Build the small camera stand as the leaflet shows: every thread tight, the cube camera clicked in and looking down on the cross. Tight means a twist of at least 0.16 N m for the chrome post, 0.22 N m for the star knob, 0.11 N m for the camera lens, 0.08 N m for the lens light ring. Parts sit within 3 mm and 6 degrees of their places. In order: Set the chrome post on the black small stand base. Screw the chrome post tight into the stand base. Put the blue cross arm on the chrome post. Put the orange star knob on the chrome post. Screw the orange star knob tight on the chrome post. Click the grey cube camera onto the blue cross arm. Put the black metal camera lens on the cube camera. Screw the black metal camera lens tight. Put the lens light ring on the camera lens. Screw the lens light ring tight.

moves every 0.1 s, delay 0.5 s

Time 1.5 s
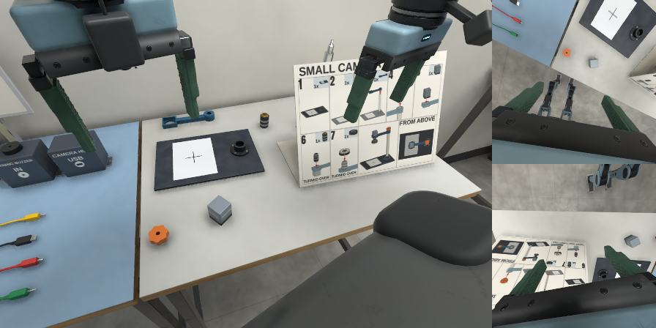C545 R554555337501600500414501448110e620511299 L468542307500600501585499552110e418503251 E469545

hold
R500496500 L500496500e499504503
R500488499501500500500e500484495 L501487499501500501500e498509508
R500479499501500501500e500471491 L501478498e500507509
R501473499501500501500e500465490 L501473498501500500500e504501506
R501471499e498464491 L500472499501500500500e507497504
R500477499e498467492 L500477500e508495502
R500482500e498470494 L500483501e509496500
R500486501e497470495 L499487501499500500500e510498499
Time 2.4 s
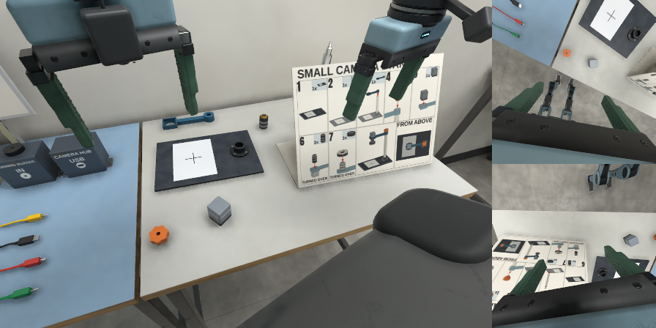C545 R553554338500600501414501448110e619512299 L468541308499600502585500552110e417508254 E469545

R499494502499500499500e495473498 L499495502498500499500e509502499
R498503502 L499504503e505507501
R499504502499500500500
L499502501
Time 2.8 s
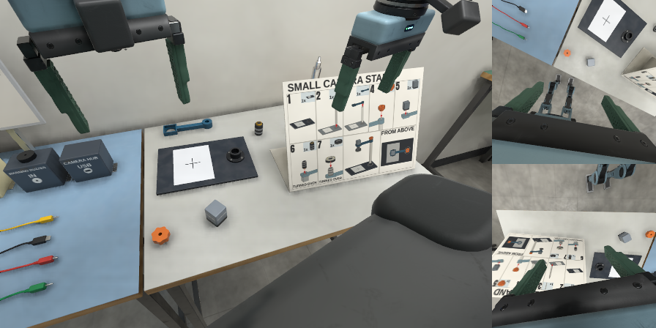C545 R550554344500600502414501448110e614507301 L464541314499600503585499552110e416518262 E469545

L501496499
hold
hold
B502496501
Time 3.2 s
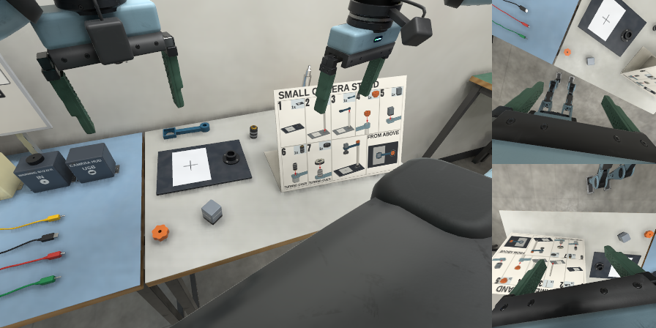C545 R546560350501600500414501448110e609504306 L460547321500600500585499552110e416525267 E469545

B506491502
B510487503
B512482504
B515478505
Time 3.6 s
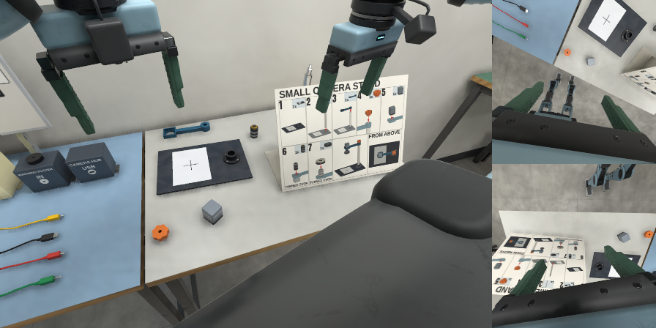C545 R546559350500600500414500448110e609504306 L460546320500600501585499552110e416526267 E469545

B518474506
B520471507
B521468508
B523466508
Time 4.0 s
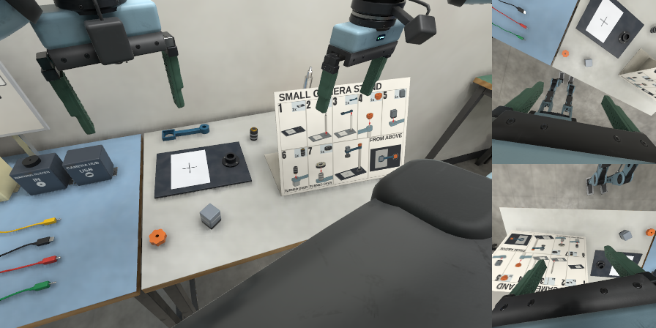C545 R546559350500600500414501448110e610504306 L460546320500600501585499552110e416526267 E469545

R500500500 B524465508
B524465508
B525464509
B524465509
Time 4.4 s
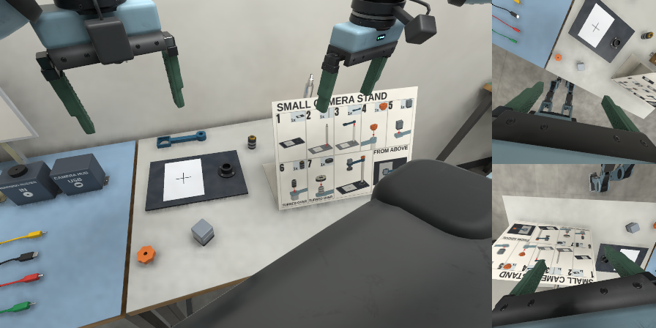C545 R546559350500600500414500448110e610504306 L460546320500600501585499552110e416526267 E469545

B524466508
B522468507
B520470507
B518473507
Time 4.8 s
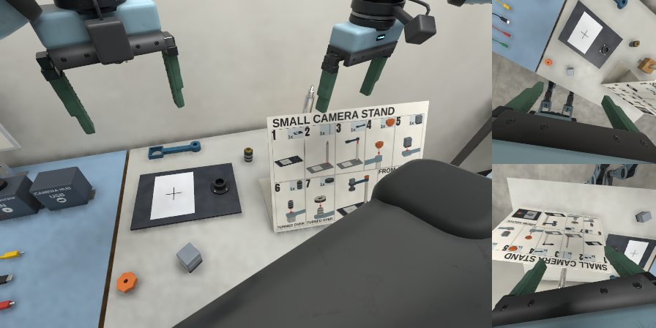C545 R546559350500600500414500448110e609504303 L460546320500600501585499552110e415526265 E469545

B516477506
B513481504
B510485503
B507490502
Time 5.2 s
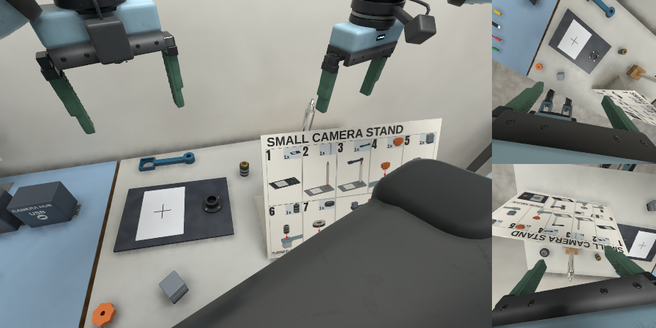C545 R546559350500600500414500448110e609504305 L460546320500600501585500552110e416526267 E469545

B504495501
hold
hold
hold
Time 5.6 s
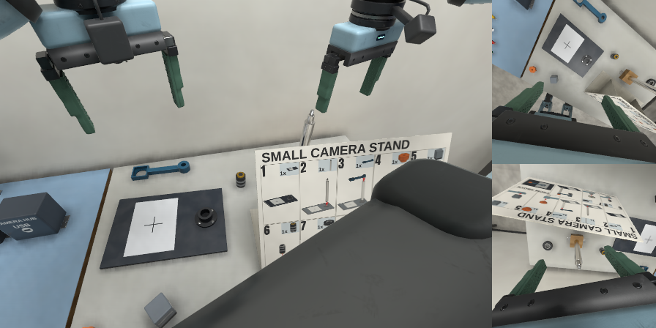C545 R546559350500600500414500448110e609504304 L460546320500600501585500552110e415526266 E469545

hold
hold
hold
hold
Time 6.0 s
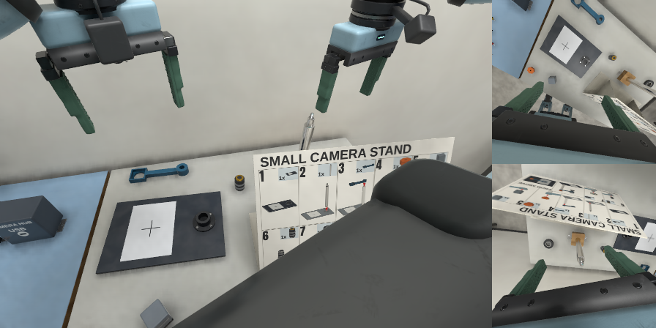C545 R546559350500600500414500448110e609504306 L460546320500600501585499552110e416526267 E469545

hold
E509502
E531508
E558514
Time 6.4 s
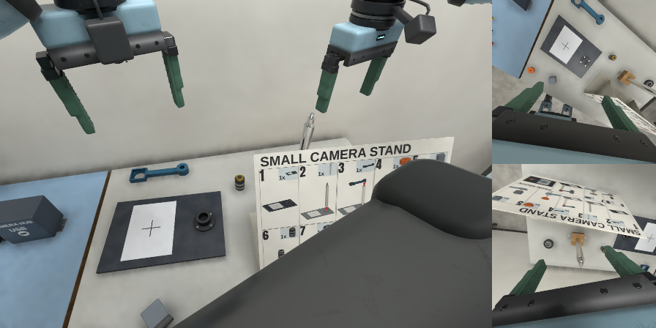C545 R546559350500600500414500448110e609504306 L460546320500600501585500552110e416526267 E469545

E574518
E568517
E544511
hold
hold
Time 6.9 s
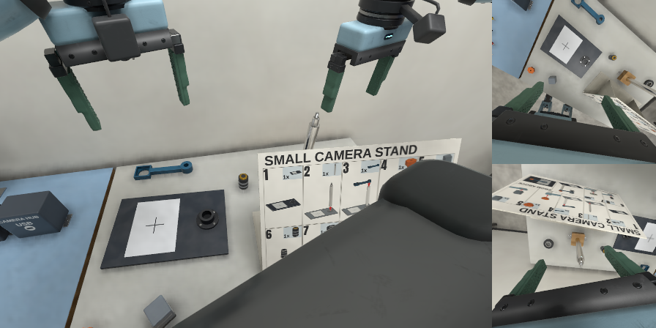C546 R554559346500600500411500455110e614504298 L467546323500600501589499546110e418525273 E473546

hold
hold
hold
hold
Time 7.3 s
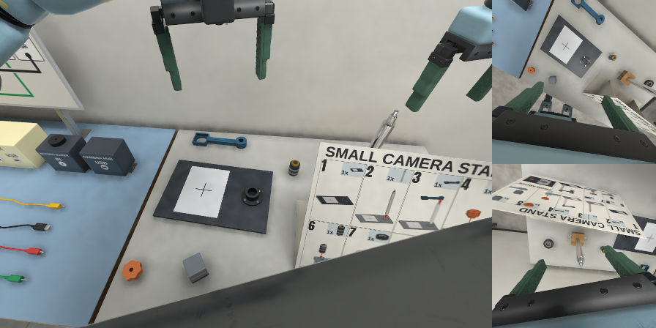C549 R583557329500600500402500480110e628503266 L492545329500600501598499521110e432524293 E488550

hold
R500500501
R500501502502499501500
R501501504504499501500
R502501507505498501500e502501496
R502502509506497502500e502501495
R501502511508497503500e505504494
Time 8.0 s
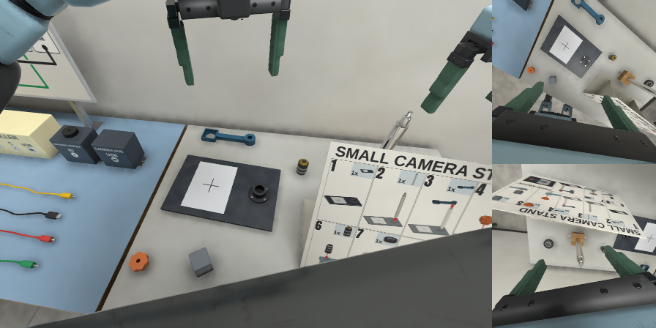C550 R584557327500600500402500481110e629503264 L494544329500600501598499520110e433524294 E489550

R501501513510496503500e506506493
R502500515512494503500e507507492
R502502516513494503500e508510492
R500498518515493503500e508510491
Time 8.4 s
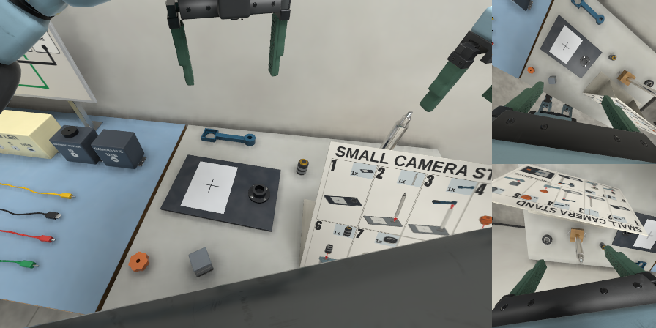C550 R585558330498600507403500478110e630504262 L494544329500600501598499520110e433524294 E489550

R499498519516492503500e508511491
R497495521518491503500e508512491
R496493522520489503500e509515491
R494491522521488502500e509516492
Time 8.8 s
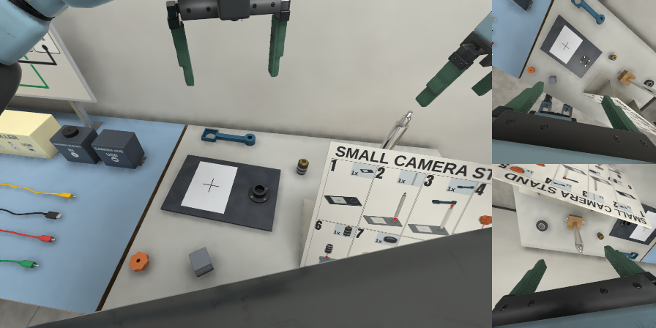C550 R585558336493597522404499471110e632506260 L494545329500600501598499520110e433524295 E489550

R492486522524487501500e509518492
R491482522526486500500e508518493
R489477521528485498500e507519495
R488472520530485496500e507520496
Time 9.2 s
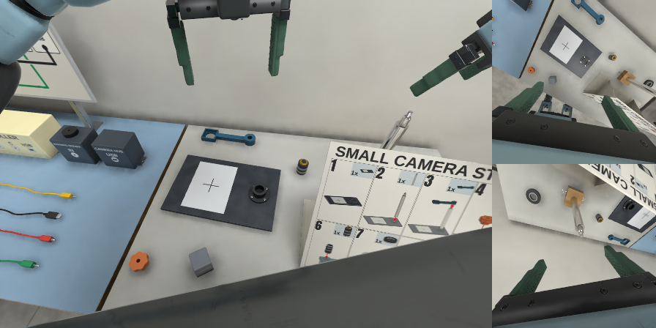C550 R584557345484588544409504459110e635511256 L494545329500600501598499520110e433524294 E489550

R488467518533484494500
R487460515537484491500
R487456511539484487500e505519500
R487453505542485484500e504522503
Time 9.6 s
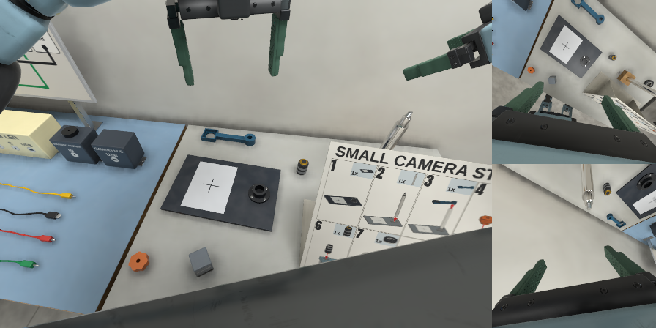C550 R581550355471567569420521445110e639518253 L494544329500600501598499520110e433524294 E489550

R486452500544487481500e503519504
R484455493544488479500e501517507
R483458487545490478500
R481463481546491477500
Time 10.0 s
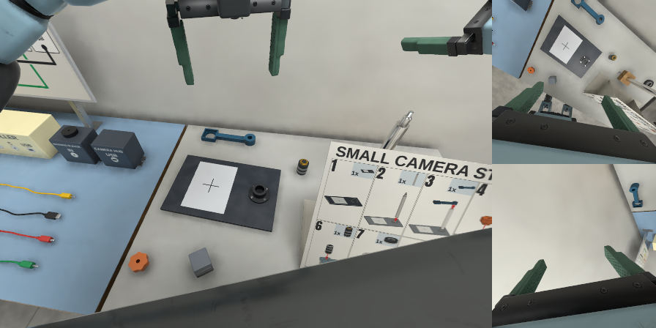C550 R574532362454524586442565451110e642529252 L494544329500600501598499520110e433524294 E489550

R478471476546492476500
R475478471546492475500
R473487467546492475500
R471496465547492475500
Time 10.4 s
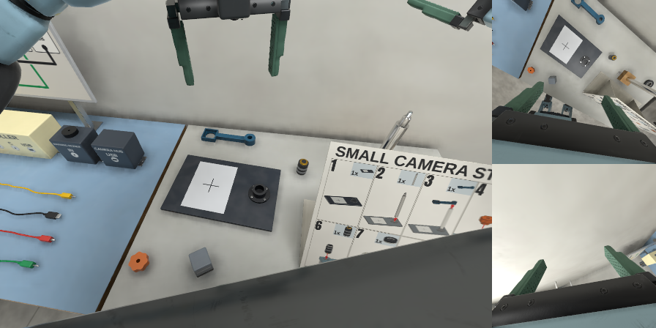C550 R568514360441488580471595492110e643535254 L494544329500600501598499520110e433524294 E489550

R471505464547491475500
R472515464546490475500e496509517
R475524466544489475500e496504516
R478530469543488475500e496499515
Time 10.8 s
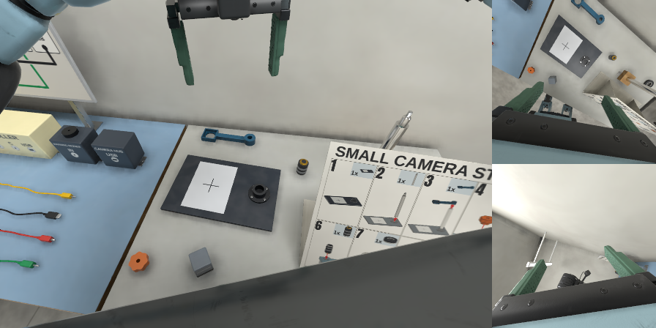C550 R556502347420465548506576564110e643541259 L494544329500600501598499520110e433524294 E489550

R482536473542486476500e495498515
R488540478540485476500e494497516
R494544484538485476500e495496513
R500545488536484476500e495495512
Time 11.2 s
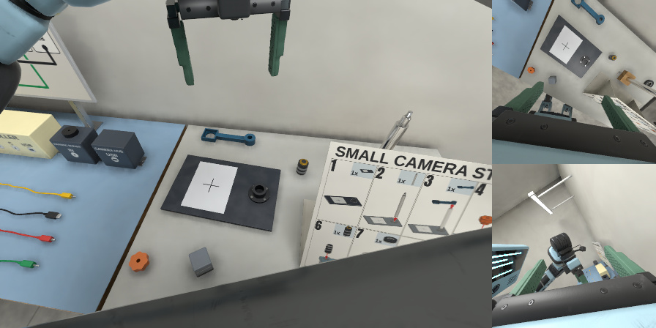C550 R545507333405475516511520597110e641545264 L494544329500600501598500520110e433524294 E489550

R506543493533483476500e494493513
R512541498530484476500e493492513
R516538502528483476500e494491511
R520533506524484476500e494490510
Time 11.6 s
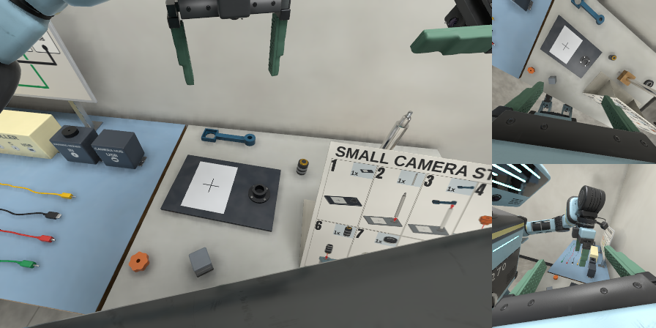C550 R538523322401510489486458590110e639544271 L494544329500600501598499520110e433524294 E489550

R524529509521485476500e494491510
R527524510519485477500e495489507
R527519511516486478500e495490507
R528513511514488479500e495490506
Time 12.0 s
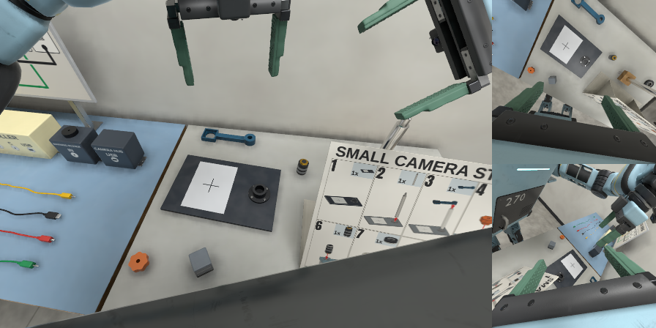C550 R543544319420556480442434547110e636540277 L494544329500600501598500520110e433524294 E489550

R528511511511489480500e496491505
R527505511510490482500e496491504
R525503510508492483500e496492504
R522500508506493485500e496490503
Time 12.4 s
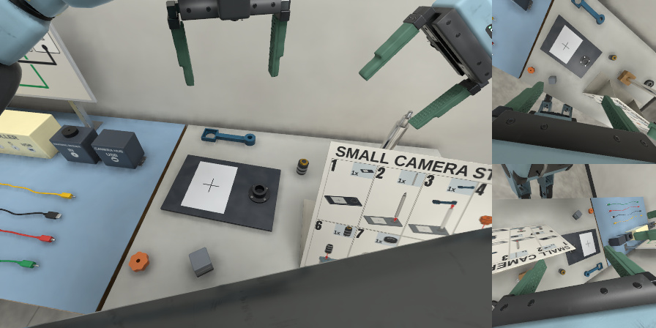C550 R555555324449585486414450512110e633536280 L494544329500600501598499520110e433524294 E489550

R520498507505494487500
R518498506504495488500
R515498505503496490500
R511498504502498493500
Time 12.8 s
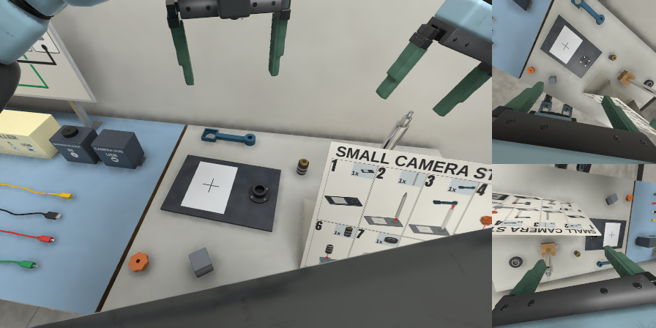C550 R566557328474596493404473493110e632533281 L494544329500600501598499520110e433524294 E489550

R508498502501499495500
R505498501501499497500e499496500
Re500497499
R500500500
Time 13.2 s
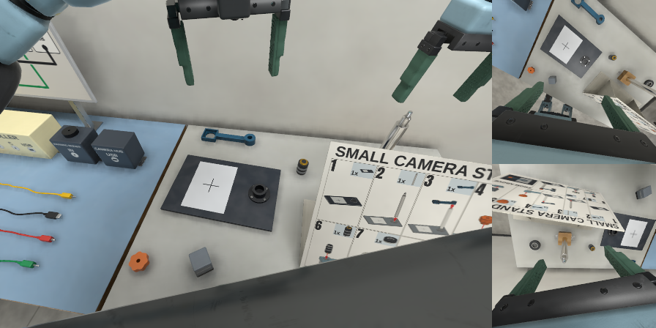C550 R574557331493600498402493483110e631530283 L494545329500600501598499520110e433524294 E489550

hold
hold
R503502513500502500460 L484497494e481493496
R505506525500503500460 L467494487e460485490
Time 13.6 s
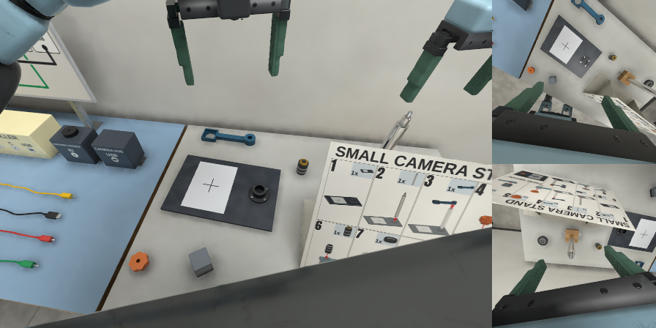C550 R578556332500600500402500481110e630529283 L494544329500600501598499520110e433524294 E489550

R503519524500504500460 L455493483e449480484
R502532517500504499460 L451495481e446479478
R502529509500504500500 L450496480e447477472
R501517503500504500500 L451497480e450478467
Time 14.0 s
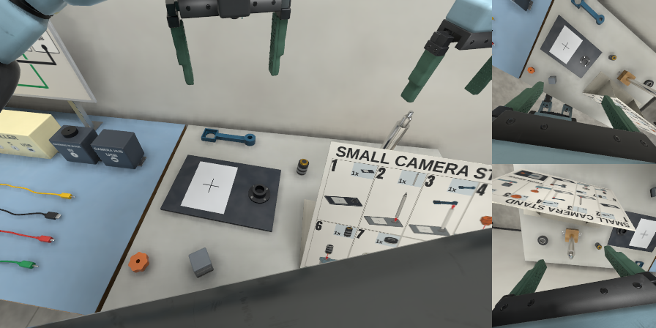C550 R578556334500600500402500482109e630528284 L491544328500600501598500520110e430523294 E489550

R501508501 L450499480499500501500e454479463
L449501480e457488464
L449501480e459501468
L453502482e464508472
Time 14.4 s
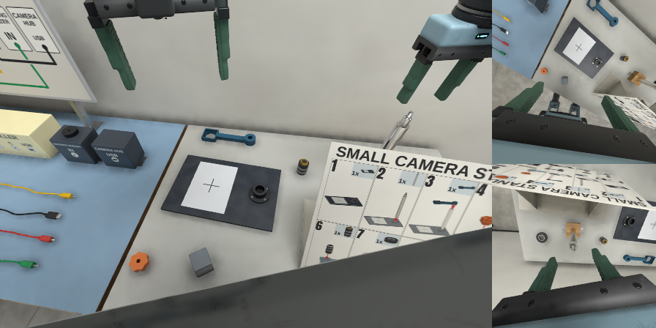C550 R580567342500600500401500488054e629531286 L471542319501600501598499520110e407514284 E489550

L472501489
hold
hold
L501500501
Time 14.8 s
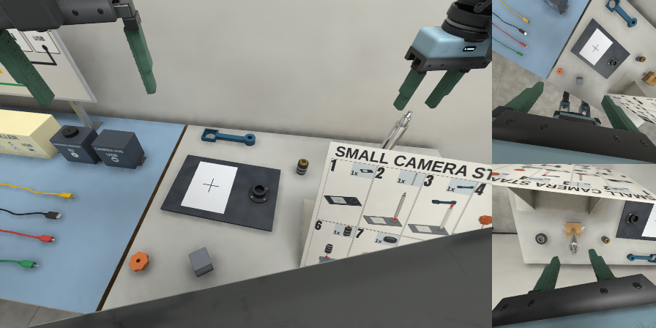C550 R580569342500600500401500490055e629531286 L451542312500600501598500520110e392508272 E489550

R500502500 L496500499
R499513499 L478502491
R500525498 L459505484e473504468
R500531499 L450508481e469507460
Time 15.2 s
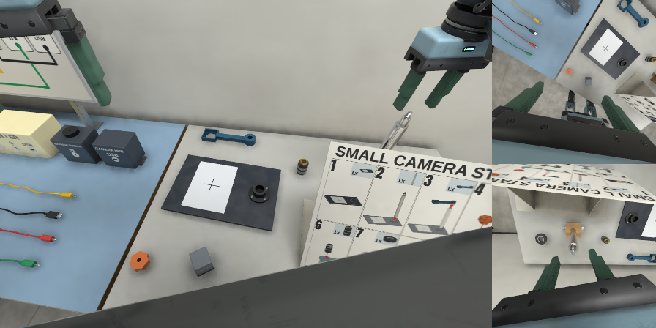C550 R580569343500600500401500490055e629531286 L441543308500600500598500520110e382511265 E489550

R500531499501500500485 L451509480e470515461
R500530500 L453513481e474521465
R500529501 L454515482e477522465
R500520501 L463518485
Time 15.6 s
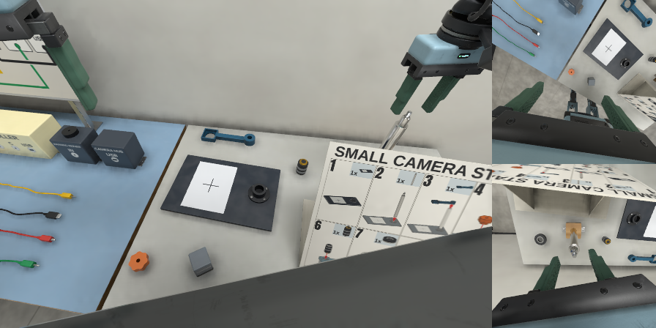C550 R580575342500600500401500490055e630533285 L432544304500600500598500520110e375512257 E489550

R500509500 L472517489
L485510494
hold
hold
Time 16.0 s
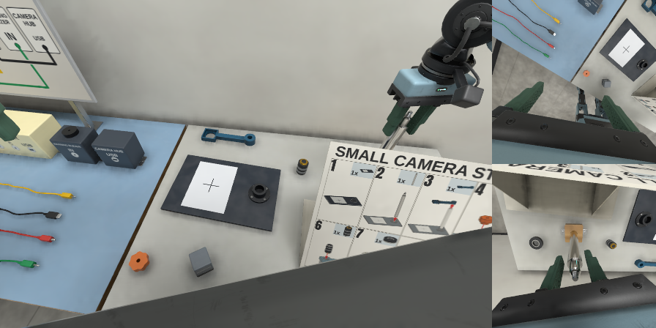C550 R580588342500600500401500490040e631537284 L411549296501600501598499520110e363520241 E489550

R500501500500500500460
R500500500
hold
hold
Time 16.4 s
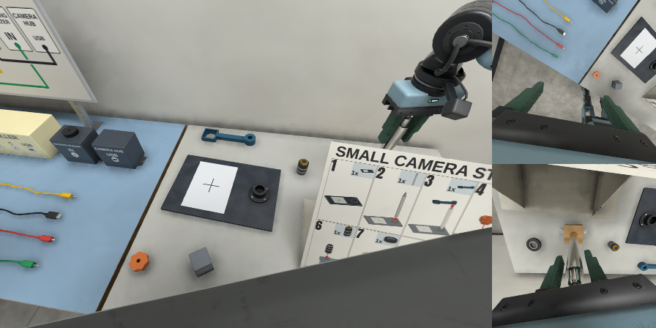C550 R580591342500600500401500490040e631538284 L403554292500600501598500520110e360525234 E489550

L500500500
hold
hold
R500486500
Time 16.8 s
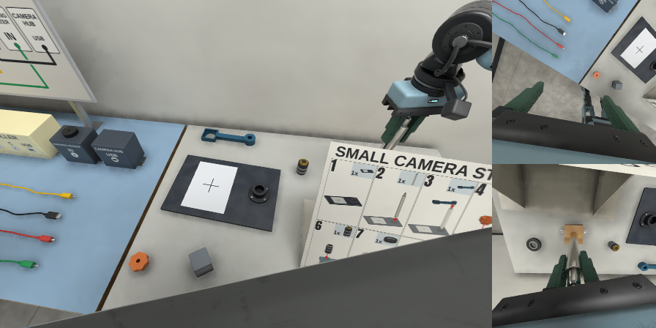C550 R580591342500600500401500490025e631538284 L403554292500600500598500520110e360525234 E489550

R499473501
R496468508
R490472516
R476477522500496500500
R462484522500492500500e472483529
R454488517501490500500e470485528
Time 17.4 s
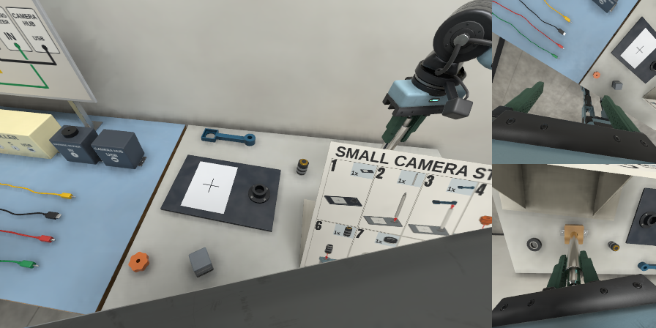C550 R580589342500600500401500490025e631538284 L403554292500600500598500520110e360525234 E489550

R451489509501490500500e469488526 L499500499500501500500
R449492503500490500500e468489524
R449494500500491500500e467489522
R449496496500491500500
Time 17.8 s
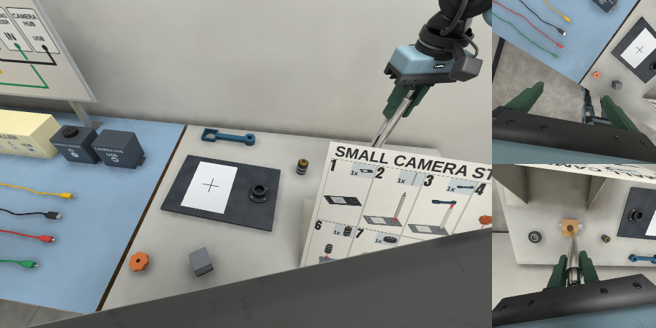C550 R575577348500600500401500487025e625533291 L403554292500600500598500520110e360525234 E489550

R449497493500490500500
R450500489500490500500
R451503486500491500500
R453507482500491501500e471496511
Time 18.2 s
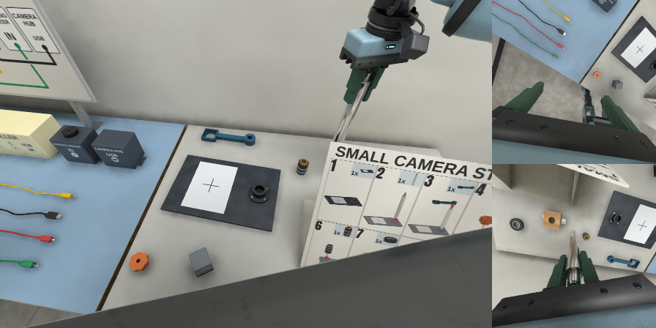C550 R550573353500600500404500471025e608526306 L403554292500600500598500519110e360525234 E489550

R457510479500490501500
R468512478500490500500
R479513480500491500500
R488509487500495500500
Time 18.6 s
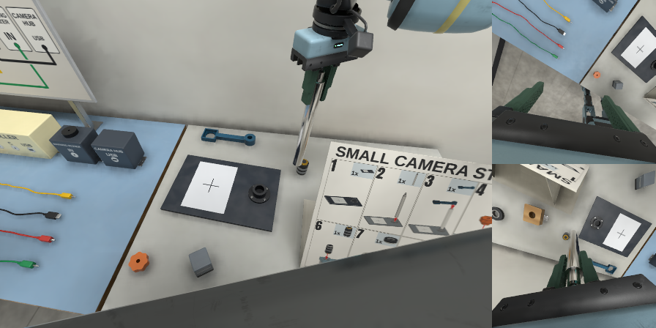C550 R531572350501600500409500459025e597524311 L403554292500600500598500519110e360525234 E489550

R495505493
hold
R500500499 L500500500
hold
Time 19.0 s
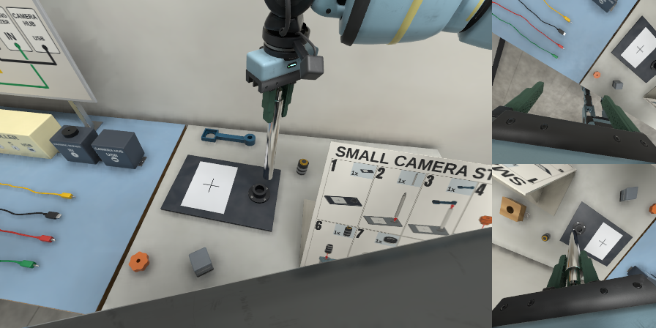C550 R513577342500600500416500446025e585524316 L403554292500600500598500519110e360525234 E489550

hold
hold
R499500500501499500500
R498502499
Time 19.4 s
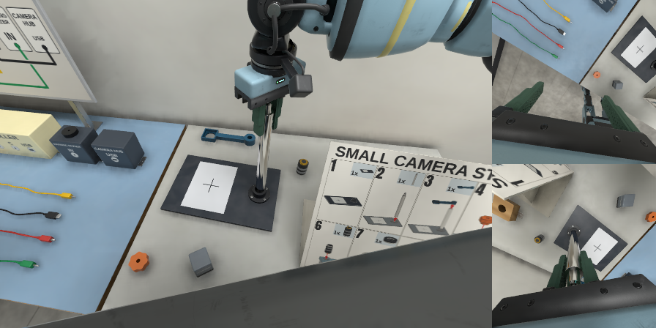C550 R509580338500600500419500442025e583525317 L403554292500600500598500519110e360525234 E489550

R499503499
R500504500
R500508500
R500511500
R500513500
R500512500
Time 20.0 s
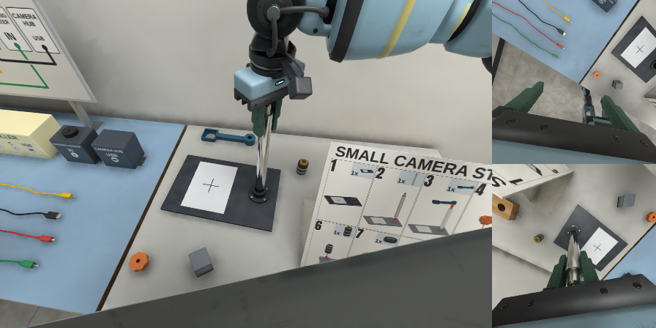C550 R509581337500600501419501441025e583526317 L403554292500600500598500519110e360525234 E489550

R500507499
hold
R500501499
hold
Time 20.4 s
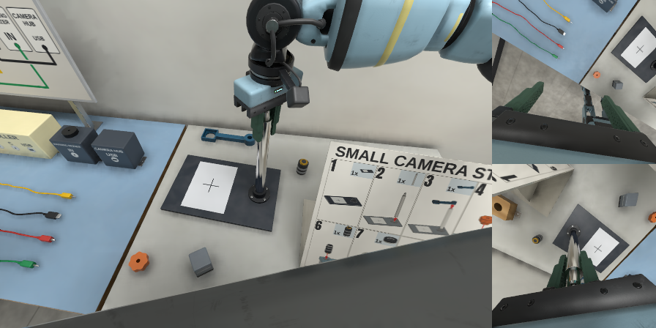C550 R508585338500600501419501441025e583528317 L403554292500600500598500519110e360525234 E489550

hold
R500501499499523500500
R500501499499545500500e499494499
R499501499499552500500
R499501499499552501500
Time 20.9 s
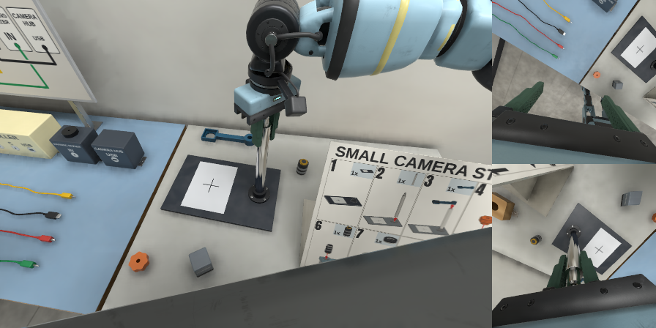C550 R508587338500600501419501441025e583529318 L403554292500600500598500519110e360525234 E489550

R499501500499552501500e499495499
R498501500499552502500
R498501500499552502500
R498501500499551502500e499495499
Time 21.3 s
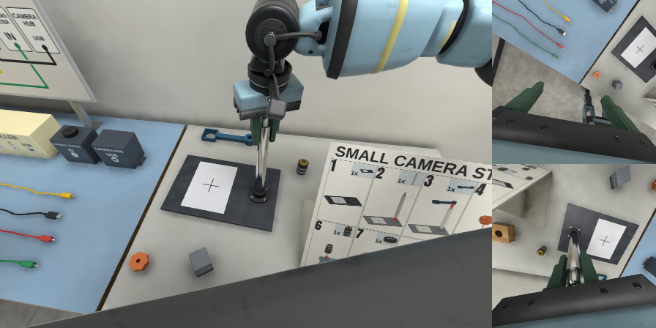C550 R508587338501600501402501481025e583528317 L403554292500600500598500519110e360525234 E489550

R498501501500552503500
R498501501500553503500
R498501502500552502500e500493498
R498501502501552502500
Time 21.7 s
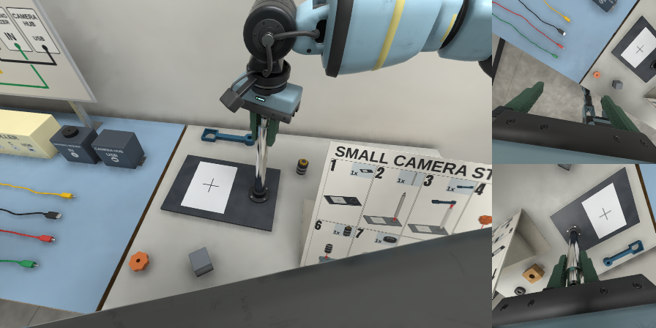C550 R508587338502600501418501558025e582525317 L403554292500600500598500519110e360525235 E489550

R498501502501553502500
R498501502501553502500
R498501503501552502500e500491497
R499501503501552502500
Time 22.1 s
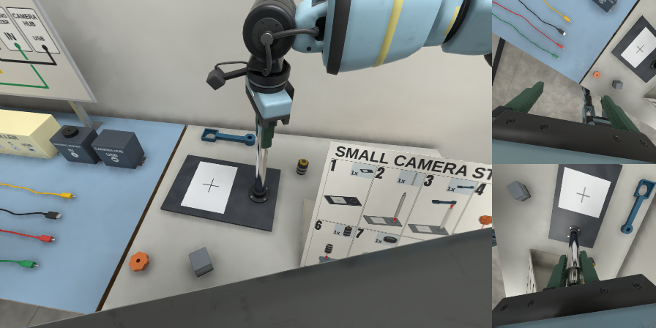C550 R508587338502600500484500599025e581523317 L403554292500600500598500519110e360525235 E489550

R499501503501552501500
R499501503501553501500
R500501503501553501500
R500501503501552501500e499488495
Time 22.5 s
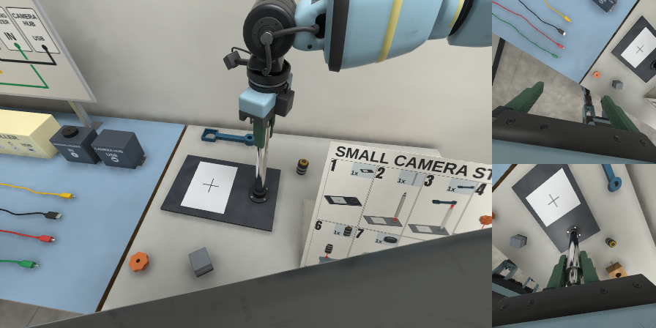C550 R508587338501600500560499580025e580519316 L403554292500600500598500519110e360525234 E489550

R500501502501552501500
R500501502501552501500
R500501502501553501500
R500501502501552501500
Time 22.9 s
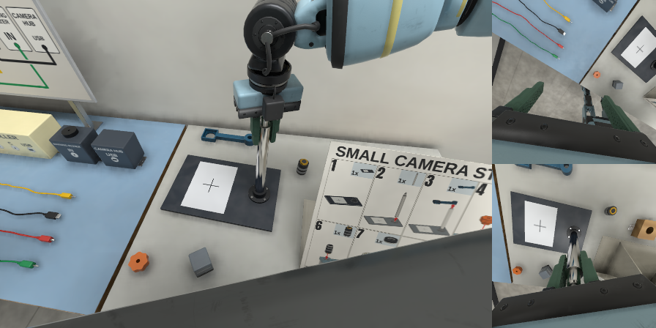C550 R509587338501600500600499503025e579515314 L403554292500600500598500519110e360525234 E489550

R500501501501552501500e497487494
R500501501501549501500
R500501501501530501500
R500501501501511501500
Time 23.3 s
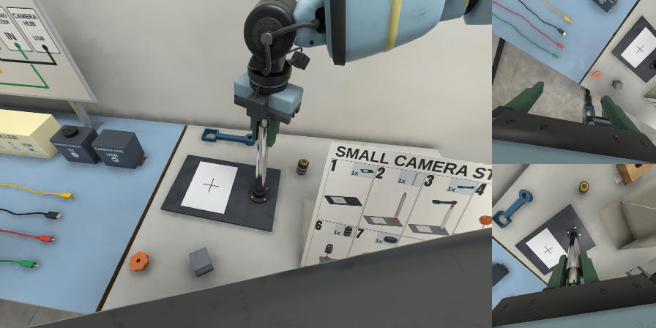C550 R509588338501600500578499438025e578511313 L403554292500600500598500519110e360525234 E489550

hold
hold
R500502501502499501511
hold
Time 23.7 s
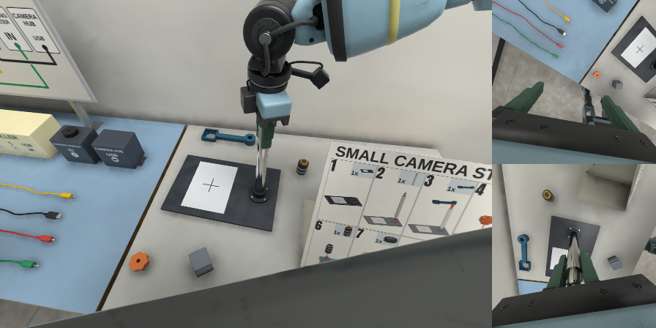C550 R509588338501600500517500401025e576506311 L403554292500600500598500519110e360525234 E489550

R500501501
hold
R500499500500496500500
R500500500500478500500
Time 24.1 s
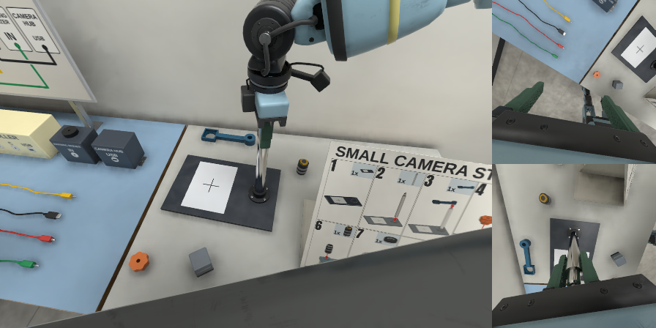C550 R509588338501600500512500401025e576506311 L403554292500600500598500519110e360525234 E489550

R500500500500459499500
R500500500500450499500
R499500500501449500500e504510504
R499500500501448500500
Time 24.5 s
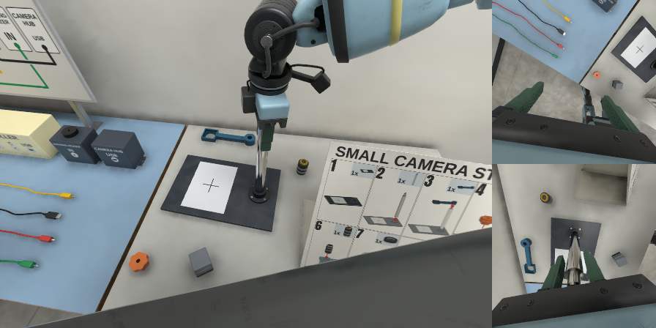C550 R509588338500600501515501401036e576506311 L403554292500600500598500519110e360525234 E489550

R499499500500448499500
R500500500500448499500e502508503
R500500500501449499500
R500500500501449499500
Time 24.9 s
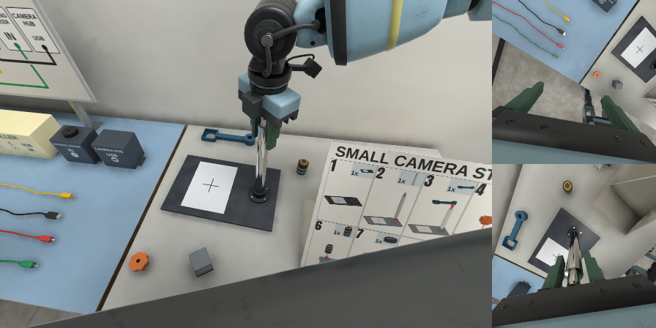C550 R509588338500600501575501434036e578511312 L403554292500600500598500519110e360525234 E489550

R500501500500449499500
R500500500500449500500
R500500500500448500500e503507502
R500500500500448499500
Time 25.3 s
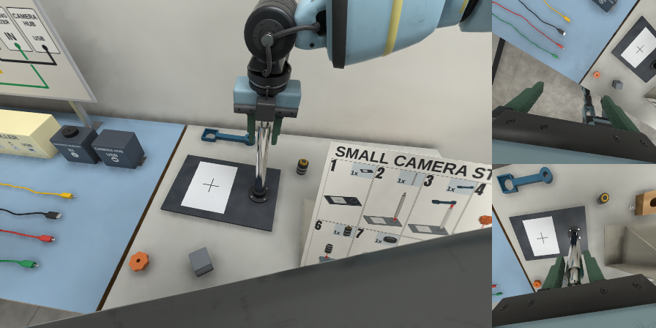C550 R508588338500600501600500498036e579514314 L403554292500600500598500519110e360525234 E489550

R500500500501449499500
R500500500501448500500
R500501499500448500500e502505501
R500500500500449499500
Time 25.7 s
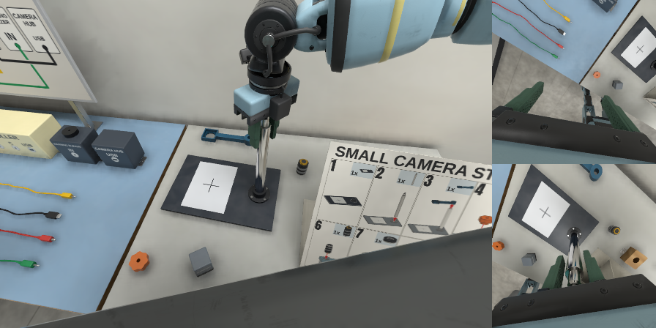C550 R508588338500600501564499576036e581519315 L403554292500600500598500519110e360525234 E489550

R500500500501448499500
R500501500501448499500
R500500500500449499500e501505501
R500500500500449499500
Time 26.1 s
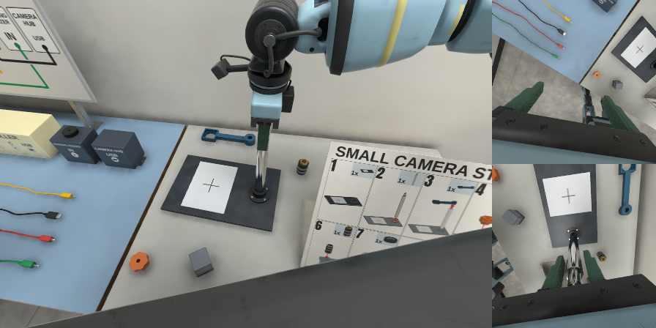C550 R508588338500600501501499600036e582522316 L403554292500600500598500519110e360525234 E489550

R500500500500448499500
R500500500500449499500
R500500500500452500500e501503501
R500500500500470500500
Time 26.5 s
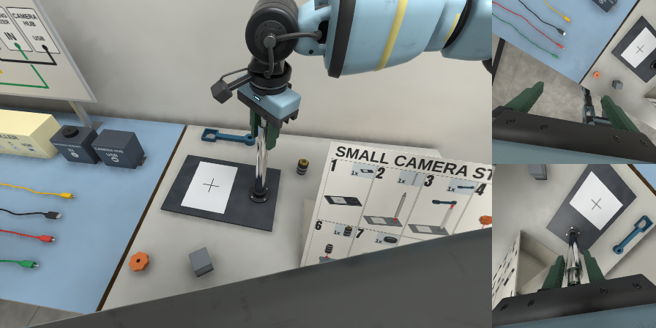C550 R508588338500600501423499564036e582525317 L403554292500600500598500519110e360525234 E489550

hold
hold
R500500500500500500482
R500501500
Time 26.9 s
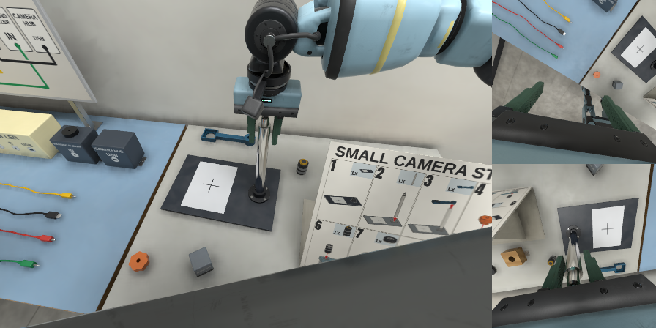C550 R508588338500600501400500492036e583527317 L403554292500600500598500519110e360525234 E489550

hold
hold
R499500500500504500500
R499500500500522501500
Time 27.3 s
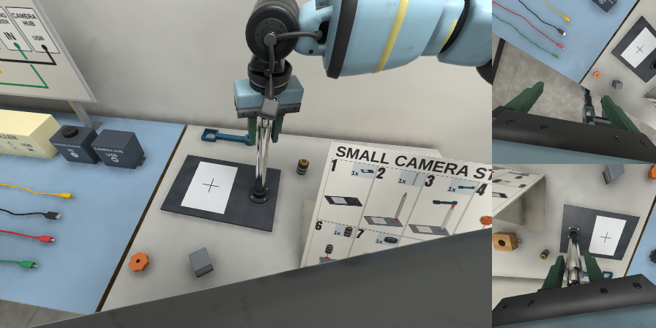C550 R508587338500600501401500483036e583527317 L403554292500600500598500519110e360525234 E489550

R500501500500541501490
R499501500500550501500
R499501500500552501500e500493498
R499501500500552502500
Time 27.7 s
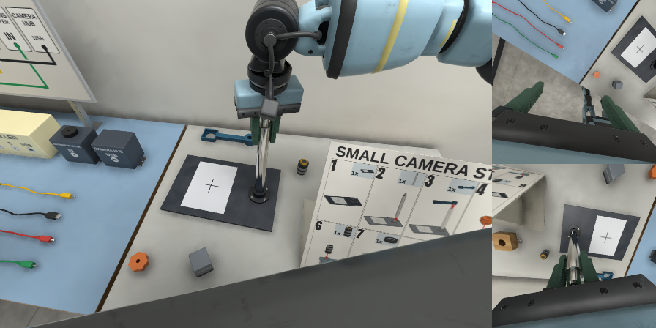C550 R508587338501600501401501486025e583527317 L403554292500600500598500519110e360525234 E489550

R499501500500552502500
R499501500500552502500e501494498
R499501500500552502500
R499501500501551502500
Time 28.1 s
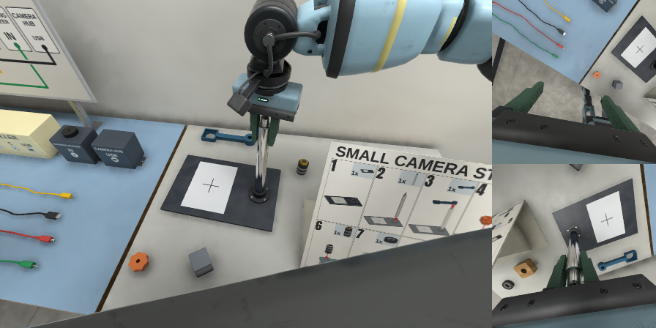C550 R508588338501600501415501553025e582525317 L403554292500600500598500519110e360525234 E489550

R499500501501551502500
R499500501501551502500e501492497
R499500501501552502500
R499500501501552502500
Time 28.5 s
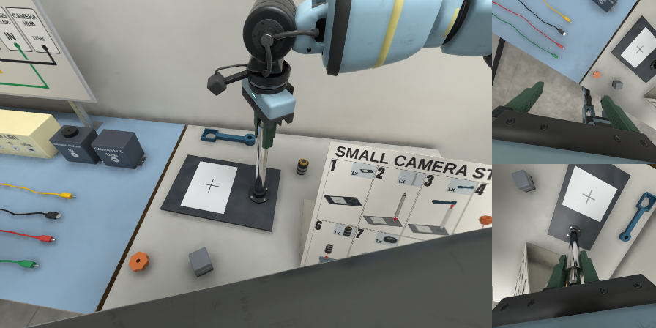C550 R509588338502600500478500598025e581522316 L403554292500600500598500519110e360525234 E489550

R499500501501552502500e500491497
R499500501501551501500
R499500501501552501500
R499500501501552501500
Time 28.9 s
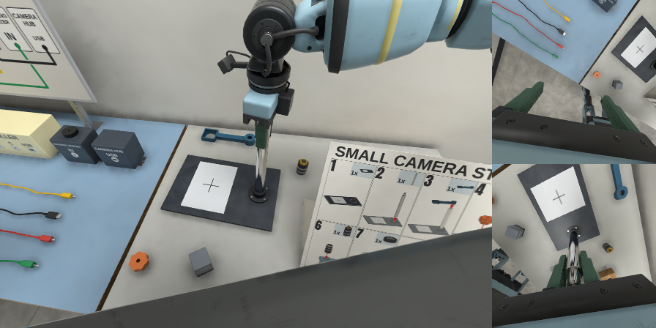C550 R509588338501600500554499584025e581520316 L403554293500600500598500519110e360525235 E489550

R499500501501552501500e498489496
R499500501501551501500
R499500501501551501500
R499500501501551502500
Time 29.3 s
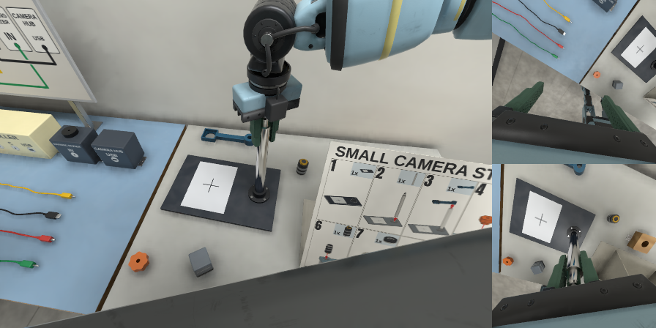C550 R509588338501600500598499521025e580516315 L403554292500600500598500519110e360525234 E489550

R499500501501552502500e496488495
R499500501501552502500
R499500501501548501500
R499500501501529501500
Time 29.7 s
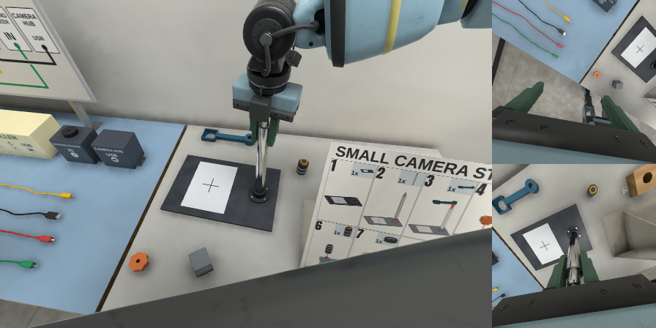C550 R509588338501600500584499445025e578512313 L403554292500600500598500519110e360525234 E489550

R499500501501510501500
hold
hold
R499500501501500501511
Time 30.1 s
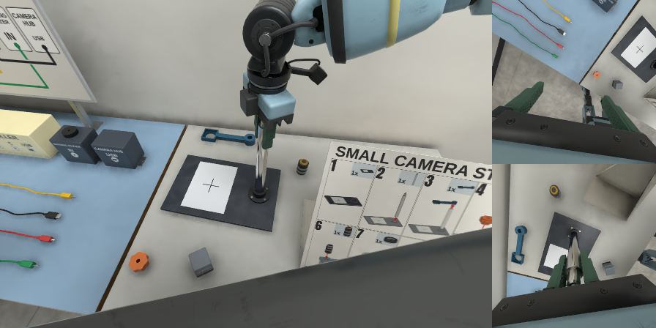C550 R509588338501600500530500405025e576508312 L403554292500600500598500519110e360525234 E489550

hold
hold
hold
R500500500501496500500
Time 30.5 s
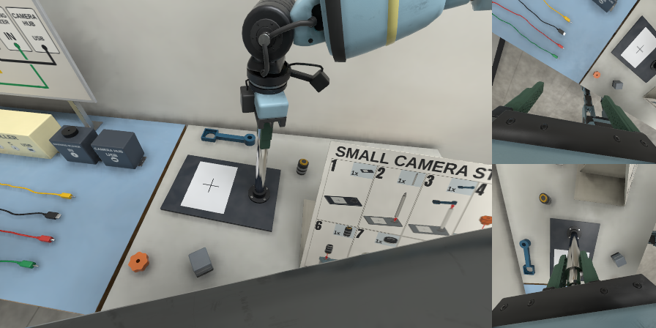C550 R509588338501600500513500401025e575506311 L403554292500600500598500519110e360525234 E489550

R500500499501477500500
R500500499500458500500
R501501500500451499500e505510504
R501501500500449499500
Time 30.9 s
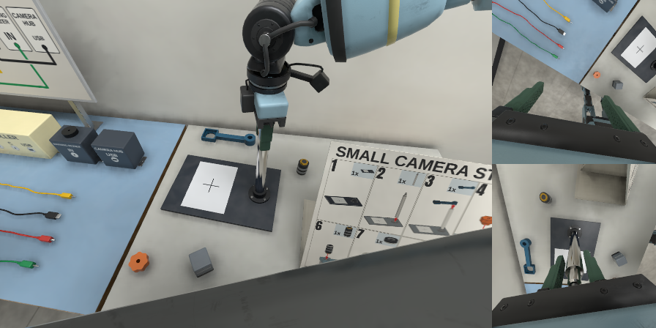C550 R508588338501600501512500401036e576506311 L403554292500600500598500519110e360525234 E489550

R500500500501448499500 L500500500
R500500500501449500500
R500500500500448499500e504509503
R501500500500448499500
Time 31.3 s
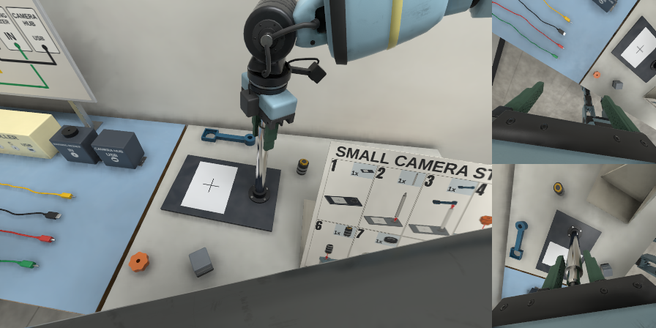C550 R508588338500600501561501421036e578509312 L403554292500600500598500519110e360525234 E489550

R500500500500449499500
R500500500500449499500e502507502
R500500500501449500500
R500500500501449500500
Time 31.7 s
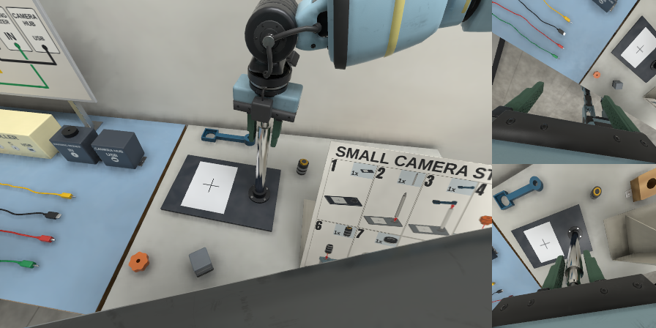C550 R508588338500600501599500488036e580514314 L403554292500600500598500519110e360525234 E489550

R500501499500449499500e502507502
R500500500500448499500
R500500500500448499500
R500501500500449500500
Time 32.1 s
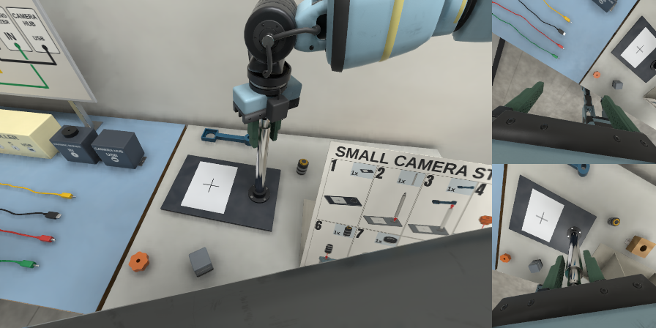C550 R508588338500600501578499562036e581518315 L403554293500600500598500519110e360525234 E489550

R500500501501449500500e502505501
R500500500501448499500
R500500500500449499500
R500500500500449499500e501505501
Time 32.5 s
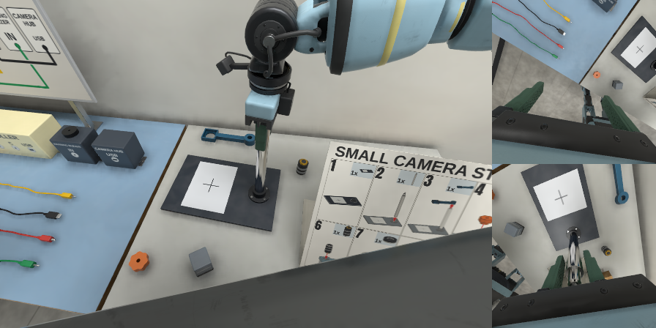C550 R509588338501600501520499598036e582521316 L403554293500600500598500519110e360525235 E489550

R500500500500449499500
R500500500500448499500
R500501500500448500500
R500500500501452500500e501503501
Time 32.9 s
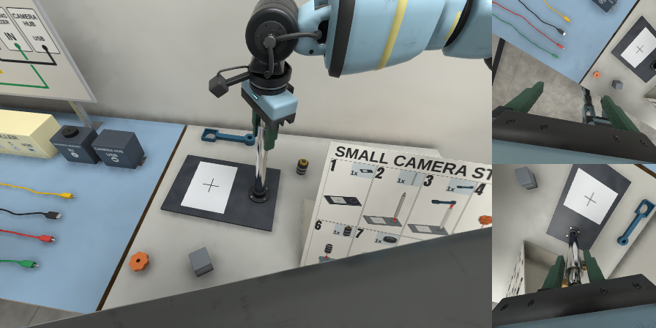C550 R508588338500600501445499583036e582524317 L403554293500600500598500519110e360525235 E489550

R500500500501470500500
hold
R500499500500499500500
R500500500500500500482
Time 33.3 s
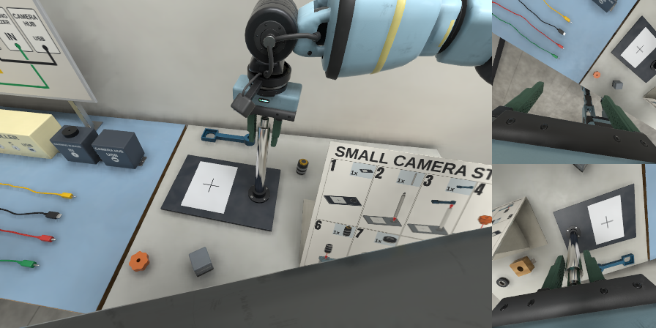C550 R508588338501600501402500519036e582527317 L403554293500600500598500519110e360525235 E489550

hold
R500500500
hold
R500500500500504500500
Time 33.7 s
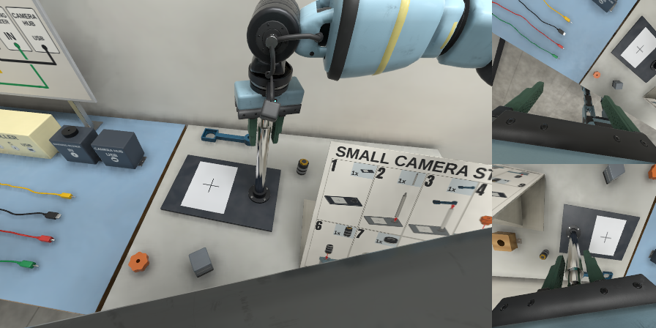C550 R509588338500600501401500483036e583528317 L403554292500600500598500519110e360525234 E489550

R500500500499522500500
R500500500499542501490
R500500500499550501500e500494498
R500500500499551501500
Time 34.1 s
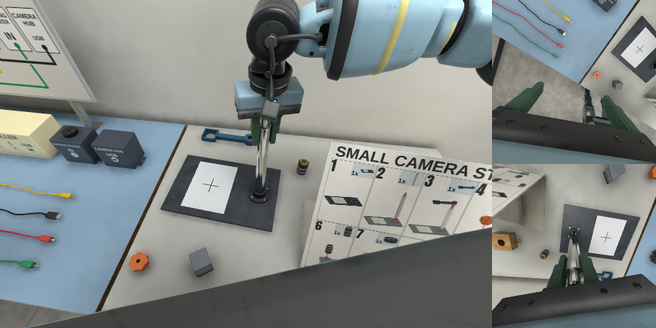C550 R509588338500600501401500483025e583527317 L403554292500600500598500519110e360525234 E489550

R500500500500552502500
R500500500500552502500
R500500500500551502500e501493498
R500500500500551503500
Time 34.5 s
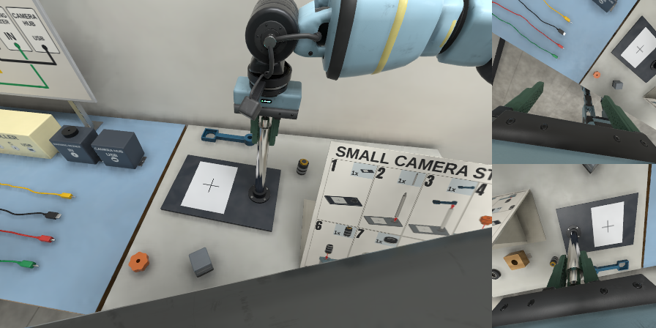C550 R509588338501600501403501526025e583527317 L403554292500600500598500519110e360525234 E489550

R500500500501552503500
R500500500501551502500e501493498
R500500500501551502500
R500500500501552502500
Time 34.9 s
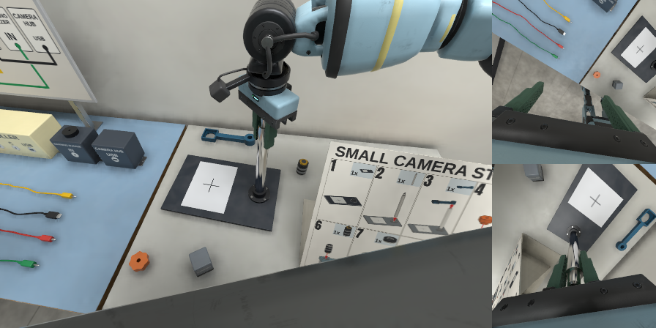C550 R509588338502600501451500587025e582525317 L403554293500600500598500519110e360525235 E489550

R500500500501552501500e500491497
R500500500501551501500
R500500500501551501500
R500500500501552501500
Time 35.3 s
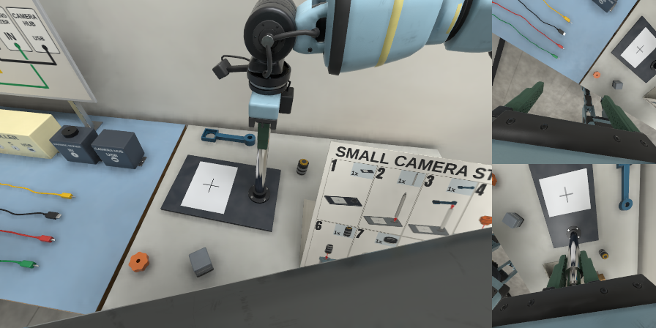C550 R509588338501600500527500596025e581521316 L403554292500600500598500519110e360525234 E489550

R500500500501551501500e498489496
R499500500501552501500
R499500500501552501500
R499500500501551502500
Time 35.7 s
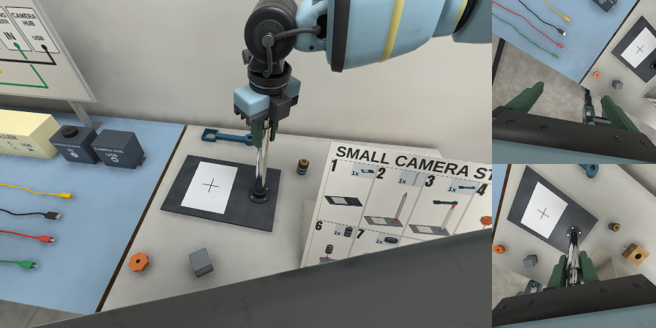C550 R509588337501600500592499539025e580517315 L403554292500600500598500519110e360525234 E489550

R499500500501551502500e497488495
R499500500501551502500
R499500500501552502500
R499500500501548502500
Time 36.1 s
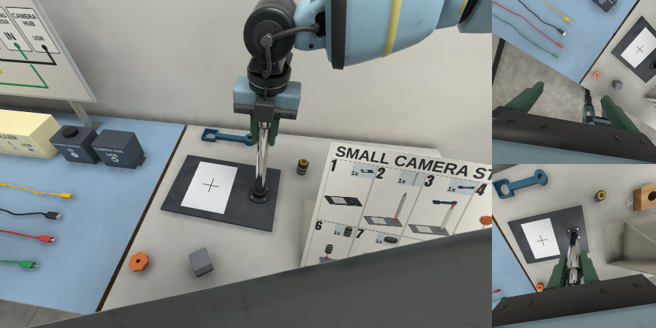C550 R509588338501600500593499462025e579513314 L403554292500600500598500519110e360525234 E489550

R499500500501529502500
R499500500501510501500
hold
hold
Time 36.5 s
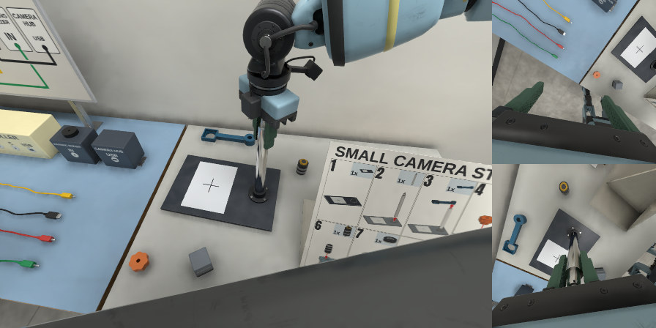C550 R509588338501600500547499412025e577510312 L403554293500600500598500519110e360525234 E489550

R499500500501500501511
hold
R500500501501499501500
hold
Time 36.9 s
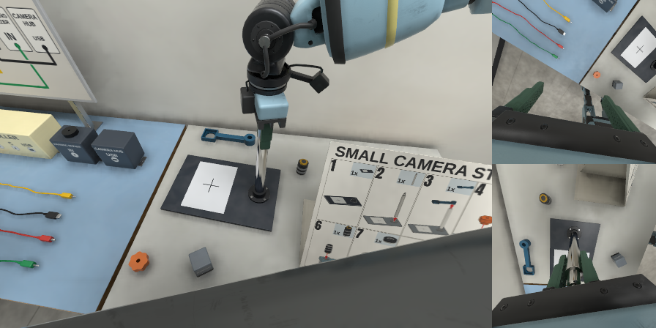C550 R509588338501600500513500401025e576507311 L403554292500600500598500519110e360525234 E489550

R500500500500496500500
R500500500500478500500
R500500500501459500500
R501500500501450499500e505508503
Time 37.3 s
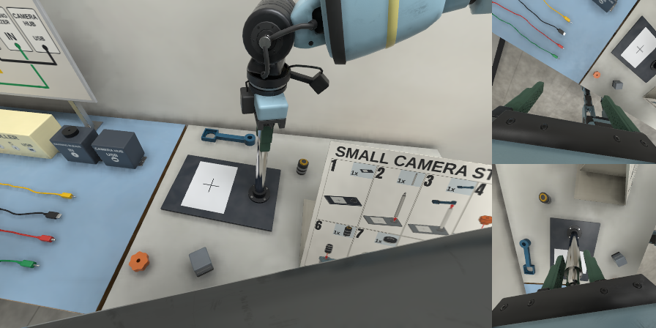C550 R508588338500600501513501401036e576507311 L403554292500600500598500519110e360525235 E489550

R501500500501448499500
R500500500500449499500
R500500500500449499500
R500500500501448499500e502508503
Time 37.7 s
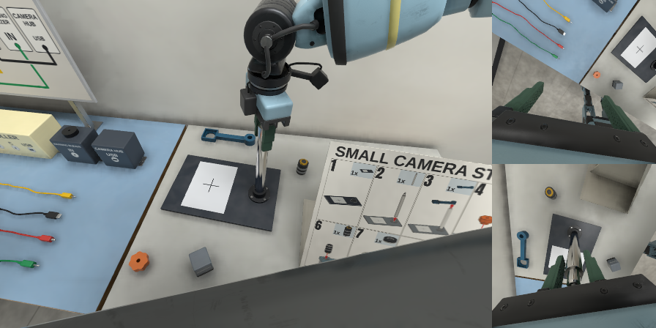C550 R509588338500600501535501406036e577508312 L403554292500600500598500519110e360525235 E489550

R500500500501448499500
R500500500500449500500
R501500500500448500500e503508502
R500501500501448499500
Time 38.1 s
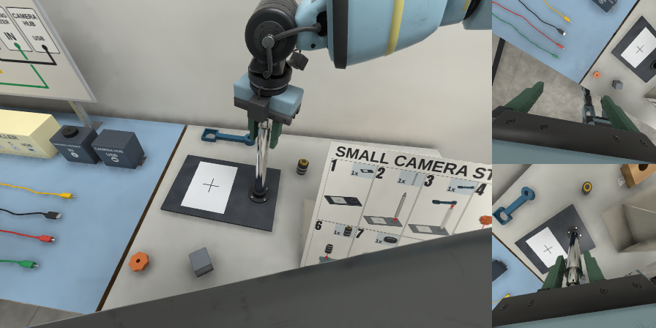C550 R509588338500600501595500468036e580514314 L403554292500600500598500519110e360525234 E489550

R500500500501448499500
R500501500500449499500
R500500500500449500500e502506502
R500500500500449499500
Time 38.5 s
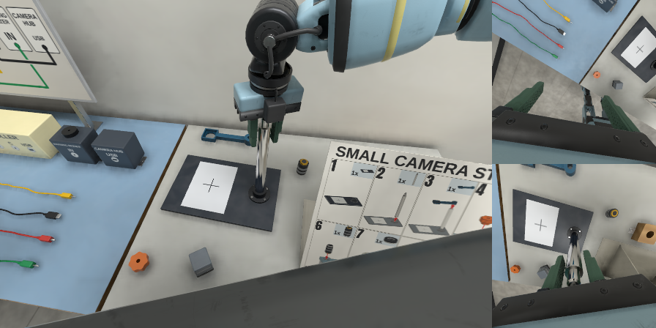C550 R509588338500600501589500545036e581518315 L403554292500600500598500519110e360525234 E489550

R500499500501448499500
R500499500501448500500
R500501500500449499500e501505501
R500501500500449499500
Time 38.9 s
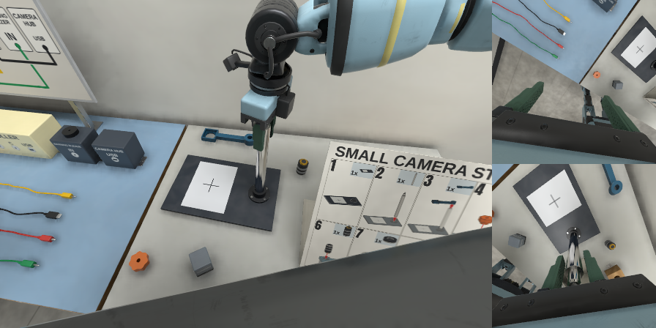C550 R509588338500600501540499592036e582521316 L403554293500600500598500519110e360525234 E489550

R500500500500448499500
R500501500500449499500
R500500500500449500500e500504501
R500500500500449499500
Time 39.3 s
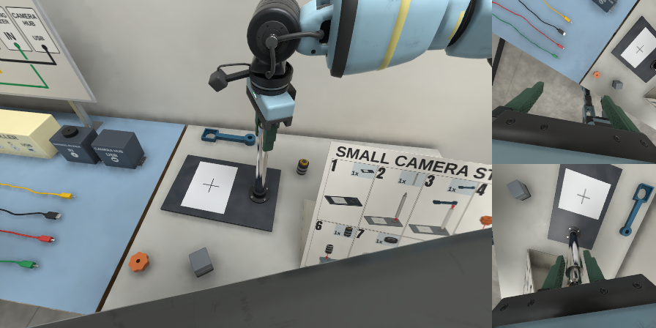C550 R509588337500600501462499593036e583524316 L403554292500600500598500519110e360525234 E489550

R500500500501452499500
R500500500501470500500
R500500500500490500500
hold
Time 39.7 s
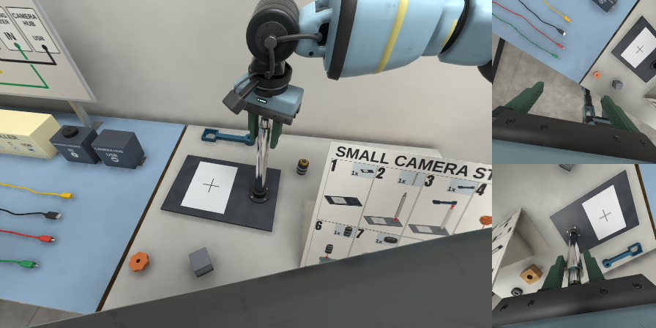C550 R509588338500600501404500529036e583527317 L403554292500600500598500519110e360525234 E489550

R500500500500501500482
hold
R500500500500500500500
hold
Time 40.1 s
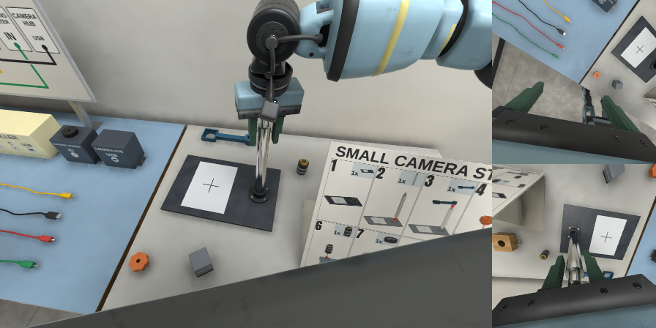C550 R509588338500600501401500483036e583528317 L403554292500600500598500519110e360525234 E489550

R500500500500504500500
R500500500500522500500e500495499
R500500500499541501490
R500500500499550501500
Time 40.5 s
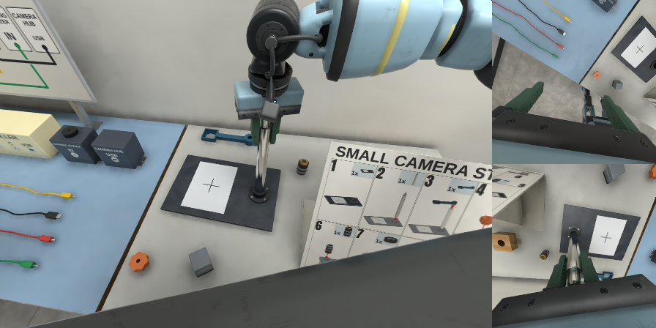C550 R509588338500600501401501483025e583528318 L403554292500600500598500519110e360525234 E489550

R500500500499551501500
R500500500500551502500e501493498
R500500500500552502500
R500500500500552502500
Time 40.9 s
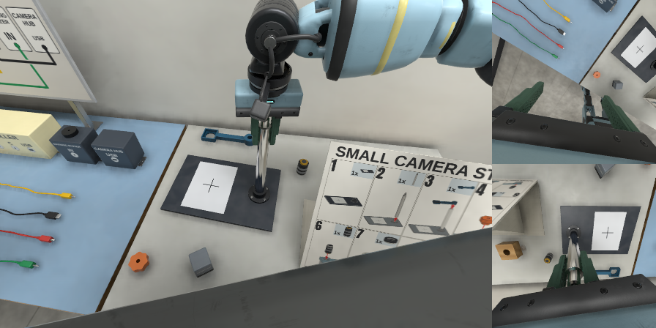C550 R509588338501600501400501507025e583527317 L403554292500600500598500519110e360525234 E489550

R500500500500552503500e503493497
R500500500500551503500
R500500500501551502500
R500500500501551502500
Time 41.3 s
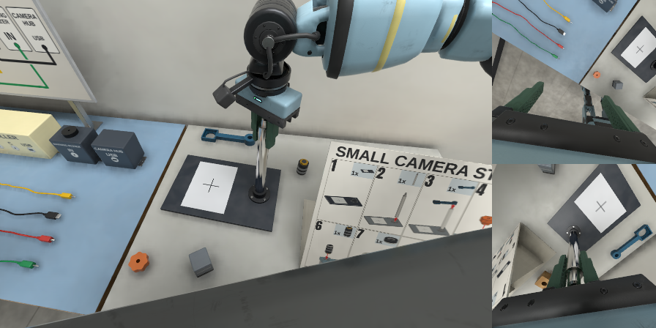C550 R509588338502600501434500575025e582525317 L403554292500600500598500519110e360525234 E489550

R500500500501552502500
R500500500501552501500e500491497
R500500500501552501500
R500500500500552501500
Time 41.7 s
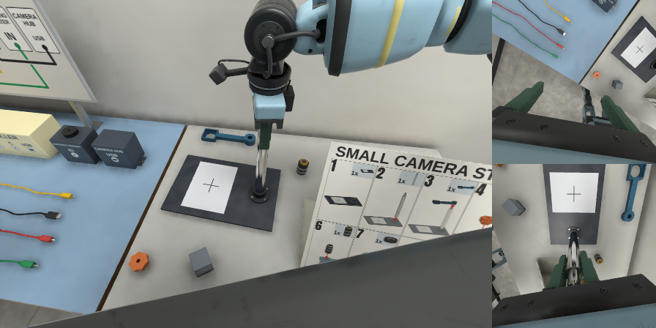C550 R509588338501600500507500600025e582522316 L403554292500600500598500519110e360525234 E489550

R500500500500552501500e499491497
R500500499500551501500
R500500500500551501500
R500500500501552502500e498489496
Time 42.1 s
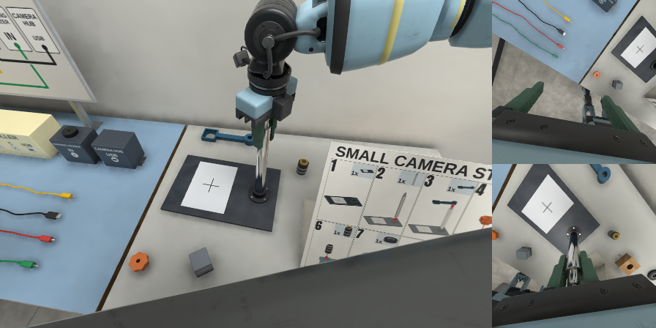C550 R509588338501600500576499565025e581519316 L403554292500600500598500519110e360525234 E489550

R500500500501552502500
R500500500500552502500
R500500500501552502500
R499500500501552502500e495488495
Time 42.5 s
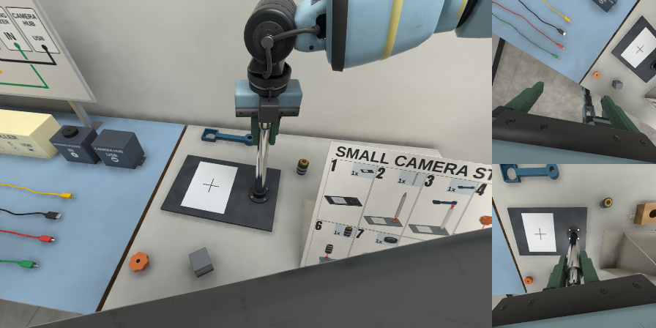C550 R509588338501600500600499492025e580516314 L403554292500600500598500519110e360525234 E489550

R500500500500550502500
R500500500501532502500
hold
hold
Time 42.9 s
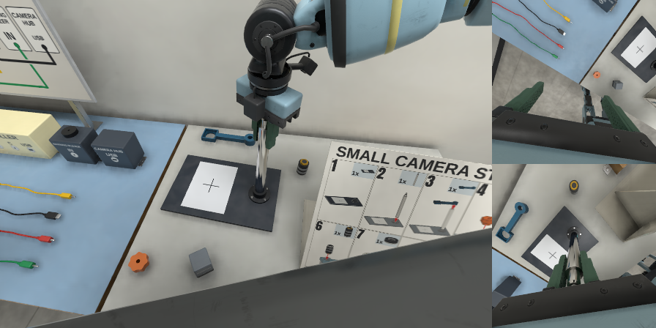C550 R509588337502600501557500418025e578510312 L403554292500600500598500519110e360525234 E489550

hold
R500500500501502501522
hold
hold
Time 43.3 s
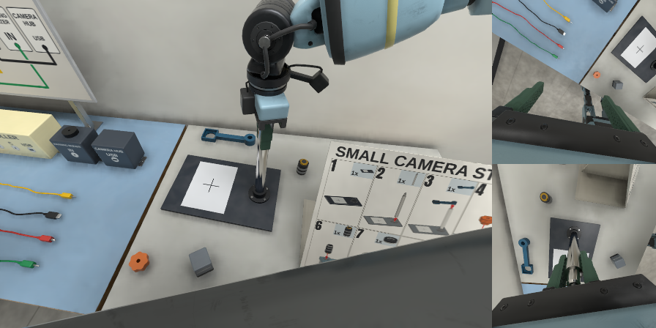C550 R509589338501600500514500401025e576507311 L403554292500600500598500519110e360525234 E489550

R501500501501500501500
R500489501
R500471500
R500458499
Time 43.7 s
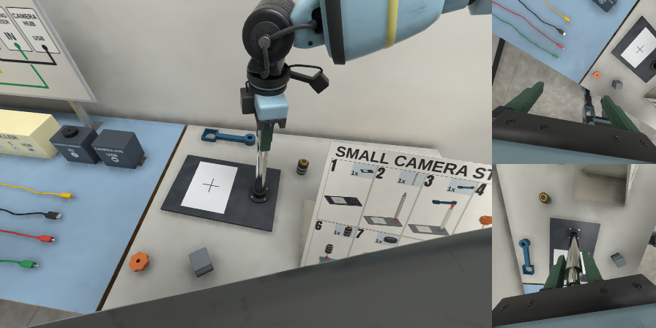C550 R509589338501600500513500401046e576507311 L403554292500600500598500519110e360525234 E489550

R500455499
R506466504500490500521
R517486513500472499500
R523506520500461499500
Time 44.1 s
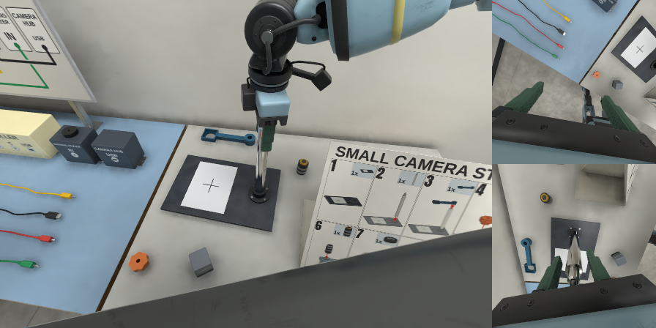C550 R509585338500600501513501401047e577507311 L403554292500600500598500519110e360525234 E489550

R521517524500458499500e512520508
R516522525501457499500e506520509
R511525524501457499500e503522510
R507529524500457500500e500524511
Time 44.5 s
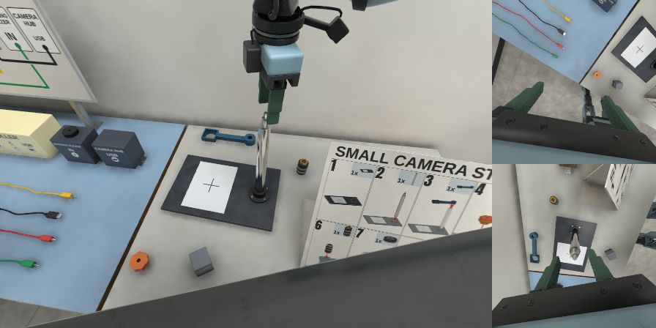C550 R512569340500600501532501405066e582502308 L403554292500600500598500519110e360525235 E489550

R505529524501458500500
R504529523501457499500
R502530522501457499500
R500530522501458500500
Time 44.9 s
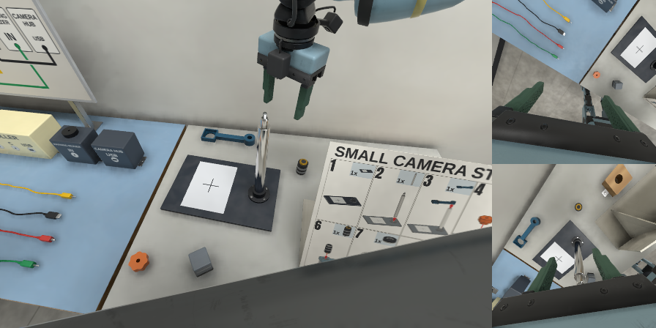C550 R519576350501600501578500438068e585509310 L403554293500600500598500519110e360525234 E489550

R499531522501457500500
R498530521501457499500
R497531521501457499500
R495531521504467502500
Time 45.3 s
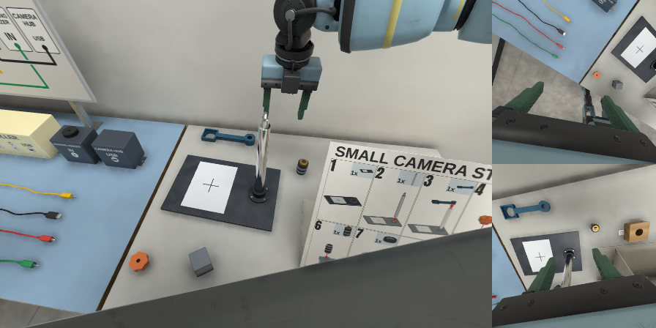C550 R521589360501600500600499498068e584520315 L403554293500600500598500519110e360525234 E489550

R492531522508484508500e499518503
R490530522510496512500
R488529522511500513500
R486528522511501513500
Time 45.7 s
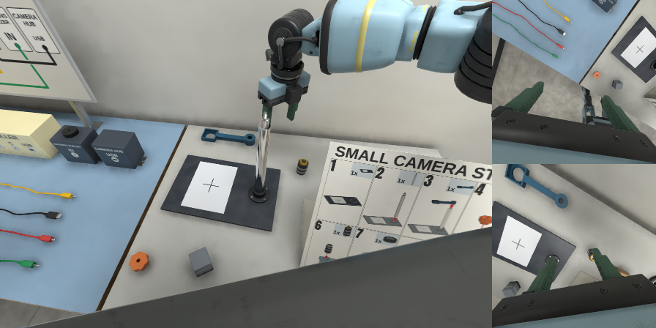C550 R520605370501600500575499566068e577534320 L403554293500600500598500519110e360525234 E489550

R483528521511501513500
R482526519511501513500
R480523516511500513500
R483516512509500510500
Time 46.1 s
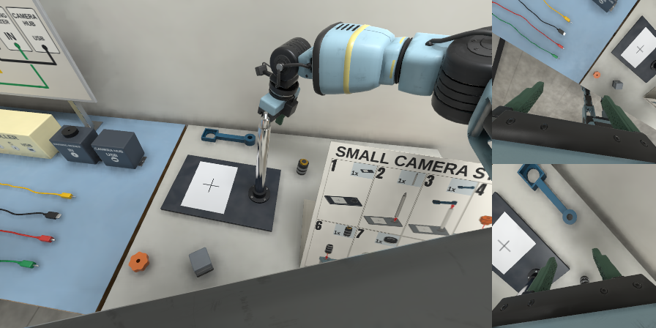C550 R516618380485598513565500576068e577543321 L403554292500600500598500519110e360525234 E489550

R489509506
R494503503
hold
hold
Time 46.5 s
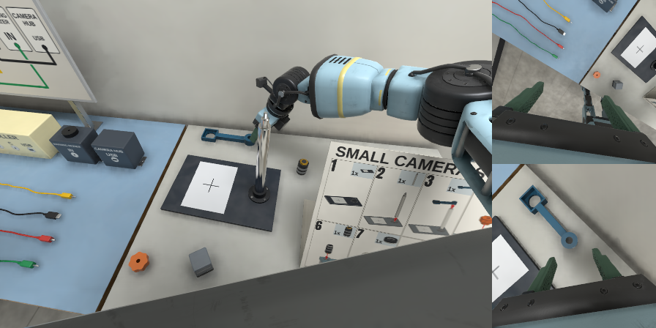C550 R509629387470592526565500576068e577551321 L403554292500600500598500519110e360525234 E489550

hold
R500500500
hold
hold
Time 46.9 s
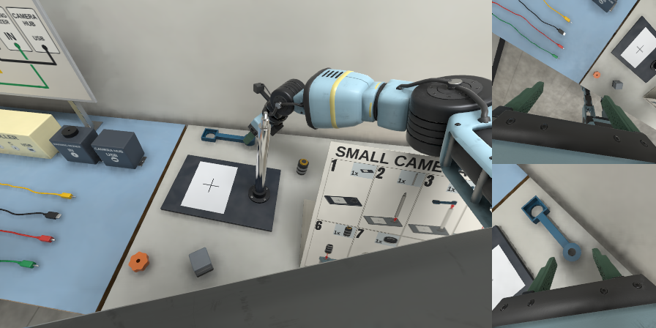C550 R505633390464588531565500576068e575556320 L403554292500600500598500519110e360525234 E489550

R498508500
R495515501500501500484
R494517503
R495513504
R496511502
R497510501
hold
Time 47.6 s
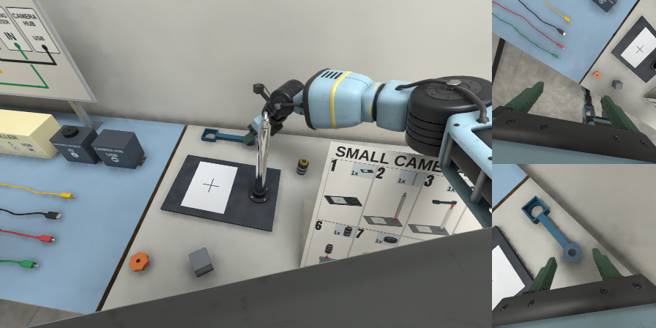C550 R504635390464588531565500576068e573559321 L403554292500600500598500519110e360525234 E489550

hold
hold
R499504500499500500460
R499504500499500500460
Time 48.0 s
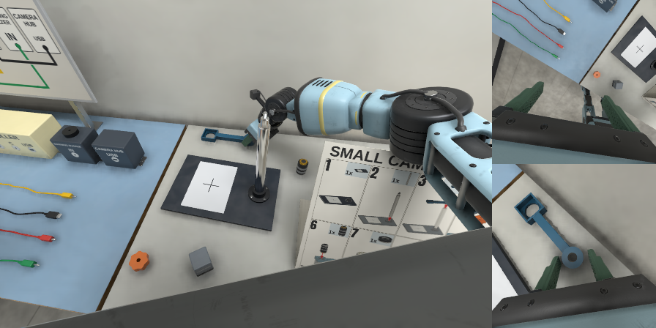C550 R503639392464588532566499575052e569561321 L403554293500600500598500519110e360525235 E489550

R499505499499499500460
R499505499499499500490
R499505499499500500490
R499505499499500500490
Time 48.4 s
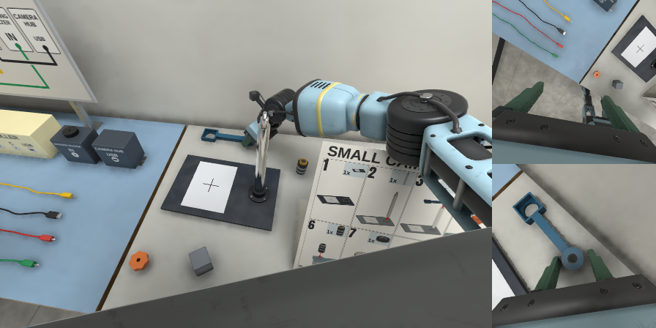C549 R502640392464588532566499575052e568562321 L403554293500600500598500519110e360525235 E489550

hold
hold
hold
hold
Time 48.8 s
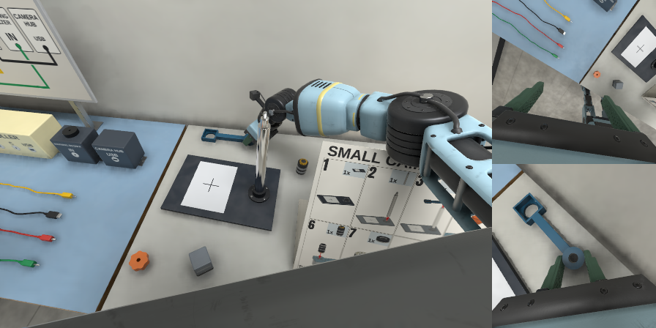C549 R502640392464588532566500576037e569562321 L403554293500600500598500519110e360525235 E489550

hold
R499487499
R499469498
R503452498
R502444492
R501446486e517464498
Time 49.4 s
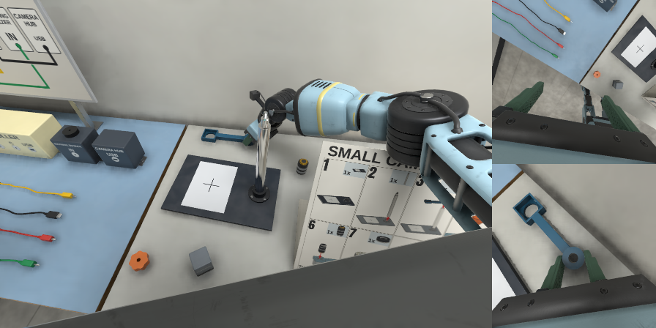C549 R502640392464588532566500575037e569562321 L403554293500600500598500519110e360525235 E489550

R500449484
R501451482
R503453479500501500500
R503453475
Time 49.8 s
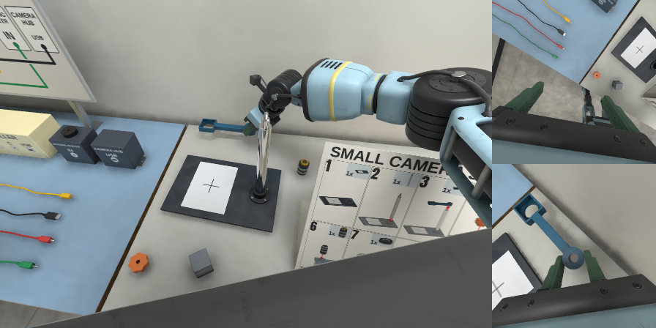C550 R502621389464588532566500575037e575550321 L403553292500600500598500519110e360525234 E489550

R502454472
R502456469
R503459467
R504462464e517476486
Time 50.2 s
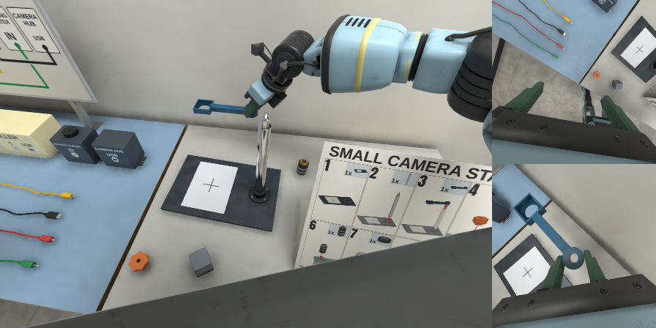C550 R503599382464588532566499575037e584536318 L403554292500600500598500519110e360525234 E489550

R504464460e517477485
R504468457499500500500e517481485
R505475454e515485486
R505486456e515489487
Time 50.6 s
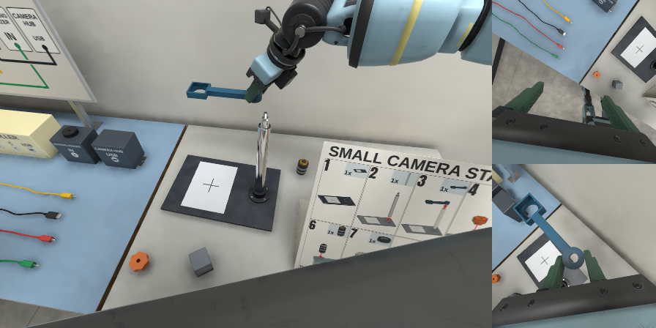C550 R504581371465588533567499575037e590527315 L403554292500600500598500519110e360525234 E489550

R504499461e514495490
R502506474e507499495
R501506487
R500506495
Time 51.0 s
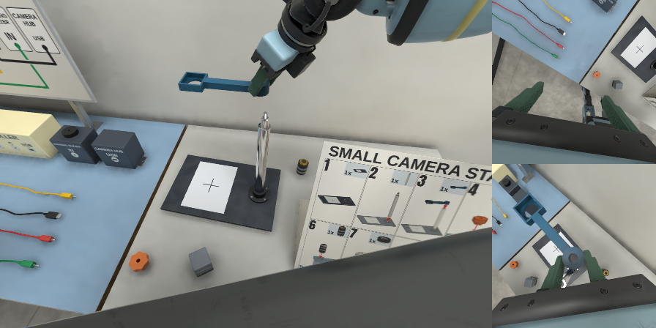C550 R506566353465588533567499574037e597517309 L403554292500600500598500519110e360525234 E489550

R500504499499500501500
hold
hold
hold
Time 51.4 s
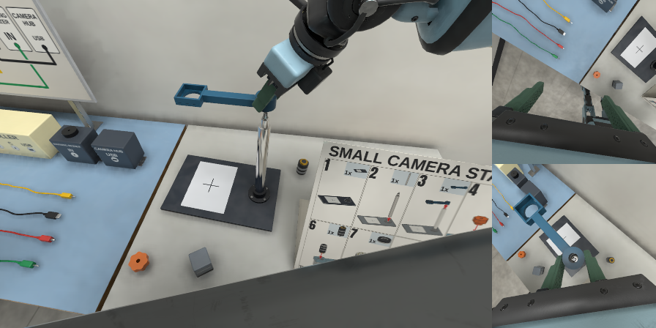C550 R508565338465588533567499575037e603514304 L403554292500600500598500519110e360525234 E489550

R501501500501501501500
R502503500502501502500
R502504500
R501505500
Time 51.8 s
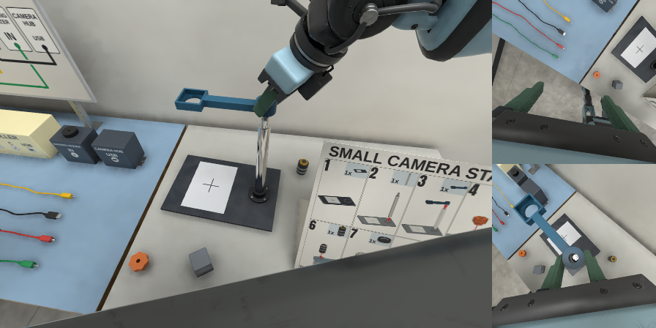C550 R508566338464588532567500575037e603515304 L403554292500600500598500519110e360525234 E489550

R500507500
R500511500
R500512500
R500512500
R501514499
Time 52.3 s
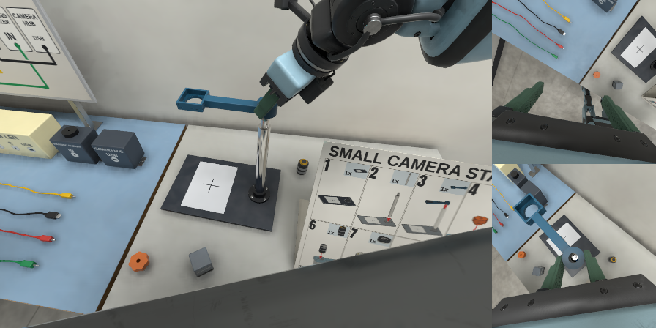C550 R509567338463587534567500574037e604516304 L403554292500600500598500519110e360525234 E489550

R501512499500501500500
R502507499
hold
hold
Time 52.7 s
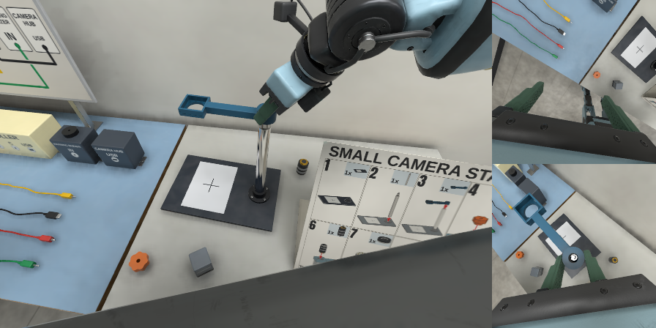C550 R509571338463586534567500574037e605517304 L403554292500600500598500519110e360525234 E489550

hold
hold
R502503499499500499522 L501493500
R502500499 L501488500
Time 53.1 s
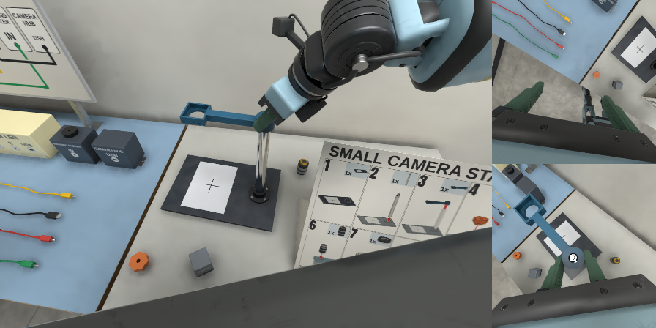C550 R508575338463586534568500574037e605519305 L403554292500600500598500519110e360525234 E489550

R501483500e500490496 L501497500
R500469500e500486494 L500508500
R499477499e501501500 L499509500
Re501516506 L499504500
R500501501e501524509
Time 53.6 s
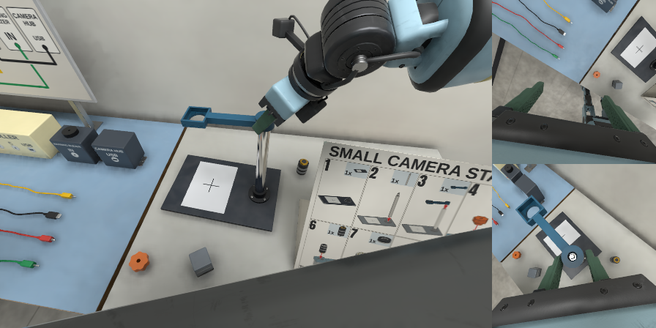C550 R509575338464587534568500574059e605519305 L403551292500600500598500519110e360524235 E489550

Re500523508
Re499523508
Re499524507
R500501500e498525507
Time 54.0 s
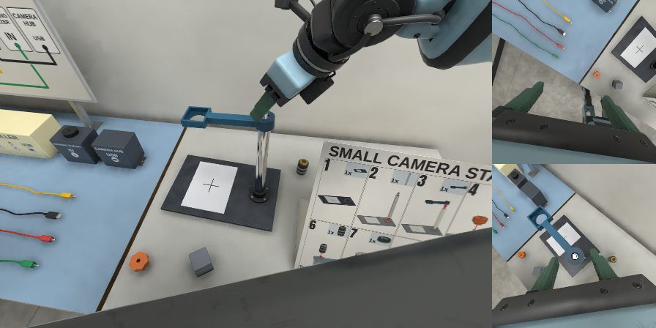C550 R509566337464587534568500574059e605517304 L403554292500600500598500519110e360525235 E489550

Re497523506
Re495525507
R499498499500500500510e493522506
R491490494498500498500e482506510
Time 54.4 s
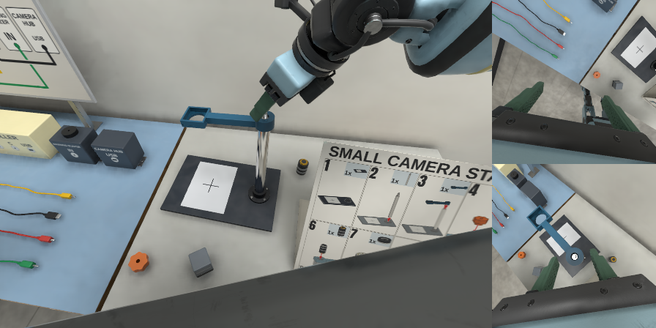C550 R509567338464587534568500573059e604530309 L403554292500600500598500519110e360525235 E489550

R480480487496500496500
R468489479496500495500
R460504474496500495500
R460520474495499495500
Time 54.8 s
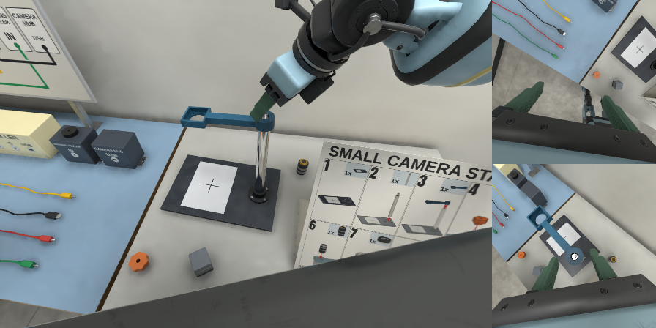C550 R509566337464587534568500573065e602540311 L403554292500600500598500519110e360525234 E489550

R462528476495499495500
R465533477496500495500
R466536477496500495500
R467538478495500495500
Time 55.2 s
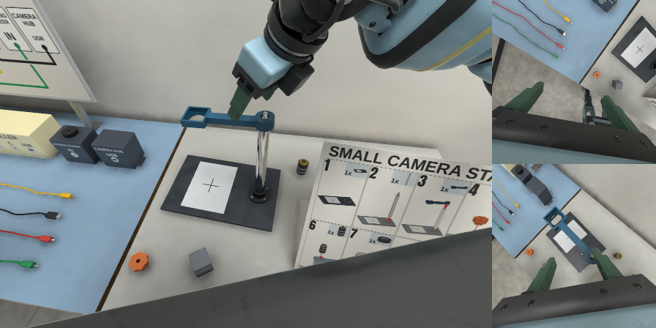C550 R496563329470591528568500573069e586536318 L403554292500600500598500519110e360525235 E489550

R468539479495500495500
R469540480496500495500
R470540480496499496500
R471540481495499496500
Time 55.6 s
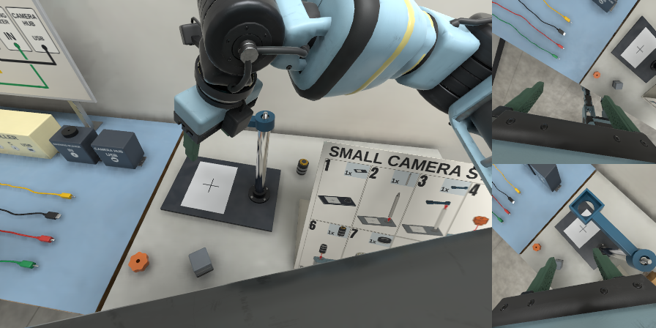C550 R482574320476594523567500574069e571538321 L403554292500600500598500519110e360525234 E489550

R471541481495500495500
R471542481496500495500
R472542481496500496500
R472543481496500496500
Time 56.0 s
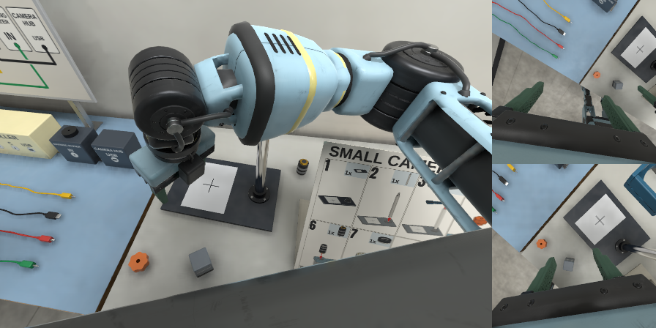C550 R466594309484598515567499574069e549547321 L403554292500600500598500519110e360525234 E489550

R473542482496500496500
R476537483495499496500
R479532486495499496500
R485522491
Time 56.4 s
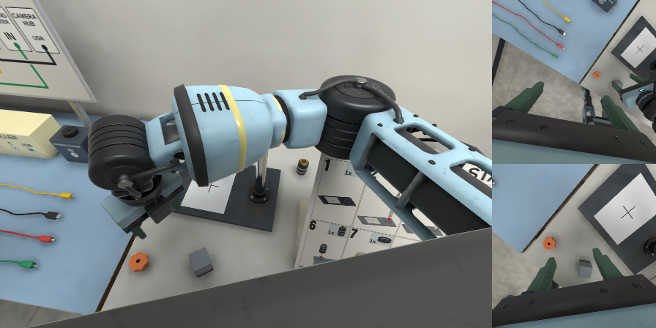C550 R455611302491599509567499574069e536555318 L403554292500600500598500519110e360525234 E489550

R492512495500500499500
R497505498
hold
hold
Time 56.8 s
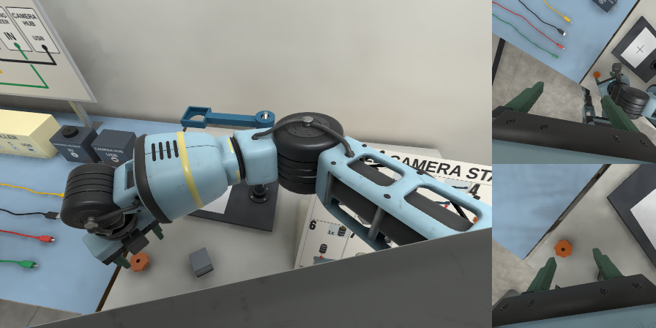C550 R443628294499600501566500575069e521564309 L403554292500600500598500519110e360525234 E489550

hold
hold
R499504499
R498509498500499500484e499509496
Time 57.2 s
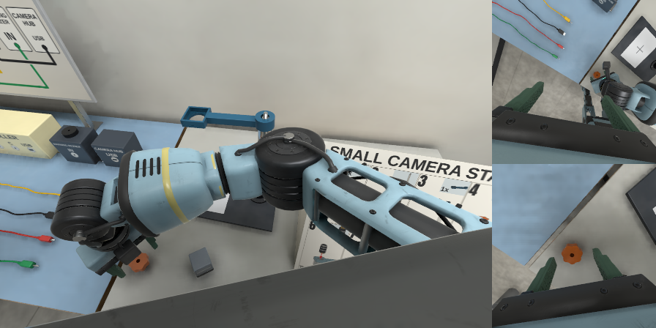C550 R440633292500600500566500575069e515568305 L403554292500600500598500519110e360525234 E489550

R499513498e500513495
R500513499e501512495
R500508500
hold
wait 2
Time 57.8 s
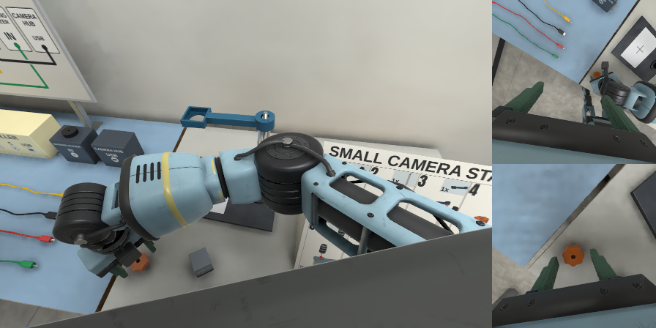C550 R440636291500600500565500576053e515571303 L403554292500600500598500519110e360525234 E489550

R500500500500500500516
hold
hold
hold
R500497500
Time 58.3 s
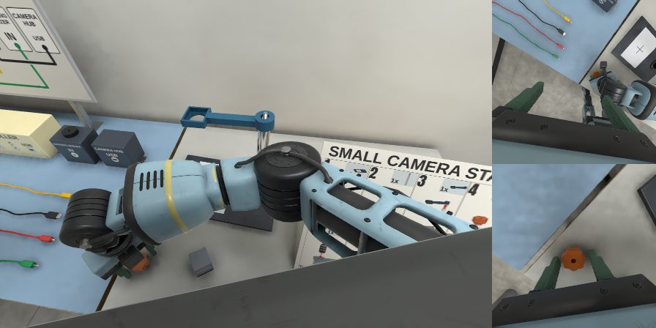C550 R440639291500600500565500576053e515573303 L403554293500600500598500519110e360525235 E489550

R500486500
R500476500
R500482500
hold
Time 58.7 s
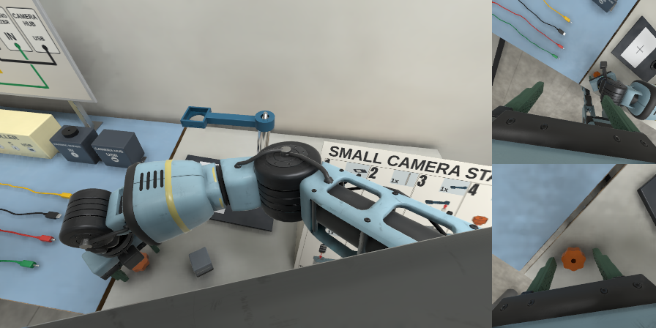C550 R440639291500600500565500576069e515573303 L403554293500600500598500519110e360525235 E489550

R500499499
hold
R500500500
hold
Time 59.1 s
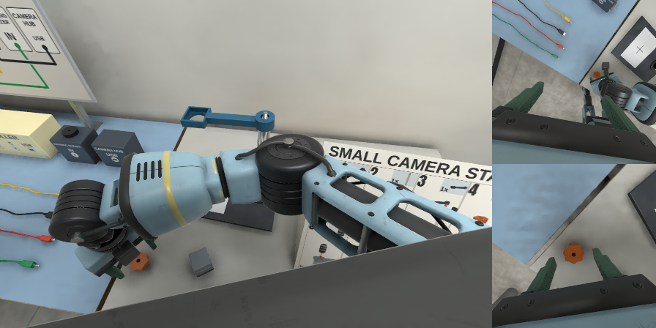C550 R439632291500600500565500576069e515570304 L403554293500600500598500519110e360525235 E489550

hold
R500497500 L500493500
R500495499 L500488500
R500500499 L500497500
R500507500499500501500 L500509500
R500507500 L500510500
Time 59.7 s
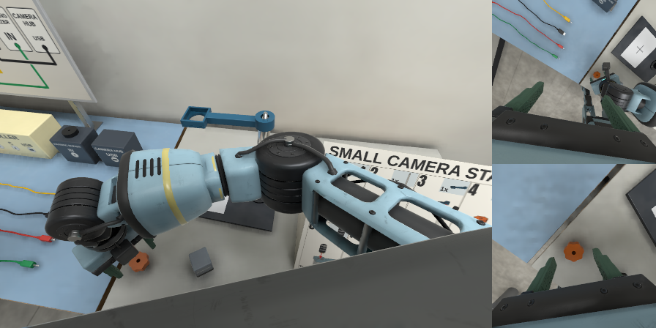C550 R440631291500600500565500576069e515569304 L403554293500600500598500519110e360525235 E489550

R500502500500500500500
R500500500
hold
hold
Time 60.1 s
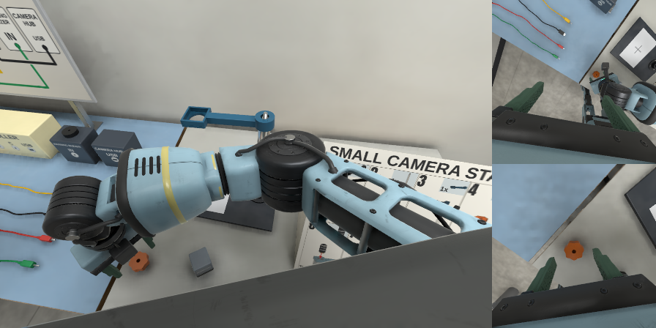C550 R439631291500600500565500576069e515570304 L403552293500600500598500519110e360525235 E489550

R500506500
R500512501500500500484
R500515500
R500514500
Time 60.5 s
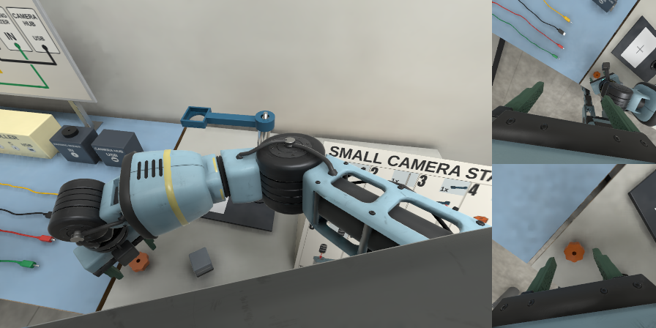C550 R440632291500600500565500576069e516570304 L403554292500600500598500519110e360525235 E489550

R500510500
R500505500
R500502500
R500501500
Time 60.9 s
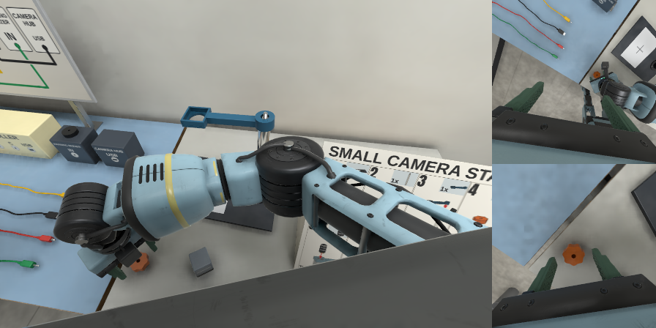C550 R440636291500600500565501576060e516571304 L403554292500600500598500519110e360525235 E489550

R500500500500500500460
R500500500500500500460
R500500500500500500460
R500500500500500500490
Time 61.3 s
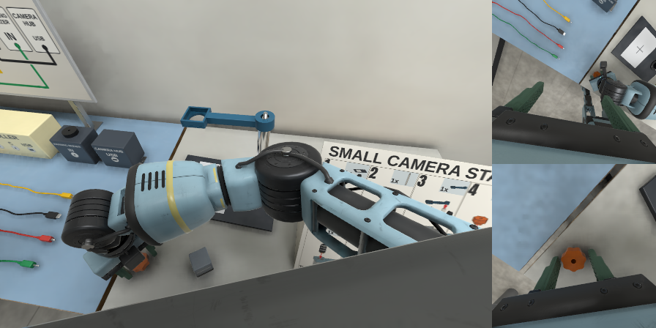C550 R440639291500600500565500576053e515573303 L403554292500600500598500519110e360525235 E489550

R500500500500500500490
R500500500500500500490
hold
hold
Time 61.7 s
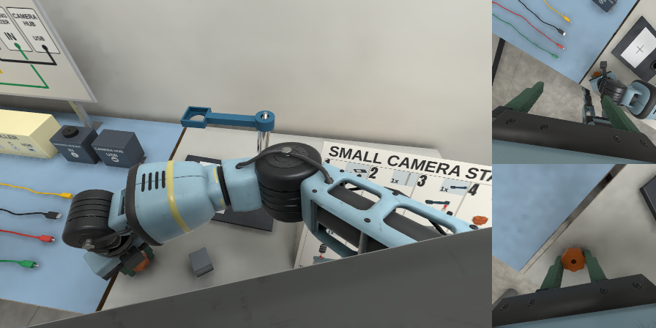C550 R440640291500600500565500576038e515573303 L403554292500600500598500519110e360525235 E489550

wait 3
L500501502501499500500
L500502505502499500500
L500503508503499499500
L501505512505498498500
L501506515507498498500
L501507519508498498500
L501508522510497498500
L500508525511497497500e499502498
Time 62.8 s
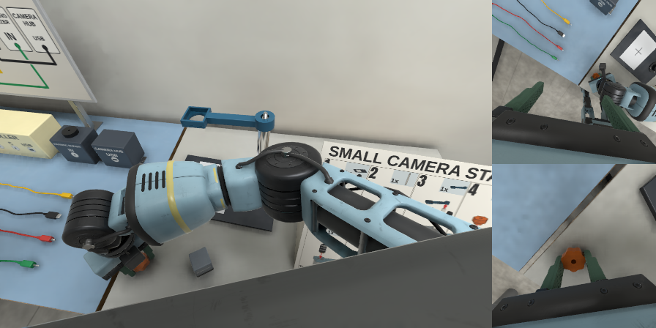C550 R440640291500600500565500576038e515573303 L403555294500600502598499520110e360526235 E489550

L499508528513497497500
L499507530514497497500
L499507532515498497500
L498505534517498497500
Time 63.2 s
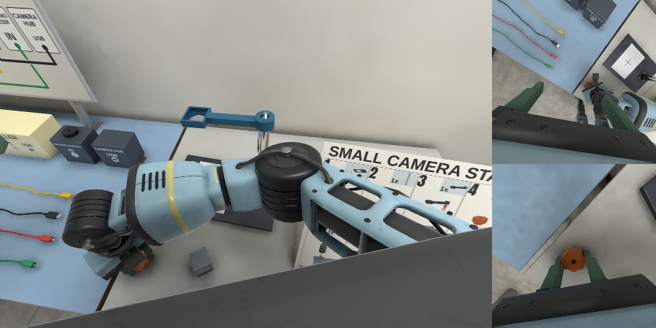C550 R440640291500600500565500576038e515573303 L403557302503599513597494523110e360527235 E489550

L498504534518499497500
L498502534519500498500
L498500534520500498500
L498498533521502498500
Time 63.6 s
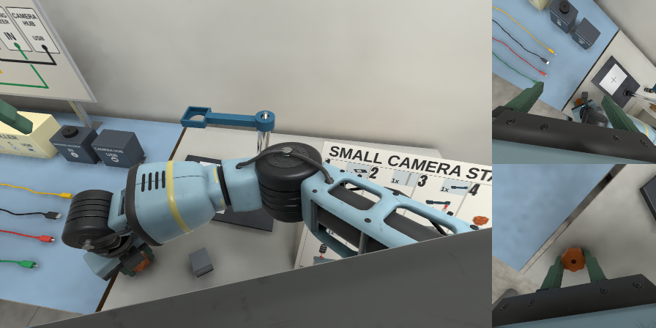C550 R440639291500600500565500576038e516573303 L403561314506594532596485525110e359529235 E489550

L499496532522503498500
L501495529522504499500e498507495
L503493525522506500500
L505492520522508500500
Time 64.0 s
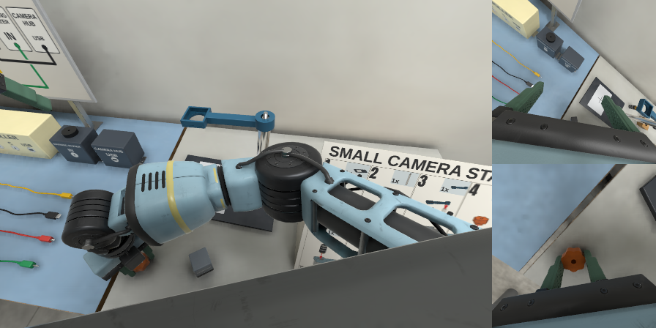C550 R440639291500600500565500576038e515573303 L402562331509580560594474520110e358534234 E489550

L508493516521509500500
L511492511521511501500
L514491505520512501500
L516490501520513500500
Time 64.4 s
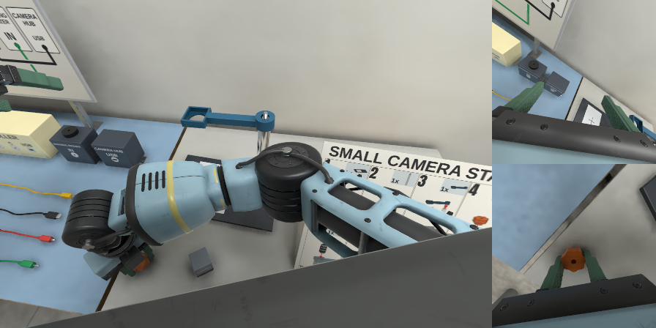C550 R440639291500600500565500576038e516573303 L402560343514559579595469507110e357537233 E489550

L517489497519514498500e499506496
L517489493517515498500
L519490489516517499500
L520494484514517499500
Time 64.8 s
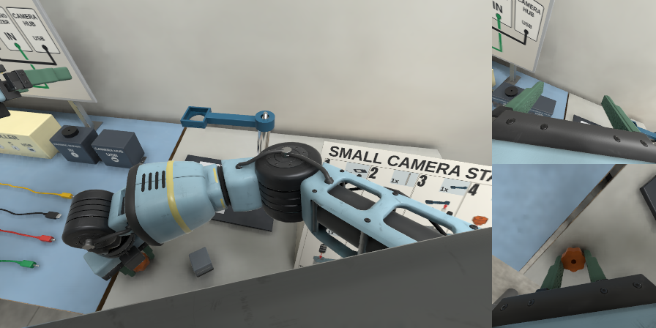C550 R440640291500600500565500576038e515573303 L407556349529529591594473479110e356543231 E489550

L520498480512518499500e500508497
L519501476511519500500e500508497
L518506473509519501500e500506497
L518510470508519501500e500506498
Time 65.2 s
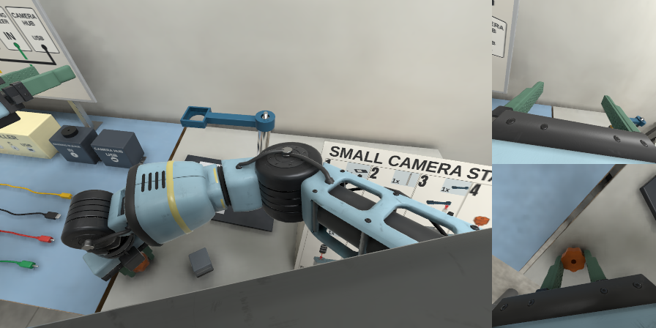C550 R440639291500600500565500576038e516573303 L415551346550504586585480451110e356546229 E489550

L516511468507520502500e500507498
L513513467505520502500
L511514466503518503500
L509516466502517503500
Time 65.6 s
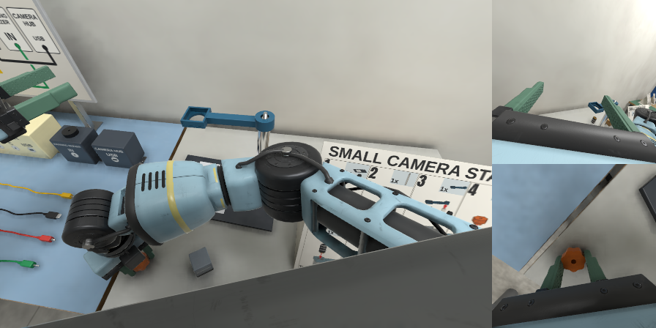C550 R440640291500600500565500576038e515573303 L422552338570492571570489430110e356548228 E489550

L507517467502517503500
L505518469501517503500
L503517471500515503500e500505498
L502515473500514503500e500506498
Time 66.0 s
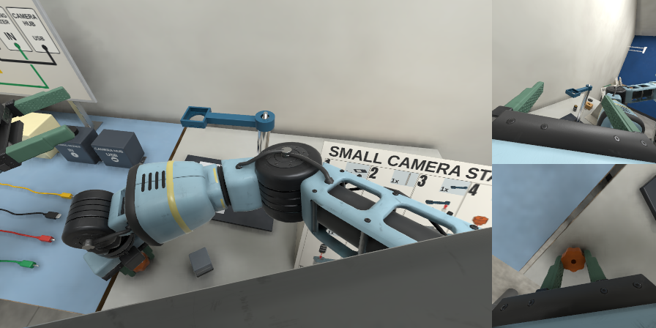C550 R440639291500600500565500576038e515573303 L429557323588489547547498412110e356551226 E489550

L500514475499513503500e500504498
L499513478499511503500e500503499
L498511481499509503500
L498509484499508502500
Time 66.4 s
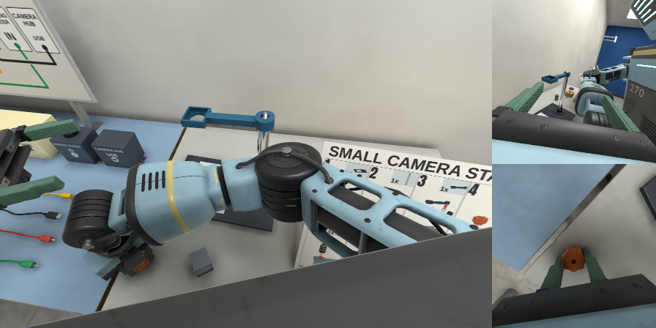C550 R440639291500600500565500576038e515573303 L432566307598493521521502402110e356552224 E489550

L498506488499506502500
L499506491499504501500
L499503495500503501500
L500501498
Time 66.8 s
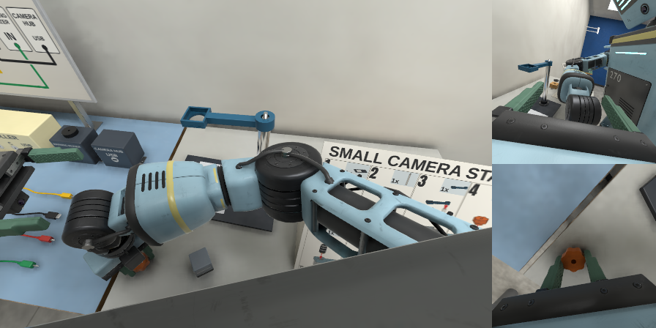C550 R440639291500600500565500576038e515573303 L432572297600498504504501400110e356554223 E489550

L500500499500500500500
L500500500
hold
hold
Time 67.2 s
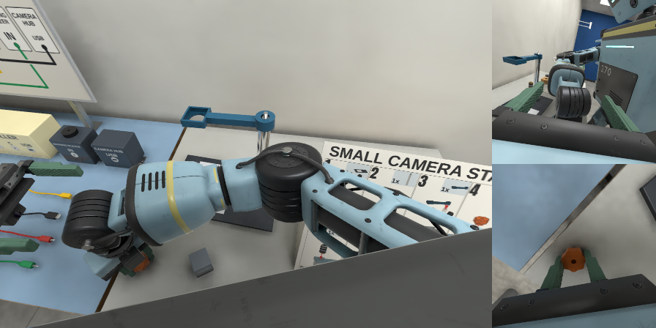C550 R440639291500600500565500576038e516573303 L431574292600500497497500400110e356554223 E489550

R503489502500494500500
R508473506500485500500
R516462511500481500500
R524459516500480500500
R529458519500479499500
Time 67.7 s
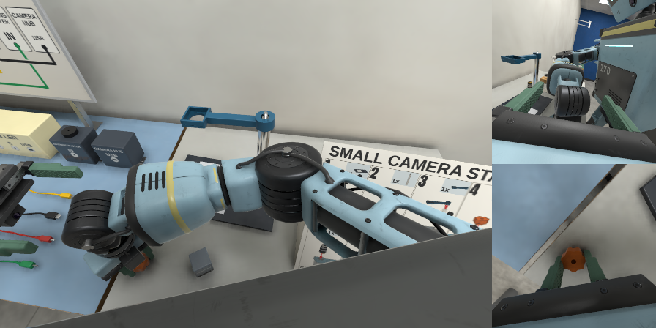C550 R440639291500600500565500576038e516573303 L431574292600500497497500400110e356554223 E489550

R530458519500479499500
R530459519500480500500
R529458521500480500500
R530459521500480500500
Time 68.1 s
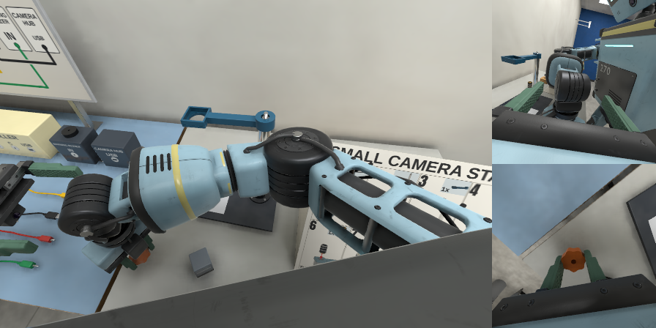C550 R443629293499600500550500586038e520567307 L431574292600500497497500400110e356554223 E489550

R531461521500480500500
R532461521500480500500
R532462521500480499500
R532463522500480499500
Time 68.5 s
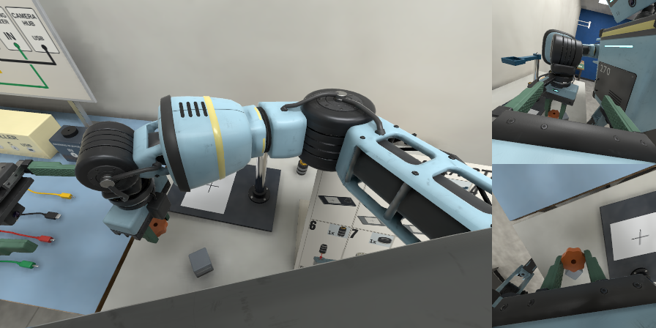C550 R458608303499600500517500599038e536554318 L431574292600500497497500400110e356554223 E489550

R533463522500480499500e532471501
R534464523500480500500e533467499
R534466523500480500500e533469496
R536469524500479500500e533474494
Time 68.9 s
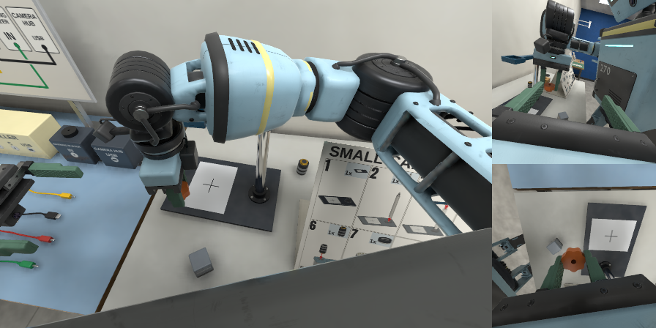C550 R470593311499600500490500599038e546547321 L431574292600500497497500400110e356554223 E489550

R537469525500479500500e533475492
R537479524500480499500e529486493
R534489523500480499500e526494494
R524497517500486500500e520494495
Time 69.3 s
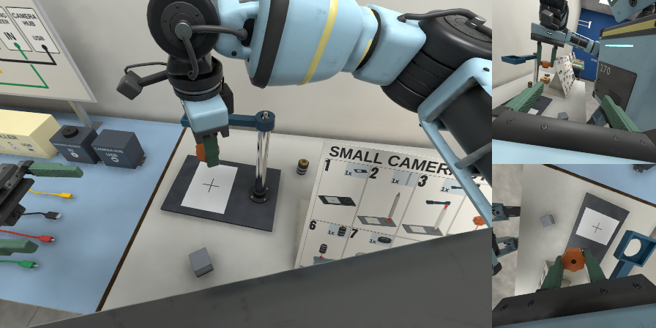C550 R485577321500600500460500592038e561535321 L431574293600500497497500400110e356554223 E489550

R513504510e512496497
R505503504501499500500e505498498
hold
hold
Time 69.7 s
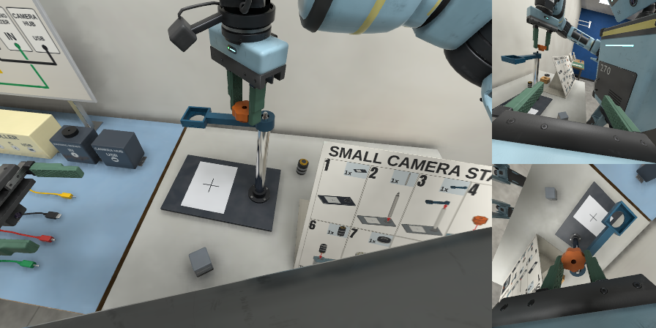C550 R503564334500600500430500572038e578526318 L431574293600500497497500400110e355554223 E489550

R501502500
hold
hold
hold
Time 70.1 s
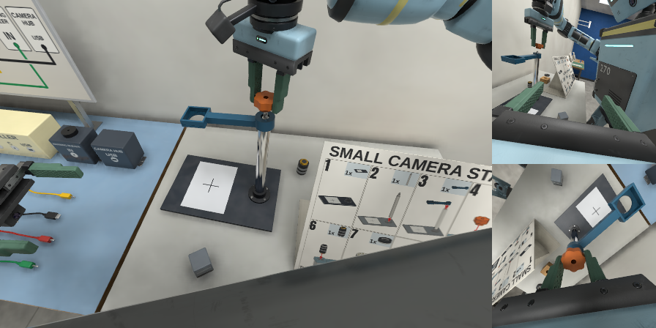C550 R508565337500600500424500565038e581524317 L431574292600500497497500400110e356554223 E489550

R501502503500500499500 L506490509500502504466
R502505505 L513481520501503509500
R502504504 L520478530502503511500
L523480535501502511500
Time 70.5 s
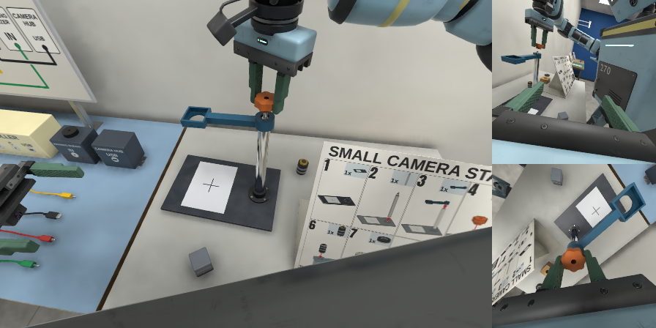C550 R508565337500600500424500565038e581525317 L431574293600500497497500400110e356554223 E489550

L525483538501503510500
L523488536501503509500
L515493522501501506500
L505498507
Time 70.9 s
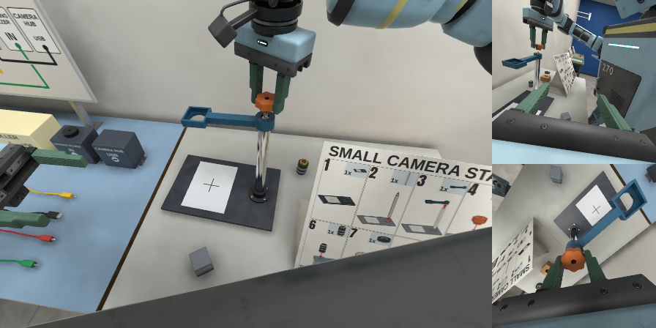C550 R509566339501600500424501565038e581525317 L436568301599511493493501400076e357552232 E489550

hold
hold
hold
hold
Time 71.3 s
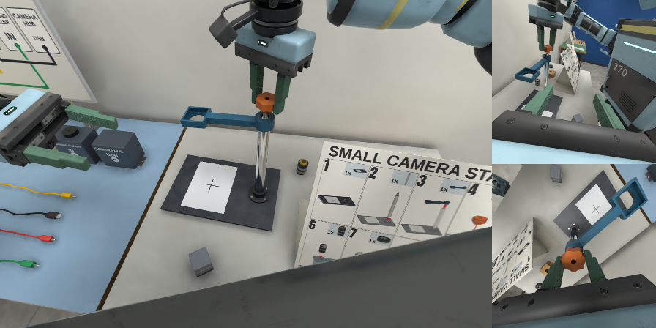C550 R509566339501600500424501565038e581525317 L445562314596524490489501401076e362549249 E489550

hold
R501500500
hold
R500500501
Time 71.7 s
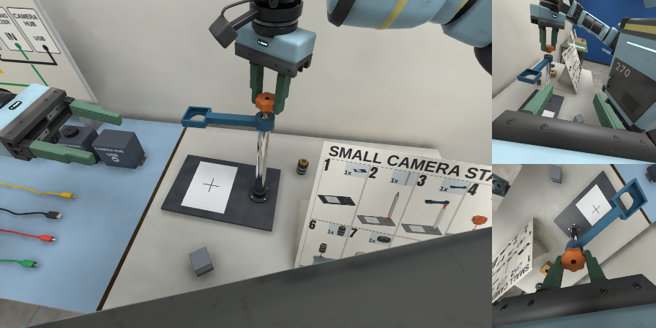C550 R509566339501600500424501565038e581525317 L445562315596524490490501401076e363549249 E489550

hold
hold
R499502499 L511498518501502504500
R499504499499500500500 L523496535501503509500
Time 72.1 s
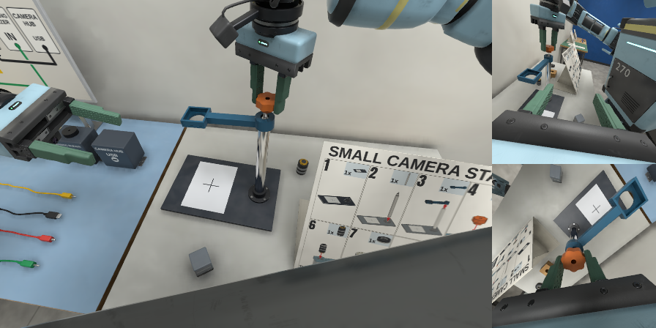C550 R509566339501600500424501565038e581525317 L445562315597524490490501401076e363549249 E489550

R501508501 L529498542501503511500
R501510501 L528501543501503511500
R500506500 L526506541501503510500
L525511539502503510500
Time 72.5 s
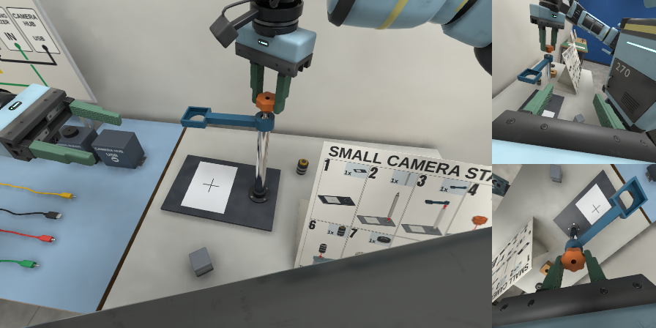C550 R509566339501600500424501565038e582525318 L447562318596527490489502401076e365548253 E489550

L522517533502503511500
L517518526501503510500
L509512515501502506500
hold
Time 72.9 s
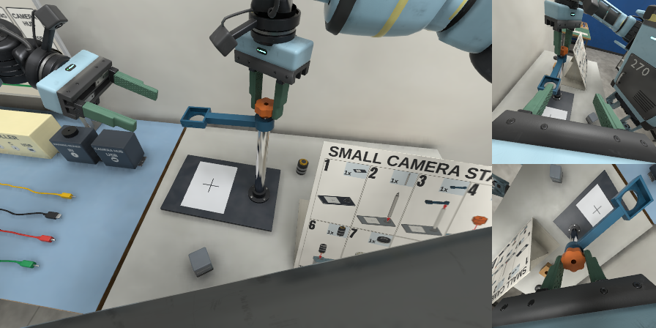C550 R509569339501600499424502565038e581527318 L458562336590542485483501401076e380543274 E489550

hold
hold
R501502500500522499504 L502503503
R500502500500543499500 L503506505
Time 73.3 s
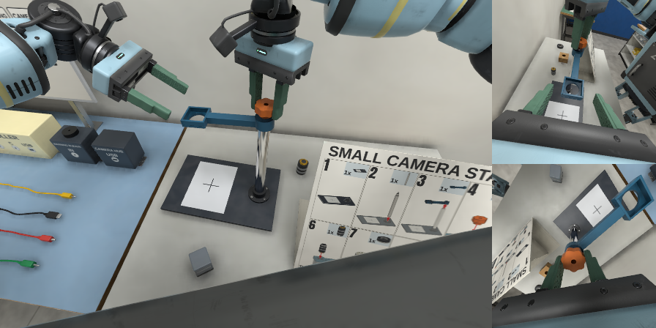C550 R509569339501600499424501565038e581527318 L466569347583553482478500402076e394541285 E489550

R501502500500550499500 L502505503
R501502500500551499500e503491497
R500502500500552499500 L500500501
R500502500500552499500
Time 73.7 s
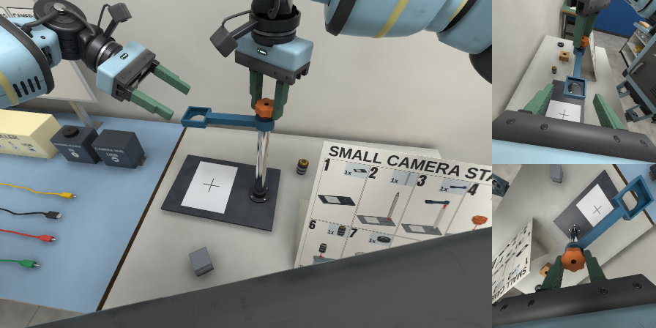C550 R509569339501600499434502575038e581527318 L466569348582554482479500402076e395542286 E489550

R500502500500551499500
R500502500500551499500
R500502500499552500500
R500502500499552500500e500491497
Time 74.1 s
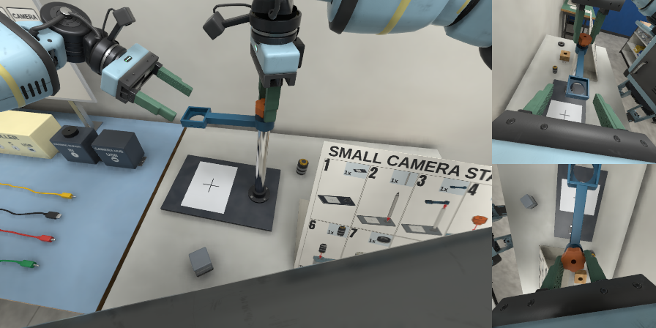C550 R509569338501600499505501600039e582523317 L466570349582554482479500402076e396542286 E489550

R500502500500551499500 L500500500
R500501500500551499500
R500501501499552500500
R500501501499552500500
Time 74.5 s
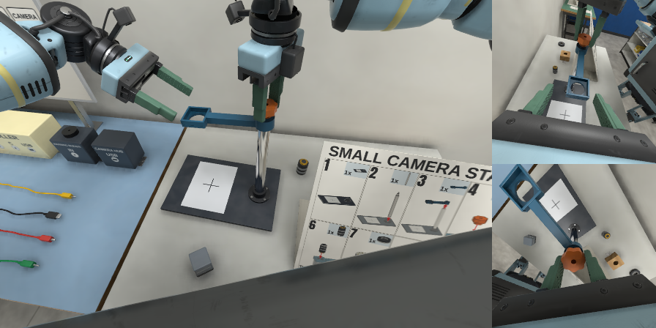C550 R509569338501600499566500575039e582521316 L466570349582554482479500402076e396542286 E489550

R500501501500551499500e497488496
R500501501500551499500
R500501501500551500500
R500501501500551499500
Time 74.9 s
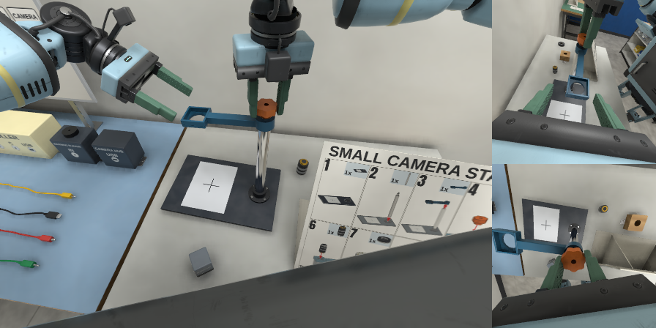C550 R509569338500600500600500506039e582518315 L466570349582554482479500402076e396542286 E489550

R500501501499551499500
R500501501499547500500
R500501501500529500500
R501501500500510500500
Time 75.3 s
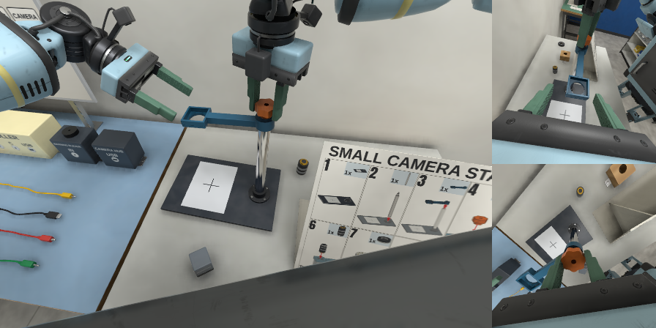C550 R508569338500600500569500427039e581513313 L466570349582554482479500402076e396542286 E489550

hold
hold
R500501500499500499512 L510507493500498500500
R500501500500496499500 L519514487500497500488
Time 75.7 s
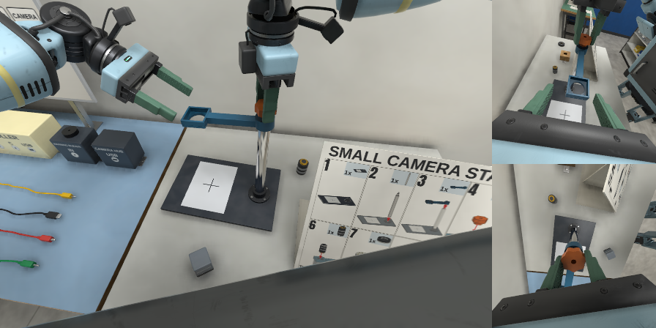C550 R508569338500600500514500401039e580510312 L466570349582554482479500402076e396542286 E489550

R500501500500476500500 L521516489
R501499500500456501500e502507503 L519512494500500500492
R501500501500448501500 L513509498
R501500500500446500500 L506504499500500500488
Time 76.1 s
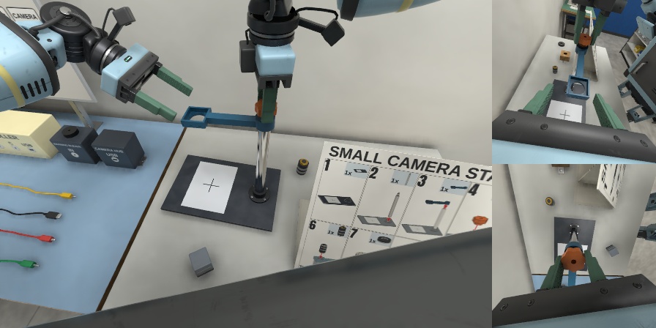C550 R508570338501600500510499400047e580509312 L468571347583554483480500402076e395543285 E489550

R500500499500446500500 L502502500
R500500500500446500500
R501500500500446500500e501508503
R501500501500446500500 L501500500500500500496
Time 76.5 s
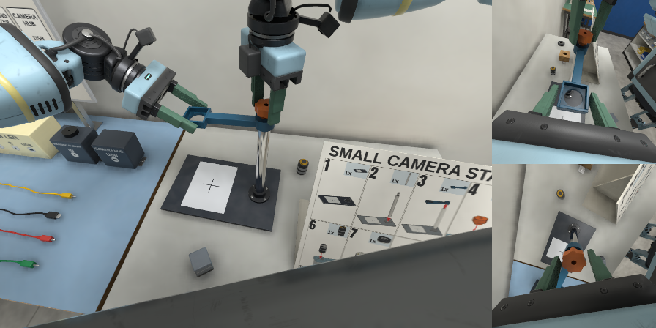C550 R508570338501600500552499415051e581511312 L475577344583554484481500402058e394545285 E489550

R500501501500447501500
R500501500500447501500e500506502
R500500500500446500500
R500500500500446500500
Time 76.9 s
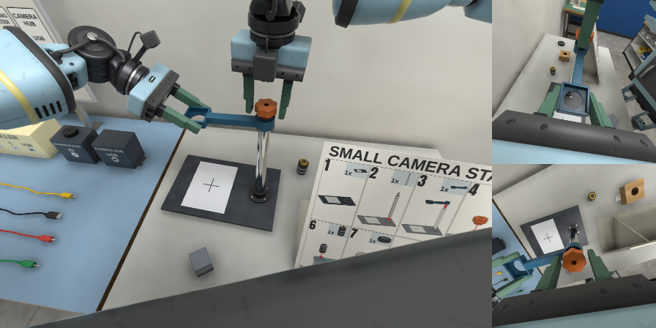C550 R509569338501600499600499492051e582517314 L476577344583554484481500402049e395545285 E489550

R500501500500446500500
R500500500500446501500
R500500500500446501500 L501497500
R500500500500446500500e499506502 L501495500
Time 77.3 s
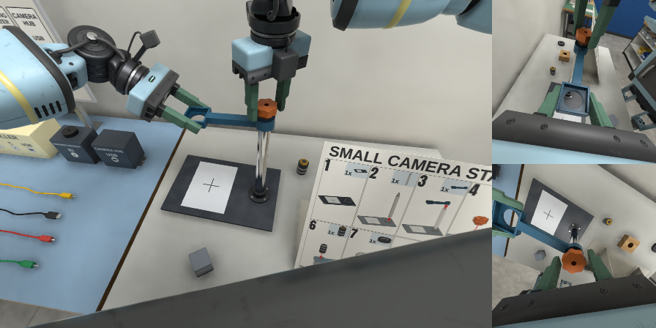C550 R509570338501600499581500559051e582520315 L476577344583554484481500402049e395545285 E489550

R500500500500446500500 L501495500500500500500
R500500500500446500500
R500501500500446500500e500504501
R500500500500446501500
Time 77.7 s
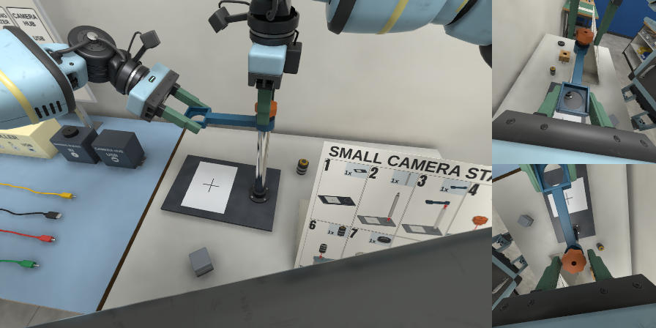C550 R508570338501600499500501600051e581525317 L476577344583554484481500402049e395545285 E489550

R500500499500446501500
R501500499500447500500
R501500500500446500500
R500501500500445500500e499503501
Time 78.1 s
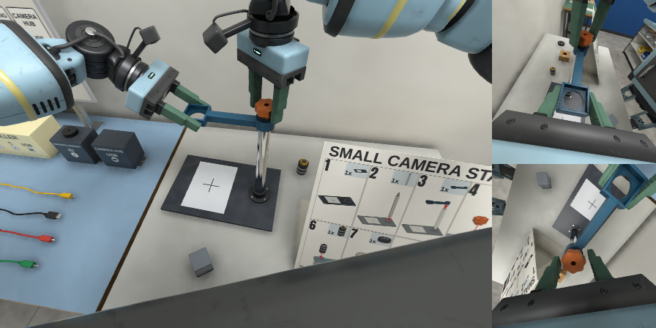C550 R508569338501600499434502575051e581527318 L476576344582555484481500402049e395544285 E489550

R500501500500446500500
R500500500500450500500
R500500500500469500500
R500500500500489500500
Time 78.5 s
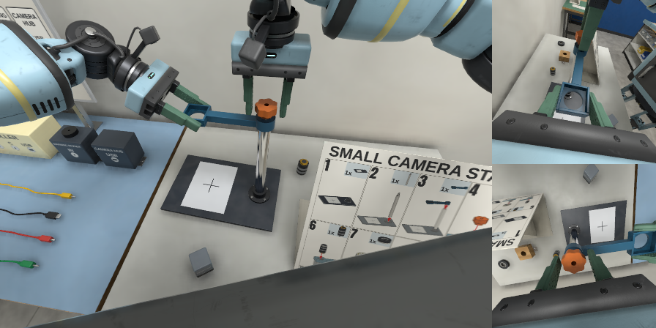C550 R509569338501600499400501492051e581530318 L476576344582555484481500402049e395544285 E489550

hold
R501500500500501500483
hold
R500500500500500500500
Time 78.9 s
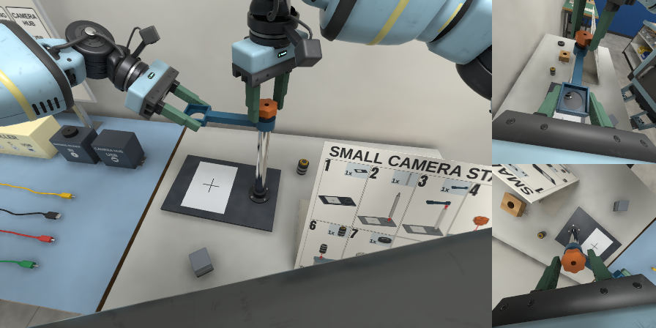C550 R508569338501600500426501433051e581531319 L476576344582554484481500402049e395544285 E489550

hold
R500500499500504500500
R500500500500523500493
R500500500500543500504
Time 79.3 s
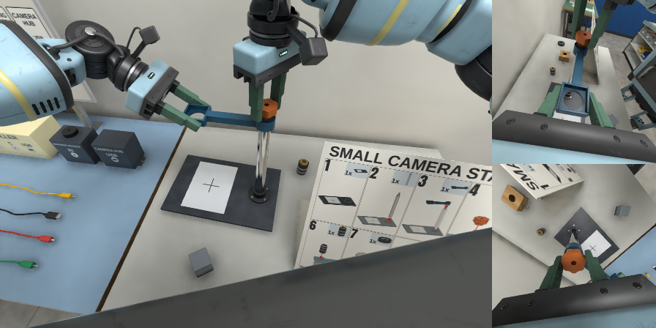C550 R509569338501600500429501430039e581531319 L476576344582554484481500402049e395544285 E489550

R500500500500552500500e501493498
R500500500500554500500
R500500500500554500500
R500500500500554499500
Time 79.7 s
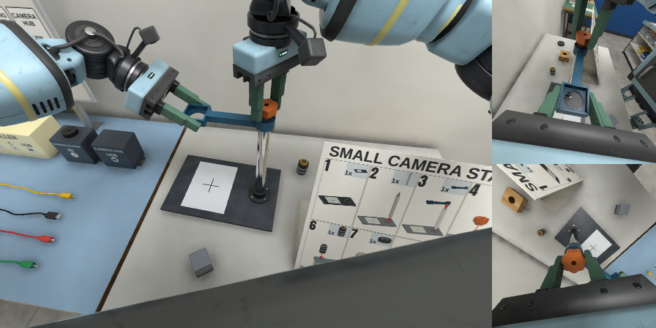C550 R508569338501600500419501441039e581531319 L476576344582554484481500402049e395544285 E489550

R500500500500555499500e499493499
R500500500500555499500
R500500500500554499500
R500500500499554500500e500492498
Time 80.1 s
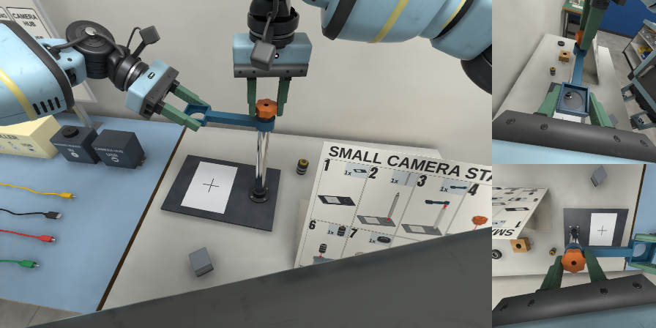C550 R508570338501600499400501508039e581529318 L476576344582555484481500402049e395544285 E489550

R500500500499554500500
R500500500499554499500
R500500500499554499500
R500500500499554500500
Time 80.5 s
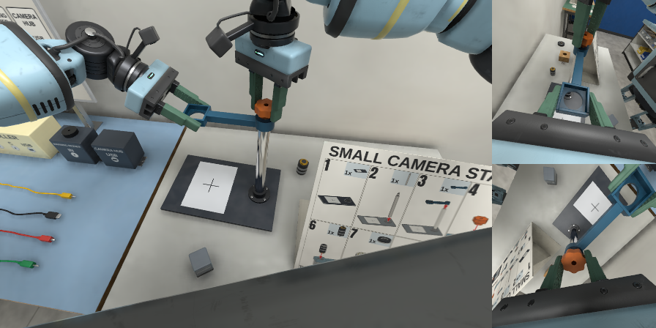C550 R509570338501600500447501585039e581526318 L476576344583554484481500402049e395544285 E489550

R500500500500554500500e500490497
R500500500500554500500
R500500500500554500500
R500500500500555500500
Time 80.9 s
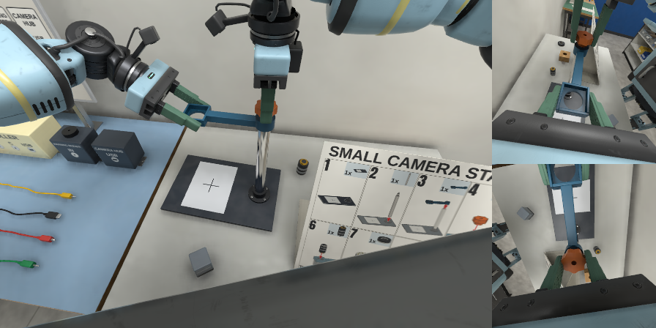C550 R509570338501600499517501599039e582524317 L476576344582554484481500402049e395544285 E489550

R500500500500554500500
R500500500500554500500e499489496
R500500500500554500500
R500500500500554500500
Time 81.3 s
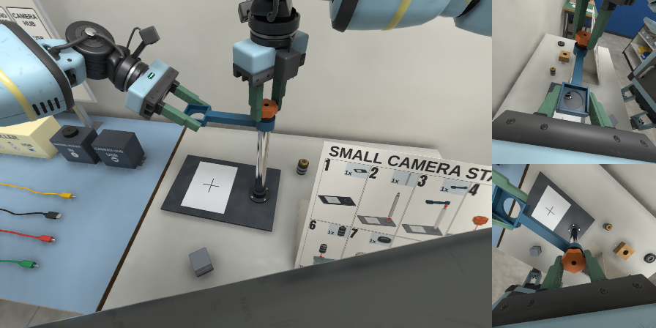C550 R509570338501600499584500554039e582520316 L476576344583554484481500402049e395544285 E489550

R500500500500553500500
R500500500500554500500
R500500500500554500500e497487495
R500500500499550500500
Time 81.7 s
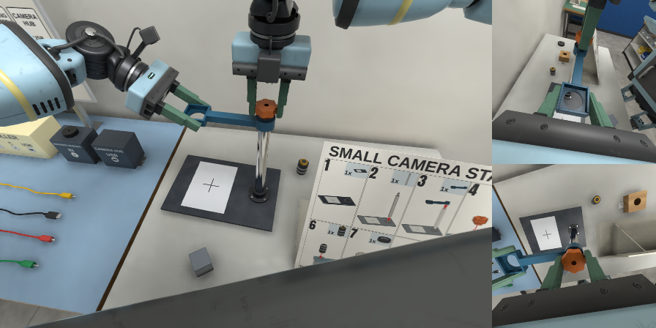C550 R509570338501600500597499474039e582517314 L476576344582554484481500402049e395544285 E489550

R500500500500531500500
hold
hold
hold
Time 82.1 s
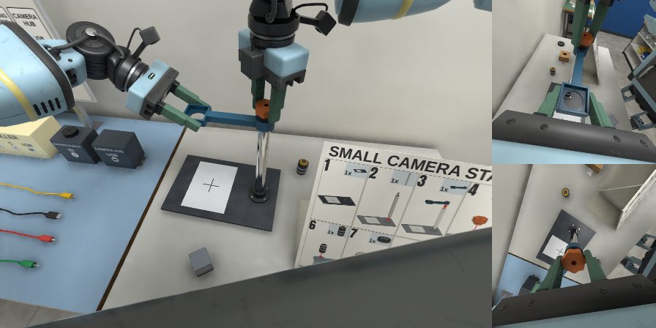C550 R509570338501600500546500411039e581513313 L476576344583554484481500402049e395544285 E489550

R500500500500500500500
R500500500500500500511
hold
hold
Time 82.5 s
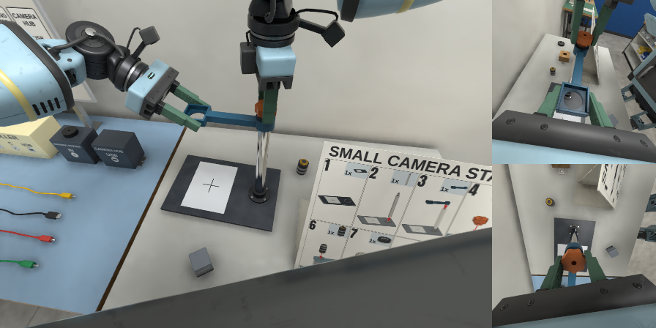C550 R509570338501600500510500401039e581509311 L476576344582554484481500402049e395544285 E489550

hold
R500500500500496500500
R500500500500477500500
R500500500500457500500
R501500500500448500500
R501501500500446500500
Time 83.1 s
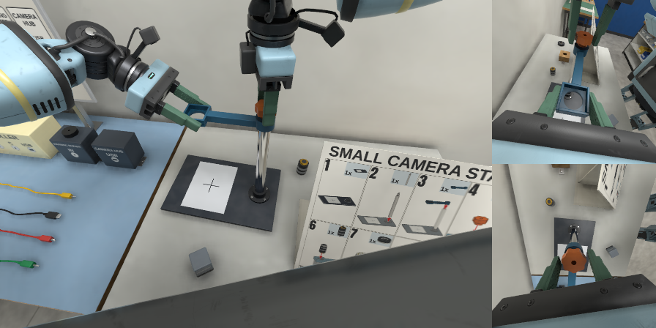C550 R508570338501600500510500401050e581509311 L476576344582554484481500402049e395544285 E489550

R500501499500446500500e501508503
R500500500500446500500
R500500500500446500500
R500500500500446501500
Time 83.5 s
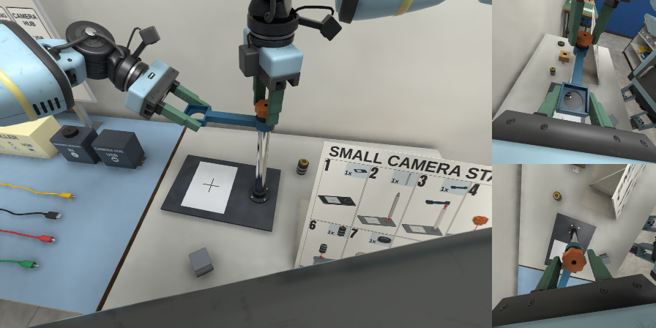C550 R508570338501600500543500410050e581512312 L476576344582554484481500402049e395544285 E489550

R500500500500447501500
R501500500500446500500e500506502
R501500500500446500500
R500500500500450500500
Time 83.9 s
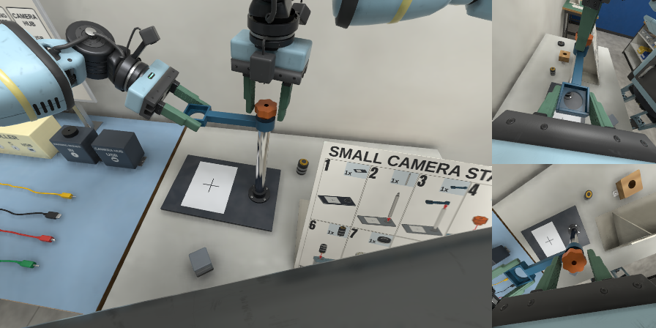C550 R508570338501600500596499471050e581516314 L476576344582554484481500402049e395544285 E489550

R500501500500469500500
hold
hold
hold
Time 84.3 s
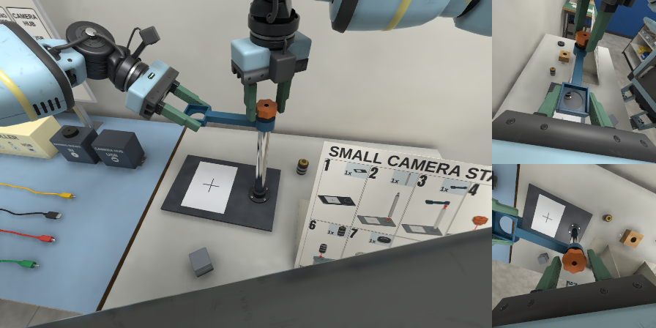C550 R509570338501600499586500551050e582520316 L476576344582554484481500402049e395544285 E489550

hold
hold
hold
hold
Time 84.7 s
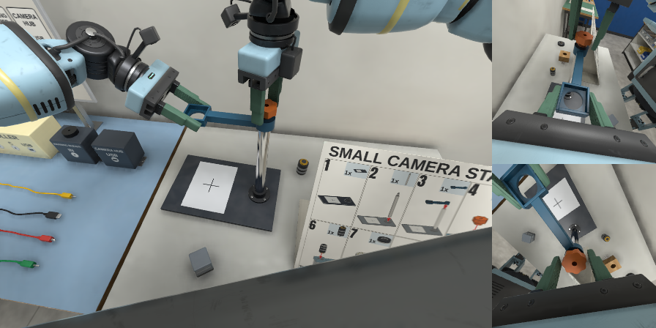C550 R508570338501600499552500585050e582522316 L476576344582554484481500402049e395544285 E489550

hold
R500500499500477500500
R500500499500454500500
R500500500500446500500e499505502 L501500501500501500500
R500499500500446501500
R500500500500446500500
R501500500500446500500
R500500500500446500500e499504501
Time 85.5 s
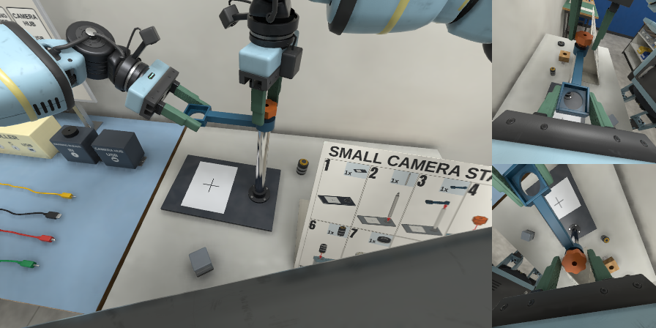C550 R508570338501600499540501592050e582523317 L476576344582554484481500402049e395544285 E489550

R500500500500447500500
R500500500500446500500
R500501500500446500500
R500500499500446500500
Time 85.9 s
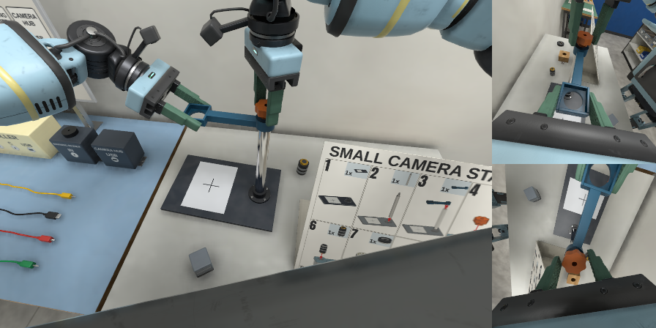C550 R508570338501600499460501592050e581526317 L477576344582554483480500402049e395544285 E489550

R501500499500446500500e500503501
R501500500500446500500
R500500500499450500500
R500500500499469500500
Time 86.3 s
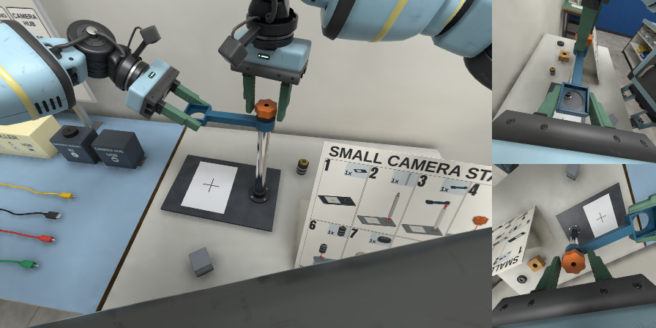C550 R508570338502600500403502522050e581529318 L477576344582554483480500402049e396544286 E489550

R500500500500490500500
hold
R500500500500500500483
hold
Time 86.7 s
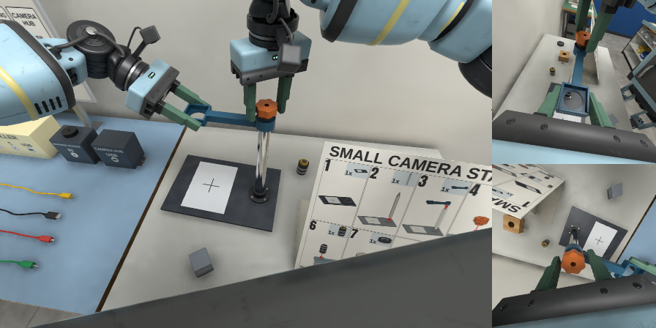C550 R508570337502600500417501444050e580531319 L477576344582554483480500402049e395544285 E489550

hold
hold
R499500499500504500500
R499500499500523500494
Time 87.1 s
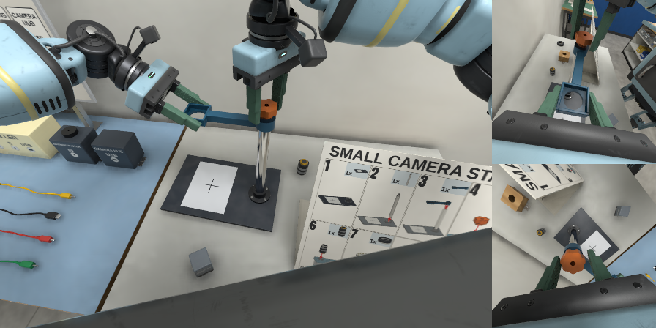C550 R508570337502600500429501430048e580532319 L477576344582554483480500402049e395544285 E489550

R499500499500544500500e502494498
R499500499500552500500
R499500499500555500500
R499500499500555500500
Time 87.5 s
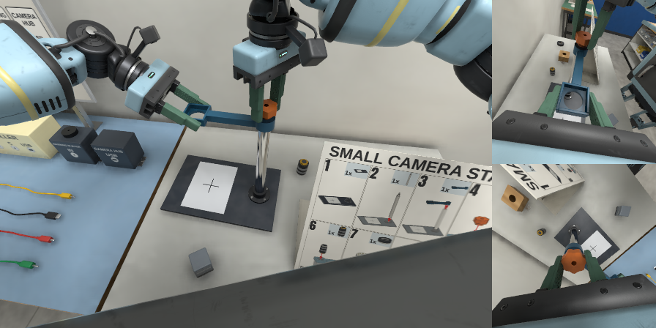C550 R508570338502600500429501430039e580532319 L476576344582554483480500402049e395544285 E489550

R499500499500555500500
R499500499500555500500e501492498
R499500499500554499500
R500500499500555499500
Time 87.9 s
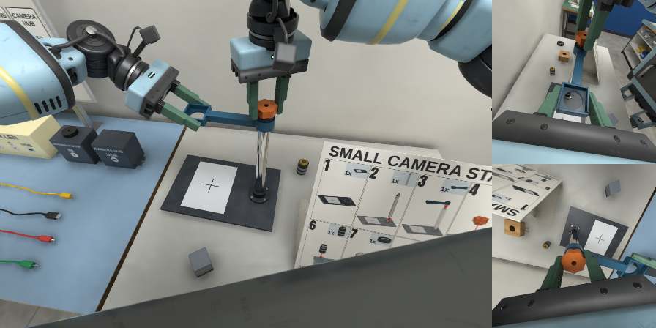C550 R508570338502600499401501487039e581530318 L476576344582554483480500402049e395544286 E489550

R500500499500555500500
R499500499499554500500e500492498
R499500499499554500500
R499500499500554500500
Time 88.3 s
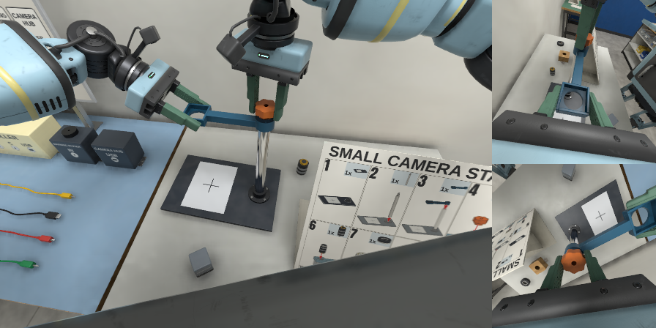C550 R508570338501600499424501565039e581527318 L476576344582554483480500402049e395544286 E489550

R500500499499554500500
R500500499499554500500
R499500499499554500500e500490497
R499500499499554500500
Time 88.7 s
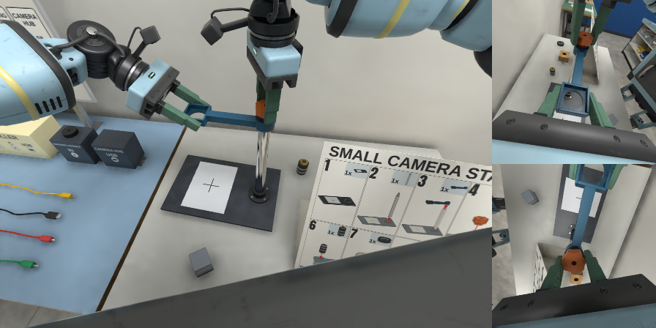C550 R508570338501600499486501599039e581525317 L476576344582554483480500402049e395544286 E489550

R500500499500554500500
R500500499500554500500
R500500499499555500500
R499500499500554500500
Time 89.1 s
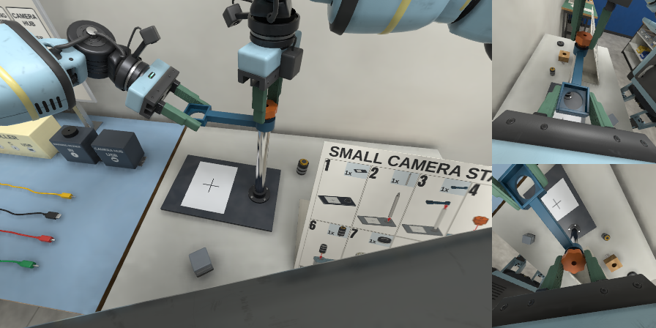C550 R509570338501600499563500577039e582522316 L476576344582554483480500402049e395544286 E489550

R499500499500554500500e497488496
R499500499499554500500
R499500499500554500500
R499500499500554500500
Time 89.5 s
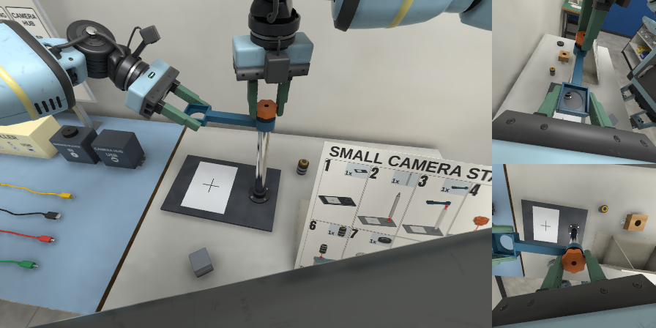C550 R509570338501600500600499495039e582517314 L476576344582554483480500402049e395544285 E489550

R499500499499550500500
R499500499499531500500
hold
R499500499499501500500
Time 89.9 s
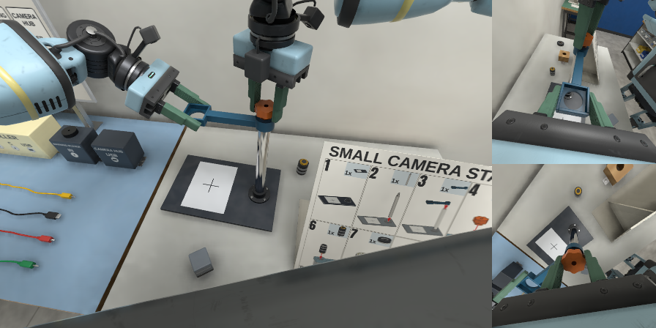C550 R509570338501600500563500423039e581513313 L476576344582554483480500402049e395544286 E489550

hold
R499500499500500500511
hold
R500500499
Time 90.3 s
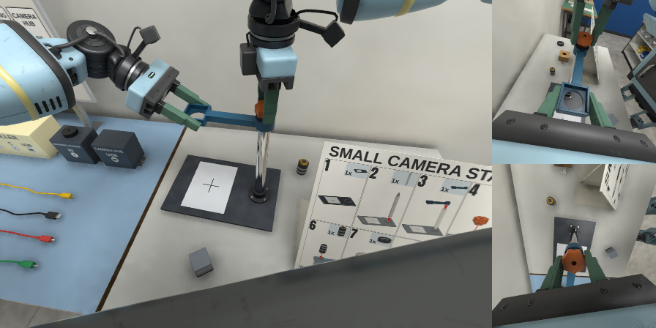C550 R509570338501600500511500401039e581511312 L476576344582554483480500402049e395544286 E489550

hold
R501500500499496500500
R500500500499477500500e500502501
R500500500500456500500
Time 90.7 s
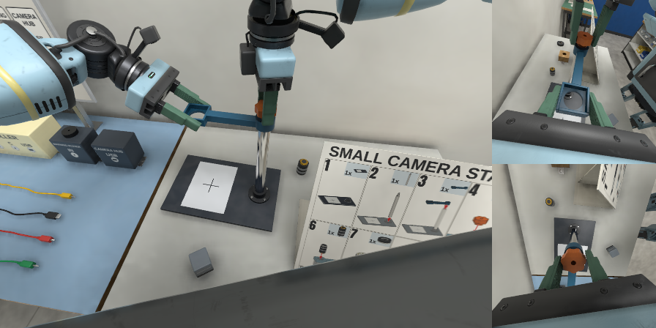C550 R508570338501600500510500400049e581510312 L476576344582554483480500402049e395544286 E489550

R500500500500448500500
R501500500500446500500
R501501500500446501500
R501501500500446501500e502509503
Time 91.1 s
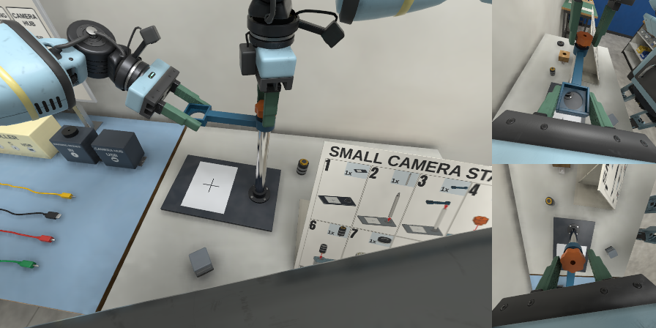C550 R508570337501600499517499402050e581511312 L476576344582554483480500402049e395544286 E489550

R500500500500446500500
R500499500501447500500
R500501500500447501500
R501500501500446500500e500507502
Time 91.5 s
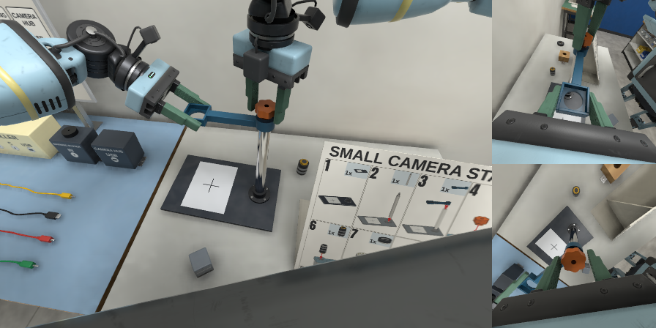C550 R508570337501600499588499452050e582516314 L476576344582554483480500402049e395544285 E489550

R501500501500446500500
R500500500500446501500
R500502500500446500500
R500500500500446500500e499505502
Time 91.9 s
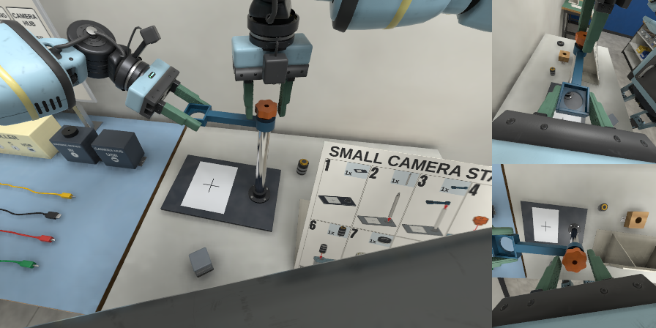C550 R508570337500600499595500532050e582520316 L477576344582554483480500402049e396544286 E489550

R500499500500446500500
R500500500500446501500
R500500500500447501500
R501500500500447500500e499504501
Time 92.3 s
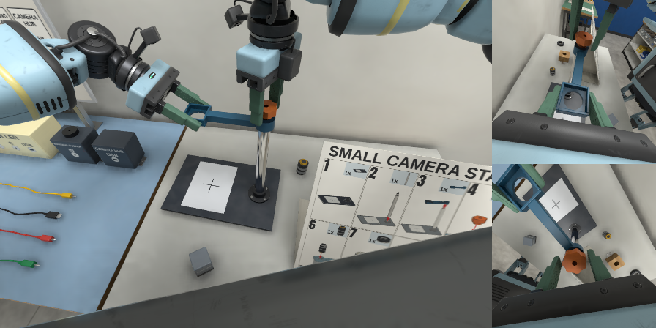C550 R508571338501600499550501587050e582523317 L476576345582554483480500402049e396544286 E489550

R500500499500446500500
R500500499500445500500
R500501500500446500500
R500500500500446500500
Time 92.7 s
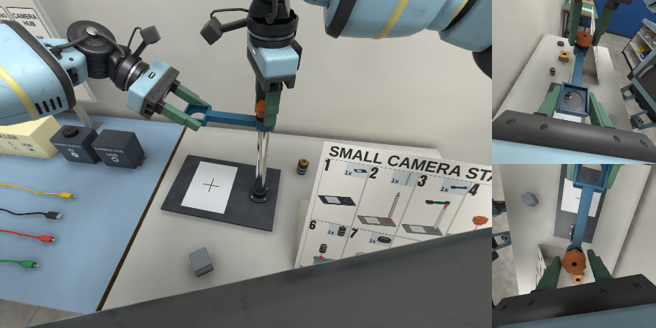C550 R508570338501600499470501595050e581526317 L476576344582554483480500402049e395544286 E489550

R500500500500446500500e500503501
R500500500500446501500
R501500500500446500500
R501500500500450500500
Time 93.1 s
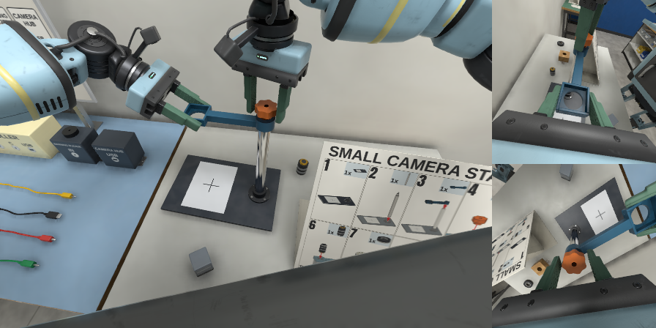C550 R508570338501600499409502542050e581528318 L476576345582554483480500402049e396544286 E489550

R500500499500469500500
R500500500500490500500
R500500500
R500500500500500500484
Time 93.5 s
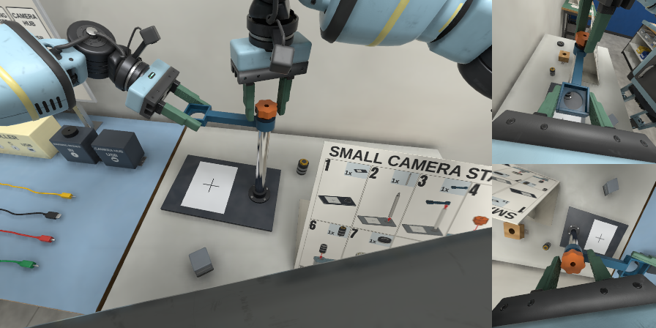C550 R508570338501600500412501452050e581531319 L476576344582554483480500402049e395544286 E489550

hold
hold
hold
R499500499500504500500
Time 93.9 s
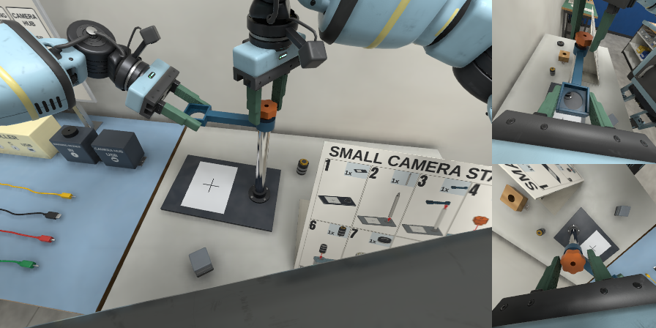C550 R508570338501600500429501430050e581532319 L476576344582554483480500402049e395544286 E489550

R499500499500523500494
R499500499500544500500e501493498
R499500499500553500500
R499500499500555500500
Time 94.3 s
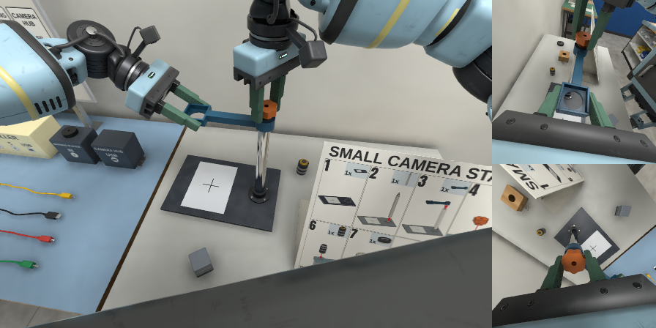C550 R508570338501600500429501430038e580532319 L476576344582554483480500402049e395544285 E489550

R499500499500555500500
R499500499500555500500
R499500499500555500500e500492499
R499500499500555500500
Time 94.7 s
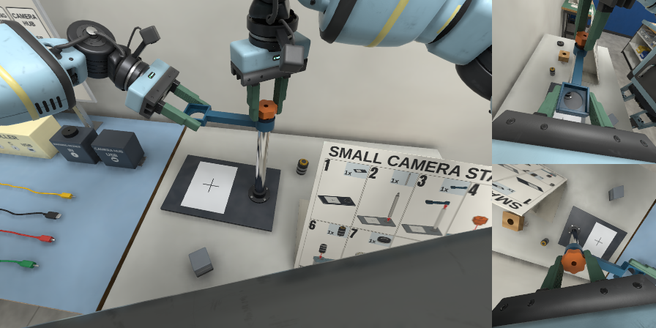C550 R508571338501600500406501467038e580531319 L476576344582554483480500402049e395544286 E489550

R500500499499555499500
R500500499499554499500
R500500499499554500500e501491497
R500500499499554500500
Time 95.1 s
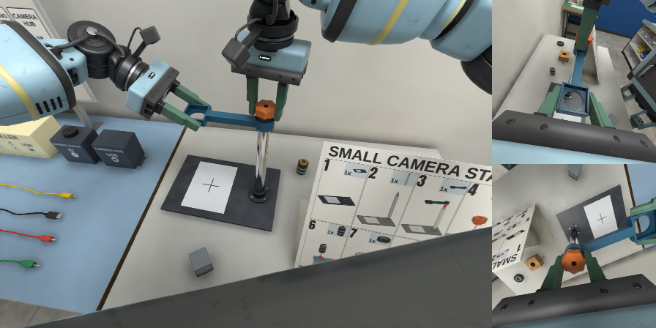C550 R508570338501600499417501556038e581528318 L476576344582554483480500402049e395544286 E489550

R499500499499554499500
R499500499499554499500
R500500499499555500500
R500500499499554500500
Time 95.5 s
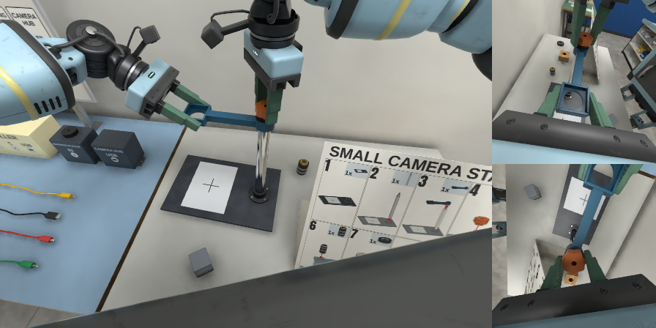C550 R508570338501600499476501597038e582526317 L476576344582554483480500402049e395544285 E489550

R499500499499554500500e500490497
R499500499499554500500
R500500499499554500500
R500500499500553500500
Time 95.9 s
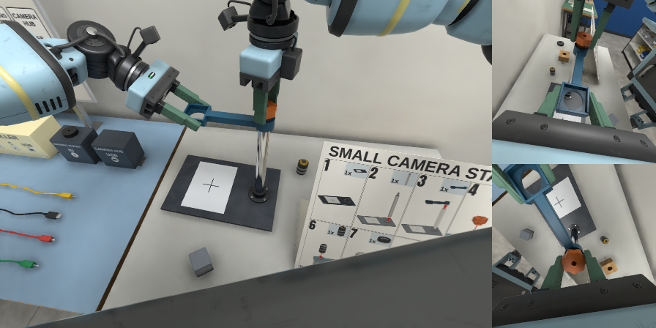C550 R508571338501600500555500584038e582523317 L476576344582554483480500402049e395544286 E489550

R499500499500554500500
R499500499500554500500e499489496
R499500499500555500500
R499500499500554500500
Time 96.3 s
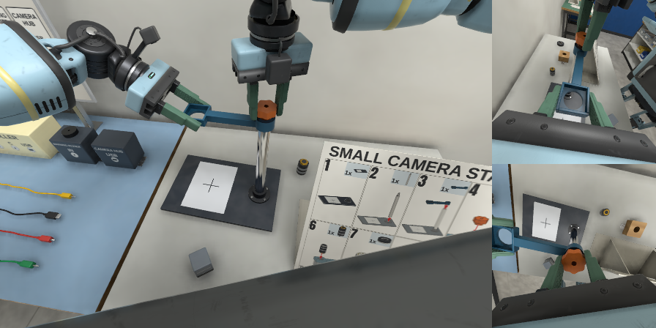C550 R509570338501600500600499506038e582518315 L476576344582554483480500402049e395544285 E489550

R499500499500554500500
R499500499500550500500
R499500499500531500500
hold
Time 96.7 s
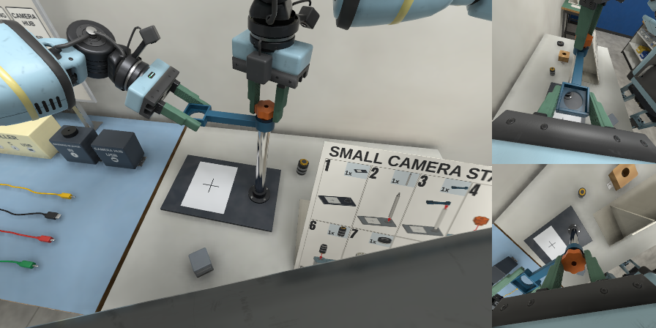C550 R509570338501600500578499438038e582515314 L476576344582554483480500402049e395544285 E489550

hold
hold
R499500499499500500512
hold
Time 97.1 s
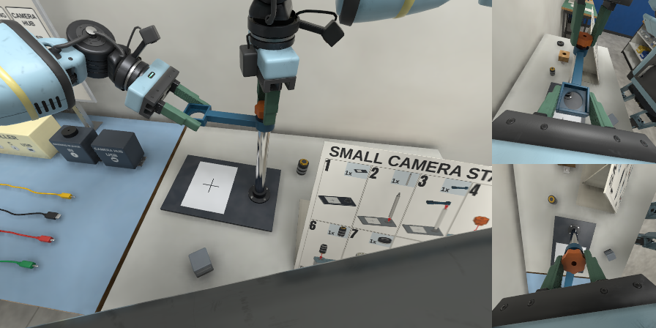C550 R509570338501600500511500401038e581511312 L476576344582554483480500402049e395544285 E489550

R500500499500499500500
hold
R501500500500488500500e500498499
R500500501500466500500
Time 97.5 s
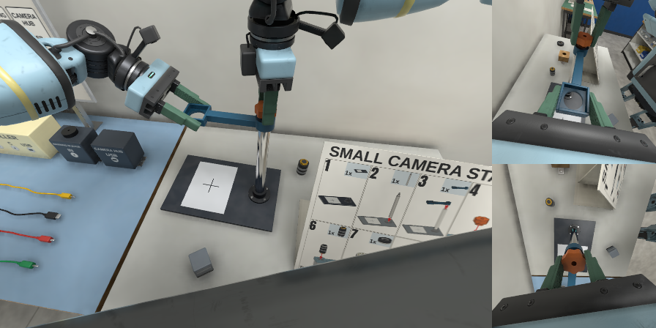C550 R509570337501600500510500400040e581511312 L476576344582554483480500402049e395544285 E489550

R500500500500451500500
R501501500500446500500
R501500500500446501500
R501500500500446501500
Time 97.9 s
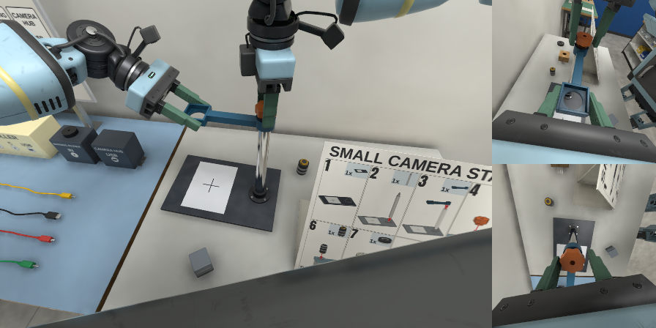C550 R508570337501600500513499401050e581511312 L477576344582554483480500402049e395544285 E489550

R500501500500446500500e500508503
R500500500501446500500
R500500500500446500500
R501500500500446500500
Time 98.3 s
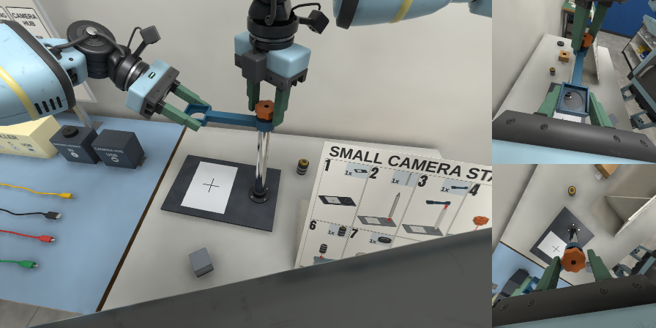C550 R508571337501600499576499435050e581514313 L477576344582554483480500402049e395544285 E489550

R500500500500446501500e500506502
R500500500500446501500
R501501500500446500500
R501501500500446500500
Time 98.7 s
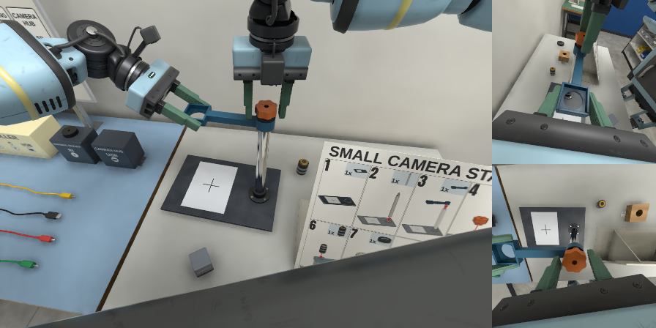C550 R508571337501600499599499512050e582519315 L477576344582554483480500402049e396544286 E489550

R500500500500446500500
R500499500500446500500e499504501
R500500500500447501500
R500500500500446501500
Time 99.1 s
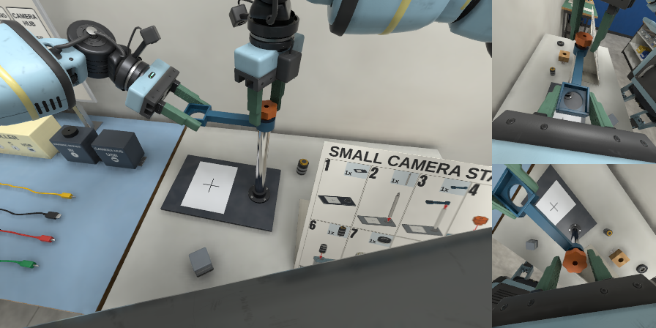C550 R508571337501600499558501581050e582522316 L476576344582554483480500402049e395544286 E489550

R500501500500446500500
R500500500500446500500
R500500500500447500500e499503501
R500500500500446500500
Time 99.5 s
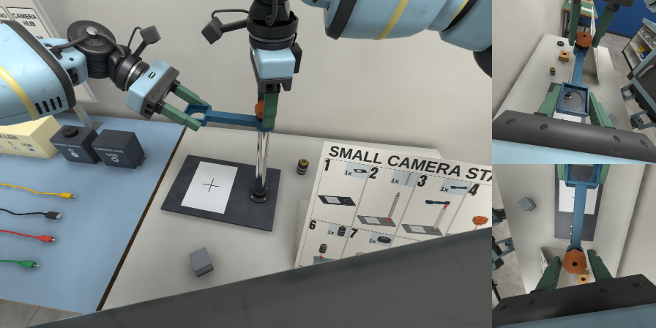C550 R508571338501600499479501598050e581526317 L476576344582554483480500402049e396544286 E489550

R500500500500446500500
R500500500500446500500
R500500500500447500500
R500500499500446500500e500504501
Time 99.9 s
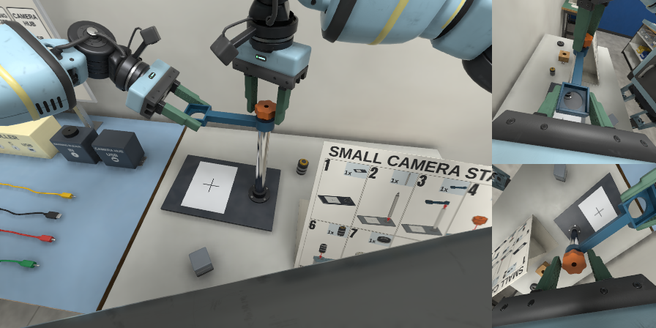C550 R508571338501600499414502551050e581529318 L476576345582554483480500402049e396544286 E489550

R501500499500459500500
R501500500500481500500
R500500500500495500500
R500500500
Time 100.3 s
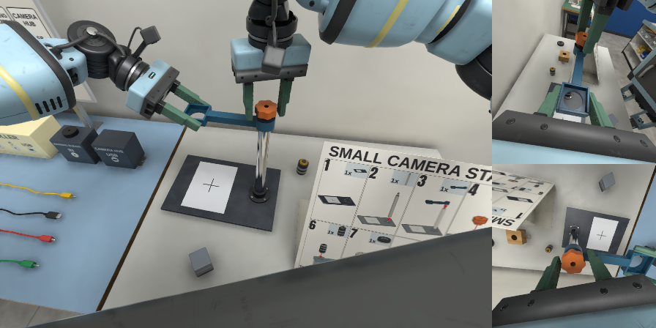C550 R508571338502600500408501461050e580532319 L476576344582554483480500402049e395544286 E489550

R500500500500500500483
hold
hold
hold
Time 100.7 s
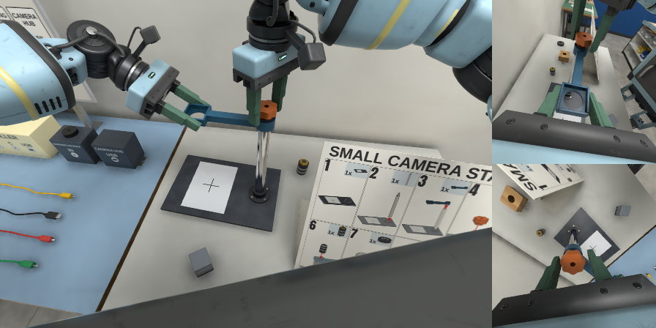C550 R508571337502600500429501430050e580532319 L476576344582554483480500402049e395544286 E489550

R499500499500512500500
R499500499500534500493
R499500499500550500504e501493498
R499500499500554500500
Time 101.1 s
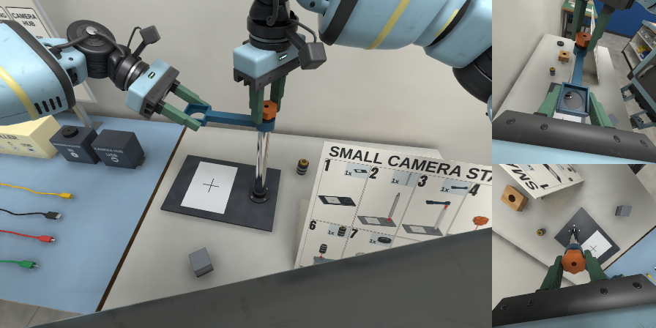C550 R508571338502600500429501430039e580532319 L476576344582554483480500402049e395544285 E489550

R499500499500554500500
R499500499500555500500
R499500499500555500500
R499500499500554500500e501492498
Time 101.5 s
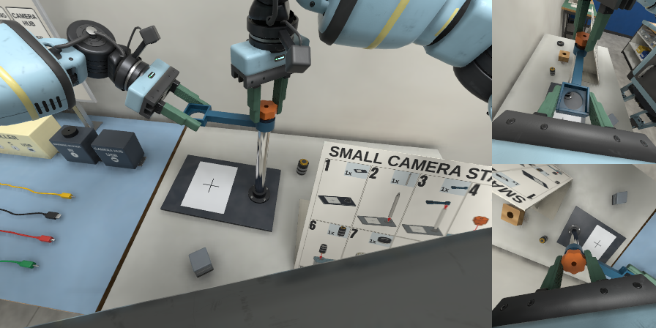C550 R508571338502600500409501458039e580532319 L476576344582554483480500402049e395544286 E489550

R499500499500555500500
R500500499500555500500
R500500499500555500500
R500500499499555499500
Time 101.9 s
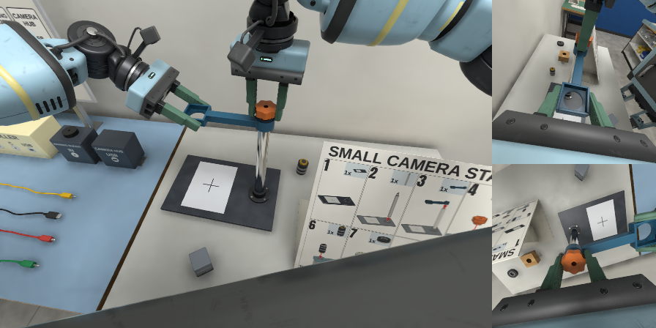C550 R508571338501600499408502538039e581530318 L476576345582554483480500402049e395544286 E489550

R500500499499554499500e500491498
R500500499499554500500
R500500499499554500500
R500500499499554500500
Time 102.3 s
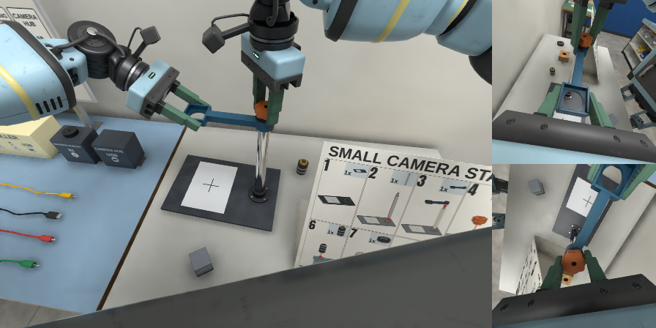C550 R508571338501600499476501597039e582527317 L476576345582554483480500402049e396544286 E489550

R500500499499554500500
R500500499499554500500e499489497
R500500499499553500500
R500500499499554500500
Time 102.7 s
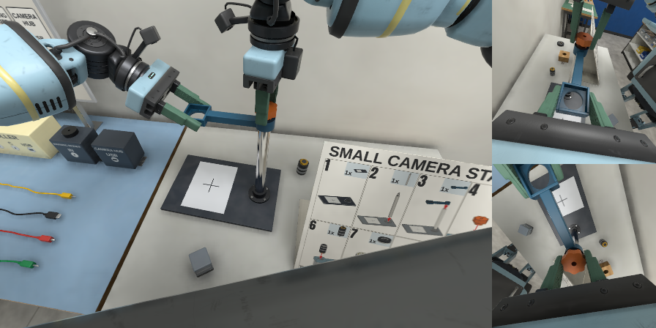C550 R509571338501600499556500583039e582523316 L476576344582554483480500402049e395544286 E489550

R500500499499554500500
R499500498500554500500
R499500498500554500500
R499500498499554500500e498489496
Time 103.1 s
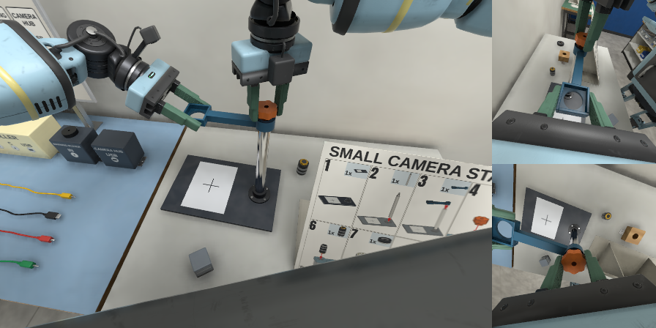C550 R509571338501600500599500516039e582519315 L476576344582554483480500402049e395544285 E489550

R499500498499554500500
R499500498499554500500
R499500498499542500500
R499500498499520500500
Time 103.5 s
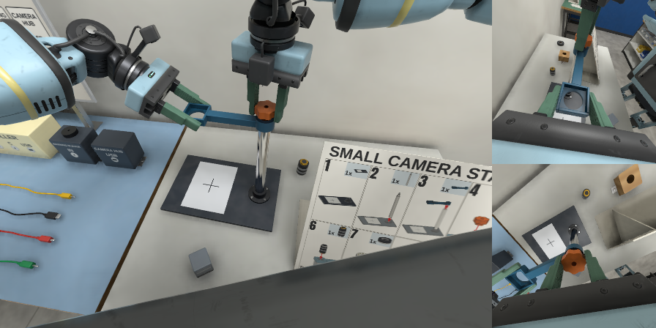C550 R509571338501600500584500446039e582516314 L476576344582555483480500402049e395544285 E489550

hold
hold
R500500499500500500511
hold
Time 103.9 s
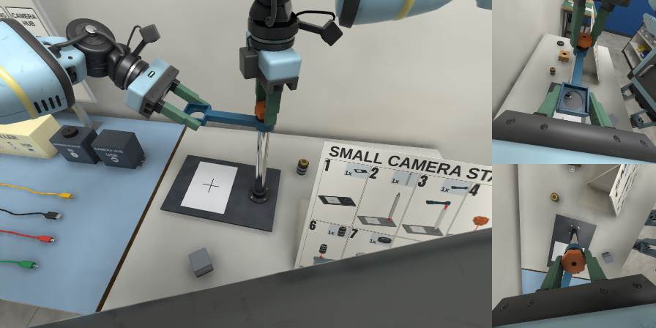C550 R509571338501600500515500401039e581511312 L476575344582555483480500402049e395544285 E489550

hold
hold
R500500500500497500500
R500500500500484500500
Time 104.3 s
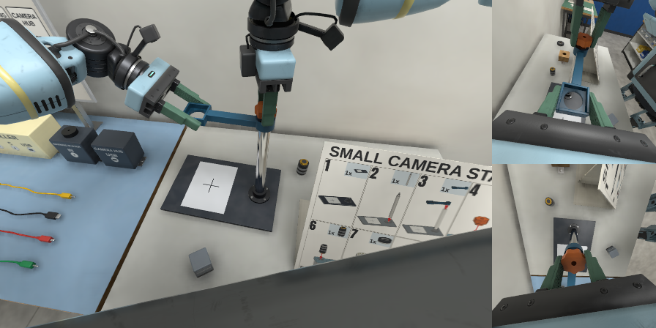C550 R508571337501600500510500401041e581511312 L476575344582555483480500402049e395544285 E489550

R500500500500469500500
R500500500500462500500
R501500500500461500500
R500500500500461500500e500505502
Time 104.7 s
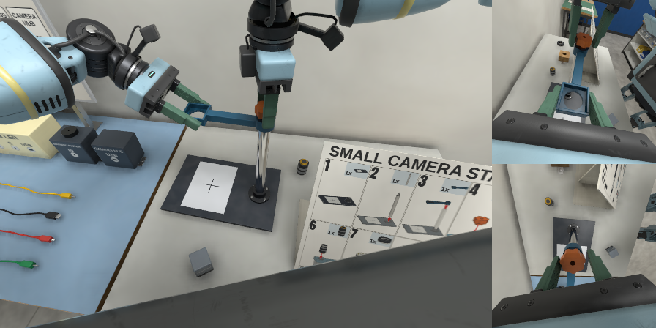C550 R508571337501600500512500401050e581511312 L476575344582555483480500402049e396544286 E489550

R500500500500464500500
R500500500500478500500
hold
hold
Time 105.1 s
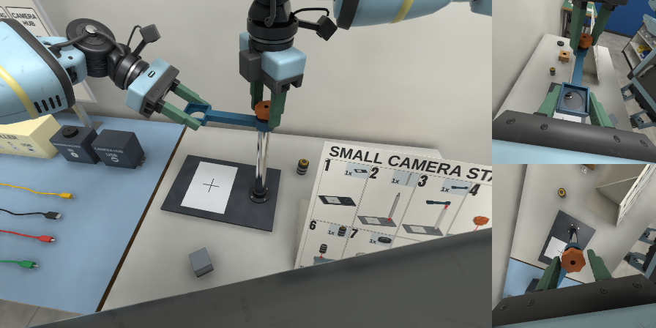C550 R508571337501600500555499416050e581514313 L476575344582555483480500402049e396544286 E489550

R500500500500500500483
hold
hold
hold
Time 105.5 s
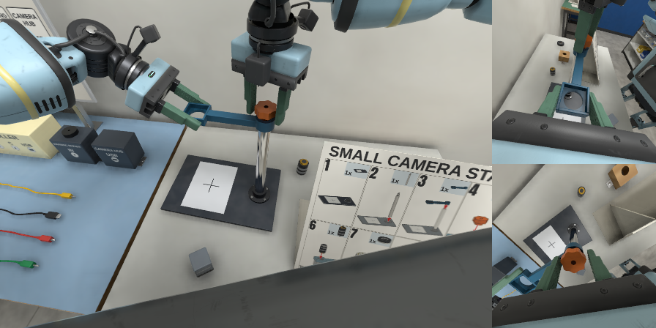C550 R508571337501600499584499446050e581516314 L476576344582555483480500402049e396544286 E489550

R500500500500503500500
R500500500500516500494
R500500500500530500500
R500500500500536500500
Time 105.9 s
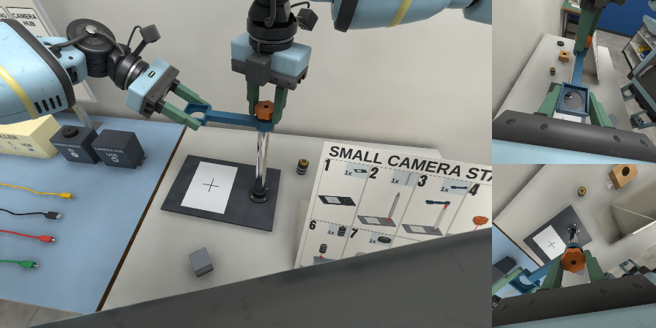C550 R508571337501600499584499446038e581516314 L476576344582555483480500402049e396544286 E489550

R500500500500535500500
R501500500500522500500
R501500500500509500500
hold
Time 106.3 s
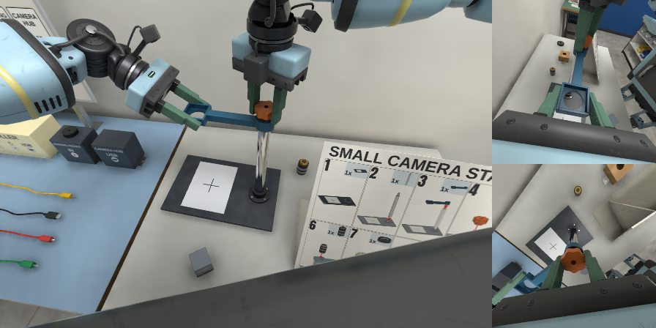C550 R508571337501600499574499433038e581516314 L476576344582555483480500402049e396544286 E489550

hold
R501500499500502500523 L500501499499499499527
hold
L500500500
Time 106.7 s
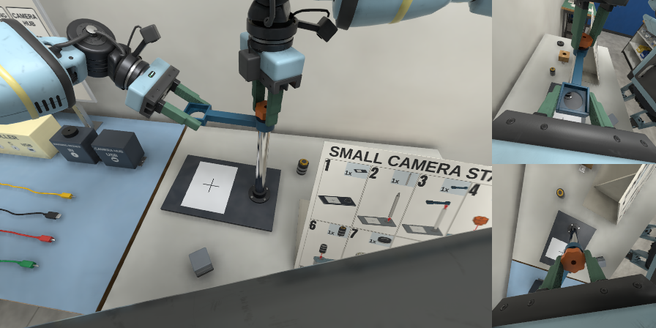C550 R508571337501600500544499410038e581514313 L477576344582555483480500402049e396544286 E489550

R500500501500500500500
R500494501 L491494502
R500482500e498490496 L475484506
R495476494500500500509e496485494 L463476508
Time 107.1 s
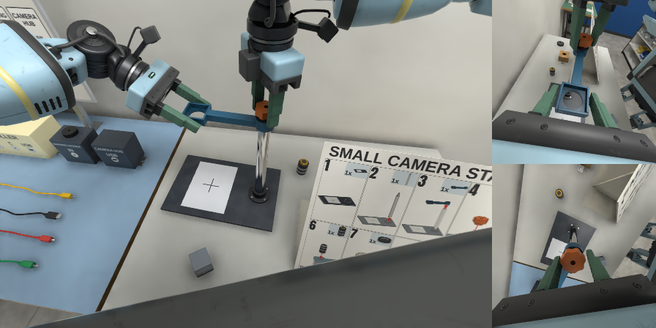C550 R508571337501600500542499409054e581514313 L476576344582554483480500402066e395544285 E489550

R487478484501500501500 L460474508
R479489475501495501500 L469481506
R473501468500486500500 L486491503
R471514466499480500500
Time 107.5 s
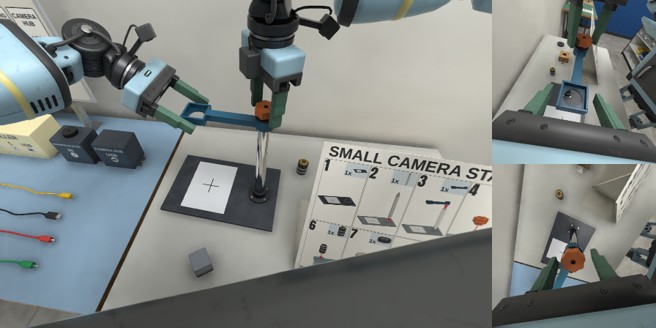C550 R508567337501600500542499409061e581512312 L471572345583554484481500402076e394543284 E489550

R473523467500478500500
R475529469500478500500
R476533471500479500500
R478535474500479500500
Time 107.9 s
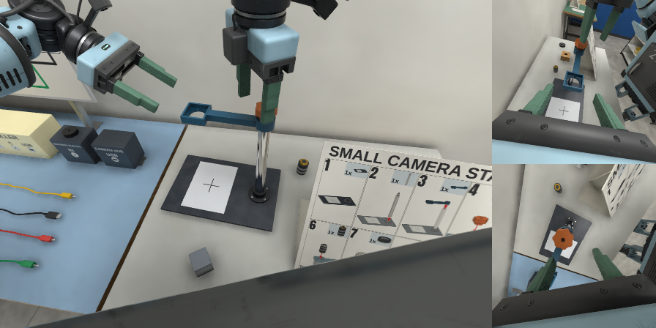C550 R500562327500600501551501414070e576507312 L459564348583554484481500402076e392540283 E489550

R480538476500478500500
R481540478500478500500
R483541479500479501500
R484543481500479501500
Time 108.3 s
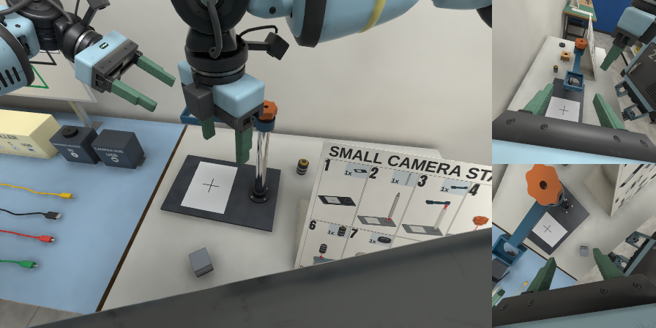C550 R488574313500600500576500435070e565512315 L459564348583554484481500402076e392540283 E489550

R486544484500479500500e476522503
R488545486500479500500
R489546487500479500500
R491544489500479500500
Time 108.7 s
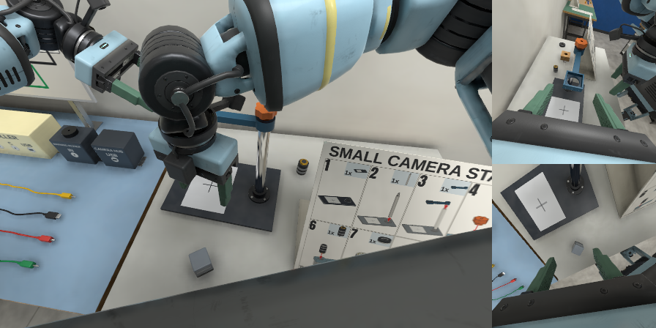C550 R481589304500600500592500461070e557518317 L459564348583554484481500402076e392540283 E489550

R493539492500478501500
R496529495501478501500
R498516498501479500500
R499509499500484500500
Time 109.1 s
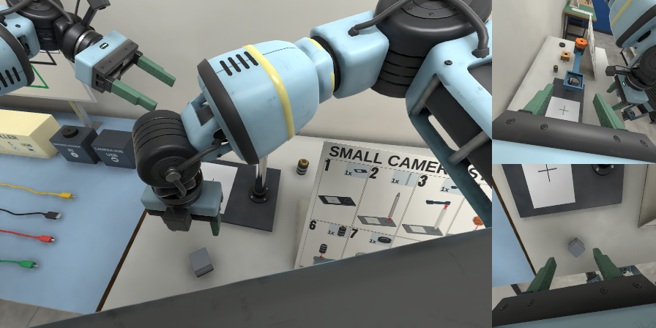C550 R475609297500600500600500492070e546529319 L459564348583554484481500402076e392540283 E489550

R499507499
R499505499500499500500
hold
R500500500
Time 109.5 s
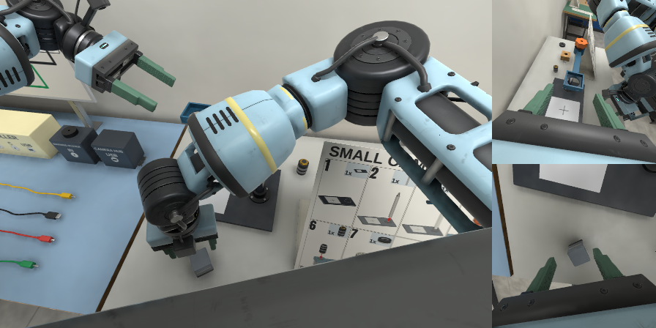C550 R472625294500600500595500530070e539540319 L459564348583554484481500402076e392540283 E489550

hold
hold
hold
R506499495
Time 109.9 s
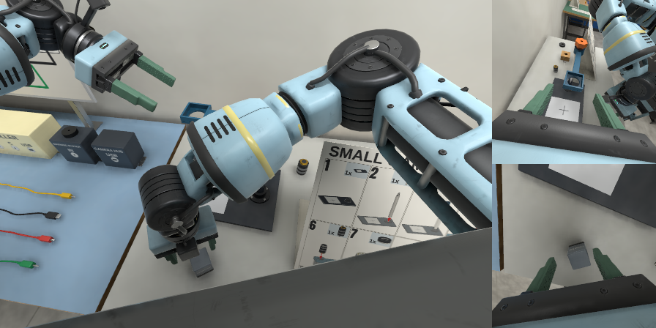C550 R472627293500600500593500536070e538542319 L459564348583554484481500402076e392540283 E489550

R510500490500499500500
R508508492500498500500
R504517497500496500484
R502521499500495500500e496510499
R500520500500495500500e495509499
R500514500
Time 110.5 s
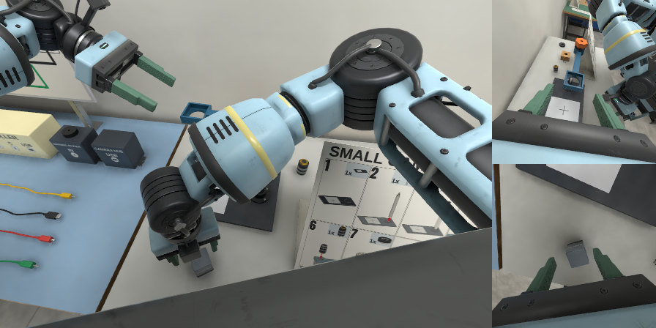C550 R473627292500600500593500536070e539541319 L459564348583554484481500402076e392540283 E489550

R500507500
hold
R500501500
R500501500500500500460
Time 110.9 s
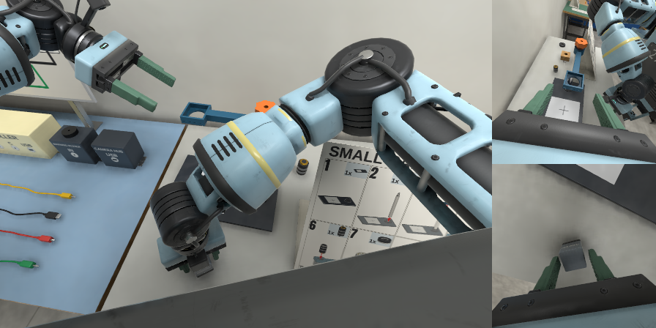C550 R475634290500600500591500542054e539544319 L459564348583554484481500402076e392540283 E489550

R500500500500500500460
R500499500500500500460
R500500500500500500490
R500500500500500500490
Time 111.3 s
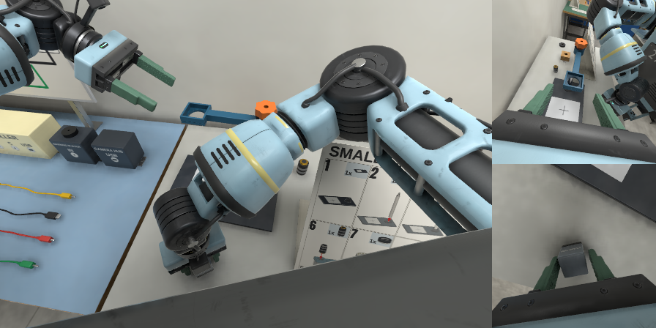C550 R475636290500600500590500543054e538546319 L459564348583554484481500402076e392539283 E489550

R500500500500500500490
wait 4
R500483500500503500500
R500466502500507500500
R500456507500509500500
R500452510500509500500
R500450514500508500500e513469499
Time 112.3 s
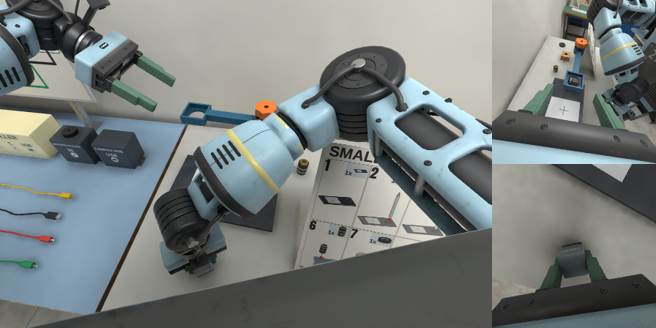C550 R475637290500600500590500543040e538547319 L459564348583554484481500402076e392540283 E489550

R500452517500508500500e513471498
R500453520499508500500e513475497
R500454522499508500500
R500454524500508500500
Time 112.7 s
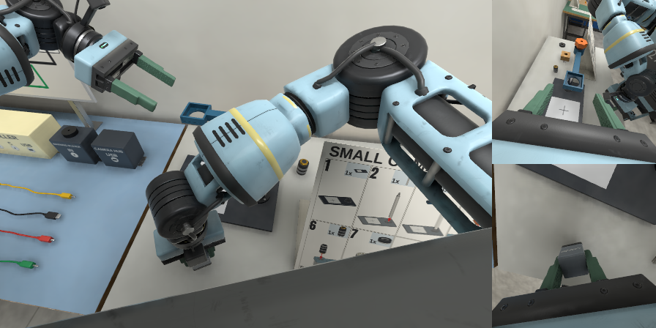C550 R475621292499600500594501533040e543536319 L459564348583554484481500402076e392540283 E489550

R500456525500509500500
R500457527500508500500
R500458528500508500500
R500459530500508500500
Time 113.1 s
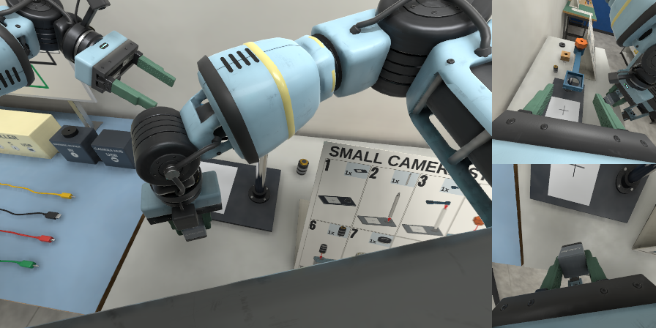C550 R475603299499600500597501523040e547527319 L459564348583554484481500402076e392540283 E489550

R500460532500509500500
R499463535500509500500
R499468538501508500500
R500480541501508500500
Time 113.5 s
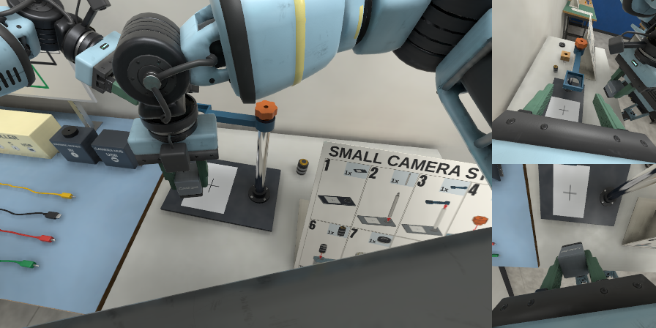C550 R475583311499600500599501510040e552519317 L459564348583554484481500402076e392540283 E489550

R500492543501508500500
R500507533500508500500
R500517521500508500500
R499516510501505500500
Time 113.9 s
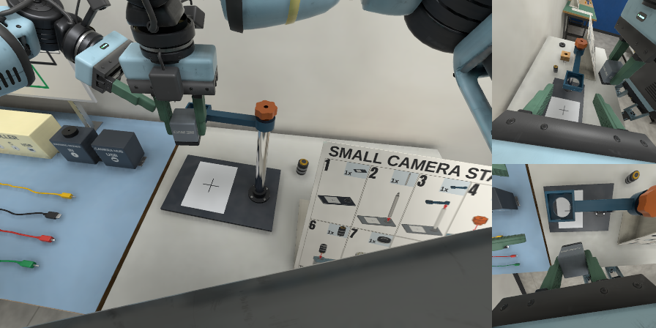C550 R475564327499600499600501495040e551512314 L459564348583554484481500402076e392540283 E489550

R500509503
R500503500
R500501500
hold
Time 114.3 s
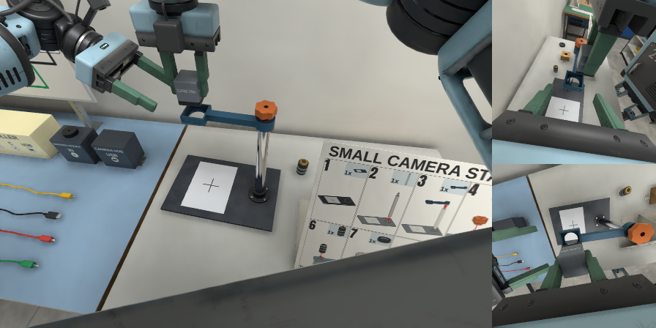C550 R475563343499600499598501483040e547515315 L459564348583554484481500402076e392540283 E489550

hold
hold
R499501499500501499500
R499503499500501498500
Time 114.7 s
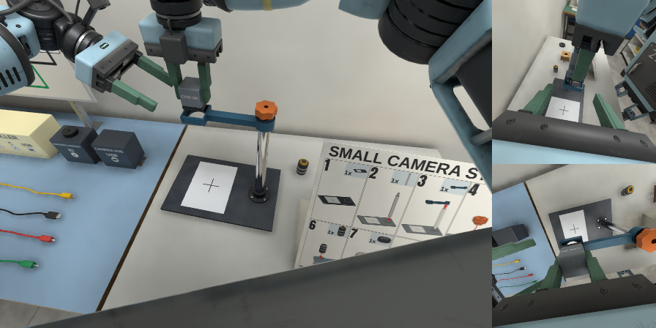C550 R475566345499600500598501480040e546516315 L459564348583554484481500402076e392540283 E489550

R499504500
R499504500
R500504500
R500504500
R500503500
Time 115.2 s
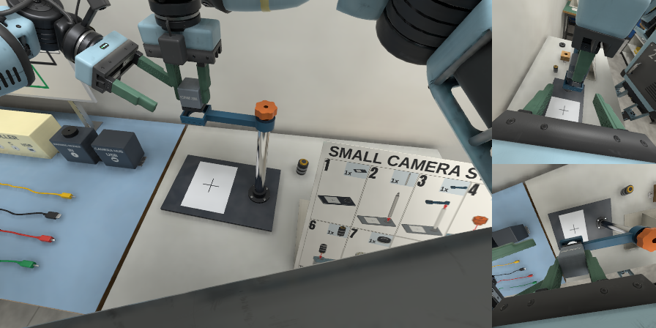C550 R474567344500600500598500479040e546516315 L459564348583554484481500402076e392540283 E489550

hold
hold
hold
hold
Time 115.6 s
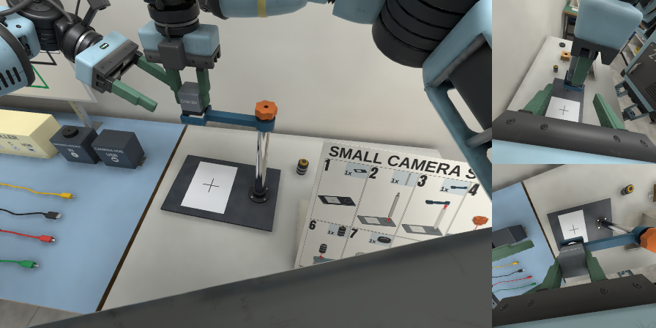C550 R474569344501600500598499479040e545517315 L459564348583554484481500402076e392540283 E489550

hold
R501500500501500500500
R501503500
R500505500
R500504500
hold
R500500500
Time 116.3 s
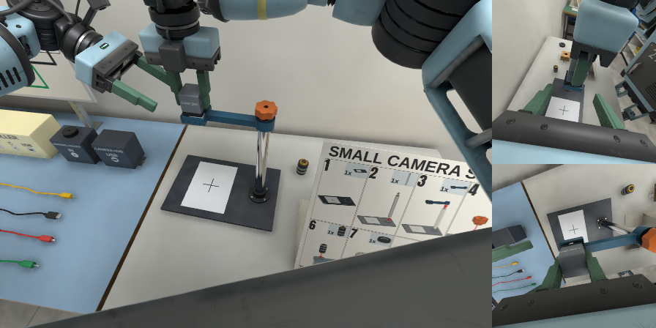C550 R474569344501600500598499479040e545518316 L459564348583554484481500402076e392540283 E489550

hold
hold
R500504500
R500509500
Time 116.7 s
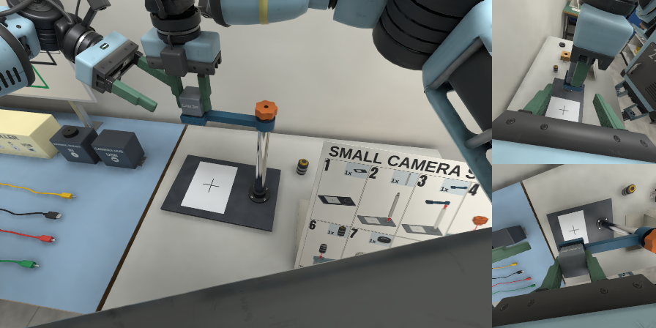C550 R474571344501600501598499479040e546518316 L459564348583554484481500402076e392540283 E489550

R501510500
R501512500
R501513501
hold
hold
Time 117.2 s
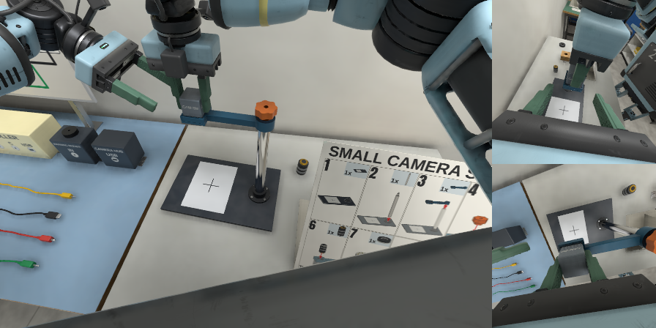C550 R474572344501600501598499479040e546519316 L459564348583554484481500402076e392540283 E489550

hold
L500499501
hold
hold
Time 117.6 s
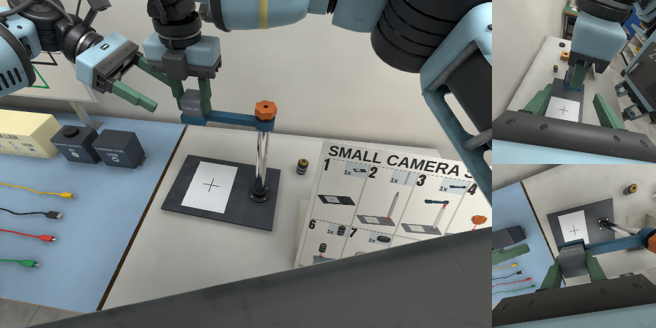C550 R474572345501600501598500479040e546519317 L459565348583554484481500402076e392540284 E489550

R501508500
R501504500
R501500500
R501496500
R501495500
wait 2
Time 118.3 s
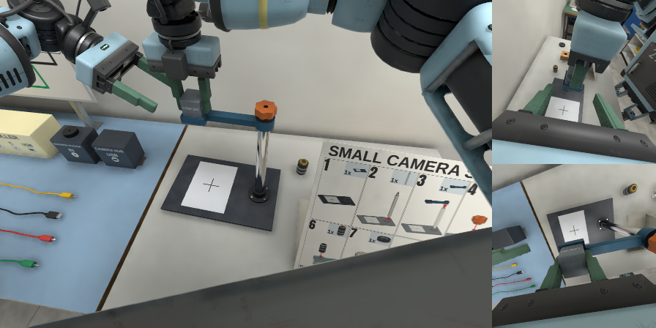C550 R474572345501600501598500479040e546519317 L459565348583554484481500402076e392540284 E489550

hold
R500498500
R500500500500501500523
hold
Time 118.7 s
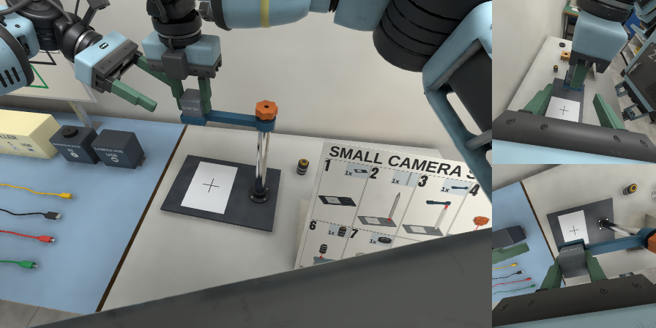C550 R474572344501600501598500479040e546519316 L459564348583554484481500402076e392539283 E489550

R500501500500500500500
hold
R500499500
R500484499
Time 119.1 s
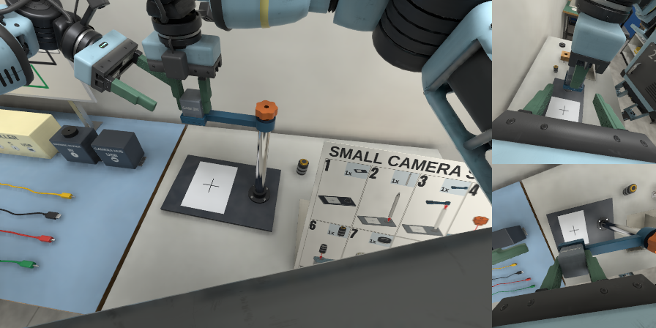C550 R474572345501600501598500479043e546519316 L459564348583554484481500402076e392539283 E489550

R500471499
R500477499
hold
hold
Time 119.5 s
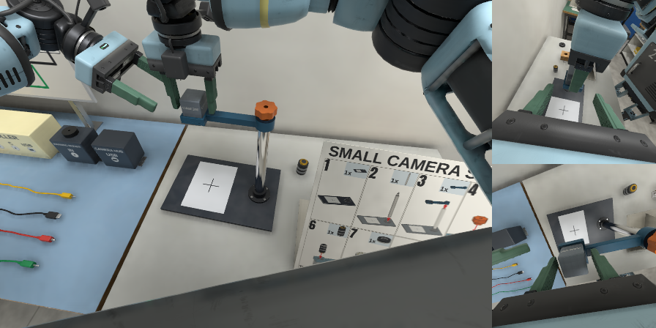C550 R474572345501600501598500479063e546519316 L459564348583554484481500402076e392540283 E489550

hold
Re500496498
Re499489495
Re497483492
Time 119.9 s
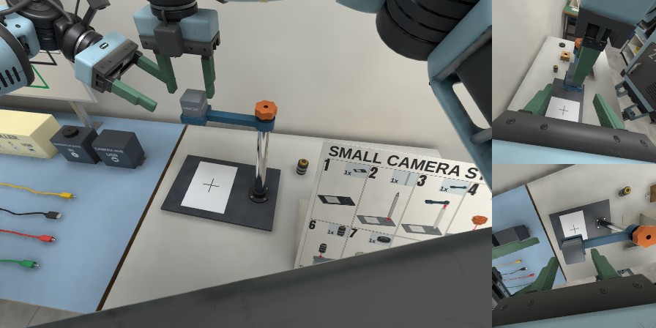C550 R474563344501600501598500479063e545515315 L459564348583554484481500402076e392540283 E489550

Re496482491
Re496482490
Re494482489
R499499500e493483488
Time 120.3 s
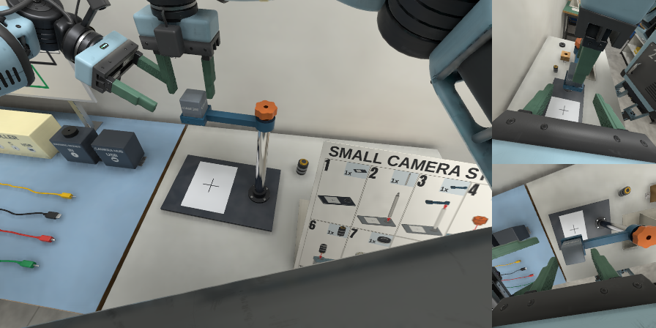C550 R474563345501600501598500479063e545515314 L459564348583554484481500402076e392540283 E489550

Re493485488
Re494486488
hold
hold
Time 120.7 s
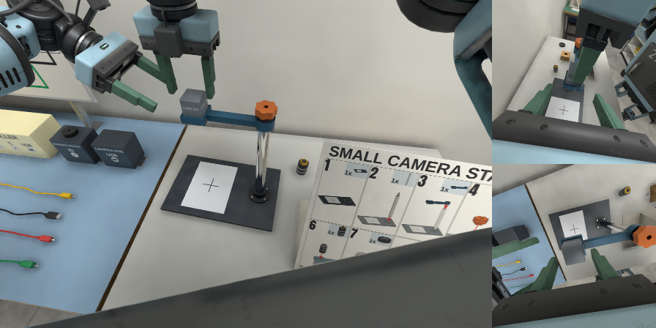C550 R474563344501600501598499479063e544507310 L459564348583554484481500402076e392540283 E489550

hold
hold
hold
R506488511500500500497
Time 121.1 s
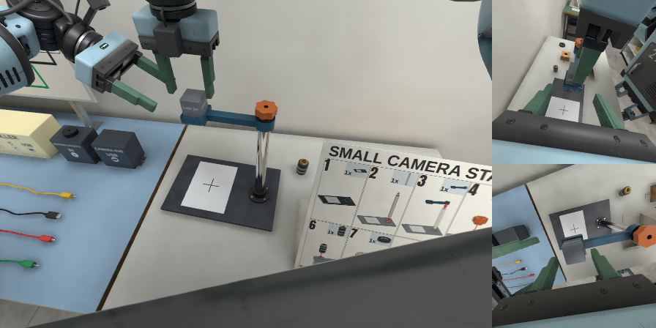C550 R474563345501600501598499479063e540500305 L459564348583554484481500402076e392540283 E489550

R514479522
R526487528500501500500
R535502530
R538517527500501500500
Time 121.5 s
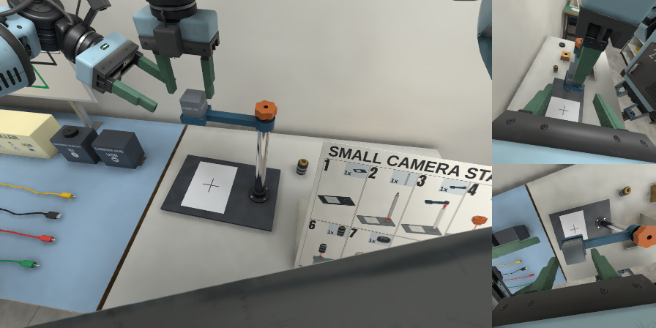C550 R474563345501600501598500479063e540500305 L459565348583554484481500402076e392540283 E489550

R537527521
R536534515500501500500
R535536512e532515511
R533538510500501500500e529516510
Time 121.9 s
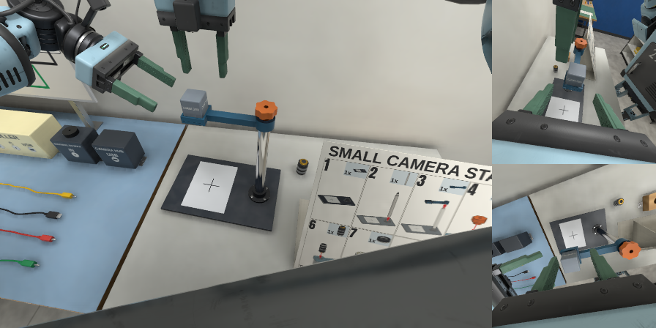C550 R485559356501600501597500478060e545502308 L459565348583554484481500402076e392540283 E489550

R532540508e529519509
R532541505500501500500e532522508
R532541504
R531542502500501500500e527522505
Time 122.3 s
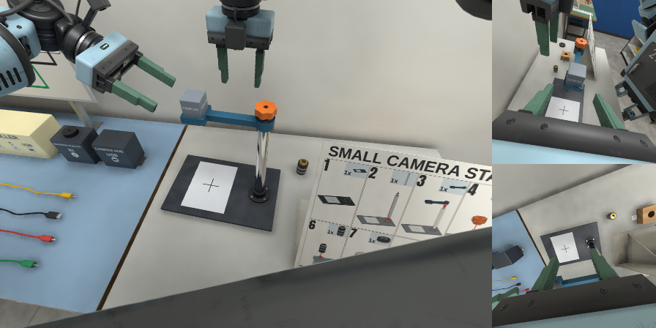C550 R499571363500600501597500477060e555505311 L459565348583554484481500402076e392540283 E489550

R530541500500502500500e527524504
R531542498
R531541497e526524500
R530541493500501500500e528526498
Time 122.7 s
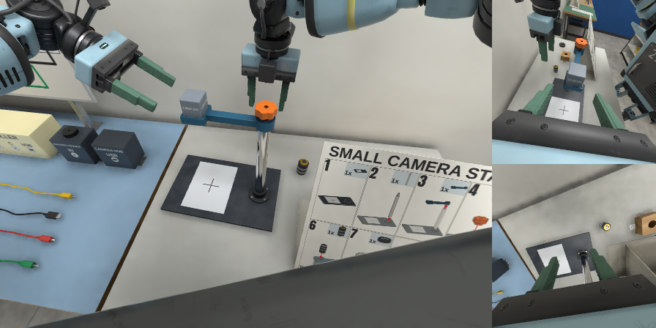C550 R513588365500600500597500475060e568513315 L459564348583554484481500402076e392540283 E489550

R529540490e526523497
R525534489500501500500e524521495
R519524489500501500500e520517495
R512514492
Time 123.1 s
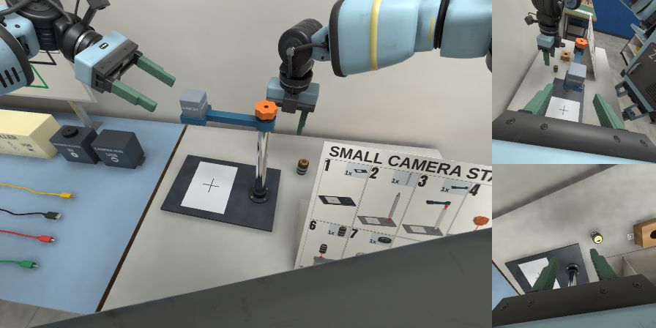C550 R527607365500600500597500474060e580523317 L459564348583554484481500402076e392540283 E489550

R506509494500501500500
R502502498
hold
hold
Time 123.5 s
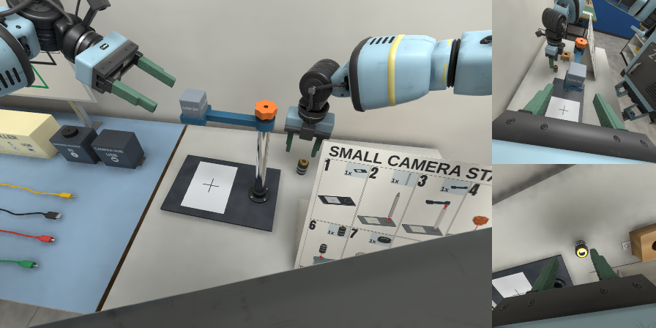C550 R540624360500600500596500472060e594535315 L459564348583554484481500402076e392540283 E489550

hold
hold
R500505498
R500509497
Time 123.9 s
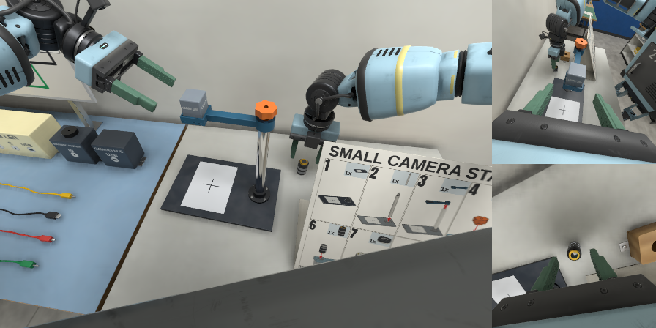C550 R541626359500600500596500471060e595536315 L459564348583554484481500402076e392540283 E489550

R500511498
R500511500500500500484
R500512500
R500511500
R500508500
R500505500
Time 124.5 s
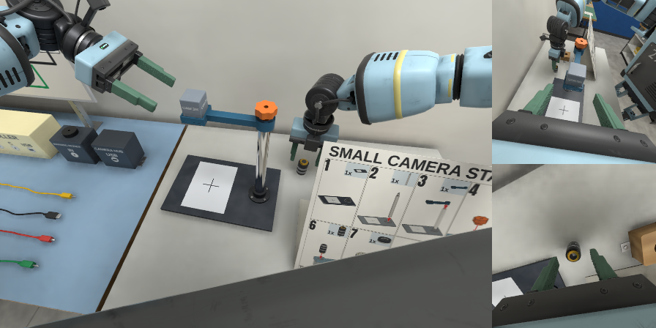C550 R541629358500600501596500471060e595538315 L459564348583554484481500402076e392540283 E489550

R500503500
hold
hold
R500499500500500500460
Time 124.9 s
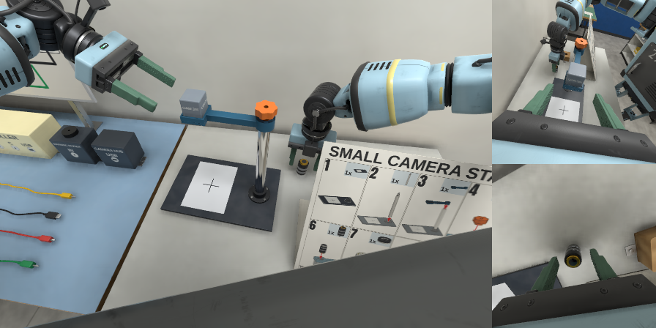C550 R542634358500600500596500471060e594540315 L459564348583554484481500402076e392540283 E489550

R500499500500500500460
R500500500500500500470
hold
hold
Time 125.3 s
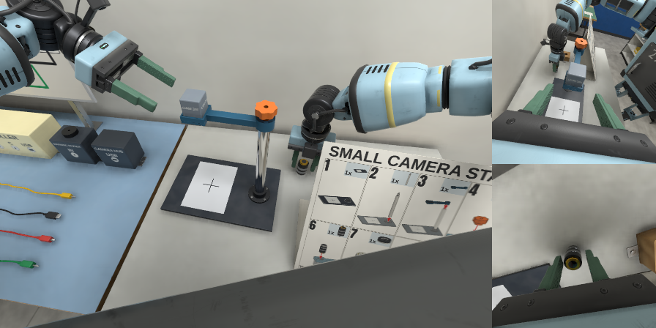C550 R542635358500600500596500471044e594541316 L459564348583554484481500402076e392540283 E489550

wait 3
R501483499500486500500 L499509486500496494490
R502464496500471500500 L499517472500492488500
R501453492500467500500 L496519465500490485500
R501449490500466500500 L496519465500490484500e461526458
R501449489500466499500e511475489 L497520467500490485500
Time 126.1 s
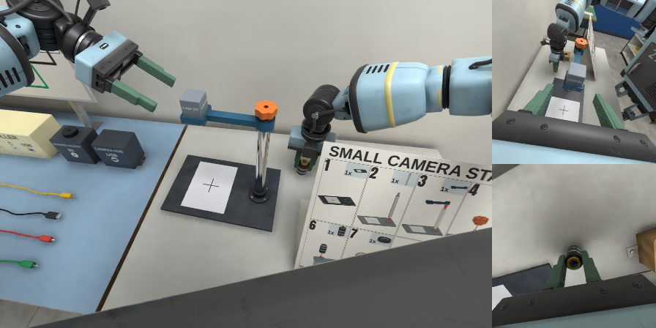C550 R541634358500600500596500471029e594541316 L459564348583554484481500402076e392540283 E489550

R500449489500467499500e508476490 L498521467500490485500
R497449487500467500500e508479490 L496520467500490485500
R495451485499467500500e506482491 L495521467500491485500
R492449484500466500500 L496518467500491485500
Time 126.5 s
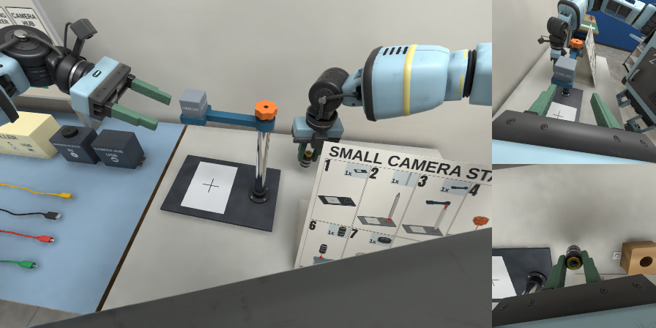C550 R542621356499600500600501506029e599535313 L459570338591541492491502400066e378548272 E489550

R489451483500466500500 L496518469500491486500
R485455480500467499500 L498513481500494491500
R481456478500467499500 L499504494
R476460476500466499500e487481499
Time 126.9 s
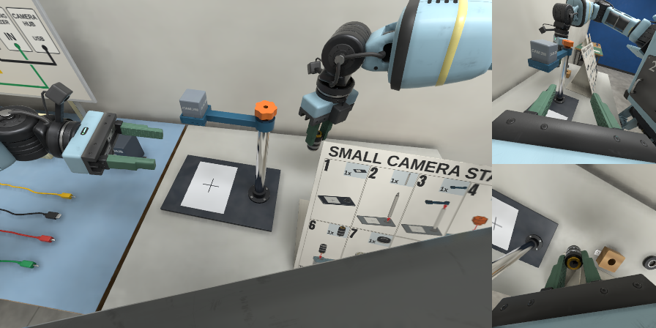C550 R542599351499600500584500554029e603525308 L457580323598519507507502400066e366559253 E489550

R471466474499466500500e483481501
R466473473500467500500
R462481472500467500500
R458486472500467500500
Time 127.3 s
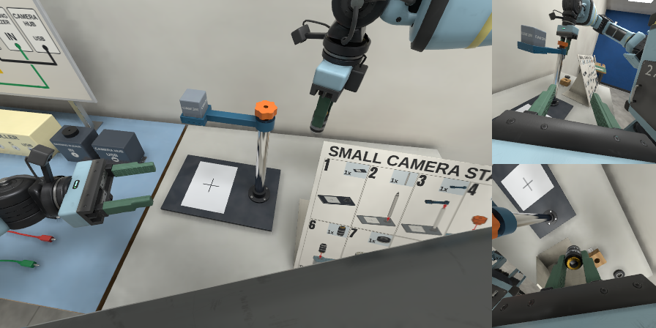C550 R537577344500600500546500589029e604518305 L456587312598500519519500402066e362569238 E489550

R455497473500467500500
R454506476500467500500e462497511
R454511477500467500500e460501511
R455517480500467500500e459508512
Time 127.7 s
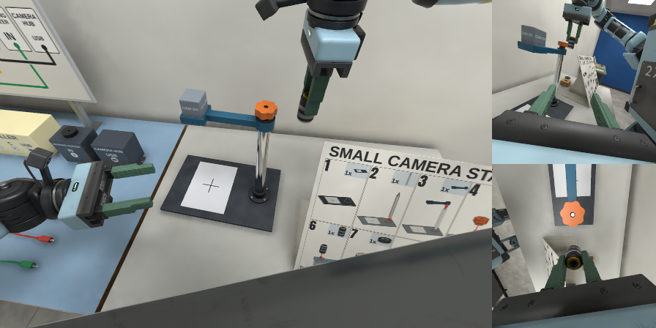C550 R524562332500600500496500600029e597510305 L456587311598500519519500402066e361569238 E489550

R455523484500466500500e458511511
R457527487500467501500
R459530490500467501500
R462532495500467500500
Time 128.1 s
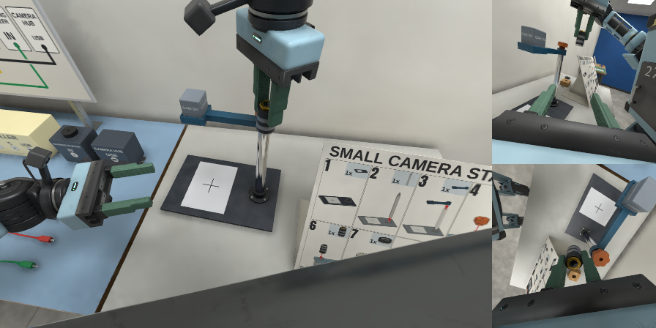C550 R502560319501600500442500581029e576507311 L456587311598500519519500402066e362569238 E489550

R467533499500467500500
R476527501501467501500
R484520502501469501500e485514502
R491512503500481500500
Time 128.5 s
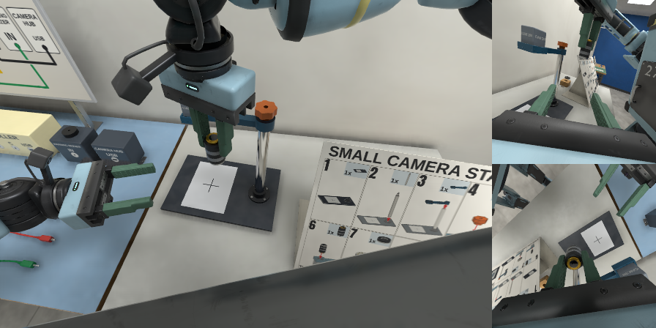C550 R483571312501600500409501541029e558514316 L456587311598500519519500402066e362569238 E489550

R496507502500494500500
hold
hold
R500500500
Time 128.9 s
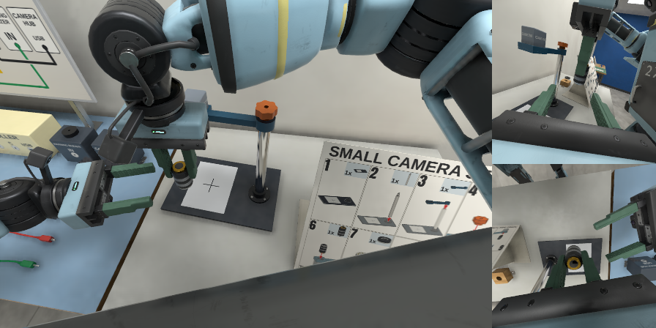C550 R470584312500600500400500492029e546523318 L456587311598500519519500402066e362569238 E489550

hold
hold
hold
L514500500
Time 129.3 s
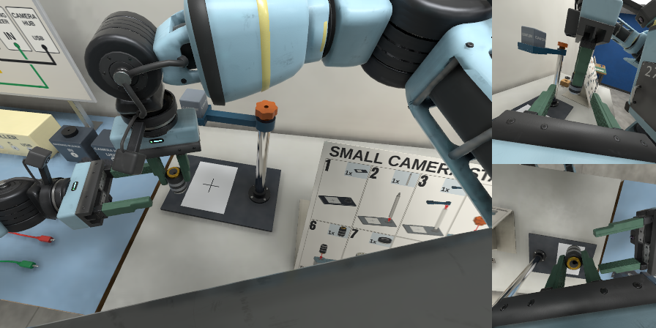C550 R468586312500600500402500481029e545524317 L456587311598500519519500402066e362569238 E489550

L528500501500500500484
L532500503
L528500504500500500486
L521500503
L512500502
hold
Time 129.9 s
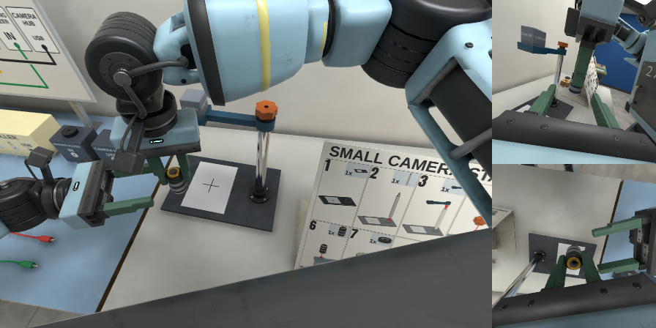C550 R468586312500600500402500481029e545525318 L460587311598500519519500402065e363570241 E489550

hold
L500500500500500500460
L500500500500500500460
L500500500500500500470
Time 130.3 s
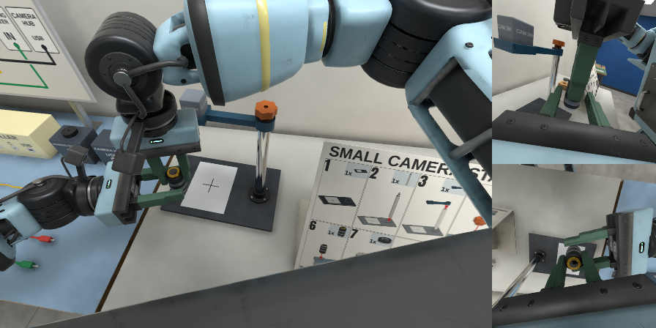C550 R468586312500600500402500481029e545524317 L471587313598500519519500402044e366573247 E489550

hold
hold
hold
R500500500500500500521
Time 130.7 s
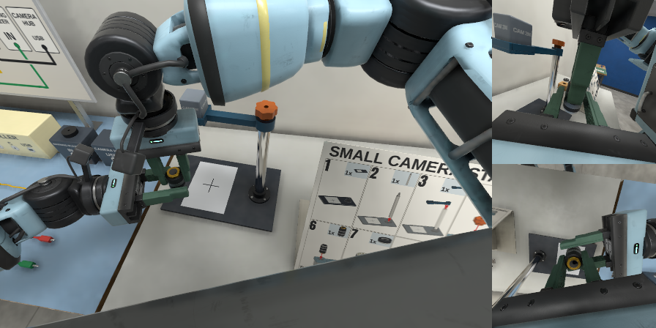C550 R468586312500600500402500481029e545524318 L472587313598500519519500402030e366573247 E489550

hold
hold
hold
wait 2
R500482500
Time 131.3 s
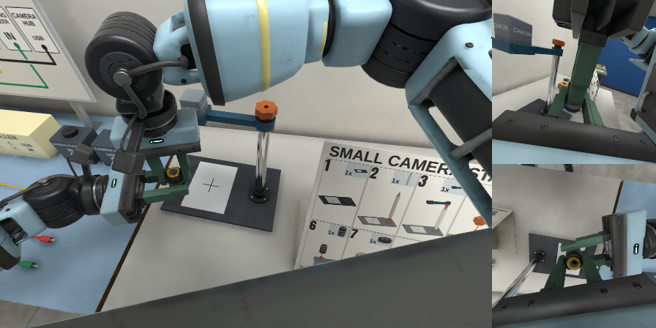C550 R468586312500600500402500481037e545525318 L472587313598500519519500402029e366573247 E489550

R500466501500503500516 L501500503500501500500
R501464505500518500500 L504501515500507500500
R503471511500534500500 L508505529500513500500
R503475516500539500500 L509506539500515500500
R504477517499537500500e502482493 L508506543500515500500
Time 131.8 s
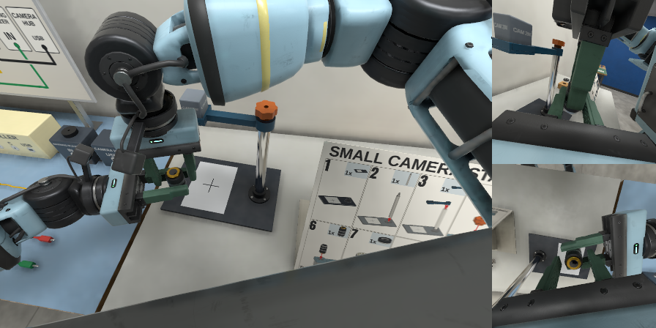C550 R468585312501600500402500481050e545524317 L472587313598500519519500402029e366573247 E489550

R504479516499535500500 L507503539500514500500
R504480517500535500500 L507498534500513500500
R504483520500536500500 L507496529500510501500
R504483524500538500500 L506494522500505501500
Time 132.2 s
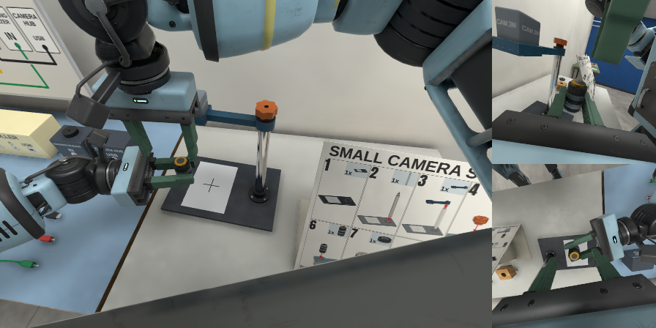C550 R469569316500600500403500523066e546515315 L474588324600500503503500400029e375574261 E489550

R505485527500540500500 L504495514
R505489528500542500500 L502497506
R506495529500543500500 L500499502500500499500
R505505527500542500500e496500499
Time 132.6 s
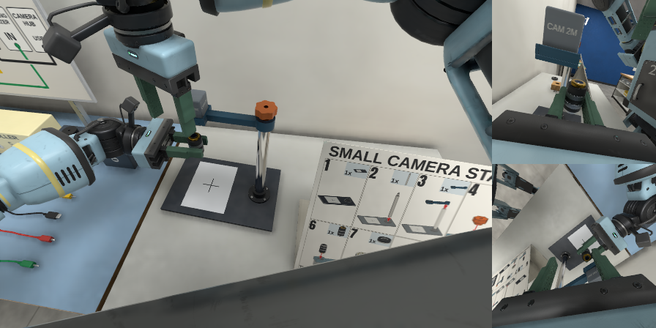C550 R470562324501600499425501566066e546511313 L477589338599500484484500401029e390573276 E489550

R504513523500536500500e498501499 L500500500
R503513514500521500500e500503501
R502510506
R501505502501500500500
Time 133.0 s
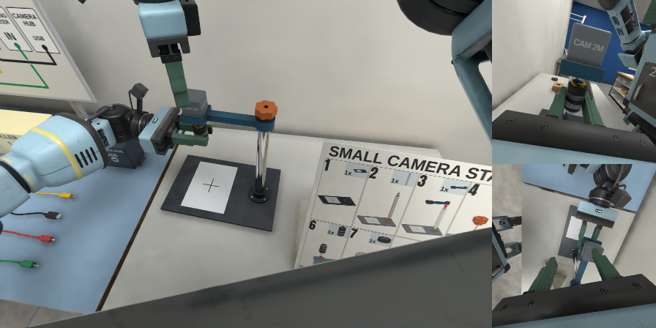C550 R473556336500600499478501598066e546508311 L478587343598500481481500402029e398571283 E489550

R500501501
hold
hold
hold
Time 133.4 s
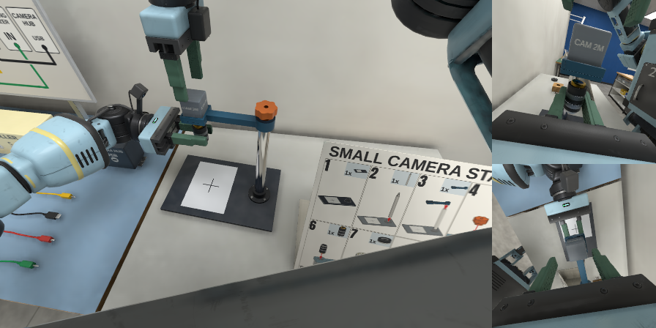C550 R474561344500600499521501598066e544508311 L478587343598500481481500402029e399572283 E489550

R500509501 L499497501499500501500
R501518502500500500488 L498495503
R501522502 L498494503
R501520501 L500494501
R500514500 L500493500
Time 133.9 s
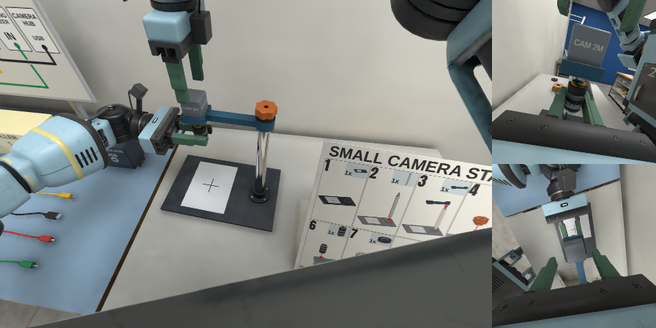C550 R475561344500600500520500598066e544509312 L478587343598500481481500402029e399572283 E489550

R500508500 L500494499
hold
L500499500
hold
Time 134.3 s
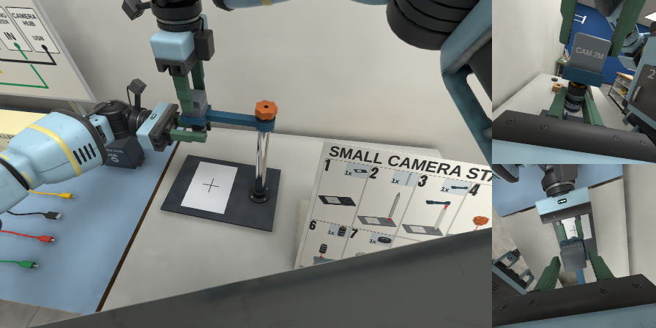C550 R475569345500600500520500598054e545512313 L477585344598500481481499402029e398570283 E489550

hold
R500500500500500500460
R500500500500500500460
R500500500500500500460
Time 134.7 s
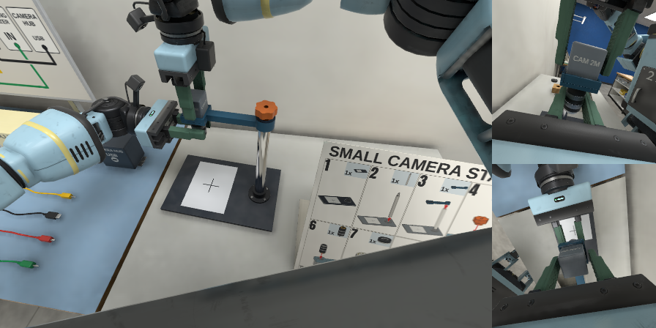C550 R475572345500600500520500598054e546514314 L477583344598500481481499402029e398569283 E489550

R500500500500500500490
R500501500500500500490
R500504501500500500490
R500505501
hold
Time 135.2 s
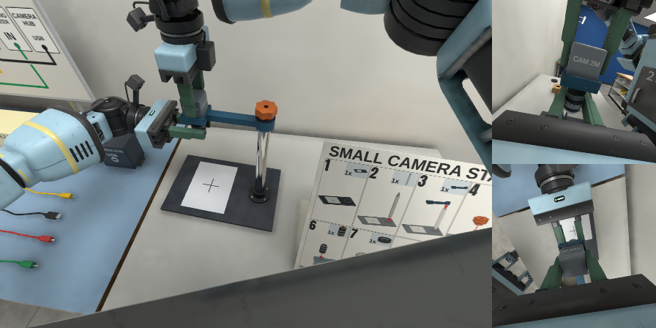C550 R475572345500600500520500598040e546514314 L477583344598500481481499402029e398569283 E489550

hold
hold
L500500501
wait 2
L499496502
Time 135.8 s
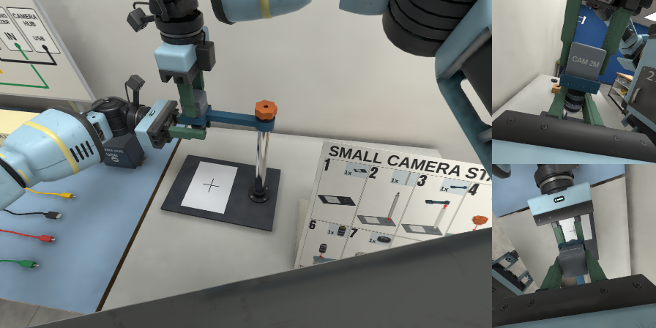C550 R475572345500600500520500598040e545514314 L477583344598500481481499402029e398569283 E489550

L499493503
L499493502
L498494502
L498493502
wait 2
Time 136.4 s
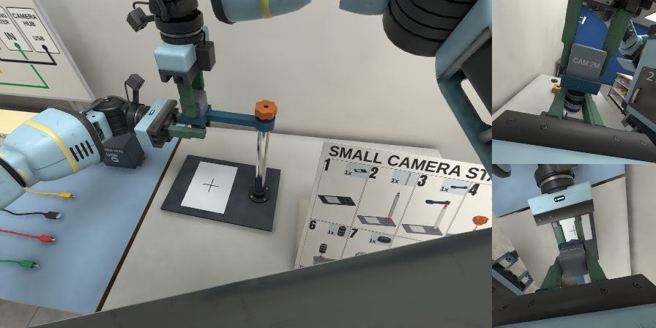C550 R475572345500600500520500598040e545514314 L477582345598501481481499402029e398569283 E489550

L499495503500492499500
L499496504500483499500
R500505500500500500500 L499497504500480499500
L499496504500481499500
L498496504500481499500
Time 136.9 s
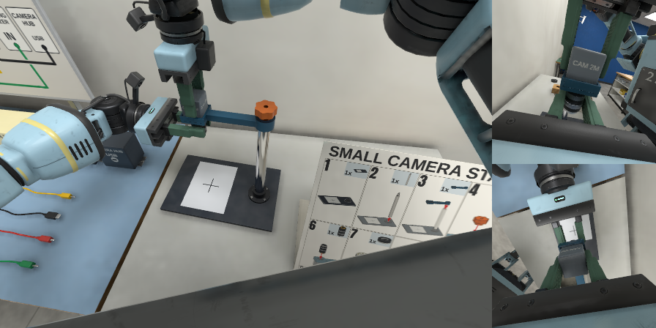C550 R475572345500600500521500598040e545514314 L478582344598501481481499402029e398569283 E489550

L498496503500481499500
L498496503500481499500
L498496503500481499500
L497496503500481499500
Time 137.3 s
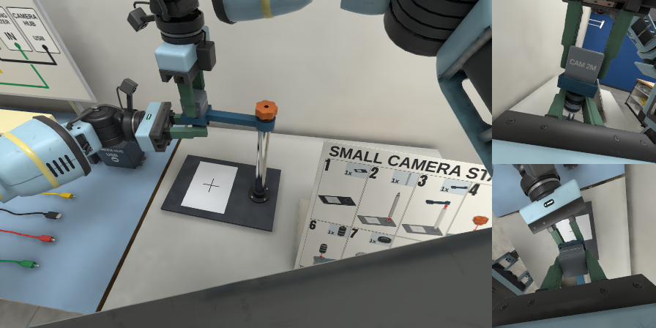C550 R475572345500600500521500598040e546514314 L478582345600501504504499400029e389570277 E489550

L497496503500483499500
L497496501500490499500
L498496500500496499500
hold
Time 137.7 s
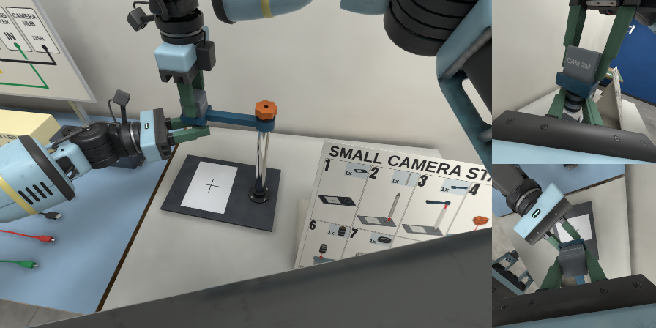C550 R475572345500600500521500598040e546514314 L478582347594501533533499406029e381573268 E489550

hold
L498497501500492499500
L498497502500484499500
L498498502500481499500
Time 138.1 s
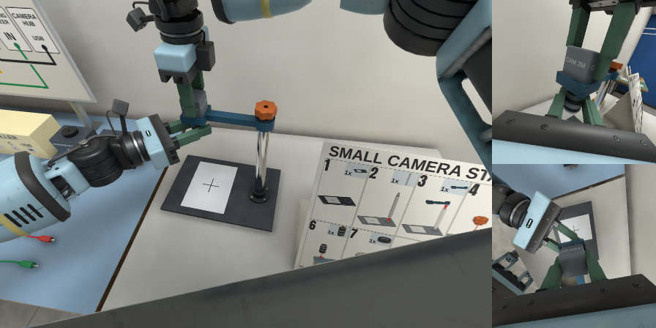C550 R475572345500600500520500598040e545514314 L477582347586501551551500414029e378576263 E489550

L498498502500482499500
L498498502500482499500
L497498502500481499500
L497498501500481499500
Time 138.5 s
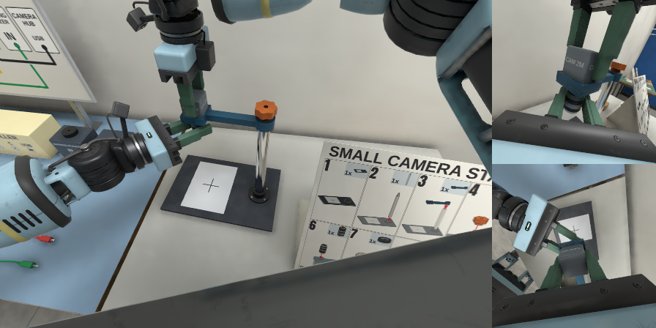C550 R475572345500600500520500598040e545514314 L477582348581501559559500419029e378577262 E489550

L497498501500482499500
L497498501500482499500
L497498501500483499500
L498498500500489499500
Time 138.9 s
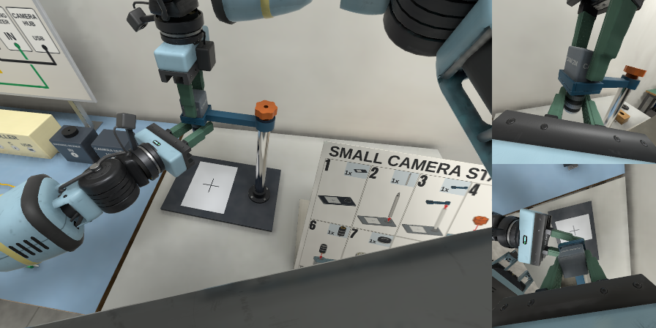C550 R475572345500600500520500598040e545514314 L476582349561501579579500439029e380584260 E489550

hold
hold
L499498500500492499500
L498499501500484499500
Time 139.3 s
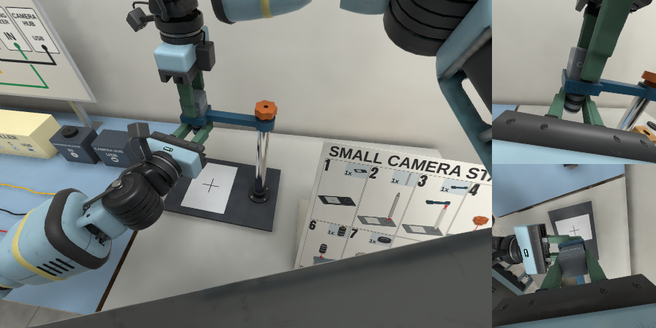C550 R475572345500600500520500598040e545514314 L475582349536501593593500464029e388594261 E489550

L498499501500482499500
L498499500500482499500
L498499500500482499500e532510508
L498500500500481499500
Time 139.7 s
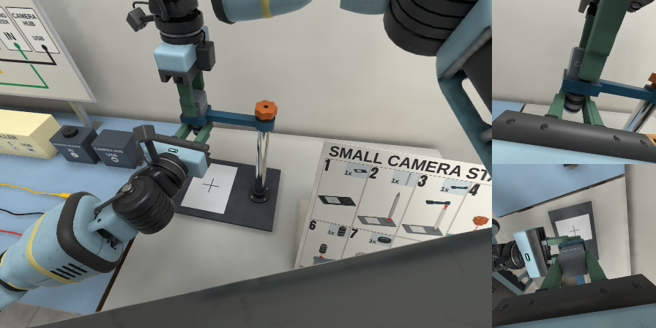C550 R475572345500600500520500598040e546514314 L475582350525501597597500475029e394598262 E489550

L498500500500481499500
L498500499500482499500
L499500499500482499500e532502509
L499500499500483499500
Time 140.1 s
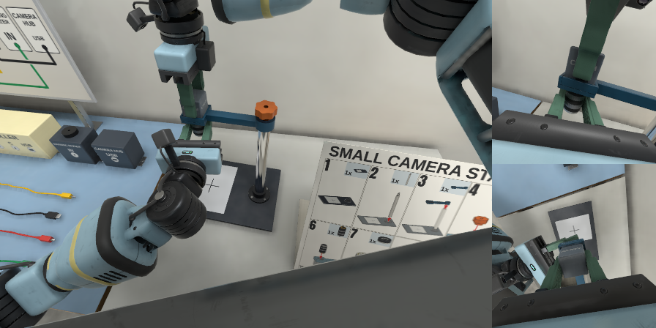C550 R475572345500600500521500598040e545514314 L474582350497500600600500503029e408605265 E489550

L500500499500490499500
hold
hold
L501502500
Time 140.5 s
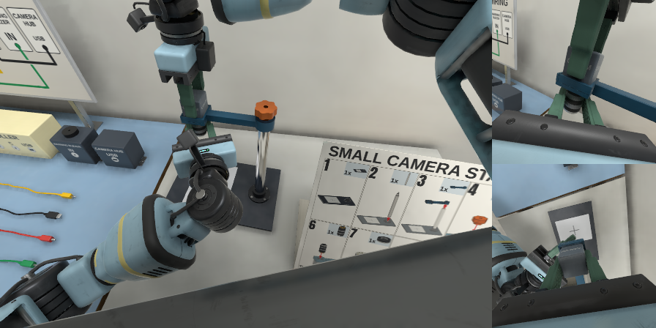C550 R475572345500600500521500598040e545514314 L473582350471500596596500529029e420607268 E489550

L501504500
hold
hold
L501503501
L501502501500500499518
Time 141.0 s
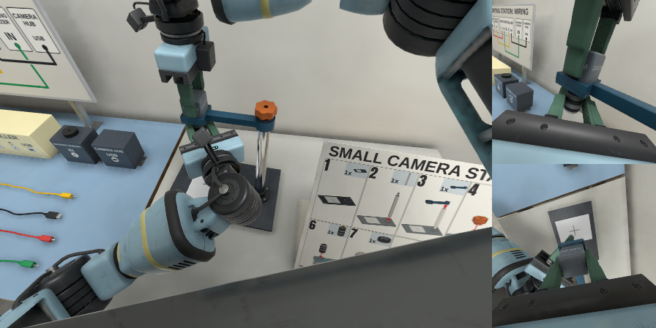C550 R475572345500600500521500598040e545514314 L472582350459500591591500541029e428607270 E489550

hold
hold
hold
L500500500500502500500
L501500501500508500500
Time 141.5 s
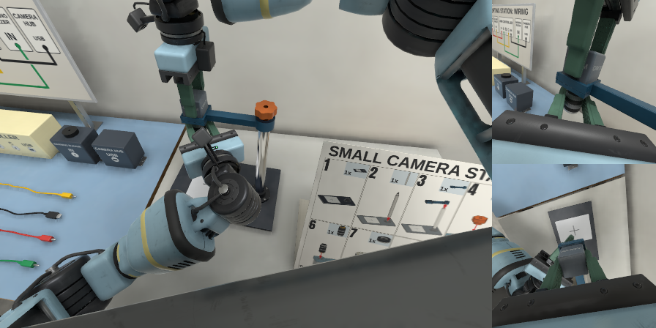C550 R475572345500600500521500598040e545514314 L472582350459500591591500541030e428607270 E489550

L502500502500515500500
L502500501500519500500e466497493
L503500501500519500500
L503499501500519500500
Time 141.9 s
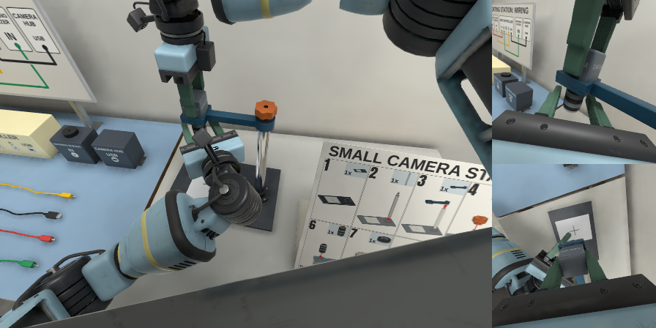C550 R475572345500600500521500598040e545514314 L472582350460500592592499540047e428607270 E489550

L503499501500519500500
L503500501501519500500e465487493
L503500500501519500500
L503500500500519500500
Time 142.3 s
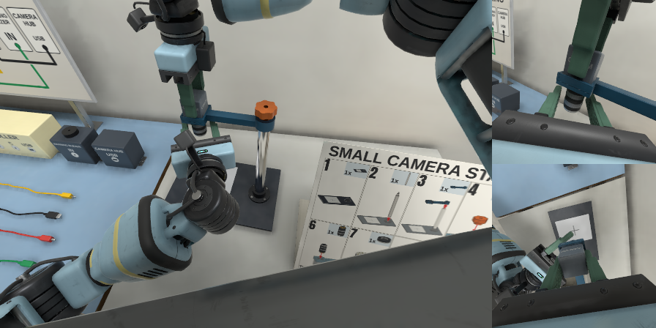C550 R475572345500600500521500598040e545514314 L473582350485500599599499515047e415606267 E489550

L503500500500519500500
L503500500500519500500
L502499500500519500500
L502500500500519500500
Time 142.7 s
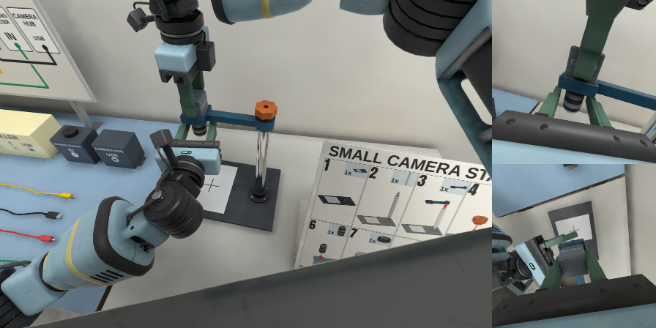C550 R475572345500600500521500598040e545514314 L475582350514500599599499486047e400601263 E489550

L503500499500519500500
L503500499500519500500
L503500499500519500500
L502501498500520501500
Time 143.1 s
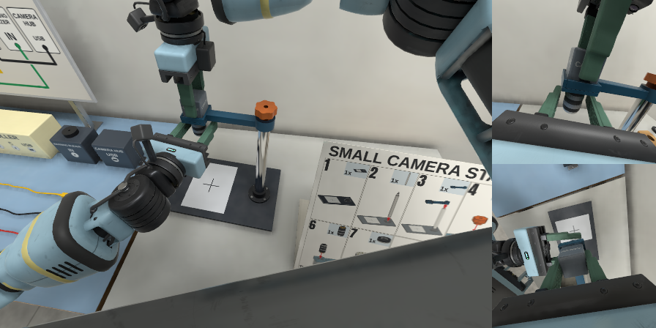C550 R475572345500600500521500598040e545514314 L476582350541500591591499459047e388594260 E489550

L502501498500520501500
L502500498500519500500
L502500498500519500500
L502500498500519500500e502486511
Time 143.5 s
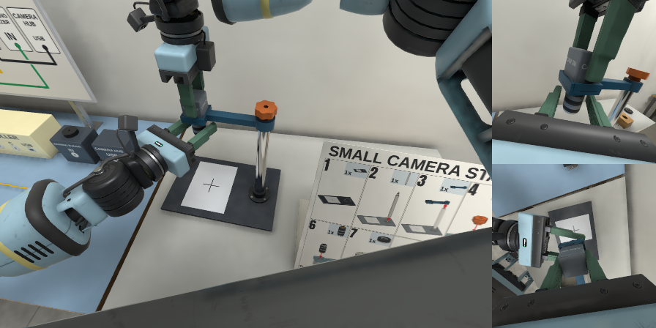C550 R475572345500600500521500598040e545514314 L477582349563500578578499437047e382588259 E489550

L502500498500519500500
L502501497500519500500
L501499498500519500500
L501500498500519500500
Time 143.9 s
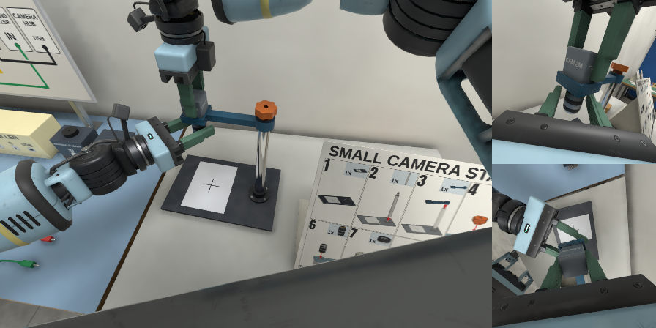C550 R475572345500600500521500598040e545514314 L477582348584500553553499416047e378576263 E489550

L501500497500519500500
L501500497500519500500
L500500498500519500500
L500501497500519500500
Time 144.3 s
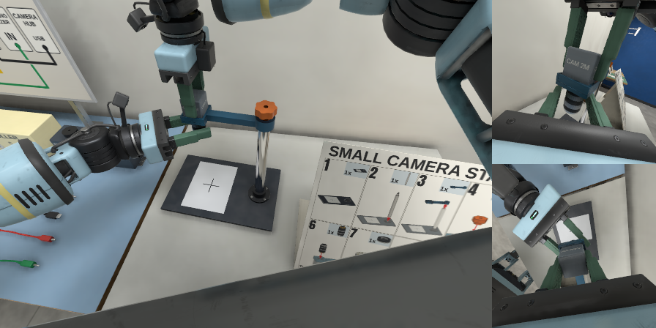C550 R475572345500600500521500598040e545514314 L478582347595500531531499405047e380573267 E489550

L500500497500518500500
L501500498500511500500
hold
L500500500
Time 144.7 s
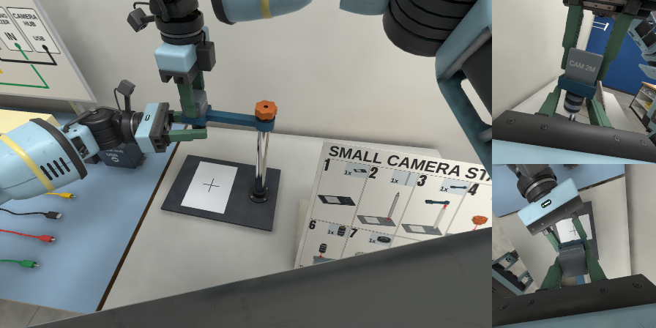C550 R475572345500600500521500598040e545514314 L478581346600500502502499400047e387570276 E489550

hold
hold
hold
hold
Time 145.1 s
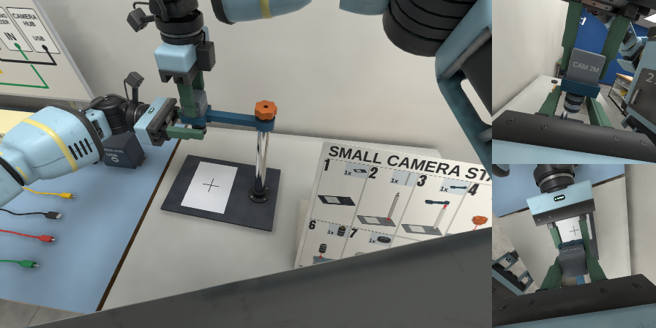C550 R475572345500600500521500598040e545514314 L478581345598500481481499402047e398568284 E489550

hold
L500501502
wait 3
L500501500500500500477
hold
hold
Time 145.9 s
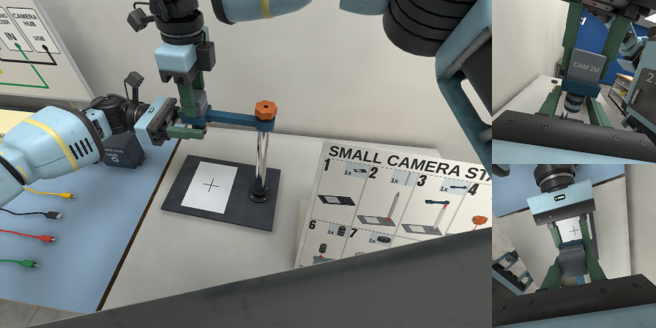C550 R475572345500600500521500598040e545514314 L477581345598500481481499402047e398568284 E489550

hold
hold
L500500501500500500493
L500500502500496500504
L501500503500488500500
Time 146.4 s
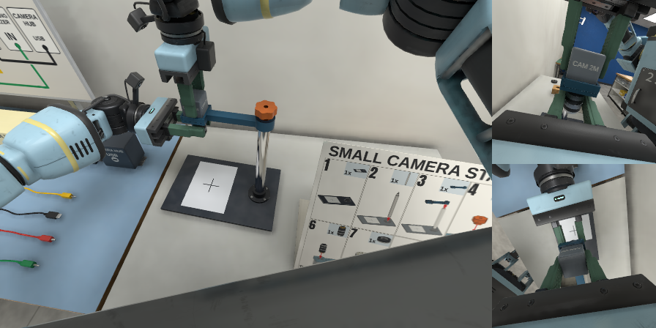C550 R475572345500600500521500598040e545514314 L477582345598500481481499402029e398569284 E489550

L501501504500482500500
L500501504500481500500
L500501504500481500500
L500501504500481500500
L500501504500482500500
L500501504500482500500
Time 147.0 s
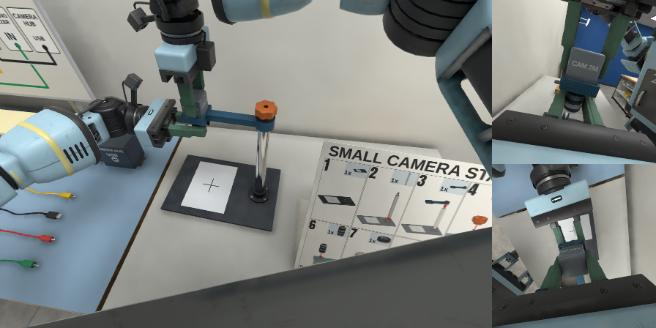C550 R475572345500600500521500598040e546514314 L478582345600500493493499400029e391570279 E489550

L500501504500481500500
L500501504499481500500
L500501503499482500500
L499501503500482500500
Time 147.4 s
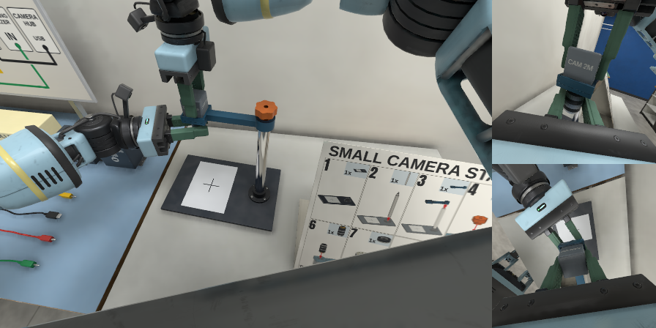C550 R475572345500600500521500598040e546514314 L478582346598500519519499402029e383572272 E489550

L499501503500481500500
L499501503499481500500
L499501503500482500500
L499501503500482500500
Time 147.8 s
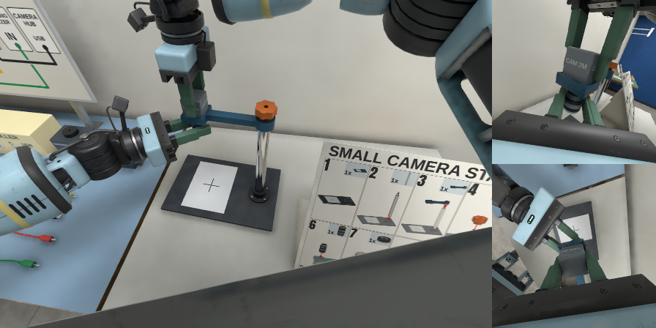C550 R475572345500600500521500598040e546514314 L477582348589500546546499411029e379575265 E489550

L499501503499482500500
L498501503499481499500
L498501503500481499500
L498501502499482499500
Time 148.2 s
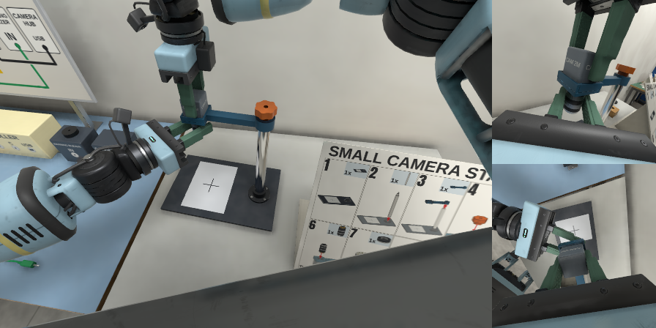C550 R475572345500600500521500598040e545514314 L477582349571500570570500429029e379582260 E489550

L498501502499482499500
L498501502499481499500
L498501502499481499500e530516509
L498501502499481499500
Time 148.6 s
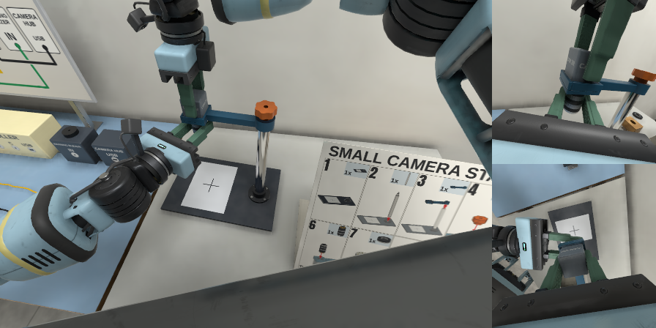C550 R475572345500600500521500598040e545514314 L476582349545500589589500455029e388594260 E489550

L498501502499481499500
L498502501499481499500
L498502501500482499500
L498502501499482499500e532504509
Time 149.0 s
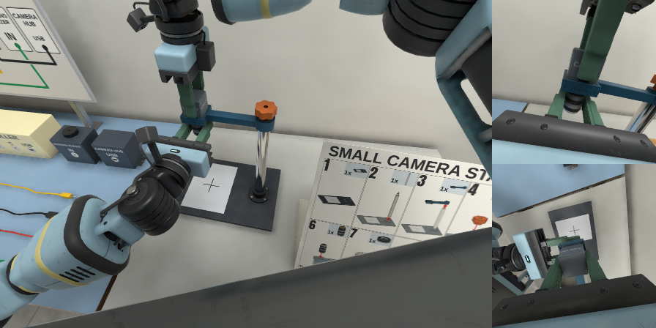C550 R475572345500600500521500598040e545514314 L475582350522500598598500478029e397601261 E489550

L498502501499481499500
L498502501499481499500
L499502501500486499500
L500502501
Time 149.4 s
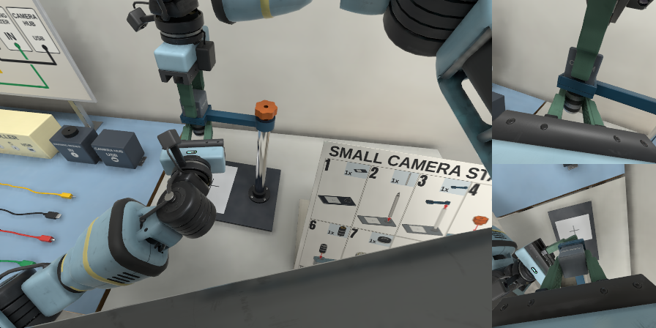C550 R475572345500600500521500598040e545514314 L474582350489500599599500511029e415608265 E489550

hold
L501502501500500499500
hold
hold
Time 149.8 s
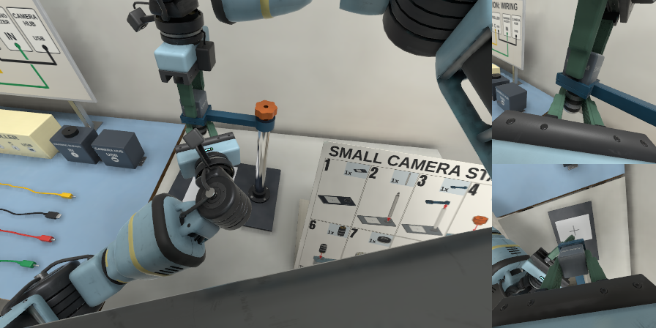C550 R475572345500600500521500598040e545514314 L472581350465500594594499535029e426608268 E489550

L501502501500501499518
hold
hold
L501500501500500500500
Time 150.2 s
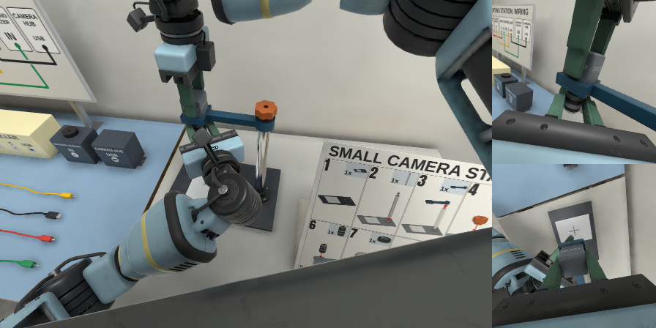C550 R475572345500600500521500598040e545514314 L472581350459500591591499541029e429608269 E489550

L501500502500508500500
L503500503500523500500e460497492
L504500503500533500500
L505499501501536500500
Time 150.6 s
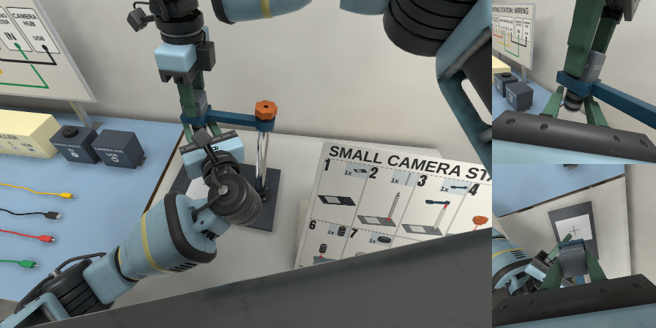C550 R475572345500600500521500598040e545514314 L472582350459500591591499541046e429608269 E489550

L507500500501536500500e437477487
L507500499500536500500
L506500499500536500500
L506500498500536500500
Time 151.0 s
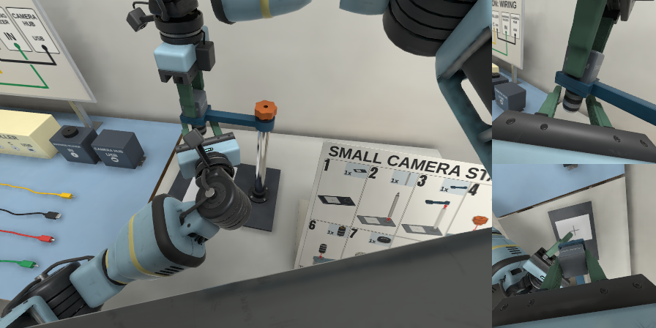C550 R475572345500600500521500598040e545514314 L473582350474500597597499526047e421608267 E489550

L505500497500535500500
L503500497500534500500
L503500497500534500500
L502499497500533500500
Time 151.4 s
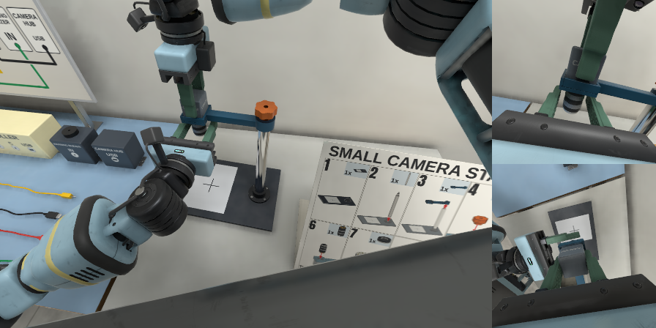C550 R475572345500600500521500598040e545514314 L475582350527500596596499473047e395599261 E489550

L501499496500533500500e505472522
L501500496500533500500
L501502496500533501500
L500500496500532501500
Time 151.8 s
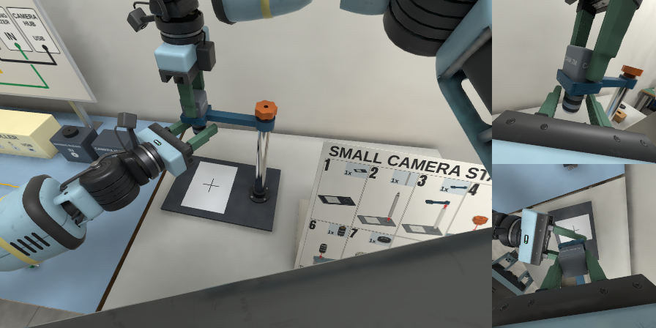C550 R475572345500600500521500598040e546514314 L478582349571500570570499429047e380584260 E489550

L500500496500530500500
L500500497500524500500
L501500498500512500500
L501500499500504500500
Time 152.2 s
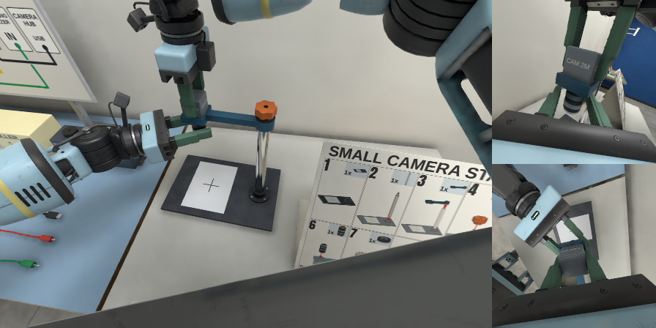C550 R475572345500600500521500598040e545514314 L478582347598500522522499402047e384570273 E489550

L500501500
hold
hold
hold
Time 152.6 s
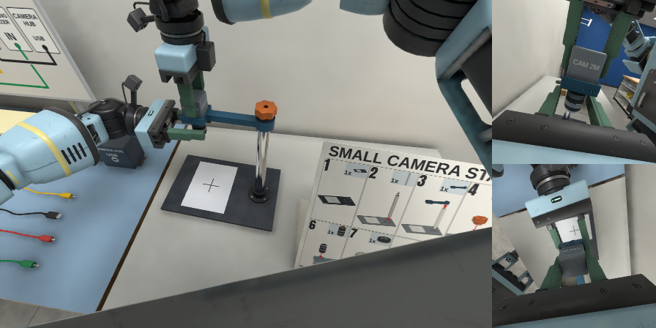C550 R475572345500600500521500598040e545514314 L477582345598500483483499402047e398568284 E489550

L500500500500500500476
hold
hold
hold
L500500502500496500500
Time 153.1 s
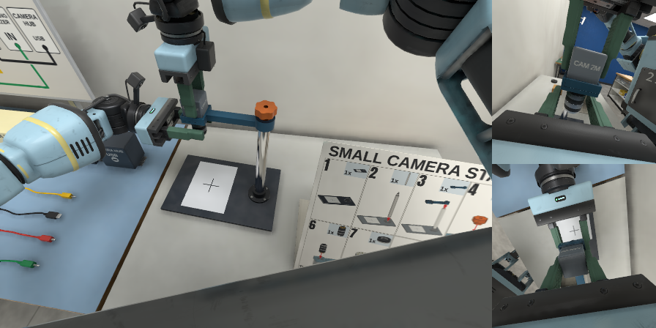C550 R475572345500600500521500598040e545514314 L478582345598500481481499402047e398568284 E489550

L500500503500489500493
L500500503500483500504
L500500504500481500500
L500500503500482500500
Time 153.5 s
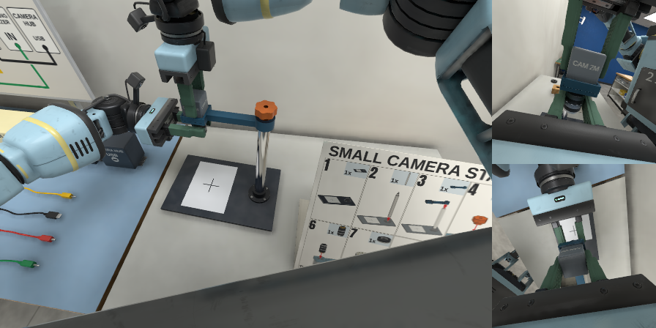C550 R475572345500600500521500598040e545514314 L478582345598500481481499402029e398568284 E489550

L500500503500482500500
L500500503500481500500
L500500503500481500500
L500500503500482499500
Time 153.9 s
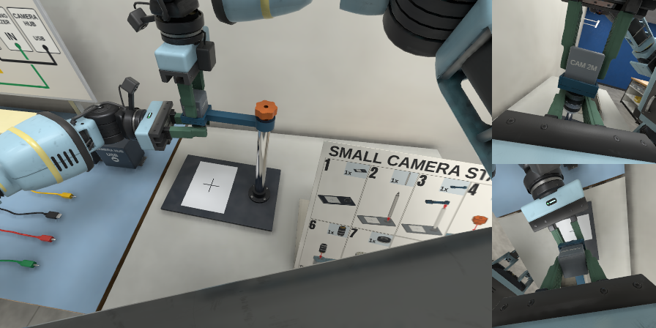C550 R475572345500600500521500598040e546514314 L478582346600500503503499400029e388569277 E489550

L499500503500482499500
L499500503500481500500
L499500503500481500500
L499500503500482500500
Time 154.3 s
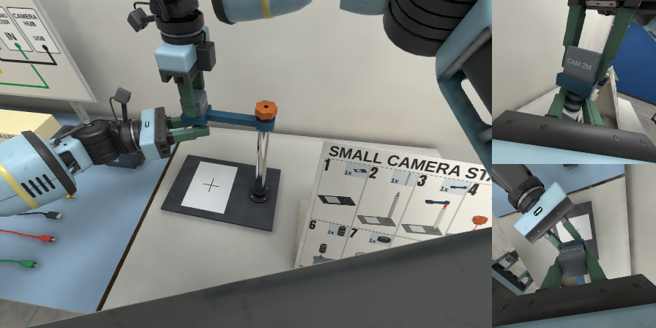C550 R475572345500600500521500598040e546514314 L478582347596501528528499404029e382571270 E489550

L499500502500482500500
L499500502500482500500
L499500502500482500500
L499500502500482500500
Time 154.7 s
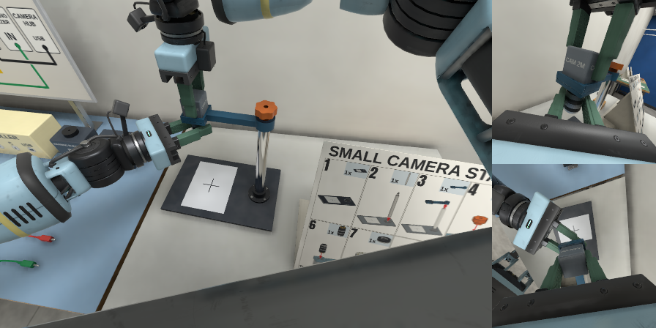C550 R475572345500600500521500598040e545514314 L477582348584500555555499416029e378576264 E489550

L498500502500481499500
L498500502500481499500
L498500502499482499500
L498500501499482499500e525518506
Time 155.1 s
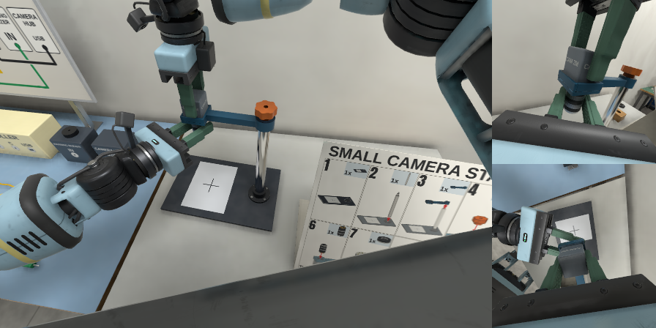C550 R475572345500600500521500598040e545514314 L477582349562500578578500438029e382588259 E489550

L498500501499481499500
L498500501500481499500
L498500501500482499500
L498500501499482499500e532511507
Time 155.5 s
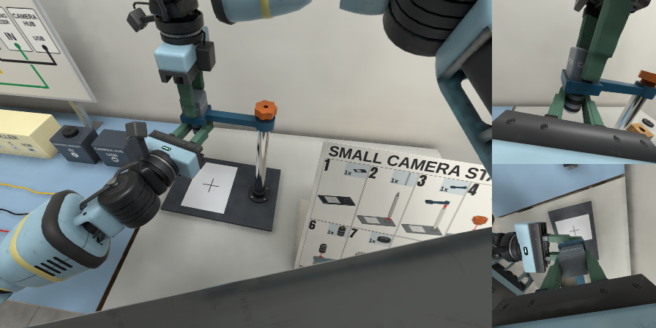C550 R475572345500600500521500598040e545514314 L476582350540500592592500460029e388596259 E489550

L498501500499481499500
L498501500500481499500
L498501500500482499500
L498501500500482499500e532503509
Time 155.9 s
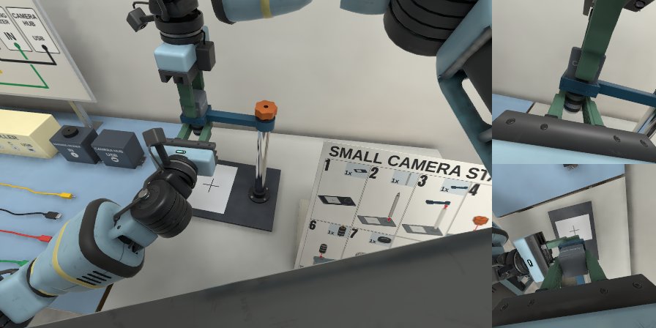C550 R475572345500600500521500598040e545514314 L475582350512500599599500488029e401604261 E489550

L498501500499481499500
L499501500499484499500
L500501500
hold
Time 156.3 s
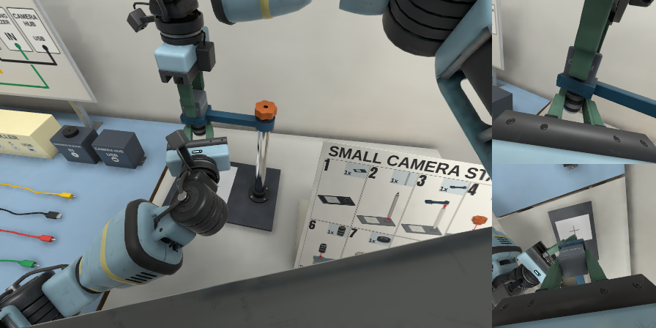C550 R475572345500600500521500598040e545514314 L473582350483500599599500517029e416609264 E489550

L501501500500500500500
hold
hold
L501501500500501500518
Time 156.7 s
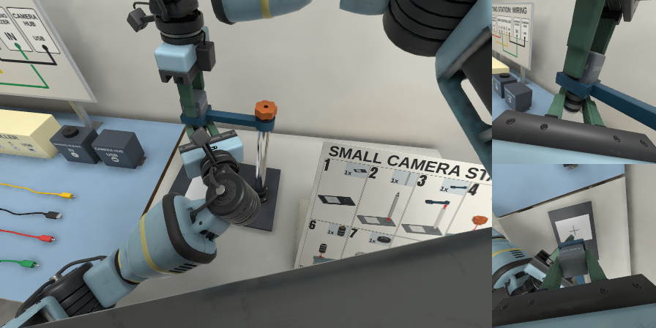C550 R475572345500600500521500598040e545514314 L472582350459500591591499541029e429609268 E489550

hold
hold
hold
L501500502500505500500
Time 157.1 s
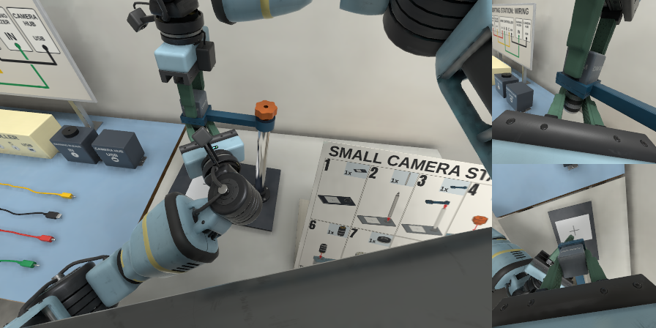C550 R475572345500600500521500598040e545514314 L472582350459500591591499541029e430609268 E489550

L503500503500519500500
L504499503501531500500e444495489
L505499501501536500500e434487488
L506500500500536500500e435479487
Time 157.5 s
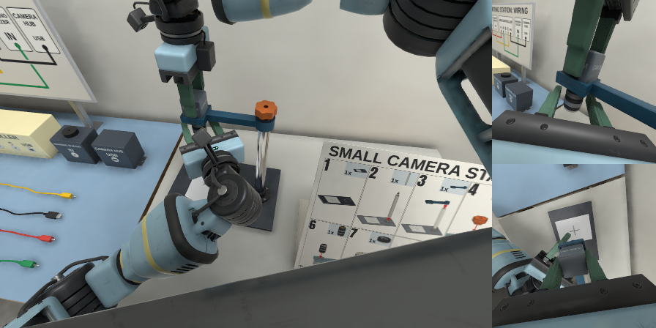C550 R475572345500600500521500598040e545514314 L472582350460500592592499540047e430609268 E489550

L507500500500536500500e439472488
L506499499500537500500e444466489
L506500497500536500500e453463493
L505500497500535500500e462459499
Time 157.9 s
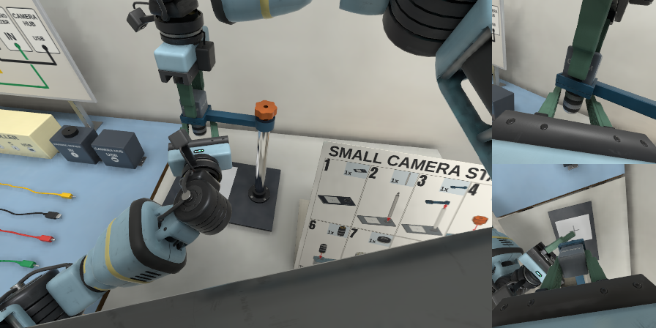C550 R475572345500600500521500598040e545514314 L474582350491500600600500509047e417609265 E489550

L504500497500534500500e472457505
L503500497500533500500
L502500497500533500500
L501500496500533500500
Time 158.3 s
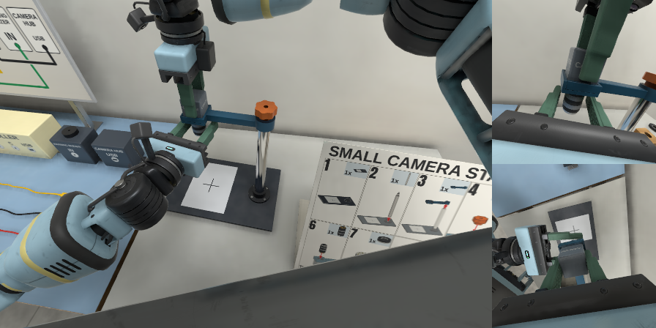C550 R475572345500600500521500598040e546514314 L476582350544500590590500456047e391598260 E489550

L501500496500534500500
L501500496500533500500e523484530
L501500496500532501500e530491532
L501501496500530501500e537493533
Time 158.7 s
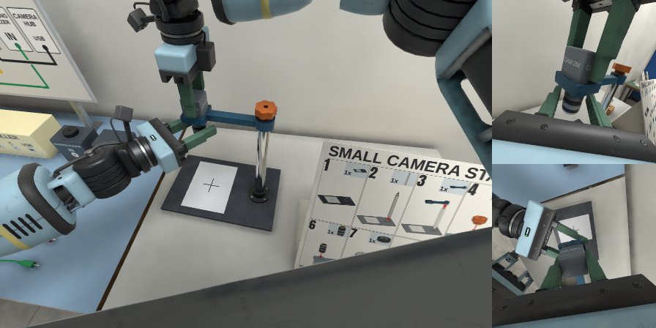C550 R475572345500600500521500598040e545514314 L478582348585500553553499415047e378576264 E489550

L500501496500526500476
L500499498500516500500
hold
hold
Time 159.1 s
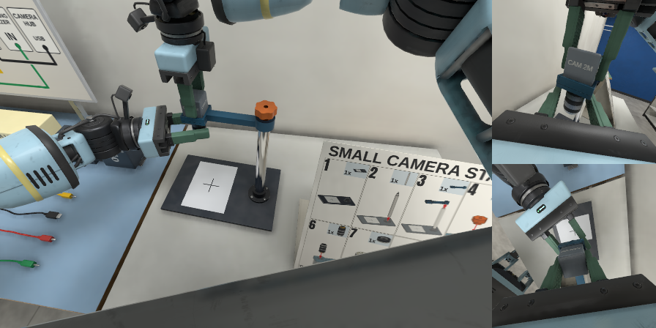C550 R475572345500600500521500598040e545514314 L478582346599499512512499401047e383569273 E489550

L500500501500498500500
L501500502500491500493
L501500503500484500504
L500500503500481500500
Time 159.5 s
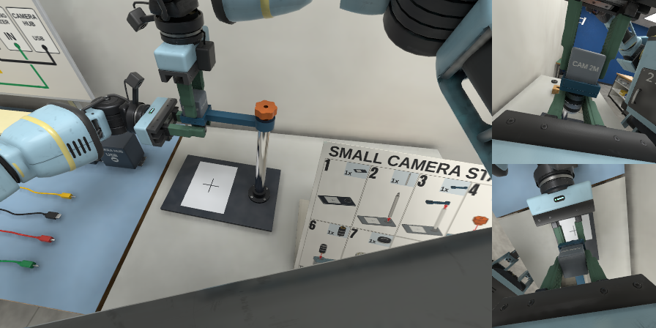C550 R475572345500600500521500598040e545514314 L478581344598500481481499402029e398566284 E489550

L500500504500481500500
L500500504500482500500
L500500503500482500500
L500500503500481500500
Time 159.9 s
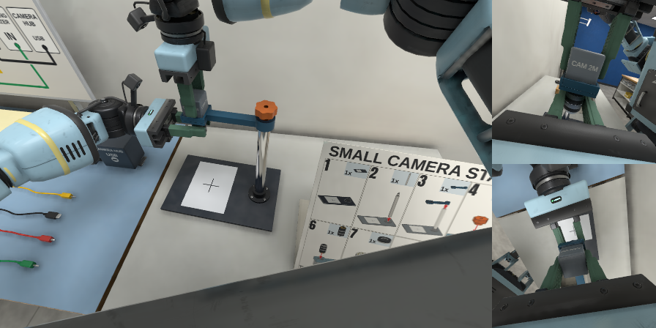C550 R475572345500600500521500598040e546514314 L478581345600500494494499400029e392567280 E489550

L500500503500481500500
L500500503500482500500
L500500503500482499500
L500500503500481499500
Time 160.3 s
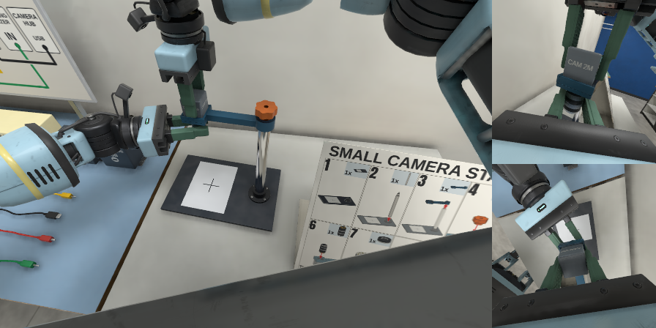C550 R475572345500600500521500598040e546514314 L478582346597500523523499403029e382569271 E489550

L500500503500482500500
L499500503500482500500
L499500503500482499500
L499500503500482500500
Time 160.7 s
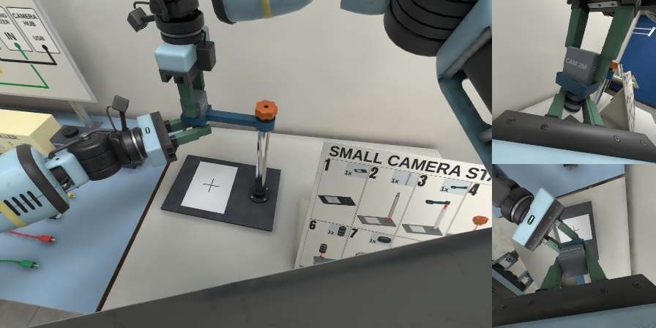C550 R475572345500600500521500598040e546514314 L477582348586500550550499414029e378575264 E489550

L499500503500481500500
L499500502500481499500
L498500502499482499500
L498500502499482499500
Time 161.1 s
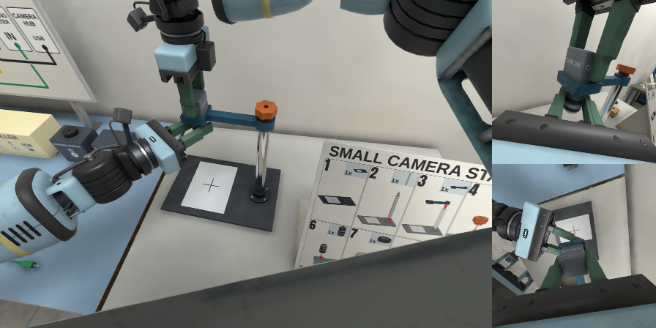C550 R475572345500600500521500598040e546514314 L477582349569500573573500431029e380585259 E489550

L498500502500481499500e527519504
L498500502500481499500
L498500501499481499500
L497500501499481499500
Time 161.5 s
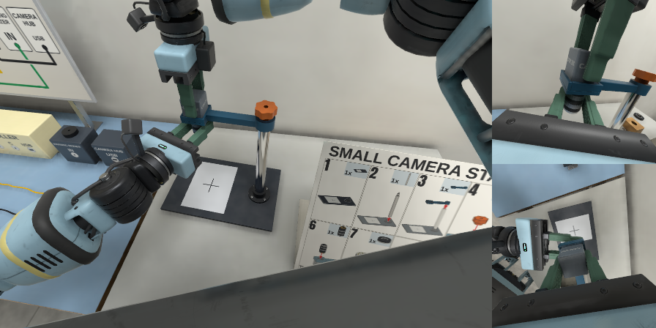C550 R475572345500600500521500598040e545514314 L476582349548500588588500452029e386594258 E489550

L497500501500481499500
L497500501500481499500e534511508
L498501501500482499500
L498501501499482499500
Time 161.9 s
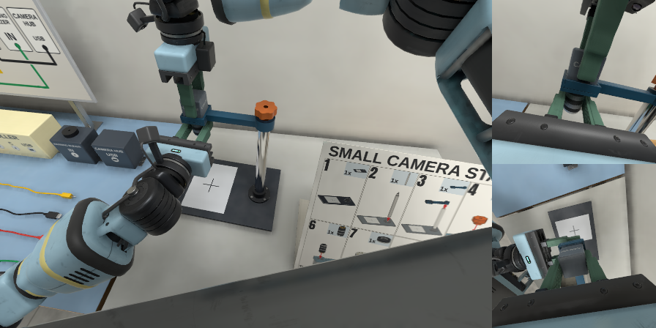C550 R475572345500600500521500598040e545514314 L475582350518500598598500482029e401605260 E489550

L498501500499481499500
L498501500500482499500
L498501500500484499500
L499501500500490499500
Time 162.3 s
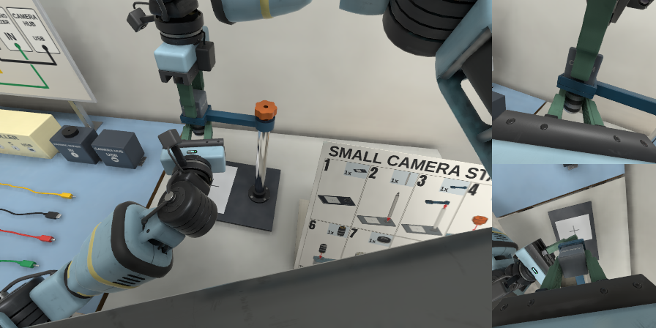C550 R475572345500600500521500598040e545514314 L474582350489500599599500511029e416610263 E489550

hold
hold
L501501501500501499518
Le498498502
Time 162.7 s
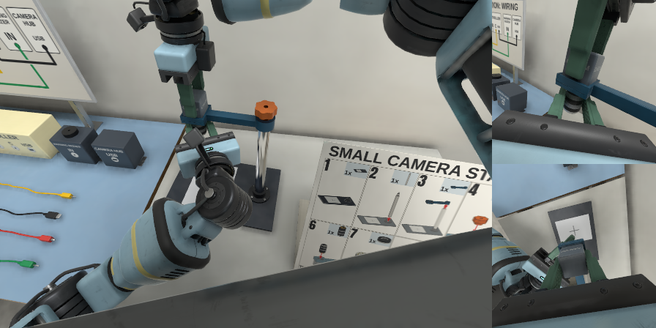C550 R475572345500600500521500598040e545514314 L472581350462500592592499538029e431611265 E489550

L501501501500500500500
L500500501
L500500501500503500500
L502499502500517499500
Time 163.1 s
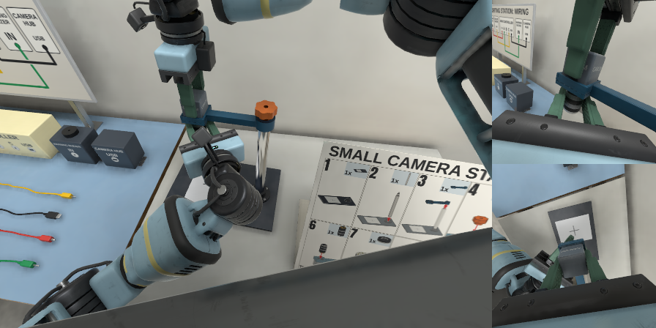C550 R475572345500600500521500598040e545514314 L472581350459500591591499541033e432611266 E489550

L504499502500530500500e448498488
L505500501501535500500e436490488
L506500500501536500500e435482488
L507500500500536500500e437474489
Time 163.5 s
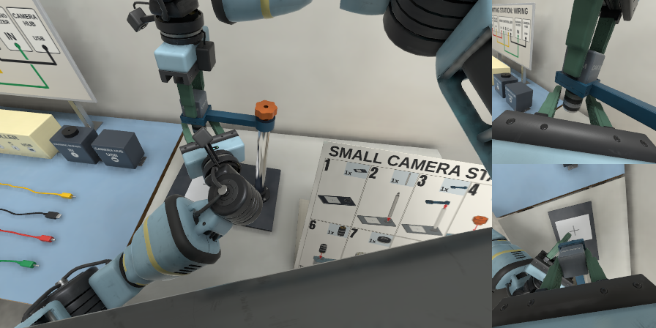C550 R475572345500600500521500598040e545514314 L473582350460500592592499540047e432611266 E489550

L506499499500536500500e442466491
L506499498500536500500e448461494
L505501497500535500500e457457499
L504501496500535500500
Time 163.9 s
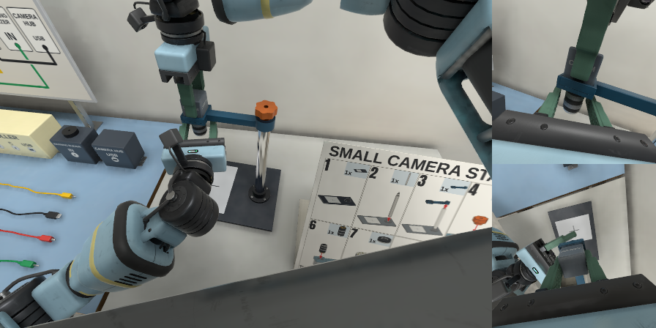C550 R475572345500600500521500598040e546514314 L475582350509500600600499491047e406607261 E489550

L503500496500534500500
L502499497500533500500
L502500497500533500500
L501500496500533500500
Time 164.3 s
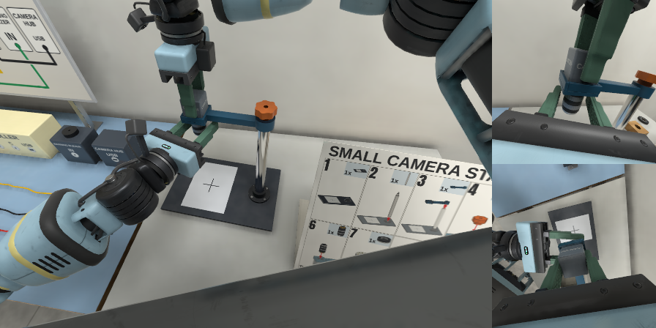C550 R475572345500600500521500598040e546514314 L477582350552500585585499448047e388596259 E489550

L500500496500533501500
L500500496500532501500
L501501496500530500500
L500501496500528500476
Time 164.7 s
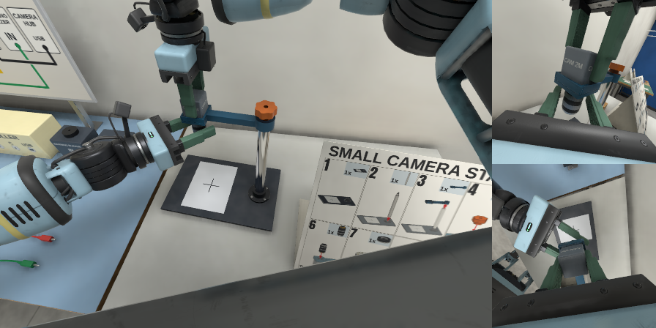C550 R475572345500600500521500598040e545514314 L478582348590499544544499410047e379572266 E489550

L500500498500518500500
hold
hold
L501501501500499501500
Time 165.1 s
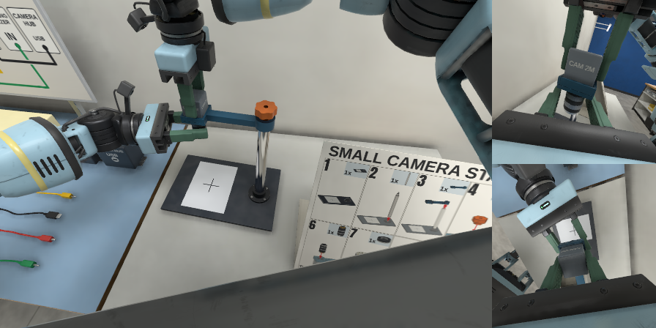C550 R475572345500600500521500598040e545514314 L478581346600500503503499400047e386566276 E489550

L501501502500493501493
L501501503500485500504
L501501503500481500500
L501501503500481500500
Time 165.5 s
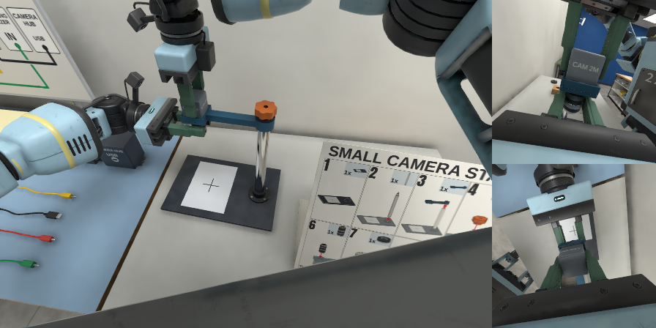C550 R475572345500600500521500598040e545514314 L477581345598500481481499402029e398565285 E489550

L501501503500482500500
L501501503500482500500
L500501503500482500500
L500501503500481500500
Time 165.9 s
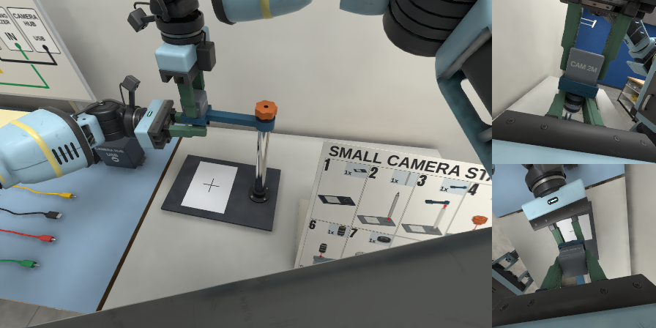C550 R475572345500600500521500598040e546514314 L478581346600500497497499400029e392565281 E489550

L500501503500481500500
L500501503500482500500
L500501503500482500500
L500501503500481499500
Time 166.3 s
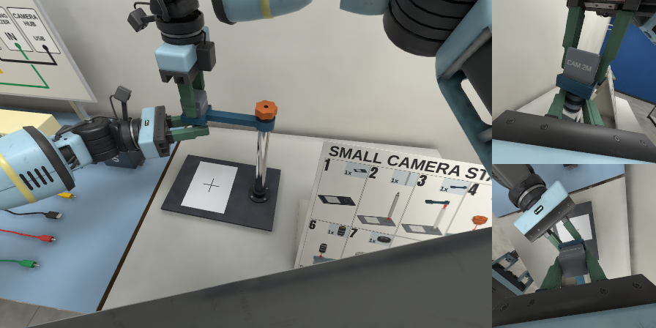C550 R475572345500600500521500598040e546514314 L478582347596500529529499404029e381568270 E489550

L500500503500481499500
L500501503499482500500
L499501503499482500500
L499500503499482499500
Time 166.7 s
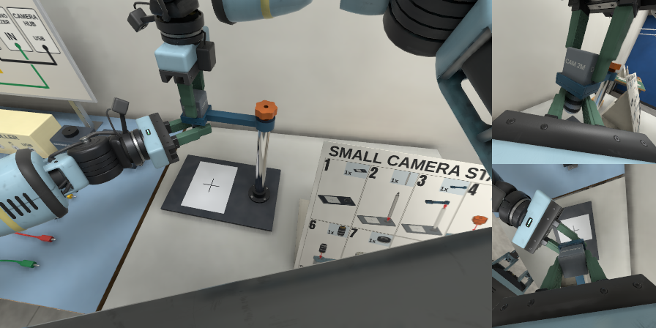C550 R475572345500600500521500598040e546514314 L477582348586500552552500414029e378573265 E489550

L499500503500481499500e520527497
L498500502500481499500
L498500502499481499500
L498500502499482499500
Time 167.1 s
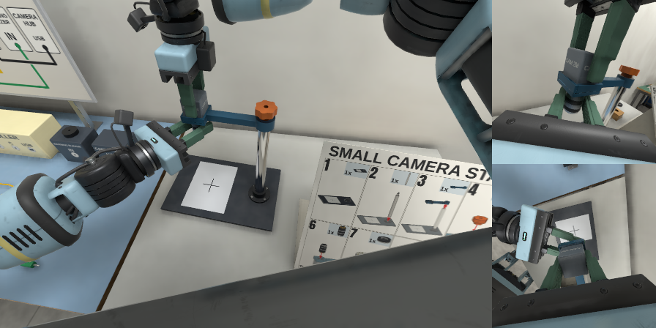C550 R475572345500600500521500598040e546514314 L477582349567500574574500433029e380586259 E489550

L498501502499482499500
L498501502499481499500
L497501502500481499500
L497501501500481499500
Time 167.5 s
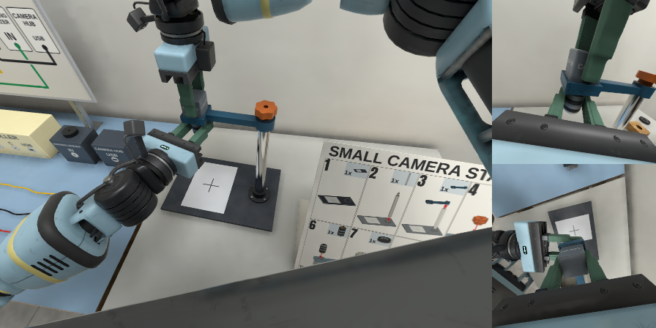C550 R475572345500600500521500598040e545514314 L476582349543500590590500457029e389597257 E489550

L497501501499481499500
L497501501499481499500e535508507
L497501501499481499500
L498501501500481499500
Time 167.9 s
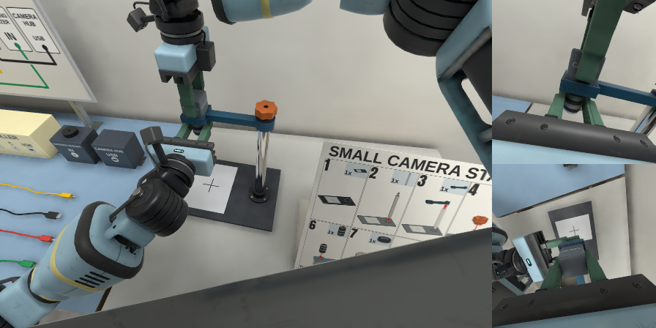C550 R475572345500600500521500598040e545514314 L475581350516500599599500484029e402607258 E489550

L498501500500482499500
L498501500499483499500
L499501500500489499500
L500501501500496499500e505498504
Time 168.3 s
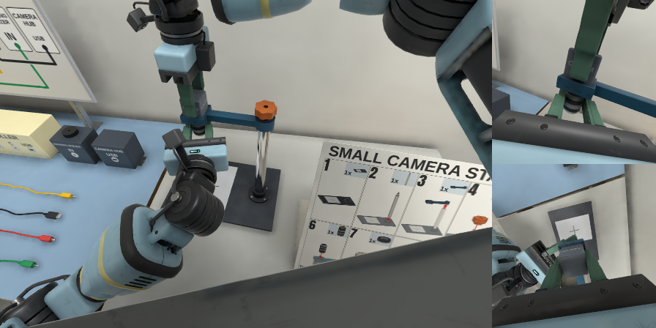C550 R475572345500600500521500598040e545514314 L473581350483500599599500517029e421613261 E489550

hold
hold
L501501501500501499518
hold
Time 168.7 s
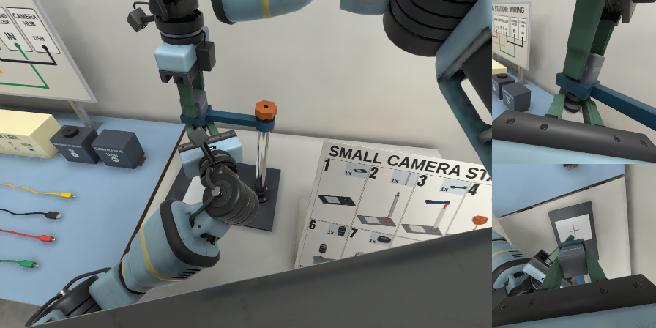C550 R475572345500600500521500598040e545514314 L472581350460500591591500540029e434613263 E489550

hold
L500500501500500500500
L500500501500501500500
L502500502500513500500
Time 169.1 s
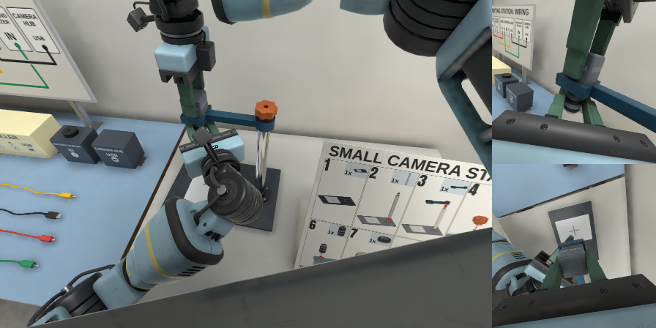C550 R475572345500600500521500598040e545514314 L472581350459500591591499541029e434612264 E489550

L504500502500528500500
L504500501501535500500e437493488
L505499501501536500500e432483490
L507499500500536500500e434475491
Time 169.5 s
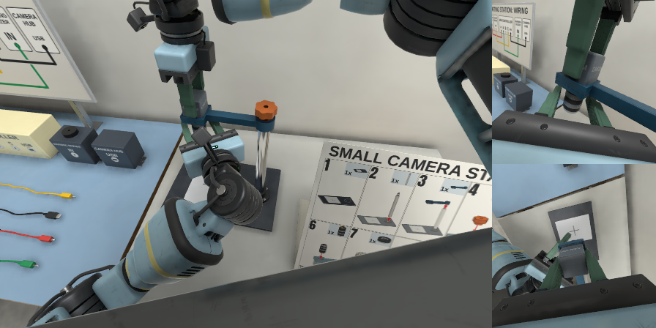C550 R475572345500600500521500598040e545514314 L472581350460500592592499540047e434613264 E489550

L507499499500537500500e438467493
L506500498500537500500e443460496
L505501497500536500500e451453501
L505500496501535500500e461448508
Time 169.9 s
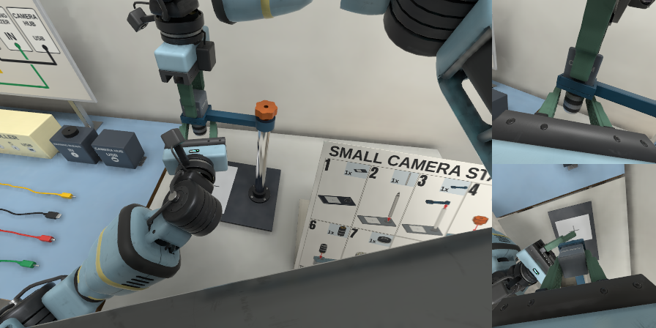C550 R475572345500600500521500598040e546514314 L474582350499500600600499501047e417612260 E489550

L504500496501534500500
L502500497500534500500
L501499497500533500500
L500500497500533501500
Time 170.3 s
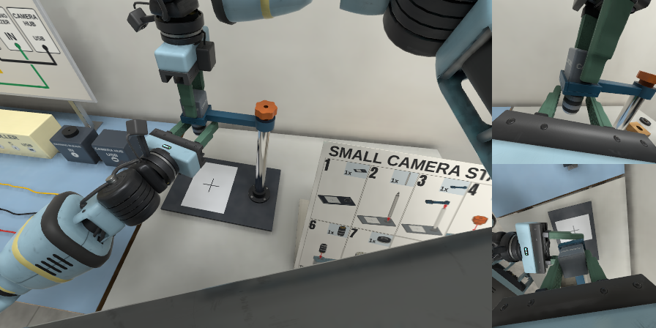C550 R475572345500600500521500598040e546514314 L477582350551500586586499449047e390599258 E489550

L501500496500533501500
L500500496500532501500
L500501496500531500500
L500500496500529500476
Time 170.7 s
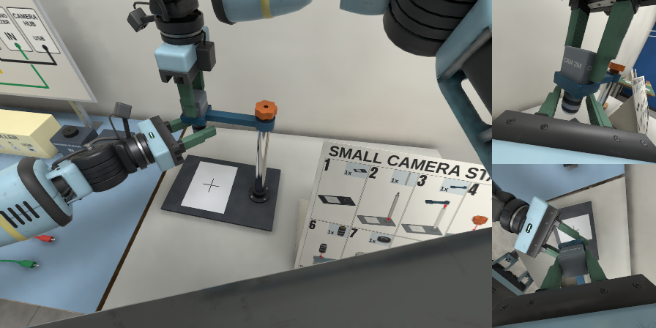C550 R475572345500600500521500598040e545514314 L478581348586499550550499414047e378577263 E489550

L501500497500519500500
L501500499500507501500
hold
hold
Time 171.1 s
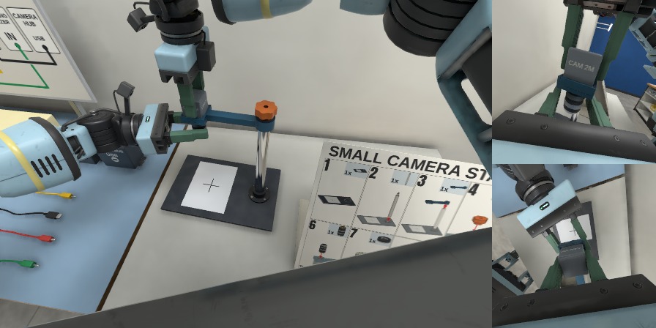C550 R475572345500600500521500598040e545514314 L478581346600500498498500400047e390564280 E489550

L501501502499493500493
L501501503499485500504
L501501503500482500500
L501501503500482500500
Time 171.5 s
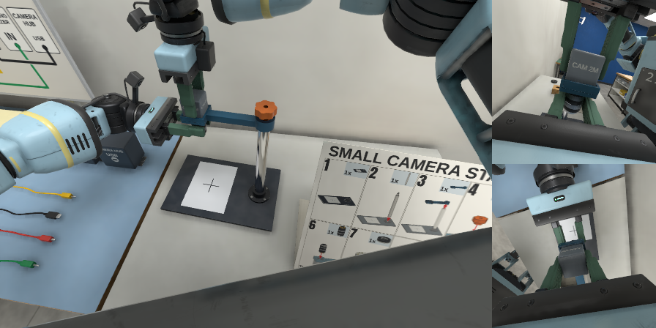C550 R475572345500600500521500598040e545514314 L478581345598500481481500402029e398563285 E489550

L501501503500481500500
L501501503500481500500
L500501503500482500500
L500501503500482500500
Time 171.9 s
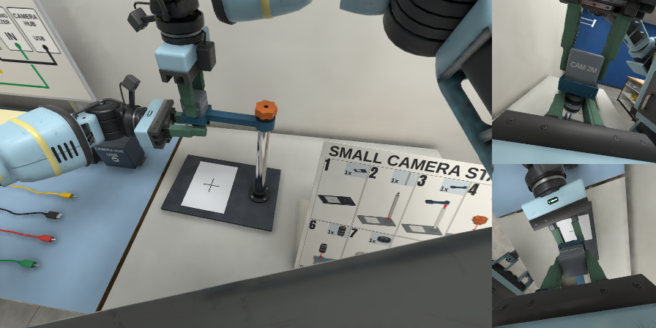C550 R475572345500600500521500598040e546514314 L478581345600500496496499400029e392564282 E489550

L500501503500481499500
L500500503500481499500
L500500503499482500500
L500500503499482500500
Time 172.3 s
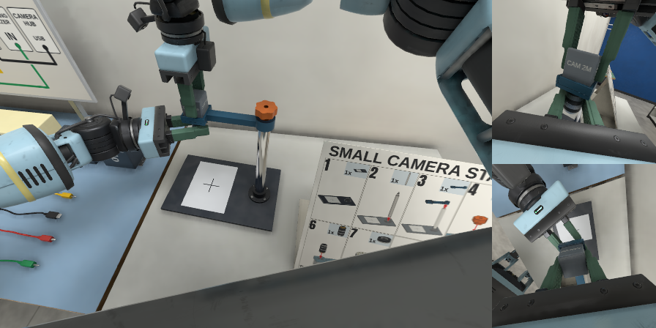C550 R475572345500600500521500598040e546514314 L478581347597500525525500403029e382566273 E489550

L500500503500481499500
L500500503500481499500
L499500503499482500500
L499500503500482500500
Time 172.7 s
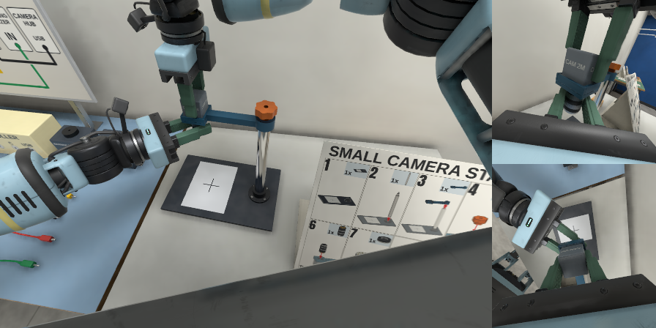C550 R475572345500600500521500598040e546514314 L477581348586500552552500414029e378572265 E489550

L499500502500481499500
L498500502500481499500
L498500502500482499500
L498500502499482499500
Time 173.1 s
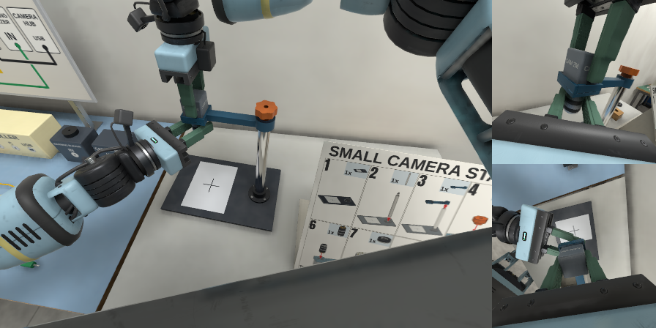C550 R475572345500600500521500598040e546514314 L477581349565500576576500435029e382589258 E489550

L498500502499481499500
L497500502500481499500
L497500502500481499500
L497501501499481499500e535513505
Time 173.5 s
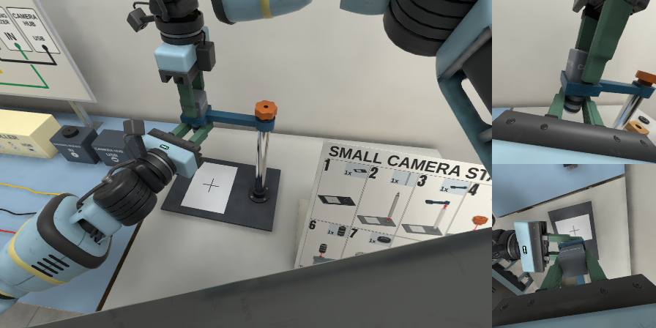C550 R475572345500600500521500598040e545514314 L476581349544500590590500456029e390600256 E489550

L497501501499481499500
L497501501500481499500
L497501501500481499500
L498501501499482499500
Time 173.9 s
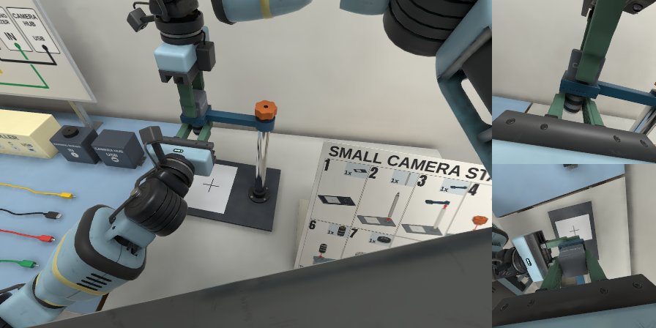C550 R475572345500600500521500598040e545514314 L475581350516500599599500484029e404610256 E489550

L498501500499482499500
L498501500500482499500e530497508
L499501500500488499500
hold
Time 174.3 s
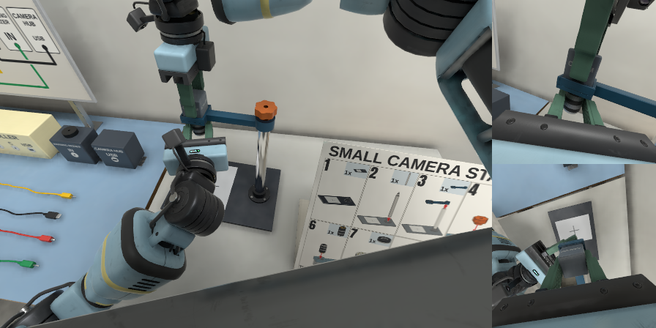C550 R475572345500600500521500598040e545514314 L474581350487500599599500513029e420615258 E489550

hold
L501501501500500499518
hold
hold
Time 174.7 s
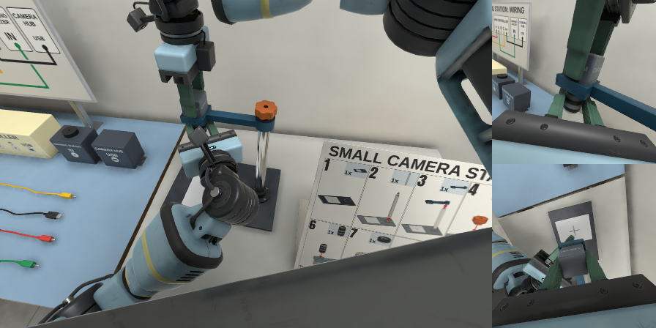C550 R475572345500600500521500598040e545514314 L472581350459500591591500541029e436615261 E489550

L500500501500501500500
L500500501500502500500
L501500502500512500500
L503500503500526500500
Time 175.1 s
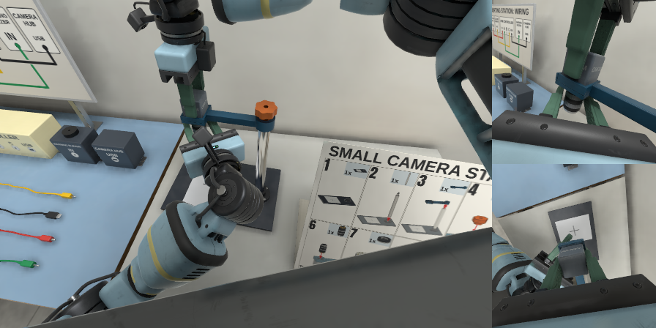C550 R475572345500600500521500598040e545514314 L473581350459500591591499541046e437615261 E489550

L505500502500534500500e438496489
L506500500501536500500e431486491
L507500500501537500500e431477493
L507500499500537500500e434468496
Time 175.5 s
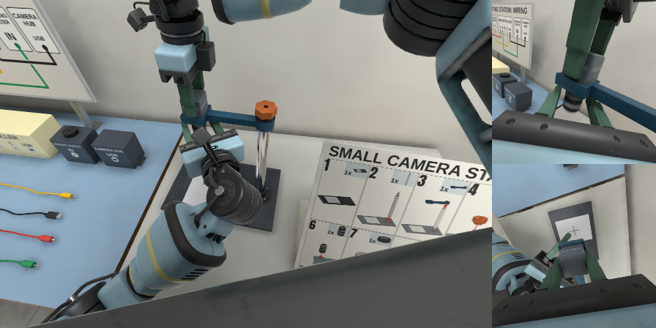C550 R475572345500600500521500598040e545514314 L473581350463500593593499537047e436615261 E489550

L506499497500537500500e439459500
L506500497500537500500e445450505
L505501497500535500500e455443511
L504500496500534500500
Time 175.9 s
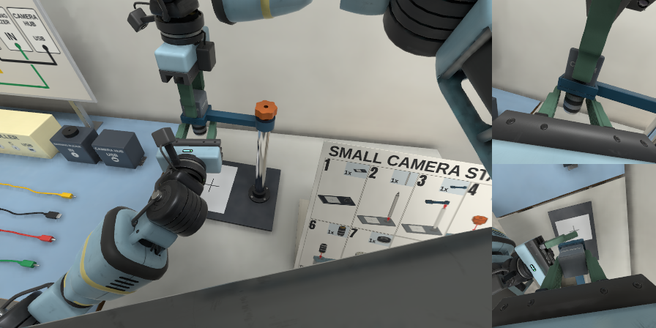C550 R475572345500600500521500598040e545514314 L475582350518500598598499482047e406610256 E489550

L502500496500534500500
L501500497500533500500
L500500497500533500500
L500500496500533501500
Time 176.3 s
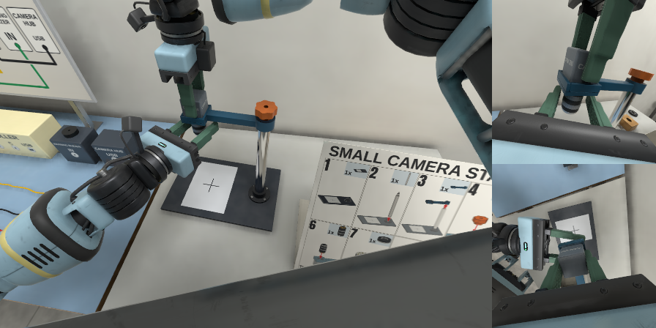C550 R475572345500600500521500598040e546514314 L478582349566500575575499434047e383590258 E489550

L500500496500533501500
L501501496500531501500
L500501496500529501476
L500501497500520500500
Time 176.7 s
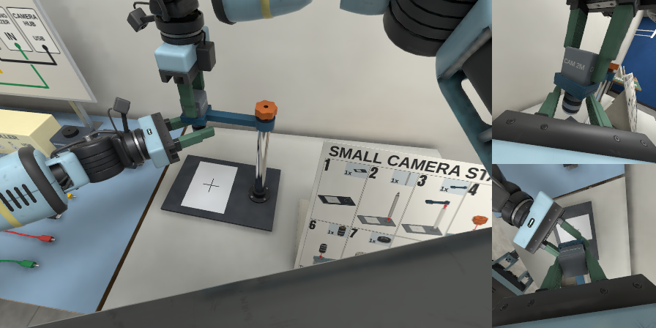C550 R475572345500600500521500598040e546514314 L478581347594499535535499406047e379566270 E489550

hold
hold
hold
L501501502500494500493
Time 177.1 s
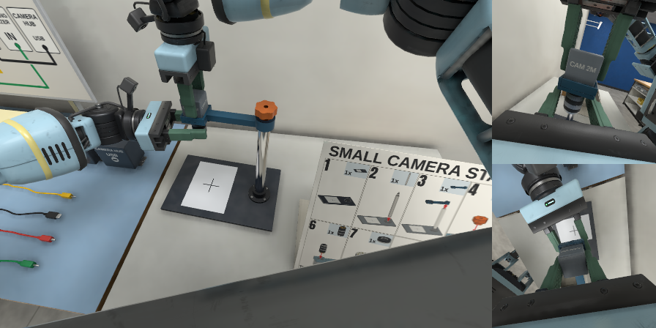C550 R475572345500600500521500598040e545514314 L478581345599500489489499401043e394561283 E489550

L501501503500486500504
L501501503500482500500
L501501503499481500500
L501501503499481500500
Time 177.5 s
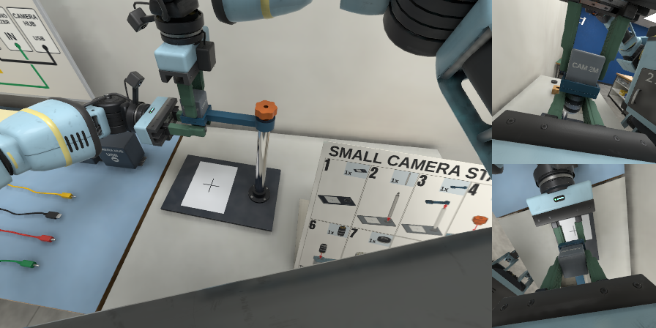C550 R475572345500600500521500598040e546514314 L478581345598500481481499402029e398561286 E489550

L501501503500482500500
L500501503500482500500
L500501503499481500500
L500501503499481500500
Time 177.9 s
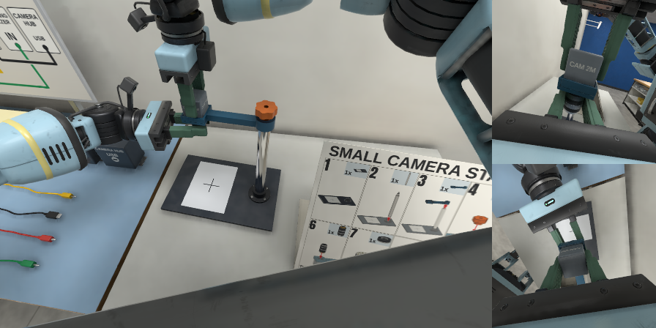C550 R475572345500600500521500598040e546514314 L478581346600500502502499400029e390561280 E489550

L500500503500481500500
L500500503500482500500
L500500503500482500500
L500500503500481500500
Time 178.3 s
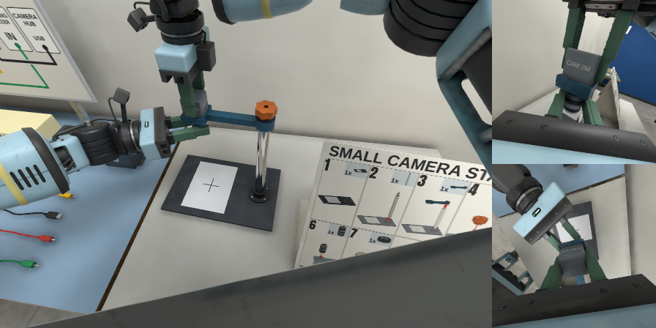C550 R475572345500600500521500598040e546514314 L478581347594500534534499406029e379565270 E489550

L500500502500481500500
L499500502500482499500
L499500503500482499500
L499500503499481499500
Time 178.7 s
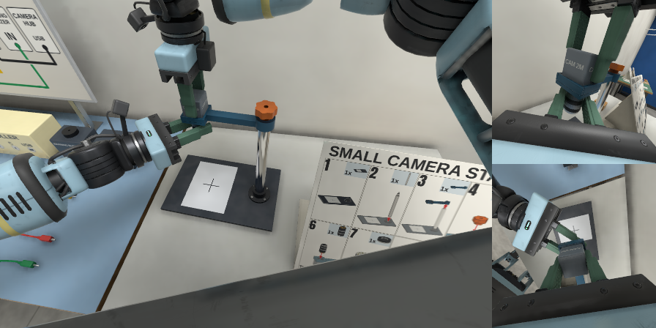C550 R475572345500600500521500598040e546514314 L477581348580500560560500420029e378577262 E489550

L498500502499481499500
L498500502500481499500
L498500502500481499500e533525498
L497500502499481499500
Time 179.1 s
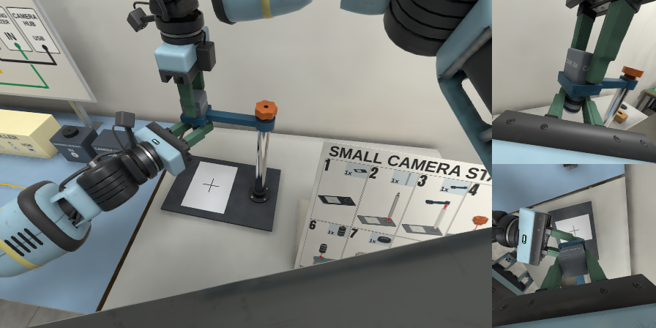C550 R475572345500600500521500598040e546514314 L477581349563500578578500437029e383591257 E489550

L497500502499481499500
L497500501499481499500
L497500501499481499500
L497500501500481499500
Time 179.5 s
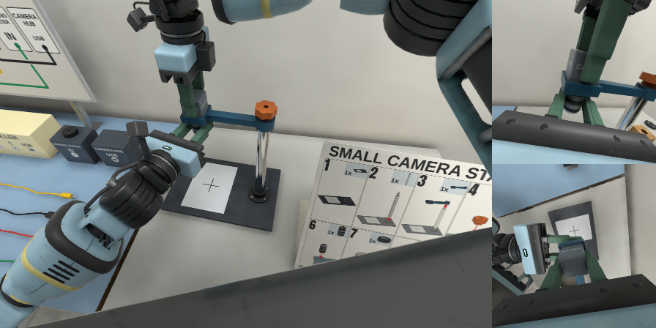C550 R475572345500600500521500598040e546514314 L476581350535500594594500465029e399608254 E489550

L497500501500481499500
L497501501500481499500e536504505
L497501500500481499500
L497501500499481499500
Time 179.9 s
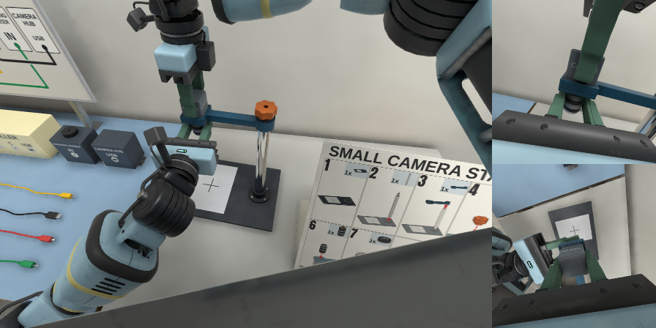C550 R475572345500600500521500598040e545514314 L475581350506500600600500494029e415616254 E489550

L498501500499482499500
L499501500500487499500
hold
hold
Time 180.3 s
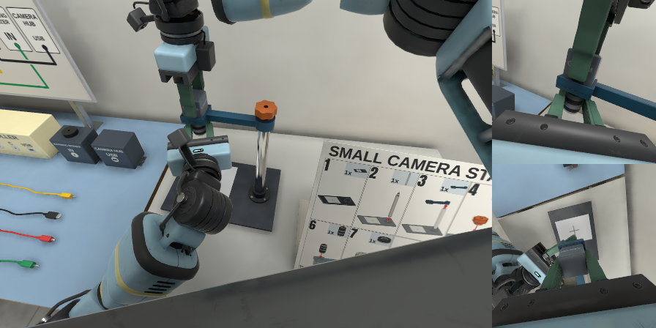C550 R475572345500600500521500598040e545514314 L473581350481500598598500519029e428618255 E489550

L501501501500501499518
hold
hold
L500500500500500500500
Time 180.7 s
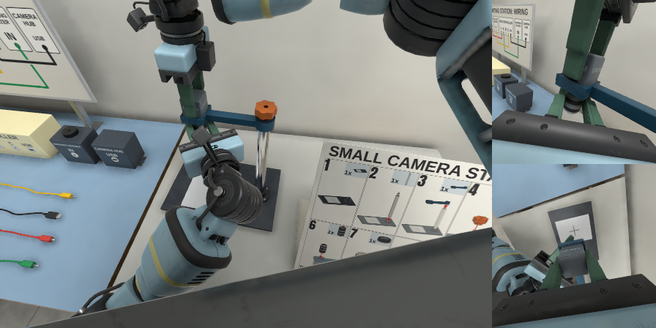C550 R475572345500600500521500598040e545514314 L472581350459500591591499541029e441617257 E489550

hold
L501500502500511500500e480501497
L503500503500526500500
L504500502500533500500e439499491
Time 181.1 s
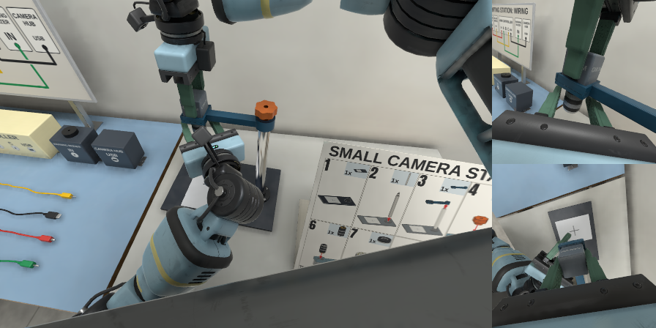C550 R475572345500600500521500598040e545514314 L473581350460500591591499540047e441617257 E489550

L506500500501535500500e432490493
L507499500501536500500e429480496
L506499499500537500500e429469499
L506500498500537500500e432459503
L506500497500537500500e437447509
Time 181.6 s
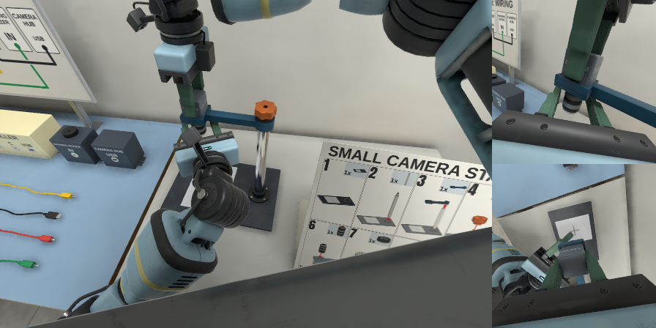C550 R475572345500600500521500598040e545514314 L473581350477500597597499523047e432618256 E489550

L505500497500534500500
L502500498500530500500
L502500498500527500500
L501499498500527500500
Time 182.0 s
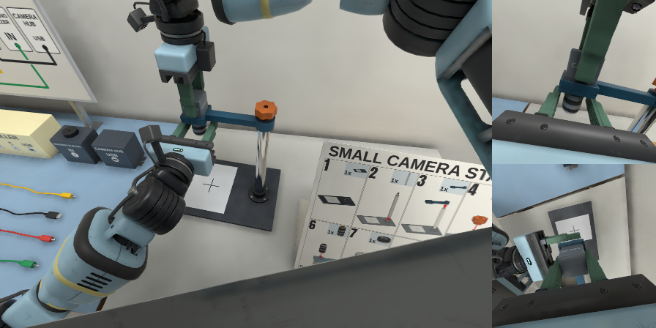C550 R475572345500600500521500598040e545514314 L476582350530500595595499470047e403610254 E489550

L500500497500529500500
L500500497500531500500e510455529
L501501497500532501500
L501501496500532501500
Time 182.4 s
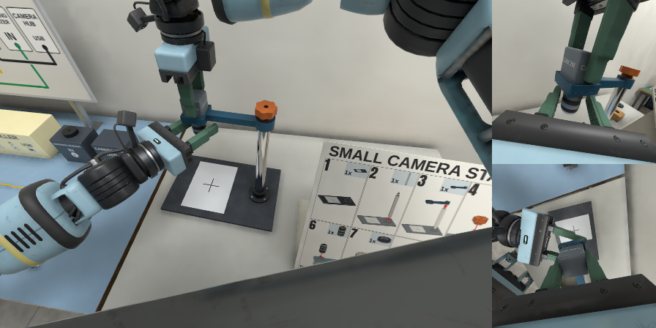C550 R475572345500600500521500598040e546514314 L478582348572500569569499428047e381587259 E489550

L500500496500531501500
L500501496500528501476
L500501497500518500500
L500500499500507500500
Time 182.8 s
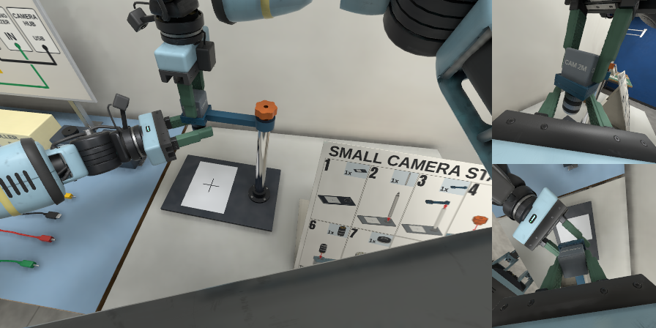C550 R475572345500600500521500598040e546514314 L478581347594499533533499406047e379563271 E489550

hold
hold
L500500502500494500493
L501500503500486500504
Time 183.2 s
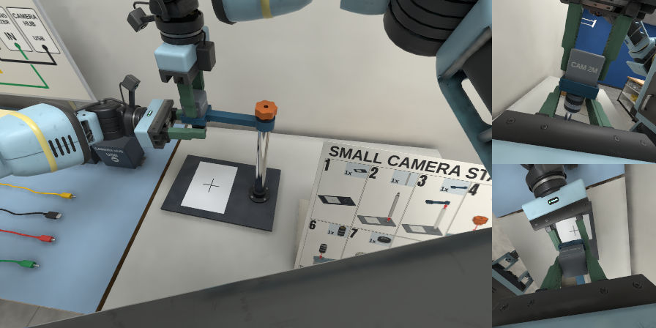C550 R475572345500600500521500598040e545514314 L478581345599500488488499401039e395559284 E489550

L500500503500481500500
L500500503500481500500
L500500503500482500500
L500500503500482499500
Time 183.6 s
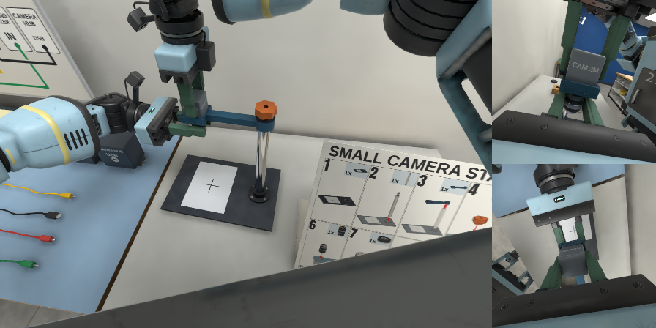C550 R475572345500600500521500598040e545514314 L478581345598500481481499402029e398559286 E489550

L500500503500481499500
L500500503500481500500
L500500503500482500500
L500500503500482499500
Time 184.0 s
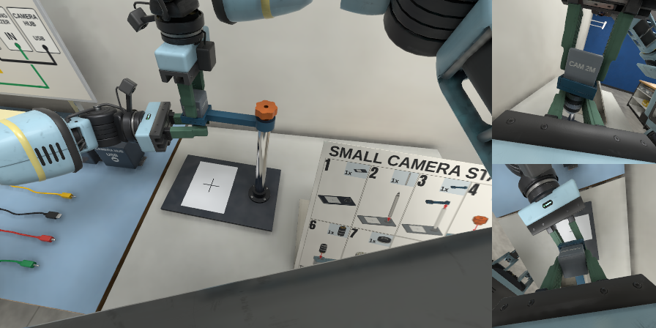C550 R475572345500600500521500598040e546514314 L478581346600501507507499400029e387559278 E489550

L500499502500481499500
L500499502500481500500
L500499502500482500500
L500499502500482499500
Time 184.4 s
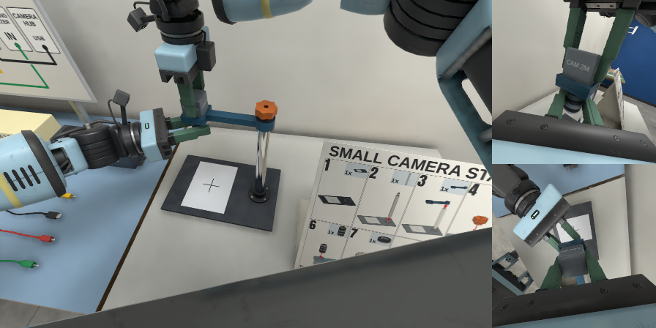C550 R475572345500600500521500598040e546514314 L478581347594500535535499406029e379564270 E489550

L499499502500482499500
L499499502500482500500
L498499502500481499500
L498499502500481499500
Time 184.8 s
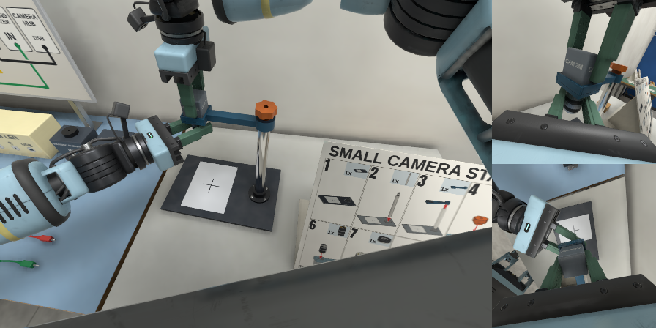C550 R475572345500600500521500598040e546514314 L477581348579500561561499421029e378578262 E489550

L498499502500481499500
L497500502500481499500
L497500501500481499500
L497500501500481499500
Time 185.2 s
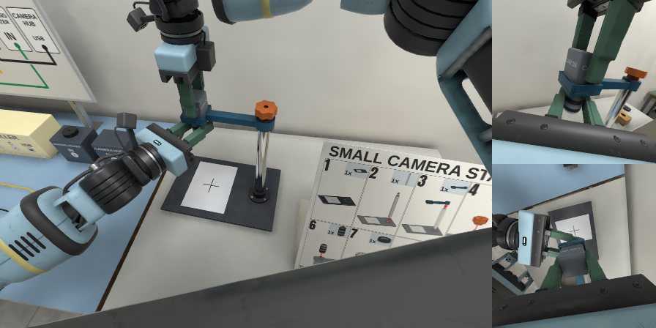C550 R475572345500600500521500598040e546514314 L477581349559501580580500441029e387597255 E489550

L497500501499481499500
L497500501499481499500
L497500500500481499500
L497500500500482499500e536505501
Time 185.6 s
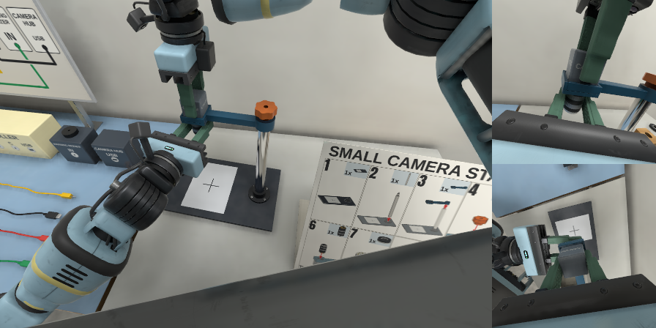C550 R475572345500600500521500598040e545514314 L476581350534500594594500466029e403612252 E489550

L497500500500482499500
L497500500500481499500
L497500500500481500500
L498500500500482499500
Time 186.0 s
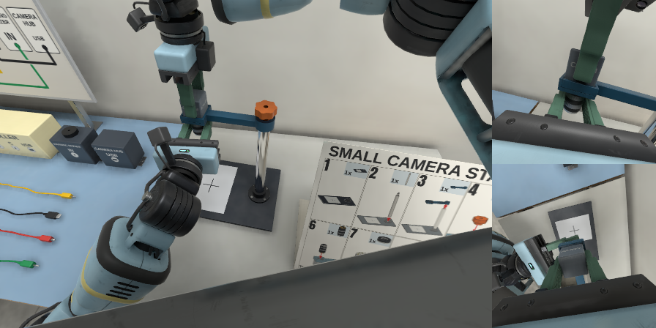C550 R475572345500600500521500598040e545514314 L474581350505500600600500495029e422619250 E489550

L499500500500488499500
L500500500
hold
hold
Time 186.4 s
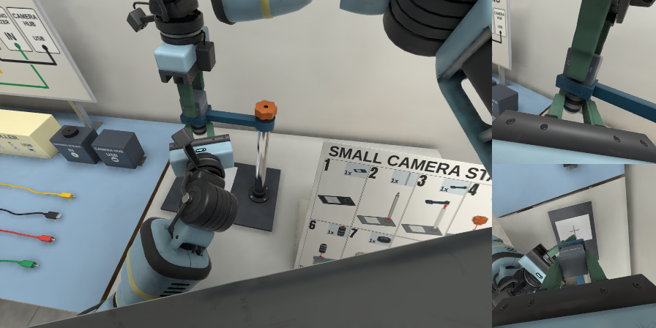C550 R475572345500600500521500598040e545514314 L473581350476500597597500524029e438621251 E489550

L501500500500501500518
L501500501500503499500
L502501502500515499500e474504497
L503502503500528500500
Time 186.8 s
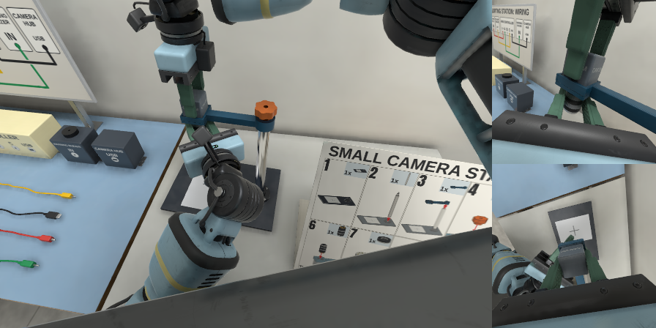C550 R475572345500600500521500598040e545514314 L472581350459500591591499541029e447619253 E489550

L504500502500535500500e435500494
L506499500501537500500e427490498
L507499499501537500500e424478502
L507500499500536500500e424466506
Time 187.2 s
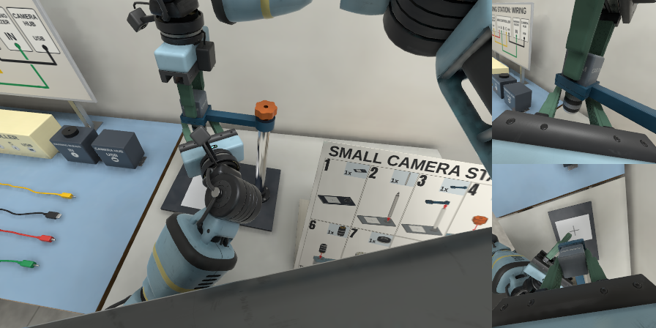C550 R475572345500600500521500598040e545514314 L473581350468500595595499532047e442620252 E489550

L507499498500537500500e426453511
L506501497500536500500e431441515
L503501497500530500500e447439518
L501500498500525500500
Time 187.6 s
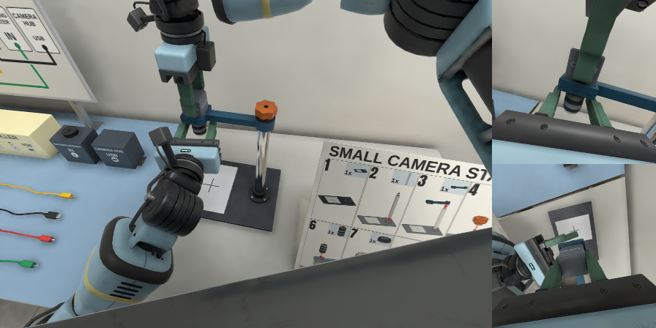C550 R475572345500600500521500598040e546514314 L475581350515500599599499485047e421619250 E489550

L501500498500523500500
L501500498500523500500
L500500498500525500500e494439527
L499500499500526501500e504453525
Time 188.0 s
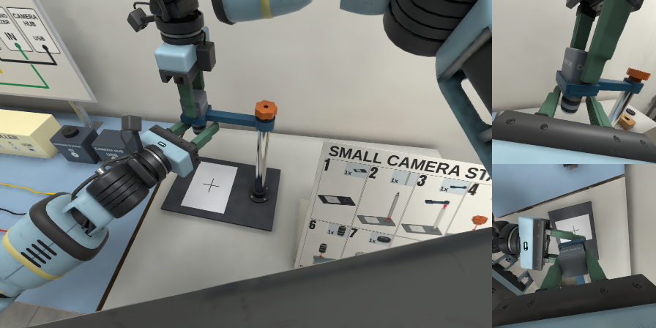C550 R475572345500600500521500598040e546514314 L478581349562500579579500438047e390600255 E489550

L501501497500529501500
L501501496499531501500
L500501496499531501500
L500501496500530500500
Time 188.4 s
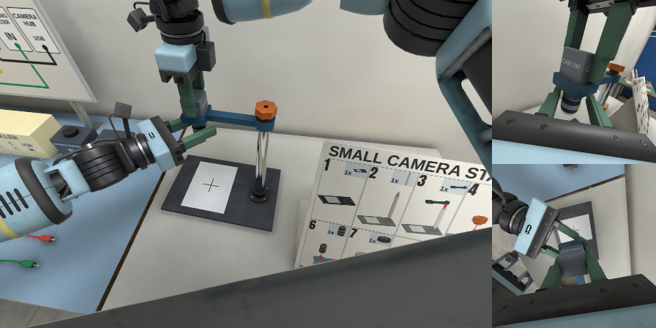C550 R475572345500600500521500598040e546514314 L478581348585499552552499415047e378575264 E489550

L501500496500525500476
L501500498500514500500
hold
hold
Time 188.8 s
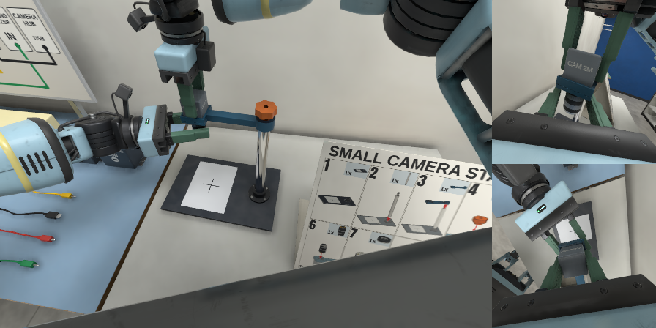C550 R475572345500600500521500598040e546514314 L478581346599500511511499401047e384559276 E489550

L500500501500497500500
L500500502500490500493
L500500503500484500504
L500500503500482500500
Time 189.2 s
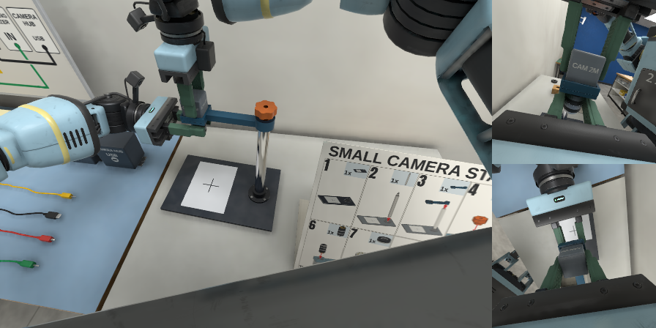C550 R475572345500600500521500598040e545514314 L478581345598500481481499402030e398558286 E489550

L500500503500481500500
L500500503500481500500
L500500503500482500500
L500500503500482500500
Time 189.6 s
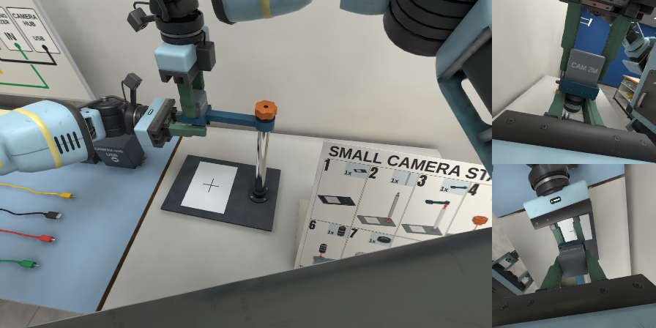C550 R475572345500600500521500598040e545514314 L478581345600500492492499400029e394558284 E489550

L500500503500481499500
L500500503500481499500
L500500503500482500500
L500500502500482500500
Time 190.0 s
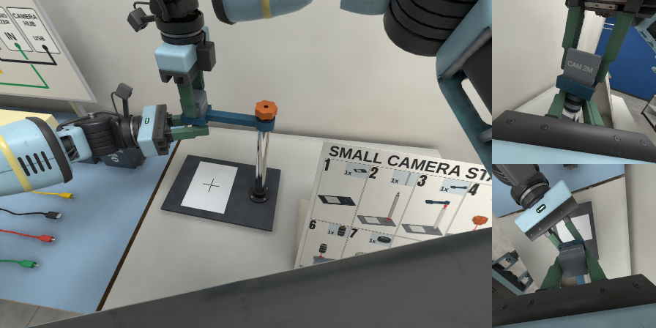C550 R475572345500600500521500598040e546514314 L478581347597501524524499403029e381560274 E489550

L500500502500481500500
L500500502500482500500
L499500502500482499500
L499500502500481499500
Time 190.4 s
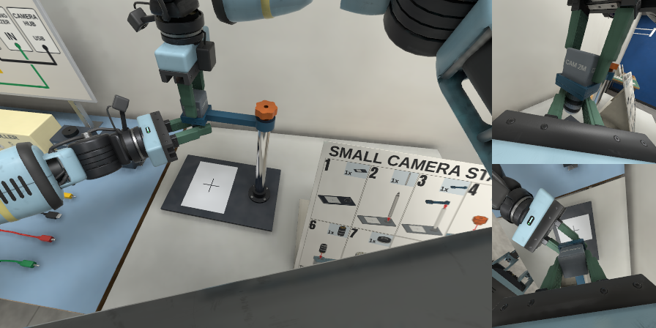C550 R475572345500600500521500598040e546514314 L478581348588500548548499412029e378567268 E489550

L498500502500481499500
L498500502500481499500
L498500502500481500500
L498500502499480500500e537528495
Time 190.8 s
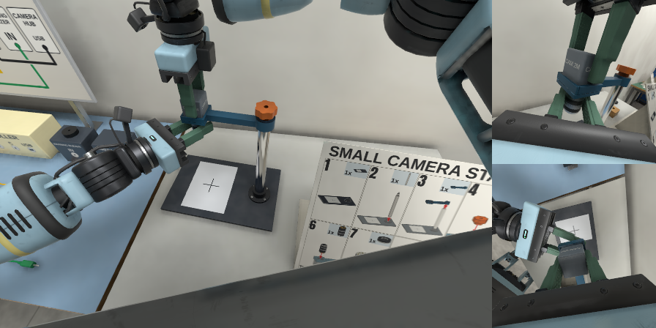C550 R475572345500600500521500598040e546514314 L477581349568500573573499432029e382590258 E489550

L497500502499480499500
L497500502500480499500
L497500501500480499500
L497500501499480499500
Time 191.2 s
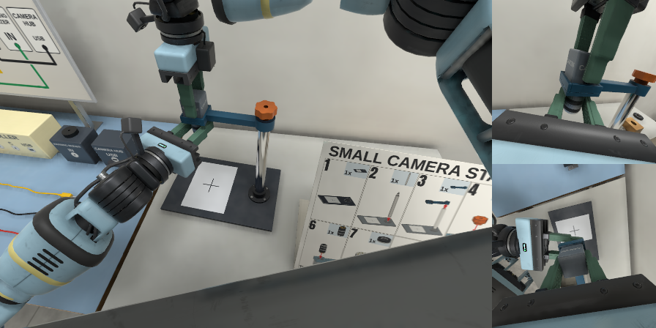C550 R475572345500600500520500598040e546514314 L476581349548500587587500452029e393604254 E489550

L497501501499480499500e541511501
L497501501499480499500
L497501501499480499500
L497501501499481499500
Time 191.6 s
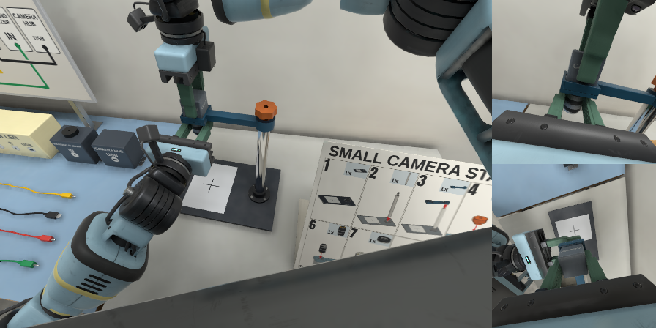C550 R475572345500600500520500598040e545514314 L475581350521499598598500479030e409615251 E489550

L497501500499481499500
L497501500499480499500
L498501499500483499500
L500501500500490499500
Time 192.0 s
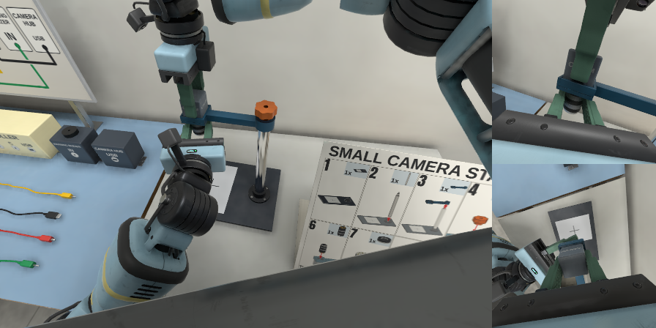C550 R475572345500600500520500598040e545514314 L474581350488499599599500512029e431620251 E489550

hold
L501501500
hold
L501501500500500499531
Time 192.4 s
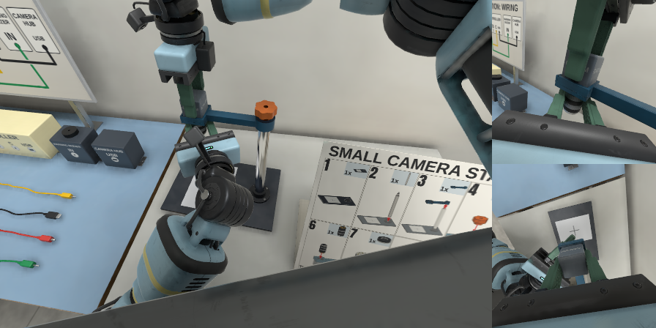C550 R475572345500600500520500598040e545514314 L473581350464500593593500536030e442620252 E489550

hold
hold
hold
L500505501
R500504501 L500520501e494503495
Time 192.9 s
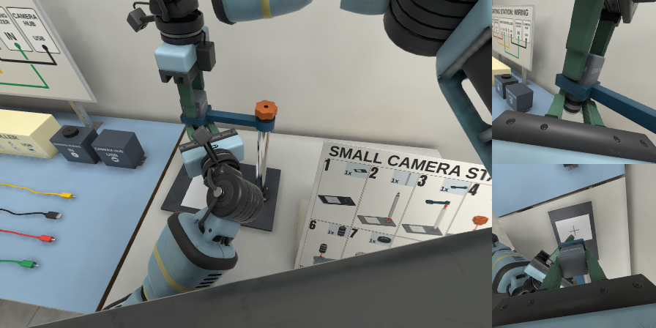C550 R475572345500600500520500598040e546514314 L472581350459499591591500541029e446619253 E489550

R500504502 L500528501e492505492
L499518501e495503495
L500506501
hold
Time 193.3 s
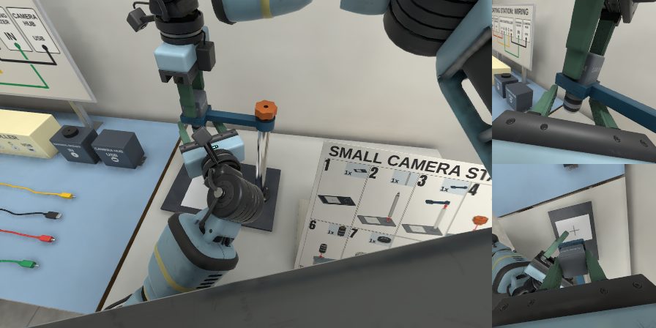C550 R475572345500600500520500598040e545514314 L473581350459500591591499541060e447619253 E489550

hold
R500502500 L500501501499508500500
R500500500500500500523 L501501502500515500500
L501500501500518500500
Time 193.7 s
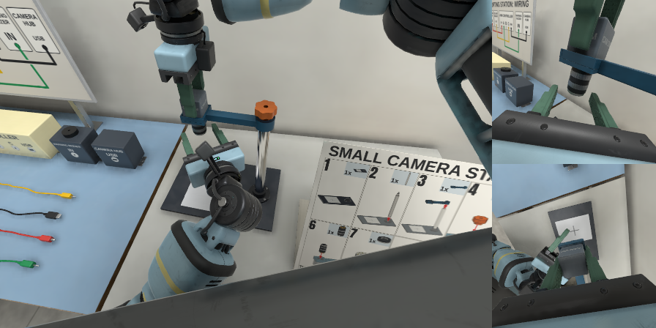C550 R475572345500600500521500598040e545514314 L473589350459500591591499541060e444621251 E489550

R500497500 L503499501500518500500
R500483499 L503499501500518500500
R503469499500500500525 L502500501501518500500e461494499
R517471500499501499500 L501500498501518500500
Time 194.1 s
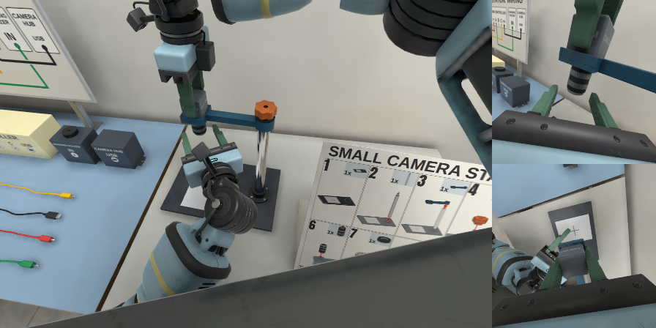C550 R475572345500600500521500598040e545514314 L473590350470500595595499530060e439622249 E489550

R533482501499503499500 L499501494500518500500
R546491503499504499500 L492500483500518500500
R553493503498505499500 L484499470500519500500
R553499502498504498500e546496497 L480500463500518501500
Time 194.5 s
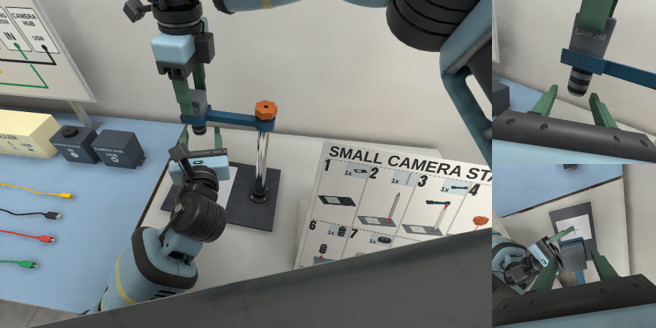C550 R475567345500600500521500598069e545512313 L474589350494500600600499506060e429622247 E489550

R553502501499504498500e545496494 L479500462501518501500
R554505502499504498500 L479500462501518500500
R554506503499504498500 L481499465500518500500
R554512503498504498500 L487503473500518500500
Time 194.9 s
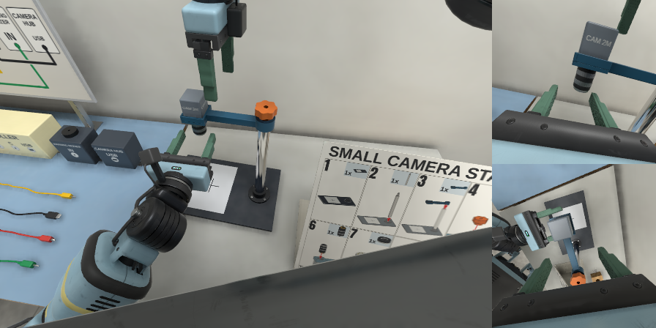C550 R494559346501600498526501596088e562507313 L470589343525500597597499475060e402616241 E489550

R554512503498504498500 L492501483501519500500
R553513503499504498500e538509488 L497501492500519500500
R552514502499504498500e537510486 L500500497500518500500
R552516502499504498500e535513486 L502500498500518500500
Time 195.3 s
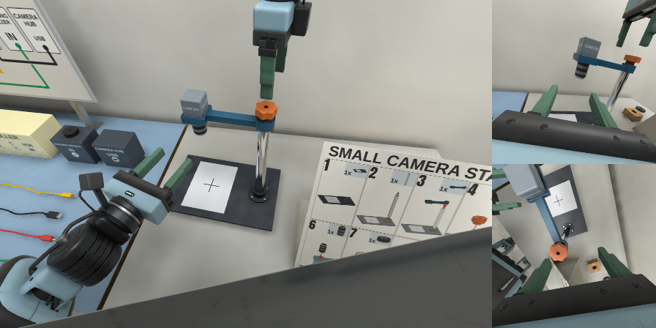C550 R515560347503600497531501595088e578506311 L462589328547500588588500453060e383606230 E489550

R552517503499504498500e533514485 L502500498500518500500
R551519503499504498500e530513484 L501501499500518501500
R550521502499505498500 L501501498500518501500
R549521502500504498500 L502499498501518500500
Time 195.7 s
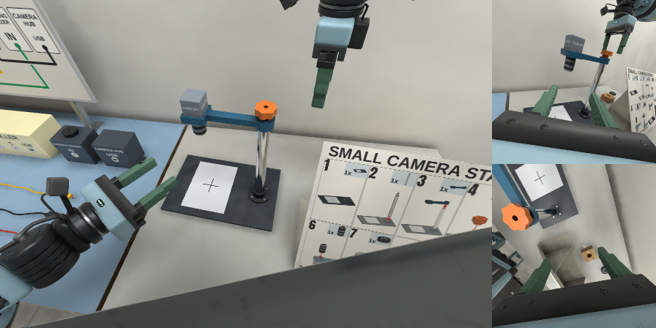C550 R541566347506600495538503592088e600512304 L459589321572500569569499428060e367588226 E489550

R550525502499504498500 L502501498500518500500
R548526502499504498500 L502501498500518500500
R547527503499504498500 L500501495500517500500
R545529503499504498500e515514487 L492504485500511500500
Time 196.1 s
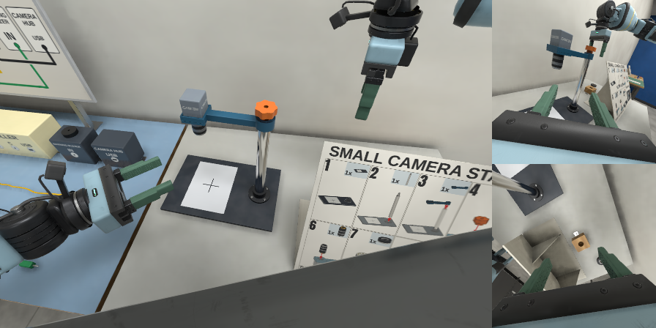C550 R564574348508599493544503590088e614518297 L460589320588500548548500412060e363577235 E489550

R544531502500505498500e513513488 L485507476
R541532501500504498500e512517489 L488505482
R540535501500504498500e510521492 L496501493
R539539503500504498500
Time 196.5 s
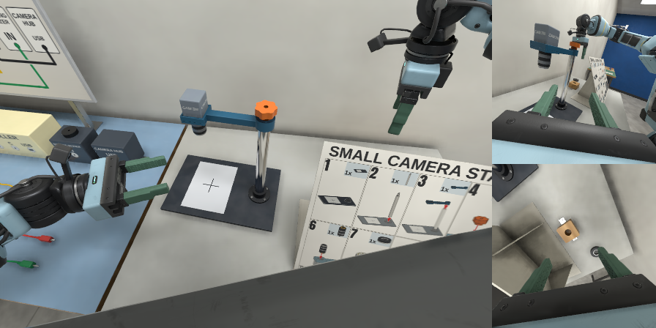C550 R586586349510599491549503587088e624527291 L460589318597500522522500403060e365574243 E489550

R536540503500504498500
R529538502500504498500
R523533500500504498500
R514523500500504498500e500511501
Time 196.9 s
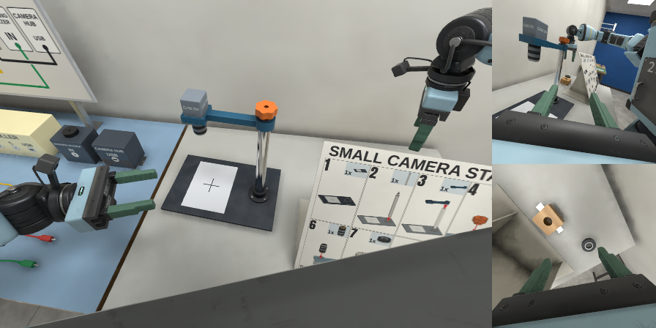C550 R605600350512599490555502583088e630535287 L456591312598500519519500402060e363573238 E489550

R507513501500504498500
R504508500
R502505500
R501503500
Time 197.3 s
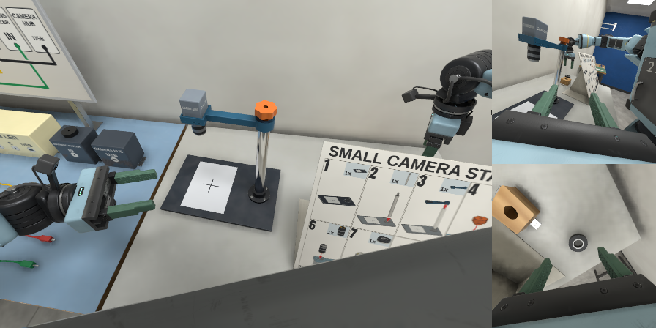C550 R618617350514598488560501580088e630540286 L456591312598500519519500402060e363573238 E489550

hold
R500500500
hold
R500500500
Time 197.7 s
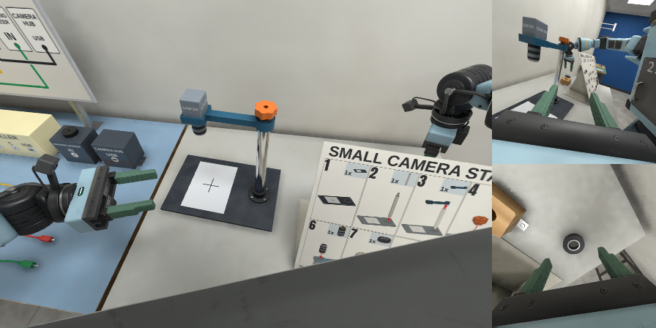C550 R620621350515598487563500578088e630542287 L456591312598500519519500402060e363573238 E489550

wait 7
Re498493503
Re497489503
Re496488504
Re496488504
R500501500e495490506 L500501499
Re495489505
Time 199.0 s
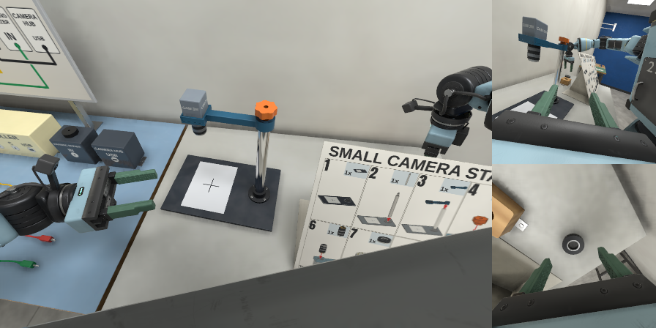C550 R620622351515598487563500578088e630543287 L456591312598500519519500402060e363573238 E489550

hold
Re497495503
hold
hold
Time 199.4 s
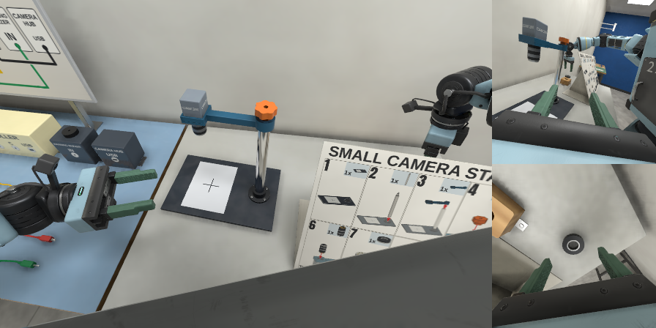C550 R620622351515598487563500578088e628537288 L456591312598500519519500402060e363573238 E489550

hold
hold
R502510497e502507499
R504521494e504514498
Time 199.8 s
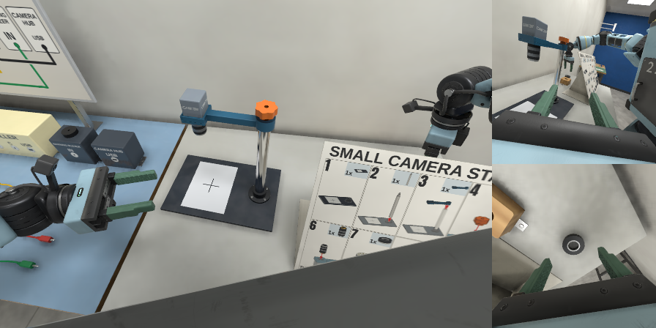C550 R620622350515598487563500578088e627534289 L456591311598500519519500402060e363573237 E489550

R505526494e503517500
R504526496500500500483e502517500
R504525497e501516500
R504525497e500515501
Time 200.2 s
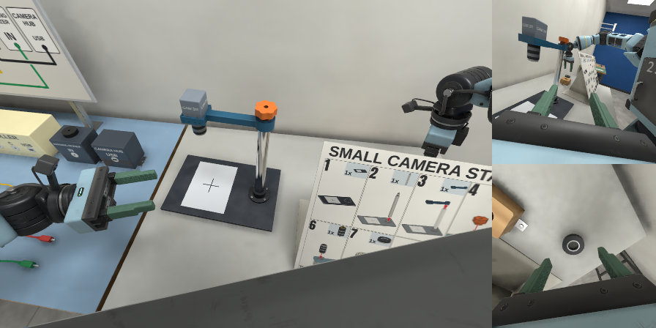C550 R620622351515598487563500578088e627533290 L456591311598500519519500402060e363573237 E489550

R503517498e500511501
R502508499e501507499
hold
hold
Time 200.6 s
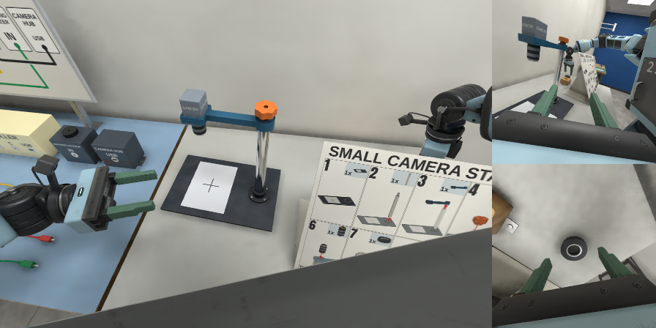C550 R622632348515598487563501578085e628540290 L456591311598500519519500402060e363573237 E489550

hold
R500501500500500500460
R500500500500500500460
R500500500500500500460
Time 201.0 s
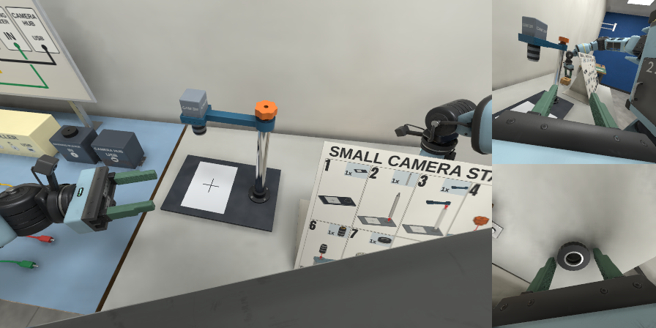C550 R623640347515598487563500578071e628545290 L456591311598500519519500402060e363573237 E489550

R500500500500500500490
R500500500500500500490
R499500500500500500490
hold
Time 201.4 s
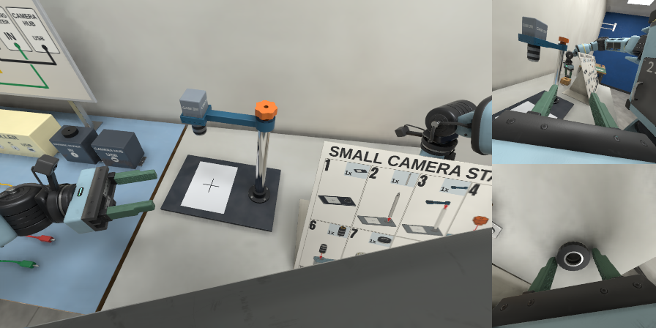C550 R623640347515598487563500578059e628545290 L456591311598500519519500402060e363573237 E489550

R500500500
hold
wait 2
R500485500e505500493 L500499500495500499533
R500471500e510500486 L500498500489500498500
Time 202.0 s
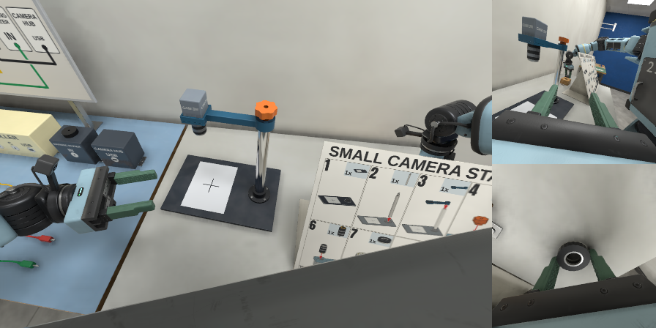C550 R623640347515598487563500578056e628545290 L456591311598500519519500402060e363573237 E489550

R500465499e510497486 L500497500487500498500
R499464499500500501500 L500499499488500498500
R495459500503500504500 L500499500493500499500
R490456499506500508500
R480456497507500510500
R470457495507499510500 L500500499
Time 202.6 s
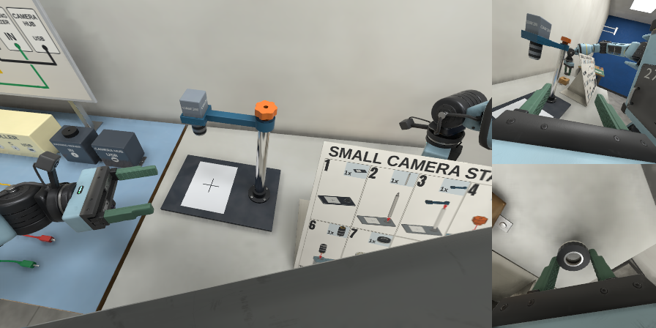C550 R623632347515598488563500578056e630545287 L456591311598500519519489402090e362572238 E489550

R464460493504492506500
R461463492501484502500
R459465491500480500500
R458468490499480500500
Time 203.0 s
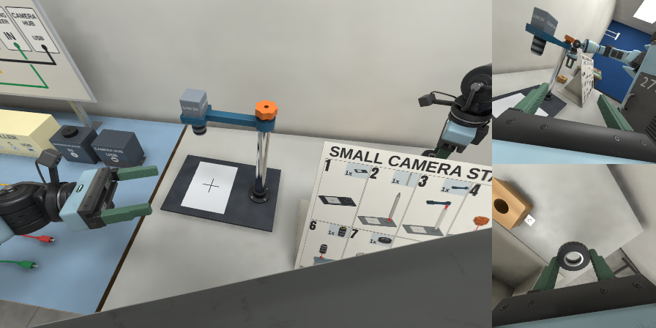C550 R620613347507600494563500578056e635543278 L456590311598500519519480404093e362571238 E489550

R456469489499480500500e492485513
R455471489500480500500e489482516
R454473489500480500500e488480516
R454475489499481500500
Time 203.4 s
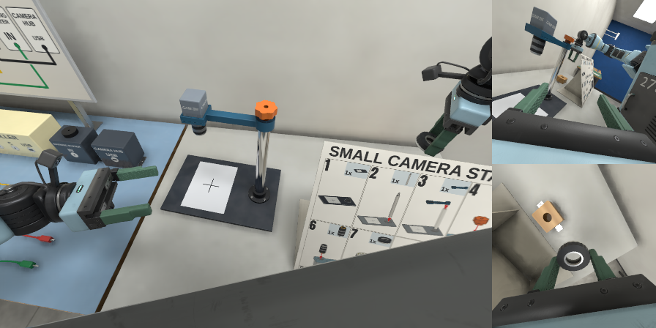C550 R601593343500600500546500589056e637540275 L456590311598500519519480404093e362571238 E489550

R453475489500481500500
R452477489500480500500
R451479489500480501500e476479522
R451481488500481501500e474478521
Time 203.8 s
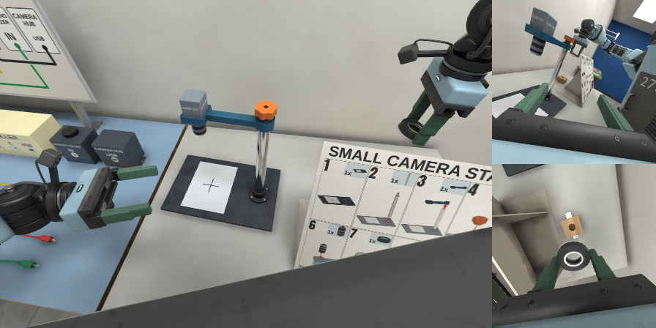C550 R582581339500600500517500599056e632533281 L456591311598500519519480404093e362571238 E489550

R450482488500481500500e471480522
R450485488500480500500e468482522
R449486488500480501500e466481520
R448490488499481500500 L500501500
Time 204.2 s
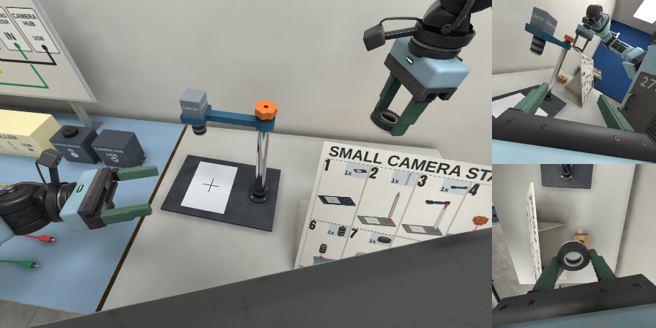C550 R563571334501600500490500599056e626527288 L456590311598500519519480404093e362571238 E489550

R448492488500481500500
R447493488500480501500
R448498488500480501500e455490516
R448502488500480500500e454492514
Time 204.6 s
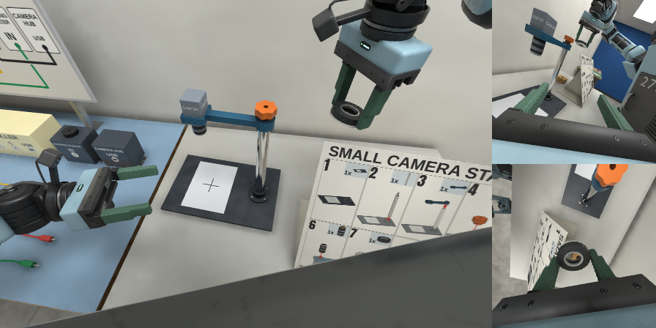C550 R538563329500600500457500590056e609515300 L456591312598500519519480404093e362571238 E489550

R448506487500481500500e453497513
R448511488500481501500e453507514
R450518489500480501500e454513513
R453524490500480500500
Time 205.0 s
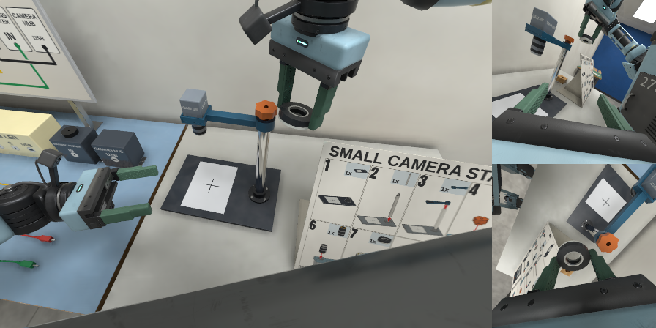C550 R514560323500600500432501573056e590510309 L456590311598500519519480404093e362571238 E489550

R457529490501481500500
R462536491501481501500
R468540493500480501500
R475539495500481501500
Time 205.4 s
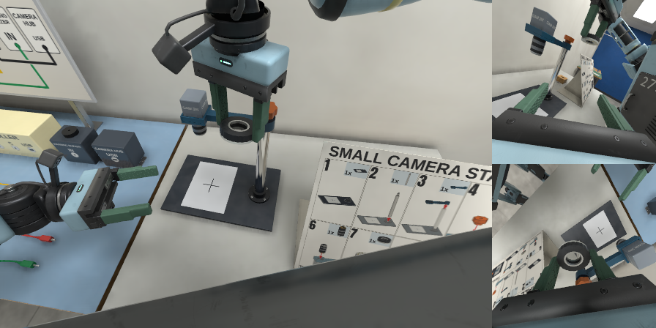C550 R491566318501600499413501549056e568512315 L456591311598500519519480404093e362571238 E489550

R484530497501481500500
R492520499501480500500
R496512499500480500500
R497508499500482500500
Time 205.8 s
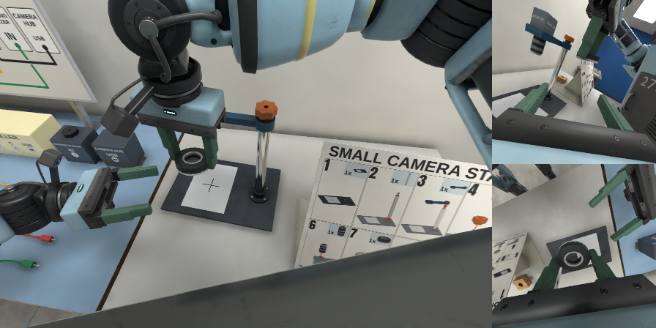C550 R474581314501600499402501521056e551521318 L456591311598500519519480404093e362571238 E489550

R498506500500489501500
R498506500e499500500
R499504500500500500500
hold
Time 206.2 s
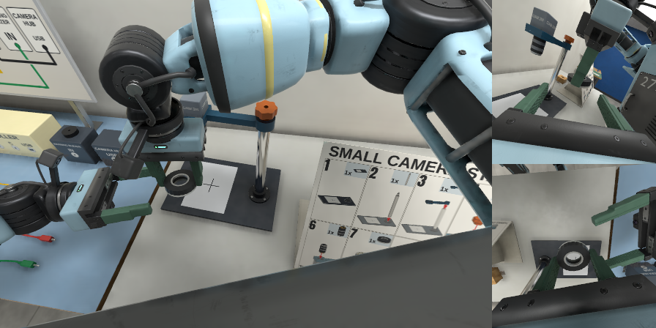C550 R469590313501600500400501494056e546527319 L456591311598500519519480404093e362571238 E489550

hold
hold
hold
L514502499
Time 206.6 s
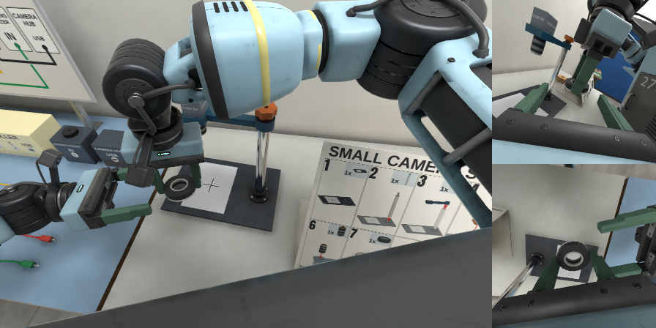C550 R468593312500600500402500480056e545529319 L456591311598500519519480404093e362571238 E489550

L529504498500500500484
L534503500
L529500504500500500485
L521499504
L511500503
L504500501
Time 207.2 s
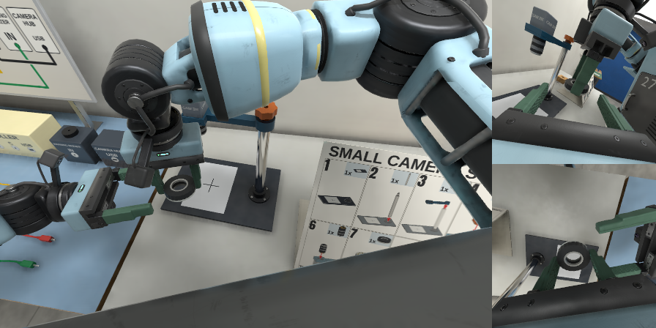C550 R468593312500600500402500481056e545529319 L460591311598500519519480404093e364573241 E489550

L501500500
hold
L500500500500500500460
L500500500500500500460
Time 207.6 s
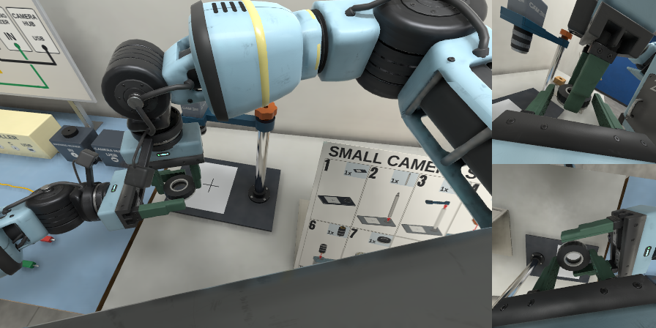C550 R468593312500600500402500481056e544529319 L471591312598500519518480404071e367576246 E489550

L500500500500500500460
L500500500500500500490
L500500500500500500490
L500500500500500500490
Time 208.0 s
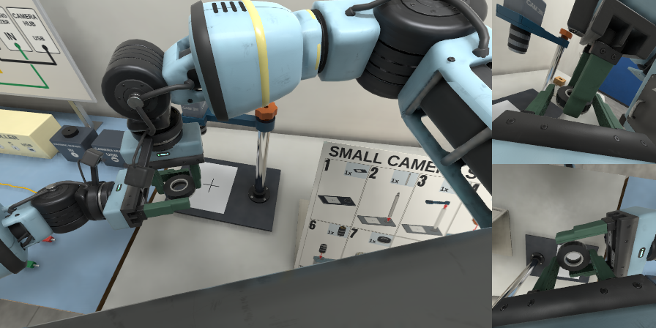C550 R468593312500600500402500481056e545529319 L472591312598500519519480404069e367576246 E489550

hold
hold
hold
hold
R500500500500500500521
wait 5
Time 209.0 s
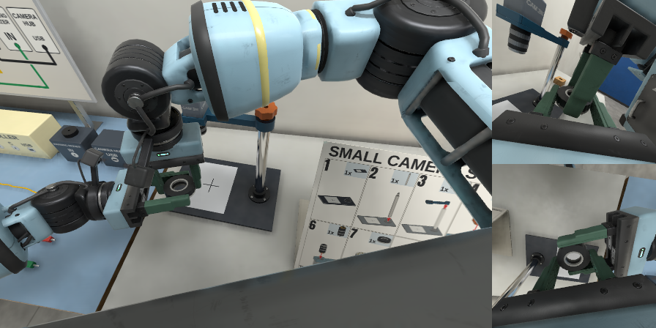C550 R468593312500600500402500481056e545529319 L472591312598500519519480404056e367576246 E489550

R500482500
R500465500500503500489 L500502501
R501461503500518500500 L502508509503505500500
R502466506500534500500 L504516519505510500500
R502465511499542500500 L506515531506512501500
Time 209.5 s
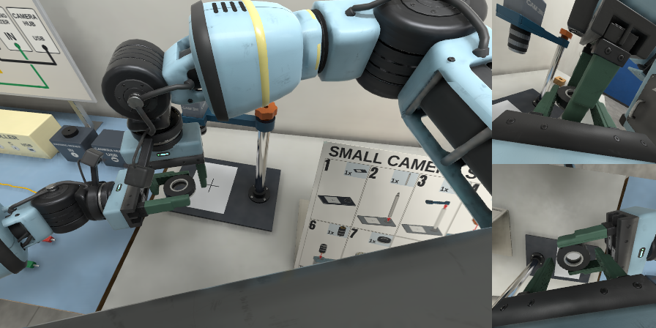C550 R468593312500600500402500481077e545529319 L472592312598500519519480404056e367576246 E489550

R503463515499543500500 L507510539506512501500
R504464518500542500500e502476491 L508502542506512500500
R505467520500542500500e501478491 L509497541507512500500
R505470524499542500500e500483492 L508492537507512500500
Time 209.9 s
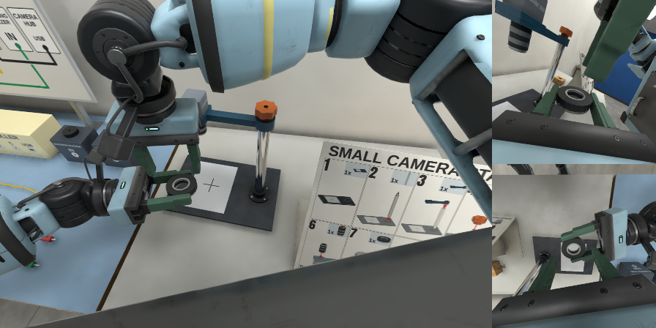C550 R468580314500600500400500500066e545523318 L472594315599500514513483402056e369577249 E489550

R506475529499542500500e499487493 L507489531506511500500
R507484534500543500500 L505488519503506500500
R507492536501543500500 L503489508
R506506532500542500500 L501495502
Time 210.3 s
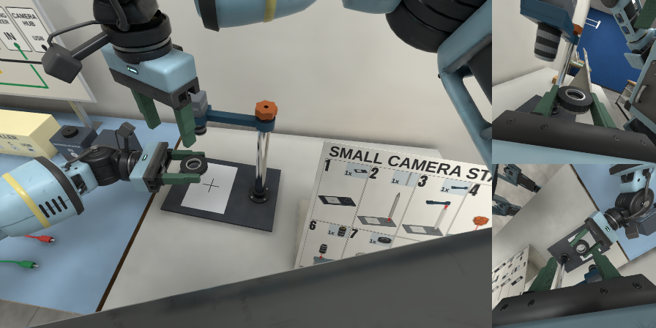C550 R470564320500600500421500561066e547513314 L475597332600499494494493400056e383579266 E489550

R504515526500539500500 L500497500
R503517518500524500500
R502512509500508500500
hold
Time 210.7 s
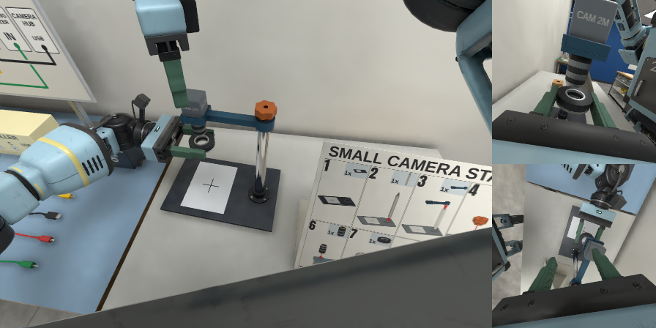C550 R473554336500600499483501599066e545507311 L478592343598500481481500402056e400575282 E489550

hold
hold
R500501500
hold
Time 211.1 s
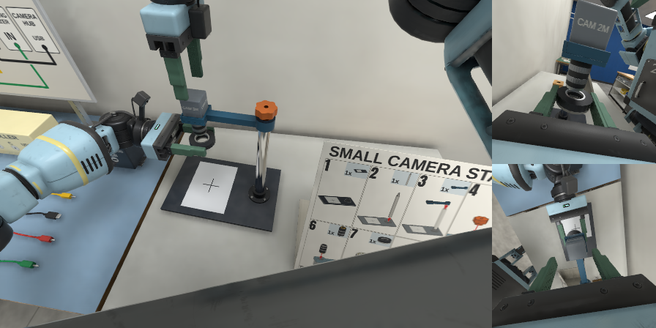C550 R475560344500600499521501598066e545510312 L478591343598500482482500402056e400575282 E489550

hold
hold
R500509501 L499499503
R501520502500500500488 L497498505
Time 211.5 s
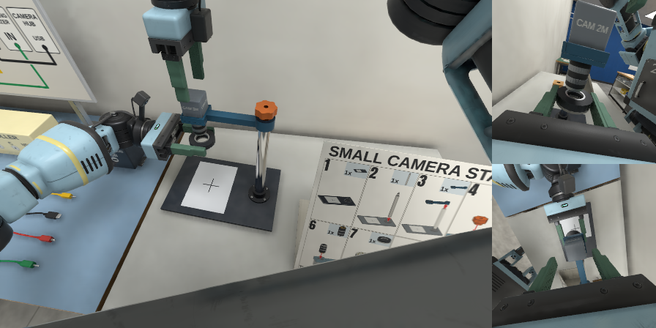C550 R475561344500600499521501598066e545510312 L478591343598500482482500402056e400575282 E489550

R501524503 L498496504
R500522502 L499494502
R500515500 L500496500
R500508499
R500503500
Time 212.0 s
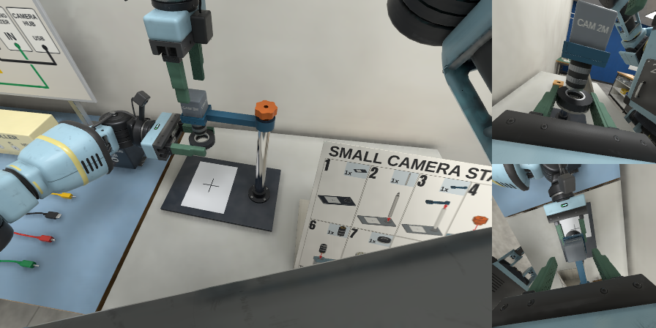C550 R475562344500600499521501598066e545511313 L478591344598500482482500402056e400575282 E489550

hold
hold
hold
R500500500501500500460
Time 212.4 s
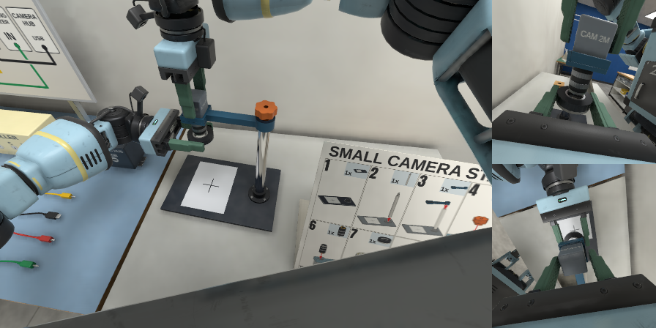C550 R475572345500600499521501598054e546515315 L477589345598500482482500402056e400574283 E489550

R500500500501500500460
R500500500500501500460
R500500500499501500460
hold
R500500500500500500500
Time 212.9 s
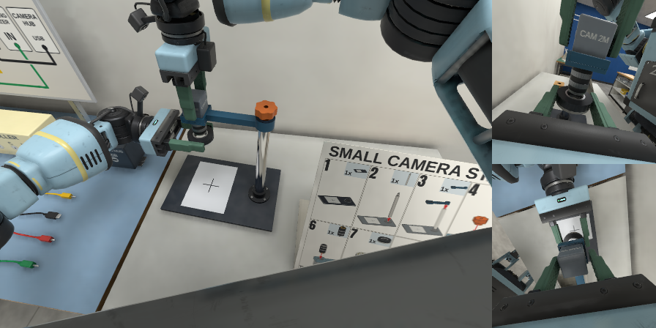C550 R475572345500600499521501598054e546515315 L477589345598500482482500402056e400574283 E489550

R500501500
R501504501e500498499
R501505501
hold
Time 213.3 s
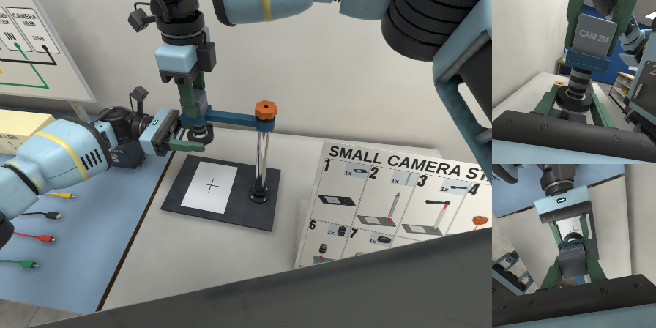C550 R475572345500600499521501598040e546515315 L477589345598500482482500402056e400574283 E489550

hold
hold
hold
hold
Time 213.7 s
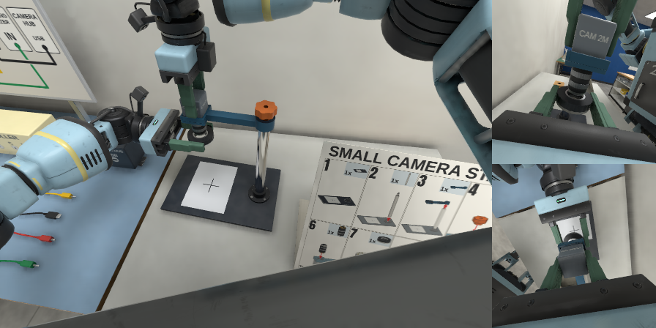C550 R475573345500600500521500598040e546515315 L477589345598500482482500402056e401574283 E489550

L500498501499500499500
L500496501
L501495501
L500495501
L500497501
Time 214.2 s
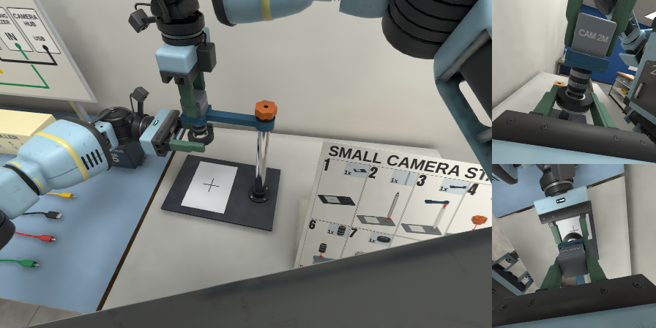C550 R475573345500600500521500598040e546515315 L477590345598500482482500402056e401574283 E489550

hold
hold
L500498502500492500500
L500498503500484500500
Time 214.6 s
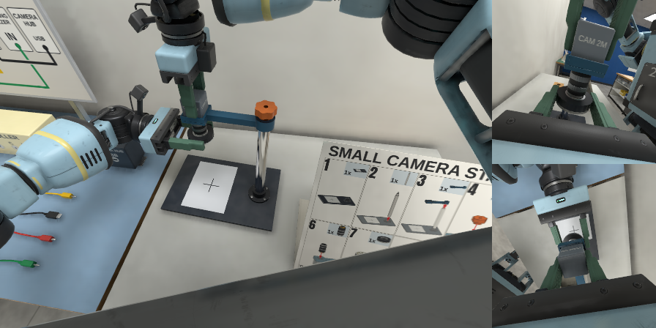C550 R475573345500600500521500598040e546515315 L477588345598499482482499402056e400574283 E489550

L500498503500481500500
L500498504500481500500
L500498503500481499500
L500497503500481499500
L499497503500482500500
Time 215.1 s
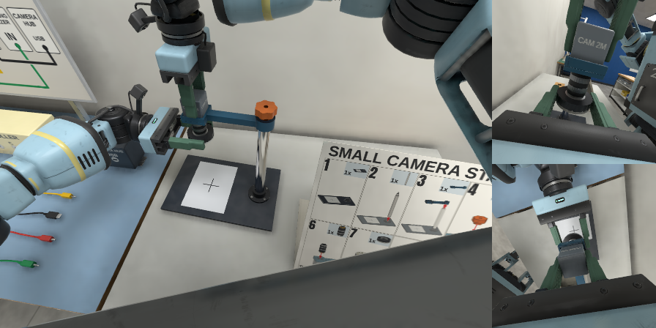C550 R475572345500600500521500598040e546515315 L477588345599500490490499401056e394575279 E489550

L499497503501482500500
L499497503501482499500
L499497503500481499500
L499497503500481500500
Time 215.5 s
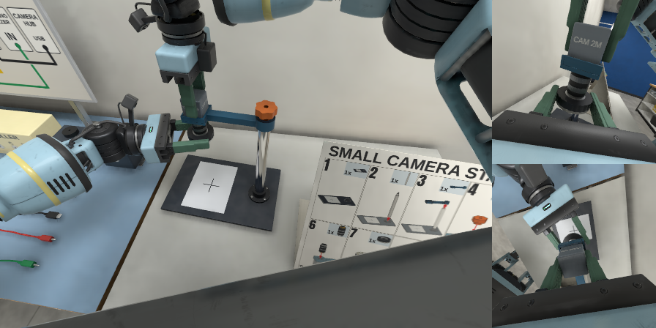C550 R475572345500600500521500598040e546515315 L478588346598500519519498402056e384578269 E489550

L499497503501482500500
L499497503501482499500
L499497502500481499500
L498497502500481500500
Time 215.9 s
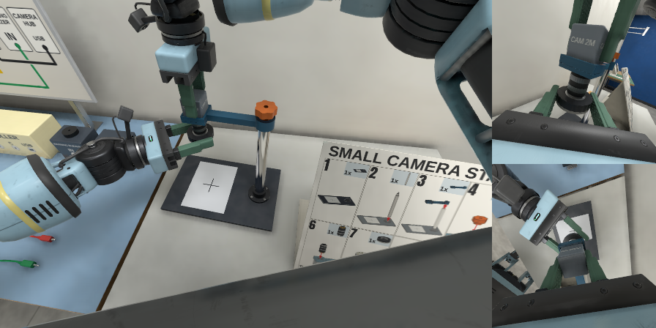C550 R475572345500600500521500598040e546514315 L477588347590500543543499410056e381580264 E489550

L498497502500482499500e511517498
L498497502501482499500
L498497502500482499500
L498497502500482500500
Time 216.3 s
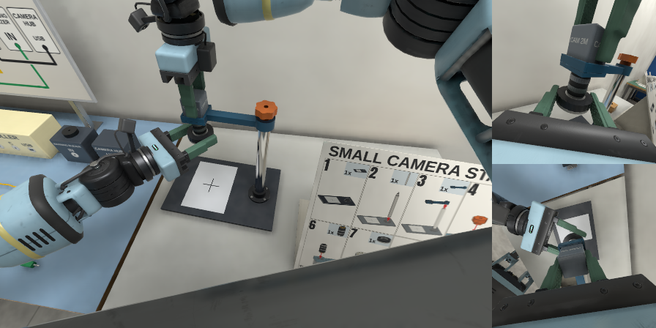C550 R475572345500600500521500598040e546514315 L477588348574500567567499426056e380587259 E489550

L498497501500482499500
L499497501501489499500
hold
hold
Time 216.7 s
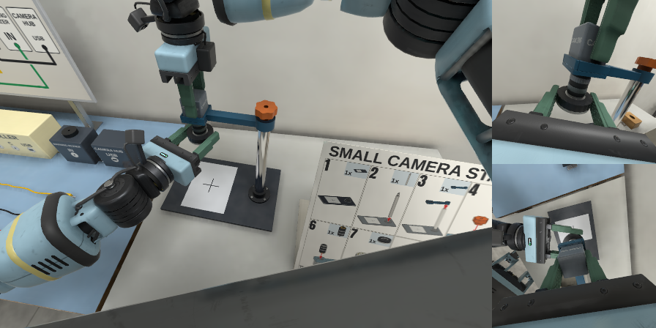C550 R475572345500600500521500598040e546514314 L476588349552500586586499448056e386594257 E489550

L499497501500492499500e511505504
L498498501500484499500
L498498501500481500500
L498498501500482499500
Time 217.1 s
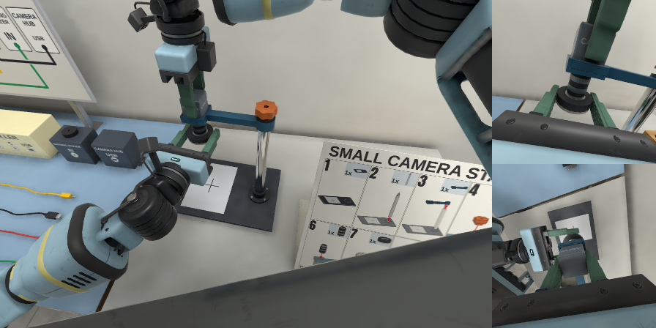C550 R475572345500600500521500598040e546514314 L475588349530500595595499470056e394602257 E489550

L498498500500482499500e533511507
L498499500500481500500
L498499500500481500500
L498499500500482499500
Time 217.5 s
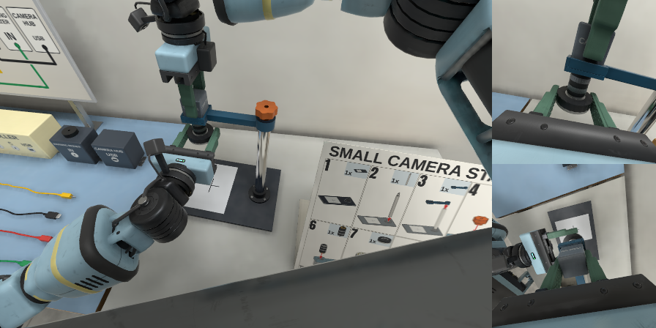C550 R475572345500600500521500598040e546514314 L475588350518500598598499482056e399605258 E489550

L498499500500482500500
L498499499500483500500e530499509
L500499500500489500500
hold
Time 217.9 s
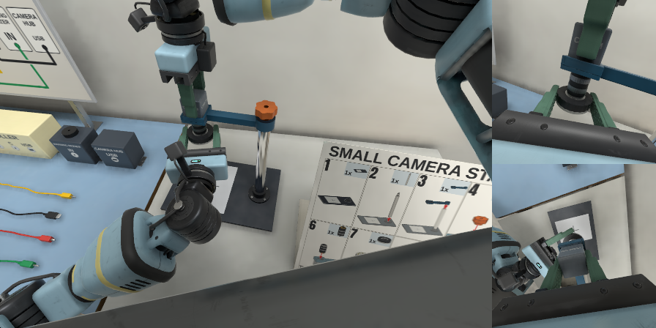C550 R475572345500600500521500598040e546514315 L473588350486500599599499514056e418611262 E489550

L501499500
hold
hold
L501501500
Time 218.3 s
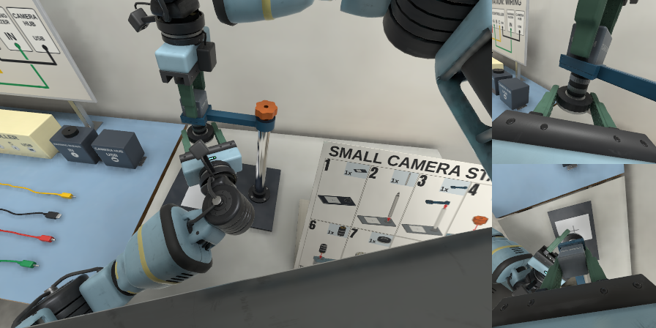C550 R475572345500600500521500598040e546514315 L472588350460500592592499540056e430612265 E489550

L501502501
hold
hold
L501501500
L501500500500500500518
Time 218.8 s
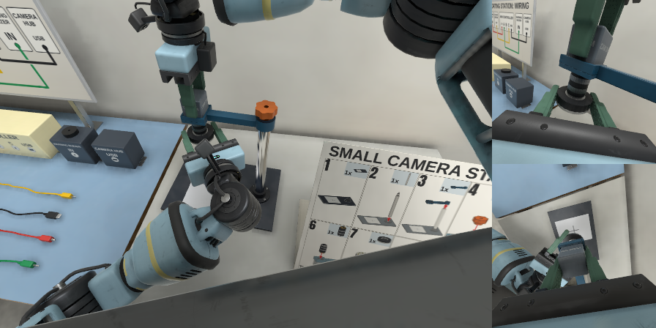C550 R475572345500600500521500598040e546514315 L472588350459500591591499541056e430612265 E489550

hold
hold
hold
L500501501500501500500
L501500502500508500500
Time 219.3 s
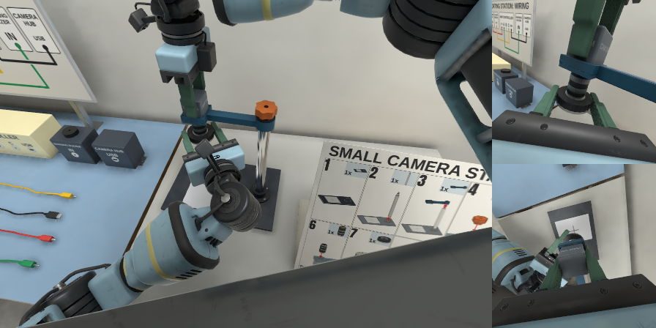C550 R475572345500600500521500598040e546515315 L472588350459500591591499541056e430612265 E489550

L502500502500516500500
L502500501500519500500
L502500501500519500500e464494494
L503500501500519500500
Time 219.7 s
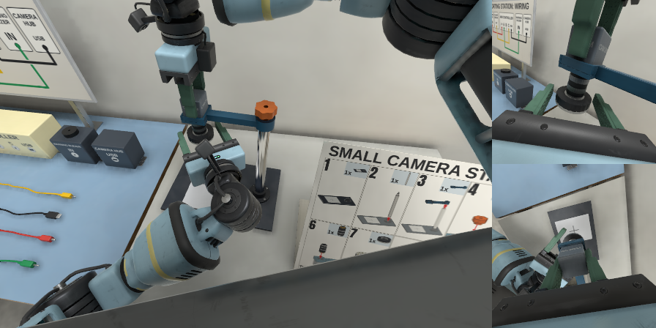C550 R475572345500600500521500598040e546515315 L473587350459499591591499541074e431612265 E489550

L503499501500519500500
L503500501500519500500
L503500501501519500500e466485496
L503500501501519500500
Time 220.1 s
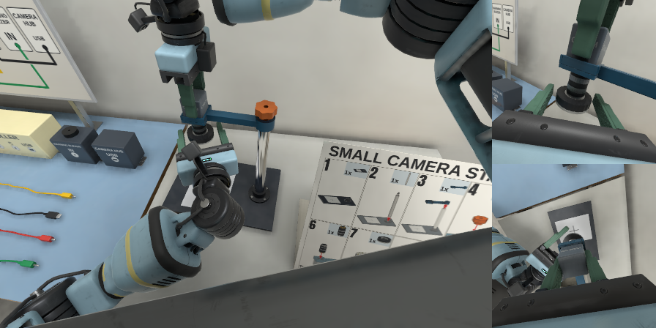C550 R475572345500600500521500598040e546514315 L474588350481500598598499519074e417611262 E489550

L503500500500519500500
L503499500500519500500
L502500500500519500500
L502500500500519500500
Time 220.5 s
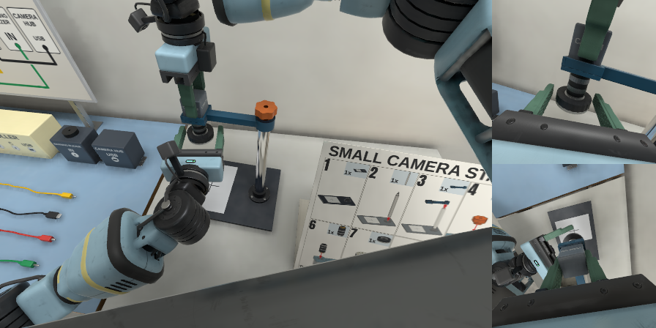C550 R475572345500600500521500598040e546515315 L475588350507500600600499493074e406608259 E489550

L503500499500519500500
L502501499500519500500
L502500499500519500500
L502500499500519501500
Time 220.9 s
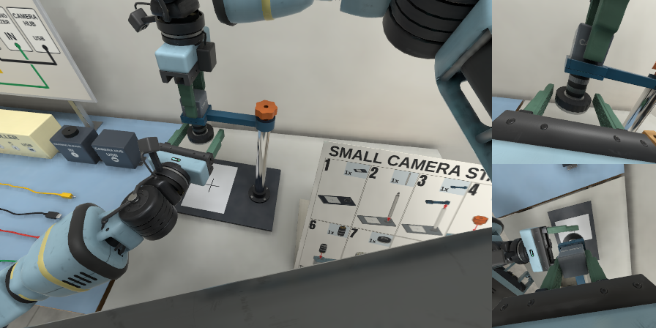C550 R475572345500600500521500598040e546514315 L476587349538499593593499462074e390599257 E489550

L503500499500520501500
L502500499500520500500
L502500498500519500500
L501501498500519500500e502489511
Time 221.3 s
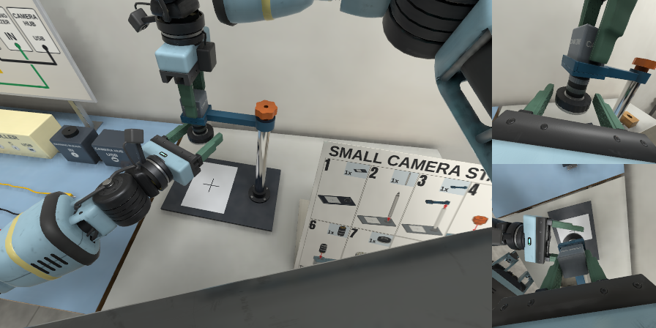C550 R475572345500600500521500598040e546514315 L476588349563499578578498437074e382590257 E489550

L502501498500519500500
L502501498500519500500
L501500498500519500500
L501500498500519500500
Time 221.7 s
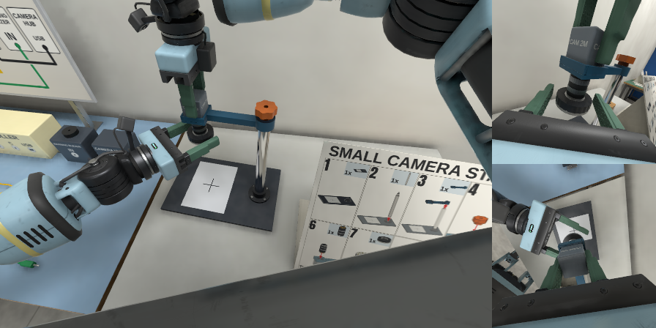C550 R475572345500600500521500598040e546514315 L477587348583499556556499417074e380582261 E489550

L501500498500519500500
L501501498500519500500
L501501498500519500500
L501500497500519500500
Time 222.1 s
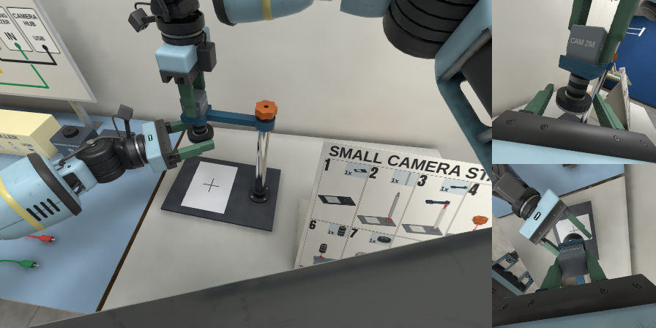C550 R475572345500600500521500598040e546514315 L477587347594499534534499406074e382579266 E489550

L501500497500517500500
L500501499500510500500
L500500500500504500500
hold
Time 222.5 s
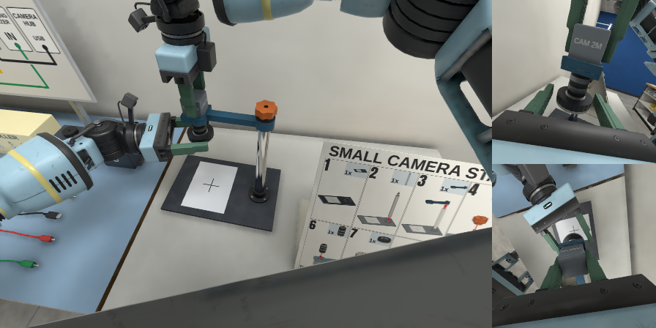C550 R475572345500600500521500598040e546514315 L477587346600499505505499400074e389576275 E489550

hold
hold
hold
hold
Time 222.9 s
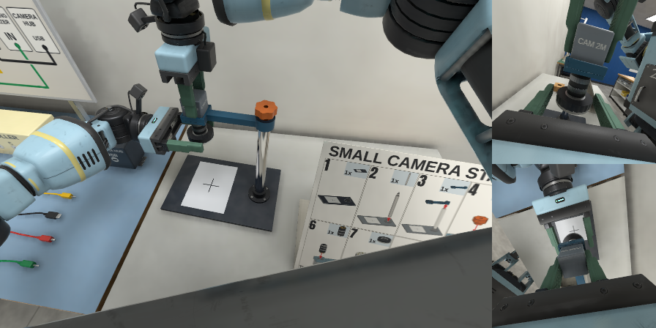C550 R475572345500600500521500598040e546514315 L477587345598499482482499402074e400574283 E489550

L501501502
hold
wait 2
L500500501500500500479
hold
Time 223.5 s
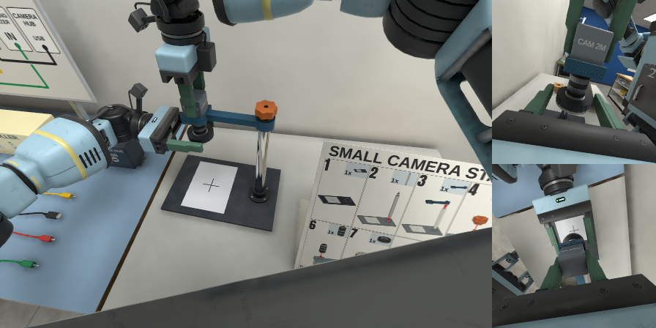C550 R475572345500600500521500598040e546514315 L477587345598499481481499402074e400574283 E489550

hold
L500501502
L500501502500495500500
L500501503500487500500
L500501504500483500500
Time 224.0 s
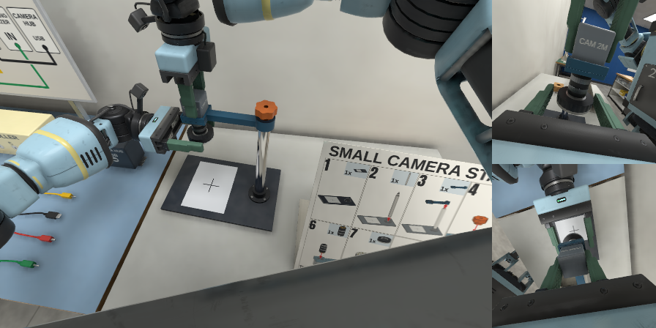C550 R475572345500600500521500598040e546514315 L477587345598499481481499402061e401574283 E489550

L500501504500481500500
L500500504500481500500
L500500504500481500500
L500500504500481500500
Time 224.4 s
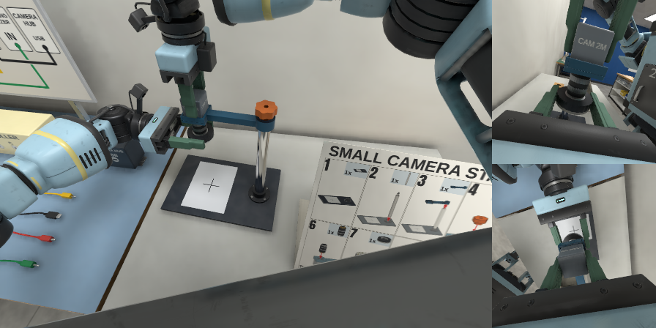C550 R475572345500600500521500598040e546514315 L478587345599499486486499401056e396575280 E489550

L500500504500481500500
L499500504500482500500
L499500503500482500500
L499500503500481500500
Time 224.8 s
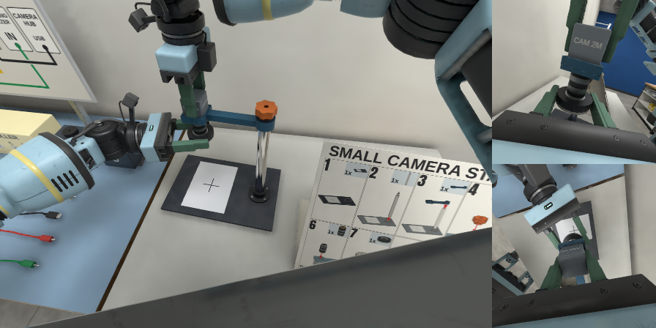C550 R475572345500600500521500598040e546515315 L478588346599499512512499401056e388577273 E489550

L499500503500481500500
L499500503500482500500
L499500503500482500500
L499500503500481500500
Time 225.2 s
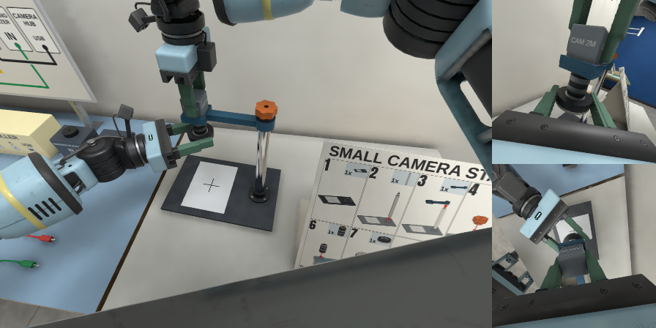C550 R475572345500600500521500598040e546514315 L478588347592499539539499408056e381580265 E489550

L499500503500481500500
L498500502500481500500
L499500502500482500500
L499500502500482500500
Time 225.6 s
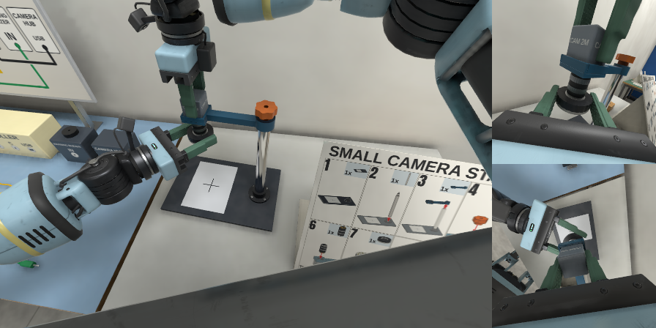C550 R475572345500600500521500598040e546514315 L477588348574500567567499426056e381587258 E489550

L498500502500481500500e523518503
L498500502500481500500
L498500502500482500500
L498500501500482500500
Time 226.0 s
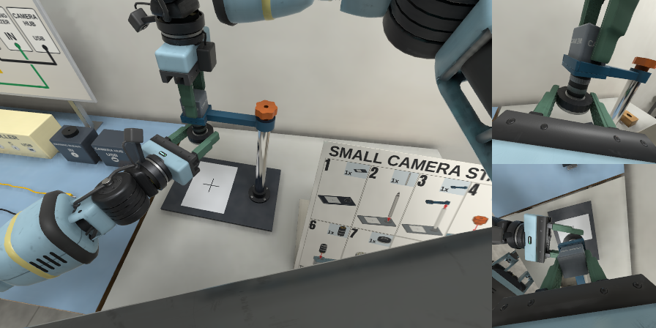C550 R475572345500600500521500598040e546514315 L476588349555500584584499445056e385594257 E489550

L498500501500481500500e532515507
L498500501500481500500
L498500501500481500500
L499500501499481500500
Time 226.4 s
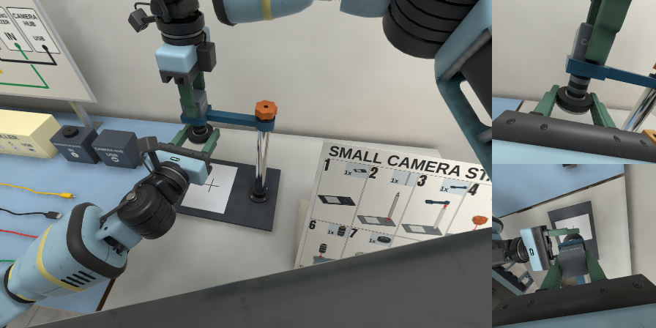C550 R475572345500600500521500598040e546514315 L475588350529500596596499471056e395603257 E489550

L499500500499482500500e534505508
L499500500500482500500
L499500500500482500500
L500500500500486500500
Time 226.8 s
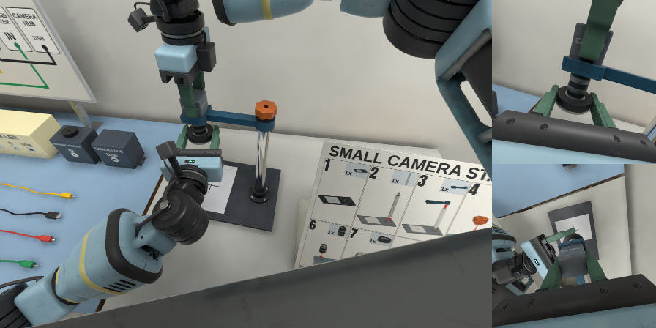C550 R475572345500600500521500598040e546514315 L474587350497499600600499503056e413611260 E489550

L501500500500493500500
hold
hold
L502500501500501500518
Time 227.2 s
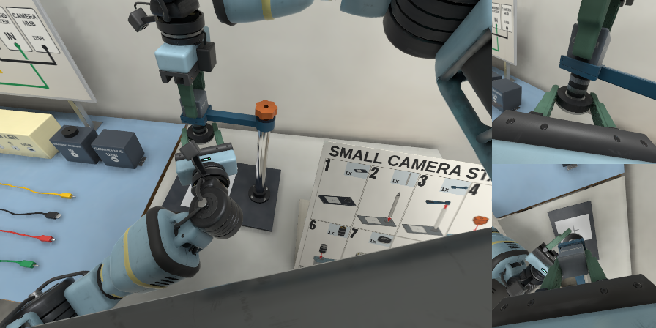C550 R475572345500600500521500598040e546514315 L473587350468499595595499532056e428613263 E489550

hold
hold
hold
L501501502500503500500
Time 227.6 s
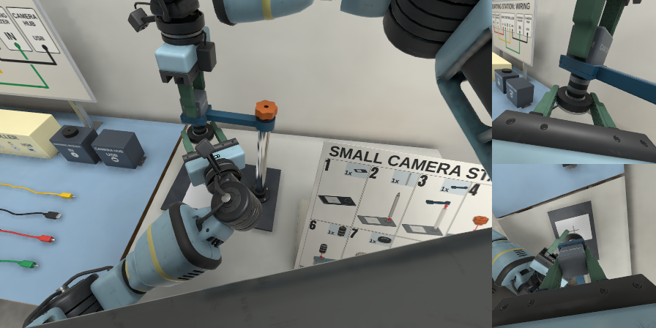C550 R475572345500600500521500598040e546514315 L472587350458500591591499542056e432612264 E489550

L502501503500515500500e471499495
L503501503501529500500
L504500502501535500500
L505500500500536500500e434480489
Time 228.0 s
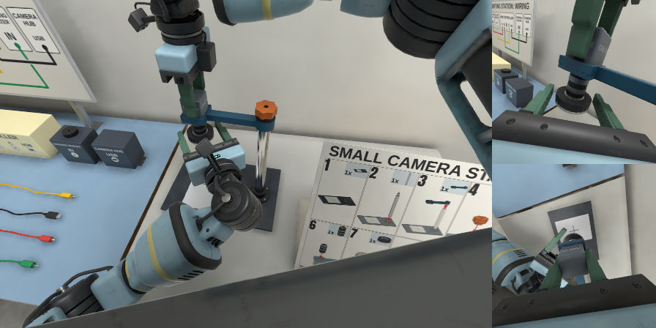C550 R475572345500600500521500598040e546514315 L473587350459500591591499541074e432612264 E489550

L506499500500537500500e435471492
L506500499500537500500e443467492
L506501498501536500500e451464495
L505500498501535500500e462463500
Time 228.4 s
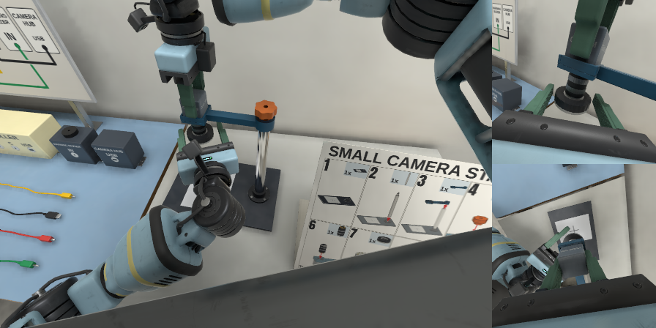C550 R475572345500600500521500598040e546514315 L473588350480499598598499520074e420612262 E489550

L504501498500535501500
L503500497500535500500
L502500497500534500500
L502500497500533500500
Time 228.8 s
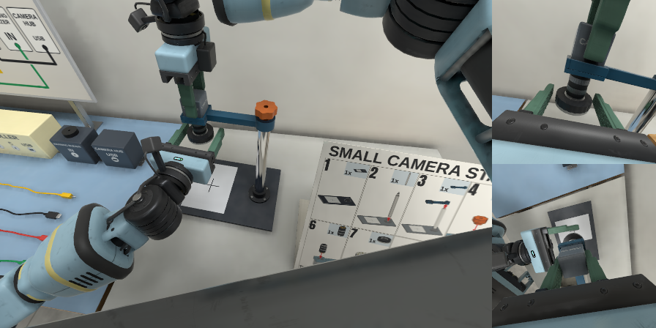C550 R475572345500600500521500598040e546514315 L476588350534500594594499466074e393601257 E489550

L502500496500533500500
L501501496500533501500
L500501497500532501500
L501501497500529500500
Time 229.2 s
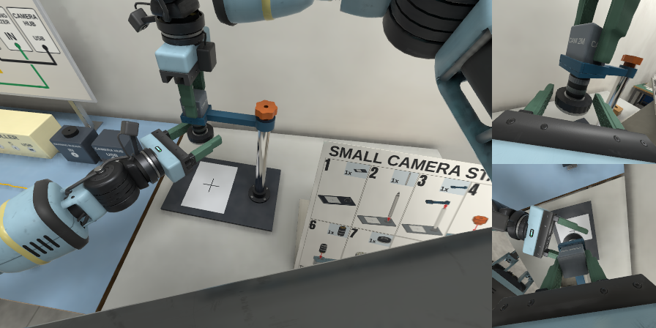C550 R475572345500600500521500598040e546514315 L478588348576499565565499424074e381586259 E489550

L501501496500527500500
L500500497500518500500
L500500500500507501500
L500501500
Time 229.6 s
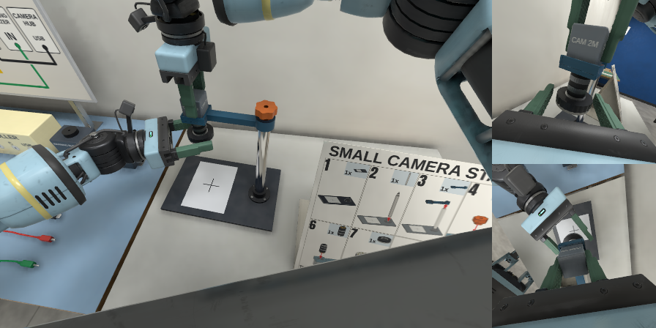C550 R475572345500600500521500598040e546514315 L478588346599499514514499401074e389576274 E489550

L501500500500500500500
L501501501
hold
hold
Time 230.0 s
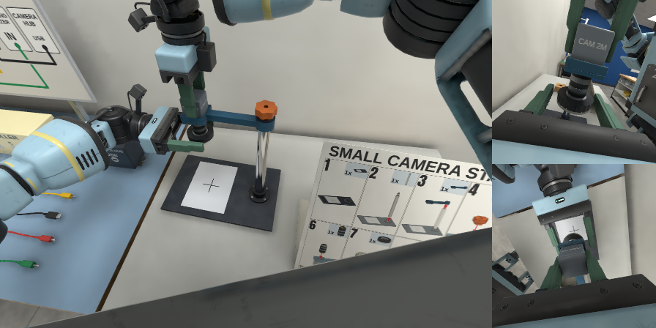C550 R475572345500600500521500598040e546514314 L477588345598499482482499402074e400573283 E489550

L500500501500500500479
hold
hold
hold
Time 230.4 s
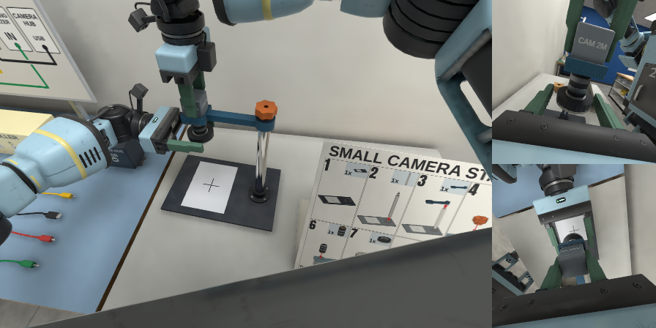C550 R475572345500600500521500598040e546514315 L478588345598500482482499402074e400573283 E489550

hold
L501500502500493500500
L501500503500485500500
L500500504500482500500
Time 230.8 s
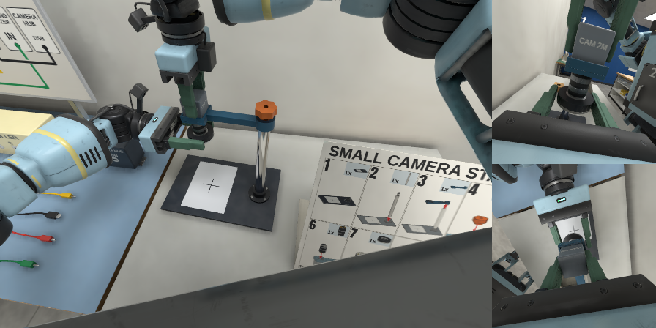C550 R475572345500600500522500598040e546514315 L478588345598499481481499402056e400573283 E489550

L500500504500482500500
L500500504500481500500
L500500504500481500500
L500499504500481500500
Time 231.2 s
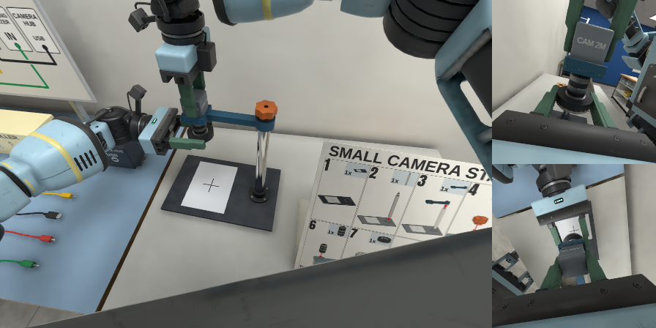C550 R475572345500600500521500598040e546514315 L478588345600500492492499400056e395574279 E489550

L500499504500481500500
L500499504500482499500
L500499503500482499500
L499499503500481500500
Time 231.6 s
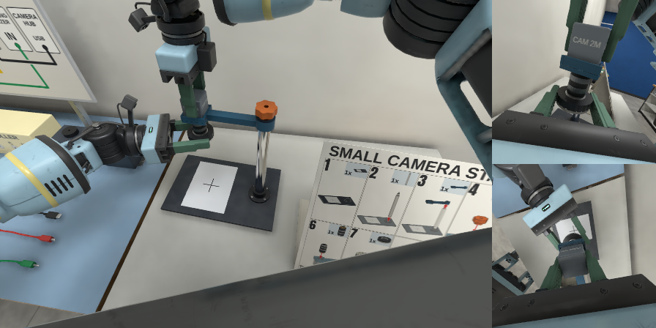C550 R475572345500600500521500598040e546514315 L478588346598500521521499402056e385577270 E489550

L499499503500481500500
L499499503500481500500
L499499503500482500500
L499499503500482499500
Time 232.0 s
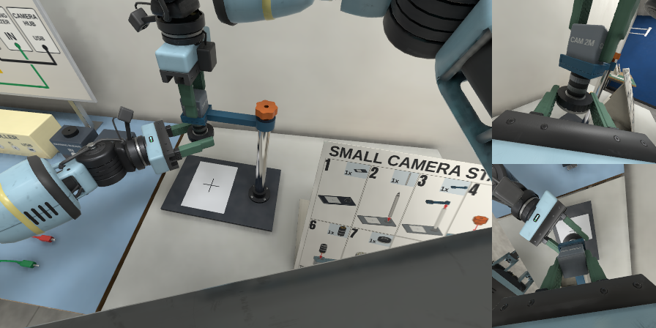C550 R475572345500600500521500598040e546514315 L478588347590499545545499410056e381580264 E489550

L499499503500482499500
L498499503500481500500
L498499502500481500500
L498499502500482500500e521518502
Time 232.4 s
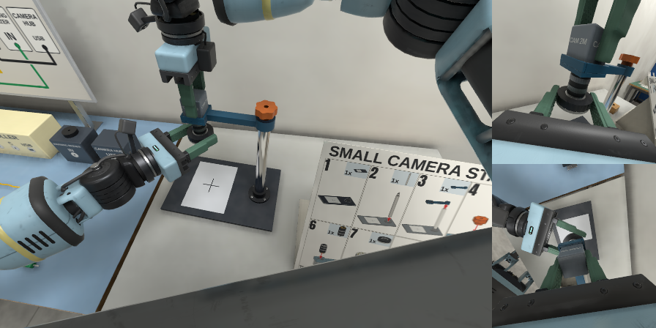C550 R475572345500600500521500598040e546514315 L477588348572500569569499428056e380586259 E489550

L498500502500482500500
L498500502500481499500
L498500502500481499500e529517505
L498500502500481500500
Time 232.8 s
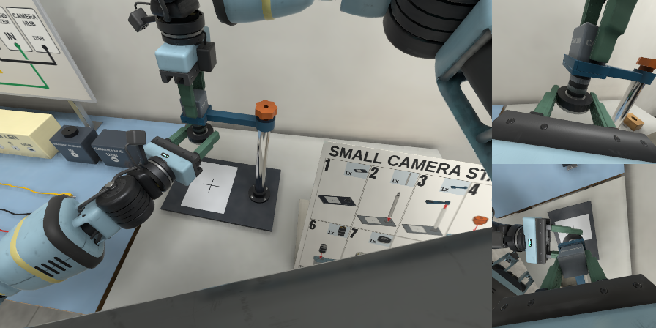C550 R475572345500600500521500598040e546514315 L476588349547500588588499453056e388598256 E489550

L498500501499482500500
L498500501499482500500
L498500501500481500500
L498500501500481500500
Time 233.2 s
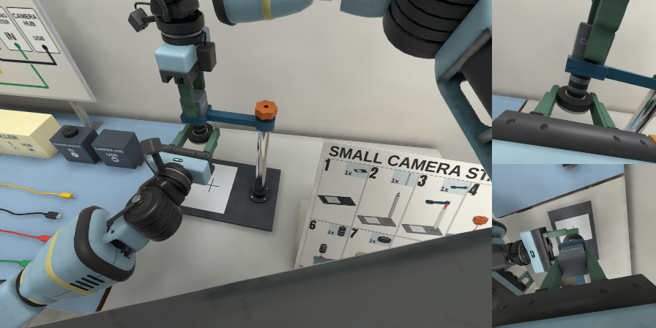C550 R475572345500600500521500598040e546514315 L475588350523499597597499477056e397605257 E489550

L498500501500482500500e533503508
L498500501500482500500
L499500500500482500500
L500500500499488500500
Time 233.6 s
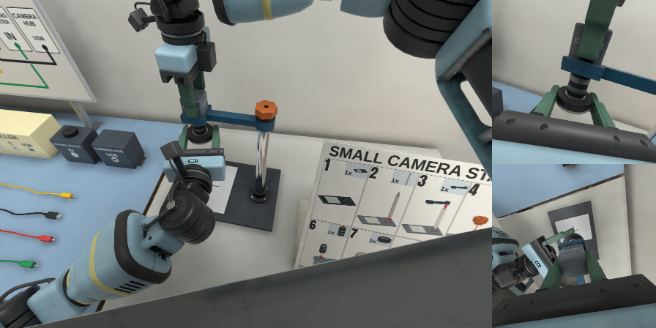C550 R475572345500600500521500598040e546514315 L474588350494500600600499506056e411611259 E489550

hold
L501500501500500500500
hold
L502500501500500500518
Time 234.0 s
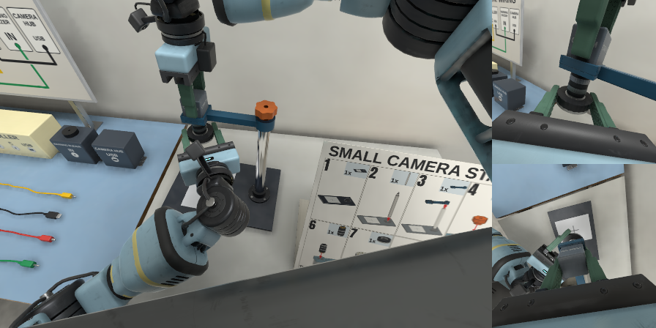C550 R475572345500600500521500598040e546514315 L473587350463499593593499537056e430613263 E489550

hold
hold
hold
L500501501500502500500
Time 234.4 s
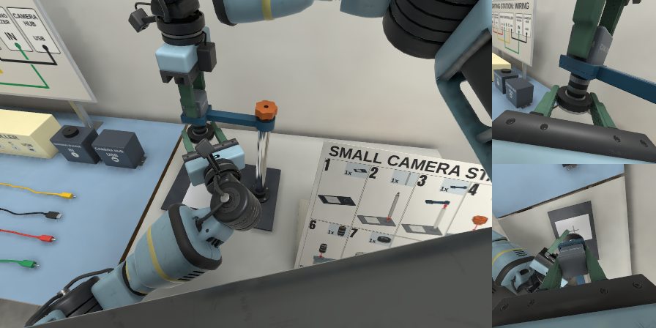C550 R475572345500600500521500598040e546515315 L472587350459500591591499541056e432613263 E489550

L501501502500513500500
L503501503500526500500e451497491
L503500502501533500500
L505499501501536500500
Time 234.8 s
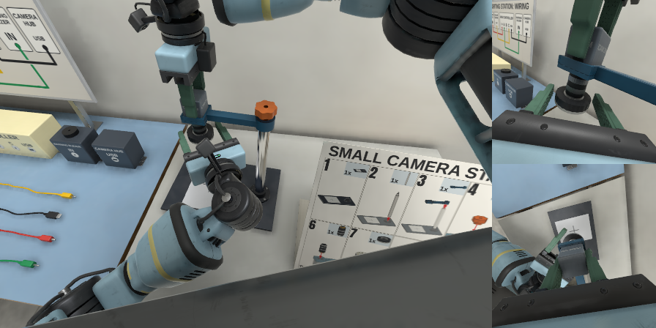C550 R475572345500600500521500598040e546515315 L473587350459499591591499541074e433613263 E489550

L506500500500537500500e435475492
L506500499500537500500e438467495
L505500498500536500500e448463496
L505499498500535500500e459461499
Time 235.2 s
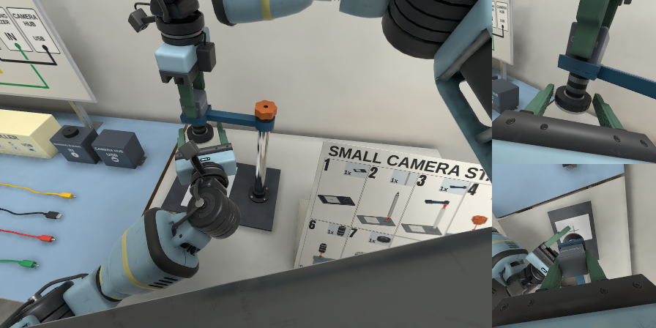C550 R475573345500600500521500598040e546515315 L474588351491499600600499509074e415612260 E489550

L504500498500534500500e469461505
L504501497500535500500
L502501497500535500500
L501500497500533500500
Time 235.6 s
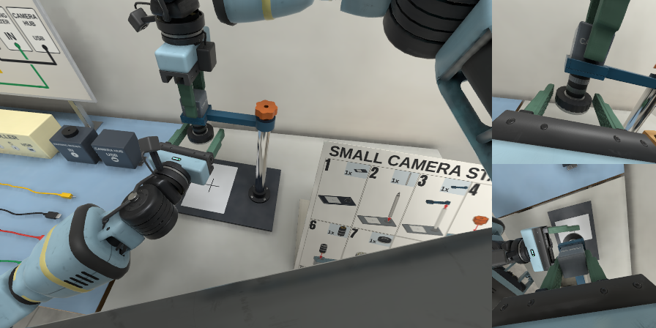C550 R475572345500600500521500598040e546514315 L476588350538499593593499462074e395603257 E489550

L501501497500533500500
L502501497500533501500
L501500497500532501500
L501500496500530500500
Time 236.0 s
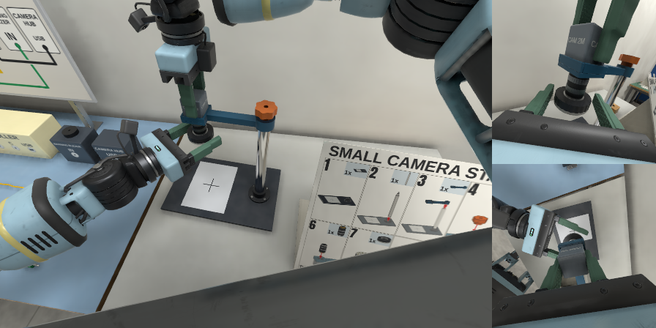C550 R475572345500600500521500598040e546515315 L478588348579499562562499421074e381587259 E489550

L500501496500528500480
L500501497500520500500
L501500499500509501500
hold
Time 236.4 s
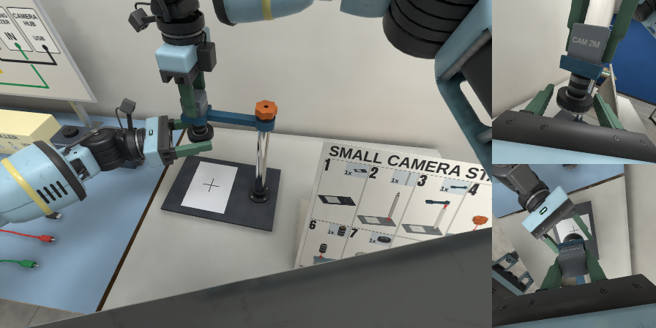C550 R475572345500600500521500598040e546514315 L478587346599499511511499401074e388575274 E489550

L501500501500500500500
L501500502500495500500
L501500503500487500500
L501500504500482500500
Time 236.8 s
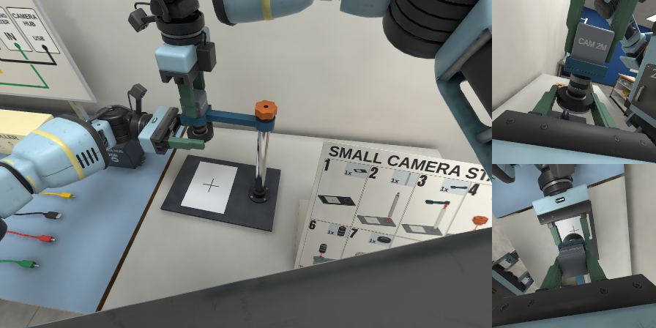C550 R475572345500600500521500598040e546514315 L477587345598500481481499402056e400572283 E489550

L501500504500481500500
L500500504500481499500
L500500504500481500500
L500500504500481500500
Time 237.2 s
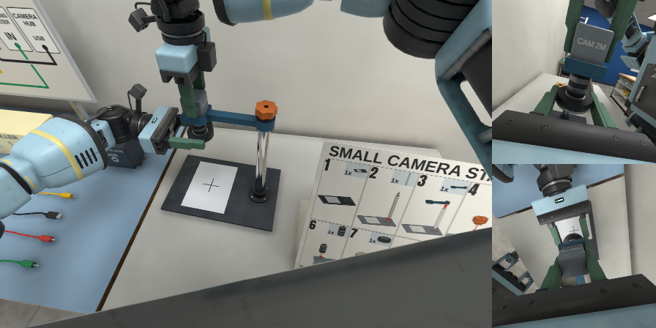C550 R475572345500600500522500598040e546514315 L478587345600500490490499400056e395573280 E489550

L500500504500481500500
L500499503500482500500
L500499503500482500500
L499499503500481500500
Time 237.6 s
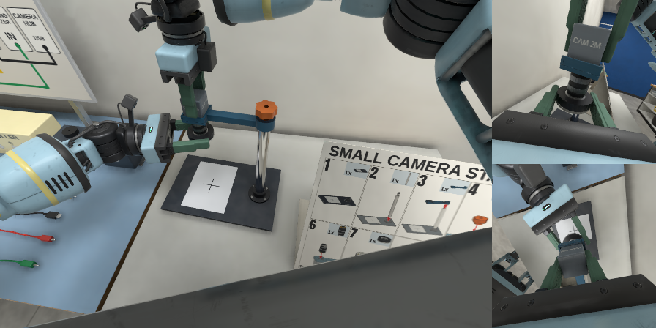C550 R475572345500600500522500598040e546514315 L478588346599499516516499401056e387575273 E489550

L499499503500481499500
L499499503500481499500
L499499503500482500500
L499499503500482500500
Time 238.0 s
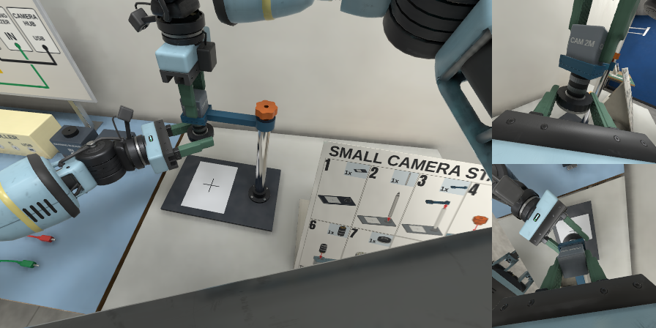C550 R475572345500600500521500598040e546514315 L477588347590500543543499410056e381579265 E489550

L499499503500481500500
L499499503500481500500
L498499502500482500500e519520499
L498499502500482499500
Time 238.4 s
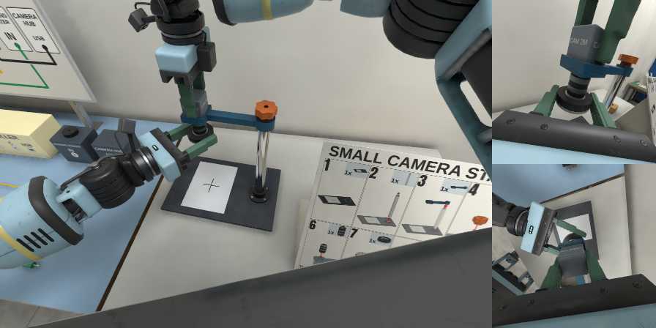C550 R475572345500600500521500598040e546514315 L477588348571500570570499429056e381588258 E489550

L498499502500482499500
L498500502500481500500e527518503
L498500502500481500500
L498500502500482500500
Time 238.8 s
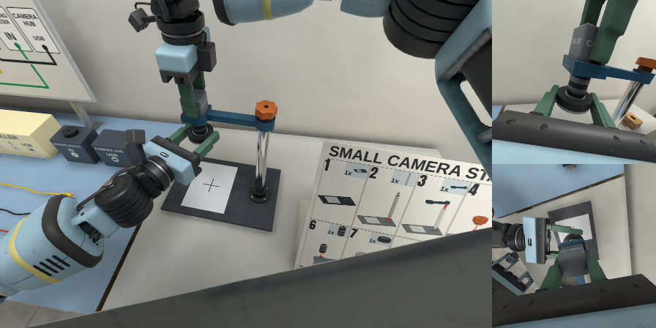C550 R475572345500600500521500598040e546514315 L476588349551500586586499449056e386596256 E489550

L498500501500481500500
L498500501500481500500
L498500501499482500500e534509507
L498500501499482500500
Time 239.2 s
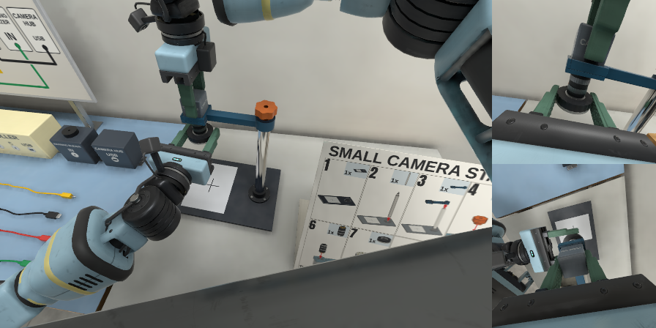C550 R475572345500600500521500598040e546515315 L475588350524499597597499476056e397605256 E489550

L498500501500481500500
L498500501500481500500
L498500501500482500500e533499509
L499500500500487500500
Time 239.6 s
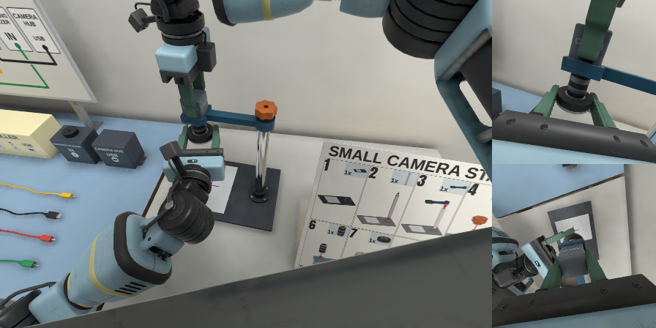C550 R475572345500600500521500598040e546515315 L474588350492500600600499508056e415613258 E489550

hold
L501500501500499500500
hold
L501500501500501500518
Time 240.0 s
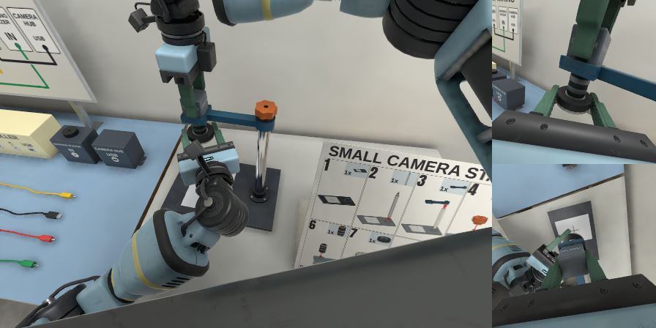C550 R475572345500600500522500598040e546515315 L473587350464499593593499536056e430614261 E489550

hold
hold
hold
hold
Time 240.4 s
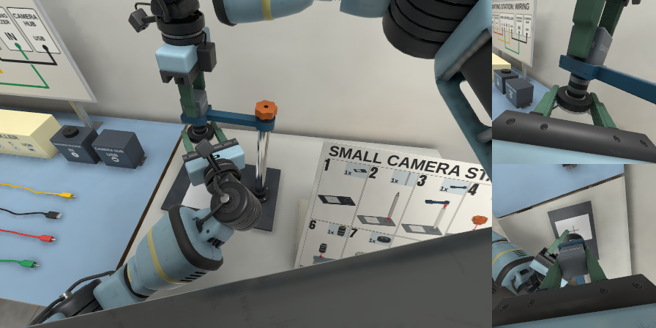C550 R475572345500600500521500598040e546515315 L472587350459499591591499541056e433614262 E489550

L501501502500509500500
L503501503500524500500
L504500502500533500500e439493490
L505500501500535500500e433484491
L506500500501536500500e435477492
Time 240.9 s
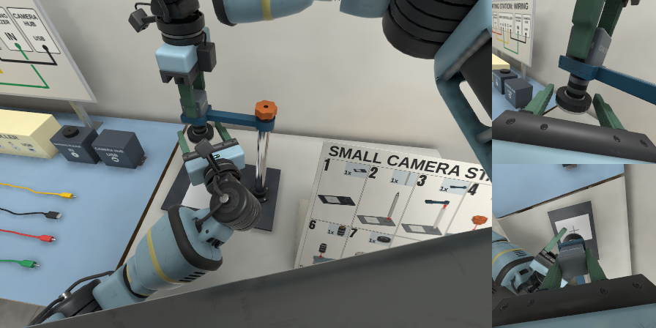C550 R475572345500600500521500598040e546515315 L473587350460499592592499540074e433614262 E489550

L507499499501537500500e438470493
L506500498500537500500e445463496
L505499498500536500500e454459500
L504500498500536500500
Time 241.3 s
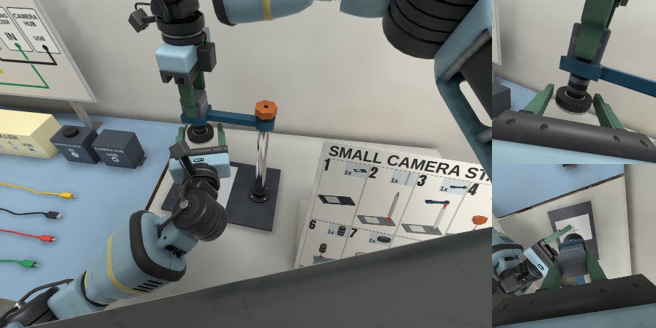C550 R475572345500600500521500598040e546515315 L474588351502500600600499498074e410611258 E489550

L504501497500536500500
L503500497500535500500
L502500497500533500500
L501500497500533501500
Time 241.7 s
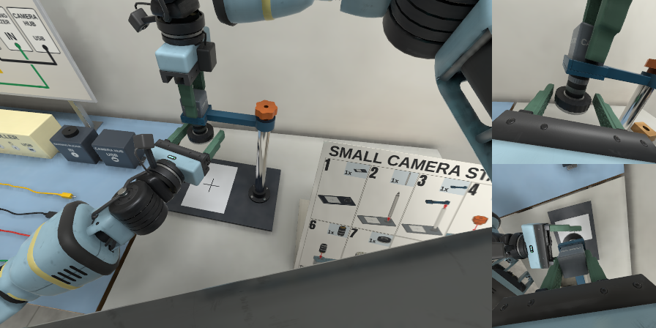C550 R475572345500600500521500598040e546515315 L477588350547499588588499453074e391601256 E489550

L501500496500533501500
L500500496500532500500
L501501497500530500500
L501501497500529501500
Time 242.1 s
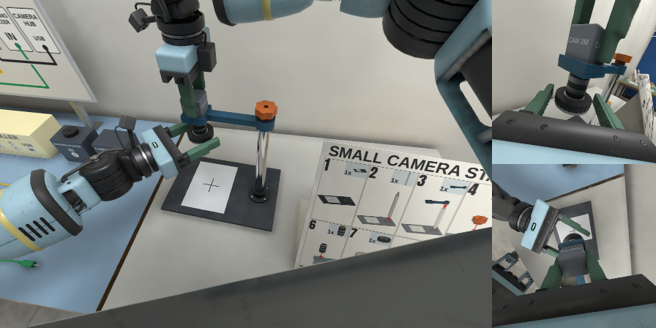C550 R475572345500600500521500598040e546515315 L478588348585499552552499415074e380584261 E489550

L500500497500521501480
L500500499500510500500
hold
hold
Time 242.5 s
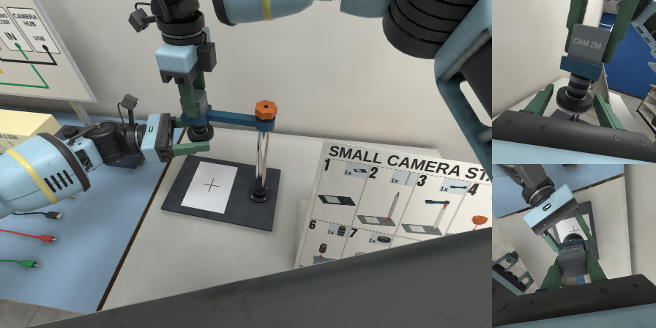C550 R475572345500600500521500598040e546515315 L478588346600499506506499400074e387574274 E489550

L501500502500495500500
L501500503500487500496
L501500504500482500500
L501500504500482500500
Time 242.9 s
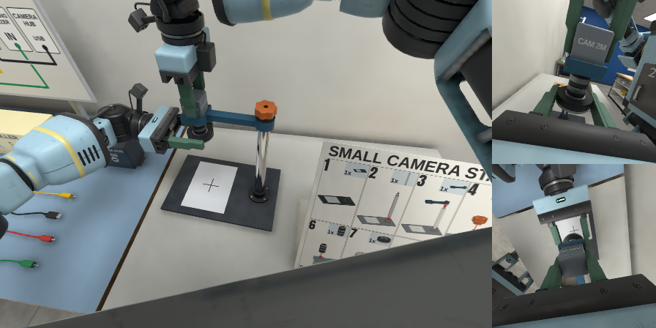C550 R475572345500600500522500598040e546515315 L477587345598499481481499402057e400571284 E489550

L501500504500482500500
L500499504500481500500
L500499504500481500500
L500499504500481500500
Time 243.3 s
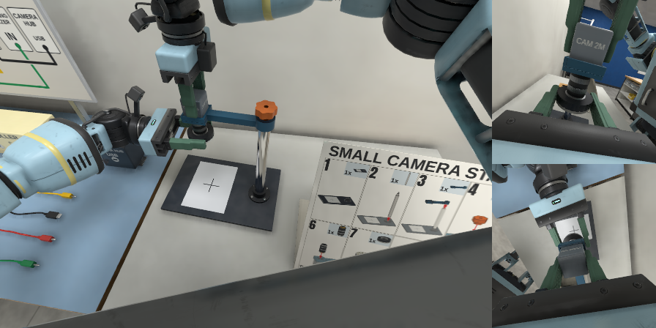C550 R475572345500600500522500598040e546515315 L478588346600499497497499400057e392573279 E489550

L500499503500482500500
L500499503500482500500
L500499503500481500500
L500499503500481500500
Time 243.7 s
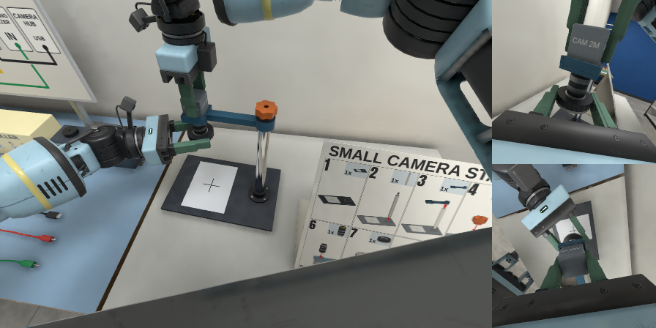C550 R475572345500600500522500598040e546515315 L478588347597500526526499403057e383575269 E489550

L500499503500482500500
L500499503500482500500
L499499503500482499500
L499499503500481499500
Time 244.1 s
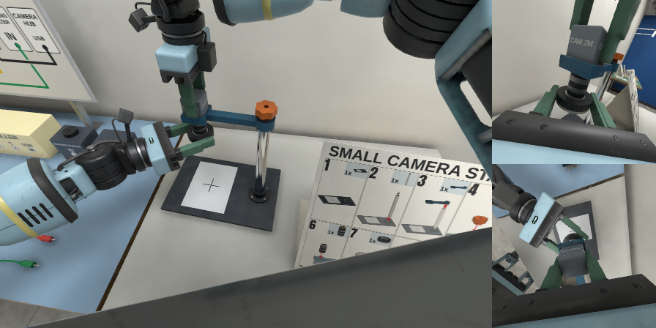C550 R475572345500600500522500598040e546514315 L477588348585500553553499415057e379581262 E489550

L499499503500481500500
L499499503500481500500e520522498
L498499502500482499500
L498499502500482499500
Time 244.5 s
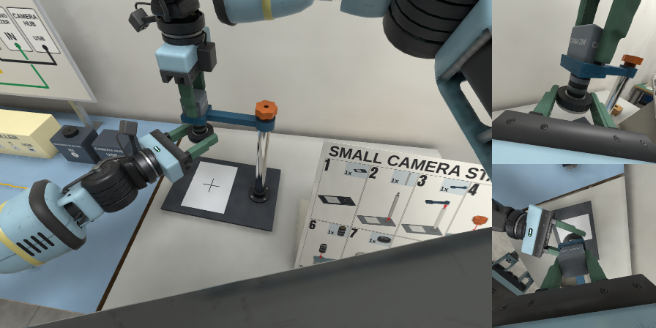C550 R475572345500600500522500598040e546514315 L477588349567500575575499433057e382591257 E489550

L498499502500481500500
L498499502500481500500
L498499502500481499500e532516504
L498499501500481499500
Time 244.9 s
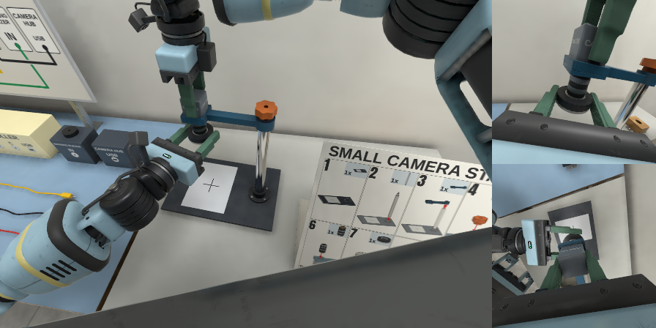C550 R475572345500600500521500598040e546514315 L476588349543500590590499457057e391601255 E489550

L498500501500481500500
L498500501500482500500
L498500501500482500500
L498500501500481500500e534504508
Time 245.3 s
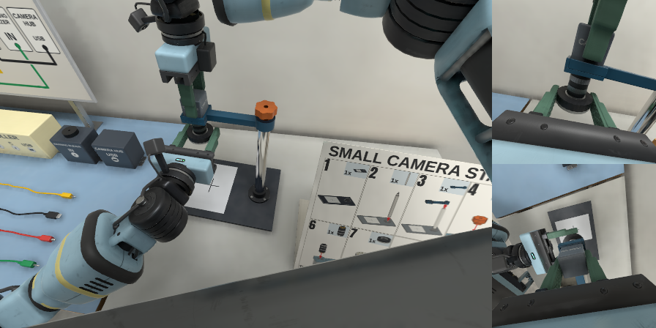C550 R475572345500600500522500598040e546515315 L475588350515499599599499485057e405610256 E489550

L498500501499481499500
L498500501499482499500
L499500500500487500500
L500500501500494500500
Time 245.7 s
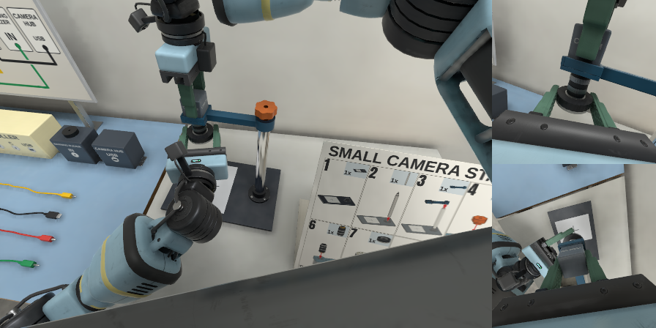C550 R475572345500600500522500598040e546515315 L474588350490499599599499510057e416614257 E489550

L501500501
hold
hold
hold
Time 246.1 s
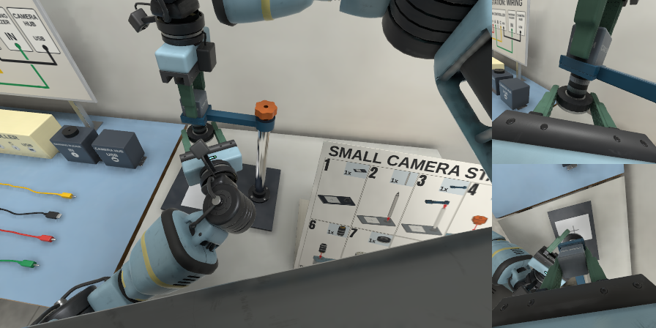C550 R475572345500600500522500598040e546515315 L472587350461499592592499539057e434615260 E489550

L501500501500500500517
hold
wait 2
L500501501500503500500
L502501502500515500500
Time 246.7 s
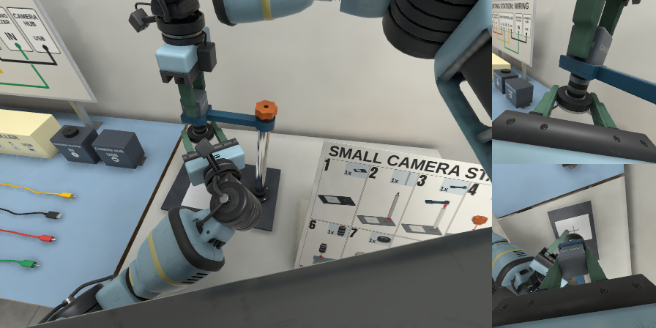C550 R475572345500600500522500598040e546515315 L472587350459499591591499541057e435615261 E489550

L504501503500528500500e448498491
L504500502500535500500e434491491
L505499501501536500500e432483491
L506499500501536500500e435474493
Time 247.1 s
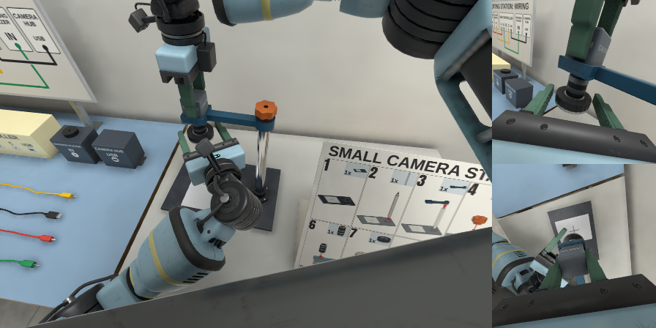C550 R475572345500600500522500598040e546515315 L473587350460499592592499540074e435615261 E489550

L507500499500537500500e439466496
L506500498500537500500e446460499
L505500497500537500500e455456504
L504500497500536500500e465454511
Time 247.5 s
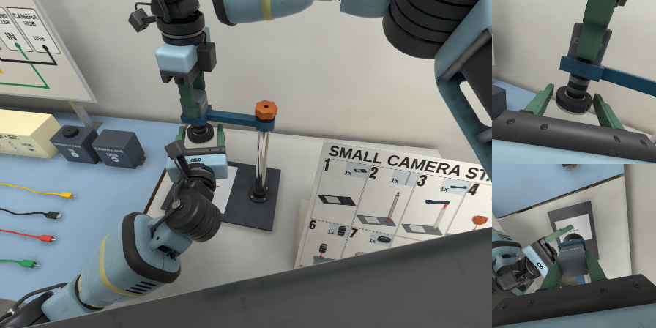C550 R475572345500600500522500598040e546515315 L475587350507499600600499493074e409612256 E489550

L503500497500535500500
L502500497500534500500
L501500497500533500500
L501501497500533500500
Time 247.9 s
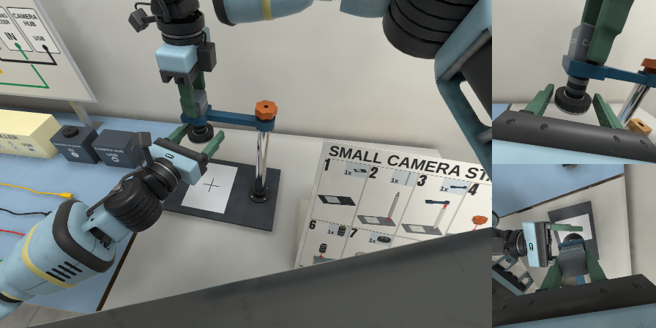C550 R475572345500600500522500598040e546515315 L477588350552499585585499448074e390600256 E489550

L501500497500533501500
L501501497500531501500
L501501497499529501500
L500501496500527500480
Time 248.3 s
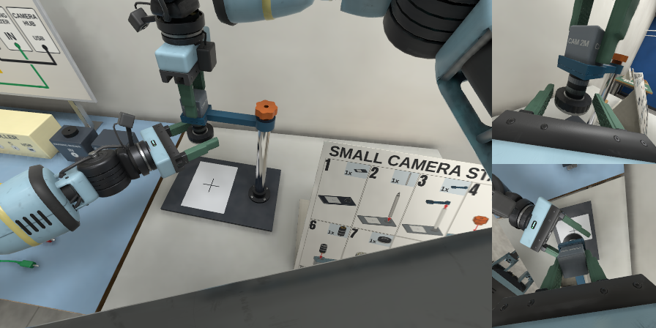C550 R475572345500600500522500598040e546514315 L478587347590499543543499410074e380578265 E489550

L500500498500517500500
hold
L500500500500501500500
L500500501500499500500
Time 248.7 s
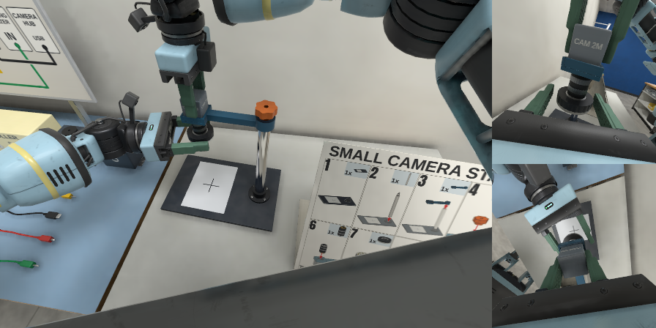C550 R475572345500600500522500598040e546514315 L478587346600499502502499400074e388572275 E489550

L501500502500493500500
L501500503500485500496
L501500504500481500500
L500499504500481500500
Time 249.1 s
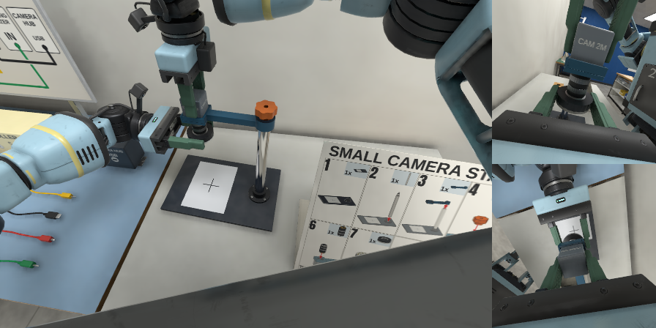C550 R475572345500600500522500598040e546514315 L477587345598499481481499402057e400570284 E489550

L500499504500482500500
L500499504500481500500
L500499503500481500500
L500499503500482500500
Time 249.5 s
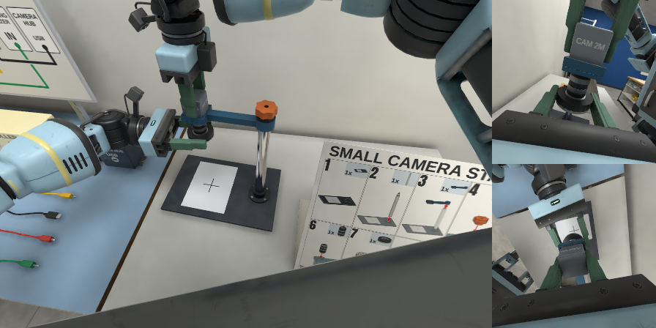C550 R475572345500600500522500598040e546514315 L478587345600500497497499400057e394571280 E489550

L500499503500482500500
L500499503501481499500
L500499503501481499500
L499499503500482500500
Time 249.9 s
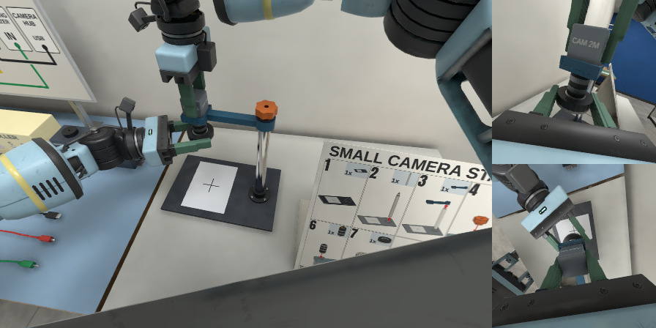C550 R475572345500600500522500598040e546514315 L478587346597500526526499403057e384573271 E489550

L499499503500482500500
L499499503500482500500
L499499503500481500500
L499499503500481500500
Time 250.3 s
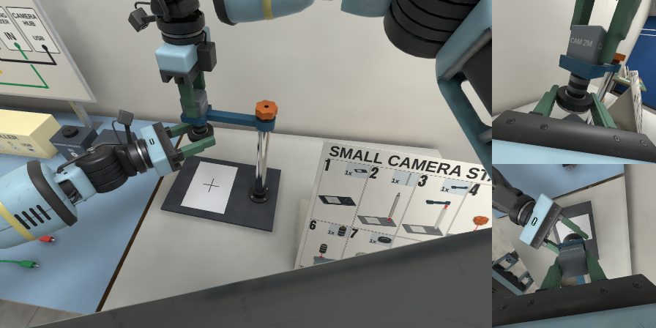C550 R475572345500600500522500598040e546514315 L477587348585499552552499415057e379579263 E489550

L499499502500481500500e521525494
L499499502500482500500
L498499502501482500500
L498499502501481500500
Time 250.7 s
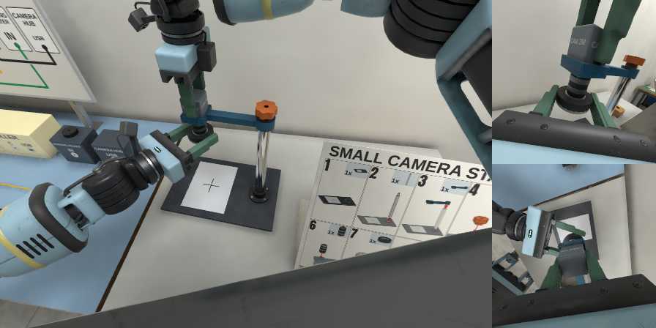C550 R475572345500600500522500598040e546514315 L477587349567500574574499433057e382589257 E489550

L498499502500481499500e531521501
L498499501500481500500
L498499501500481500500
L498499501500482500500
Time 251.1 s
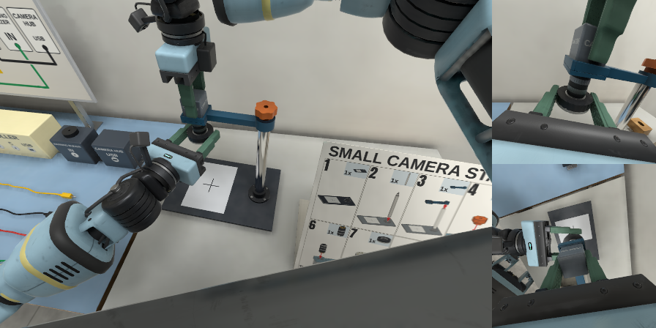C550 R475572345500600500522500598040e546515315 L476588350543500590590499457057e390601254 E489550

L498500501500482500500e534510505
L498500501500481500500
L498500501500481500500
L498500500500482500500
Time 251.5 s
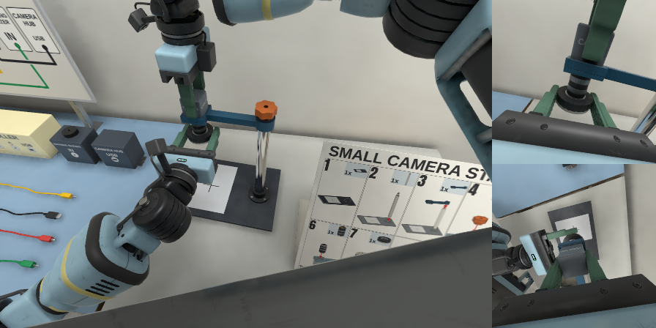C550 R475572345500600500522500598040e546514315 L475588350515500599599499485057e404611254 E489550

L498500500499482500500
L499500500499483500500e531497509
L500500500500489500500
hold
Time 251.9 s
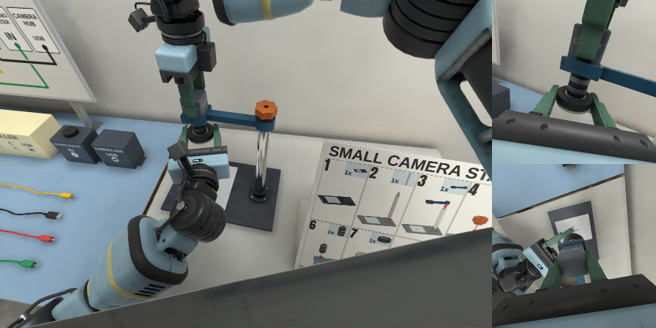C550 R475572345500600500522500598040e546514315 L473587350483499598598499517057e424617256 E489550

hold
L501500501500500500517
hold
hold
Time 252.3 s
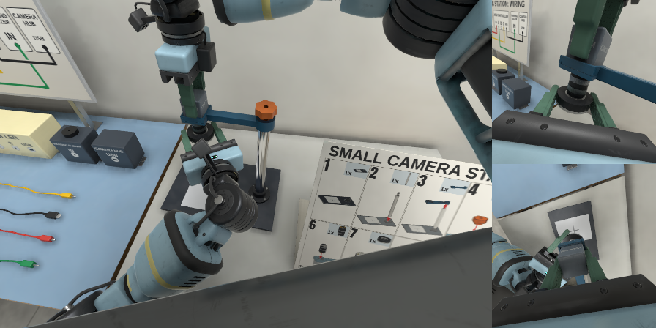C550 R475572345500600500522500598040e546514315 L472587350459499591591499541057e436616259 E489550

hold
L500501501500502500500
L502501502500514500500
L504500503500528500500
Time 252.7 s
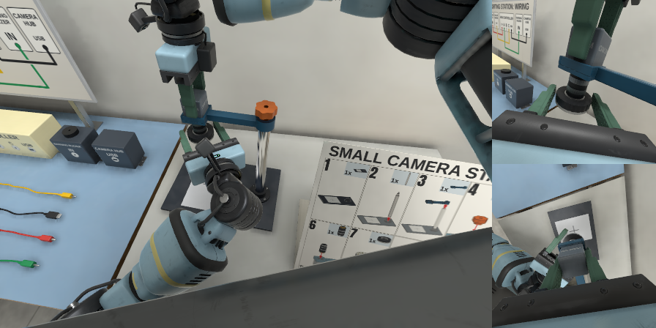C550 R475572345500600500522500598040e546515315 L473587350459499591591499541074e437616259 E489550

L504500502500534500500e436493490
L505500500501536500500e430483493
L506500500501537500500e432475495
L507500499500537500500e437467498
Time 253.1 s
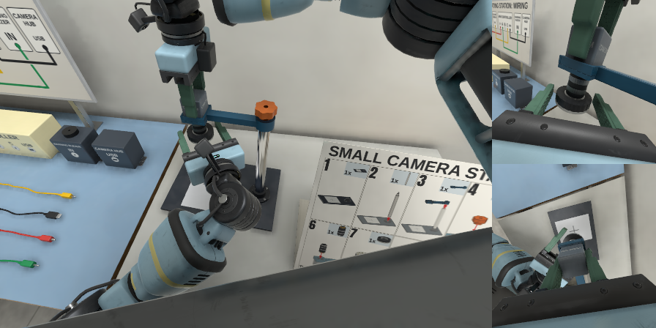C550 R475572345500600500522500598040e546515315 L473587350467499595595499533074e432617258 E489550

L506499498500536500500e443460502
L505500498500536500500e451453507
L504501498500536500500
L503499497500536500500
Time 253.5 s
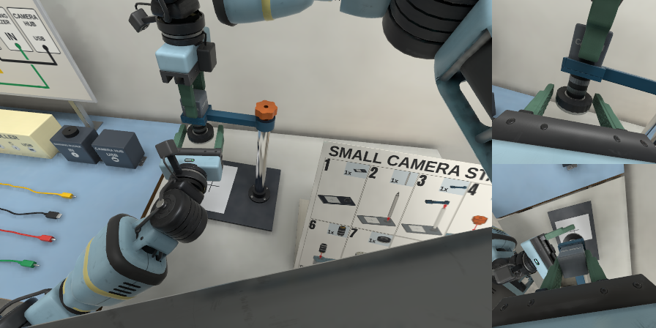C550 R475572345500600500522500598040e546515315 L475588350520499598598499480074e404611254 E489550

L502500497500535500500
L501500497500533500500
L501500497500533500500
L501500496500533501500
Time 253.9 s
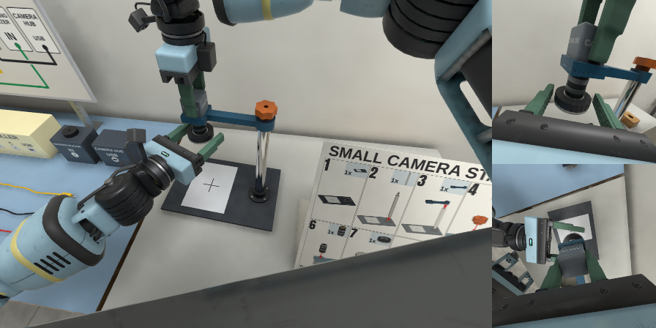C550 R475572345500600500522500598040e546515315 L477588349562499579579499438074e387597256 E489550

L501501496500532501500
L501501497500529501500
L500501497500527500480
L500500498499518500500
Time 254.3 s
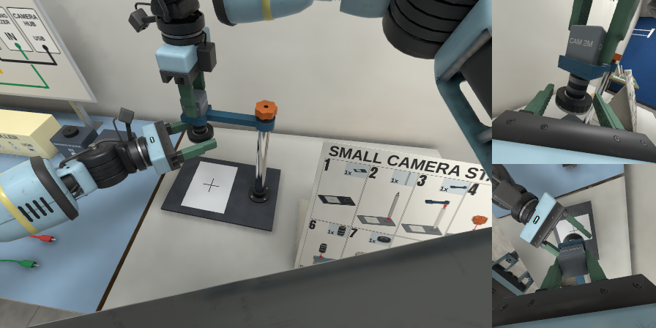C550 R475572345500600500522500598040e546515315 L478587347595498532532499405074e382574268 E489550

L501500499499507500500
hold
hold
L501500502500494500496
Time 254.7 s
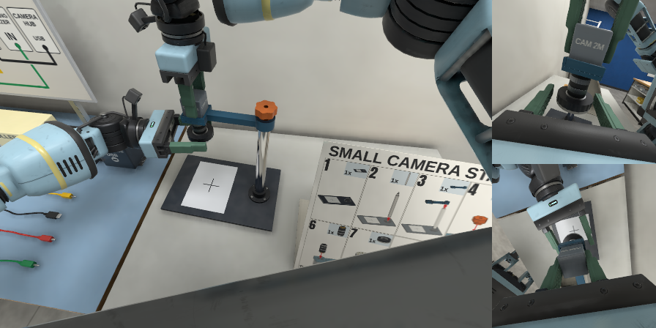C550 R475572345500600500522500598040e546515315 L477587346600499493493499400072e392570279 E489550

L501500503500486500500
L501500504500481500500
L501499504500481500500
L501499504500481500500
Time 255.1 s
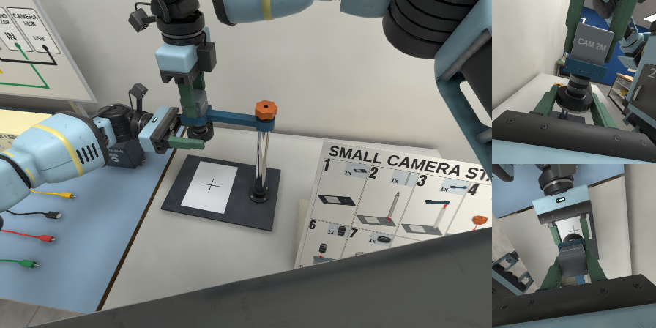C550 R475572345500600500522500598040e546515315 L477587345598499482481499402057e400569284 E489550

L501499504500481500500
L500499503500481500500
L500499503500482500500
L500499503500482500500
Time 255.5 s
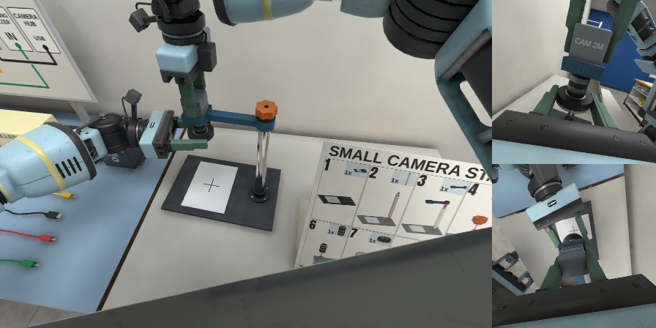C550 R475572345500600500522500598040e546515315 L478587346600500507507499400057e388571276 E489550

L500499503500481500500
L500499503500482500500
L500499503500482499500
L500499503501482499500
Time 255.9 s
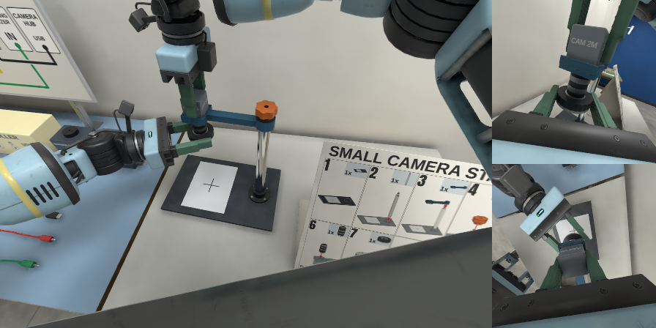C550 R475572345500600500522500598040e546515315 L477588347595500532532499405057e382573269 E489550

L500499503500481500500
L500499503500481500500
L499499503501482500500
L499499503500482500500
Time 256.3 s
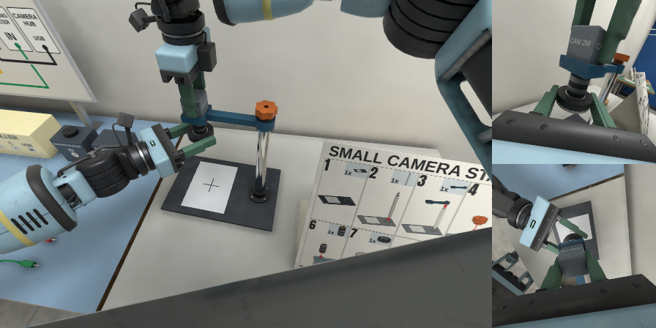C550 R475572345500600500522500598040e546514315 L477588348582500557557499418057e379580262 E489550

L499499503500481500500e526527495
L498499503501481499500
L498499502501481499500
L498499502500481500500e532521500
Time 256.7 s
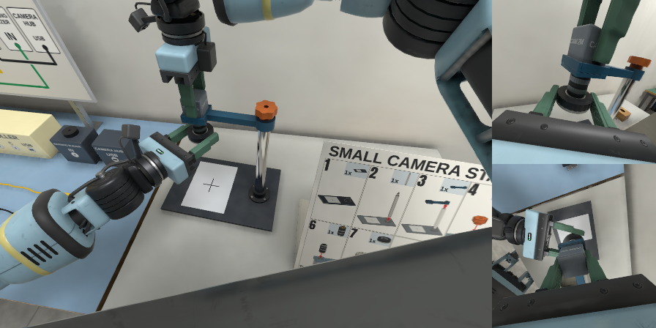C550 R475572345500600500522500598040e546514315 L476588349559500581580499441057e386597255 E489550

L498499502500481500500
L498499502500481500500
L498500502500481500500
L498500502500482500500e535510503
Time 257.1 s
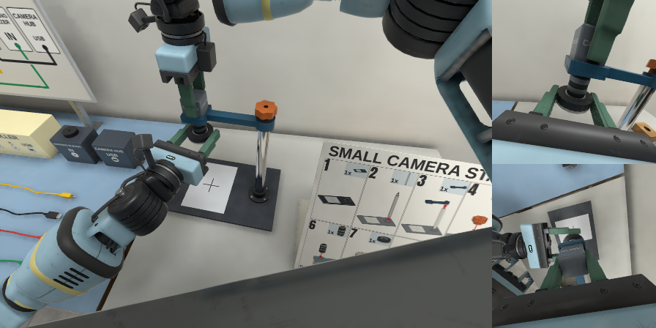C550 R475572345500600500522500598040e546514315 L476588350537499593593499463057e395606253 E489550

L498500501500482500500
L498500501500481500500
L498500501500481500500
L498500501500482500500e532499508
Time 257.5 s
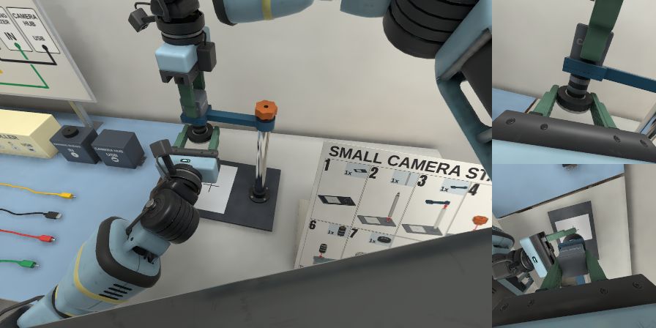C550 R475572345500600500522500598040e546514315 L474587350505499600600499495057e414616252 E489550

L498500501499483500500
L499500501499488500500
hold
hold
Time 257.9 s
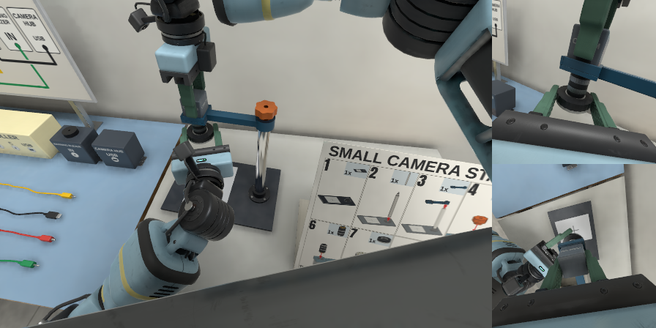C550 R475572345500600500522500598040e546514315 L473587350480499598598499520057e426619253 E489550

L501500501500501500517
hold
hold
L500501501500500500500
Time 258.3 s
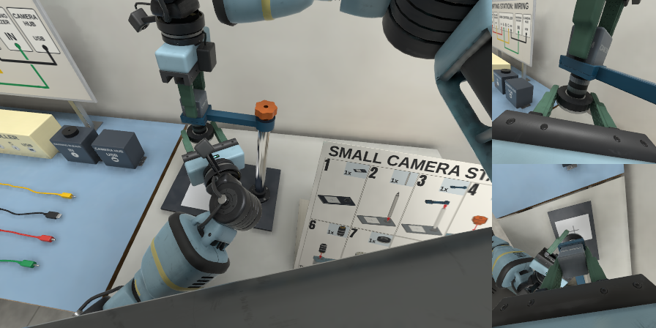C550 R475572345500600500522500598040e546515315 L472587350459500591591499541057e439618256 E489550

L500501501500501500500
L502501503500512500500
L504501503500526500500e453502491
L504500501500534500500e436496491
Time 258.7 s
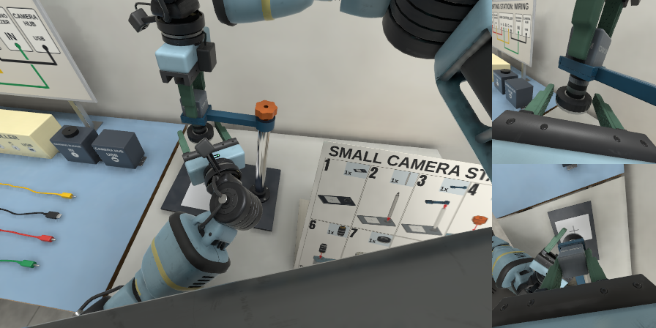C550 R475572345500600500522500598040e546515315 L473587350460499591591499540074e439618256 E489550

L505499500501536500500e430487493
L507500500501537500500e430477497
L507500499500537500500e432467500
L506500498500537500500e438458504
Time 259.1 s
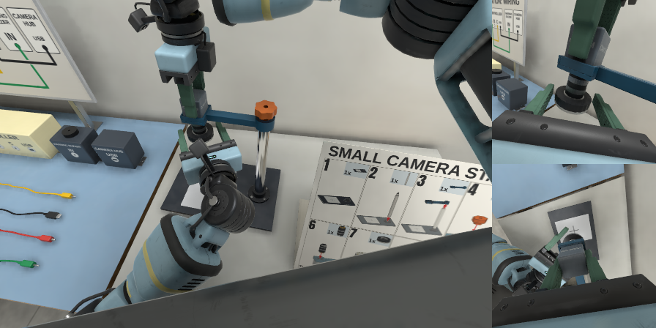C550 R475572345500600500522500598040e546515315 L473587351472499596596499528074e435618255 E489550

L506499498500537500500
L505500497500536500500
L503500497500536500500
L502500497500535500500
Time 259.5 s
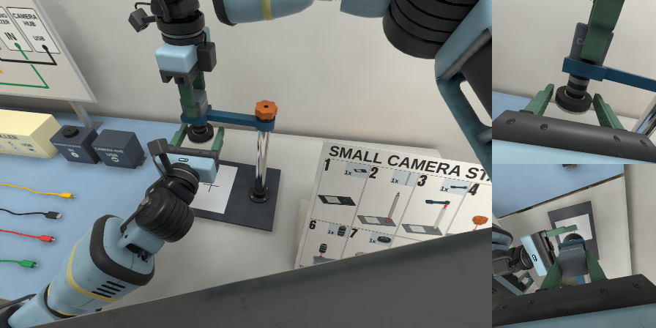C550 R475572345500600500522500598040e546514315 L476588350524499597597499475074e407613253 E489550

L500500497500534500500
L501501496500534501500e509464531
L501500496500534501500e521477533
L500501497499532501500e529484534
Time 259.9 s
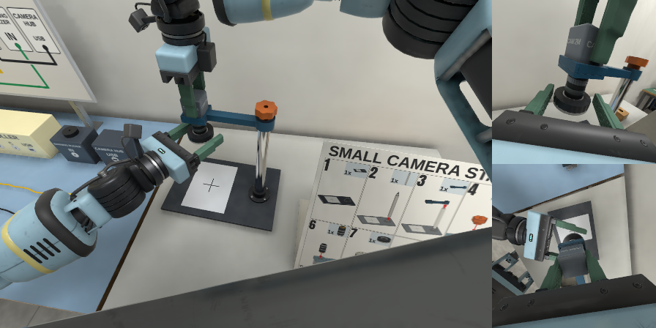C550 R475572345500600500522500598040e546515315 L478588348575499566566499425074e381587259 E489550

L500501497499529501500
L500500497500528500480
L500501498500519500500
hold
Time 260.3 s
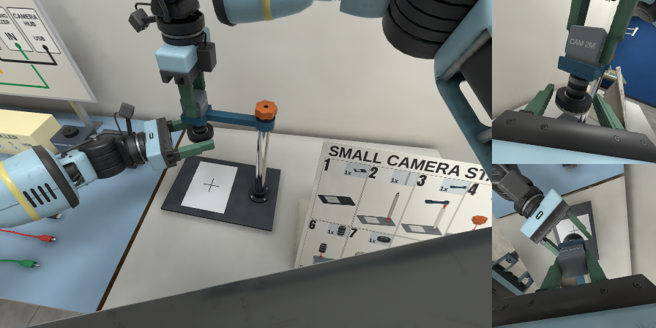C550 R475572345500600500522500598040e546515315 L478587347598499520520499402074e384571272 E489550

hold
hold
L501500502500493500500
L501500503500485500497
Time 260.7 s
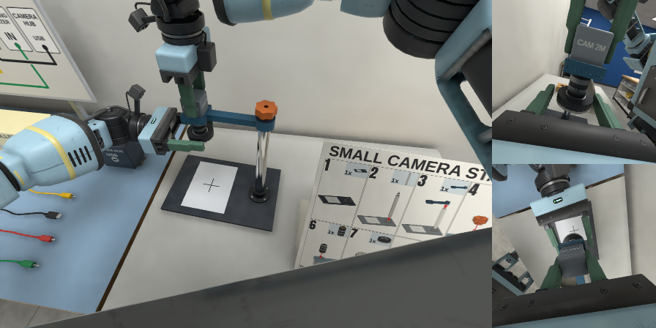C550 R475572345500600500522500598040e546514315 L477587345599499484484499401064e396568283 E489550

L501500504500482500500
L500500504500481500500
L500500504500481500500
L500500503500482500500
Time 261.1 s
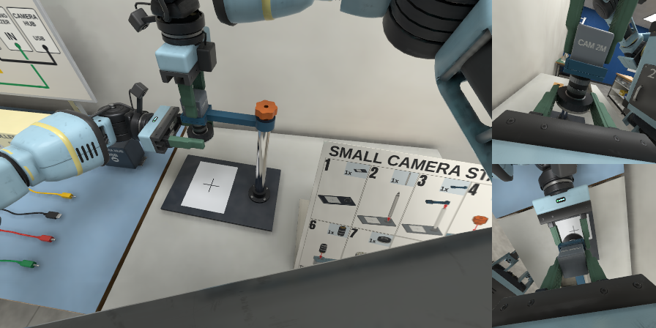C550 R475572345500600500522500598040e546514315 L477587345599499485485499401057e397568283 E489550

L500500503500482500500
L500500503500481500500
L500500503500481500500
L500500503501482500500
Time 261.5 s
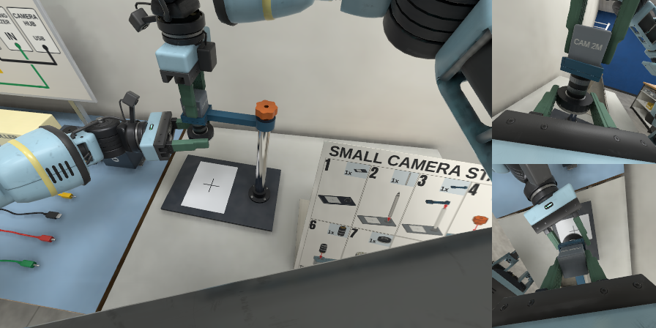C550 R475572345500600500522500598040e546514315 L478587346599499514514498401056e386570274 E489550

L500500503501482500500
L500500503500481500500
L500500503500481500500
L499500503500482500500
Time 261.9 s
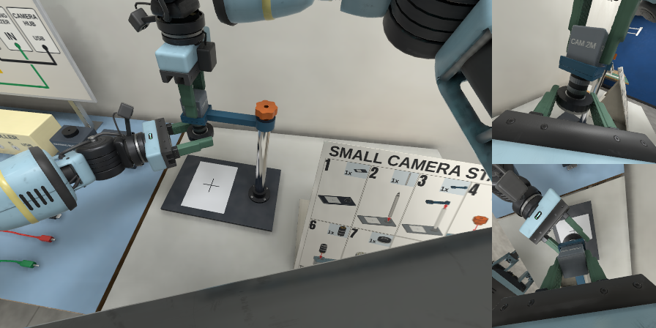C550 R475572345500600500522500598040e546514315 L478587347592500539539498408056e381573268 E489550

L499500502500482500500
L499500503500481500500
L499500502501481500500
L499500502501482500500
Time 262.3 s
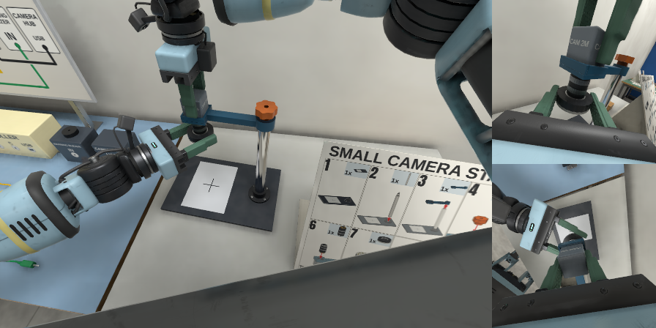C550 R475572345500600500522500598040e546514315 L477587348577500563563499423056e380583260 E489550

L499500502500482500500
L498500502500481500500
L498500502500481500500
L498500501500481500500
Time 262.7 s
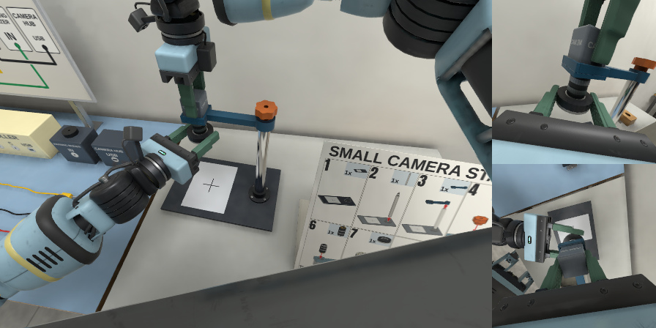C550 R475572345500600500522500598040e546514315 L476587349553500585585499447056e390601253 E489550

L498500501500481500500e537516499
L498500501500481500500
L498500501500481500500
L498501501500481500500
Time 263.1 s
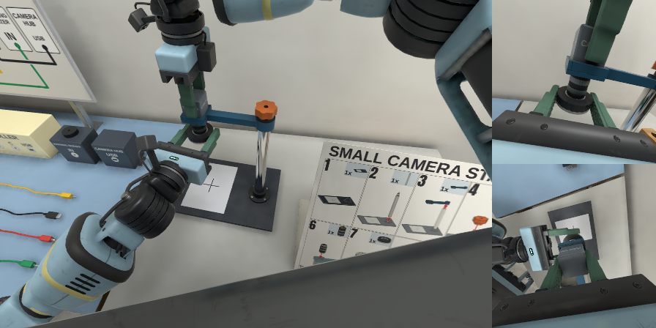C550 R475572345500600500522500598040e546514315 L475587350530500595595499470056e400611251 E489550

L498501501500482500500
L498501500499482500500e534501506
L498501500499481500500
L499501500500482500500
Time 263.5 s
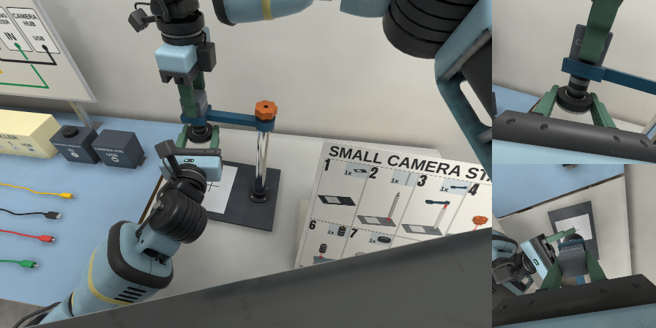C550 R475572345500600500522500598040e546514315 L474587350498499600600499502056e421619250 E489550

L500501500500488500500
hold
hold
R500505501 L502501501500501500518
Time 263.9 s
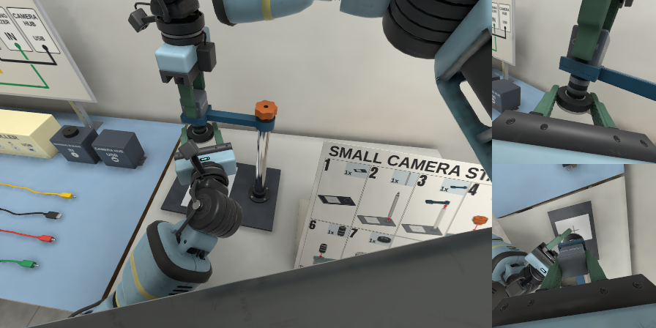C550 R475572345500600500522500598040e546514315 L473587350469499595595499531056e437620252 E489550

L502501501500503500500
L502500503500515500500
L502500503500529500500e447502492
L504500502500535500500
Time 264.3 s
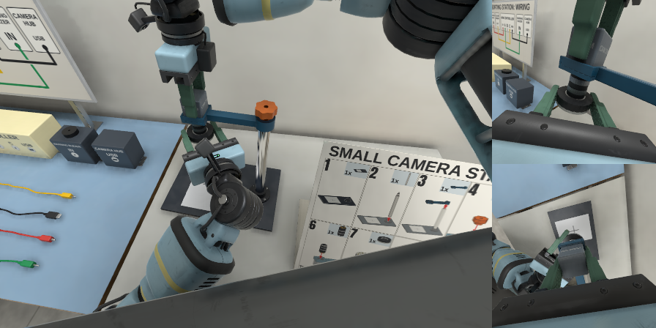C550 R475572345500600500522500598040e546514315 L473587350459499591591499541056e443620253 E489550

L506499501500537500500
L506499500501537500500e426475501
L506499498501537500500e427464506
L506500498500537500500e433454510
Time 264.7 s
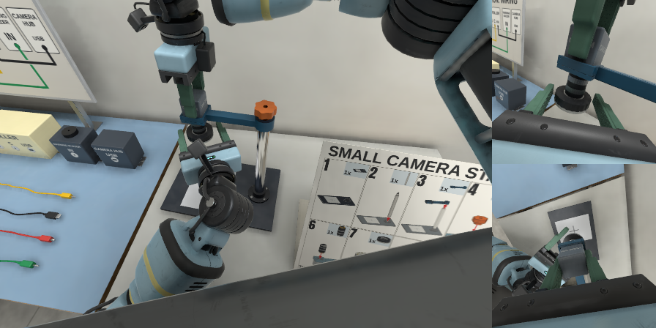C550 R475572345500600500522500598040e545515315 L473587350474499596596499526074e438620252 E489550

L506500498500537500500e442445515
L504499497500535500500e452438521
L502500497500534500500
L501501497500534500500
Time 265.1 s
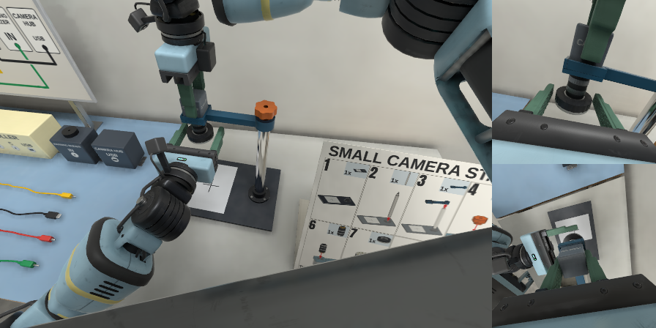C550 R475572345500600500522500598040e546515315 L476587350534499594594499466074e401611251 E489550

L500499497500534500500
L500500497499534500500
L500500497500534501500
L500501496500532501500
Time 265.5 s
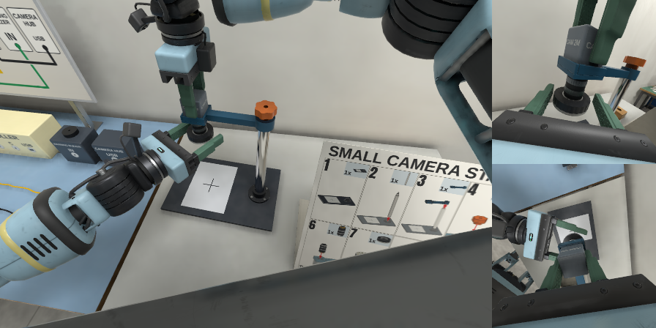C550 R475572345500600500522500598040e546515315 L478587348576499564564499424074e381587259 E489550

L500501496500530501500
L500501497500527500479
L500500498500517500500
hold
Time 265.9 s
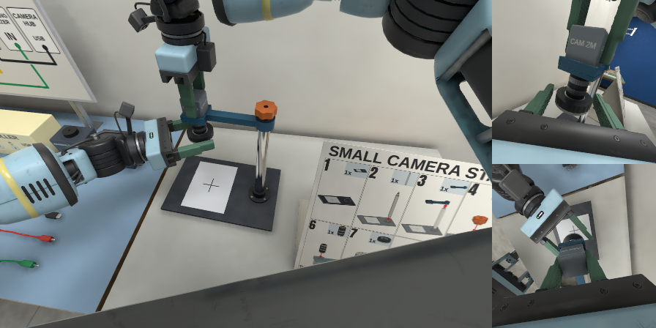C550 R475572345500600500522500598040e546515315 L478587347598499519519499402074e384568274 E489550

R500505501500500500500 L499500500500501500500
L500500501500500500500
L500499502500493500500
L500499503500485500500
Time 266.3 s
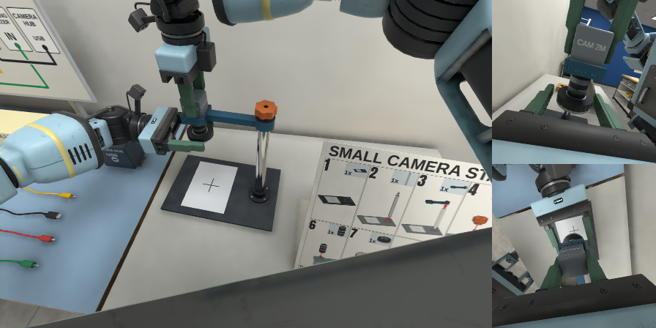C550 R475572345500600500522500598040e546514314 L477587345598499482482499402059e399566285 E489550

L500499504500482500500
L500499504500481500500
L500499504500481500500
L500499503500481499500
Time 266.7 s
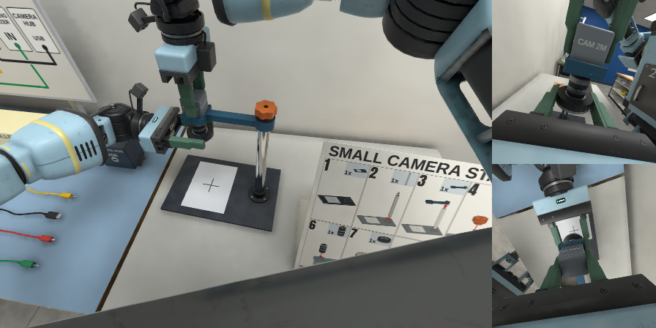C550 R475572345500600500522500598040e546514315 L478587345599500486486499401056e397566284 E489550

L499499503500481499500
L499499503500482500500
L499499503500482500500
L499499503500481500500
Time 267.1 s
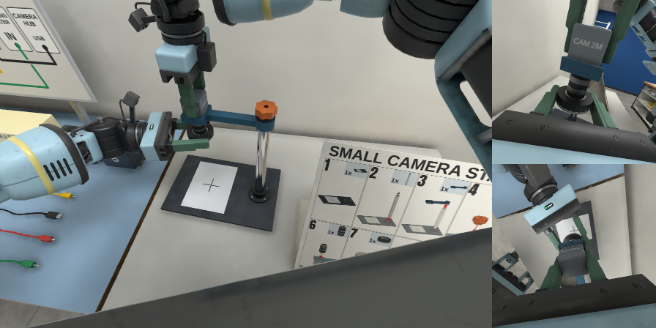C550 R475572345500600500522500598040e546515315 L478587346599500514514499401056e385568275 E489550

L499499503500481499500
L499499502500482499500
L499499502500482500500
L499499502500482500500
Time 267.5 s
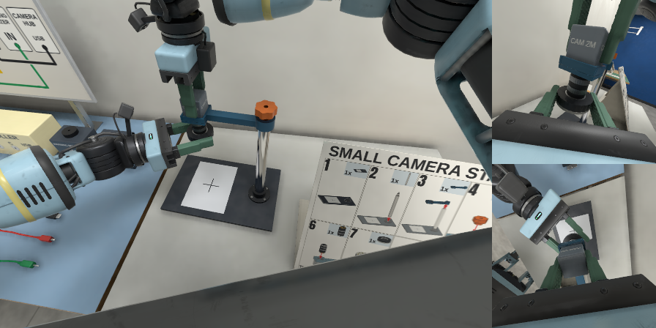C550 R475572345500600500522500598040e546514315 L477587347591500542542499409056e379573267 E489550

L499499502500482499500
L498499502501481499500
L498499502500481500500
L498499502500481500500
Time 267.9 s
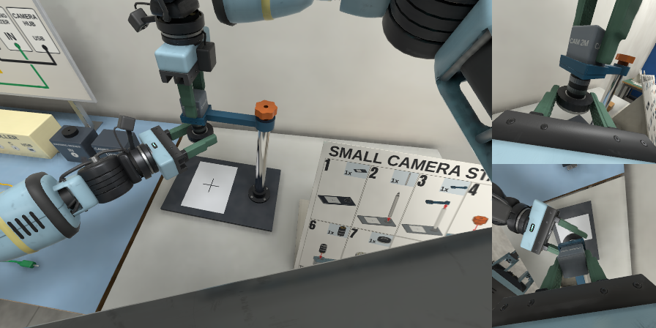C550 R475572345500600500522500598040e546514315 L477587348577500564564499423056e379583260 E489550

L498499502500481499500
L498499502500481499500
L497499501500481500500
L497500501500481500500
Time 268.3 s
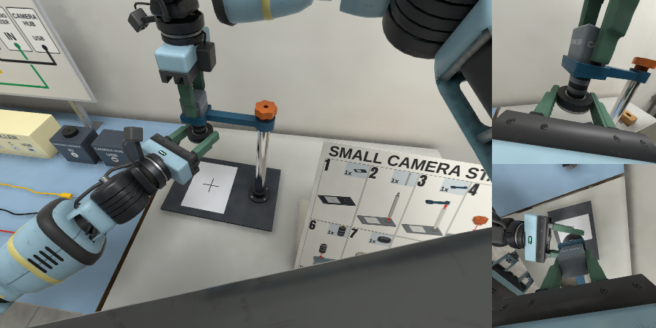C550 R475572345500600500522500598040e546514315 L476587349556500583583499444056e388600253 E489550

L497500501500480499500
L497501502500479499500e544514497
L497501502499479499500
L497502501499480500500
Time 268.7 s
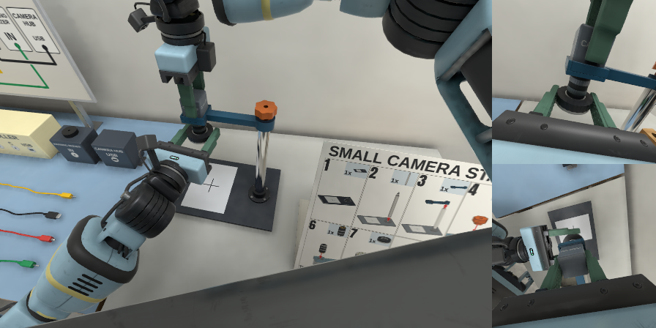C550 R475572345500600500521500598040e546515315 L475587350527500596596499473057e407615248 E489550

L498502500499481500500
L498502500499481499500
L498501501499481499500
L498501500500481500500
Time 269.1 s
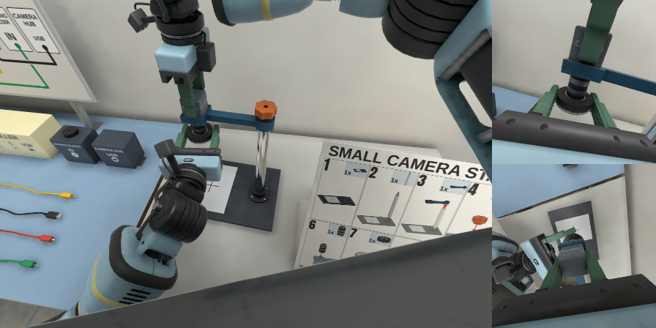C550 R475572345500600500521500598040e546515315 L474587350498499600600499502057e425622247 E489550

L499501500500487500500
hold
hold
L501501501500499499530
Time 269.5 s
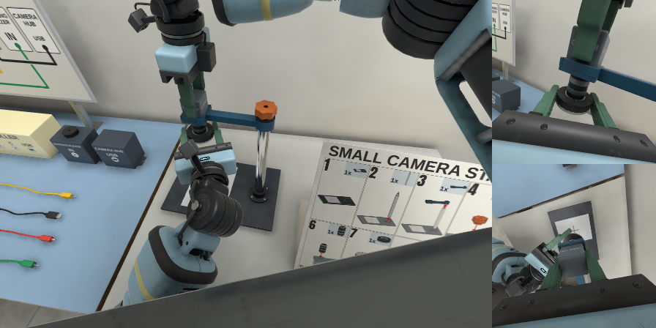C550 R475572345500600500521500598040e546515315 L473587350473499596596499527057e438622247 E489550

hold
hold
L500500501499500500500
L500501500
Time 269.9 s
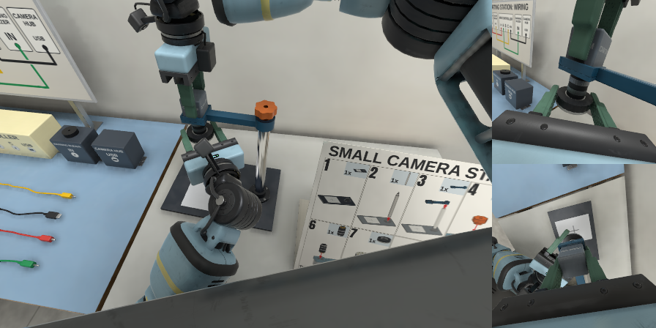C550 R475572345500600500521500598040e546515315 L473587350460499592592499540057e447621249 E489550

R500504502 L504508493e497503495
L507516486
L505512489
L501504496
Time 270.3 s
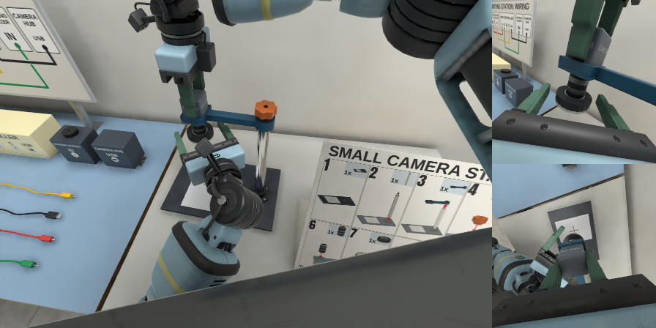C550 R475572345500600500522500598040e546515315 L473587350459499591591499541087e448621249 E489550

hold
L500501501
R500503502 L501501500
R500502502 L506502488
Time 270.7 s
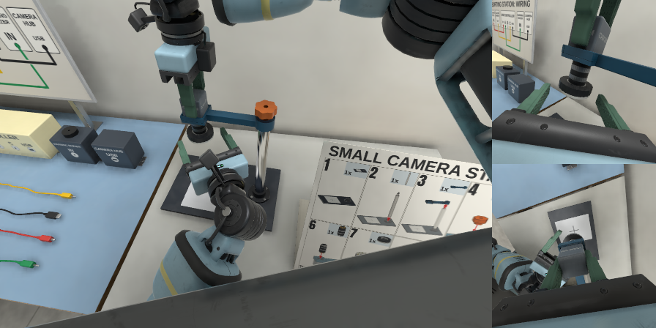C550 R475572345500600500522500598040e546515315 L475591346459500591591499541087e447622246 E489550

R500500501 L512504473
R500498501 L515504465e499505484
R500496500 L515504466e494503491
L509503479e495501496
L503501493
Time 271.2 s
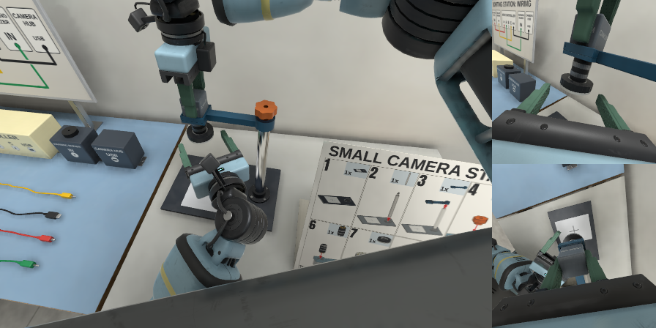C550 R475572345500600500522500598040e546514315 L475591344459500591591499541087e448623244 E489550

hold
L500501500
hold
hold
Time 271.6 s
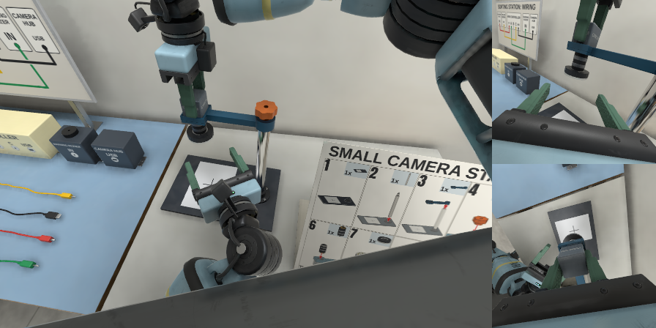C550 R475572345500600500522500598040e546514314 L481593331460500591591499540087e447625239 E489550

L500501499
L500502498
hold
hold
hold
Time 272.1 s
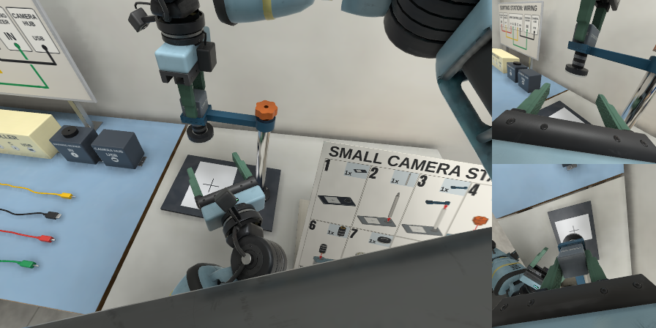C550 R475572345500600500522500598040e546514314 L482593329459500591591499541087e447625238 E489550

R500498500
R500499500500500500523
hold
R500501500
hold
R500499500
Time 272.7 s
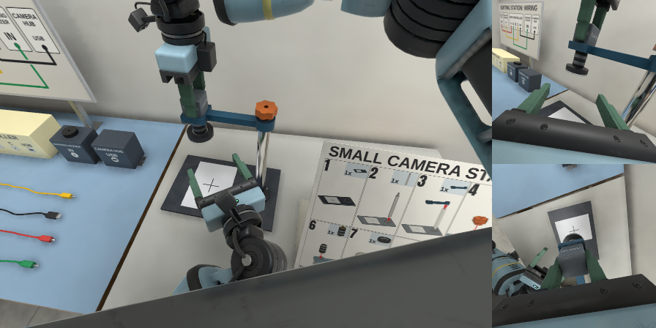C550 R475572345500600500522500598040e546514314 L482594329459500591591499541087e447625238 E489550

R500483499
R502469497 L500499500
R507470488
R514479479
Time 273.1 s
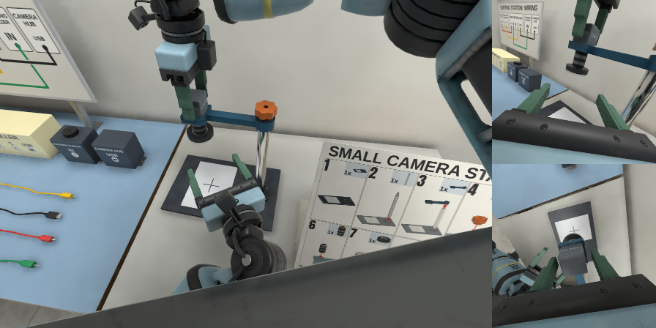C550 R475572345500600500522500598063e546514315 L482594329459500591591499541087e447625238 E489550

R517483475
R516485477
R509491486
R502497495
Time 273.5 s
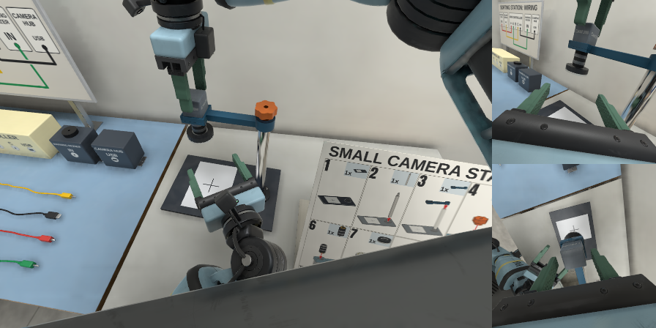C550 R475565345500600500522500598063e546511313 L482594329459500591591499541087e447625238 E489550

hold
R500500500
hold
hold
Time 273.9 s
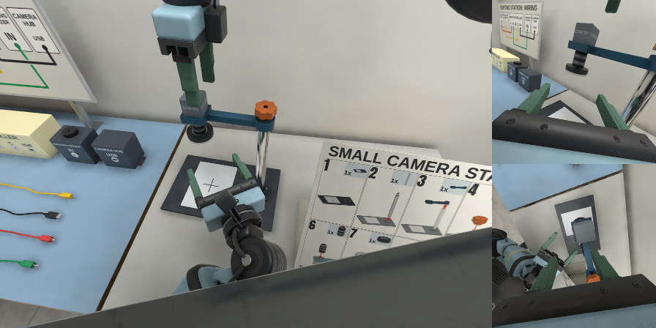C550 R482556334499600501522500598063e556504311 L482594329459500591591499541087e447625238 E489550

hold
hold
hold
hold
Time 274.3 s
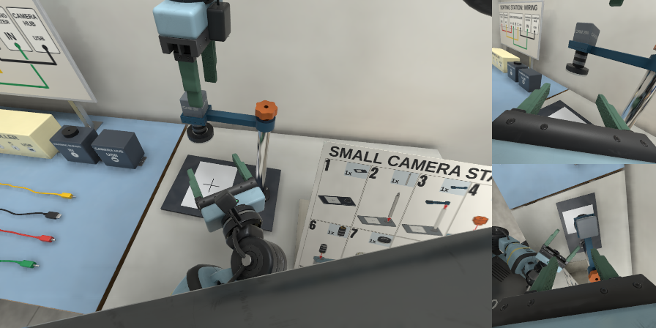C550 R482556334500600500522500598063e556504311 L482594329459500591591499541087e447625238 E489550

hold
hold
hold
hold
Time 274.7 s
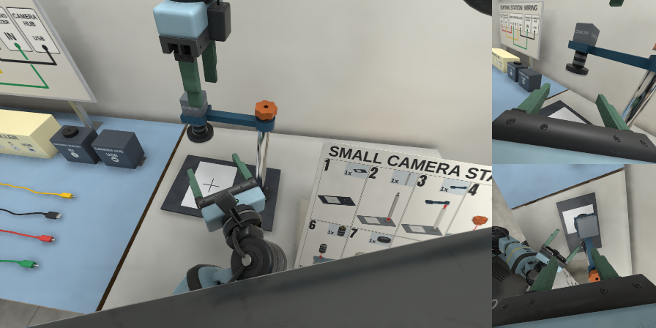C550 R482556334500600500522500598063e556504311 L482594329459500591591499541087e447625238 E489550

hold
hold
hold
hold
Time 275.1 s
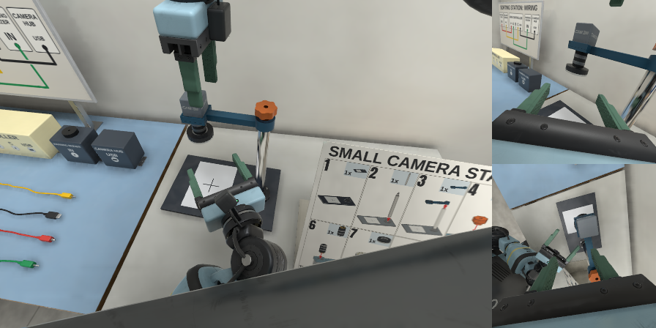C550 R482556334500600500522500598063e556504311 L482594329459500591591499541087e447625238 E489550

done
